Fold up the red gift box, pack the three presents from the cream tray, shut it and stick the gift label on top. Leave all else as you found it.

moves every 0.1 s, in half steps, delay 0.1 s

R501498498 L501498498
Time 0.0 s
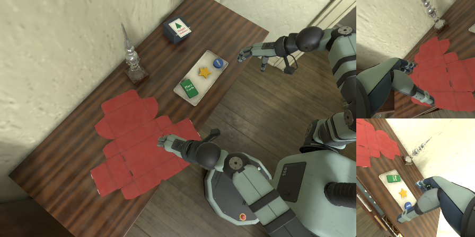C572 R584646351500600500411500546081t513490603i518589604m503590605r489590602e620590279 L509658273500600500589500455081t513510603i518411604m503411605r489410602e571592204

R501494498 L501494498
R503482499e497484501 L503482499e497484501
R503466497e497466501 L503466499e497466501
R503454497e499458502 L503452497e499458502
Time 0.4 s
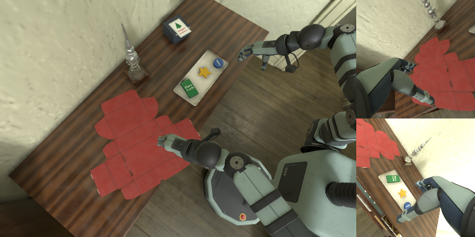C572 R584642351500600500411500546081t513490603i518589604m503590605r489590602e620586279 L509654273500600500589500455081t513510603i518411604m503411605r489410602e571589204

R501448498e504458501 L501448496e501460503
R501450498e501460503 L501452498e499462502
R501460498e497462501 L501460498e497462503
R501462498e497460501 L501462498e497462503
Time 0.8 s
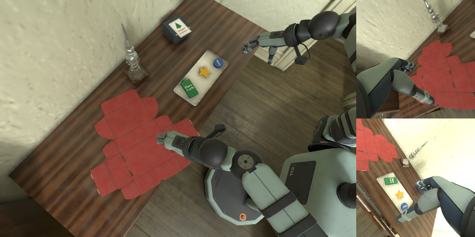C572 R584632351500600500411500546081t513490603i518589604m503590605r489590602e621579279 L509644273500600500589500455081t513510603i518411604m503411605r489410602e572582204

R501460498e497460501 L503462499e497462503
R503460499e497462501 L503462499e497462503
R503470499e493464502 L503470497e495464502
Re493478502 L501486498e495478502
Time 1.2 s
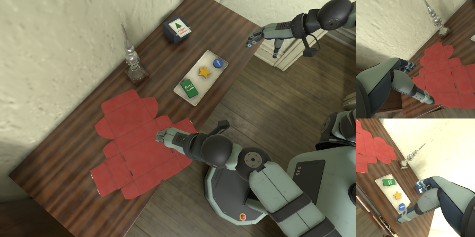C572 R584623351500600500411500546081t513490603i518589604m503590605r489590602e620568279 L509636273500600500589500455081t513510603i518411604m503411605r489410602e571571204

hold
L501500498
hold
R503496497
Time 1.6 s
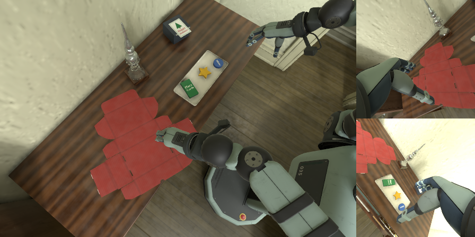C572 R584624351501600500411500546081t513490603i518589604m503590605r489590602e620568279 L509636273500600500589500455081t513510603i518411604m503411605r489410602e571570205

hold
Re513494501
Re532488501
Re540484503
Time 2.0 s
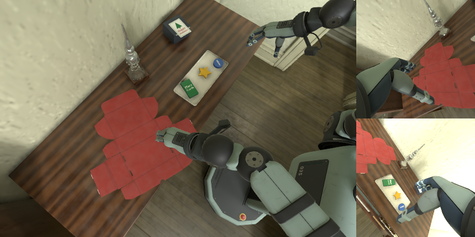C572 R584623351501600500411500546081t513490603i518589604m503590605r489590602e621567279 L509635273500600500589500455081t513510603i518411604m503411605r489410602e571570204

Re539486504
R503496497
hold
R499498497
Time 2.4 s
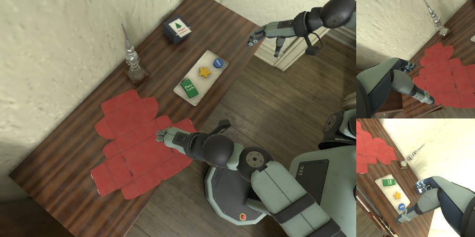C572 R584623351500600500411500546081t513490603i518589604m503590605r489590602e629564279 L509635273500600500589500455081t513510603i518411604m503411605r489410602e571570204

hold
hold
hold
B501504497
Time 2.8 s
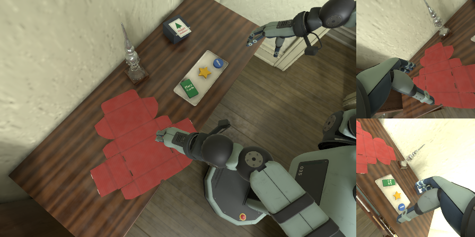C572 R584623351501600500411501546081t513490603i518589604m503590605r489590602e629564279 L509635273500600500589500455081t513510603i518411604m503411605r489410602e571570205

B504514492
B509525485
B513536478
B515544473
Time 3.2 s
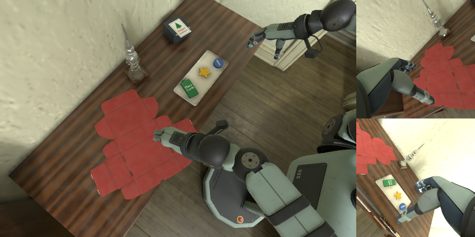C572 R583623348500600500413500549081t513490603i518589604m503590605r489590602e626564275 L506635273499600500588500452081t513510603i518411604m503411605r489410602e566570202

B517551469
B520556466
B521559463
B521559463
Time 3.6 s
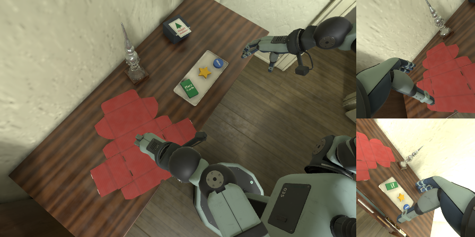C572 R575623334500600500419500558081t513490603i518589604m503590605r489590602e609564256 L490635268500600500581500442081t513510603i518411604m503411605r489410602e541570191

B521558464
B519554467
B517549470
B514541474
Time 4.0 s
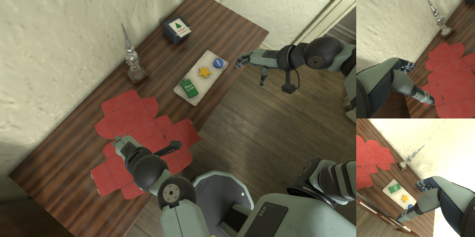C572 R568623324501600500425501566081t513490603i518589604m503590605r489590602e597564245 L477636266500600500576500435081t513510603i518411604m503411605r489410602e524570186

B511532480
B507522487
B504511493
hold
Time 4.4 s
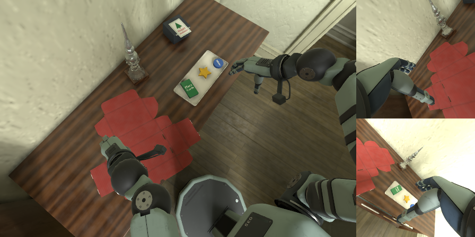C572 R563623318501600500428501570081t513490603i518589604m503590605r489590602e587564237 L469636266500600500572500431081t513510603i518411604m503411605r489410602e510570183

hold
hold
hold
hold
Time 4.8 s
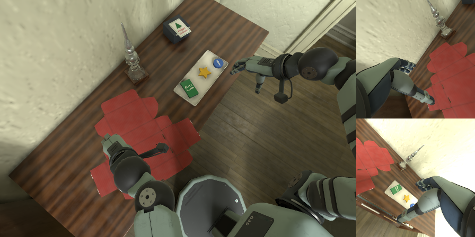C572 R565623319500600500428500570081t513490603i518589604m503590605r489590602e586564237 L471635267500600500572500430081t513510603i518411604m503411605r489410602e509570183

hold
Li499500500m500507500r500502500
Li497500500m500525495r500521501
Li496500500m501544478r501546487
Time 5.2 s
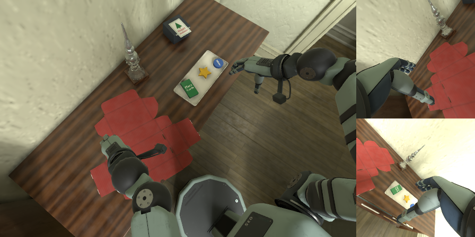C572 R564623319501600500428501570081t513490603i518589604m503590605r489590602e586564237 L470635266500600500572500430081t513510603i517411604m503421605r489416603e509570183

Li496500500m502543461r502550465
Lm501525464r502532455
Lm500508483
Lm500502494
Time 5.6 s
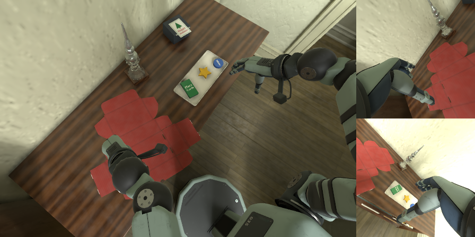C572 R564623319500600500428500570081t513490603i518589604m503590605r489590602e586564237 L470635266500600500572500430060t513510603i513412604m505463566r491466564e509570183

Lm500500497r500500496
Lr500500498
Ri499500500m500493500r500498500
Ri497500500m500474495r500479500
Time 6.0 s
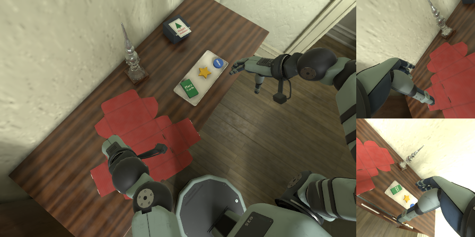C572 R564623319500600500428500570081t513490603i518589604m503588605r489589602e586564237 L470635266500600500572500430060t513511603i513412604m505463563r492466556e509570183

Ri496500500m501456478r501454487
Ri496500500m502457461r502451465
Rm501475464r502468455
Rm501492480r501490470
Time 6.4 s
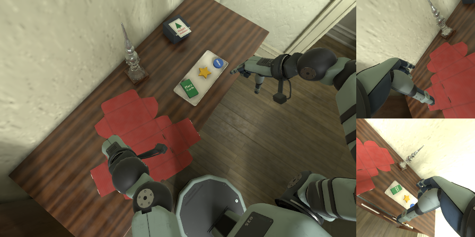C572 R564623319500600500428500570062t513490603i513589604m504540576r491538579e586564237 L470635266500600500572500430060t513511603i513412604m505463563r492466555e509570183

Rm500499493r501499487
Rm500500498r500500495
hold
R498504499
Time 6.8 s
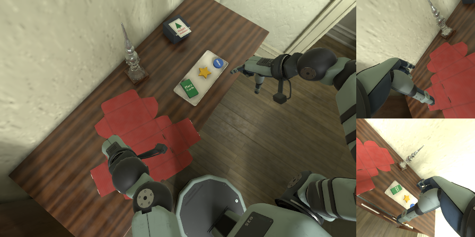C572 R564623319500600500428500570061t513489603i513589604m505537563r492534556e586564237 L470635266500600500572500430060t513511603i513412604m505463563r492466555e509570183

R489518506498498499500
R476538512497496497500e495504530
R465558519495494496500e496506539
R456576519496492494500e491510552
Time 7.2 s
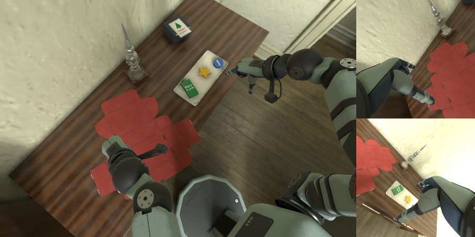C572 R559632322503600497426504568061t513489603i513589604m505537563r491534555e585565243 L470635266500600500572500430060t513511603i513412604m505463563r492466555e509570183

R449590517496490494500e488514560
R443604510494490493500e489520568
R438614504494488493500e488526575
R436618494495488496500e487534579
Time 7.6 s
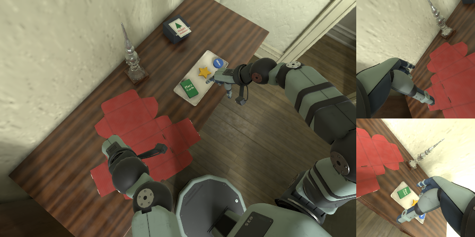C572 R549652325508599493422511562061t513489603i513589604m505537563r491534555e583568253 L470635266500600500572500430060t513511603i513412604m505463563r492466555e509570183

R436616484497488497500e488538577
R439610474499488497500e492544576
R444600468498490499500e495548573
R450588463499490502500e496550567
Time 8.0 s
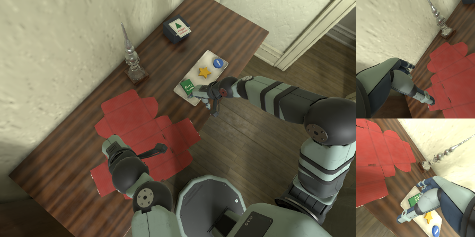C572 R535677321512599491417515554061t513489603i513589604m505537563r491534555e581576270 L470635266500600500572500430060t513511603i513412604m505463563r492466555e509570183

R456574464501492503500e498550559
R464560467502494501500e502548555
R470546473504496501500e504546546
R476534478e505540538
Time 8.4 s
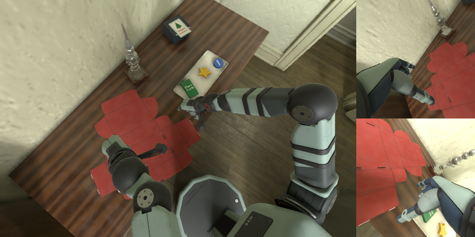C572 R525693314512599492414514549061t513489603i513589604m505537563r491534555e582586283 L470635266500600500572500430060t513511603i513412604m505463563r492466555e509570182

R482524480502498501500e506534530
R488514487502498501500e504526523
R493508491e501518513
hold
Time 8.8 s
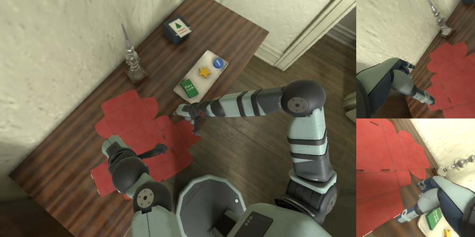C572 R522699311511599494413513548061t513489603i513589604m505537563r491534555e583593290 L470635266500600500572500430060t513511603i513412604m505463563r492466555e509570182

hold
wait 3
R503498497
hold
hold
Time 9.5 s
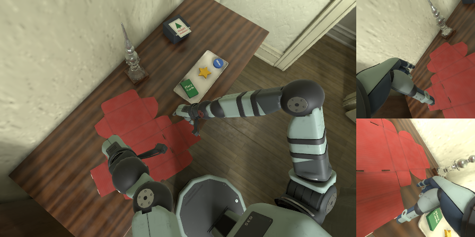C572 R521699311511599494413513548061t513489603i513589604m505537563r491534555e583594291 L470635266500600500572500430060t513511603i513412604m505463563r492466555e509570182

hold
R501512498 L474544490498506499500
R501526498 L446590484497512497500
R496532499 L434608483496512494500
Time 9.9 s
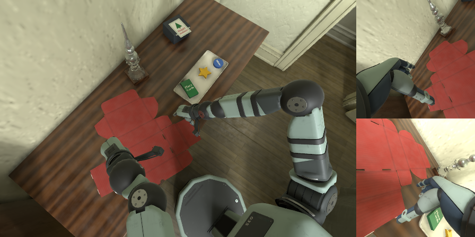C572 R522701311511599494413513548061t513489603i513589604m505537563r491534555e583595291 L466642265500600499570499428060t513511603i513412604m505463563r492466555e507571183

R496532499502500501500 L434606483495512496500
R501530498 L438602483497514497500
R503526497 L441600481497512497500
R503516497 L438602483497512497500
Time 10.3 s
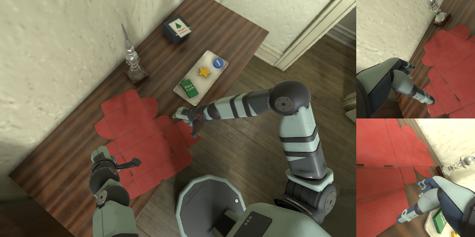C572 R521708311511599494413512548061t513489603i513589604m505537563r491534555e580600293 L451666262504600495562494422060t513511603i513412604m505463563r492466555e492581186

L438604483497512497500
L440602483495512496500
L446598485497512497500
L459590489498508499500
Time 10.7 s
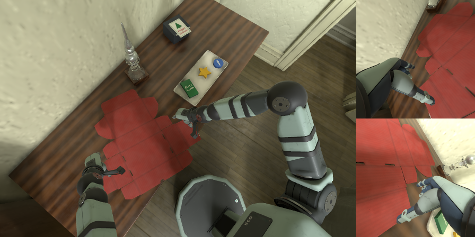C572 R521710311511599494413512548061t513489603i513589604m505537563r491534555e580601293 L437689259506599491554489417060t513511603i513412604m505463563r492466555e480597190

L474580490498506499500
L487570495
L497558497
L503534499
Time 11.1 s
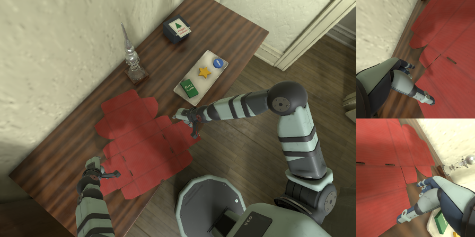C572 R521710311511599494413512548061t513489603i513589604m505537563r491534555e580601293 L432708257506599489551488415060t513511603i513412604m505463563r492466555e473614194

hold
hold
hold
hold
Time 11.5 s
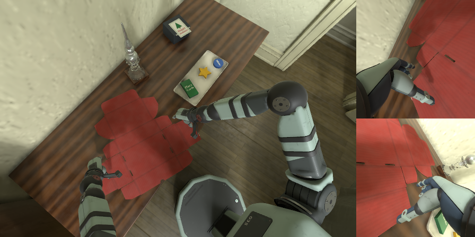C572 R522709311511599494413512548061t513489603i513589604m505537563r491534555e580601293 L432710257506599490551488415060t513511603i513412604m505463563r492466555e473615195

hold
hold
L503496497
hold
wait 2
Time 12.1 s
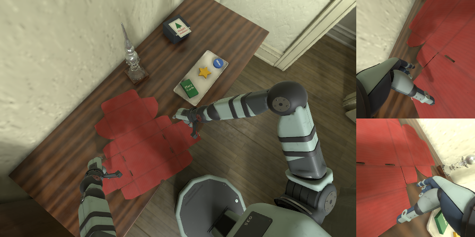C572 R522710311511599494413512548061t513489603i513589604m505537563r491534555e580601293 L432710257506599490551488415060t513511603i513412604m505463563r492466555e473614195

R501502498 L501500498
R503514497 L499512497
R504528495 L498524495
R503528497 L500522496
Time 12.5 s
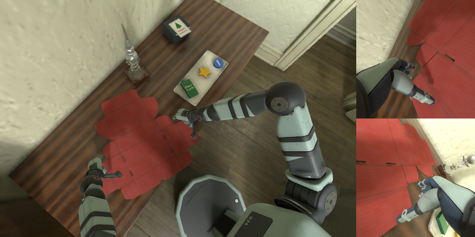C572 R522712310511599494413512548061t513489603i513589604m505537563r491534555e579602294 L432712257506599490551488415060t513511603i513412604m505463563r492466555e473615195

R503518499 L501514496
R501508496 L506510496
R502504490 L509506493
R502504484 L514502491
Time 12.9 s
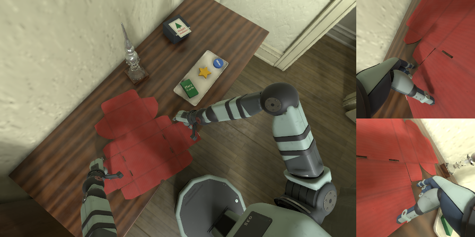C572 R522716310511599494413512548061t513489603i513589604m505537563r491534555e578605295 L432715256506599489551488415060t513511603i513412604m505463563r492466555e472618195

R503502482 L517500489
R502502490 L516502487
R500502500 L517504485i500498499
R501502509 L523502479
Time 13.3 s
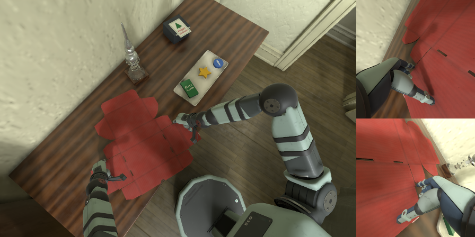C572 R522717308511599494413512548061t513489603i513589604m505537563r491534555e577605294 L435716254506599490551488415061t513511603i512411604m505463563r492466555e472616194

R501502515 L531500469i501499500
R498502516 L540500464
R498502516 L542498463
R499504515 L542498465
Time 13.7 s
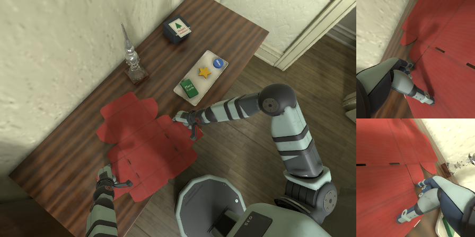C572 R521717311511599494413512548061t513489603i513589604m505537563r491534555e577607295 L443716247506599490551488415062t513511603i513409603m505463563r492466555e472610190

R499504513 L538498469i501502501
R501502509 L528498479
R500504506 L518500488i500502501
Ri500501500 L509500493
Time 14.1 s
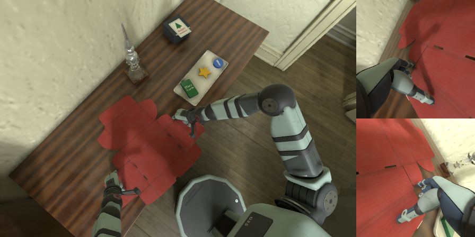C572 R521718313510599495413512548061t513489603i513589604m505537563r491534555e577608295 L449716242506599490551488415061t513511603i513411604m505463563r492466555e472607188

hold
hold
hold
R491470490498488499500i499502499 L532472501507510505500t500498501i500502501
R478442479499474502500 L566448502517522511500t500495501i500505501
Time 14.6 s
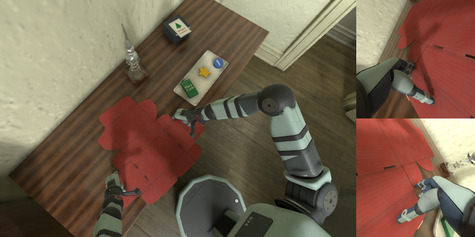C572 R521718314510599495413511548061t513489603i513588604m505537563r491534555e577608295 L450716242506599490551488415061t513511603i513411604m505463563r492466555e472606188

R466450461500462504500 L598460497526532516500t500492501i500499500
R461478446500452506500i500501500 L619490490529538520500t500491497i500498499
R457494445500446506500 L628504491531542520500t500490493
R456498449500446506500 L626506495531542520500t500493494
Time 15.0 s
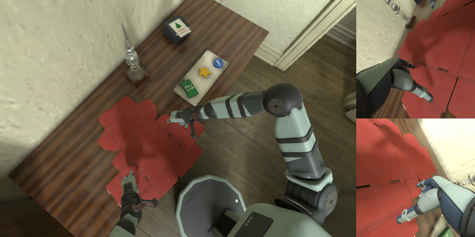C572 R514709306508600497403509522061t513489603i512588604m505537563r491534555e577603293 L469709242494600507530508405054t512504604i513412604m505463563r492466555e473600183

R459496450500450506500 L616504493530538518500
R463496451500452506500 L606502492528534517500
R463494451500452506500 L597502493526532516500e469626490
R460496448500450506500 L588504493524530516500t496506500i500515503m500501499r500500499e484626498
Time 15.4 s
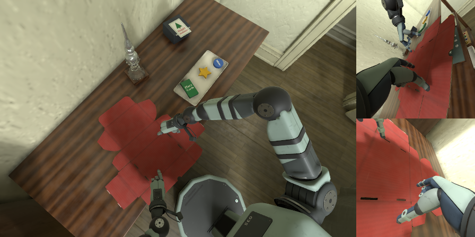C572 R504709295505600499402504483061t513489603i512589604m505537563r491534555e571606291 L495710241486594531499531405037t518487604i513412604m505463563r492466555e465618180

R463502451500452506500 L579504496522528515500t494520501i499507501m500501500r500500501
R471510459499460504500 L570502497520524514500t498514499i500507496r500500501
R480520473499474504500 L550500498515516510500t499507495i500505491
R492530486499488502500 L522500500507508505500t499496492i500508488
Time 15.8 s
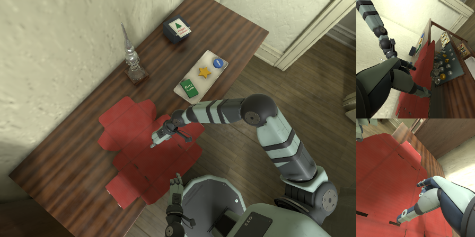C572 R495709285501600499414501450061t513489603i512589604m505537563r491534555e564611289 L513711240484586549476544414046t513501606i513421605m505464562r492466556e463644179

R500526496 L506500500t500491488i500503494r500500499
Lt500491488i500503494
R502500501 Lt500497494i500503497
Lt500497498i500502499
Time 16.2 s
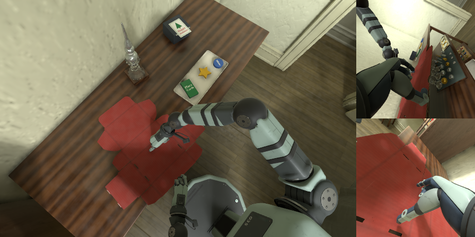C572 R494714284500600499417500445061t513489603i512589604m505537563r491534555e561616288 L515711241484584551472546416034t513493594i513429594m505464562r492466555e464647179

Lt500490499i501510497m500500498r500500499
Lt500499499i500500499m500499500r500500501
Lt500496499i500504499m500500499r500500499
Lt500504499i499496501m500500501r500500501
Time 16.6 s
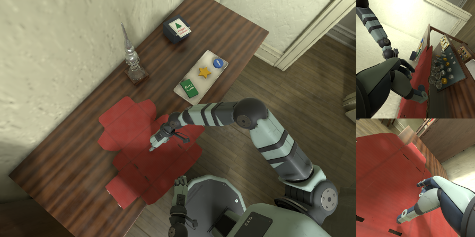C572 R494714284500600499417500445061t513489603i512589604m505537563r491534555e561616288 L515711241484584552472546416026t513487591i513435591m505463562r492466555e464647179

hold
hold
R502500501 Lt500501500
Li500499500
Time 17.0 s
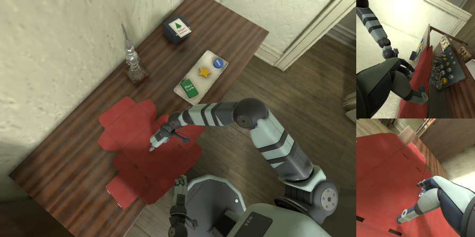C572 R494714284500600499416500445061t513489603i512589604m505537563r491534555e561616288 L515711241484584552472546416029t513490591i513432591m505464562r492466556e464647179

R503502499
R503512499
R503520499
R503520499
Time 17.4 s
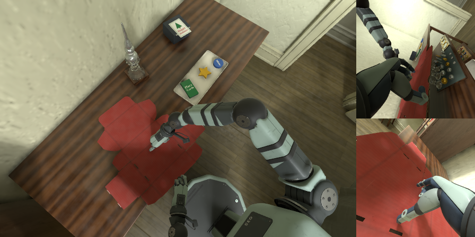C572 R494716284500600499416500445061t513489603i512589604m505537563r491534555e561617289 L515711241484584552472546416030t513490591i513431591m505464562r492466556e464647179

R503516499
R503512499
R504516500
Rt500502501
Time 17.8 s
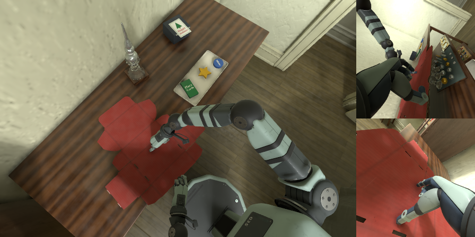C572 R494718284500600499417500445063t513488603i512589604m505537563r491534555e560620289 L515711240484584552472546416030t513490591i513431591m505464562r492466556e464647179

hold
Rt501504501
Ri501501500
Rt500505502 L502504501
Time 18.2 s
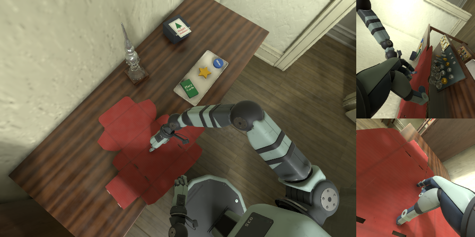C572 R493718284500600499417500445063t513487602i512589604m505537563r491534555e560620289 L515711240484584552472546416030t513490591i513431591m505464562r492466556e464647179

R506518500 L504522500
R506522500t500505502 L507540498500498500500e508546490
L502548501e508550479
R506522500t500507502 L493546506e506532490
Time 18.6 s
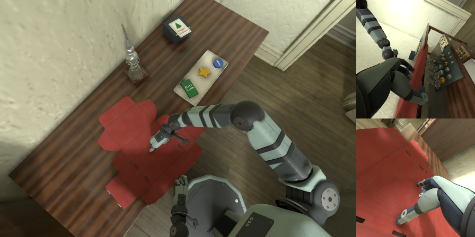C572 R493719284500600500416500445063t513487602i513589604m505537563r491534555e560620288 L516717240484584551473546416030t513490591i513431591m505464562r492466556e465652179

R506524500 L485528518
L480508524
Rt500508503 L479492522
Rt499509503 L483482515
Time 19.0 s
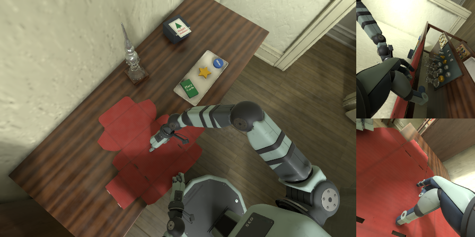C572 R493719284500600500417500445064t513487602i513589604m505537563r491534555e560620288 L512721244484584552473546416030t513490591i513431591m505464562r492466556e465652179

L490468509
Rt499510503 L493458508
L489450513
Rt499510503 L481446521499500497500
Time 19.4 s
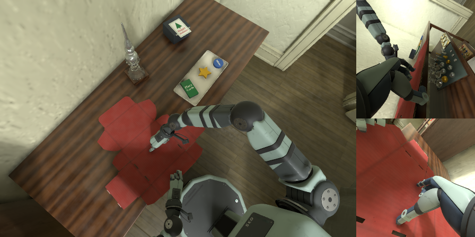C572 R493719284500600500416500445063t513487602i513589604m505537563r491534555e560620288 L511714246484584551473546416031t514491591i513431591m505464562r492466556e464646179

Rt499511503 L470446527497502492500t498499499
L461452534495502490500t497498499
Ri501500500 L453468538494502489500t496498499
L449484538492500488500t496498499
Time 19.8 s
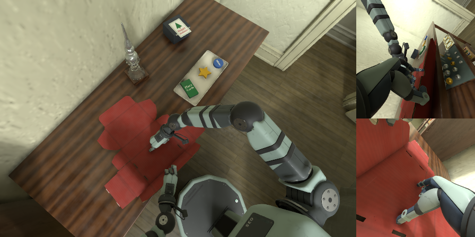C572 R493719284500600500416500445063t513488603i512590604m505537563r491534555e560620288 L504704252489586550475546415031t515491591i513431591m505464562r492466556e463628179

Rt499511503 L450498536492500488500t496498499
Rt499511503i502499501 L454506531495502490500t496499499
L463510522497502492500t496499499
Rt499511503i502498501 L471506508498500495500
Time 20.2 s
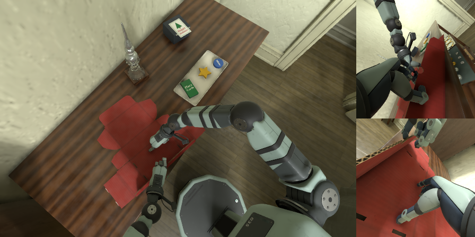C572 R493719284501600500416501445062t513489603i512590603m505537563r491534555e560620288 L494704259498589545478544413029t513489590i513431591m505464562r492466556e465618181

L476476484496500494500t496500500
Rt498512503i502498501 L478452457495500492500
L487462433495498490500t497501500
R509524499497498501500i502498501 L493482418497496492500t499501500
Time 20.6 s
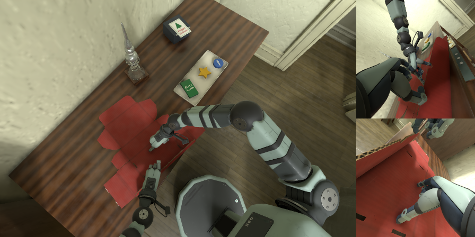C572 R493718284500600500416500445062t513489603i512589604m505537563r491534555e560620288 L490697252502590543481542411029t510489590i513431591m505464562r492466556e465612174

R507524498 L497496413498496495500t502501500e492498411
L497502413498496495500t503501500
Ri503498501 L497504413498496495500
Rt498513503 L500502423497498497500
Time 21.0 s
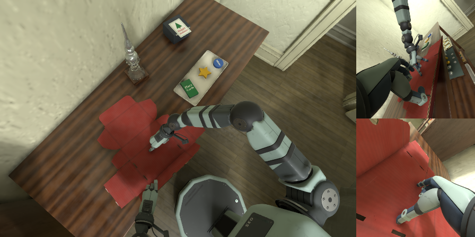C572 R493718284500600500416500445062t513488603i512589604m505537563r491534555e560620288 L489697230505591541487541410030t512490591i513431591m505464562r492466556e464611150

L502502456
Rt498514503
hold
hold
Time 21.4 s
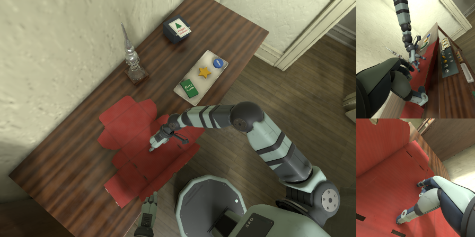C572 R493718284500600500416500445062t513488603i513589604m505537563r491534555e560620288 L489697224506591540487541410030t512490591i513431591m505464562r492466556e465610144

Rt497515503
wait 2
L499500504
Rt496516503
hold
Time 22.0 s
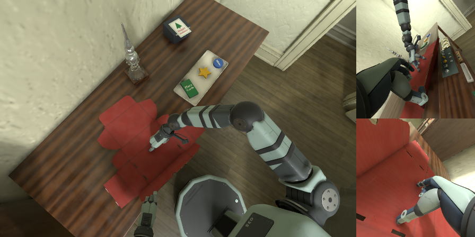C572 R493718284500600500416500445062t514488603i513589604m505537563r491534555e560620288 L489697224506591540487541410030t512490591i513431591m505464562r492466556e465610144

Ri502498501
hold
Rt496517504 L501502503501498498500
L495520502503492499500
L486544503504484500500
L482552502504480500500
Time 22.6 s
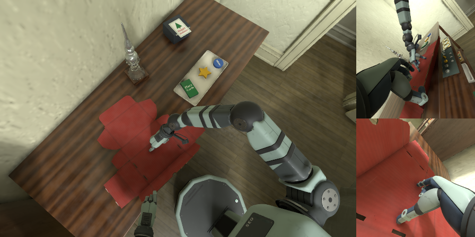C572 R493718284500600500416501445062t513489603i513590604m505537563r491534555e560620288 L489699225505591541490542410030t512490591i513431591m505464562r492466556e464613144

Rt496516503 L485544501503482499500
Ri502497501 L492526499502490501500
L497510503
L479502526
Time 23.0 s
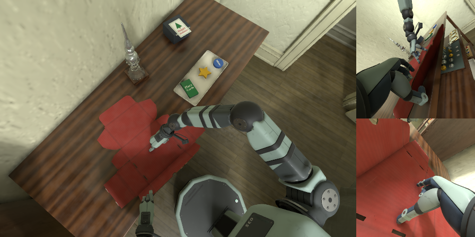C572 R493718284500600500416501446062t513489603i513589604m505537563r491534555e560620288 L485708225500590544500544410030t512490591i513431591m505464562r492466556e462624145

L456500554
Ri502496502 L457490567500520500500
L474474567500544500500
L499470564500554500500
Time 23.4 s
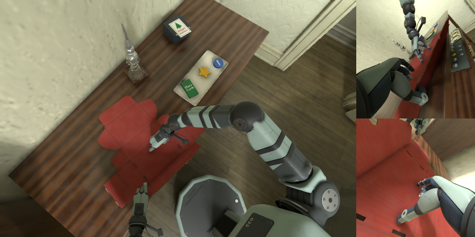C572 R493718284501600500416501446062t513489603i513590603m505537563r491534555e560620288 L479707234503590544495544410030t513490591i513431591m505464562r492466556e461621153

L527476562500556500500t500499500
L551488550500554500500
L568500535500550500500
Rt496518503 L579518513500532500500
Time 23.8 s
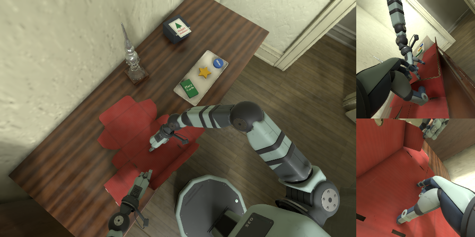C572 R493718284500600500416501445062t513489603i513589604m505537563r491534555e560620288 L484702247520590539459544420030t512490591i513431591m505464562r492466556e463617168

L579536496
L553530490
Rt497518503 Lt501500500
L473486503
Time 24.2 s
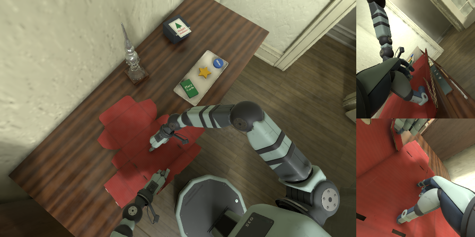C572 R493718284501600500416501445061t513489603i513589604m505537563r491534555e560620288 L499708247525590536448544427029t512490591i513431591m505464562r492466556e464620176

L436462510
L421444521495492502500
L421434532489484506500
L415452536489482511500
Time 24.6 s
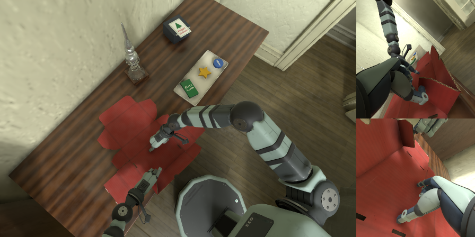C572 R493718284501600501416501445062t513489603i513589604m505537563r491534555e560620288 L488700249524590535449543425029t513490591i513431591m505464562r492466556e464615173

Rt496517503i502496501 L403482535491482513500
R507526498t496515503i502496502 L395508532491486513500
Rt497514503 L394522530492488514500
Rt496513503 L397528529494488515500
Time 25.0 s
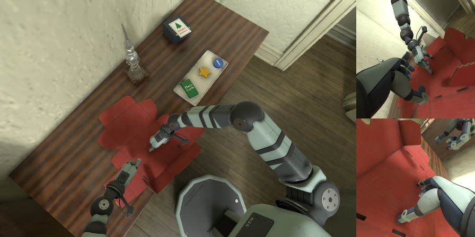C572 R493718284501600500416501445062t512489603i513590604m505537563r491534555e560620288 L464695257510595530456531415029t513490591i513431591m505464562r492466556e466613177

L401532528494490515500
L423546522496492511500
L453562516497494507500
Ri503495502 L479564511
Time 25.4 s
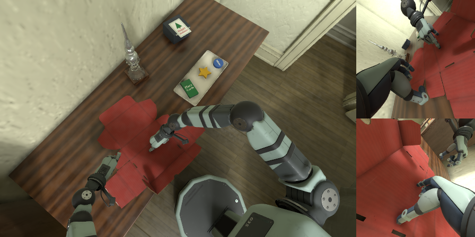C572 R493718284500600500416500445062t513489603i513589604m505537563r491534555e560620288 L445702262500596527460524412029t513490591i513431591m505464562r492466556e465622182

L495554507
L503542503
L502534501
L502520501
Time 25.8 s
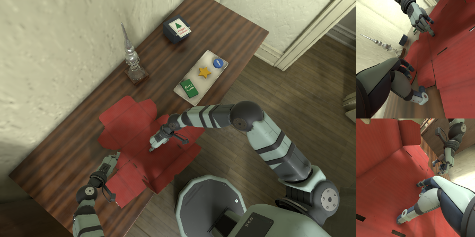C572 R493718284500600500416500445062t513489603i513589604m505537563r491534555e560620288 L443714263498597526460523411029t513490591i513431591m505464562r492466556e465634185

Ri502496501
L501500503
hold
Rt497514503
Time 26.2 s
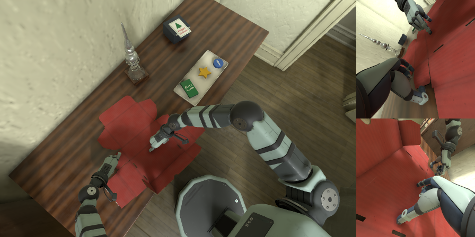C572 R493718284500600500416500445062t512489603i513589603m505537563r491534555e560620288 L443717263498596526461523411029t513490591i513431591m505464562r492466556e465636186

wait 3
Rt497515503i502494502
Ri502493502
Rt497514503i502491503
Ri502490503
Ri502489503
Ri502488503
Ri502487503
Ri502487503 L500504500
Ri502486503 L499508502
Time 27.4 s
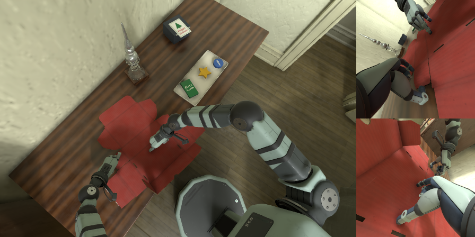C572 R493718284500600500416500445062t513488603i513588604m505537563r491534555e560620288 L443717263498596526461523411029t513490591i513431591m505464562r492466556e465636186

L500510504
L500508504
L502500501
Lt499500500
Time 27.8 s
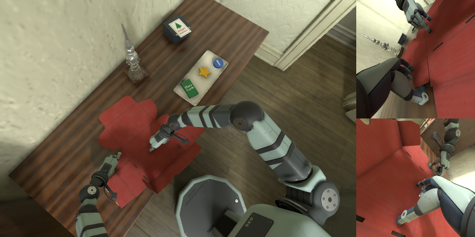C572 R493718284499600500416499445062t512487603i513587604m505537563r491534555e560620289 L442718264498596526461523411029t513490591i513431591m505464562r492466556e465638186

hold
Ri501487503
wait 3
L501500503
L502500505499500502500
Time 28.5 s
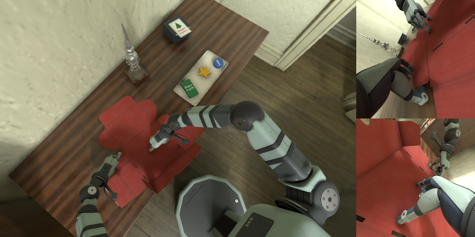C572 R493718284499600500416499445062t512487602i513587604m505537563r491534555e560620289 L443718264498597526461523411029t513490591i513431591m505464562r492466556e465637186

L503500508
Rt497514503 L503500508
L504500506
L504500506
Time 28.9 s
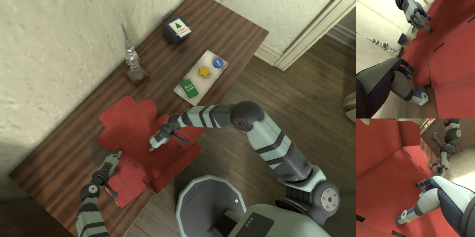C572 R493718284499600500416499445062t512487602i513587604m505537563r491534555e560620289 L443718265497597526460523411030t512490591i513431591m505464562r492466556e466637187

Ri502488503 L504502506
L505502504
L505500504502500501500t501499500
L505496504503500499500
L505492504503500497500t502499499
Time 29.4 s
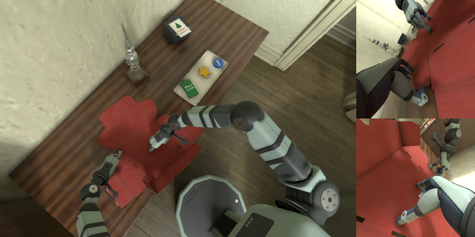C572 R493718284499600499416499445062t512487602i513587605m505537563r491534555e560620289 L443718265497596527460523411031t512491591i513431591m505464562r492466556e466637187

L505486504505500498500
L507478505508502497500t502498499
L509474505510502495500
Rt497514503 L510472508510502495500t502498499
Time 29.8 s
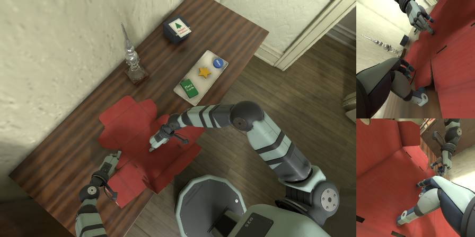C572 R493718284499600499416499445062t512487602i513586605m505537563r491534555e560620289 L443715265499595530460527412031t512491591i513431591m505464562r492466556e465636186

L510472508512502496500
L510474508512502496500t502498499
L510478508511502494500
L509482505508500495500
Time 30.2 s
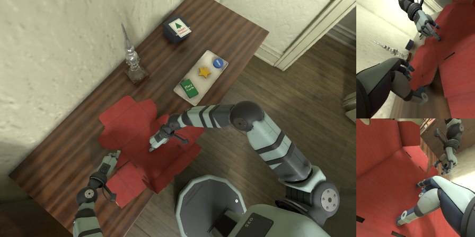C572 R493718284499600500416499445062t512487602i513586605m505537563r491534555e560620289 L444709266502592538460535415029t513490591i513431591m505464562r492466556e464635183

hold
Rt497513503 L503498503
Lt499501500
hold
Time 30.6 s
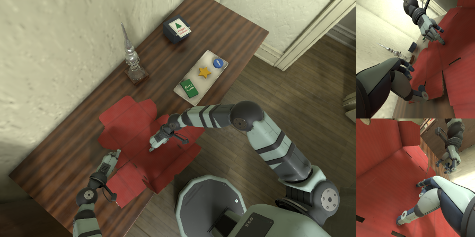C572 R493718284499600500416499445062t512487602i513587605m505537563r491534555e560620289 L446707267504591541461540417029t513489590i513431591m505464562r492466556e464634182

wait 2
L489508496500506500500t500501500
L480520490500510500500
L481542488490502503500
Rt497512503 L488556493480492507500
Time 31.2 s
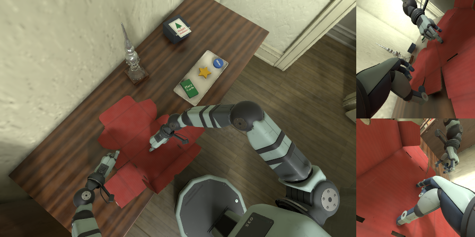C572 R493718284499600500416499445062t512487602i513587605m505537563r491534555e560620289 L443709265506591541458540419030t513490591i513431591m505464562r492466556e464639182

L497540501484492507500
Rt498512503 L504518506492496503500
L511506511
L516500515
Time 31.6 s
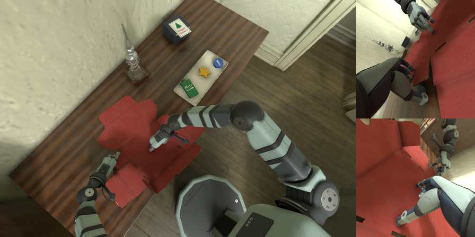C572 R493718284499600499416499445062t512487602i513586605m505537563r491534555e560620289 L442717265500595532460529413030t513490591i513431591m505464562r492466556e465641185

L519496518502502501500
L519490518505504498500
L518470514516508493500
L519452512523514492500
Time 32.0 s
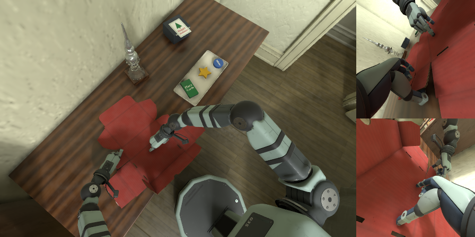C572 R493718284499600499416499445062t512487602i513586605m505537563r491534555e560620289 L446715269503594535458533415030t513490591i513431591m505464562r492466556e466640186

L528448522516516493500
Rt497511502 L541456533503516499500
L552472544499518502500
L555494547497516501500
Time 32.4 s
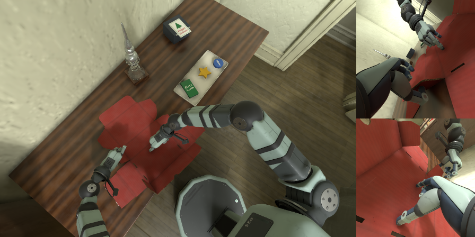C572 R493718284499600499416499445062t512487602i513586605m505537563r491534555e560620289 L452706273510590542451541423030t513490591i513431591m505464562r492466556e466638187

L550516543497512501500
L542530536
L530536527500502500500t500499500
Rt497509502 L519536518
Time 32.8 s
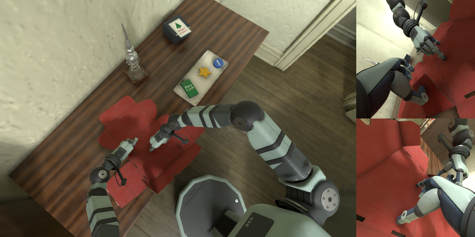C572 R493718284499600500416499445062t512488602i513587604m505537563r491534555e560620288 L463708282512591540444540427030t513490591i513431591m505464562r492466556e470641195

L509532510
L505524504
L504514501
L502500501t500501500
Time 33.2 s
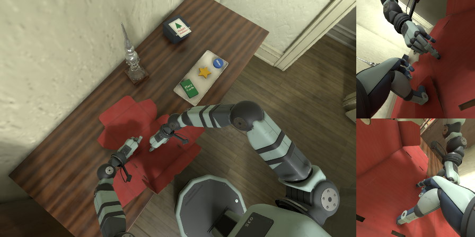C572 R493718284499600500416499445062t512487602i513587605m505537563r491534555e560620288 L465715284513591540444540428029t513489591i513431591m505464562r492466556e473648198

L502476501
L500446500t500501500
L505420493
L511412487
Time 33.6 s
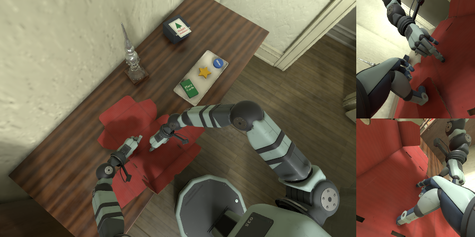C572 R493718284499600499416499445062t513487602i513586605m505537563r491534555e560620289 L466707284513591540444540428030t513490591i513431591m505464562r492466556e470636196

Rt497509502 L508442490
hold
L502500501
hold
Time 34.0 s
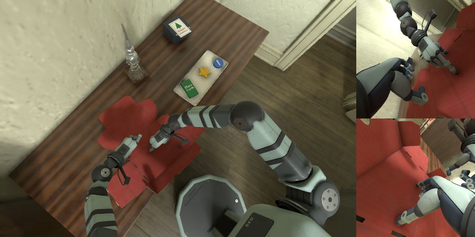C572 R493718284499600500416499445062t512487602i513586605m505537563r491534555e560620289 L467696282513591540444540428030t513490591i513431591m505464562r492466556e470628194

Rt497508501
hold
hold
L499502502
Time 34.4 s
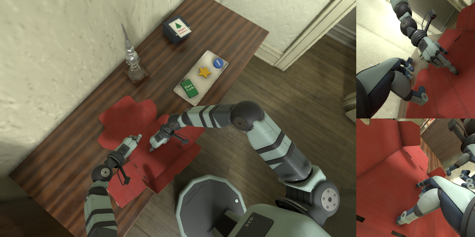C572 R493718284499600500416499445062t512487602i513586605m505537563r491534555e560620288 L467696283513591540444540428030t513490591i513431591m505464562r492466556e470628194

Rt497507501
hold
hold
Ri501488502 L500500500
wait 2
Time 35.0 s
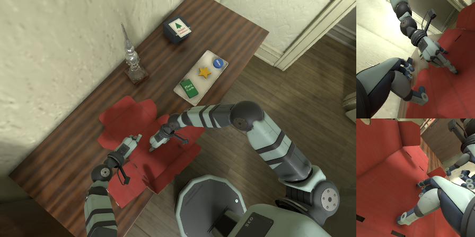C572 R493718284499600500417499445062t512487602i513587604m505537563r491534555e560620288 L467697283513591540444540428030t513490591i513431591m505464562r492466556e470628194

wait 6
R511518500t498509502i501488503
R511472500t500513501i500489499 Lt500504503i500496503
R513420501498500499500t501515497i500488494 Lt500507507i500495506
R529388496497508507500t501513490i499492488 Lt500510511i500490511
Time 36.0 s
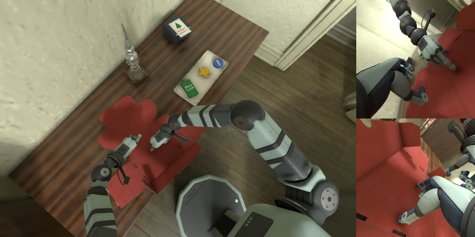C572 R494716284501600499417500445052t511494603i513579606m505537563r491534555e561618288 L467697283513591540444540428031t513491591i513430592m505464562r492466556e470628194

R557392490496518516500t501511488i500494488 L511494494497500501500t499510511i500492511
R590426488492530527500t501510499i501492499m500500498r500500499 L535496486484494507500t501509507i500492507e510454506
R615462486487540534500t500500498i500502499m500500499r500500501 L560500478469488514500t501508502i500495502e527412513
R625480486486544535500t500501497i500501498r500500501 L570502474461484517500t500505499i500495499
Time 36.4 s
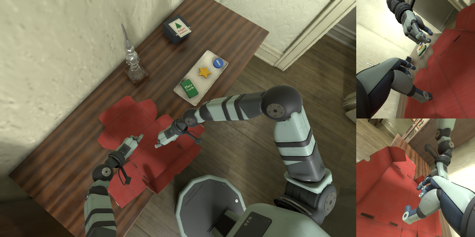C572 R508694282485599496409484461029t513510595i513567595m505537562r491534555e586597293 L471697281509594533445532423053t513505605i512416605m505464562r492466556e473617195

R623488481487542534500t500505498i501495497r500500499 L569506471459484516500
R603504471490532526500t500498499i500501499m500500501r501500500 L558520471465486514500
R579518466494522517500t500499499r501500500 L545536477472490511500
R555530463497510507500t500498498i499503499r500500501 L525548486483494506500
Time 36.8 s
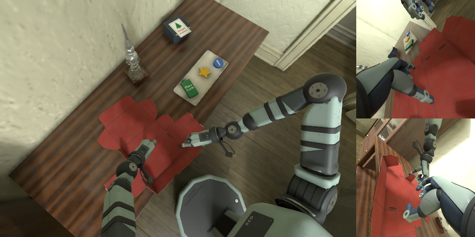C572 R532693277461592496409461490029t513511593i513567593m505537562r492534555e612606302 L485700274495600506452503412057t513509604i512415605m505464562r492466556e484604202

R535536464499502502500 L507552494
R518524477i500499499 L499550497
R506508490 L501544496
L501524496
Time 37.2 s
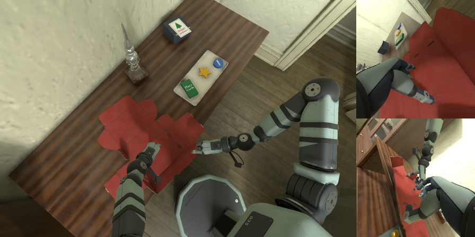C572 R538698271459591496409459493030t513510591i513569592m505537562r492534556e616614305 L487710273493600500454497411057t512509604i512415605m505464562r492466556e484609206

hold
hold
L501500498
L501500498
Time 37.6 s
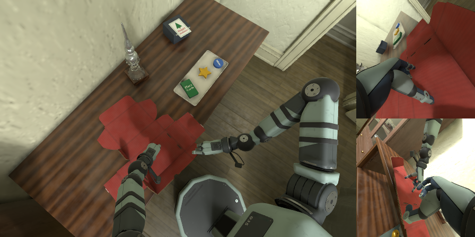C572 R538698271459591496409459493030t513510591i513569592m505537562r492534556e616614305 L487713273493600501454498411057t512509604i512415605m505464562r492466556e483611206

hold
R498500495 L501498496
L500498494
hold
hold
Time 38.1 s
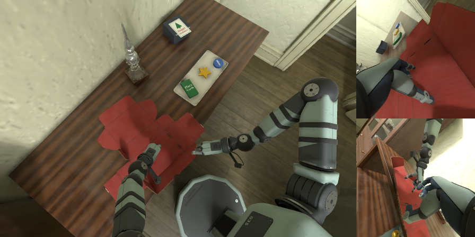C572 R538699271459591496409459493030t513510591i513569592m505537562r492534556e615615305 L487713273493600501454497411057t512509604i512415605m505464562r492466556e483611206

L501498498
hold
L501504498
L501518498
L501524498
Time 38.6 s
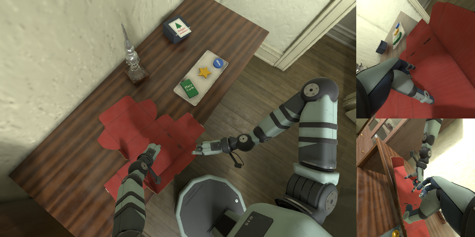C572 R538699271459591496409459493030t513510591i513569592m505537562r492534556e615615305 L487714273493600501454498411057t512509604i512415605m505464562r492466556e483611206

L501520498
L500516496
L500518496
L499520497i501497499
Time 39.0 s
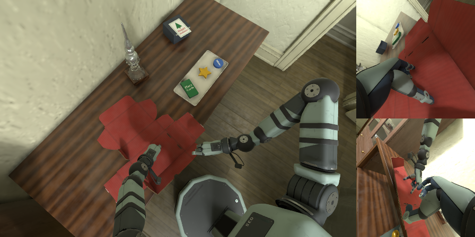C572 R538698270459591496409459493030t513510591i513569592m505537562r492534556e615615305 L487717273494600503454499411057t512509604i512415605m505464562r492466556e483614207

Lt501499500i501496499
R498500499
hold
Li502496499
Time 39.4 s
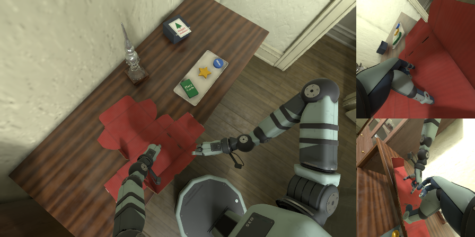C572 R538698270459591496409459493030t513510591i513569592m505537562r492534556e615615305 L487717273494600503454500411058t512510603i512413605m505464562r492466556e482615207

R500512500500506500500 L500520496
R503534497501516503500 L500522496t500498501
R507548498500522504500
R507548498500522504500 Lt500498500
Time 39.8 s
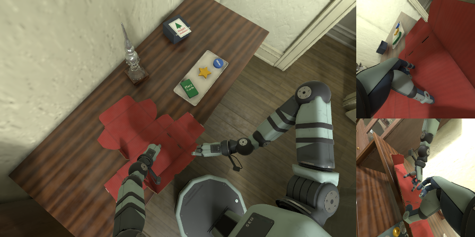C572 R539703270458591500409458500030t513510591i513569592m505537563r492534556e615621306 L487717273494600503454500411058t513509604i513413604m505464562r492466556e482615207

R504536500500518504500
R503516499
R488504515 Li501498499
R457500544 L502522494t500497500
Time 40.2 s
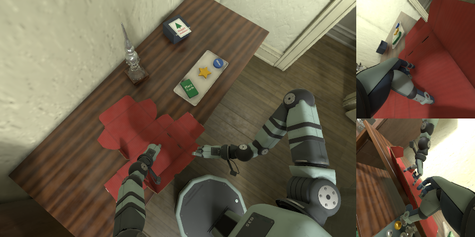C572 R539709270456590504411456509030t513510591i513569592m505537563r492534556e615637308 L487717273494600503454499411059t513509603i513412604m505464562r492466556e482615207

R437488553500488500500
R436468538500466500500 Lt500496500i501500500
R442458512501450498500e465420486 Lt500494502
R442464484501444498500 Li501501501
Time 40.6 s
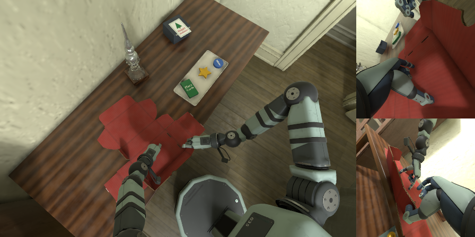C572 R527705279456590497411455493031t513509591i513569592m505537563r492534556e607623307 L487717273493600502454499411060t513509603i513410603m505464562r492466556e483615207

R445478459501444498500 Lt500494501i501502501
R455494440501448498500
R470516428500460500500t500502499 Lt500495501
R488542427500480500500 Lt500495501i501503501
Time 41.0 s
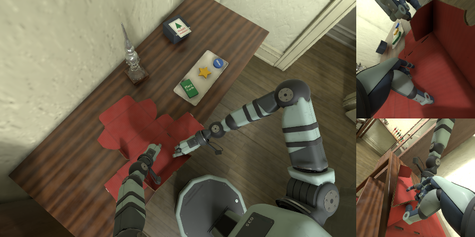C572 R516702269461590480420457458031t513509591i513569592m505537563r492534556e594615304 L487717273493600502454499411059t513509603i512410603m505464562r492466556e483615207

R499546442
R501524470 Li502504501
R502494507
R504462545t500499500 Li502505501
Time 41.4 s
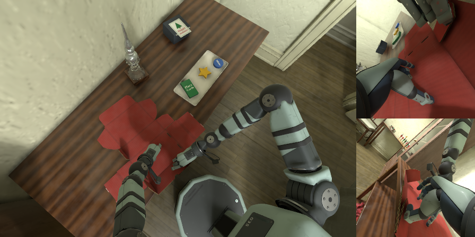C572 R516708260462590478423457454029t513511590i513569592m505537563r492534556e586621303 L487717273493600502454499411060t513509603i513411603m505464562r492466556e483615207

R496442571501504498500 Li502506502
R476434579503512493500 Li502508503
R464442587506518490500 Li502510503
R463466597511518489500 L500524494i502512503
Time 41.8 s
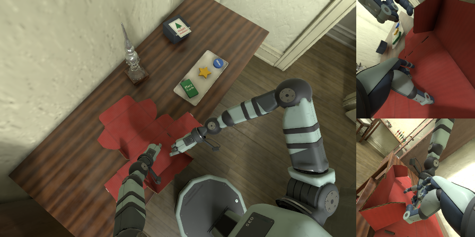C572 R513696275464592482419460458030t513511591i513569592m505537563r492534556e592611302 L487717273493600503454499411060t513510603i513411603m505464562r492466556e483615207

R470490606513516490500 Li502514504
R475510610514514492500 Li502515504
R479522610514512492500 Li502516504
R480528608514510492500
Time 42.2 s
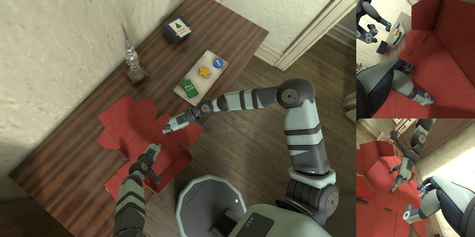C572 R507695299470595495412470465030t513510591i513569592m505537563r492534556e590608301 L487717273494600503454500411059t513510603i513412604m505464562r492466556e483615207

R481538593513510494500
R483556566510508495500 Lt499494501
R489564539
R494560515503502499500
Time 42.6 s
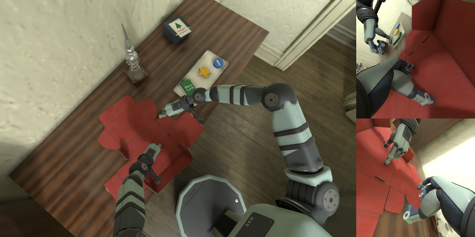C572 R504706317474597504408477468030t513510591i513569592m505537563r492534556e584617302 L487717274494600504454500411059t513510603i513413605m505464562r492466556e482615207

R496548500
R497538497 Lt499494501
R499526497
R498512499
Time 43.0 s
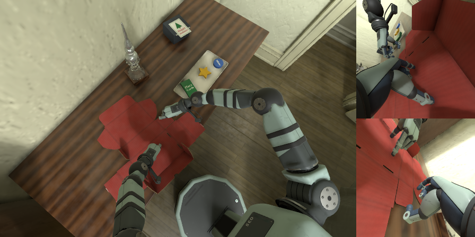C572 R503716318474597505408477468030t513510591i513569592m505537563r492534556e581626302 L487717274494600504454500411059t513510603i513414605m505464562r492466556e482615207

Li501514502
Lt499494501
hold
hold
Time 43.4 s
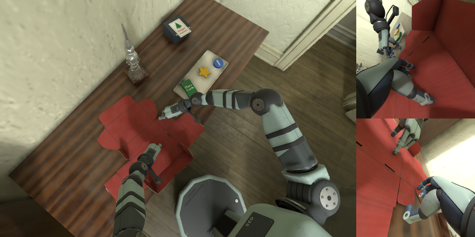C572 R503717318474597505408477468030t513510591i513569592m505537563r492534556e580627302 L487717274494600504454500411059t512510603i512413604m505464562r492466556e482615207

hold
Li502514503
R499500502
hold
hold
hold
hold
hold
hold
Lt500494501
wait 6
R498504499
R498508499
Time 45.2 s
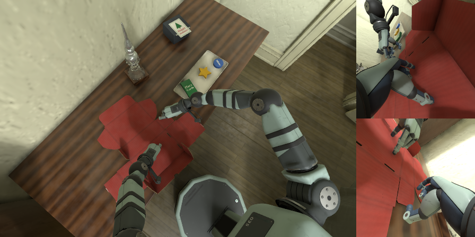C572 R503717318474597505408477468030t513510591i513569592m505537563r492534556e580627302 L487717274494600503454500411058t512509603i513413604m505464562r492466556e482615207

R498510499
R498510499
R498510499
R498510499
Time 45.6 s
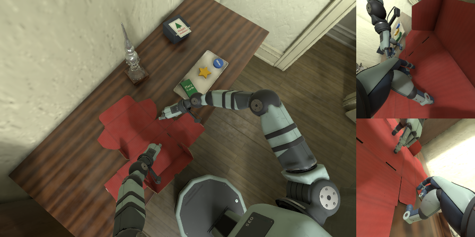C572 R503718318474597505408477468030t513510591i513569592m505537563r492534556e580629302 L487717274494600503454500411058t512509603i513413604m505464562r492466556e482615207

R498510499
R498510499
R498508499
R500500500
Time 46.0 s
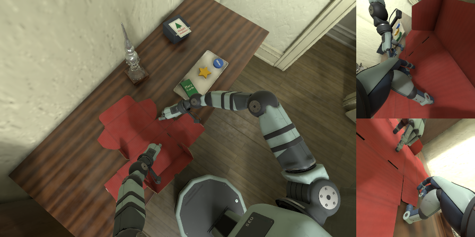C572 R503720318474596505408477468030t513510591i513569592m505537563r492534556e579631302 L487717274494600503454500411058t512509603i513413604m505464562r492466556e482615207

hold
hold
hold
hold
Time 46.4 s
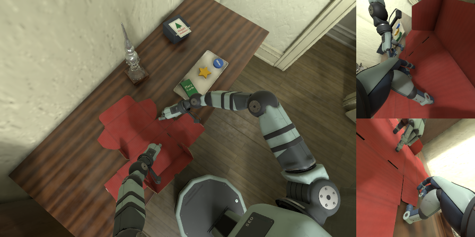C572 R503720318474597505408477468030t512510591i513569592m505537563r492534556e579631302 L487717274494600503454500411058t513509603i513413604m505464562r492466556e482615207

Lt500494501
hold
R497500497
R495500496
R493500495
R493500495
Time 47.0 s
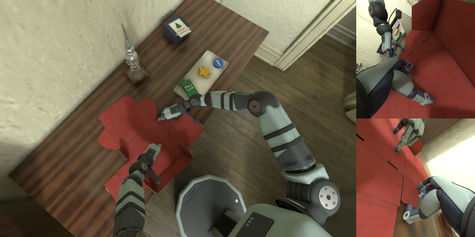C572 R502720318474597505408477468030t512510591i513569592m505537563r492534556e579631302 L487717274494600503454500411058t513509603i513413604m505464562r492466556e482615207

R495500496
R495500496t501500500
hold
R495500496
R495498496499500502500
R497494497499498504500
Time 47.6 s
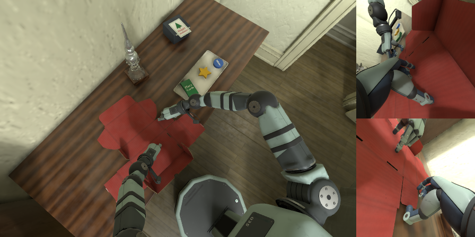C572 R502720317474597505408477468031t512509591i513569592m505537563r492534556e579630302 L487716274494600504454500411058t512509603i513414604m505464562r492466556e482615207

R498488495498498506500t502502500
R496482494497500507500
R494476493496500509500t502502499
R494470493496498511500
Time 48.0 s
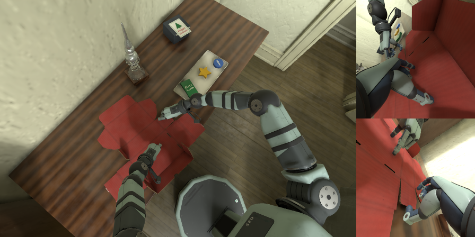C572 R502716317469595503410472468031t512509591i513569592m505537563r492534556e581630303 L487716274494600504454500411058t512509603i513414604m505464562r492466556e482615207

R494470493496498511500 Lt501495501
R493472491498498512500t503502499
R493474491498498512500
R494478493496498511500
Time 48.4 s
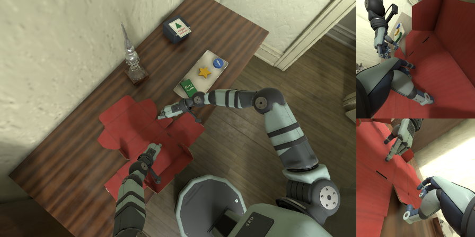C572 R501710316461592500413463467030t513511591i513569592m505537563r492534556e584628304 L487716274494600504454500411058t513509603i513414604m505464562r492466556e482615207

R495488496
R498496499t499499500
Rt498499500 Lt501495501
hold
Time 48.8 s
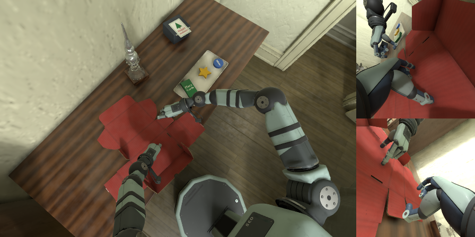C572 R500708315459591499414461467029t514511590i513569592m505537563r492534556e585628304 L487716274494600504454500411057t513509603i513414604m505464562r492466556e482615207

Rt499499500
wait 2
R505508508499496502500
R509520516500492500500
R509544516504500489500
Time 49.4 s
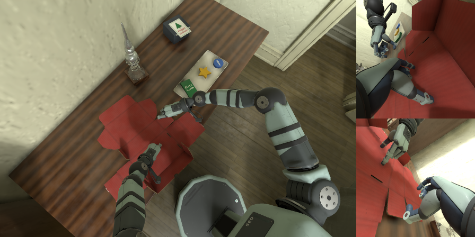C572 R500709316458591498415460466030t513510591i513569592m505537563r492534556e585630304 L487716274494600504454500411057t513509603i513414604m505464562r492466556e483615207

R504556512505508481500
R499540504506508485500
R493520495503504493500
R487506489
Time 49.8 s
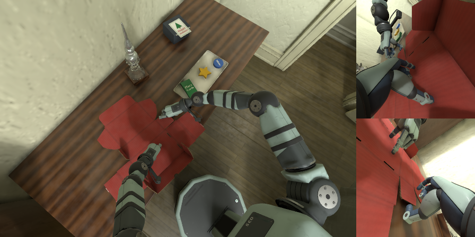C572 R502719319467594502411470467030t513510591i513569592m505537563r492534556e581633303 L487716274494600504454500411057t513509603i513414605m505464562r492466556e482615207

R484500485
R483496483499500502500
R483490483498498506500
R486470482496490516500
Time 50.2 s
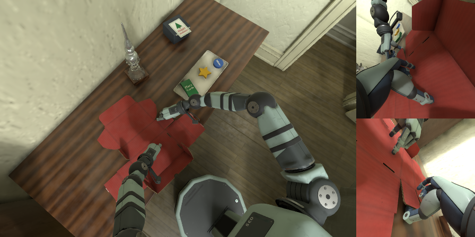C572 R499719316468595502410470468030t513510591i513569592m505537563r492534556e579633302 L487716274494600504454500411057t513509603i513414605m505464562r492466556e482615207

R488452482493484523500
R479448472494484515500
R465454463499484504500
R452470452503482499500
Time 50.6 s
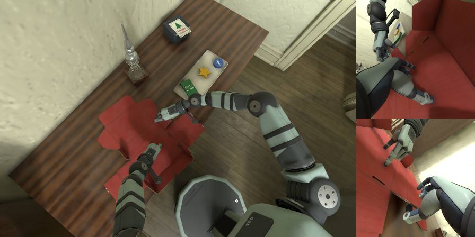C572 R495710312457590495418458461031t513510591i513569592m505537563r492534556e580633303 L487716274494600504454500411057t513509603i513414605m505464562r492466556e482615207

R449492448503484497500
R453514454501488498500t500501500
R461530461
R472538472500498500500
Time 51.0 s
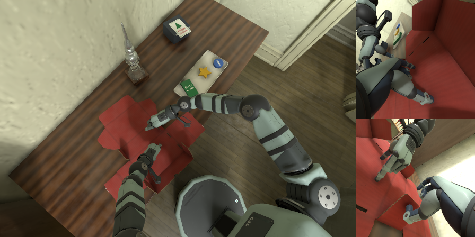C572 R485708301458590491423460451030t513510591i513569592m505537563r492534556e572633299 L487716274494600504454500411057t513508603i513414605m505464562r492466556e483615207

R481538482
R490532492
R495524496
R498512499
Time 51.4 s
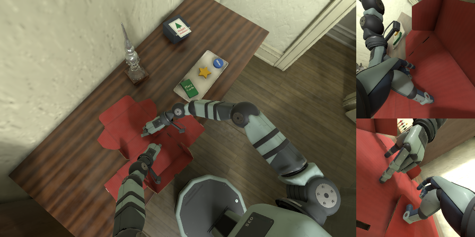C572 R480716297458590491423460450030t513511591i513569592m505537563r492534556e567641296 L487716274494600504454500411057t513508603i513414605m505464562r492466556e483615207

R500500500
R506478507
R516456519504498495500t501499500 Lt500496500
R536468550534482468500
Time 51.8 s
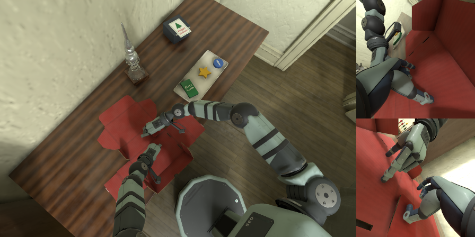C572 R481714297458590491423460450029t513511591i513569592m505537563r492534556e568639296 L487716274494600504454500411057t513508603i513414605m505464562r492466556e483615207

R550492575558470445500t500499500 Lt500495501
R534496556544480459500
R511498521
R502500505503498497500
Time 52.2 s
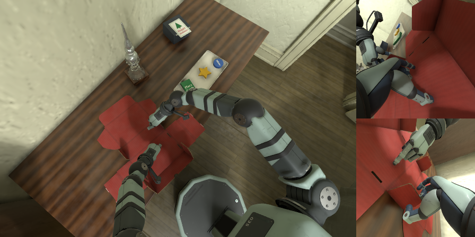C572 R490710310484598514426497433031t513510591i513569592m505537563r492534556e563625292 L487716274494600504454500411057t513508603i513415605m505464562r492466556e483615207

hold
hold
R499502497
Lt500496500
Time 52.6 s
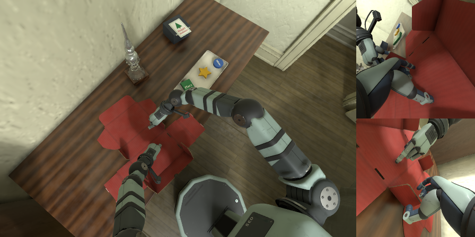C572 R490710311485598515427499432031t513510591i513569592m505537563r492534556e563625292 L487716274494600504454500411056t513508603i513415605m505464562r492466556e482615207

R502500501t500503500i500496500
R503500503t500505500i500495500
R504500506i501495500
R505500504t501504500i501495500
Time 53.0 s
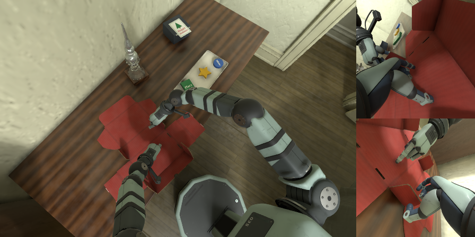C572 R491710311485598515427499432024t513514591i513564592m505537563r492534556e563625292 L487716274494600504454500411056t513508603i513414605m505464562r492466556e483615207

Rt501503500i501495500
Ri501495500
R499502502t500502500i500495500
Rt500502500i500495500
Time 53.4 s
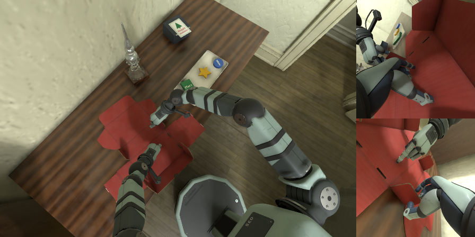C572 R491710311485598515427499432019t514517591i514559592m505537563r492534556e564625292 L487716274494600503454500411056t513508603i513414605m505464562r492466556e483615207

Rt500503500i500495500
R501500498t501504500i501495500 Lt501496501
Rt501504500i501495500
Rt501504500i501495500
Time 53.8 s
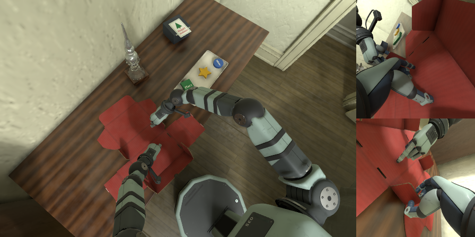C572 R491710312485598515427499432012t514520591i515553592m505537562r492534556e564625292 L487716274494600504454500411056t513508603i513415605m505464562r492466556e483615207

Rt500504500i500495500
Rt500504500i500495500
Rt500504500i500495500
Rt500504499i501495499
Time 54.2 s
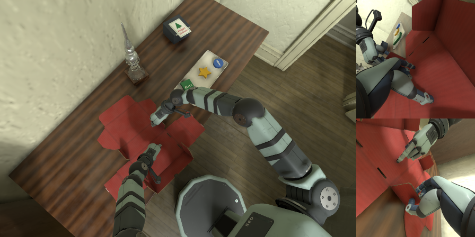C572 R491710312485598515427499432005t515525591i515547592m505537562r492534556e564625292 L487716274494600504454500411056t513508603i513415605m505464562r492466556e483615207

Rt500504499i501496499 Lt501496500
Rt500504499 Lt502496500
Rt500501499
Rt501506497i501495497m500500498r500500498 Lt502496501
Rt502513493i502489492m500500497
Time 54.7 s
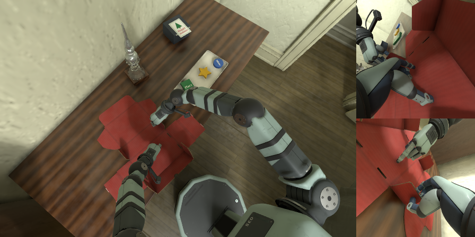C572 R491710312485598515427499432000t515528590i516543591m505537563r492534556e564625293 L487716274494600504454500411056t513508603i513414605m505464562r492466556e482615207

Rt502518489i503485488r500500497 Lt502496501
Rm500500497
Rt503520488i504484487r500500498 L500526489
Rm500500497r500500498
Rr500500498
R501500498m500500497r500500498 Lt503496500i501513502
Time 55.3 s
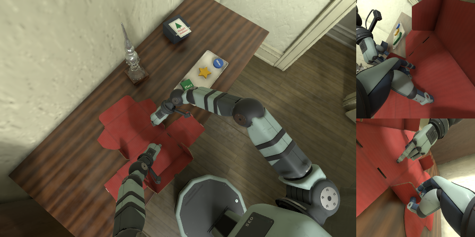C572 R491710312485598515427499432000t514529590i516541591m505538558r492534551e564625292 L487716274494600504454500411056t513508603i513415605m505464562r492466556e483615207

R505496493
R511492487502500501500m500500498r500500498
R516488480504500501500m500500498r500501498e514466503 Lt503496501
R523486474503500503500e513460499
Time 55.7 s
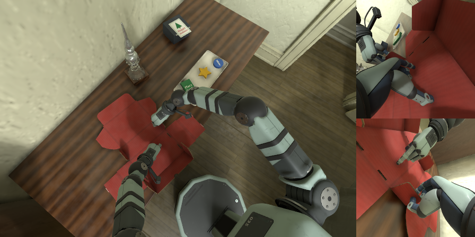C572 R492709310484597517426500432000t514529591i516541591m505539556r492534549e564622292 L487716274494600504453500412056t513508602i513414604m505464562r492466556e482615207

R529486470503500503500e511456494
R532490463503498503500i504484485m500499499r500501499
R535496460505498504500
R537504461506500502500
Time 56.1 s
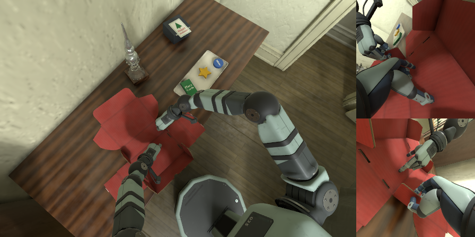C572 R498705304480596520427499432000t514530591i516541592m505538554r492535548e567612291 L487716274494600504453501412056t514508603i514415605m505464562r492466556e482615207

R534512462504500501500
R530518467503500503500 Li500512503
R528522472 Li499512502
R522524476502498501500
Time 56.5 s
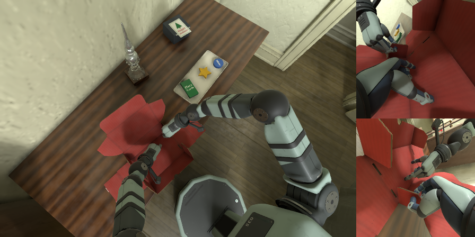C572 R504707298477594524426499432000t514530591i516541592m505538554r492536547e569605290 L487716274494600504453500412056t513508603i513415605m505464562r492466556e482615207

R518524481502498501500
R513520488
R507514494
R503510497501500498500
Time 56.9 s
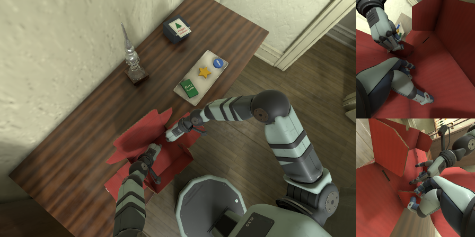C572 R507709294476594525427499432000t514530591i516541592m505538554r492536547e569606290 L487716273494600504453500412056t513508603i513415605m505464562r492466556e482615207

hold
hold
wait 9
L498476493
L498426493496498500500
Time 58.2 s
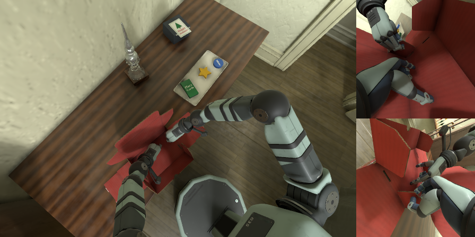C572 R507710294476594525427500432000t514530591i516541592m505538554r492536547e569605290 L487716273494600504453500412056t513508603i513415605m505464562r492466556e482615207

L495390492503502499500t499501501i500499501
L486386475507506498500t497504500i500489498
L466406450514514497500i500489498
L452432434519518495500i500493498
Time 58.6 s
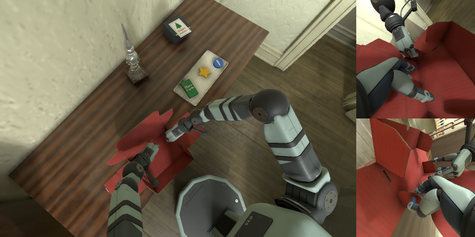C572 R507710294476594525427500432000t514530590i516541591m505538554r492536547e569605290 L485697271494600505452501413053t514507604i512420606m505464562r492466556e484599199

L467464453515512495500
hold
hold
L503500503
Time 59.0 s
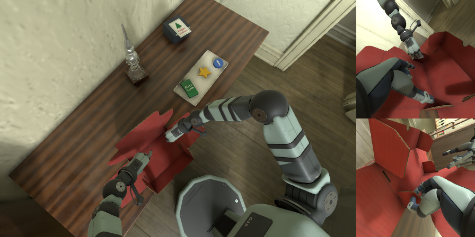C572 R507710294477594525427500432000t514530590i516541591m505538554r492536547e569605290 L478687262498599515444511418058t513509604i512413604m505464562r492466556e479595187

hold
L501500498i501500500m500500501
Lt500501500i502499500m500499511r500501505
Li504499500m499487530r499498524
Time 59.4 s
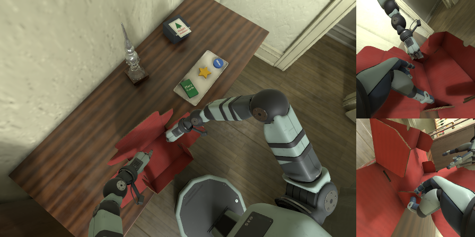C572 R507710294476594525427500432000t514530590i516541591m505538554r492536547e569605290 L479687262498599515444511418058t513509604i513413604m505464563r492466556e479595187

Lt500501500i504498500m498460539r498473543
Lt500501500i503499500m499451529r498449539
Lm500461512r499452521
Lm500482501r499468503
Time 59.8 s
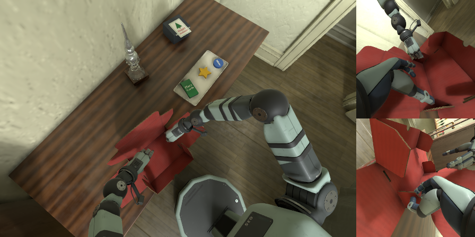C572 R507710294476594525427500432000t514530590i516541591m505538554r492536547e569605290 L479687262498599514444511418077t513510603i517411604m503430604r490443600e479595187

Lm500493500r500486498
Lt500497501m500499500r500495499
L477506476508504497500t500492501i500504501m500504500r500503499
L441516441518510492500t500489501i500507501m500508500r500508500
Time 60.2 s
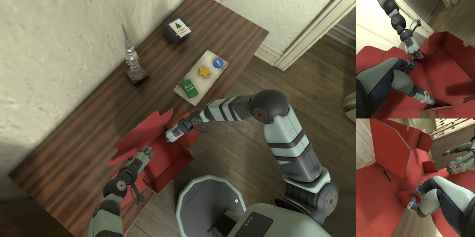C572 R507710294476594525427500432000t514530590i516541591m505538554r492536547e569605290 L479687262498599514444511418081t513510603i518411604m503412606r489411602e479595187

R501504498494500504500 L417524416523512490500t500489501i500509501m500510500r500510500
R501504498487500512500 L412528412521510491500t500489500i500510500m500511500r500511500
R504504501482500519500 L417532416516506493500t500489500i500510500m500511500r500511500
R507506503481500521500 L419534421511504494500t500490500i500510500m500511500r500511500
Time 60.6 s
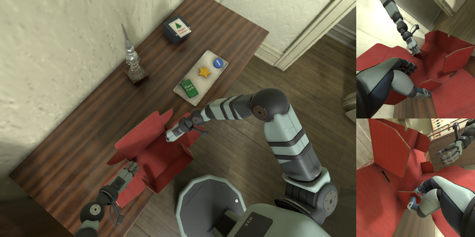C572 R507710294472594521427493432000t514530590i516541591m505538554r492536547e571607292 L463692247506596529439526425062t513497605i517422606m503423606r489423602e468605173

R507506503481500521500 L423538427508502495500t500491500i500510500m500511500r500511500
R504506501481500521500 L430542432507502494500t500497500i500510500m500505500r500505500
R502504501481498521500 L449546450509502493500t500498500i500504500m500505500r500505500
R503506503481498521500 L472552472509502493500t500500499i500501500m500501500
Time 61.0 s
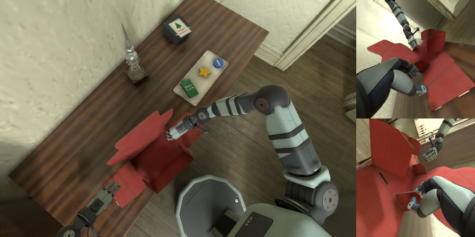C572 R507710294456589507430470435000t514530590i516541592m505538554r492536547e580618300 L444702229512592536439536429038t513486605i517436606m503435606r489435602e460628160

R505506504486500514500 L493550491509500493500t500491498i500505499m500504499
R504506501493500506500 L503544499508500495500t500499500i500503500m500501500
Rt504518489i504482483m500500499 L504528501t500497500i500503500m500502500
L504512501t500502501i500499500m499500500
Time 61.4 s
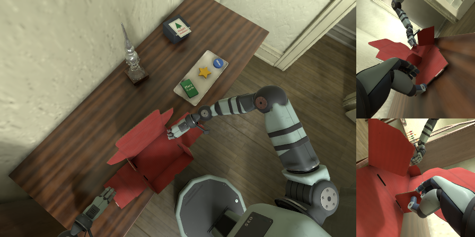C572 R507709294449586500433460438000t514530590i516542592m505538554r492536547e582623302 L442711227517589542440543432030t513482604i517439605m503438605r490438602e460641159

Lm500500499
L504498500501500498500t500501500m500499500
hold
hold
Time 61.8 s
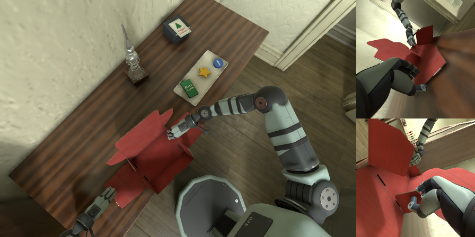C572 R507710294449586500433459438000t514530590i516542592m505539553r492536547e582623302 L442713227518589542441544432032t513483605i517438605m503438605r490438602e460643159

hold
Lm500501500
hold
L503496503
hold
L504498501
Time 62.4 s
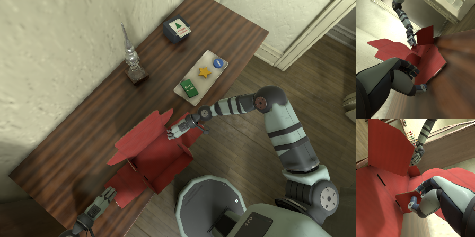C572 R507710294449586500433460438000t514530590i516542592m505539553r492536547e582623302 L442713227518589542441544432032t513483604i517438605m503439605r490438602e460643159

hold
hold
R504506501489500511500
R504506501480500518500t505518491i505482483m500499500
R505506504486500514500
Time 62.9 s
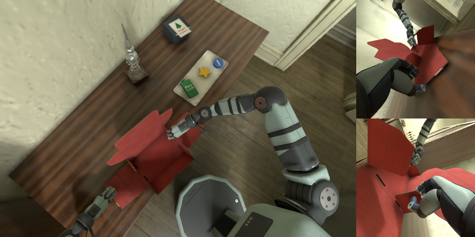C572 R506710294446584497435456439000t513530589i516542592m505539553r492536547e583625303 L442713227518589542441544432032t513483604i517438605m503439605r490438602e460643159

hold
R501506498
hold
hold
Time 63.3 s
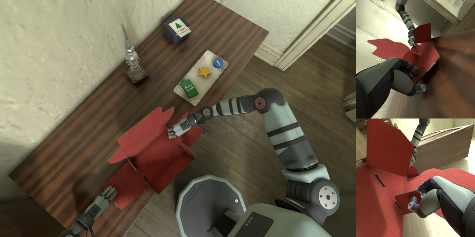C572 R507709294441580492437448442000t513530589i516542592m505538553r492536547e585630304 L442713228518589542441544432032t513483604i517438605m503439605r490438602e460643159

L521500508499498502500
R502506501498500499500 L537502516499496502500
L535500520
R501506498501500498500 L527496519
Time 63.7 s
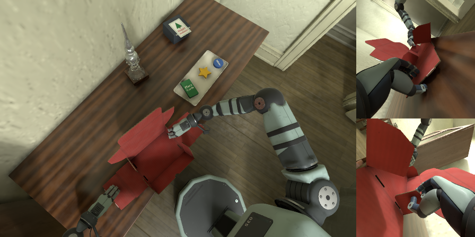C572 R507709294441581492437449442000t513530589i516542592m505538553r492536547e585630304 L446713229517589542442544431032t513483604i517438605m503439605r490438602e460639160

R500506496515500484500 L518482514t500498500e500478500
R497506492530500467500 L513468511
R497506490538500457500i505482481 L513456509500500500500t500495500
R499508491541498456500 L516448515497500501500t500494500
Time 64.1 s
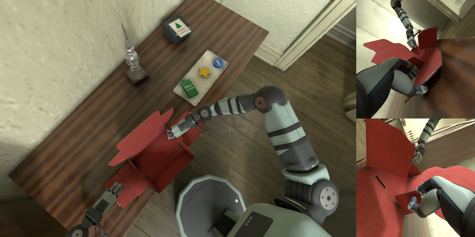C572 R506710294452588503431464437000t513530590i516542592m505538552r492536547e580620301 L450710232516589542442543431036t512487604i517438605m503439605r490438602e460633161

R501506496533498465500e450444451 L525438525494500504500t501494500
R503504499519500479500 L535432533493498506500t501494500
R504504501508500490500 L542432540494498504500
L547440544495500502500
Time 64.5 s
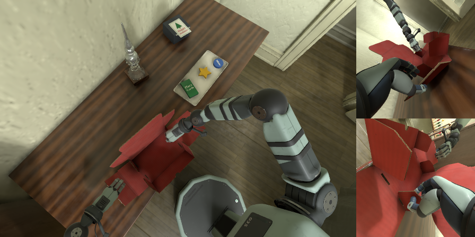C572 R507711294475594524427498432000t514530590i516541591m505538552r492536547e570607291 L454697237514591540441540429032t513483605i517438605m503439605r490438602e462618162

L550452547497500503500
L553464551497500503500
L558474555t500498499
L560484555t500499499
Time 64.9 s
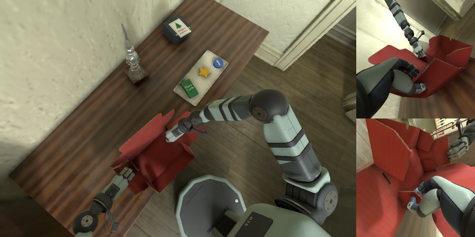C572 R507711294476594525427500432000t514530590i516541591m505538552r492536547e570606290 L465687247511592537441536428030t513481605i517438605m503439605r490438602e466606168

L558498550
L543504538t500501500
L496498494
L447488448
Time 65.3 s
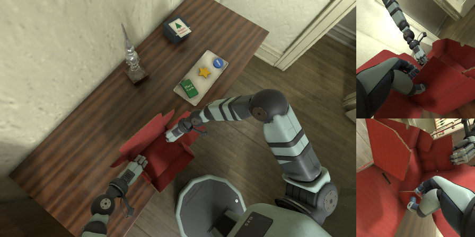C572 R507711294476594525427499432000t514530590i516541591m505538552r492536547e570606290 L476685258511593536440535428031t512482604i517438605m503439605r490438602e469603175

L424490425
L421496422
L424496425
L432496433t500501500
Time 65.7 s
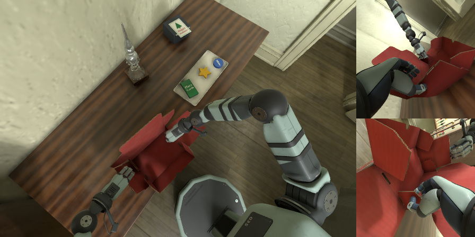C572 R507711294476594525427500432000t514529590i516541591m505538552r492536547e570606290 L462684244511592537441536428031t513482604i517438605m503439605r490438602e466605165

L458498458
L489500485
hold
hold
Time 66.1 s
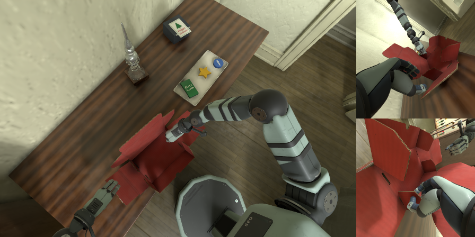C572 R507711294476594525427500432000t515529590i516541591m505538552r492536547e570606290 L452684234512592537441536428032t512483604i517438605m503439605r490438602e465608159

hold
R503504499506500507500 L546490520498490499500t500501500i500499500m500499500r500499500e511474500
R503504499514500514500 L589482536499482497500t500505500i500496500m500495500r500495500e524448505
R504504500515500517500 L606482537498480499500t500508500i500492500m500492500r500492500
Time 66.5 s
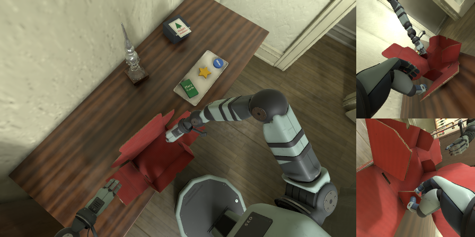C572 R507711294475593527427500432000t515529590i516541591m505538552r492536547e570606290 L455683236511592537443536426032t512483604i517438605m503439605r490438602e466605159

R504504500515500517500 L607492535496478499500
R504504500518500515500 L606504530497478497500i500496500
R503502499518500515500 L606510526499478497500
R503502499515500517500 L605514523501478498500
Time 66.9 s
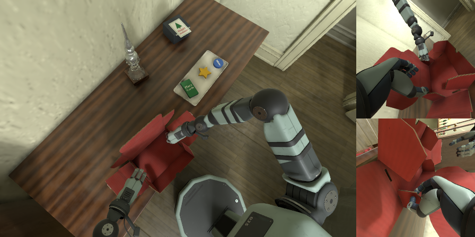C572 R507711295464585538427499432000t515529591i516541591m505538552r492536547e570606291 L479682244506593536457535417047t512490604i517431605m503431605r489430602e472595163

R503502499515500517500 L603520523501478498500
L599534517503478499500
R503502499503500503500 L591544507506478500500
L574548498510480502500
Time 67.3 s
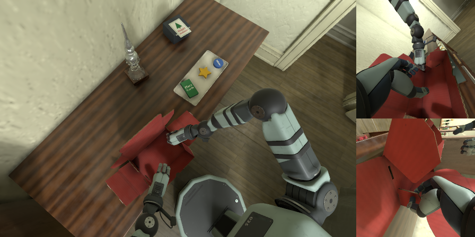C572 R507710295456577546427499432000t515529591i516541591m505538552r492536547e570609292 L504688249501593538473537411048t512491604i517430605m503431605r489430602e472599178

L555550491509482504500
L545548489509484504500
L540540490507486503500
L522524493506492502500
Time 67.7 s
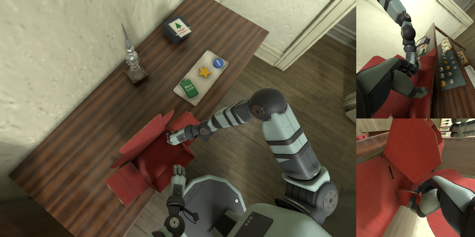C572 R507710295456577546427499432000t515529591i516541591m505538552r492536547e571609292 L516699248494590544484542411048t512491604i517430605m503431605r489430602e466626185

hold
L501502498
L503500499500500500500
Rt502519489i504483484
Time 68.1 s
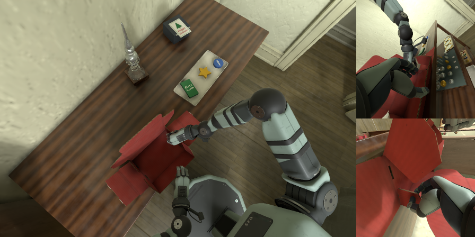C572 R507710295456577546427499432000t515529591i516541591m505538552r492536547e571609292 L518701248492589545486544411048t512491604i517430605m503431605r489430602e465631185

hold
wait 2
L501500496
L500502496
hold
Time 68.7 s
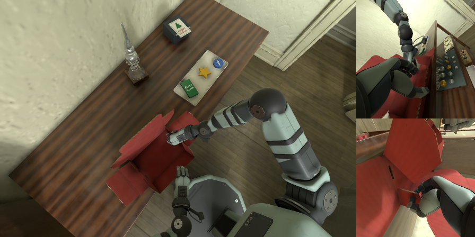C572 R507710295456577546427499432000t515529591i517541591m505538553r492536547e571609292 L518701248492589545486544411048t512491604i517430605m503431605r489430602e465631185

hold
hold
R501504498
R501510498
R500514500
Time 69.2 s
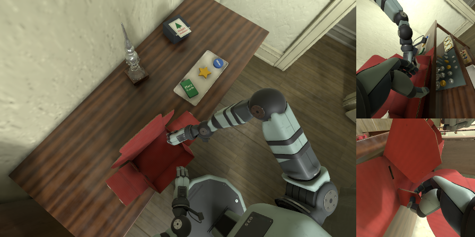C572 R507711295456577546427499432000t515529591i517541591m505538553r492536547e571609292 L518701247492589545486544411048t512491604i517430605m503431605r489430602e465631184

R501518503 L503500499
hold
R501518503t503520487i504484487
hold
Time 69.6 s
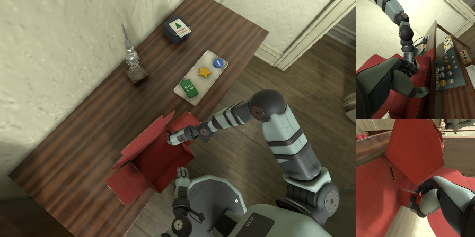C572 R507711294455576547427498432000t515529590i517541590m505538553r492536547e570610293 L518701247492589545486544411048t512491604i517430605m503431605r489430602e465631185

hold
R501518503 L491518512503498503500
R501520503 L484536524505498504500
R501522503 L482534525503500503500
R501524503 L481520523
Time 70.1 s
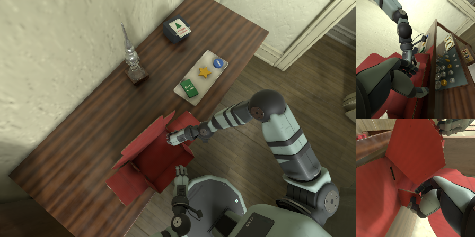C572 R507711294455576547427498432000t514529590i516541590m505538553r492536547e570610293 L516705250490588547486545412048t512491604i517430605m503431605r489430602e465636186

L480500518498500499500
L480482518497500497500
L482476519497500497500
R501524503 L481476521496500494500
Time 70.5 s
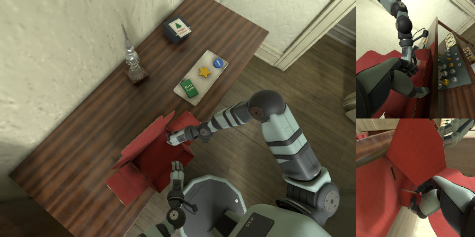C572 R507712294455576547427498432000t513529589i516541590m505538552r492536547e570611293 L512706254490588546486545412048t513491604i517430605m503431605r489430602e466630188

L476478523496500494500
L475484525495500496500
L472490528493500495500
L473492526493500495500t499498500
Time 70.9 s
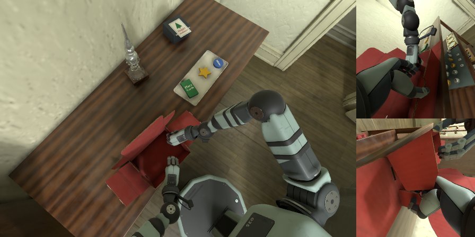C572 R507712294455576547427498432000t513529589i516541590m505538552r492536547e570611293 L508701259493590543488542410049t513492604i517430605m503431605r489430602e469618188

L481496516
Lt498497500
hold
Lt497496500
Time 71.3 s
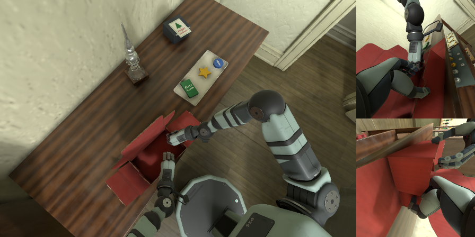C572 R507712294455576547426498432000t513529589i516541590m505538552r492536547e570611293 L504700262495591541489540409049t514492604i517430605m503431605r489430602e470613189

R502522501501500498500
R502520501509506505500 L499500502501500498500t496496500
R502518501515514512500
R502516501518518515500 L499500502500500500500
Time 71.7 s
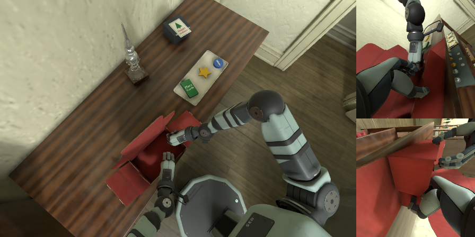C572 R507712294454574550425498434000t513529589i516541590m505538552r492536547e570612293 L504700262496591541489540409048t513492604i517430605m503431605r489430602e470613189

R503512499520518516500
R504514500522518515500
R504514500520518514500
R504512500512512507500 Lt500497500
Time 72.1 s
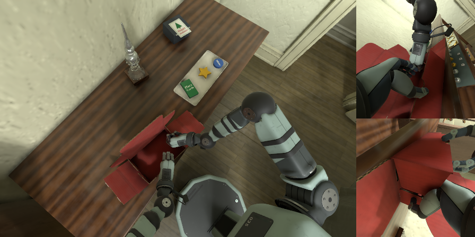C572 R506712295454559566417498444000t512529590i516541591m505538551r492536547e568618294 L504700262496591541489540409048t511491604i517430605m503431605r489430602e470613189

R506512500506504502500
hold
Lt501498500
R504512500
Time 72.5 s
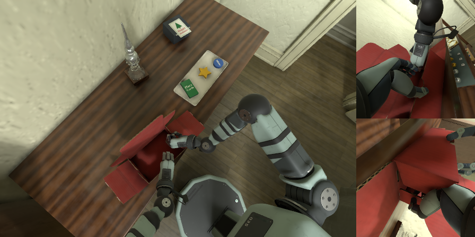C572 R506712295456555570414497448000t512529590i516541591m505538552r492536547e567621294 L503700262496591541489540409047t511490604i517430605m503431605r489430602e470613189

hold
L499492497500502500500i500502500m500502500r500502500
R502510501509500505500 L490458487500510500500t501500500i500505500m500505500r500505500
R501508503512500509500 L474424477499520502500m500505500
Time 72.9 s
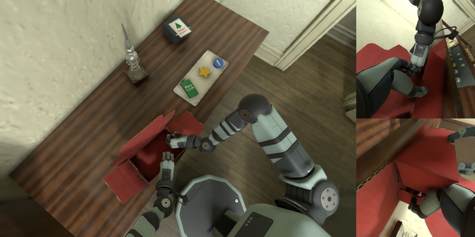C572 R506712295456555571414497448000t512530590i516541591m505538552r492536547e567621294 L503699262497591541487540409045t512489605i517431605m503432605r490431602e470612188

R503506503 L447424471497530503500i500505500m500505500r500505500e500436412
L421442465497536503500t500497500i500501500m500501500r500504500
L406462461499536504500t501485498i500507499m500503499
L399474461499534504500t500498500i500502500m500502500
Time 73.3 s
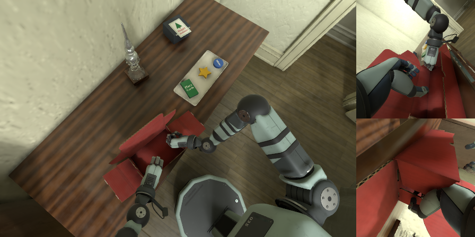C572 R506711295455553572414497449000t513529590i516541591m505538552r492536547e567622294 L489684255504592540466538414039t513488605i517436605m503436605r490437602e470600170

L400478459499532504500t500498500
L403480456500530504500t500493499i500504500m500503500
L409494448501526503500t500499500i500499500m500500501
L412508438499522502500i500499500m500499500
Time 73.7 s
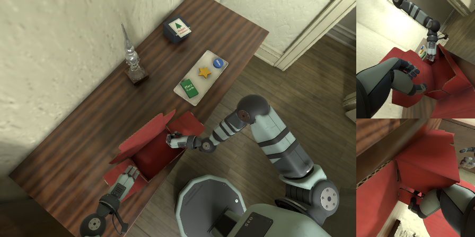C572 R506711295455553572414497449000t513529590i516541591m505538552r492536547e567622294 L467679245510592538446537425027t513480604i517441605m503440605r490438602e468601160

L416516433500518500500
R502510501 L423524432501514498500
L431542435501512498500t500501500
L442562445500510500500
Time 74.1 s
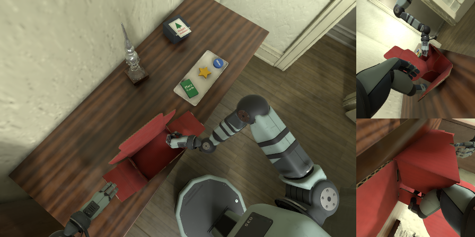C572 R506711295455553572414497449000t513529590i516541591m505538552r492536547e567622294 L448684230515592537437538432031t513482604i517439605m503438605r490438602e464611154

L464586465
L486594486500502500500
L499560497
hold
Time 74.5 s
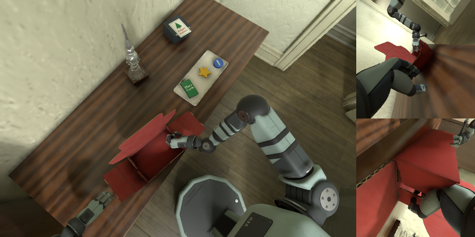C572 R506711295455553572414497449000t513529590i516540591m505538552r492536547e567622294 L441703224517592536434538435032t513483604i517439605m503438605r490438602e460631156

L504498501
hold
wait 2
L503498503
L505496504
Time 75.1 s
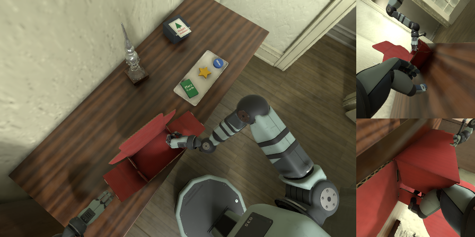C572 R506711295455553572414497449000t513529590i516540591m505538552r492536547e567622294 L441703224517592536434538435032t513483604i517439605m503438605r490438602e460631156

hold
hold
hold
R501506503510498506500
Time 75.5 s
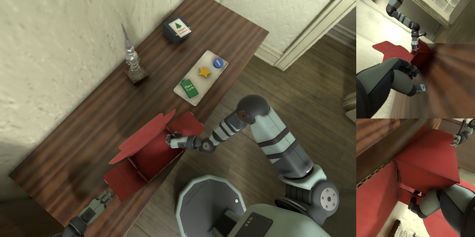C572 R506711295455553572414497449000t513529590i516540591m505538552r492536547e567622294 L441703224517592536434538435032t513483604i517439605m503438605r490438602e460631156

R501504503512498509500
R501506503510500508500
hold
hold
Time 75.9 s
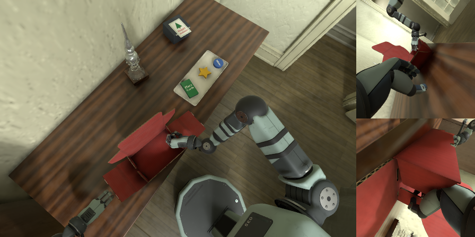C572 R506711296454550573414496448000t513529590i516540591m505538552r492536547e566623294 L441703224517592536434538435032t513483604i517439605m503438605r490438602e460631156

L512502518502502501500
L524498537502504501500
L538476545501504498500
L551450545504502495500
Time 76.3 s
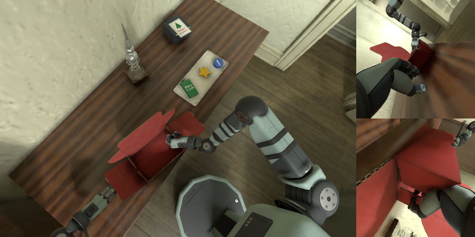C572 R506711296454550573414496449000t513529590i516540591m505538552r492536547e566623294 L444702229518591537433539436032t513483604i517439605m503438605r490438602e460631158

L560446551509502493500
L565456555513502490500
L562474556511502487500e499506513
L559494553511502489500
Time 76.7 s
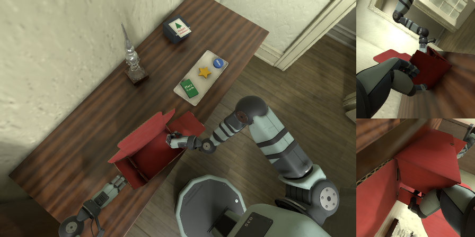C572 R506711296454550573414496449000t513529590i516540591m505538552r492536547e566623294 L457692241524587543435547441032t513483604i517439605m503438605r490438602e461623161

L558510550509502493500
L555518547506502496500
L546526537501500498500
L535534526493498506500
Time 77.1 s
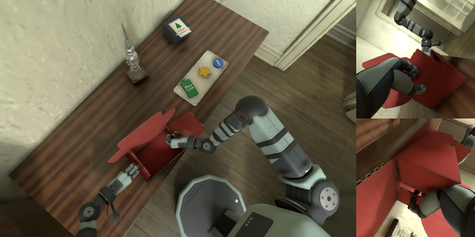C572 R506711296454550573414496449000t513529590i516540591m505538552r492536547e566623294 L469694252529583547437554444031t513483604i517441605m503438605r490438602e461627167

L527538519479496520500i501497501
L518536514466496532500
L510534508462498537500i501497501
L507534505462504537500
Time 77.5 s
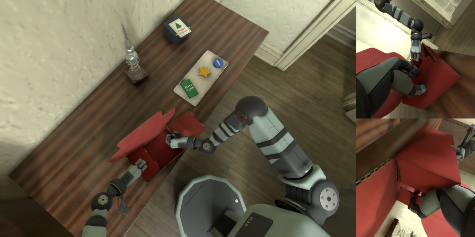C572 R506711296454550573414496449000t513529590i516540591m505538552r492536547e566623294 L473702255514594532431533435033t513484604i518438605m503438605r490438602e463620176

L506536502465506534500
L504538501471504530500m500501500
L500538500485502518500i500501500
L498534499497500507500t500497500i499503499r500503500
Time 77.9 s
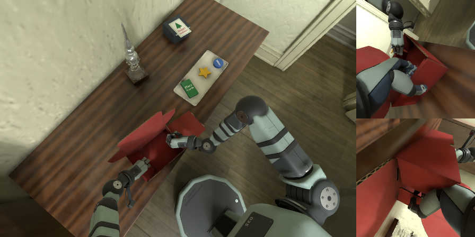C572 R506711296454550573414496449000t513529590i516540591m505538552r492536547e566623294 L474709256492599511425501434034t513484604i518436606m503438605r490438602e472611190

L493520502507500509500t500492499i499506499m500502500r500505500
L488506504514500514500t500491499
L492498503511498511500t500491498i500506499m500503499r500504500
Lt499496499r500502499
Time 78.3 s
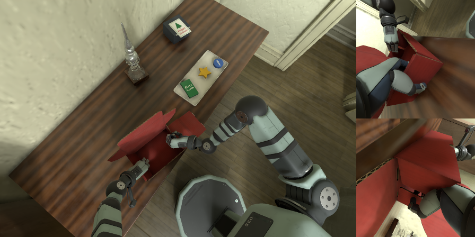C572 R506711296454550573414496449000t513529590i516540591m505538552r492536547e566623294 L472713256485597517425500434027t513479604i517440605m503439605r490441603e472612192

L499498502t499498500i500503500m500502500r500502499
Lt499500500m500501500
L498498499502500501500t499497500i500504500
R499508502509498505500 L496500494508502507500t500487497i500509498m500503499r500503499
R499506502t504520488 L493500491516502513500t500486496i500510497m500504499
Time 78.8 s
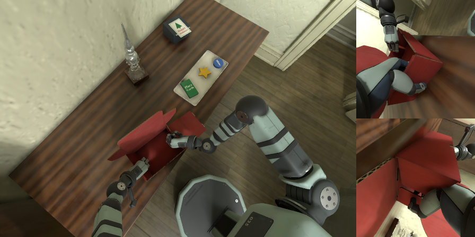C572 R506711296454550573414496449000t513529590i516540591m505538552r492536547e566623294 L472713256483597519425500434026t513479604i518440606m503440605r489442602e472612192

R499506502509498505500 L493498491518500515500t500485496i499512497m500506499
L493496491518498515500i499514497m500507499r500503499e493496480
L493496491516498515500t500486496m500507498e491500479
L493498491512500513500t501486495i499516496r501504499
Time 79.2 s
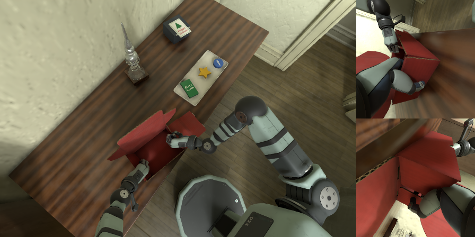C572 R506710296453549574415496448000t513529591i516540591m505538552r492536547e566624294 L471713255474591531425501434021t513475603i518440606m503441606r489443602e471611188

L494498493507500509500t501485494m501508497
Lt501484494i499516495
hold
Lt501482494i499517495m500508498r500504499
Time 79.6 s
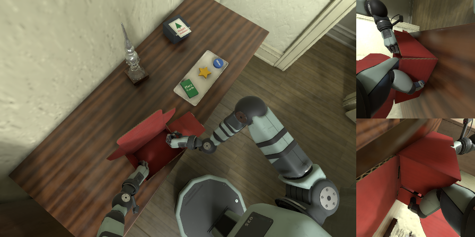C572 R506710296453549574415496448000t513529591i516540591m505538552r492536547e566624294 L470712255469588536425500434016t513472603i518443605m504443605r490444601e470611186

Lt501482493
Lt501481492i499516495m500508497
Lt502480492i499515495m500508497r500503499
Lt502480491i500514495r500503500
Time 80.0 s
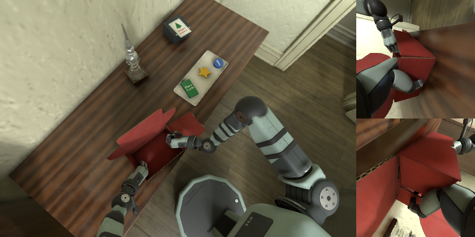C572 R506710296453549574415496448000t513529591i516540591m505538552r492536547e566624294 L469712254469588535425500434007t513469602i517449604m504448604r490447601e470611186

Lt502479491i500513495m500506498r500501500
Lt503478490i500514495m500506498r500501500
Lt503477489m500507498r500502500
Lt503476488i499515494m500508497
L504502500t503475487i498516493
L504508500m501508497r500503499
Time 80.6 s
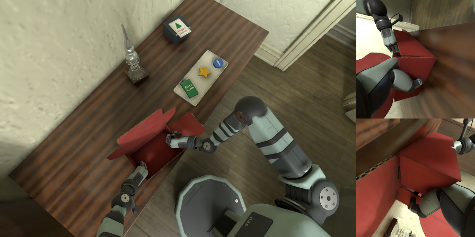C572 R506710296453549574415496448000t513529591i516540591m505538552r492536547e566624294 L469712254469588535425500434004t513468603i519452604m503451604r490449601e470611186

L504512501
L504512501
L504514500
L503520499
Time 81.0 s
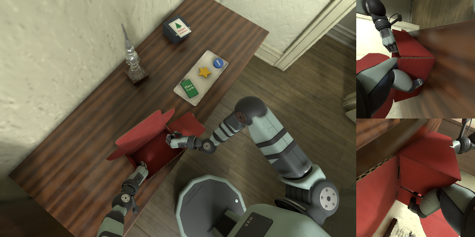C572 R506710296453548574415496448000t513529591i516540591m505538552r492536547e566624294 L469714255469588536425500434004t513468603i519453604m504451604r490450601e470612187

L503522499
Lt505473486
hold
hold
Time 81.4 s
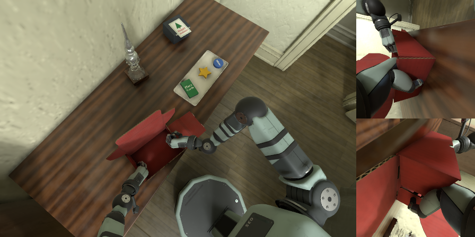C572 R506710296453548574415496448000t513529591i516540591m505538552r492536547e566624294 L470714255468588536425500434003t512468603i519453604m504452604r490450601e469613187

Rt503519487 Lt502485494i499508497m500503499r500501500
Lt499500500i500501500m500501500r500501500
Lt500501500i500499500m500499500r500499500
L500518500498500499500
L501514498t501499499i500498500m500498500r500498500
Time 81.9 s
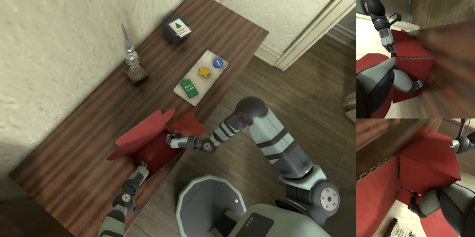C572 R506710296453548574415496448000t513529591i516540591m505538552r492536547e566624294 L470715255469588536425500434007t511472603i519452604m504451604r490450601e469613187

Lt501499499i500498500m500498500r500498500
Lt501501499i500496500m500496500r500496500
Li500497500m500498500r500498500
L499512497504500506500t502501500
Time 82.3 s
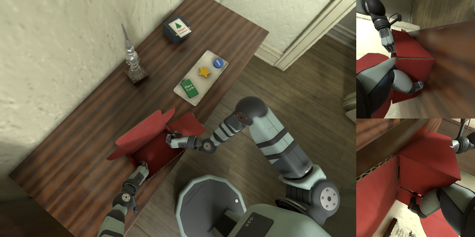C572 R506710296453548574415496448000t513529591i516540591m505538552r492536547e566624294 L470715255470588536425501434013t511474603i519449604m504448604r490446601e469613187

L499510497510500513500
L500514496510498513500
L500520496t500499500
L500524496502500505500t499499500
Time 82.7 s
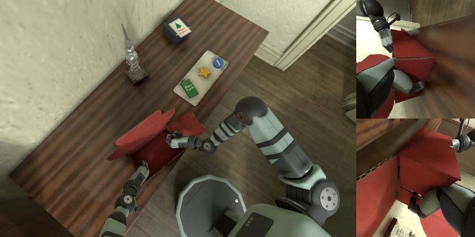C572 R506710296453548574415496448000t513529591i516540591m505538552r492536547e566624294 L470715255465585540425501434014t512475603i519448604m504448604r490447601e469614187

L498524495
L497526492
Lt500498500
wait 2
R497506497494498493500t501511495i502491494 L496526494t500497499
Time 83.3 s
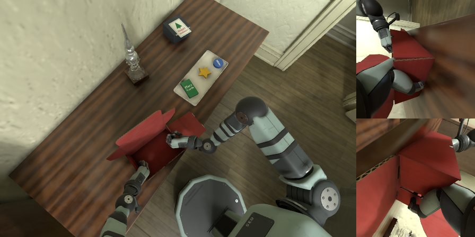C572 R506710296453548574415496448000t513529591i516540591m505538552r492536547e566624294 L470715256465585540425501434014t512475603i519448604m504448604r490447601e469614187

R496502494483498483500t500501500i500499500
R497500497488500487500t500499500i500501500
R498498499
Rt501499500i500501500 Lt500497499
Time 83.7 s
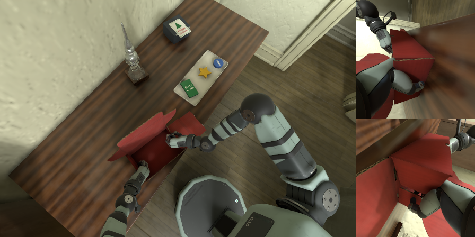C572 R506711295457559569415499448000t513529591i516541592m505538552r492536547e567617293 L470715256465585540425500434014t511475603i519448604m504448604r490447601e469614187

Rt501498499i500501500
Rt500495499i499505500 Lt500496498
Rt501491499i499511500m500498503r500499504
Rt500488501i498513500m500499504 Lt500495498
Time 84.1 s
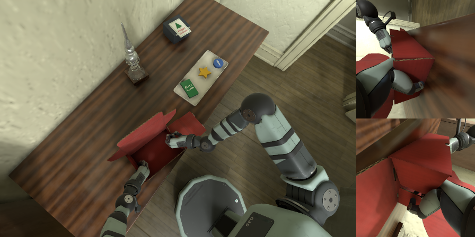C572 R506711295457558569415499448002t513526590i516543592m505538553r492536547e567617293 L470715256465585540425500434014t511474603i519448604m504448604r490447601e469614187

Rt500489500i498513500m500500508r500499505
Rt499491500i498512500m500500505r500499504 Lt501494498
Rt499492502i499511500m500500505r500499504
Rt501493504i499509500 Lt501494498
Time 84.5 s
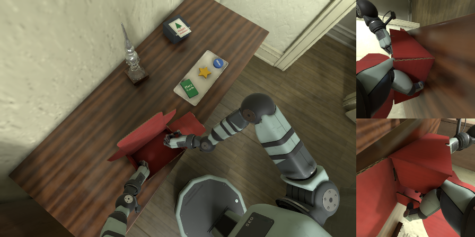C572 R506711295457558569415499448023t513513590i514560592m505536560r492534553e567617293 L470715256465585540425500434013t511474602i519448604m504448604r490447601e469614187

Rt501495503 Lt501493498
Rt500498502
Rt499499501
Lt501492498
hold
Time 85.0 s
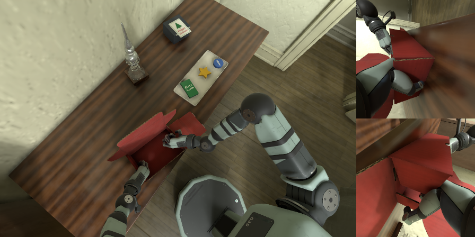C572 R506711295457558569415499448034t513506594i513568592m505536562r492534555e567617293 L470715256465585540425500434013t512473602i519448604m504448604r490447601e469614187

hold
R523494496473486481500e522452498
R549486491448472463500e545416496 Lt501492498
R557486486446476458500t500501499e542428492
R549496478455488461500t500502498
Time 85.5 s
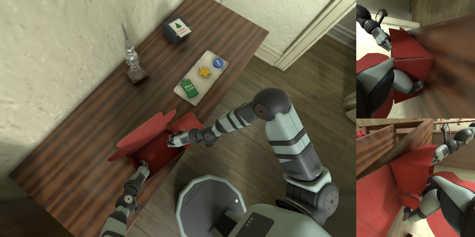C572 R513709293462580547422499438034t513506595i513568592m505536562r492534555e572608293 L470715256465585540425500434012t512473602i519448604m504448604r490447601e469614187

R526502471467496470500t500502497
R493504467478500479500t500503497
R468504466486500486500
R457502468490500492500t500502499 Lt502494498
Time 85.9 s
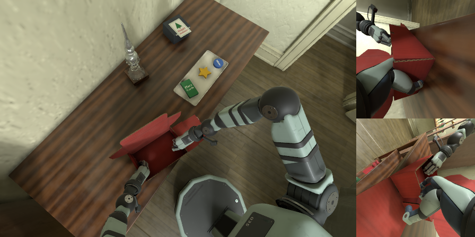C572 R516710286478594526423500436031t513509591i513568592m505536562r492534555e573601290 L470715256465585540425500434010t512471602i519448604m504448604r490447601e469614187

R469488481492500493500 L497526492
R495464502494500493500 Lt502495498
R512442520492500493500
R519430529488500491500 Lt501496498
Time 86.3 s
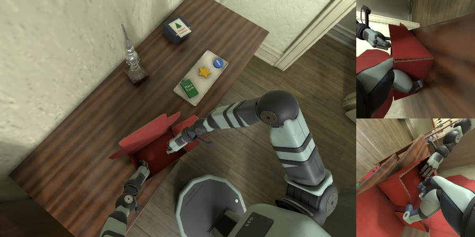C572 R512705283483597520423500436030t513510591i513568592m505536562r492534555e570599286 L470715256465585540425500434010t512470602i519448604m504448604r490447601e469614187

R513442527490500492500
R504474512
R499496502 Lt502496499
hold
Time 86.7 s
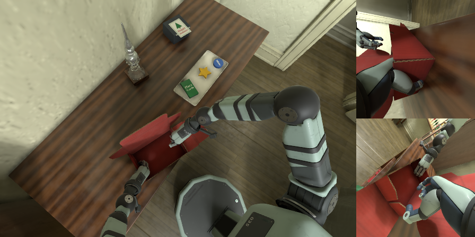C572 R515695287488598515423500436030t513510591i513568592m505536562r492534555e576592285 L470715256465585540425500434010t512471602i519448604m504448604r490447601e469614187

hold
Rt500500501i500501501m500500501 Lt502497499
Rt501497506i500505507m500501510r500499504
Rt502490511i502513512m499510527r499502522
Rt501484511i503516510m498533539r498524543 Lt501497499
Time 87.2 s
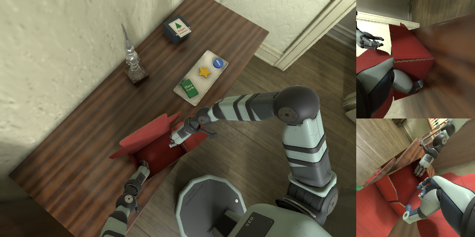C572 R515695287488598515423500436034t513508595i513573597m505536569r492533558e576592285 L470715256465585540425500434011t512471602i519448604m504448604r490447601e469614187

Rt499483506i504511505m499550531r498548541
Rt500489501i503505501m500537515r499549523
Rt499496500i502503500m500521501r500535504
Rt499499500m500510499r500516498 Lt501498499
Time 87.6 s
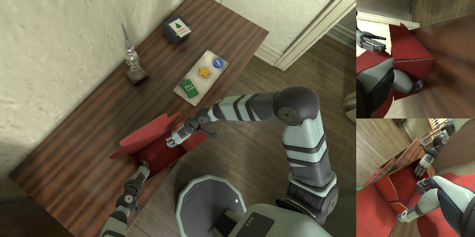C572 R515696287488598515423500436081t514490603i517587605m504582606r490579604e576592285 L470715256465585540425500434011t512471602i519448604m504448604r490447601e469614187

Rt499499500r500507498
hold
R503498503497504503500t500506501i500498501m500496500r500499500
R516492515483518515500t500510501i500495501m500492500r500494500
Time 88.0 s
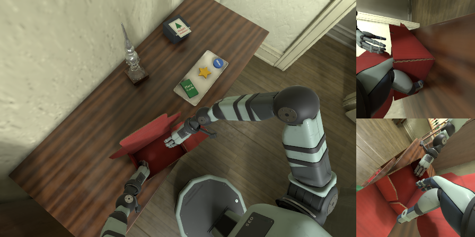C572 R515695287487598514422499437081t513491604i517589604m504589605r490589602e577592286 L470715256465585540425500434011t512472602i519448604m504448604r490447601e469614187

R535488531475530527500t500511501i500492501m500490500r500491500 L497526492503500503500
R560500549474528529500t500511500i500490500m500490500r500490500 L497526492504500501500t501498500
R579514561478520524500t500511500i500490500m500489500r500490500 L495526492504500500500
R589526562487510516500t500511500i500490500m500489500r500489500 L495526492506500500500
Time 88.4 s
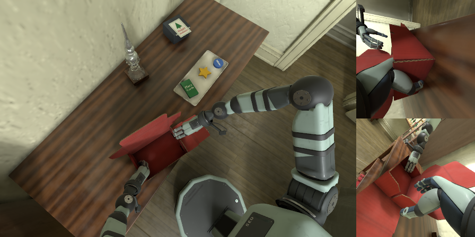C572 R525695295471596502415475454062t513503605i517578605m504577605r490579602e592597295 L470715256466585540425502434011t512472602i519448604m504448604r490447601e469615187

R589534562494502510500t500511500i500490500m500489500r500489500 L495524492506500500500
R581540557496498509500t500506500i500489500m500490500r500489500 L493526491505500498500
R567546547496498509500t500504500i500495500m500495500r500495500 L493526491505500498500
R540550528496498509500t500503500i500495500m500496500r500495500 L493526491506500500500
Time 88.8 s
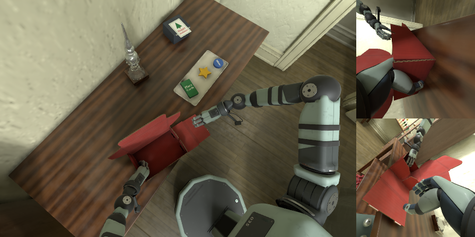C572 R544702308462592497417464457038t513514605i517566605m504564605r490565602e609608303 L470715256469585542425505434012t512472602i519448604m504448604r490447601e468616186

R515552510496498509500t500503500i500498500m500499500 L495526492506502500500
R502548501496498509500t501514497i500491499m500496499
R496538499495500507500t500501500i500499500m499500500 L493526491504500501500t501496499
R496520499 L495526492
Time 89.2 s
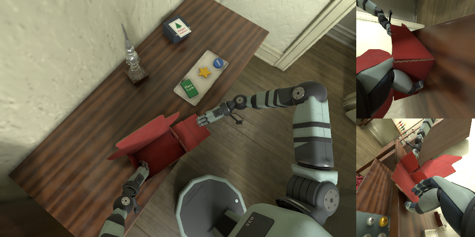C572 R547713310455589493420457457025t513522604i517559605m504561605r490562602e613622307 L470715256470585544425508434012t512472602i519448604m504448604r490447601e467617185

Ri500502500
Lt501496498
Rm501500500
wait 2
R489498489
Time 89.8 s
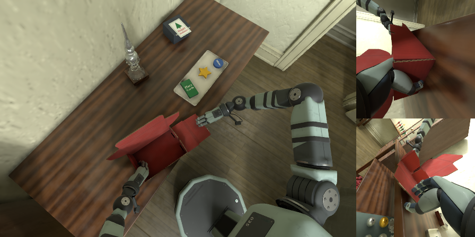C572 R547715310455589493420456458032t513518605i517561605m504562605r490562602e613626307 L470715256471585544425508434011t512472602i519448604m504448604r490447601e467617185

R473496475500498500500
R467496470 Lt501496499
R469496475
R479488483 L497526492502500505500
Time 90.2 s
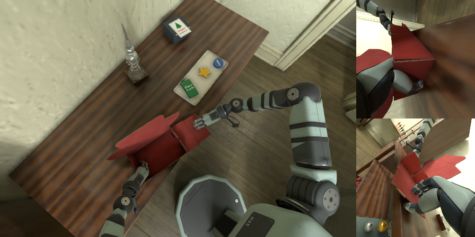C572 R543714306455589493421456457032t513517605i517561605m504562605r490562602e610625307 L470715256471585544425508434012t512472602i519448604m504448604r490447601e467617185

R485474488 L497526492499500508500
R487462491t501505499i500499500r500497500e507468494 L497526492498500510500
R484452487501500496500t501510499i500496500m500498500r500495500e508456490 L497526492498500512500
R475442482502500494500t501512498i500495499m500497499e499442485 L497526492495500513500
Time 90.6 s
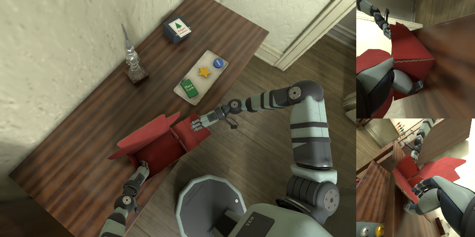C572 R540709304455589493421456457034t512515604i517561605m504562605r490561602e609620307 L470715256468585542425504434011t512472602i519448604m504448604r490447601e468616186

R466434476505500493500t500500501i500502500m499500500r500503500e486434480 L497526492495500513500
R458434471505500493500t500495501 L497526492497500514500
R451440466502502494500t500494501m500502501 L497526492495500513500
R444448461501502496500t500497500 L497526492496500511500
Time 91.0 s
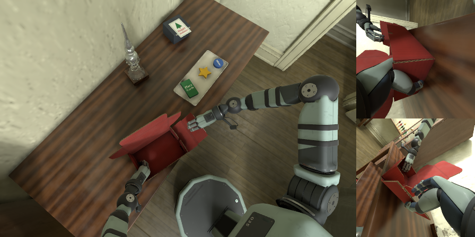C572 R533696299459591495419461456030t513518605i517560605m503561605r490561602e607606302 L470715256462584539425496434011t512472602i518448604m504448604r490447601e470613189

R441458458501500496500 L497526492496500509500t501496500i501501501
R436470454501500496500 L495526492497498507500
R433482453t501502500
R436494454t501503500 Li502501501
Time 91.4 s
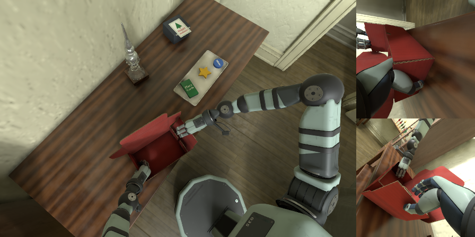C572 R518686289462592497417464457035t512514605i517562605m504562605r490562602e595597296 L470715256460583538424493435011t512472602i518448604m504448604r490447601e471612190

R443506459 L497526492t500497499
R482504486t501503499
R542492531t501504499
R580488559 Lt500497498
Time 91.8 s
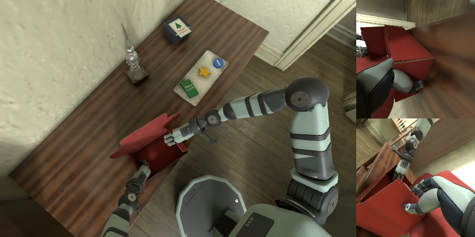C572 R510686283462592497417465457035t512515605i517562605m504562605r490562602e590597295 L470715256460583539424494435011t513472603i519449604m504448604r490447601e471612190

R591494565t501503500
R588500562
R584500560t500501500
R562500545t500499500 Lt499496499
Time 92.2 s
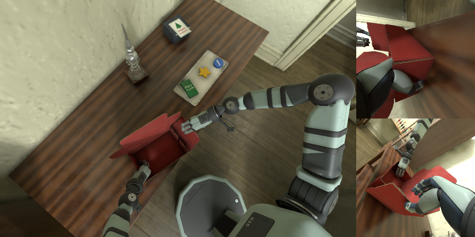C572 R529685296461592497417464457031t513518604i517562605m504562605r490562602e607596297 L470715256460583539424494435011t513472602i519449604m504448604r490447601e471612190

R525500518 Li502499501
R503500503
R496500499
hold
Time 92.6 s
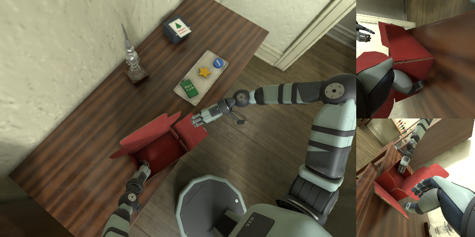C572 R537685302461592496418464457032t513518604i517562605m504562605r490562602e613597297 L470715256460583539424494435011t512472602i519449604m504448604r490447601e471612190

hold
R534506517500494500500
R566516534499488502500
R567538537499488504500 Lt499496499i501498501
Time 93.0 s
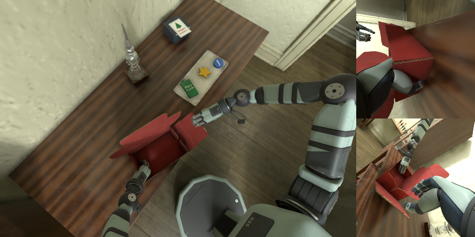C572 R540685303462592496418464455032t513517604i517562605m504562605r490562602e615597297 L470715256460583539424494435011t512472602i519449604m504448604r490447601e471612190

R549562528499490502500 L497528490493498506500
R526578516
R505580504500498500500
R482546486 Lt499496499
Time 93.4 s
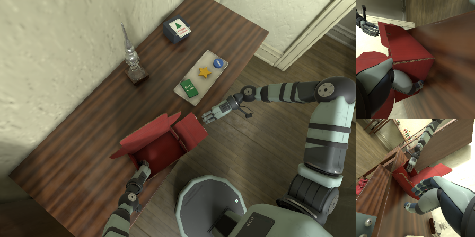C572 R552697309460591492422462450032t513517604i517562605m504562605r490562602e618608302 L470715256459583538424493435011t512472602i519449604m504448604r490447601e471612190

R460502472499500502500 Li502498501
R448470463
R446454462497500503500
R439454457494498510500e491488496
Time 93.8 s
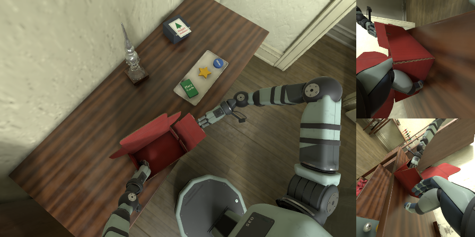C572 R543699303459591491423461450032t513517604i517562605m504562605r490562602e612609303 L470715256459583538424493435011t512472602i519448604m504448604r490447601e471612190

R434462453492498516500
R436480454491498513500 L497526492
R436496456493498512500 Lt500496499
R437510457494498510500
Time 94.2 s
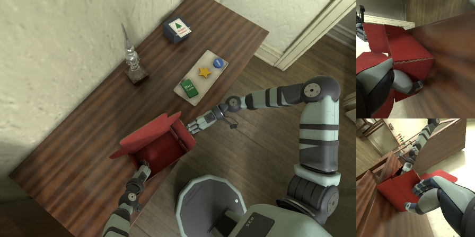C572 R529692293451586485428450451032t513517604i517562605m504562605r490562602e607612304 L470715256459583538424493435011t512472602i519448604m504448604r490447601e471612190

R442520461495498507500
R453528467499500502500m500500499
R464536476505502493500
R475538482514504475500
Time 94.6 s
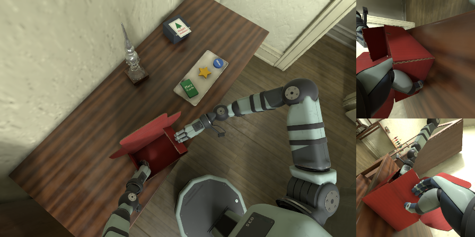C572 R518697286448584484430447452031t513517604i517560605m504561605r490562602e597617305 L470715256459583538424493435011t512472602i519448604m504448604r490447601e471612190

R484536487522506459500i501503501
R488536491528502455500m500500501
R491536495528496455500t500501500
R493536497526496461500t500502500 Li502498502
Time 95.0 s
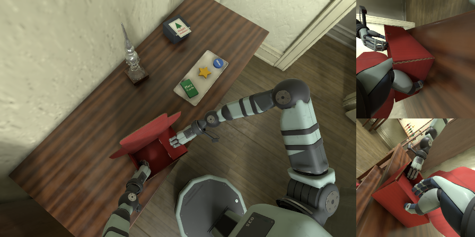C572 R515704284469595497420472447034t513515604i518562605m504562605r490562602e586608300 L470715256459583538424493435011t512472602i519448604m504448604r490447601e471612190

R494538498521498467500
R498540499512498481500t500503500
R499536502507500494500t500504500i500499500
R498522510511500504500t501505500
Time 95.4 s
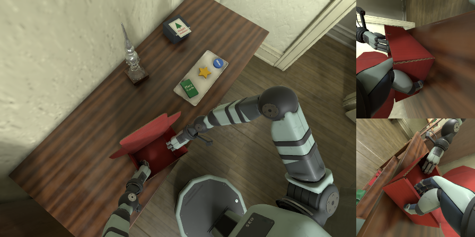C572 R515711283491599511418499443036t512514605i518563605m504562605r490562602e573604292 L470715256459583539424493435011t512472602i519449605m504448604r490447601e471612190

R496508516517500511500t501506500
R498502512512500507500
R500500506506500502500t499505499i499498500
Rt499505499i499497500
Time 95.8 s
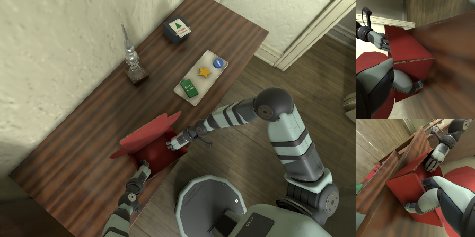C572 R514714285487597519418500443034t514516605i518563606m504562606r490562602e572605291 L470715256459583539424493435011t512472602i519449605m504448604r490447601e471612190

Rm499499499 Li503497501
Rt498504499
Rt498505499i500496499m500498499r500499500
R500500504505500504500t500515497i500490498m501495499r500496500 Li502497501
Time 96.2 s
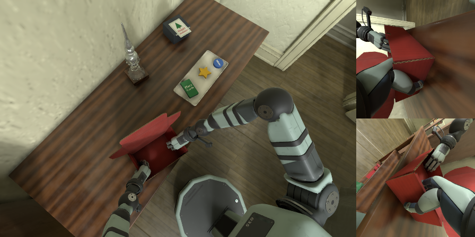C572 R514714285487597520418501443033t514517605i518563606m503562605r490562602e572605291 L470715256459583539424493435011t512472602i519448604m504448604r490447601e471612190

R504498506513500509500t501527492i500484496m501492498r500494500
R507496505516500513500t502533487i499481494m500491497
R504496500518500514500t502528488
R503494499518500514500t502528488i499481494m500491498r500496500
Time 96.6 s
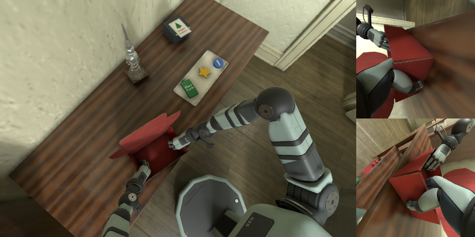C572 R516714286481594528418501443021t514524604i518558605m504557604r490557602e572605292 L470715256459583538425493435011t512472602i519448604m504448604r490447601e471612190

R503494499515500512500
R501494498510500508500t502527488i500482494m501491497r500496500
Rt502527487i500483494m500492497r500496500
Rm500493498r500496500
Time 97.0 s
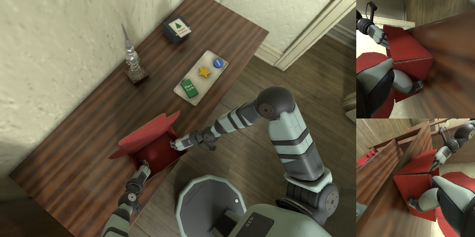C572 R516713287474589539418501443010t514530603i517551604m504552603r490553602e573605292 L470715256459583539424493435011t512472602i519448604m504448604r490447601e471612190

Rt502525488i499489496m500495499r500497500
Ri499489496r500497500 Lt499497498i501497502
Rt503527487i499488496m500494499r500497500
Rm500494498r500495498
Rr500494498
Rt503527486 Lt500496499
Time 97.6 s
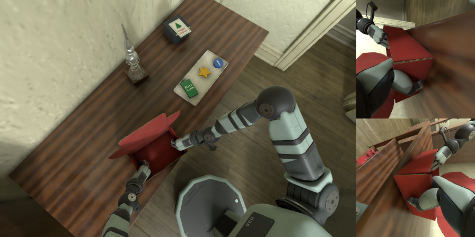C572 R517713287474588539418501443004t514531603i517547604m503548604r489548602e573605292 L470715256460583539424493435011t512472601i519449604m504448604r490447601e471612190

Li502497502
hold
R495500496
R495506496
R494508498
R495510496 Lt500495499i503496501
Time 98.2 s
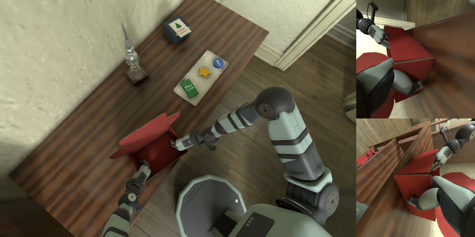C572 R517714287474588539418501443004t514531603i517547604m503548603r489548602e573606293 L470715256459583538424493435011t512472601i519449605m504448604r490447601e471612190

R495516496 Li503495501
R495520496 Lt500495500
R494520498i500488494m501496498
hold
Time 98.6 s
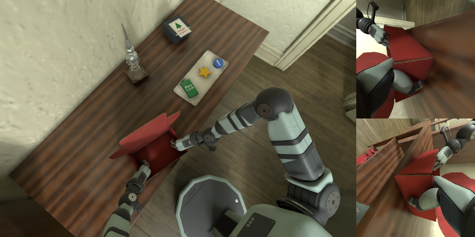C572 R517715287473588539418500443004t512530603i517546604m503547603r489547602e572607293 L470715256459583538425492435011t512472602i519448604m504448604r490447601e471612190

hold
Rt503525488i499490495
Rt501512496i499496499m500499500r500498499 Lt501497499
Rt500501500i499500500m500501500r500501500
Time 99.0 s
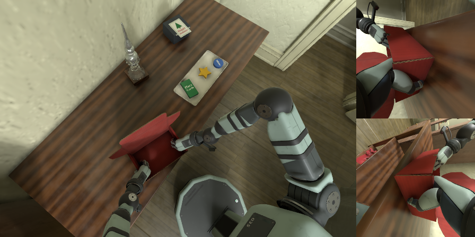C572 R516715287473588540418500443004t513530603i519545603m504547602r489547602e572608293 L470715256458583538425492435011t512471603i519448604m504448604r490447601e471612190

Rt501500500i500501500
Rt501501500i500501500m500501500r500502500 Lt500497498i502496502
Rt501501499i500502500m500502500r500502500
Rt501501499i500503500m500503500r500503500
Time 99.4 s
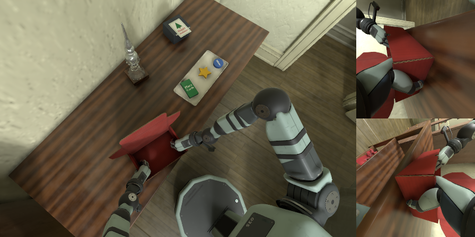C572 R516716287473588539418500443009t512526604i518546603m504548603r489548602e572608293 L470715256459583538425492435011t512472602i519448604m504448604r490447601e471612190

Rt501500499i500503500m500503500r500504500 Li502496502
R500510500r500503500
R500508500507500503500t502501499
R502506501513500509500
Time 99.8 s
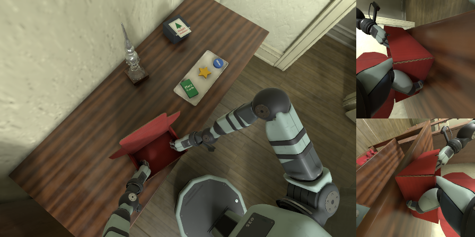C572 R516716287473588539418500443014t512524604i518550603m504551603r489552602e572608293 L470715256459583538425493435011t512472602i519449604m504448604r490447601e471612190

R503508499512500509500
R503510499
R503510499504500500500
Rt499503499
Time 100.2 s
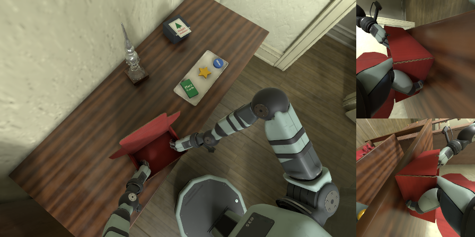C572 R515716287469585543418499443014t514524603i518550603m504551603r489552602e572609293 L470715256459583538425493435011t512472602i519449604m504448604r490447601e471612190

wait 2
Lt500496499
Rt499503499
Rt499504499 Lt500496500
Li502495502
Rt499505499 L500500500500500500500
hold
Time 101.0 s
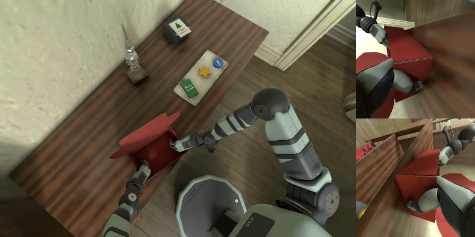C572 R515716287470585544418500443013t513525603i518550603m504551603r489552602e572609293 L470715256459583538424493435011t512472602i519448605m504448604r490447601e471612190

Rt499506499 Li501496501
Li500496500
Rt499507498 L502504501
L502498501500500500500i500497500
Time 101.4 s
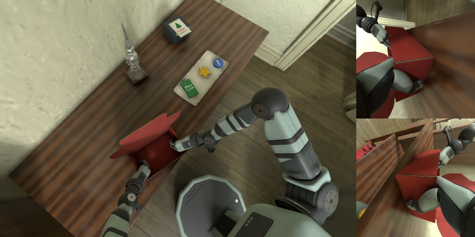C572 R515716287470585544418500443013t513525603i518550603m504551603r489552602e572609293 L470715256459583539424493435011t512471602i520447605m504448604r490447601e471612190

R503510497t499507498
Lt500497498i499500500
Rt499508497 Li499503499
hold
Lt500497499
Li500501500
Rt499508497
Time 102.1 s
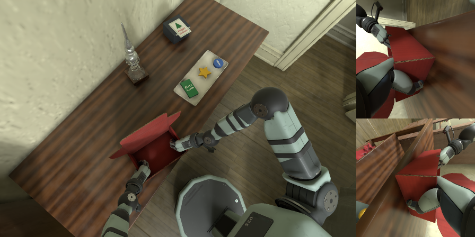C572 R516716287470585544417500444012t513526602i518550603m504551603r489552602e572609293 L470714256460583539424494435011t512472602i519448604m504448604r490447601e471611190

Lt500497499
Rt499503499i500506501m500506501r500507500 Lt500504501i500495501m500494501r500495501
Rt499498501i500511502m500510502r500510500 Lt500510502i499490501m500490501r500491501
Rt499492502i500514502m500513502r501510500 Lt501516502i499487501m500487501r500489501
Rt499486502i500514501m500513502r501511500 Lt501520501i499487500m500488500r500488501
Rt500482501i499513500m500513501r500513500 Lt501521500i500488500m500488500r500488500
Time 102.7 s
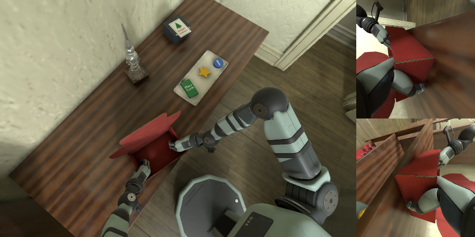C572 R515716287470585544418500443034t512518604i518564605m504565605r490564602e572609293 L470714256460583539424494435040t513487604i518435605m504435605r489435602e471611190

Rt501485500i499511500m500511500r500512500 Lt501519499i500490500m500490500r500489500
L501500498t501514499
hold
Lt500502500
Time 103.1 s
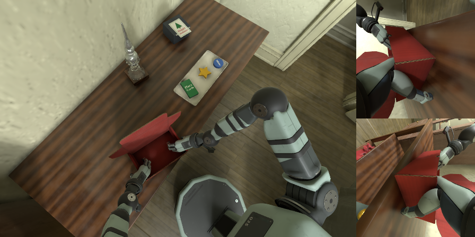C572 R515716287469584544418500443059t512504604i517575605m504575605r490576602e572609293 L470714256460583539424494435069t514506603i518425605m504425605r489424602e471611189

Lt499498500
Lt499496500
Lt499495501
R506496502497498497500 L499490497495504496500t500494501
R507472505490496492500 L495474496491514484500t500494500
R503456508484498487500 L495462496487516473500t500495500
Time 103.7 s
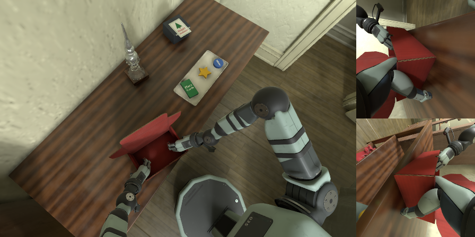C572 R516714287471586541418500442060t513503604i517575605m504576605r490576602e572608293 L470713256463585538422494437063t513500604i518425605m504425605r489424602e471611189

R501454503475498482500 L497458497480508475500
R502438505472500478500 L498444499474502479500
R507406516470504478500 L498418499471498480500
R525404542473510481500 L489412479476488480500
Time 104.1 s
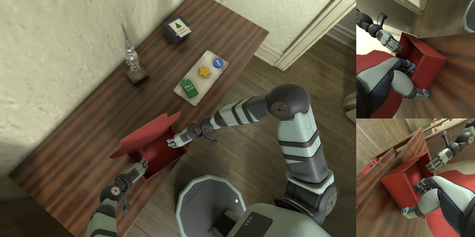C572 R516702288483596524419500442060t513503604i517575605m504576605r490576602e577597289 L469702255482595524418499442059t513497604i518425605m504425605r489424602e473605187

R548434576483520489500 L473428447483472483500
R562462599489526496500 L463450424488460487500
R566474607492528499500 L456464414492456488500
R565478609494528500500 L455470412494456489500
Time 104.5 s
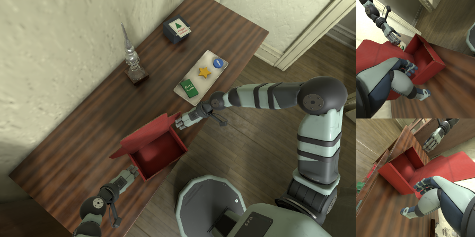C572 R527688306493599512410499456060t513503604i517575605m504576605r490576602e591589289 L463687242490599509434501425059t513497604i518425605m504425605r489424602e474595176

R566478607494530498500 L454472409495456492500e502480411
R566476607493530497500 L454470409495454492500
R568476608493528497500 L454470409493454491500
R568476608494528498500 L465478431495466492500
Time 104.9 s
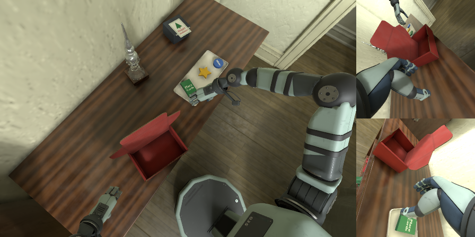C572 R544683333497600507402498480060t513503604i517575605m504576605r490576602e607592295 L451680220497600502469501405059t513497604i518425605m504425605r489424602e476588152

R566478607494530498500 L484490468497484497500
R565478609492530499500
R565478609492528499500 L502500501
R552482582496522499500
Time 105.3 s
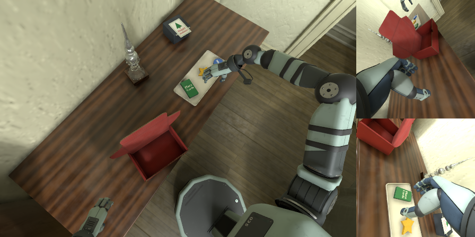C572 R559678357499600501400499502060t513503604i517575605m504576605r490576602e613601300 L449679216499600501476500403059t513497604i518425605m504425605r489424602e477588149

R527490536
hold
hold
R498498495500500500500
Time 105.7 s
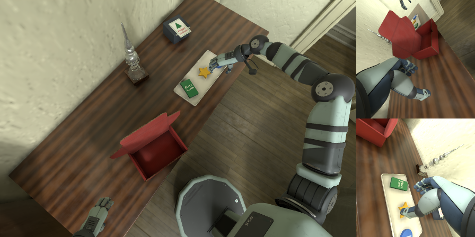C572 R562677361500600501400500507060t513503604i517575605m504576605r490576602e614603301 L449679216498600501475500403059t513497604i518425605m504425605r489424602e477588149

hold
hold
hold
hold
R501496496 L500498496
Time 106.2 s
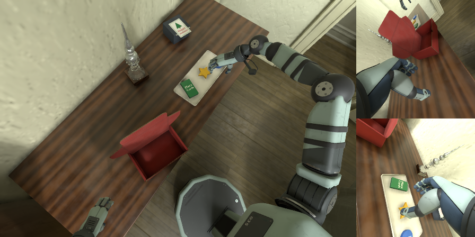C572 R562677361500600501400500507060t513503604i517575605m504576605r490576602e614603301 L449679216498600500475500403059t513497604i518425605m504425605r489424602e477588149

L498498495
L500500496
hold
hold
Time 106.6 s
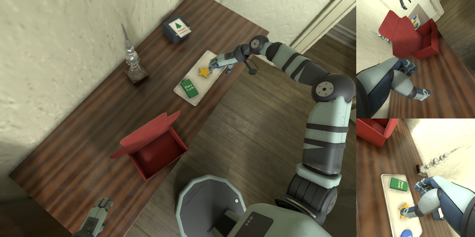C572 R562677361500600501400500507060t513503604i517575605m504576605r490576602e614603300 L449679215498600501475500403059t513497604i518425605m504425605r489424602e477588149

hold
B508495500
B520488499
B531481498
R500510511 B537477498
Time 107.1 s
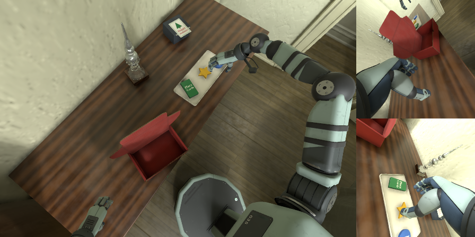C572 R561675364499600502400499507060t513503604i517575605m504576605r490576602e613603305 L448679218498600501475501403059t513497604i518425605m504425605r489424602e476588153

B537477498
B529482499
B517489499
hold
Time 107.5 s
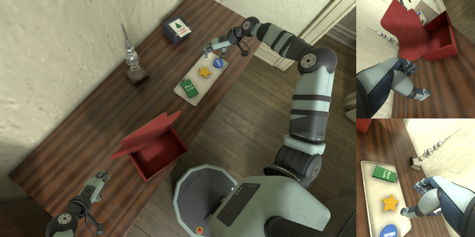C572 R557679386500600500400500507060t513503604i517575605m504576605r490576602e609602324 L443680241499600500475499403059t513497604i518425605m504425605r489424602e471587173

hold
hold
R497502501
hold
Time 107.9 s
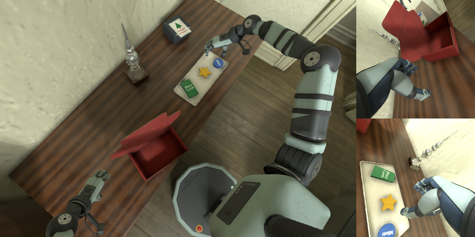C572 R558676383500600501400499507060t513503604i517575605m504576605r490576602e609603323 L444679238498600501475501403059t513497604i518425605m504425605r489424602e471588172

hold
hold
hold
hold
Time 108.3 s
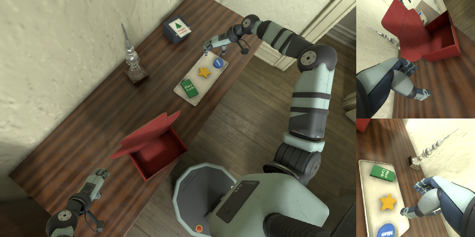C572 R558677385500600501400500507060t513503604i517575605m504576605r490576602e609603324 L443679240498600500475500403059t513497604i518425605m504425605r489424602e471588173

hold
R468526466500478500500t500497500i500503500m500502500r500502500
R438552433500458500500t500494500i500506500m500506500r500506500
R429560423501452498500r500505500
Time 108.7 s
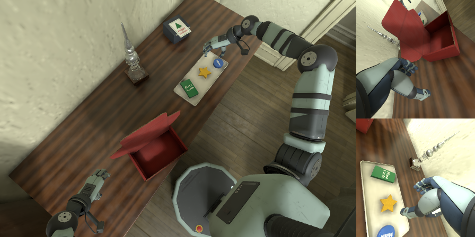C572 R553681380500600501400500496062t513502604i517577606m504577605r490577602e605604325 L443679240498600501475500403059t513497604i518425605m504425605r489424602e471588173

R431554424501454498500
R441548432498460499500
R451540443499466502500
R459534452499470502500
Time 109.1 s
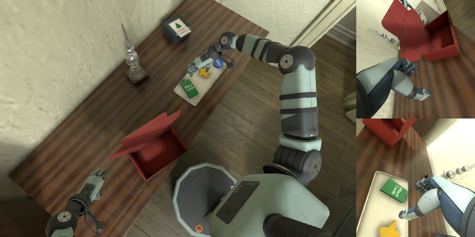C572 R540692366500600500406501467071t513497604i517581605m504581605r490581602e596608326 L443679240498600501475500403059t513497604i518425605m504425605r489424602e471588173

R466528461500474500500
R481516478500486500500
R495504490500496500500
hold
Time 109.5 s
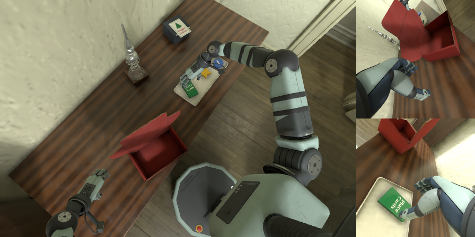C572 R532698358500600500413500450071t513497604i517581605m504581605r490581602e589612326 L443679240498600501475500403059t513497604i518425605m504425605r489424602e471588173

R503498499
R502504501
R502530501500498500500
R502556501
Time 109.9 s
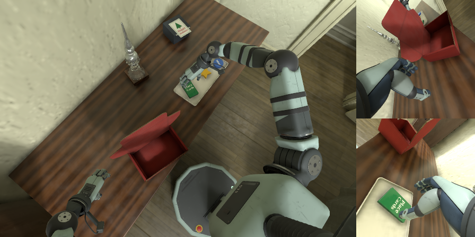C572 R532699358500600500414500450071t513497604i517581605m504581605r490581602e588614327 L443679240498600501475500403059t513497604i518425605m504425605r489424602e471588173

R503562499
R503554499
R503540499
R503530499
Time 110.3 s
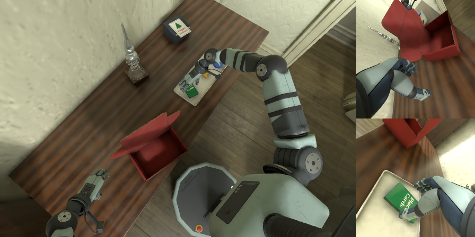C572 R532711359500600500414500449071t513497604i517581605m504581605r490581602e586622328 L443679240498600501475500403059t513497604i518425605m504425605r489424602e471588173

R501520498
R501516498
R501508498
hold
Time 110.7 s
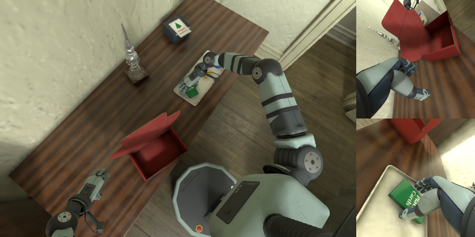C572 R532717359500600500414500449071t513497604i517581605m504581605r490581602e585627329 L443679240498600501475500403059t513497604i518425605m504425605r489424602e471588173

hold
Rt500503500i500499500m500498500r500498500
Rt500506500i500496500m500495500r500495500
Rt500506500i500496500m500495500r500495500
Rt500506500i500496500m500495500r500495500
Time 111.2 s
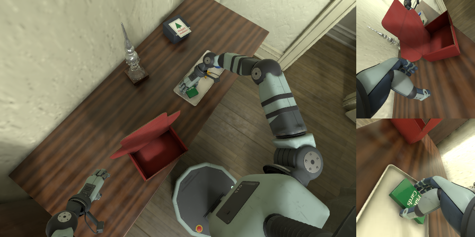C572 R532717359500600500414500449064t513501604i517578606m504578605r490578602e585627329 L443679240498600501475500403059t513497604i518425605m504425605r489424602e471588173

Rt500506500i500496500m500495500r500495500
Rt500506500i500496500m500495500r500495500
Rt500505500i500496500m500495500r500495500
Rt499500500i500496500m499500500r500495500
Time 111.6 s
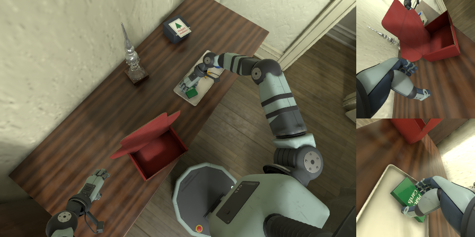C572 R532717359500600500414500449054t513507604i517574605m504573605r490572602e585627329 L443679240498600501475500403059t513497604i518425605m504425605r489424602e471588173

Ri500496500r500501500
Rt500506500i500499500m500499500r500499500
Rt501513500i500497500m500497500
Rt501518499i500494500m500495500
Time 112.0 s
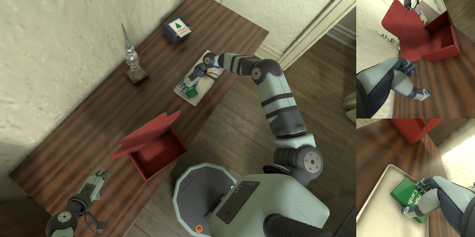C572 R532717359500600500414500449053t513506604i517572605m503572605r490572602e585627329 L443679240498600501475500403059t513497604i518425605m504425605r489424602e471588173

Rt501516499r500498500
R503490499i500492499m500494499
R503480499r500497500
R501466496i500492500
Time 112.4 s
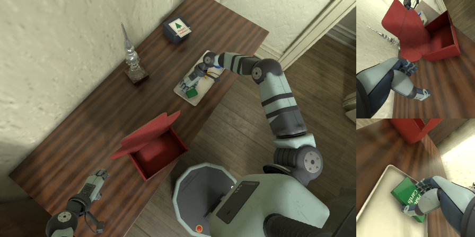C572 R532716359500600500414500449051t513508605i517572605m503572605r490572602e585626329 L443679240498600501475500403059t513497604i518425605m504425605r489424602e471588173

R501454496t500515498
R505442493500498500500
R505438491
R505458493
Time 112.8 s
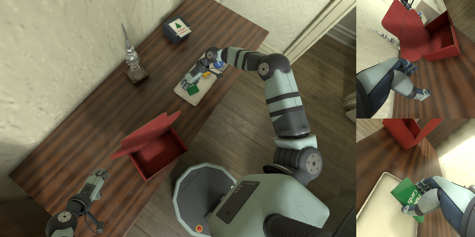C572 R533703358500600500414500449051t514508605i517572605m503572605r489571602e588615327 L443679240498600501475500403059t513497604i518425605m504425605r489424602e471588173

R503486497
hold
hold
hold
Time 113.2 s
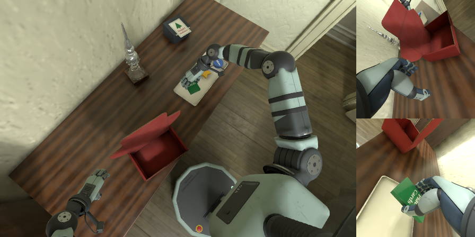C572 R533702358500600500414500449051t514508605i517572605m503572605r489571602e588614327 L443679240498600501475500403059t513497604i518425605m504425605r489424602e471588173

hold
R508484445500504500500
R520472394500508500500t498515499m501495500
R524464376502508501500
R525466375500508500500
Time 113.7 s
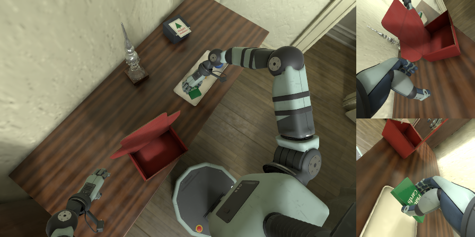C572 R535699347500600500413500451051t513508605i517572605m503572605r489571602e589603323 L443679240498600500475500403059t513497604i518425605m504425605r489424602e471588173

R524468376498508499500
R519470379498506499500
R502474379498506499500
R480478381498506499500t501515498
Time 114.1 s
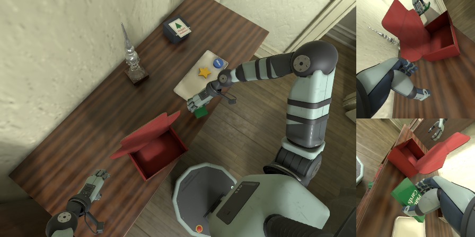C572 R539691317500600501410500457051t512508605i517572605m504572606r489572602e590583308 L443679240498600501475500403059t513497604i518425605m504425605r489424602e471588173

R452484391
R425490405
R408496417
R400498425498498499500
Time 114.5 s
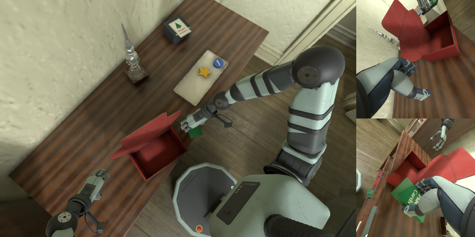C572 R526688294500600501409501459051t513508605i517572606m504572606r489571602e577579299 L443679239498600501475500403059t513497604i518425605m504425605r489424602e471588173

R400500427
R400500427499498502500
R401498428499498502500
R403504430499498502500
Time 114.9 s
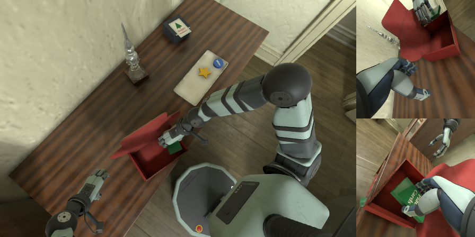C572 R505688280501600500409501458051t513508604i517572606m504572606r489571602e564581291 L443679240498600501475500403059t513497604i518425605m504425605r489424602e471588173

R416530440
R434560453e437568497
R464578476e454578531
R491580496499500502500e467574536
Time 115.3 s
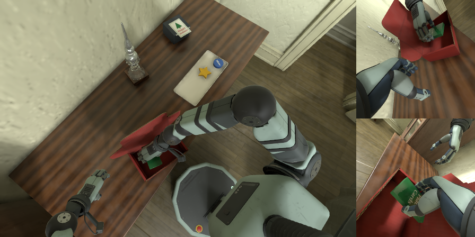C572 R486696267501600500410501457051t513508604i517572606m504572606r489571602e549591284 L443679239498600501475500403059t513497604i518425605m504425605r489424602e471588173

R503566503
R506550500
R504534500
R503524499e494528515
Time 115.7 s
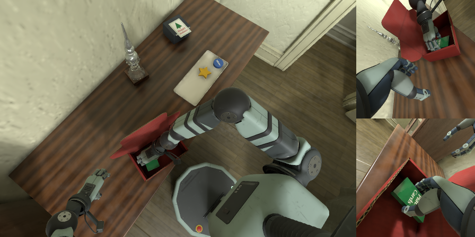C572 R484711266500600500410500457051t513508604i517572606m504572606r489571602e543604289 L443679240498600501475500403059t513497604i518425605m504425605r489424602e471588173

R502514501
hold
hold
hold
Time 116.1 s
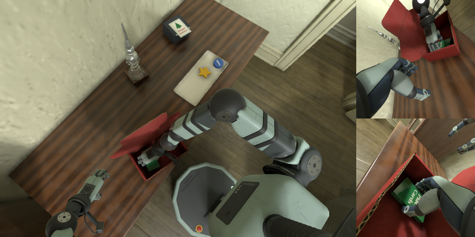C572 R484715266500600500410500457051t513508604i517572606m504572606r489571602e543608291 L443679240498600501475500403059t513497604i518425605m504425605r489424602e471588173

hold
hold
R503498503
hold
hold
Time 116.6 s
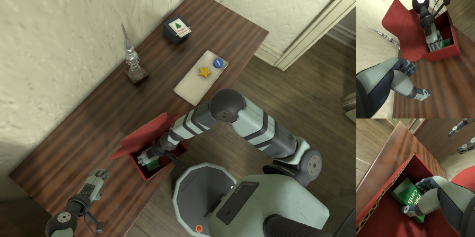C572 R484715267500600500410500457051t513508604i517572606m504572606r489571602e543607291 L443679240498600501475500403059t513497604i518425605m504425605r489424602e471588173

hold
R504500501
R504506501
R503510499
R503510499m499495499r501497500
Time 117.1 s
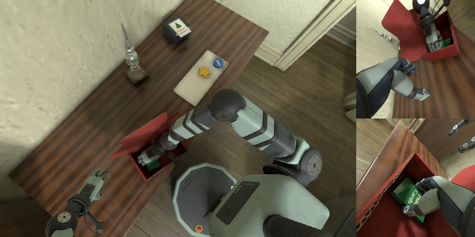C572 R484716267500600500410500457051t513508604i517572606m504572606r489571602e542609291 L443679239498600501475500403059t513497604i518425605m504425605r489424602e471588173

R502508501
R502508501
R503498499
hold
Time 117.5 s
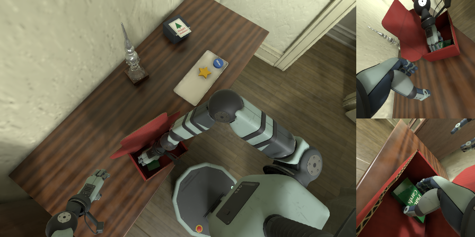C572 R484717267500600500410500457051t513508604i517571606m503571605r490571602e542610292 L443679239498600501475500403059t513497604i518425605m504425605r489424602e471588173

hold
hold
R504498501
hold
Rt500514499i500494500m500497500r500498500
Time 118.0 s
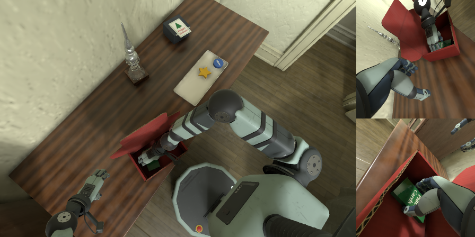C572 R484717267500600500410500457051t513508604i517571606m503571605r490571602e542609291 L443679239498600501475500403059t513497604i518425605m504425605r489424602e471588173

Rt500506500i500498500m500499500r500499500
Rt500499500i500501500m500500499r500501500
Rm500501500
Rt500499500i500501500r500501500
Ri500501500m500501500r500501500
Rt500498500i500502500m500502500r500503500
Rt500494500i500506500m500506500r500506500
Ri500505500
Ri500503500
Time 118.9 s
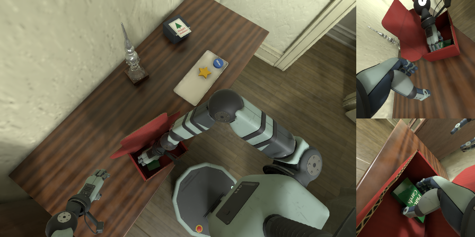C572 R484717267500600500410500457060t513503604i517576606m503575605r490575602e542609292 L443679239498600501475500403059t513497604i518425605m504425605r489424602e471588173

Rt500499500m501501500
R503490499
R503478499
R504460500
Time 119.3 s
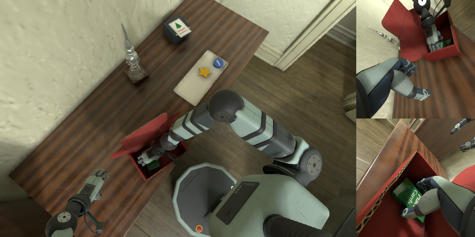C572 R484716267500600500410500457066t513500604i517579606m503579605r490578602e542609291 L443679240498600501475500403059t513497604i518425605m504425605r489424602e471588173

R506442496
R508414495
R512390496
R537402516
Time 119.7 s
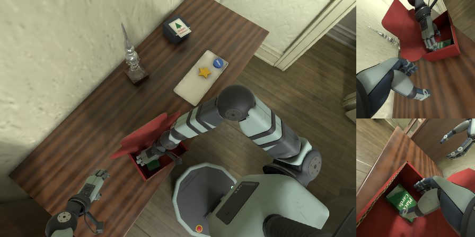C572 R485700266500600500410500457066t513500604i517579606m504579605r490578602e550593289 L443679240498600501475500403059t513497604i518425605m504425605r489424602e471588173

R570432542
R591466563500502500500
R600490573
R602500574
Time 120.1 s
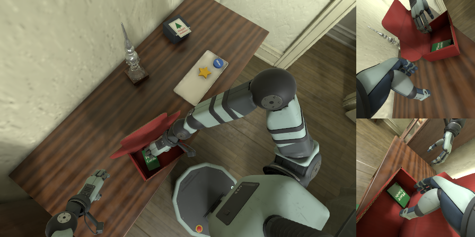C572 R498688274500600500409500458066t513500604i517579606m504579605r490578602e563584293 L443679239498600501475500403059t513497604i518425605m504425605r489424602e471588173

R604500575500502500500
R604500575
R604500575501502498500
R600502579503506499500
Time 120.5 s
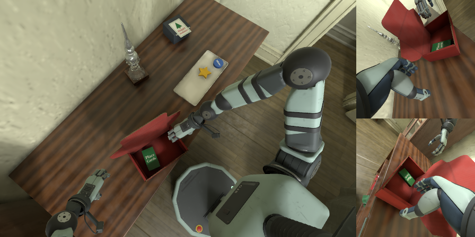C572 R524688292499600500409499459066t513500604i517579606m504579605r490578602e587581306 L443679239499600501475500403059t513497604i518425605m504425605r489424602e471588173

R593504587502512501500
R581506596500522500500
R568506606501530498500
R555508613501538498500
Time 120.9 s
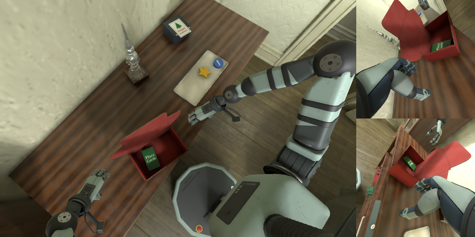C572 R541689309499600500405499468066t513500604i517579606m504579605r490578602e602582309 L443679240498600501475500403059t513497604i518425605m504425605r489424602e471588173

R544510618500546500500
R542512619500550500500e537528521
R540512618500550500500
R540510618500550500500
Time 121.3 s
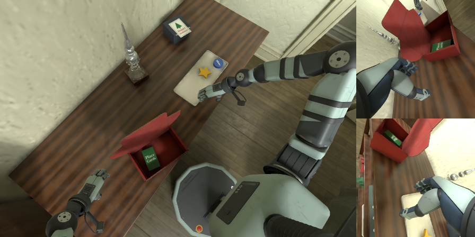C572 R552691335500600500400500501066t513500604i517579606m504579605r490578602e613587313 L443679240498600501475500403059t513497604i518425605m504425605r489424602e471588173

R540510618500550500500
R538510618500550500500
R538510618502550501500
R537510615502548501500
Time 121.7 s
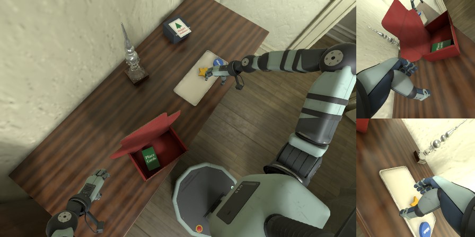C572 R561694362500600499408500539066t513500604i517579606m504579605r490578602e616594318 L443679240498600501475500403059t513497604i518425605m504425605r489424602e471588173

R536510612500546500500
R532508600500542500500
R529506586502536501500
R524506571502532501500
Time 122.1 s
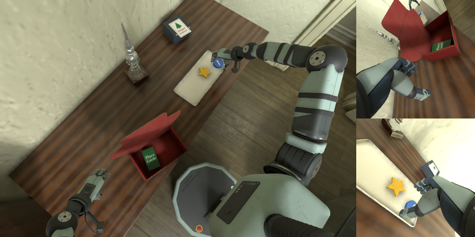C572 R570697387500600499427500568066t513500604i517579606m504579605r490578602e614602323 L443679240498600501475500403059t513497604i518425605m504425605r489424602e471588173

R522504560500528500500
R513502537500516500500
R504500512
hold
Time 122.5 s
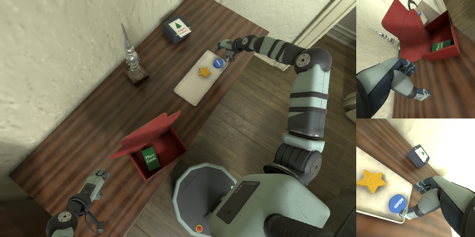C572 R574698400499600499442500581066t513500604i517579606m504579605r490578602e610609326 L443679240498600500475500403059t513497604i518425605m504425605r489424602e471588173

R500496496503500499500
hold
hold
hold
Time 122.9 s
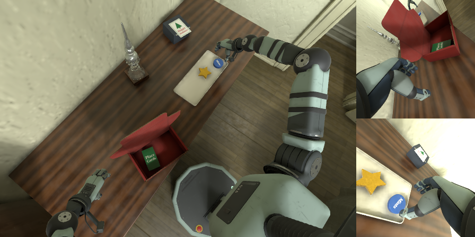C572 R574698400500600500442500581066t513500604i517579606m504579605r490578602e610609326 L443679240498600501475500403059t513497604i518425605m504425605r489424602e471588173

hold
hold
R500498496
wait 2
R501528498500484500500t500499500i500501500m500501500r500502500
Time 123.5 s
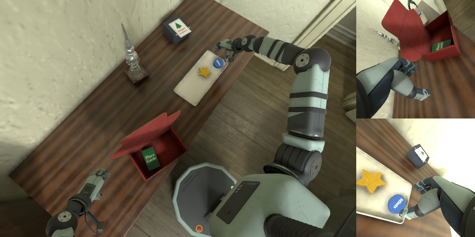C572 R574698400500600500442500581066t513500604i517579606m504579605r490578602e610609326 L443679240498600501475500403059t513497604i518425605m504425605r489424602e471588173

R500558500500470500500t500495500i500505500m500505500r500506500
R502566501500476500500
R503554499500488500500
R501540496
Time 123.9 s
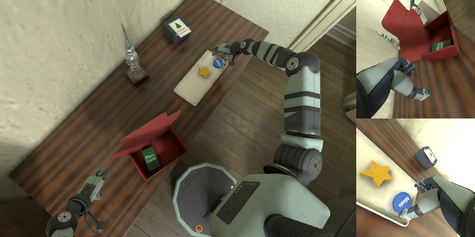C572 R574710400500600500430501571075t513495604i517584606m503583605r490584602e609620330 L443679240498600500475500403059t513497604i518425605m504425605r489424602e471588173

R500528496501498503500
R501520498
R501514498
R501510496
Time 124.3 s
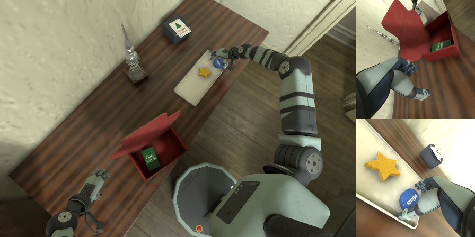C572 R574715401499600500428499570078t513493604i517584606m503583605r490584602e608625330 L443679240498600501475500403059t513497604i518425605m504425605r489424602e471588173

R503510497
Rt500503501
hold
Rt500505501i500499500m500498500r500499500
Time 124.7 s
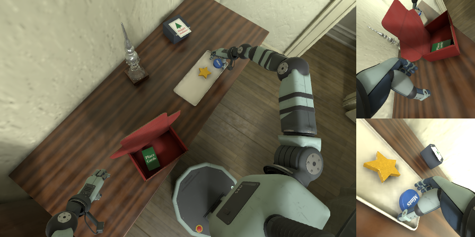C572 R573716401500600500428500570079t512493604i517584606m503583605r490584602e608625330 L443679239498600501475500403059t513497604i518425605m504425605r489424602e471588173

R506506496t500507501i500496500m500495500r500496500
R506504496t500506500m500495500
Rt500506500i500497499m500495500r500496500
Rt500507501i500497500m500495500r500495500
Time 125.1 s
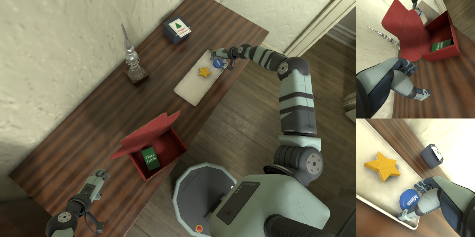C572 R574716400500600499429500570073t512494604i517580606m504579605r490581602e608625330 L443679239498600501475500403059t513497604i518425605m504425605r489424602e471588173

Rt500508501i500496500m500495500
Rt500508501i500495500m500495500r500495500
Ri500496500m500495500r500495500
Ri500495500m500495500r500495500
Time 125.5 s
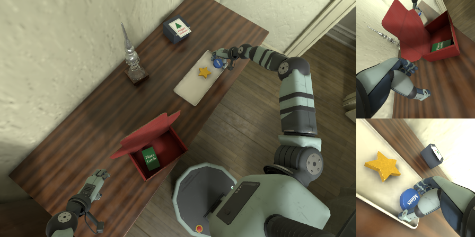C572 R574716400500600500429500570067t513495604i517575605m504573605r490576602e608625330 L443679240498600501475500403059t513497604i518425605m504425605r489424602e471588173

Rt500508501i500495500m500495500r500495500
Ri500495500m500495500r500495500
Rt500506500i500495500m500495500r500495500
Rt500499500i500495500m499500500r500495500
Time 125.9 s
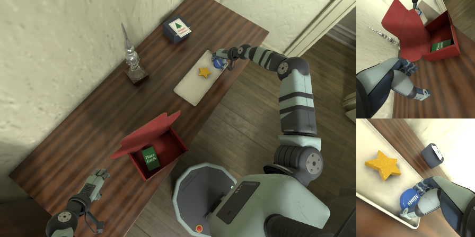C572 R574717400500600500429500570055t513501605i517570605m504568605r490569602e608625330 L443679240498600500475500403059t513497604i518425605m504425605r489424602e471588173

Ri500495500m500501500r500495500
Rt500502500i501500500m500499500r500495500
Rt500510501i500498500m500497500
Rt501516500i500496499m500496499
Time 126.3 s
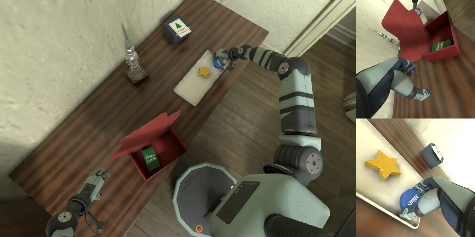C572 R574717400499600500429500570055t513499604i518566605m503568605r490563602e608625330 L443679240498600501475500403059t513497604i518425605m504425605r489424602e471588173

R501496498t500517500i500492499m500495499r500498499
R501490498r500497499
R501480498m500494499
R501466496
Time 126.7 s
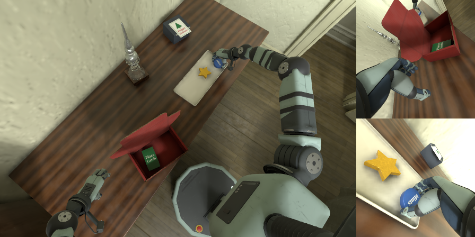C572 R574716400499600500429500570051t513503605i518566605m503567605r490562602e608625330 L443679240498600500475500403059t513497604i518425605m504425605r489424602e471588173

R500452496i499492499
R502438494e513458490
R505436491e516456487
R505460493e505474491
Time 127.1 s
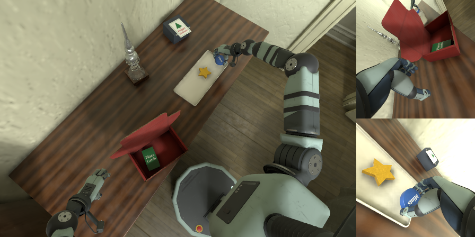C572 R574706400499600500429499570051t513503605i517566605m503567605r490562602e611617329 L443679240498600500475500403059t513497604i518425605m504425605r489424602e471588173

R501486496e499494497
Re499504502
hold
hold
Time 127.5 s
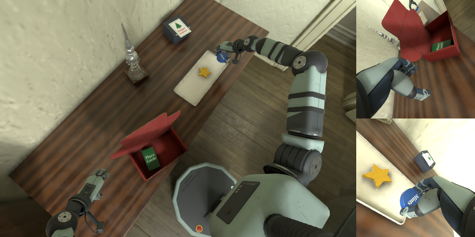C572 R574701400499600500429500570051t513503605i517566605m503567605r490562602e612613327 L443679240498600501475500403059t513497604i518425605m504425605r489424602e471588173

R484490447501482498500
R467482397501464498500
R461478380502458501500
R461480378500458500500t498515499m501495499r500498500
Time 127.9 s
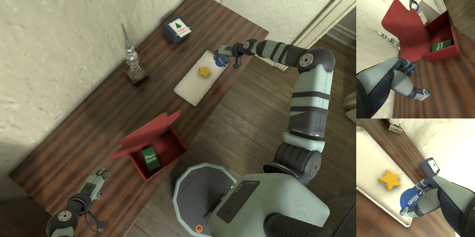C572 R571700389500600500420500560051t513503605i517566605m503567605r490562602e614607325 L443679240498600500475500403059t513497604i518425605m504425605r489424602e471588173

R463482380501458498500
R462482382500458500500
R463484380498458499500e493464478
R463484380500458500500
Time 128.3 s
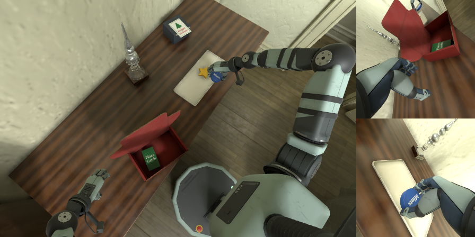C572 R561696359500600500404500528051t512503604i517566605m503567605r489563602e614593317 L443679240498600500475500403059t513497604i518425605m504425605r489424602e471588173

R462482382500456500500
R464482383500458500500
R462482382498458499500
R460482382498458499500
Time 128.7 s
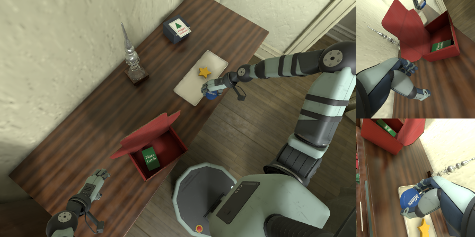C572 R552692333500600501400500495051t512503604i517566605m504567605r489563602e609586312 L443679240498600501475500403059t513497604i518425605m504425605r489424602e471588173

R457484385500460500500t501515500
R451486389500464500500
R437490396500472500500
R425494405498480499500
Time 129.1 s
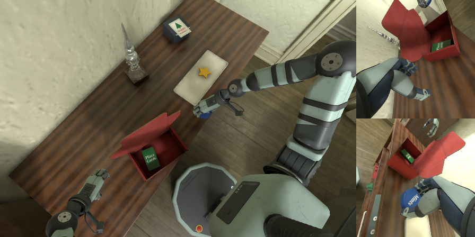C572 R543689311500600501405500469051t512503604i517566605m504567605r490562602e601582309 L443679240498600501475500403059t513497604i518425605m504425605r489424602e471588173

R412496417498488499500
R402498426499494502500
R399498429499496502500
R402504432
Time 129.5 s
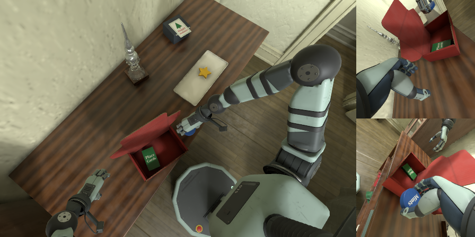C572 R520688291500600500409500459051t513503604i517566605m504567605r490562602e577581301 L443679240498600501475500403059t513497604i518425605m504425605r489424602e471588173

R417532442499498502500
R437562457
R467578479
R491580495
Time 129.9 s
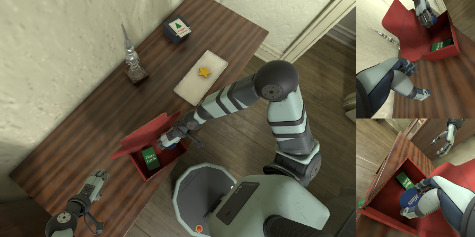C572 R504696280500600500410500457051t513503604i517566605m504567605r490562602e562588298 L443679239498600501475500403059t513497604i518425605m504425605r489424602e471588173

R504566501
R506548502
R502534501
R502526501
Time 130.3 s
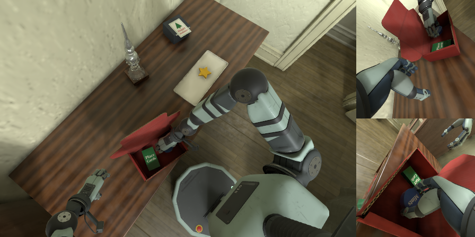C572 R503711279500600500410500457051t513503604i517566605m504567605r490562602e554600301 L443679240498600501475500403059t513497604i518425605m504425605r489424602e471588173

R504514500
hold
hold
R502498501
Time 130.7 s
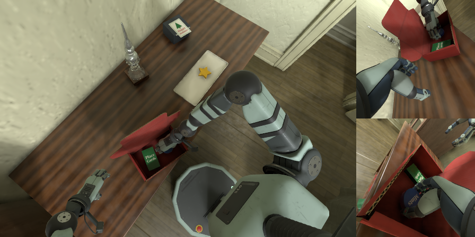C572 R503714279500600500410500457051t513503604i517566605m504567605r490562602e553603302 L443679239498600501475500403059t513497604i518425605m504425605r489424602e471588173

hold
R502504501
R502508501
R502510501
R503510499
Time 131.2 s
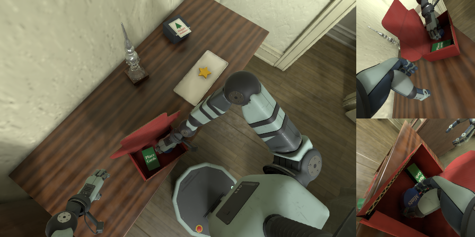C572 R502715279500600500410500457051t513503604i517566605m504567605r490562602e552604302 L443679239498600501475500403059t513497604i518425605m504425605r489424602e471588173

R503510499
R503498499
hold
hold
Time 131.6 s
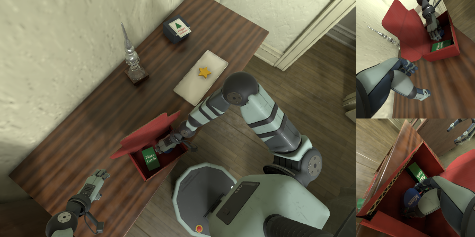C572 R502717279500600500410500457051t513502604i517565605m504567605r489562602e552605302 L443679239498600501475500403059t513497604i518425605m504425605r489424602e471588173

hold
R504498501
hold
Rt500514500i500494499m500496499
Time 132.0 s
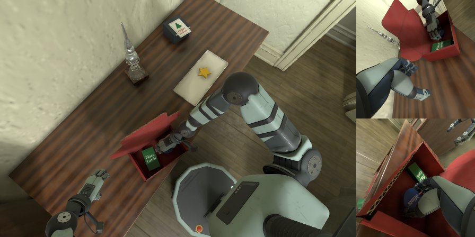C572 R502717280500600500410500457051t513502604i517565605m504567605r489562602e552605302 L443679239498600501475500403059t513497604i518425605m504425605r489424602e471588173

Rt500506501i500497500m500498500r500499500
Rt500499500i499500500m500501500r500501500
Ri500501500
Ri500501500m500501500r500501500
Rt500499500i500501500m500501500r500501500
Ri500502500m500502500r500502500
Rt500495500i500506500m500506500r500507500
Rt500496500i500510500m500509500r500510500
Rt500499500r500512500
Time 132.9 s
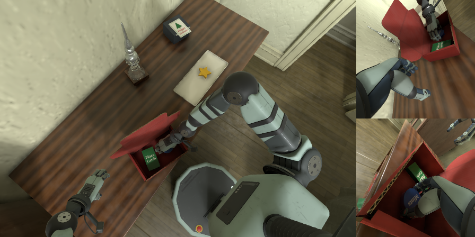C572 R502717280500600500410500457059t513498604i517569605m503571605r489566602e552605302 L443679239498600501475500403059t513497604i518425605m504425605r489424602e471588173

Rt500502500
R503492499t500503500
R503480499t500503500
R504462500t500503500
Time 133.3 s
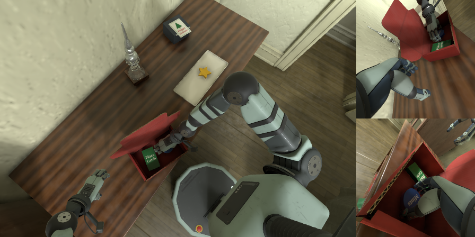C572 R502716279500600500410500457067t513498604i517577605m503578605r489577602e552605302 L443679240498600501475500403059t513497604i518425605m504425605r489424602e471588173

R505444498
R508418495
R510390495
R534400513
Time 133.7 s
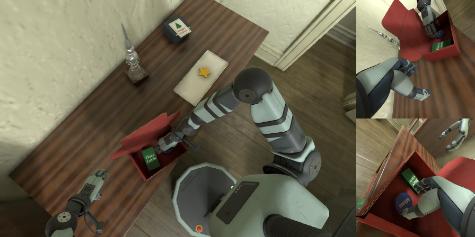C572 R503704279500600500410500457064t513501604i517577605m503578605r489578602e557594299 L443679240498600501475500403059t513497604i518425605m504425605r489424602e471588173

R568432539
R591466563500502500500
R600490573500504500500
R603502578500504500500
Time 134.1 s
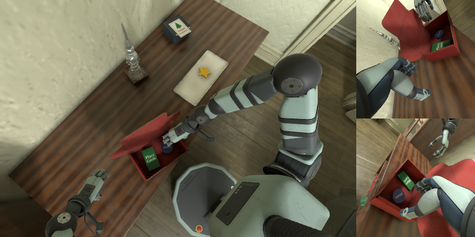C572 R516688286499600500409500458064t513501604i517577605m503578605r489578602e575581300 L443679239498600501475500403059t513497604i518425605m504425605r489424602e471588173

R599502581501506498500
R588504590501514498500
R572508601500524500500
R551510612500536500500
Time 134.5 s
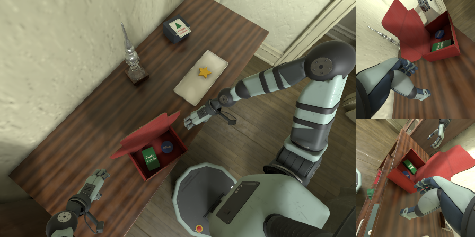C572 R537688304499600500407500464064t513501604i517577605m503578605r489578602e595581307 L443679240498600501475500403059t513497604i518425605m504425605r489424602e471588173

R533512620501544498500
R521514624501548498500
R516514624500550500500
R514514624500550500500
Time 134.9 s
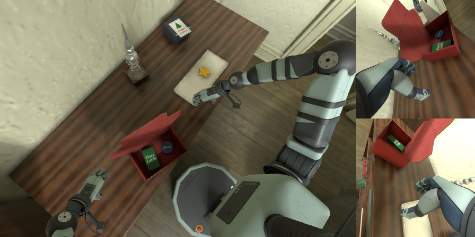C572 R546692334500600500400500500064t513501604i517577605m503578605r489578602e605587314 L443679240498600501475500403059t513497604i518425605m504425605r489424602e471588173

R515514622500552500500
R515512622502552501500
R514512619502550501500
R510510607500544500500
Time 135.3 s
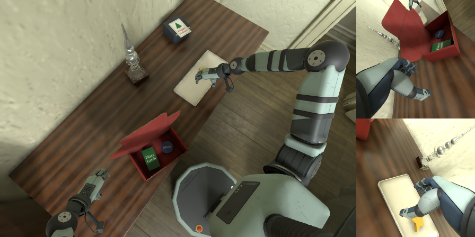C572 R549695358500600499406500534064t513501604i517577605m503578605r489578602e605593318 L443679240498600501475500403059t513497604i518425605m504425605r489424602e471588173

R510510592500538500500
R509508576502532501500
R509506566502528501500
R506502541502518501500
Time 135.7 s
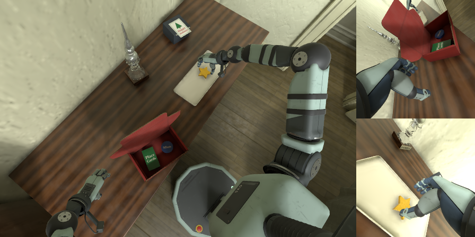C572 R552698382500600499422501563064t513501604i517577605m503578605r489578602e600602324 L443679240498600501475500403059t513497604i518425605m504425605r489424602e471588173

R503500514
hold
hold
R499530497r500501500
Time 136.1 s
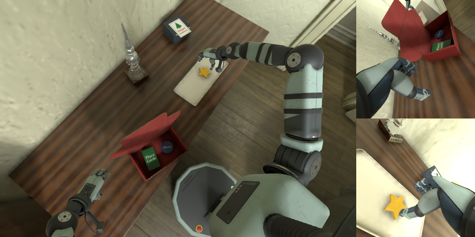C572 R552698386500600500426500567064t513501604i517577605m503578605r489578602e600603324 L443679240498600501475500403059t513497604i518425605m504425605r489424602e471588173

R498560499500498500500t500496500i500504500m500504500r500504500
R500564500t500494500i500506500m500506500r500506500
R500552500
R503540499
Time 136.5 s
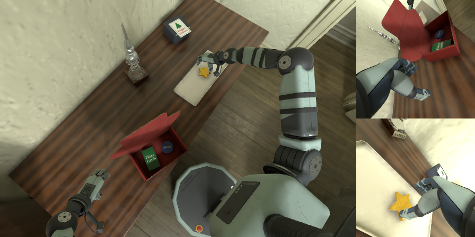C572 R552708386500600500425500566071t513498604i517581605m503581606r489581602e598610327 L443679240498600501475500403059t513497604i518425605m504425605r489424602e471588173

R501530496
R501520498
R501516498
R501508498
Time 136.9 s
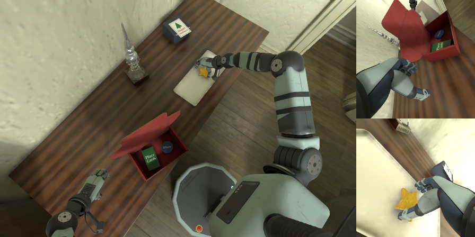C572 R552716386500600500425500566076t513495604i517584605m503583605r489584602e596617329 L443679240498600501475500403059t513497604i518425605m504425605r489424602e471588173

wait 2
Rt500502500i500498500m500499500r500499500
Rt500506500i500495500m500495500r500496500
hold
Rt500505500i500496500m500495500r500496500
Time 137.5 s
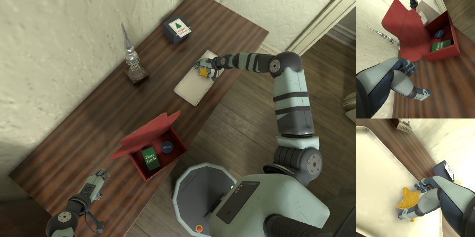C572 R552717386500600500425500566072t513497604i517581605m503582605r489582602e596617329 L443679240498600501475500403059t513497604i518425605m504425605r489424602e471588173

Rt499505500i500495500m500495500r500496500
Rt499506500m500495500r500496500
Ri500495500m500499500r500496500
Rt500499500i500495500m500501500r500495500
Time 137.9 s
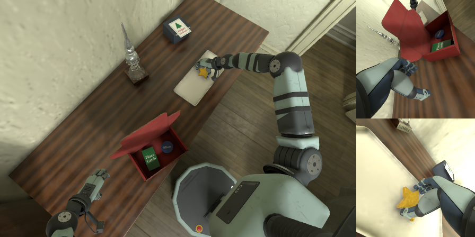C572 R552717386500600500425500566060t513503604i517575605m503577605r489577602e596617329 L443679240498600501475500403059t513497604i518425605m504425605r489424602e471588173

Rt500499500i500495500r500495500
Ri500495500r500495500
Ri500495500r500495500
Ri500495500r500495500
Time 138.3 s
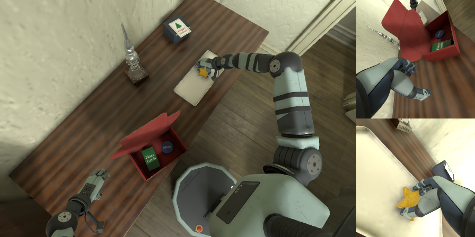C572 R552717386500600500425500566058t512503604i517569605m503578605r489571602e596617329 L443679240498600501475500403059t513497604i518425605m504425605r489424602e471588173

Ri500495500r500495500
Ri500495500r500495500
Ri500495500r500495500
Ri500495500r500495500
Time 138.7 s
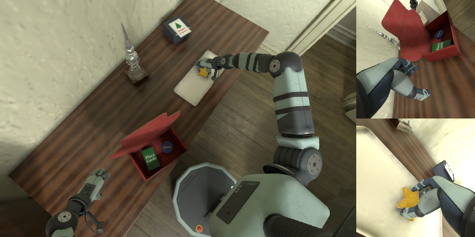C572 R552717386500600500425500566056t512502604i517563605m503578605r489565602e596617329 L443679240498600501475500403059t513497604i518425605m504425605r489424602e471588173

Ri500494500r500495500
Ri500494500r500494500
Ri500494500r500494500
Ri500494500r500494500
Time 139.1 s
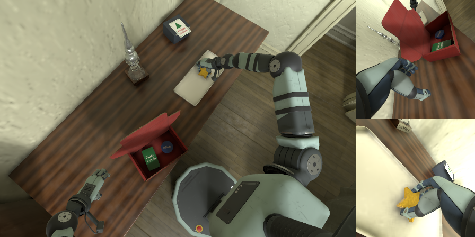C572 R552717386500600500425500566052t512502604i517556606m503578605r489559602e596617329 L443679240498600501475500403059t513497604i518425605m504425605r489424602e471588173

Ri500494500r500494500
Rt500505500i500498499m500499500r500505500
Rt500512500i500497498m500498499
Rt501518500i500494498m500496500
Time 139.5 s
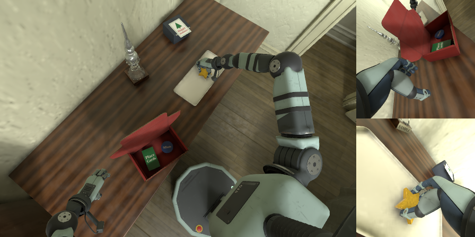C572 R552717386500600500425500566051t513501604i517552606m503577605r489555603e596617329 L443679240498600501475500403059t513497604i518425605m504425605r489424602e471588173

Ri500491497r500502499
R501490498t501516499i500487496m500495500r500499499
R501482498i499486496r500497500e507492498
R501466498
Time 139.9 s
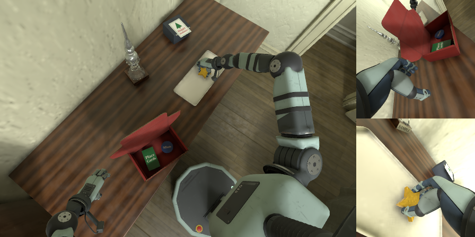C572 R552716386500600500425500566046t513506605i518554606m503574605r489560602e597616329 L443679240498600501475500403059t513497604i518425605m504425605r489424602e471588173

R501452498
R504440495
R505438491
R503460493
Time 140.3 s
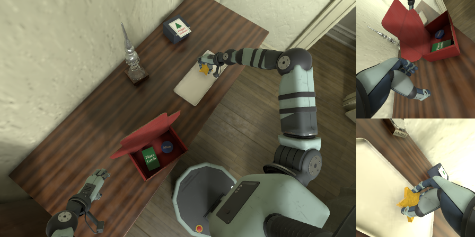C572 R552707386500600500425500566045t513506605i517554606m503573605r489558602e599610327 L443679240498600501475500403059t513497604i518425605m504425605r489424602e471588173

R503486497
hold
hold
R495490447500478500500
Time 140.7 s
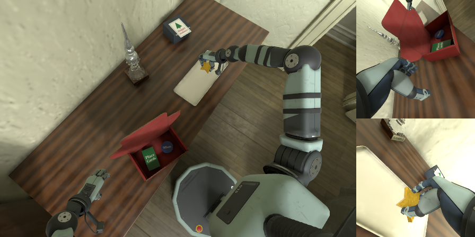C572 R553702385500600500425500566045t513506604i517554606m503573605r489558602e600606325 L443679240498600501475500403059t513497604i518425605m504425605r489424602e471588173

R487480394500458500500
R487474377502452501500
R488476375502450501500
R487480377501450498500
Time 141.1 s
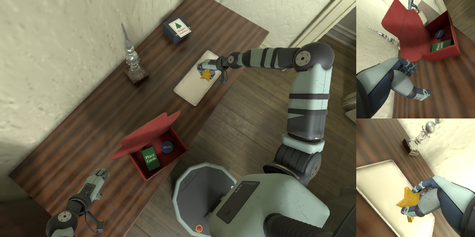C572 R550699367500600500411500545045t513506604i517554606m503573605r489558603e603598321 L443679240498600501475500403059t513497604i518425605m504425605r489424602e471588173

R487480379499450497500e503464475
R487478379498450499500
R487478377500452500500
R487480377500452500500
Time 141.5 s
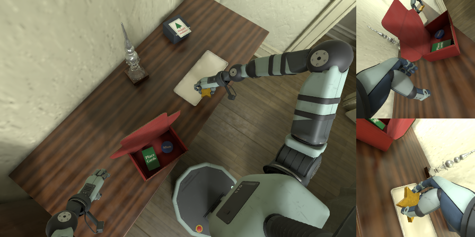C572 R547694340500600500400500509045t513506604i517554606m503573605r489558603e604589315 L443679240498600500475500403059t513497604i518425605m504425605r489424602e471588173

R483480378500452500500
R472482384498458499500
R457484389498464499500
R437488396500474500500
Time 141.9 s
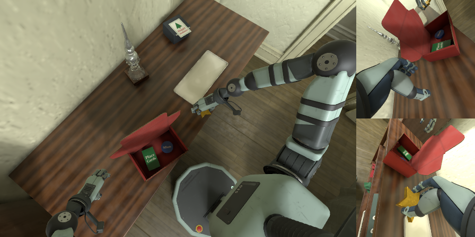C572 R540689311500600500405500470045t513506604i517554606m503573605r489558603e596581308 L443679240498600501475500403059t513497604i518425605m504425605r489424602e471588173

R422494408500484500500
R410498418498490499500
R402498426
R400498431499498502500
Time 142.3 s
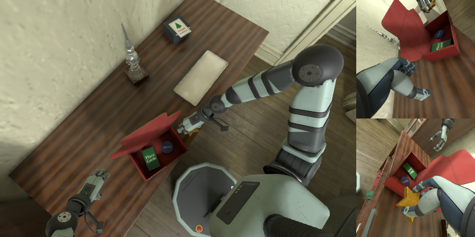C572 R525688293501600500409501459045t513506604i517554606m503573605r489558602e582580303 L443679240498600501475500403059t513497604i518425605m504425605r489424602e471588173

R402498432
R403500430
R403502430499498502500
R411520438
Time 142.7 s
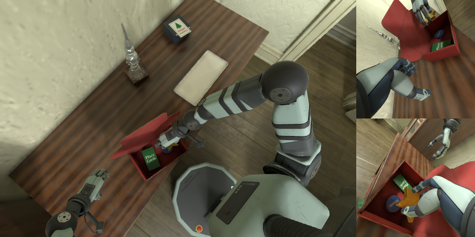C572 R502688278501600500409501458045t513506604i517554606m503573605r489558602e564583293 L443679239498600501475500403059t513497604i518425605m504425605r489424602e471588173

R424540447
R455560467
R485572490
R500564500499500502500
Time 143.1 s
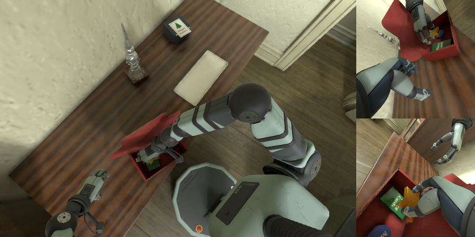C572 R485697267501600500410501457045t513506604i517554606m503573605r489558602e549593286 L443679239498600501475500403059t513497604i518425605m504425605r489424602e471588173

R504548501
R504534501e488534515
R502524501e495528519
R502512501
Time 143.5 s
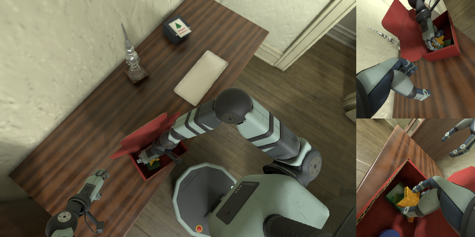C572 R484709267500600500410500457045t513506604i517554606m503573605r489558602e544602289 L443679240498600501475500403059t513497604i518425605m504425605r489424602e471588173

hold
hold
R504498500
hold
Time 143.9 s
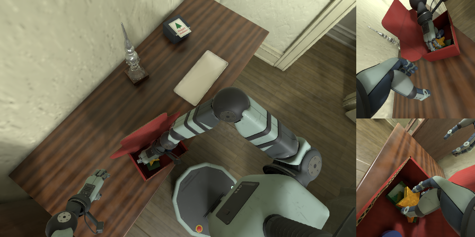C572 R484711267500600500410500457045t513506604i517554606m503573605r489558602e544604290 L443679239498600501475500403059t513497604i518425605m504425605r489424602e471588173

R502502501
R502506501
R502508501
R502508501
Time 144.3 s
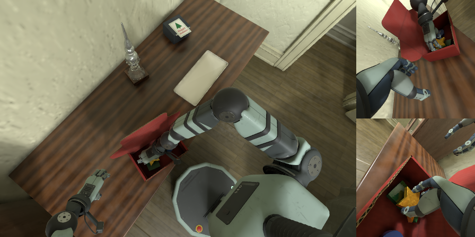C572 R484712267500600500410500457045t513506604i517554606m503573605r489558602e543605290 L443679239498600501475500403059t513497604i518425605m504425605r489424602e471588173

R503510499
R503510499
R504498500t501517499i500489497m499499500
hold
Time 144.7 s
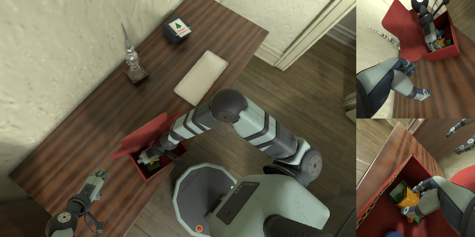C572 R484713267500600500410500457045t512505604i517553606m503572605r489558602e543606291 L443679239498600501475500403059t513497604i518425605m504425605r489424602e471588173

Ri500487496
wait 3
Rt500514500i500489497
Rt500506500i500495499m500499500
Rt500499500i499500500m500501500r500501500
Ri500501500
Ri500501500
Rt500499500i500501500m500502500r500502500
Rt500498500i500503500m500503500r500503500
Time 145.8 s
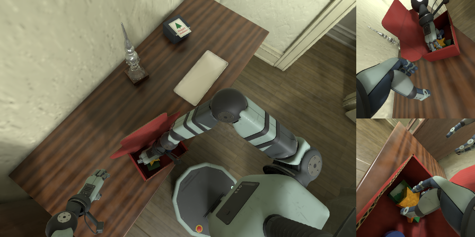C572 R484713267500600500410500457049t513503605i518555606m503574605r489559602e543606290 L443679239498600501475500403059t513497604i518425605m504425605r489424602e471588173

Rt500495500i500508499m500507500r500508500
Ri500511499m500505500r500510500
Rt500499500i500511499m500502500r500511500
Rt500502500i500509500m500499500r500509500
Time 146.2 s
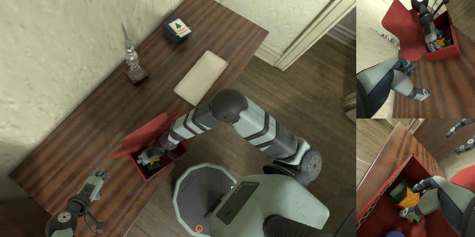C572 R484713267500600500410500457061t513499605i518566605m503580605r489569603e543606290 L443679239498600501475500403059t513497604i518425605m504425605r489424602e471588173

R502490501t500503500i500508500m500498500
R503476499t500503500i500506500m500497500
R505458498t500503500m500497500
R505444498t500503500m500497500
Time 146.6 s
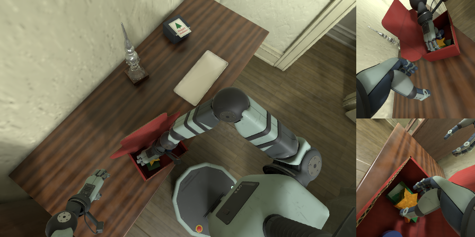C572 R484710267500600500410500457061t513502605i518573605m503577605r489575603e544604290 L443679240498600501475500403059t513497604i518425605m504425605r489424602e471588173

R508422497m500497500
R514402497500498500500
R535414520500486500500
R556442543500474500500
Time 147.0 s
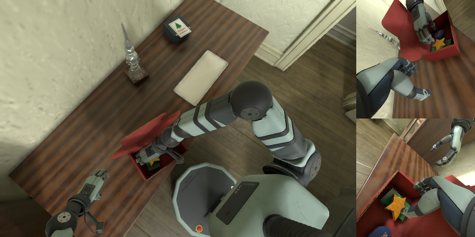C572 R486692266500600500410500455058t513504605i518574605m503574605r489575603e551591288 L443679239499600501475500403059t513497604i518425605m504425605r489424602e471588173

R545470539500480500500
R519490518500492500500
R504498501
hold
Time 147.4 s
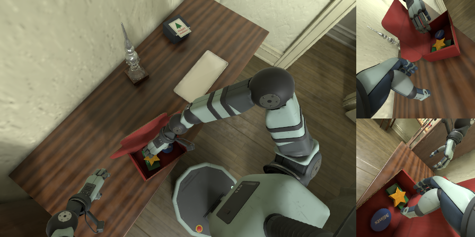C572 R494686273500600500416500445058t513504605i518574605m503574605r489575603e560585292 L443679240498600500475500403059t513497604i518425605m504425605r489424602e471588173

hold
B496505496
B489516488
B481528480
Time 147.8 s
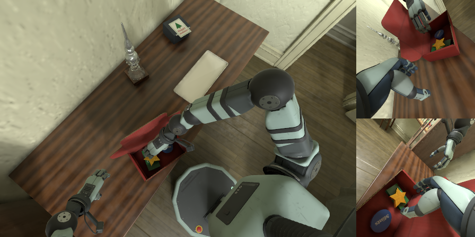C572 R494686272500600500416500446058t513504605i518574605m503574605r489575603e560585291 L443679240498600500474500403059t513497604i518425605m504425605r489424602e471588172

B475538473
B471545469
B470547467
B472544469
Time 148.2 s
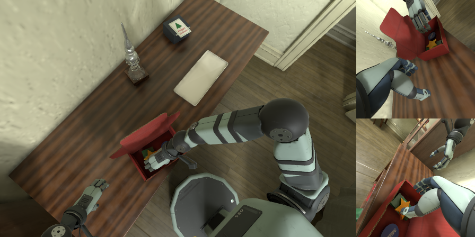C572 R496686257500600500411500454058t513504605i518574605m503574605r489575603e563585274 L442679229498600501466500406059t513497604i518425605m504425605r489424602e465587162

B476537473
B482526481
B491513490
hold
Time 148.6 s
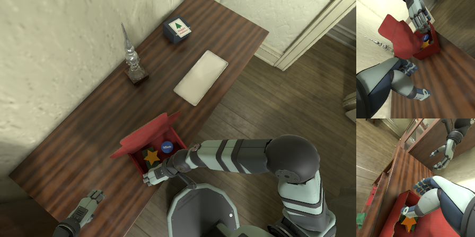C572 R495686246500600500408500460058t513504605i518574605m503574605r489575603e564585256 L440679222499600501459501409059t513497604i518425605m504425605r489424602e457588153

hold
hold
hold
hold
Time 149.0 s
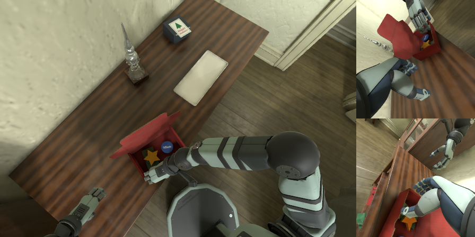C572 R496686248500600500408500461058t513504605i518574605m503574605r489575603e564585255 L440679224498600500459500409059t513497604i518425605m504425605r489424602e457588153

hold
hold
hold
R530480546507482509500t500501500i500498500m500498500r501499500 L508484518509524505500t500496500i500501500m500502500r500501500
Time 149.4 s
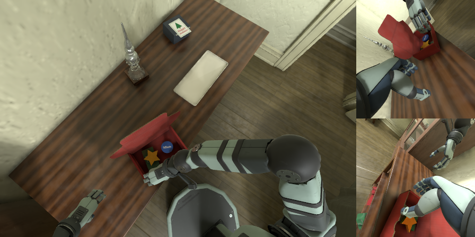C572 R496686247500600500408500460058t513504605i518574605m503574605r489575603e564585255 L440679222499600501459500409059t513497604i518425605m504425605r489424602e457588152

R557460586515462517500t500505500i500495500m500495500r501496500 L513470533517550511500t500493500i500505500m500505500r500505500
R570454602516456519500m500495500 L516466541521558512500
R569456604516456519500t500505500i500495500m500496500r500496500 L516466541521558512500t500495500i500505500m500505500r500505500
R567456603516458519500t500502500i500499500m500499500r500496500 L515466540521558512500t500497500i500501500m500501500r500504500
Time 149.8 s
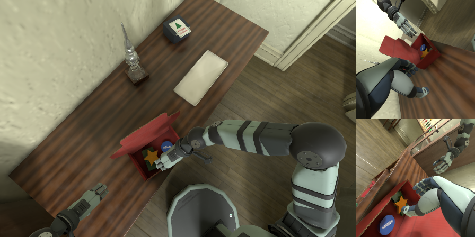C572 R507678265487599508422495437049t513508605i518570605m503569605r490571603e576583260 L442673230494599515429506429049t513491604i518429605m504429605r489428602e456588156

R565456602517458517500t500507500i500496500m500498500 L511468539521558512500t500487499i500506500m500503500
R566456601517456517500t500502500i500499500m500499500 L511468539521558512500t500500501i500501500m499500500
R566458601517456517500t500504500i500497500m500498500 L513468539521558512500t500492500i500506500m500504500
R564460600515458517500t500498500i500501500m500499500 L514470542520558510500t500505500i500499500m500501500
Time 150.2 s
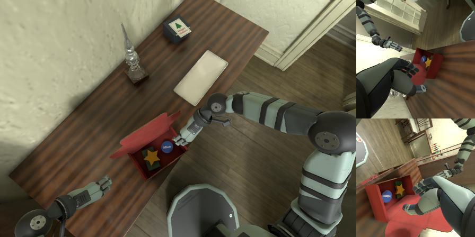C572 R520668288469594513448495415042t513513605i517567605m503568605r490568603e590585267 L445666240495594533405506469040t513485604i518433605m503431605r489432602e455591163

R555464592513460516500m500500499 L512476546518556509500i500499500
R521484573510460513500m500501500 L513492554516552508500t500506500
R484504552507462509500 L513506561510544506500
R462516532505470504500 L508516557506534502500
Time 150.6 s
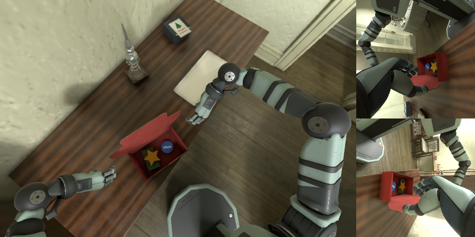C572 R528663306455589509478499402044t513511605i518567605m503568605r490568603e596596276 L448662252506589545401501511043t513488604i518433605m504432605r489432602e453599175

R456520513502478501500 L508520546503524499500
R473510498500488500500 L506512524
L505502504502502501500
hold
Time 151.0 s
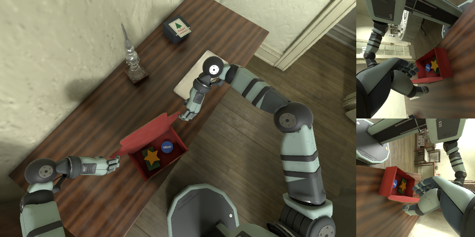C572 R520667310453588503492499400044t513511605i518568605m503568605r490568603e589611282 L449666261513589545403501525044t513489604i518433605m504432605r489432602e453612186

R504498495
hold
hold
R499500497 L501502498
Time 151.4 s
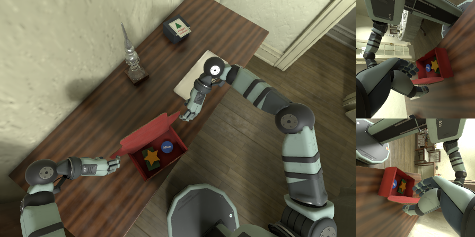C572 R521667309453588503492499400044t513511605i518568605m503568605r490568603e589611282 L449666261512588545403501525044t513489604i518433605m504432605r489432602e453612186

R501500498
R501500496
hold
hold
hold
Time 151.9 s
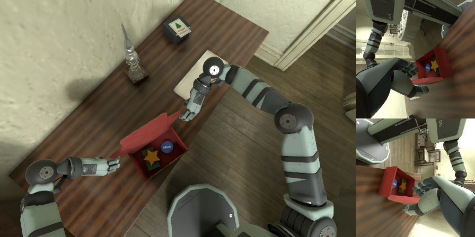C572 R521667309453588503492499400044t513511605i518568605m503568605r490568603e588611282 L449666261512588545403500525044t513489604i518433605m504432605r489432602e453612186

R491516495 L500516504
R483532494 L502530511
R480538497 L503536514
R481534499 L505534515
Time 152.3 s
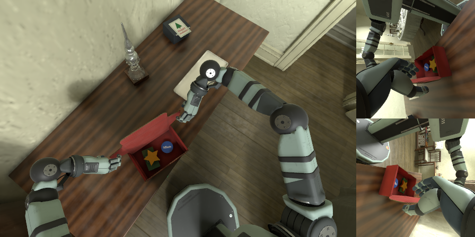C572 R518672309453588503492499400044t513511605i518568605m503568605r490568603e586613283 L449670263512588545403500525044t513489604i518433605m504432605r489432602e453614188

R488526498 L506526511
R493516495 L506516507
R498506495
L503500497
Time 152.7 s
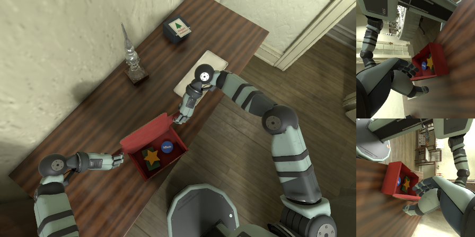C572 R515677309453588503492499400044t513511605i518568605m503568605r490568603e583617283 L450676265512588545403501525044t513489604i518433605m504432605r489432602e454619191

hold
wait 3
R504496495 L504496495
hold
R504496495
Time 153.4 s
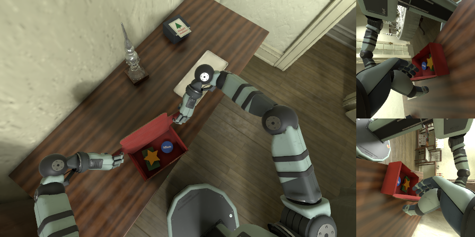C572 R515677309453588503492499400044t513511605i518568605m503568605r490568603e583617283 L450676265512588545403500525044t513489604i518433605m504432605r489432602e454619191

hold
hold
Rt500501500i500499500m500499500r500499500 L504498495t500499500i500501500m500501500r500501500
R505500493t500505500i500495500m500495500r500495500 L507498494t500495500i500505500m500504500r500505500
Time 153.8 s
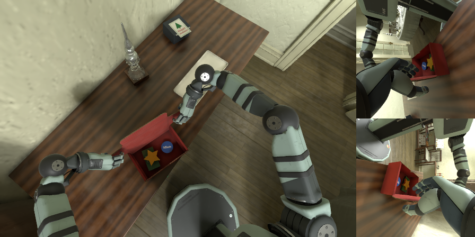C572 R515677309453588503492499400044t513511605i518567605m503568605r490568603e583617283 L450676265512588545403501525044t513489604i518433605m504433605r490432602e454618191

R505498491500502500500m500495500 L507498492500498500500m500505500
R504498491t500505500i500495500m500495500r500495499 L507498492t500495500i500505500m500505500r500505500
R503498486500504500500t500504500i500495500m500495500r500494499 L509498493500496500500t500496500i500506500m500504500r500505500
R504498484502506501500t500504500i500495500m500495500r500495500 L512500492500494500500t500496500i500506500m500504500r500505500
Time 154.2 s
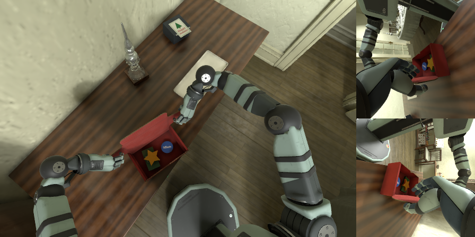C572 R516677307454588504490499401033t513516605i517561605m503562605r490561602e584614282 L451676264512589545403501523032t513483604i518439606m504438605r490438602e454616190

R505498482502508501500t500499500i500495500m500495500r500496500 L515498489502492501500t500496500i500506500m500504500r500505500
R504498478500512500500i500495500m500495500r500496500 L518498488502488501500t500496500i500506500m500504500r500506500
R504498474500518500500i500495500m500495500r500495500 L522498487500482500500t500496500i500506500m500504500r500505500
R503498471500524500500i500495500m500495500r500495500 L528498489500476500500t500501500i500506500m500504500
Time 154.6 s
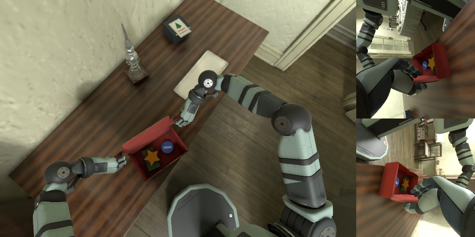C572 R516677304454588509480500402028t513515605i517555605m503555605r490556602e585605279 L454676262507588547401500514023t513480605i518447606m504443605r490444603e455608187

R498498467502530501500t500501500i500494500m500495500r500495500 L531498491500468500500i500506500m500504500r500500499
R494500466501536503500i500494500m500495500r500495500 L534498494500462500500i500506500m500504501
R490500466499542502500i500494500m500494500r499501500e506454472 L536498497501458503500i500506499m500504500e521452480
R487500467500546500500i500494500m500494500 L535498503501454503500i500506500m500505500
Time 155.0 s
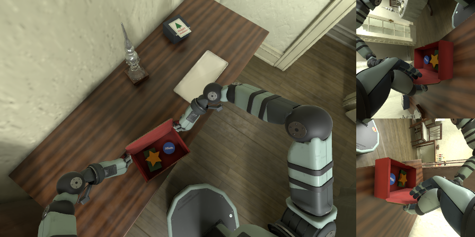C572 R515677298457588520458500409024t512513605i517549606m503550606r490551602e585596274 L460676261495588547401500490022t513485605i518453606m504448606r490444602e458598184

R482500469500550500500i500494500m500494500 L535498509502450501500m500506500r500499501
R478498474499552502500t500505499i500497499m500499499r500501500 L532500512500448500500m500505500
R474498477501554503500t501514498i500495497m500499498r500499500 L528498515502446501500m500505500
R471498480501554503500t502523496i499492496m500497498 L527498519502446501500t500493499i499503499m500501499r500501500
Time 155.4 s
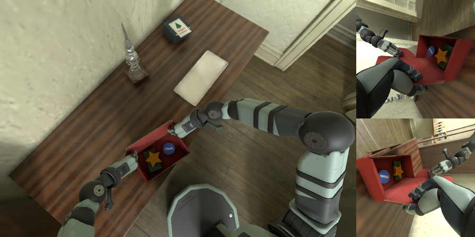C572 R512677293468588535426500432018t512513605i517542605m503545605r489553602e585586267 L466676263477588542412499453017t512485605i518458606m504454606r490444602e464589180

R472498483499550502500t502526493i499491495m500495497r500497499 L523498519503450499500t501484497i499507497m500502498r500502499
R475498488499544502500m500496498 L518500520503456499500t502476494i499511495m500504497r500503499
R484498492499526502500t502517495i500492498m501495499 L512498513500474500500t502476493i499510495r500503499
Ri500490497 L506498507500492500500t502481494i499507497m500505499
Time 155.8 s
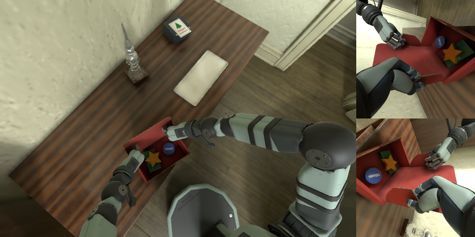C572 R508677291482587545407500463000t513527603i516538603m504539602r489550601e579581259 L469676266463587532434500425000t513474603i518464603m504458603r490446601e472583184

R497498497t502516495i500489495m500496500 Li498509495
Rt502518493i501487493m500495499 Lt502483494i498512494m500504499r500501500
R501500498500500500500t502520493 L501500498500500500500t502482493i499513493m500505498
Lt502481493
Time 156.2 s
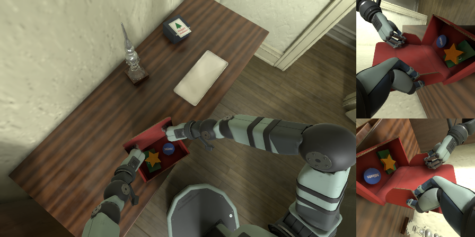C572 R508677291482587546407500464000t513526604i517536603m504537603r489550601e579580259 L469676266463587532435500424000t512474603i517464603m503461603r490448601e472583184

Ri499489494 Li498511494m501504499r500501500
hold
hold
R494502500 L500500504
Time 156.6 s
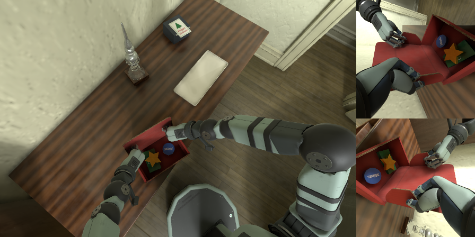C572 R508677291482587546407500464000t513526604i517536603m504537603r489550601e579580259 L469676266463587532435500424000t512474604i518465603m504461604r490449601e472583184

R489502500 L502500507501500498500
hold
R494504498
hold
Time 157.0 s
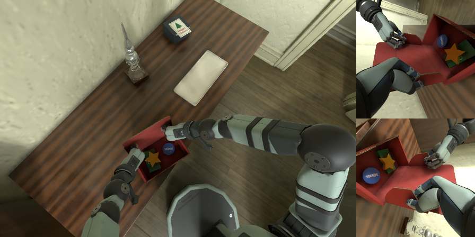C572 R507676292482587546407500464000t513526604i517536603m504536603r489549601e578581259 L469676267463587532435500424000t512474604i518465603m504462604r490449601e472584184

hold
R499502497499504502500 L506500502500502500500t504480493m500503498r500501500
R502502494501510503500 L509502499504504501500
R508508484509508510500 L515508489513502505500
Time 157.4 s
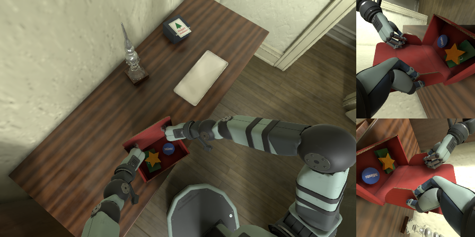C572 R507677291483587547405499468000t513526604i517536603m504536603r490550601e578580258 L470676267463587534434501425000t513474604i518465603m504462603r490449601e472584184

R513514473517506517500 L522514476522498511500
R516518470516506519500 L523518473524494511500
R517520472514508518500 L521522474522494509500
R516522474514508518500 L518524475523494507500
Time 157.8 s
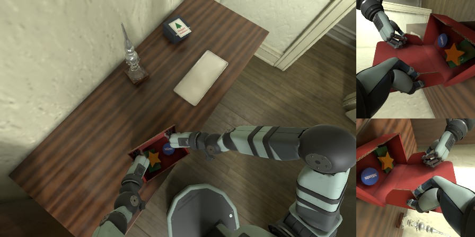C572 R510679286475578558405492471000t512526604i517536603m504536603r490549600e578581259 L473678263456578545436508424000t512474604i518465603m504462603r490450601e470584183

R516524476514506518500t505521493i498488494m500496498r499502501 L516526474524494505500
R517528479514502518500 L515530473523500507500
R518530481516496515500 L513532473519506512500
R520530486517490506500t508522491i498490494 L506532474513512516500
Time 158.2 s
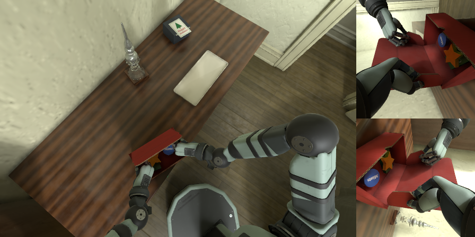C572 R513683281467566567406482470000t510525604i517535603m503537604r490549601e579589267 L476682258451566557436518425000t511474604i518465603m504462603r490450601e461593183

R519526495519484501500 L502530477508516518500
R511516498513488501500 L499520485504512512500
Rt508521492i498489494m502495497r500500501 Lt506480493m500505497r500501500
L501506498
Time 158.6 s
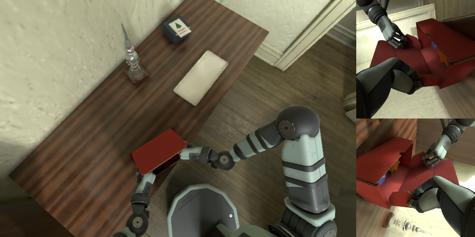C572 R516687280459557571409485460000t511526604i517536603m503537604r490551601e583602277 L476686255451557565428515432000t511473603i518465603m504461603r490450601e454604181

hold
Rm502494497r500498500
Rt505514496i499492496m501496498r500499500 Lt508480493
Rt501503499i500498499m500499499
Rt500499500i500501500m500501500r500501500
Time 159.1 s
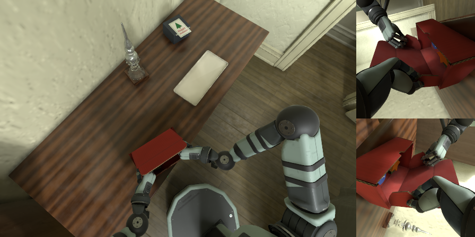C572 R516687280459558571409485460000t511526604i517536603m503537604r490550602e583602278 L476686255451557565428515432000t511474604i518465603m502461604r490451601e453605181

Rr500502500
Rt501501500i500502501m500502500r500502500
R501500498t501501499r500502500
Rt502498499i500504501m499505500r500505500
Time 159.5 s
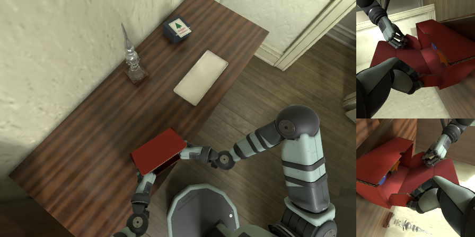C572 R516687280460558571409485461002t510522604i517537603m503538604r490552602e583602278 L476687255451557565428515432000t511474604i518465603m502461603r490451601e453605181

Rt502495500i500511502m499511502r500509500
Rt503492500i500517501m498516502r500509500
Rt503489500i501520500m499515501r500514499
Rt502489500i500517499m500515500r500517499
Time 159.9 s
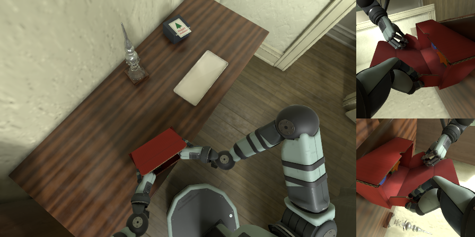C572 R516687280459558571409485461021t512516604i517548606m501550605r490561602e583603278 L476687255451557565428515432000t511474604i518465603m502461603r490451601e453605181

Rt500490501i500515500m501511501r500518498
Rt499491501i500513501m500511501r500515498
Rt500491500i500512500m501512500r500513498
Rt500491500i500512500m501514500r500515498 Lt509480493i498511494m502506497
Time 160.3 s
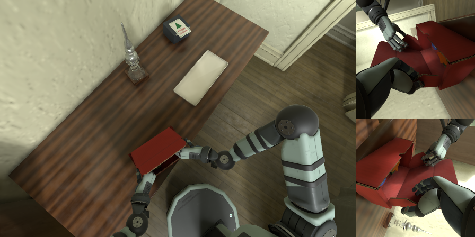C572 R516687280459558571409485461048t513504605i517566606m502564605r490579600e583603278 L476687255451557565428515432000t511474604i518465603m502461603r490451601e453605181

Rt500490499i500511500m501514500r499515499
Rt500491499i500511500m501512500r499514498
Ri500511499m501511500r499510498
Ri500508498m500509499r499505499
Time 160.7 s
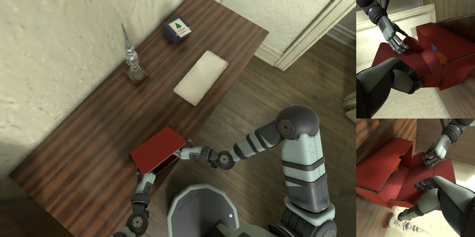C572 R516687280459558571409485461076t513492604i518581606m503581606r490596599e583603278 L476687255450557565428515432000t512473604i517464603m504461604r490451601e453605181

Rm500506500r498502500
R501498498r498499501
R501494496m500501500r498497502
R504492491502498501500r498496503
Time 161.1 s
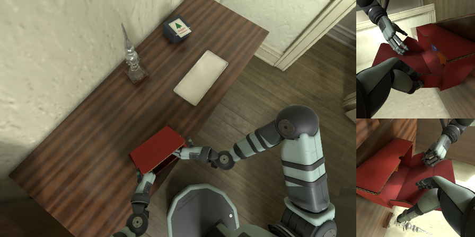C572 R516687280459558571409485460081t513490603i518589604m503590605r490599599e583602277 L476687255450557565428515432000t512473604i517464603m504461604r490451601e453605181

R508490484r498495503 Lt508481493m500507496
R518490477500496500500r499494502
R524490471500482500500r501494501
R533488474493472502500r501497500
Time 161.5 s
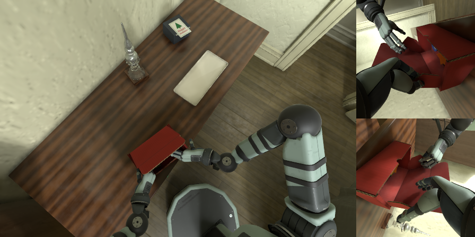C572 R517685277458557570410485458081t513490603i518589604m503590605r488594602e585602278 L476687255451557565428515432000t512473604i517464603m504461604r490451601e453605181

R547490495469478503500r501499500
R558492512447488503500
R559494519440492505500
R552494520441496509500
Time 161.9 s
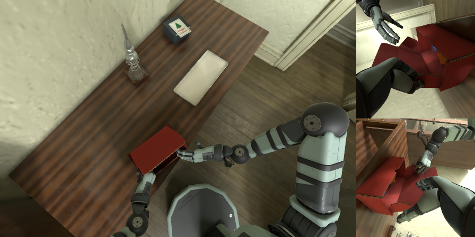C572 R527683274447569549418472450081t513490603i518589604m503590605r489590602e599597277 L476687255451557565428515432000t512473604i517464603m503461604r490451601e453605181

R538494519441506514500
R524496516443514519500
R513496511446520522500
R503496510450524524500
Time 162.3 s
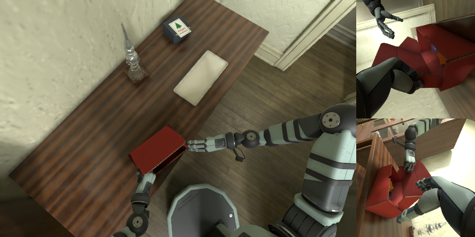C572 R535682278439577517422445472081t513490603i518589604m503590605r490590602e613601278 L476687255451557565428515432000t512473604i517464603m503461604r490451601e453605181

R497496507452526524500
R495496507452528524500
R495496507452530524500
R493496506454532525500
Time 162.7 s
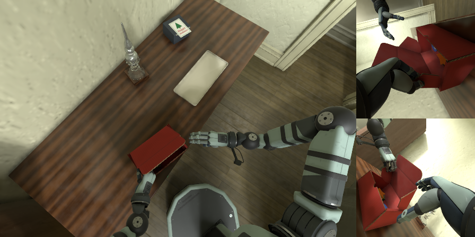C572 R535682279427569503432428512081t513490603i518589604m503590605r490590602e621615282 L476687255450557565428515432000t512473604i517464603m503461604r490451601e453605181

R489498506454532525500e519574507
R479504505455528523500e516582504
R459516506462524522500e484586509 Le501502503
R449522504473518515500e457576511
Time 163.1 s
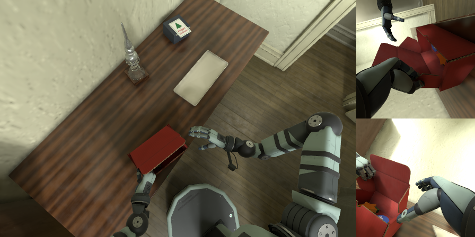C572 R531681281416554499454429552081t513490603i518589604m503590605r490590602e625631283 L476687255450557565428515432000t512473604i517464603m503461604r490451601e453605181

R466514500486510508500e470546506
R491502496497504503500
R501500496 Lt509481493m501507495
hold
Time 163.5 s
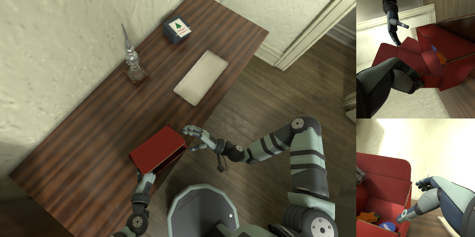C572 R524684282412547501464433565081t513490603i518589604m503590605r490590602e620642284 L476687255451557565428515432000t512473604i517464603m503461603r490451601e453605181

hold
hold
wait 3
R471512514500490500500
R442526529500482500500
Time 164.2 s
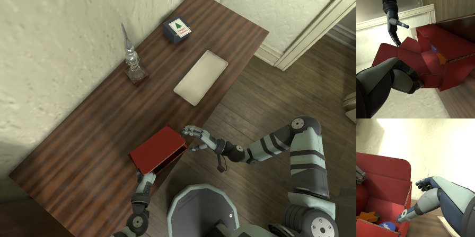C572 R524685282412547501464433565081t513490603i518589604m503590605r490590602e620642284 L476687255451558565428515432000t512473604i517464603m503461603r490451601e454605181

R443524521500488500500
R460518504
R478512496
R487506495500500500500
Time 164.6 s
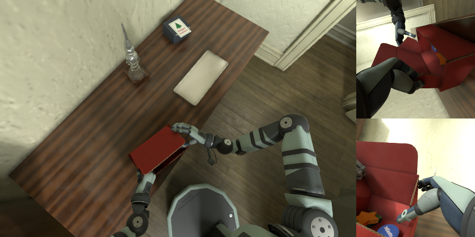C572 R513690286412547493459433562081t513490603i518589604m503590605r490590602e609642286 L476687255451558565428515432000t512473604i517464603m503461603r490451601e454604181

R493502497
hold
hold
hold
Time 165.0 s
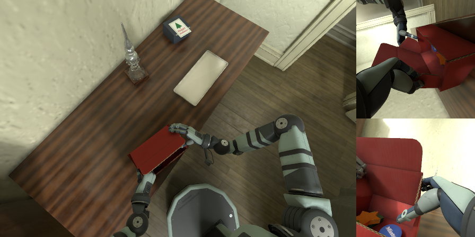C572 R511691286412547493459433562081t513490603i518589604m503590605r490590602e607643286 L476687255451558565428515432000t512473604i517464603m503461603r490451601e454604181

Rt500506501i500493501m500497500r500497500
Rt500509501i500491501m500495500r500495500
Ri500492501m500495500
Rt500506500i500493500m500495500r500496500
Rt500505500i500494500m500495500r500496500
Rt500505500i500500501m500495500r500496500
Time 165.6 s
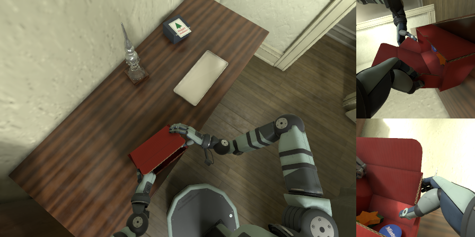C572 R511691286412547493459433562068t513500604i517578605m503583605r490584603e607643286 L476687255451558565428515432000t512473604i517464603m503461603r490451601e454604181

Rt500506500i500502500m500495500r500496500
Rt500506500m500495500r500496500
Rt500505500i500501500m500495500r500496500
Rt500499500m500495500r500496500
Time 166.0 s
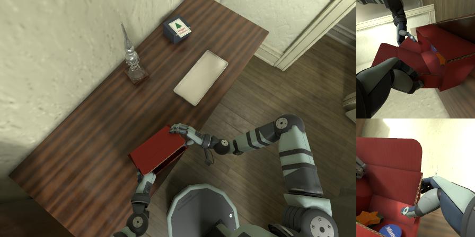C572 R511691286412547493459433562060t513505604i518579605m503578605r490580602e607643286 L476687255451558565428515432000t512473604i517464603m503461603r490451601e454605181

Rt500503500i500496500m500499500r500495500
Rt500508500i500491501m500499500r500495500
Rt500515499i500490501m500497500
Rt500514499m500496500r500498500
Ri500493500m500495500r500498500
Rr500497500
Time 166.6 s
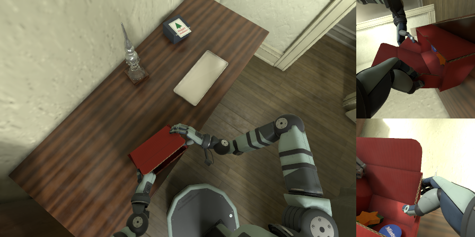C572 R511691286412547493459433562053t513511604i518576606m503576605r489575602e607644286 L476687255451558565428515432000t512473604i517464603m503461603r490451601e453605181

hold
Rt500509500
hold
Lt506488496i499508496m501505497
Lt501497499i500502499m500501499
Lt500501500i500499500m500499500
Lr500499500
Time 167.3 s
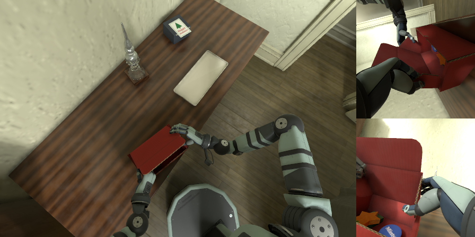C572 R511691286412547493459433562053t513511604i518576605m503576605r489575602e607644286 L476687255451558565428515432000t511474604i517464603m502460603r490451601e454605181

Lt501500500i500499500m500499500r500498500
Lt501501500i500499501m500498500r500498500
Rt499510499r501497500 Lt501503500i500497501m500496500r500496500
Lt501507500i500489501m499490500r500492500
Lt501509500i500483501m500488501r500493501
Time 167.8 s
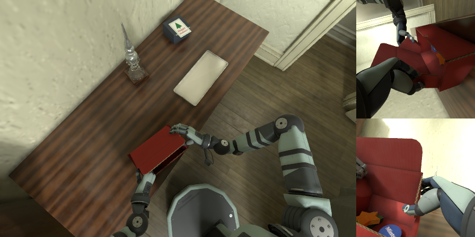C572 R511691286412547493459433562052t513512604i518576605m503576605r490575602e607644286 L476687255451558565428515432009t512478604i517459604m502455603r489445601e453605181

Lt500510500i500481501m499485502r500489501
Lt500510500i500483500m501486502r500487501
Lt500511500i500486500m501488501
Lt500511501i500487500m501487501r500488500
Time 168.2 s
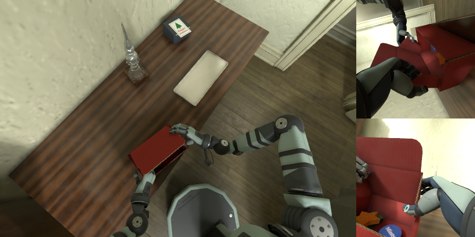C572 R511691286412547493459433562052t514512604i518576605m503576605r490575602e607644286 L476687255451558565428515432041t512491604i517437605m503438605r489431603e453605181

Lt500511500i500488500m501487500r500488500
Lt500511500i500489500m501487500
Lt500511499i500489500m500488500r500488499
Rt498508500i500492501 Lt500510499i500490500m500490500r500486498
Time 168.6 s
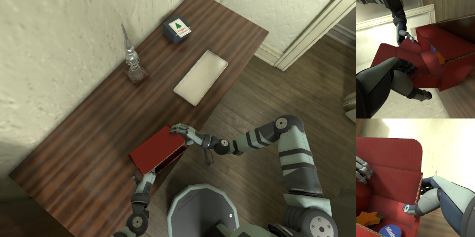C572 R511691286412547493459433562052t514512604i518576605m503576605r490575602e607644286 L476687255451558565428515432067t512503604i517423605m503424605r490421603e453605181

Lt500505499r500487498
Lt500501500r499490498
Lt500498501r499492498
hold
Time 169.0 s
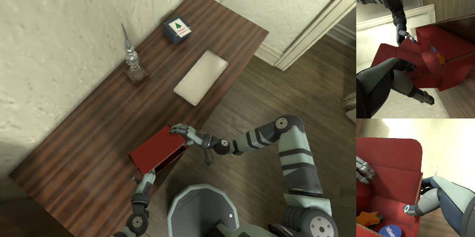C572 R511691286412547493459433562053t513511604i518577605m503576605r490575602e607644286 L476687255451558565428515432081t512509604i517415605m503416605r491407601e453605181

L503494499t500497501r498497499
L508492497r498499500
L513490488r497500500
L517488479500504500500r497501501
L521488467500518500500r498502501
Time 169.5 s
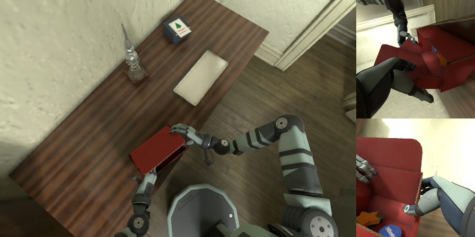C572 R511691286412547493459433562053t513511604i518577605m503576605r490575602e607643286 L478686254451558565428515432079t512507604i517415605m503416605r490405601e454604181

L517486462498526493500r501504501
L494486455494516470500r501505501
L474486451487502450500r501505500
L462484453481496443500r501504500
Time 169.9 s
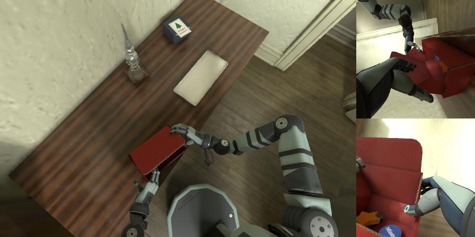C572 R511691286412547493459433562053t513511604i518576605m503576605r490575602e607644286 L480683246466563569421521442078t512506604i517415605m503416605r489409602e451601171

L459476463479492445500r501503500
L459462480472486451500r500503500
L456448496465480458500
L456434515458472471500
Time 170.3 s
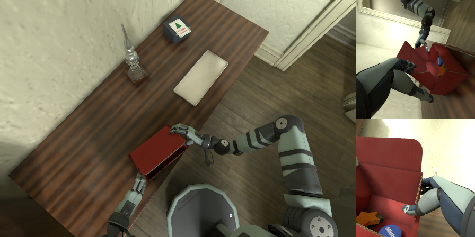C572 R511691286412547493459433562053t513511604i518576605m503576605r490575602e607644286 L472678238492583555438540432078t512506605i517415605m503416605r490414602e453593158

L460424532455468478500
L478422547456464481500
L503434563461460485500
L543456577477460493500
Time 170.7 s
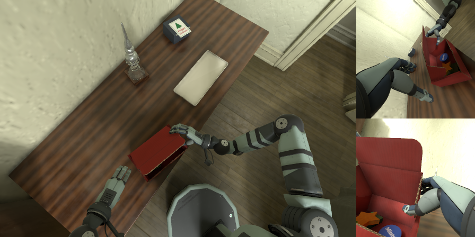C572 R511691286412547493459433562053t513511604i518576605m503576605r490575602e607644286 L464663244500597524464523410078t512506604i517415605m503416605r489415602e469577161

L575476585491464501500
L585486584497466503500
L583488579499470504500
L574490569501474503500
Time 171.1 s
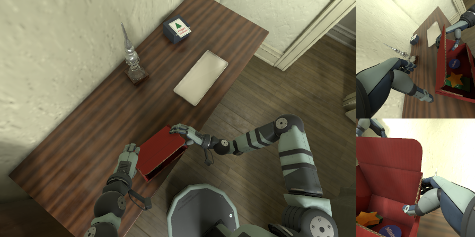C572 R511691286412547493459433562053t513511604i518576605m503576605r490575602e607644286 L477656262496599512491512401078t512506604i517415605m503416605r489415602e488570176

L561492558501478503500
L550492549499480502500
L539494539499484502500e531512531
L523496519
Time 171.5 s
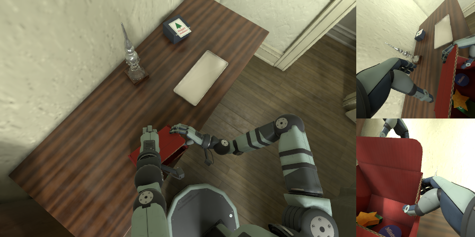C572 R511691286412547493459433562053t513511604i518576605m504576605r490574602e607643286 L491654276492599511509512401078t512506604i517415605m503416605r489415602e504571187

hold
hold
hold
hold
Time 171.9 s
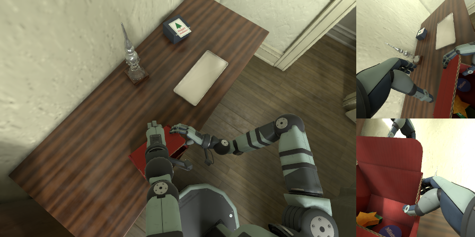C572 R512691286412547493459433562053t513511604i518576605m504576605r490574602e607643286 L494654279491599511512512401078t512506604i517415605m503416605r489415602e505571188

Rt500510499i499493500m500495499
L497500497
L495500496
hold
L499498497
hold
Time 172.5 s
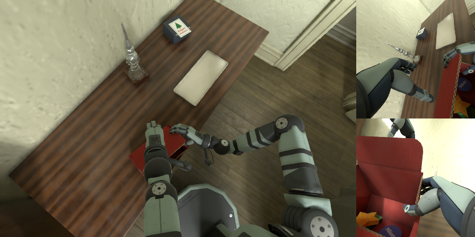C572 R511691286412547493459433562051t513512604i517576605m504576605r490574602e607644286 L493654278491599511512512401078t512506604i517415605m503416605r489415602e505571188

hold
Rt500507500r500497500 L509510493500498500500e496504505
L520524488500496500500e491506507
L519528484e492506510
L515524484e497504507
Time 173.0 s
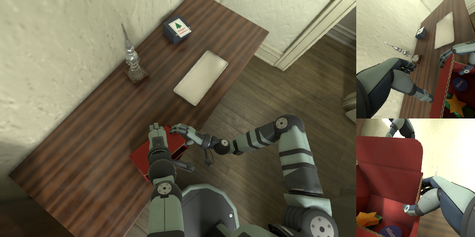C572 R512691286412547493459433562052t513512604i517576605m504576605r490574602e607644286 L496658277491599510514512402078t512506604i517415605m503416605r489415602e504572189

L514522482503500503500e499504504
L518524475509500505500e495502502
L519530473512500509500t501500500e492506510
L516540476513500511500t502501500e492514521
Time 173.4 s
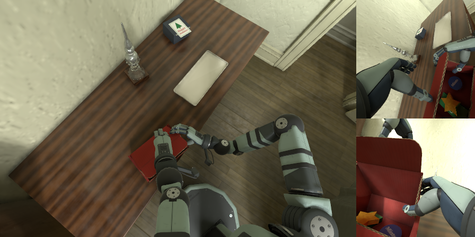C572 R512691286412547493459433562053t512510604i517575605m504576605r490574602e607644286 L500663273487598516513517402077t511505605i517415605m503416605r489415602e503572190

Rt501511500i500494501 L511548483513500511500t503501500e500522532
R501496498 L504552491515500512500t503501500e503530542
L498548499515500512500e493536547
L491542507515500512500t503501499e482542547
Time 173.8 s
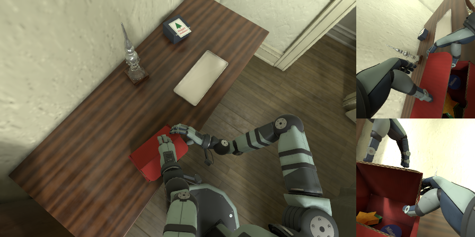C572 R512691286412547493459433562053t511510604i518576606m504576605r490574602e607644286 L501672272479595524511527404077t512505605i517415605m503416605r489415602e504576194

Rt503511499 L484534513516500513500e477544543
L480526518518500514500e478544541
L479516520520500516500e479544537
L479510520521500517500t502499501e483544534
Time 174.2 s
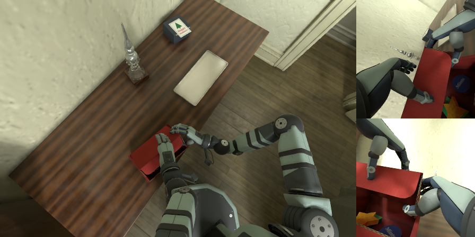C572 R511691286412547493460433562052t513511604i517576606m504576605r489574602e607644286 L498677276470589535508539408080t513508603i517415605m503416605r489415602e500584203

L482504519523500518500e483544532
Rt500508500i500493500r501497500 L483496517523500519500t500497501e483542528
L486494514520500516500t499494502e482540523
L488494508516500513500t499493502e485532518
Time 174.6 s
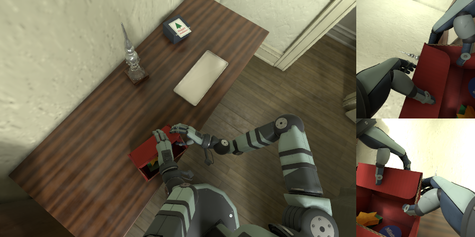C572 R511691286412547493460433562052t514511604i517576605m503576605r489574602e607644286 L494677280459577548502554416081t515511603i517415605m503416605r489415602e495594210

L497502497496500494500t498492502e479500492
L508512484468498471500t498491502e465468463
L516508476453500460500e465458452
Rt498509500 L520502476452502458500t499494501e462468453
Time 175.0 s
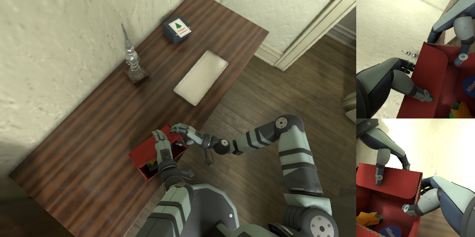C572 R511691286412547493459433562052t514511604i517576605m503576605r489574602e607644286 L495679278468587537508541409078t513506605i517415605m503416605r489415602e491592207

L517500483454502459500
L511500489457500462500t500497501
L505498493471500474500t500499501
L502498494
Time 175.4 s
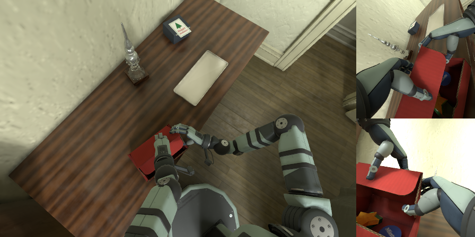C572 R512691286412547493459433562053t514511604i517576605m503576605r489574602e607644286 L499680274496600505515506401075t512503605i517415605m503416605r489415602e483587199

Lt501500500
hold
L499500497500500500500t501501500
Lt500501500
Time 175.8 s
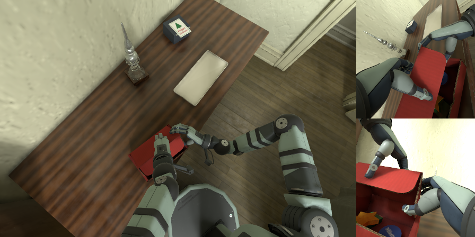C572 R512691286412547493459433562053t514511604i517576605m504576605r490574602e607644286 L499680274498600503515503401075t513504605i517415605m503416605r489415602e482587198

Rt498508500i500495501m500496500r501498500 Lt500501499
Rt499503500i500498500m500499500r500499500 L497502501494504493500t500501499
Rt500499500i499500500m500501500r500501500 L495506502487504489500
Ri499500500 L493504502490502492500t500501500
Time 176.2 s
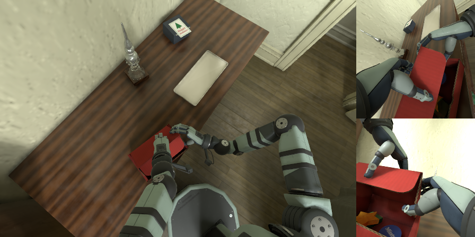C572 R512691286412547493459433562055t513510604i517577605m504577605r489574602e607644286 L499680274501600499513499401078t513506604i517415605m503416605r489415602e481588198

Rt500499500i500501500m500501500r500501500 Lt499500500
R503496499r500501500 Li500501500
R505494498t500497500i500502500m500503500r500503500 Lt498499500
R515488499499500502500t499491500i500506500m500506500r500507500
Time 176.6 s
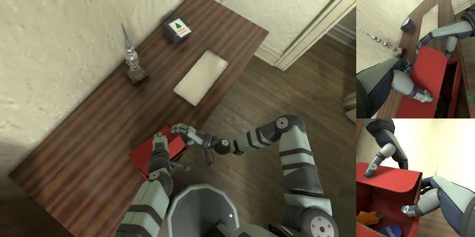C572 R512691286412548493459433562059t514508604i517580605m504579605r489576602e608643286 L499681274503600496512495401079t514507604i517415605m503416605r489415602e480589198

R528482500t499484500i501508500m500509500r500509500 Lt497499500
R539478500t499485499m500509500r500508500 L502502494503500503500
R543474506503498499500t500490498i500504499r500508500 L503506493507500505500t497498501
R520470527511490487500t500496499 L505510491508500507500i501502501
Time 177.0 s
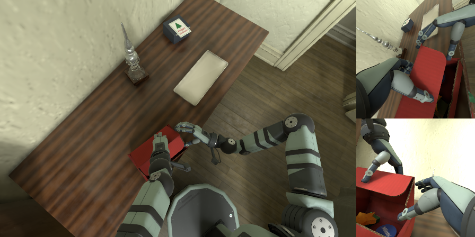C572 R520686287412547493459433562081t513491604i518588605m503589605r489587602e616639285 L499681274501600498513498401079t513507604i517414605m503416605r489415602e480589198

R488472547518480475500 L505512491510502508500
R470492550524474464500 L503510493
R464516544529470458500 L500506496502500501500
R463526539532468457500
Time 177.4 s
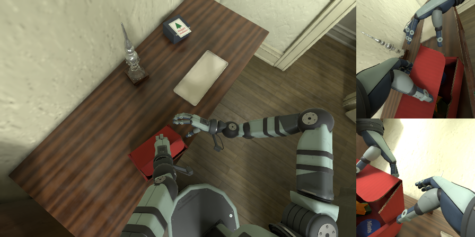C572 R517685296425565488437436543081t513489603i517587605m503590605r489590602e616626285 L500683273498600503512503401078t512506605i517415605m503416605r489415602e481589199

R464528538533468455500
R463526535533468455500
R462528532532468457500 Li500503500
R462536526531468458500
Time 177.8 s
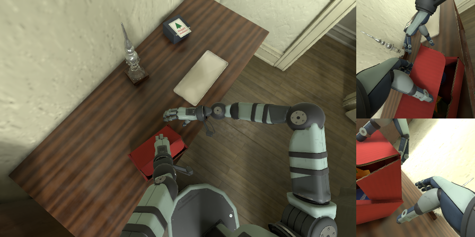C572 R510692305455589491411456510081t513489603i517587605m503590605r489590602e600615285 L499683273498600503513503401078t512506605i518415605m503416605r489415602e481589199

R468546516528472460500 Lt499498500
R481548495519482473500
R493544474509492488500
R503538471
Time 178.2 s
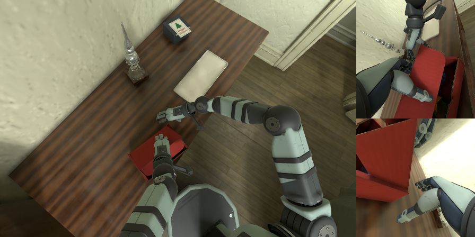C572 R505703308479598501403479488081t513489603i517587605m503590605r489590602e582614282 L499683273498600503513503401078t512506604i518415605m503416605r489415602e481589199

R503526475
R502514484 Lt500499500i501503501
Lt500499501i501503502
R499498497 Li501504502
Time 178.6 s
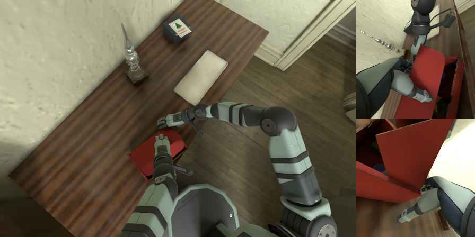C572 R506708304479598502403480487081t513489603i517587605m503590605r489590602e580616282 L499683273498600503513503401078t512506604i518414605m503416605r489415602e481589199

hold
Ri501503499
Ri501502499 Li500504501
hold
R498498499i500501500
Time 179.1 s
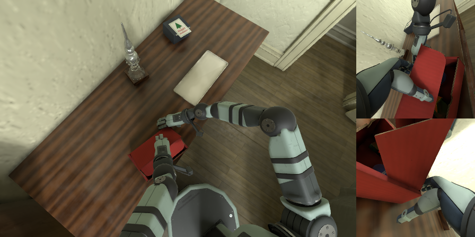C572 R506708304479598502403480487081t513489603i518587605m503590605r489590602e580616282 L499683273498600503513503401078t513506605i518415606m503416605r489415602e481589199

Li500503500
hold
hold
hold
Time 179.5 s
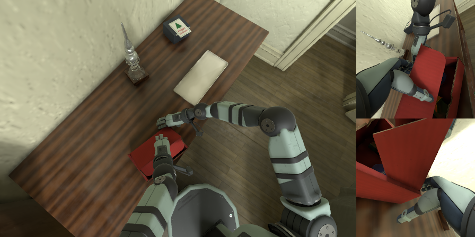C572 R505708304479598501403480487081t513489603i518589604m503590605r489590602e580616282 L499683273498600503513503401078t513506605i518415605m503416605r489415602e481589199

R500498494 L497508497502500501500
R501498492 L496518499505500504500
L496530499505502504500i500504501
L498538499505502504500
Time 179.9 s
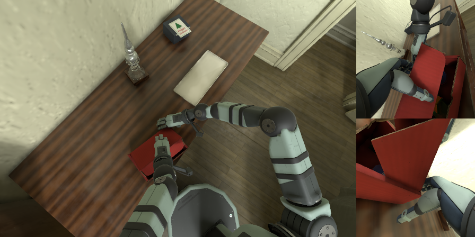C572 R506708303479598502403480487081t513489603i518589604m503590605r489590602e580616282 L499685274496600505513506401078t513506605i518416605m503416605r489415602e481590200

L499536497506500507500
L500530494508500507500i501503501
L503526493508500507500
L504526489505500508500t498496500
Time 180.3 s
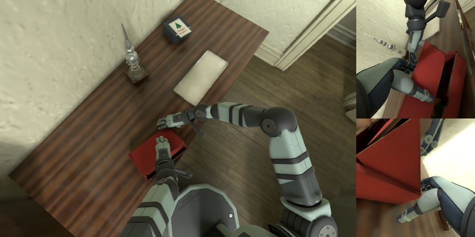C572 R506707303479598502403480487081t513489603i518589604m503590605r489590602e580616282 L499691273492599512512513402080t514507604i517415605m503416605r489415602e482593203

L507524488504500506500
L509520487499500502500
L510512485485500490500t497497501i501506502
L510506485470502478500
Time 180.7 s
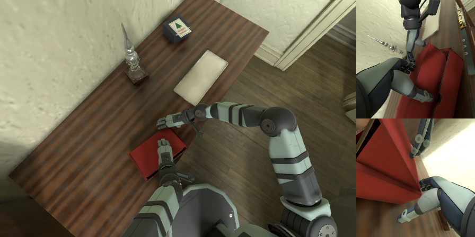C572 R505708303479598501403480487081t513489603i518589604m503590605r489590602e580616282 L501694271489598515512516402079t513506604i517413605m503415605r489415602e484595206

L509508487465502474500i501508502
L506512490465502474500
L505514493470502478500i501508502m501504501
L503510497475502482500t501500500i500503501m501505501
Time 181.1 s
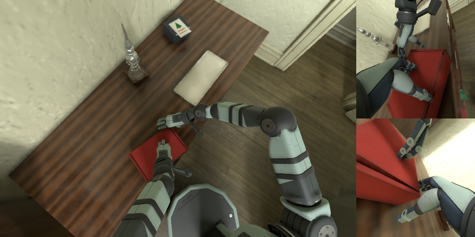C572 R505708303479598502403480487081t513489603i518589604m503590605r489590602e580616282 L502696269508599492512491401076t511504605i518419606m503412604r489415602e479596204

L503506497485502488500t502502499i500497499
Li499495499m501505502
Lm502505502
Lm502506502
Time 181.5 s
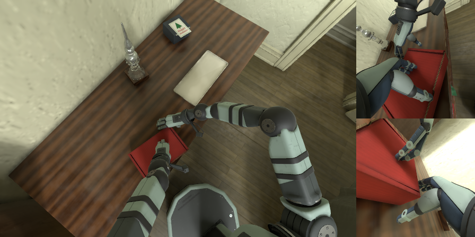C572 R505708303479598502403480487081t513489603i518589604m503590605r489590602e580616282 L502696269513598485511483402078t512505604i518416606m502413604r489415602e477598204

Lt500501500
Lm502507502
R503490499t500502500i500496501m500498500r500498500 L501504492494502498500t500501500i500499499m502505502r500499500
R507454505t500505501i500492501m500495500r500495500 L484474485497514501500
R515414510t500508501i500490501m500491500r500492500 L463444479502528505500e470472454
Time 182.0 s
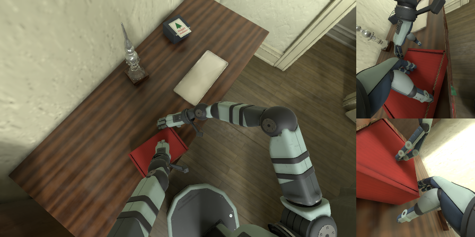C572 R506706304479598501403480487081t513491603i518587605m503589605r489589602e580615282 L502695269513598484509482402078t512507604i518416606m504417606r489415602e477597203

R537400514t500510501i500490500m500490500r500490500 L442446471506542507500m499498499
R554414515t500510500i500490500m500489500r500490500 L430470458503554508500i500499500m499496499
R537450510t500511500i500489500m500489500r500489500 L427484457503558510500m499496499
Rt500511500i500489500m500489500r500489500 L426488459503558510500
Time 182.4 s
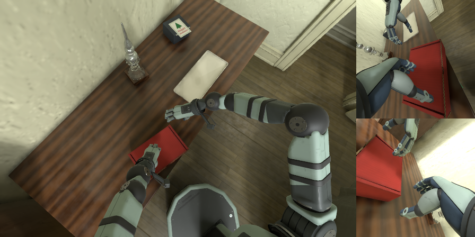C572 R514687307479598502403479487060t513503604i518573605m504576605r489576602e589602279 L488686262502599485476485404079t512507604i518414605m504416606r489414602e469592192

Rt500511500i500495500m500489500r500489500 L424490458503558510500
R499500497t500505500i500495500m500495500r500495500 L425488456503558510500
Rt500503500m500495500r500495500 L428486453503558510500
Rt500503500 L433488457503554508500
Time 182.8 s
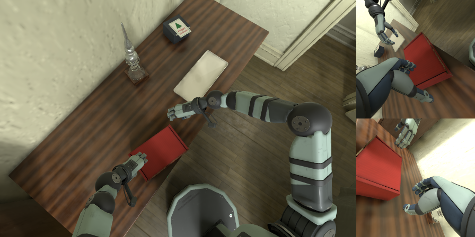C572 R514686308479598501403480487039t513513604i518564605m504565605r489566602e591601278 L471684253488599489438484423080t512507604i518414605m504415605r489414602e463591183

Rt500504500i500498500m500498500 L459494473502534505500
Rt499500500i500499500
Rt500501500i500499500
Ri500501500 L503498499
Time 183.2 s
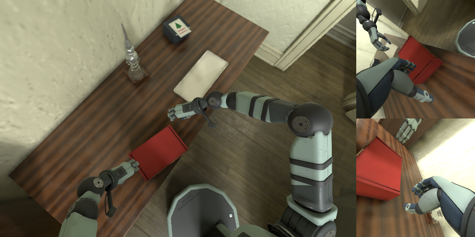C572 R514686307479598501403480487035t512515605i518562605m504563605r489563602e591600278 L463683249484598493424483437080t512507604i518414605m504415605r489414602e462591180

hold
hold
hold
L503500499
hold
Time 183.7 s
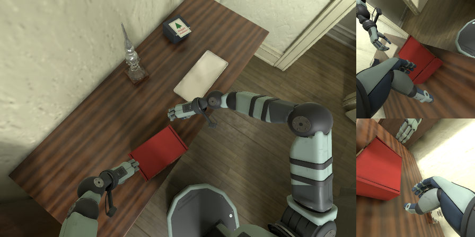C572 R514686307479598501403480487035t513516605i518563605m504563605r489563602e591600278 L463683249483598493424483437080t512507604i518414605m504415605r489414602e462591180

Ri500499500
hold
hold
B501497503
B503490513
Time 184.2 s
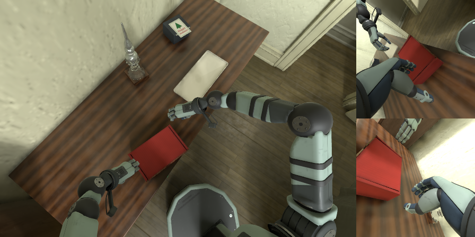C572 R514686307479598501403480487034t513516605i518562605m504563605r489563602e591600278 L463683249483598493424483437080t512507604i518414605m504415605r489414602e462591180

B506480527
B509469541
B512460552
B515453561
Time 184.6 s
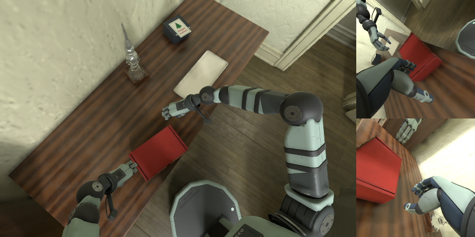C572 R507686310479598500405480478034t513516605i518562605m504563605r489563602e587601286 L462683246484598492431483430080t512507604i518414605m504415605r489414602e467591179

B517448567
B518446570
B518446571
B518448569
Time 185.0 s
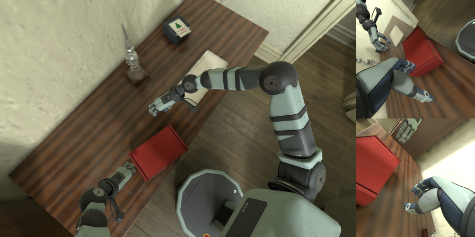C572 R491686316480598494413480456034t513516605i518562605m504563605r489563602e572601313 L462683243487598488449483416080t512507604i518414605m504415605r489414602e483591178

B516452564
B514458556
B511466546
B508475533
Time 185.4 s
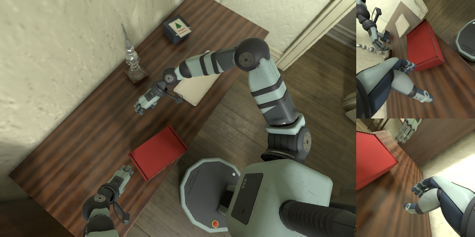C572 R478687317481598491421479442034t513516605i518562605m504563605r489563602e561601326 L462683241489598486464483408080t512507604i518414605m504415605r489414602e492591179

B504485519
B501495507
hold
hold
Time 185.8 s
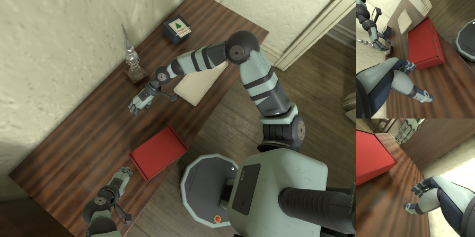C572 R475686316482598490424480439034t513516605i518562605m504563605r489563602e555600331 L462683239489598485468483407080t512507604i518414605m504415605r489414602e496591180

hold
hold
hold
hold
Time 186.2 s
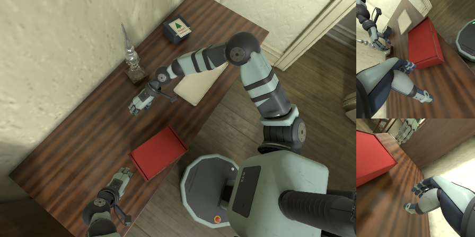C572 R474686316482598490424480439034t513516605i518562605m504563605r489563602e555600331 L462683239490598485468483407080t512507604i518414605m504415605r489414602e496591180

hold
R528498545502518507500 L505498508500520500500
R555500592501538515500 L507498520500540500500
R564500611500544517500 L511498528500548500500
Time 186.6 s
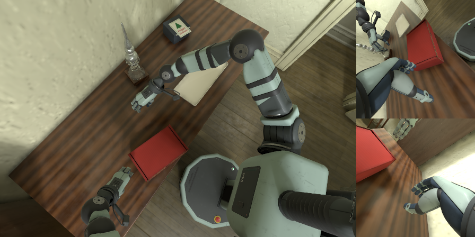C572 R480686326475597494417476450034t513516605i518562605m504563605r489563602e562599335 L462683241488598487455483413080t512507604i518414605m504415605r489414602e496591184

R563500610500544517500 L511498528500548500500
R560498605500542517500 L508500524500548500500
R561498603502542516500 L507500520502544501500
R560500605502544516500 L505500510502526501500
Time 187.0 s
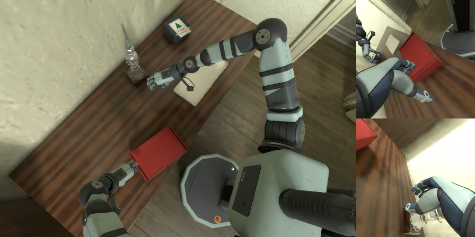C572 R493687350463593505409464479034t513516605i518562605m504563605r489563602e580601344 L464683248484598493426483434080t512507604i518414605m504415605r489414602e495594193

R561500603500544517500 L502500501500508500500
R561498603500544517500 L501498498
R558498604502542516500e561532519
R558500604502542516500
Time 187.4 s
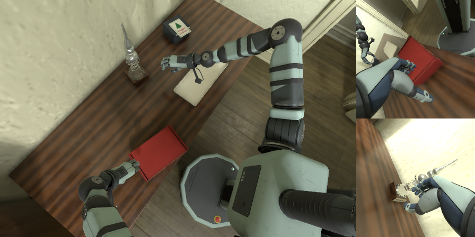C572 R505687371456588517411454506034t513516605i518562605m504563605r489563602e591605348 L464683248483598493424483437080t512507604i518414605m504415605r489414602e495594194

R559500602500544517500
R559498602500544517500
R559498602502544516500
R558500600502542516500
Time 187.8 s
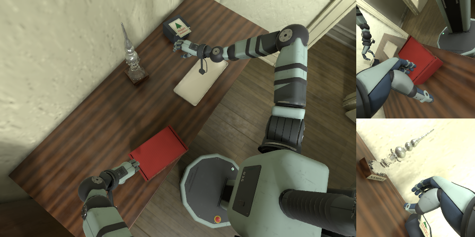C572 R520687398454581535427442536034t513516605i518562605m504563605r489563602e604614351 L464683248483598493424483437080t512507604i518414605m504415605r489414602e495594194

R555498596501540515500e527544508
R549498585501536513500
R542498570502532511500
R535498559500528511500
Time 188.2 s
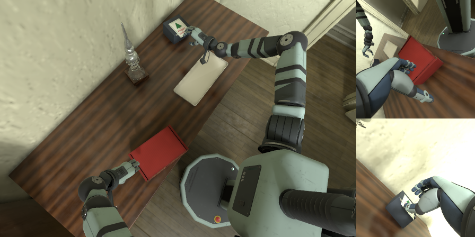C572 R529687416456577547444436552034t513516605i518562605m504563605r489563602e608620352 L464683248483598493424483437080t512507604i518414605m504415605r489414602e495594194

R530496550501522509500
R520496527502512505500
R509496505
R501496496500502500500
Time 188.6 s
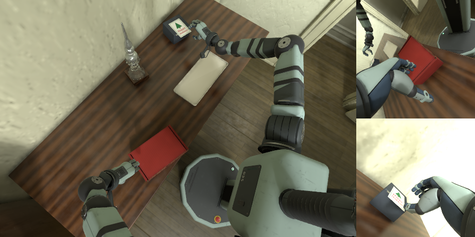C572 R534687426459574553455433559034t513516605i518562605m504563605r489563602e609625353 L464683248483598493424483437080t512507604i518414605m504415605r489414602e494594194

hold
R501496496
hold
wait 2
R502494494
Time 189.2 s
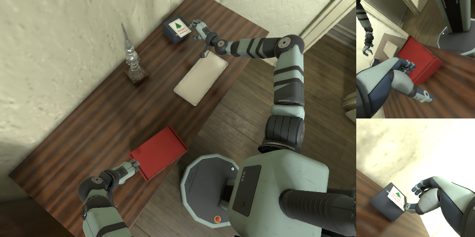C572 R534687426460574553455433559034t513516605i518562605m504563605r489563602e609625353 L464683248483598493424483437080t512507604i518414605m504415605r489414602e494594194

hold
hold
hold
R497516501505500504500
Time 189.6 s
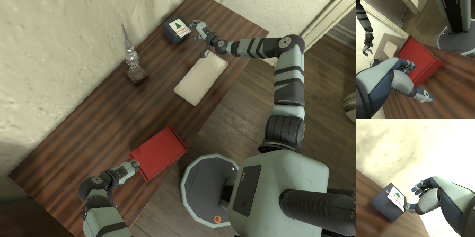C572 R534687426459574553455433559034t513516605i518562605m504563605r489563602e609625353 L464683248483598493424483437080t512507604i518414605m504415605r489414602e495594194

R496532505509500505500
R495542507509500505500
R487542512510500508500e421536506
R479548520512500509500e403552501
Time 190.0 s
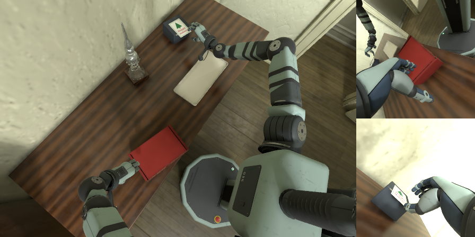C572 R533694428457569558458428555034t513516605i518562605m504563605r489563602e598632354 L464683248483598493424483437080t512507604i518414605m504415605r489414602e495595194

R474540524508498507500
R474522524
R480506524502500501500
R486498520
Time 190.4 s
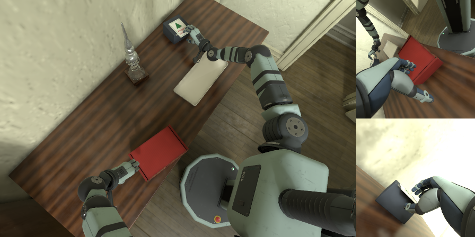C572 R528701433453565560461424551034t513516605i518562605m504563605r489563602e587640354 L464683248484598493424483437080t512507604i518414605m504415605r489414602e494594194

R492496514
R496496505
hold
hold
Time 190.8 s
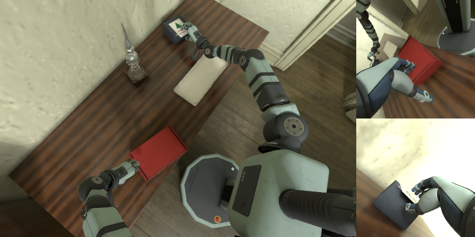C572 R525701437453564561461423551034t513516605i518562605m504563605r489563602e584644353 L464683248483598493424483437080t512507604i518414605m504415605r489414602e495594194

Rt500502500i500498500m500498500r500498500
Rt500505500i500495500m500495500r500494500
Ri500495500
Rt500505500i500495500m500495500r500494500
Rt500504500i500495500m500495500r500494500
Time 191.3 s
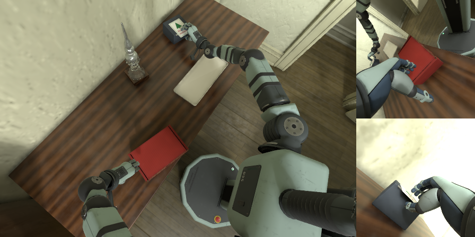C572 R525701437453564561461423551026t513519605i518558605m504559605r489558602e584644353 L464683248483598493424483437080t512507604i518414605m504415605r489414602e495594194

Rt500504500i500495500m500495500r500494500
Rt500504500i500494500m500495500r500494500
Rt500504500i500494500m500495500r500494500
Rt500505500i500494500m500495500r500494500
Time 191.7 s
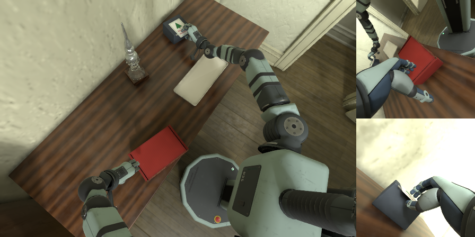C572 R525701437453564561461423551014t513525605i518551606m504552605r489550603e584644353 L464683248483598493424483437080t512507604i518414605m504415605r489414602e495594194

Rt500505500i500494500m500495500r500494500
Rt500505500i500494500m500495500r500495499
Rt500505500i500495500m500495500
Rt500506500i500498499m500495500
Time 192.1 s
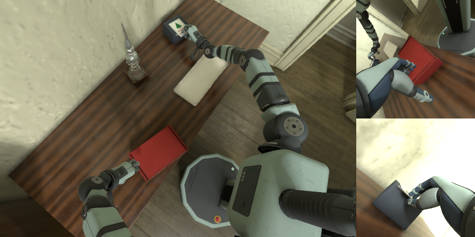C572 R525701437453564561461423551005t513529605i518546606m504547606r489544603e584644353 L464683248483598493424483437080t512507604i518414605m504415605r489414602e495594194

Rt500506498i500495498m500499499
Rt501513495i499492497m500497497
Rt502517492i499488495m500495496r501498499
Rm500494497r501497499
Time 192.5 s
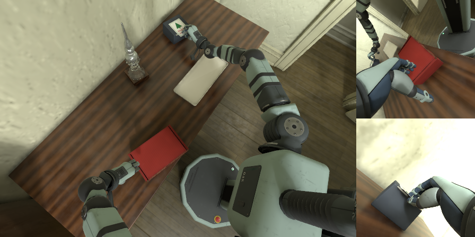C572 R525700437453564561461423550000t513532604i518544606m503546605r489544602e584644353 L464683248483598493424483437080t512507604i518414605m504415605r489414602e494594194

R501498496t501513495i499488495
R501494496
R500486496
R499476497
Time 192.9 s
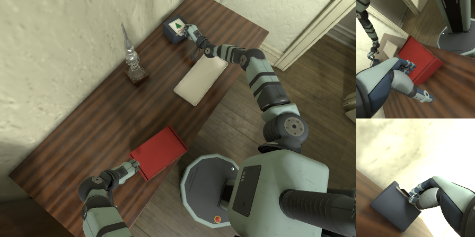C572 R525700438453564561461423550000t513533604i519543605m503544605r490543602e584643353 L464683248483598493424483437080t512507604i518414605m504415605r489414602e494594194

R497462501
R497452503
R493444506
R495440507
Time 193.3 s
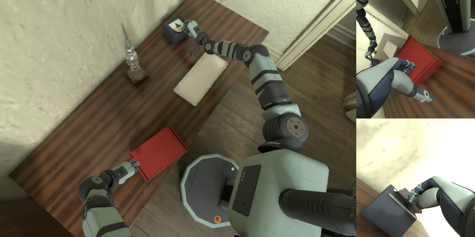C572 R524693439453564561461423551000t513534604i520542605m503543604r490542602e586638354 L464683248483598493424483437080t512507604i518414605m504415605r489414602e495594194

R499436502
R505432491
R519432477
R525440469
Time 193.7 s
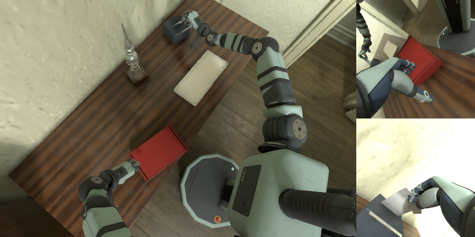C572 R523680439453564561461423551000t513534604i520542605m503543604r490542602e592628354 L464683248483598493424483437080t512507604i518414605m504415605r489414602e495594194

R518462477
hold
hold
hold
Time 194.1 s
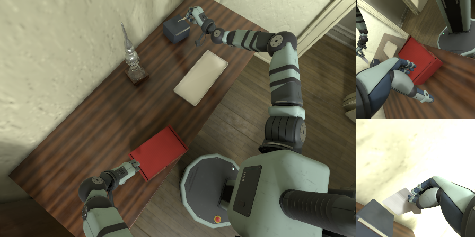C572 R527672435453564561461423551000t513534604i520542605m503543604r490542602e601622353 L464682248483598493424483437080t512507604i518414605m504415605r489414602e494594194

hold
Rt502513495i497489496r500498499
R504494495
hold
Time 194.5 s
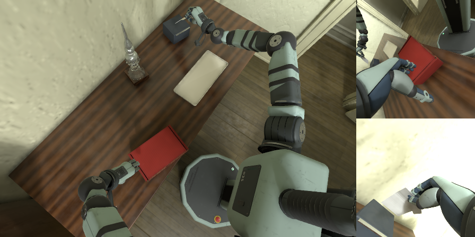C572 R527672435453564561461423551000t513534604i519542605m503543604r490541602e601622353 L464683248483598493424483437080t512507604i518414605m504415605r489414602e495594194

R501496496
hold
hold
R496496443502484501500
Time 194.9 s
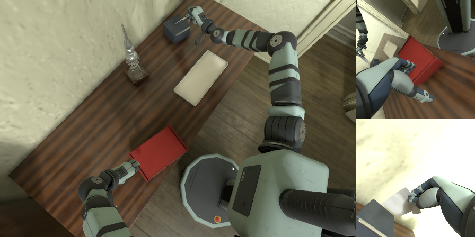C572 R527672435453564561461423551000t513534604i519541605m503543604r490541601e601622353 L464683248483598493424483437080t512507604i518414605m504415605r489414602e494594194

R489496389502468501500 L500498500
R488496371500464500500 L503498499
R488496369501462498500
R486498370503462499500e495466492
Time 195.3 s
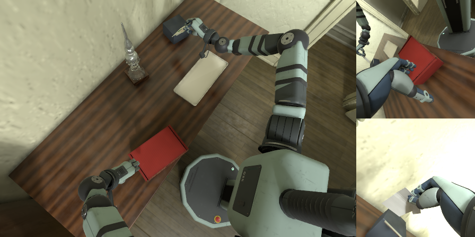C572 R524672413441564549451423541000t513534604i519541605m503543604r490541601e608618352 L464682249483598493424483437080t512507604i518414605m504415605r489414602e494594194

R483500371500462500500r501498499e483470494
R485502372500462500500
R487500373500462500500
R488500371500462500500
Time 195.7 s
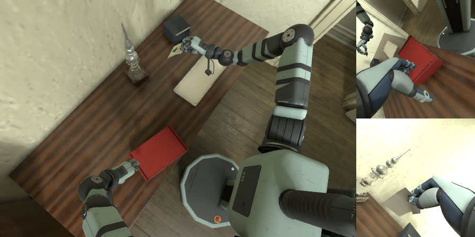C572 R520672384430564531441423526000t513534604i519541605m503543604r490541601e606611350 L464683249483598493424483437080t512507604i518414605m504415605r489414602e494595194

R486500370500460500500
R483500371500460500500
R483500373500462500500e489502502
R484500374500462500500e489502502
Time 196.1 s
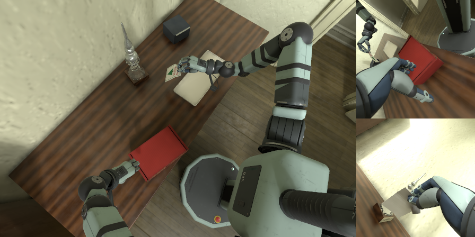C572 R515672352424564507436423506000t513534604i519541605m503543604r490541601e603609350 L464683249483598493424483437080t512507604i518414605m504415605r489414602e494594194

R485498372500462500500
R485500372500462500500
R484500374500462500500
R484500376500462500500
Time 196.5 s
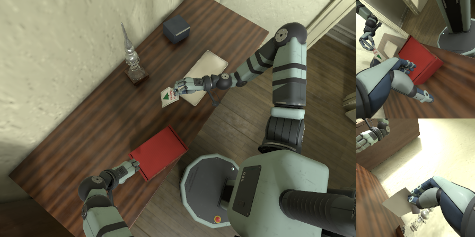C572 R511672328424564488437423490000t513534604i519541605m503543604r490541601e599610350 L464683249483598493424483437080t512507604i518414605m504415605r489414602e495595194

R482500375500462500500
R483500373501462498500
R482500375501462498500
R478502380500466500500
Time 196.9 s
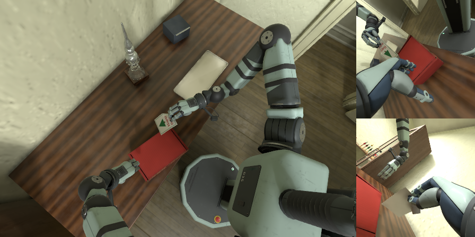C572 R507672299431565467442424472000t513534604i519541605m503543604r490541601e588612350 L464683249483598493424483437080t512507604i518414605m504415605r489414602e495595194

R472508389499470502500
R465518413500480500500e418528479
R459526439500492500500
R461528457
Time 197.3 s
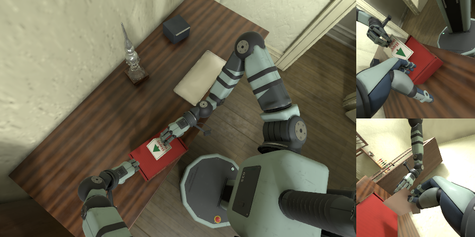C572 R500676278439565455448424461000t513534604i519541605m503543604r490541601e569616346 L464683248483598493424483437080t512507604i518414605m504415605r489414602e495594194

R467528470 L506500502
R492532493499500504500 L521508512
R520538514496500505500 L537518525
R532542523495500507500 L543524532
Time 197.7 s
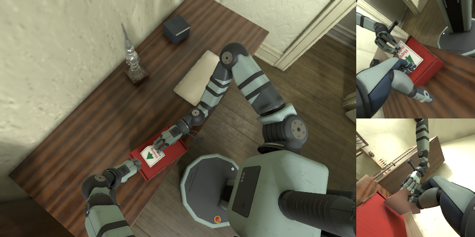C572 R496684274438563453450422462000t513534604i519541605m503543604r490541601e559627344 L467685251484598493424483437080t512507604i518414605m504415605r489414602e495594196

R528542522495500507500 L542528529
R518544514 L534530522
R510542506499500502500 L524532516
R506534502t501513495i497489495r500497498 L516528508
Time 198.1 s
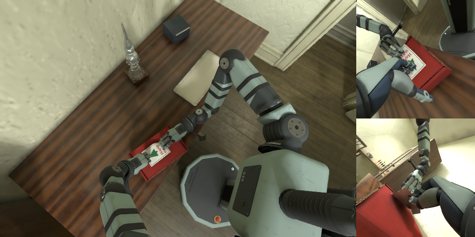C572 R500693277436560452452420464000t513534604i519541605m503543604r490541601e561635345 L474691257483598493424483437080t512507604i518414605m504415605r489414602e495596200

R506524500499500502500 L509522504
R504512500t501511496i499491497m501498500r500498499
Rt501512496i502493498 L501502498
Rt502514495i502492497
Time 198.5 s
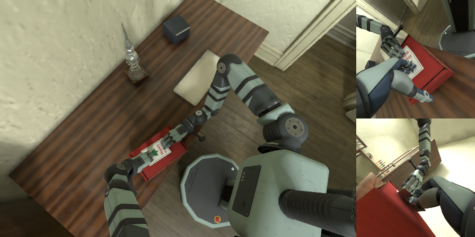C572 R501697278435559451453419465000t513533604i516541605m504542604r490541601e560641344 L476695258483598493424483437080t512507604i518414605m504415605r489414602e494598202

Rm500499499r501497498
Rt501514494i499490496
hold
R501502498
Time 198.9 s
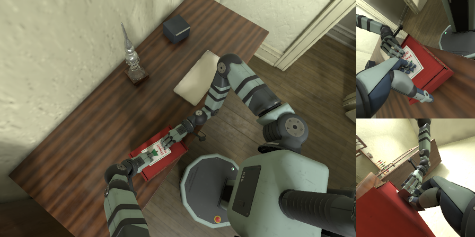C572 R501697278435559452453419465000t513533604i517541605m504543604r490541601e560641344 L476695258483598493424483437080t512507604i518414605m504415605r489414602e494598202

R498504499i500491496r500498499
hold
hold
hold
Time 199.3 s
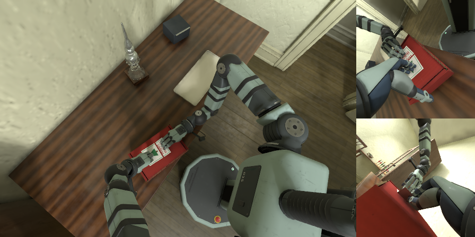C572 R501698278435559452453419464000t513533604i517542605m504543604r490542601e560641344 L476695258483598493424483437080t512507604i518414605m504415605r489414602e494598202

L501500498
L501506498
L503510499
L503512499
L501514496
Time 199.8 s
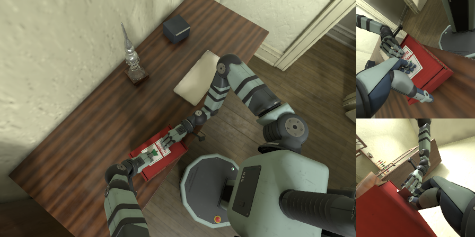C572 R501698278435559452453419464000t513533604i517542605m504543604r490542601e560641344 L476696258483598493424483437079t512507604i518414605m504415605r489414602e494599202

L500514496m499498500
hold
Lm499497501
L500514496
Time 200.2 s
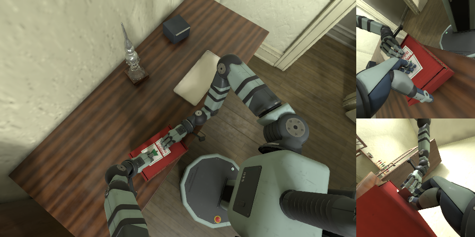C572 R501698278435559452453419464000t513534604i517542605m504543604r490542601e560641344 L476697258484599495424484437079t512507604i518414605m504416604r489414602e493600202

hold
Lm498496502
Rt500513495m500499500r500497498 L501512496
hold
Rt500509497i499494498r500498499
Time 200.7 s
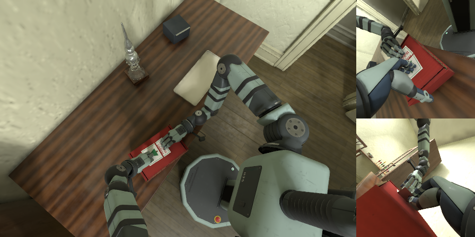C572 R501698278435559452453419464000t513534604i517542605m504543604r490542601e560641344 L476696258484599495424485437079t512507604i518414605m504416605r489414602e493600202

R500496500t500502499i500499499m500500499r501499500 L500514496m498495501
Rt500499500i500501500r501500500
R500494500i501502500m500501500r500501500 Lm498494501
R502494501t500500499i500505501m500502500r500502500
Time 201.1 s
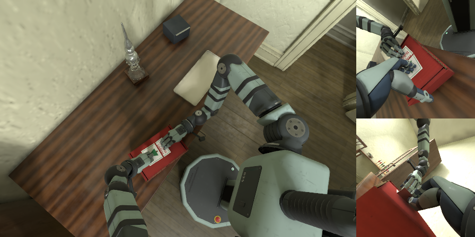C572 R501697278435559452453419464000t513531604i517541605m504543604r490542601e560641344 L476696258485599495424485437079t512507604i518414605m504416605r489414602e493600201

R502496501t500500499i500504500
R502496501t500498499i500508501m500504500r500504500
Rt500493500i500510500m500509501r500508500 Lm498494501
Rt500489500i500514501m500512501r500510501
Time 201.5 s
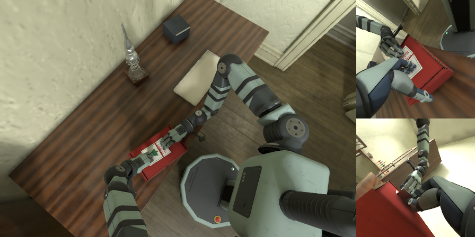C572 R501697278435559452453419465005t513528604i517544606m504546604r490545601e560640344 L476696258485599496424485437080t512507604i518414605m504415605r489414602e493600201

Rt500488500i500512500m500510501r500509501 Lm497494501
Rt500490500i501509500r500508501
Rt500492500i501504499m499503500
Rt500492500 Lm498494501
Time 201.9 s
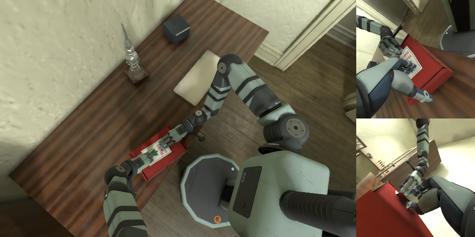C572 R501696278435558452454419465026t513519604i518557606m504557605r490557602e560640344 L476696258485599496424485437080t512507604i518414605m503415605r489414602e493600201

hold
Rr499501500
Rt500493501 Lm498493501
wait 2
R505502504
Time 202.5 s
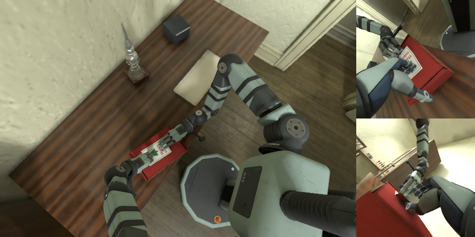C572 R501696278435558452454419465028t513518604i518558605m503559605r489559602e560640344 L476696258485599496424485437080t512507604i518414605m503415606r489414602e493600201

R510502508 L503514499
R516500513t499494501e523498513
R523500518e541500522
R530496522e543496521 Lm498492500
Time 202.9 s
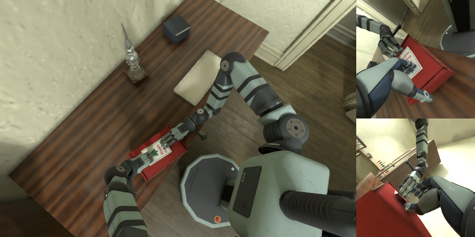C572 R504695280435559452453419465030t513516604i518558605m503559605r489559602e565640347 L476696258485599496424485437080t512507604i518414605m503415606r489414602e493600201

R534494524t499496501
R522496515
Rt500501500 L501514498m498491499
R500500500t500502500
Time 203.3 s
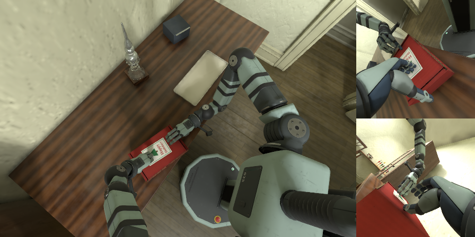C572 R509694283435559452453419465033t512513605i518558605m503559605r489559602e571638350 L476696258484599495424485437080t512507604i518414605m503415606r489414602e493600201

Rt500504500
Rt500505499
Rt500505499
R499500502
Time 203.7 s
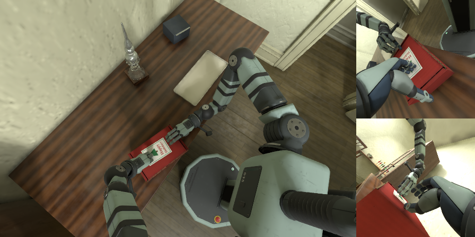C572 R509695283435559452453419465028t512517605i518558605m503559605r489559602e571638350 L476696258484599495424485437080t512507604i518414605m503414605r489414602e493600201

R501502503
hold
R500500500
hold
R500500500
R513486511t500496500i500505500m500504500r500504500 L504502500
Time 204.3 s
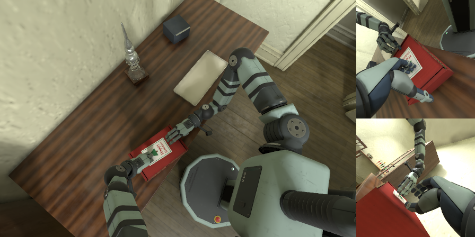C572 R509695284435559452453419465026t512520604i518558605m503559605r489559602e571638350 L476696258484599495424485437080t512507604i518414605m503414605r489414602e493600201

R535460531t500493500i500508500m500508500r500508500 L506482500492500503500
R544440547t500490500i500511500m500511500r500511500 L518476509492500505500m499494499
R538432557t500492500 L536484523m501504500
R527434562 L538504523m502507500
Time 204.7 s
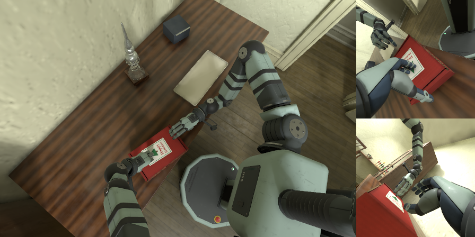C572 R514687290435559452453419465040t512513604i518566605m503566605r489566602e581630353 L477694259483598492424482438081t512507604i518414605m501407605r489414602e495597203

R519436563503498499500e560434493 L520520510
R509450549 L504520500m501503500
R501474520
L501496498
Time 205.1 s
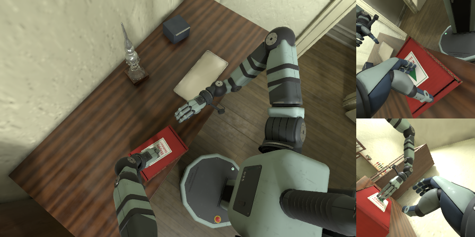C572 R519674304436559451453419464049t512509604i518570605m503570605r489571602e595615352 L482696262482598491424481438080t512507604i518414605m504413605r489414602e496597206

L504484501m500502501
L515480510
R503498499 L533490521
L535506520
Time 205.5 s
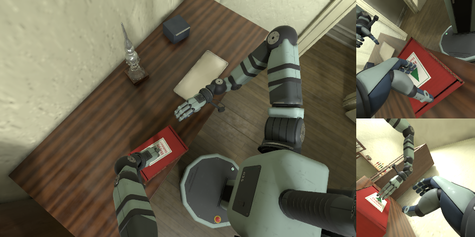C572 R518674304436559451453419464049t512509604i518570605m503570605r489571602e596615352 L484693264482598491424481438080t512507604i518414605m504415605r489414602e498595207

L519518512
L506518502
L500510496
L500498496m499499500
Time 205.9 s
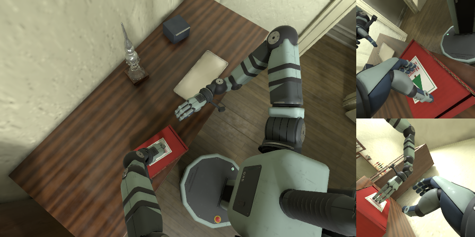C572 R518673304435559451453419464049t512509604i518570605m503570605r489571602e596615352 L488696267482598491424481438079t513507604i518414605m504415605r489414602e498597209

L503484499
L514480508
L531492519
L531506520
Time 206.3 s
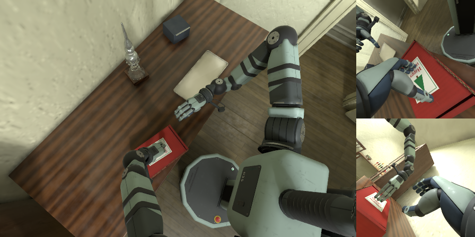C572 R518674304436559451453419464049t512509604i518570605m503570605r489571602e596615352 L489694268482598491424481438080t513507604i518414605m503415605r489414602e499595209

L517518511
L506518502
hold
hold
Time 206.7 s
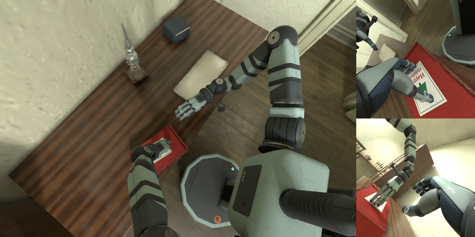C572 R518673304435559451453419464049t512509604i518570605m503570605r489571602e596615352 L494696271482598491424481438079t513507604i518414605m503416605r489414602e500596212

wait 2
Lm501498500
Lm501498501
R500498496 Lm501497501
hold
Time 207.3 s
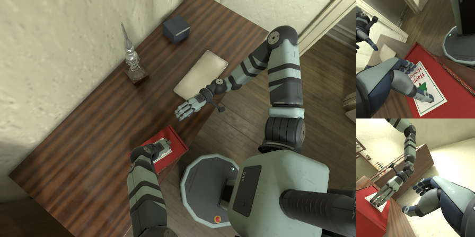C572 R518674304435559452453419464049t512509604i518570605m503570605r489571602e596615352 L494696271483598492424481438079t513507604i518414605m504416605r489414602e499597212

R501498496
hold
Lm500496500
L498500493
L488466480497500501500
L478428463497500503500
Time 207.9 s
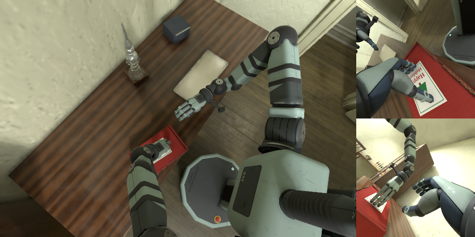C572 R518673304436559452453419464049t512509604i518570605m503570605r489571602e596615352 L493696271483598492424481437080t513507604i518414605m503414605r489414602e499596212

L458426441m500501500
L442444422m500502500e497474437
L434456416
L432458416
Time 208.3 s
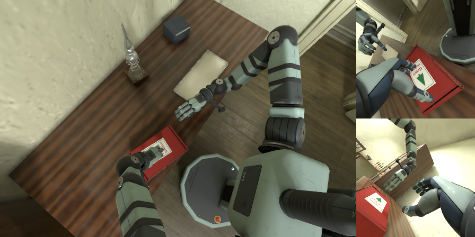C572 R519673304435559452453419464049t512509604i518570605m503570605r489571602e596615352 L483681257481598491425480438081t513507604i518414605m504413605r489414602e501587197

L434458416498500499500m500501500
L440460421
L464474450
hold
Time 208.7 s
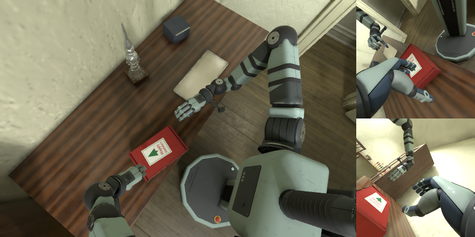C572 R518673304436559451453419464049t512509604i518570605m503570605r489571602e596615352 L470673241482598490424480438080t513507604i518414605m504414605r489414602e501585188

L501500498
hold
hold
hold
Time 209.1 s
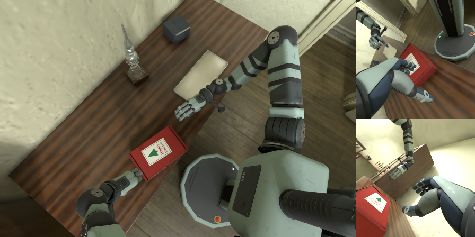C572 R518673304436559451453419464049t512509604i518570605m503570605r489571602e596615352 L468672239482598490424479438080t513507604i518414605m504414605r489414602e502584188

hold
hold
hold
hold
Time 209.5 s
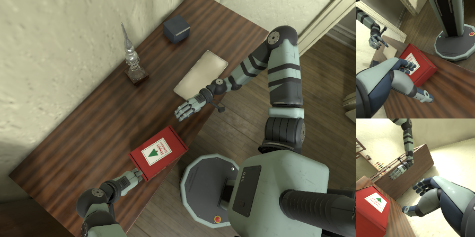C572 R518673304436559452453419464049t512509604i518570605m503570605r489571602e596615352 L468672239482598490424479438080t513507604i518414605m504414605r489414602e502584188

hold
hold
hold
hold
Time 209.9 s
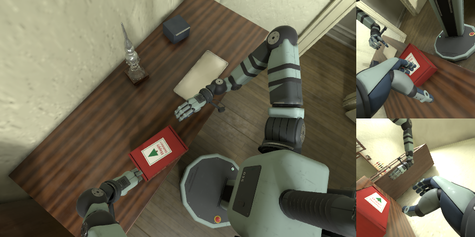C572 R518673304436559451453419464049t512509604i518570605m503570605r489571602e596615352 L468672239482598490424479438080t513507604i518414605m504414605r489414602e502584188

done
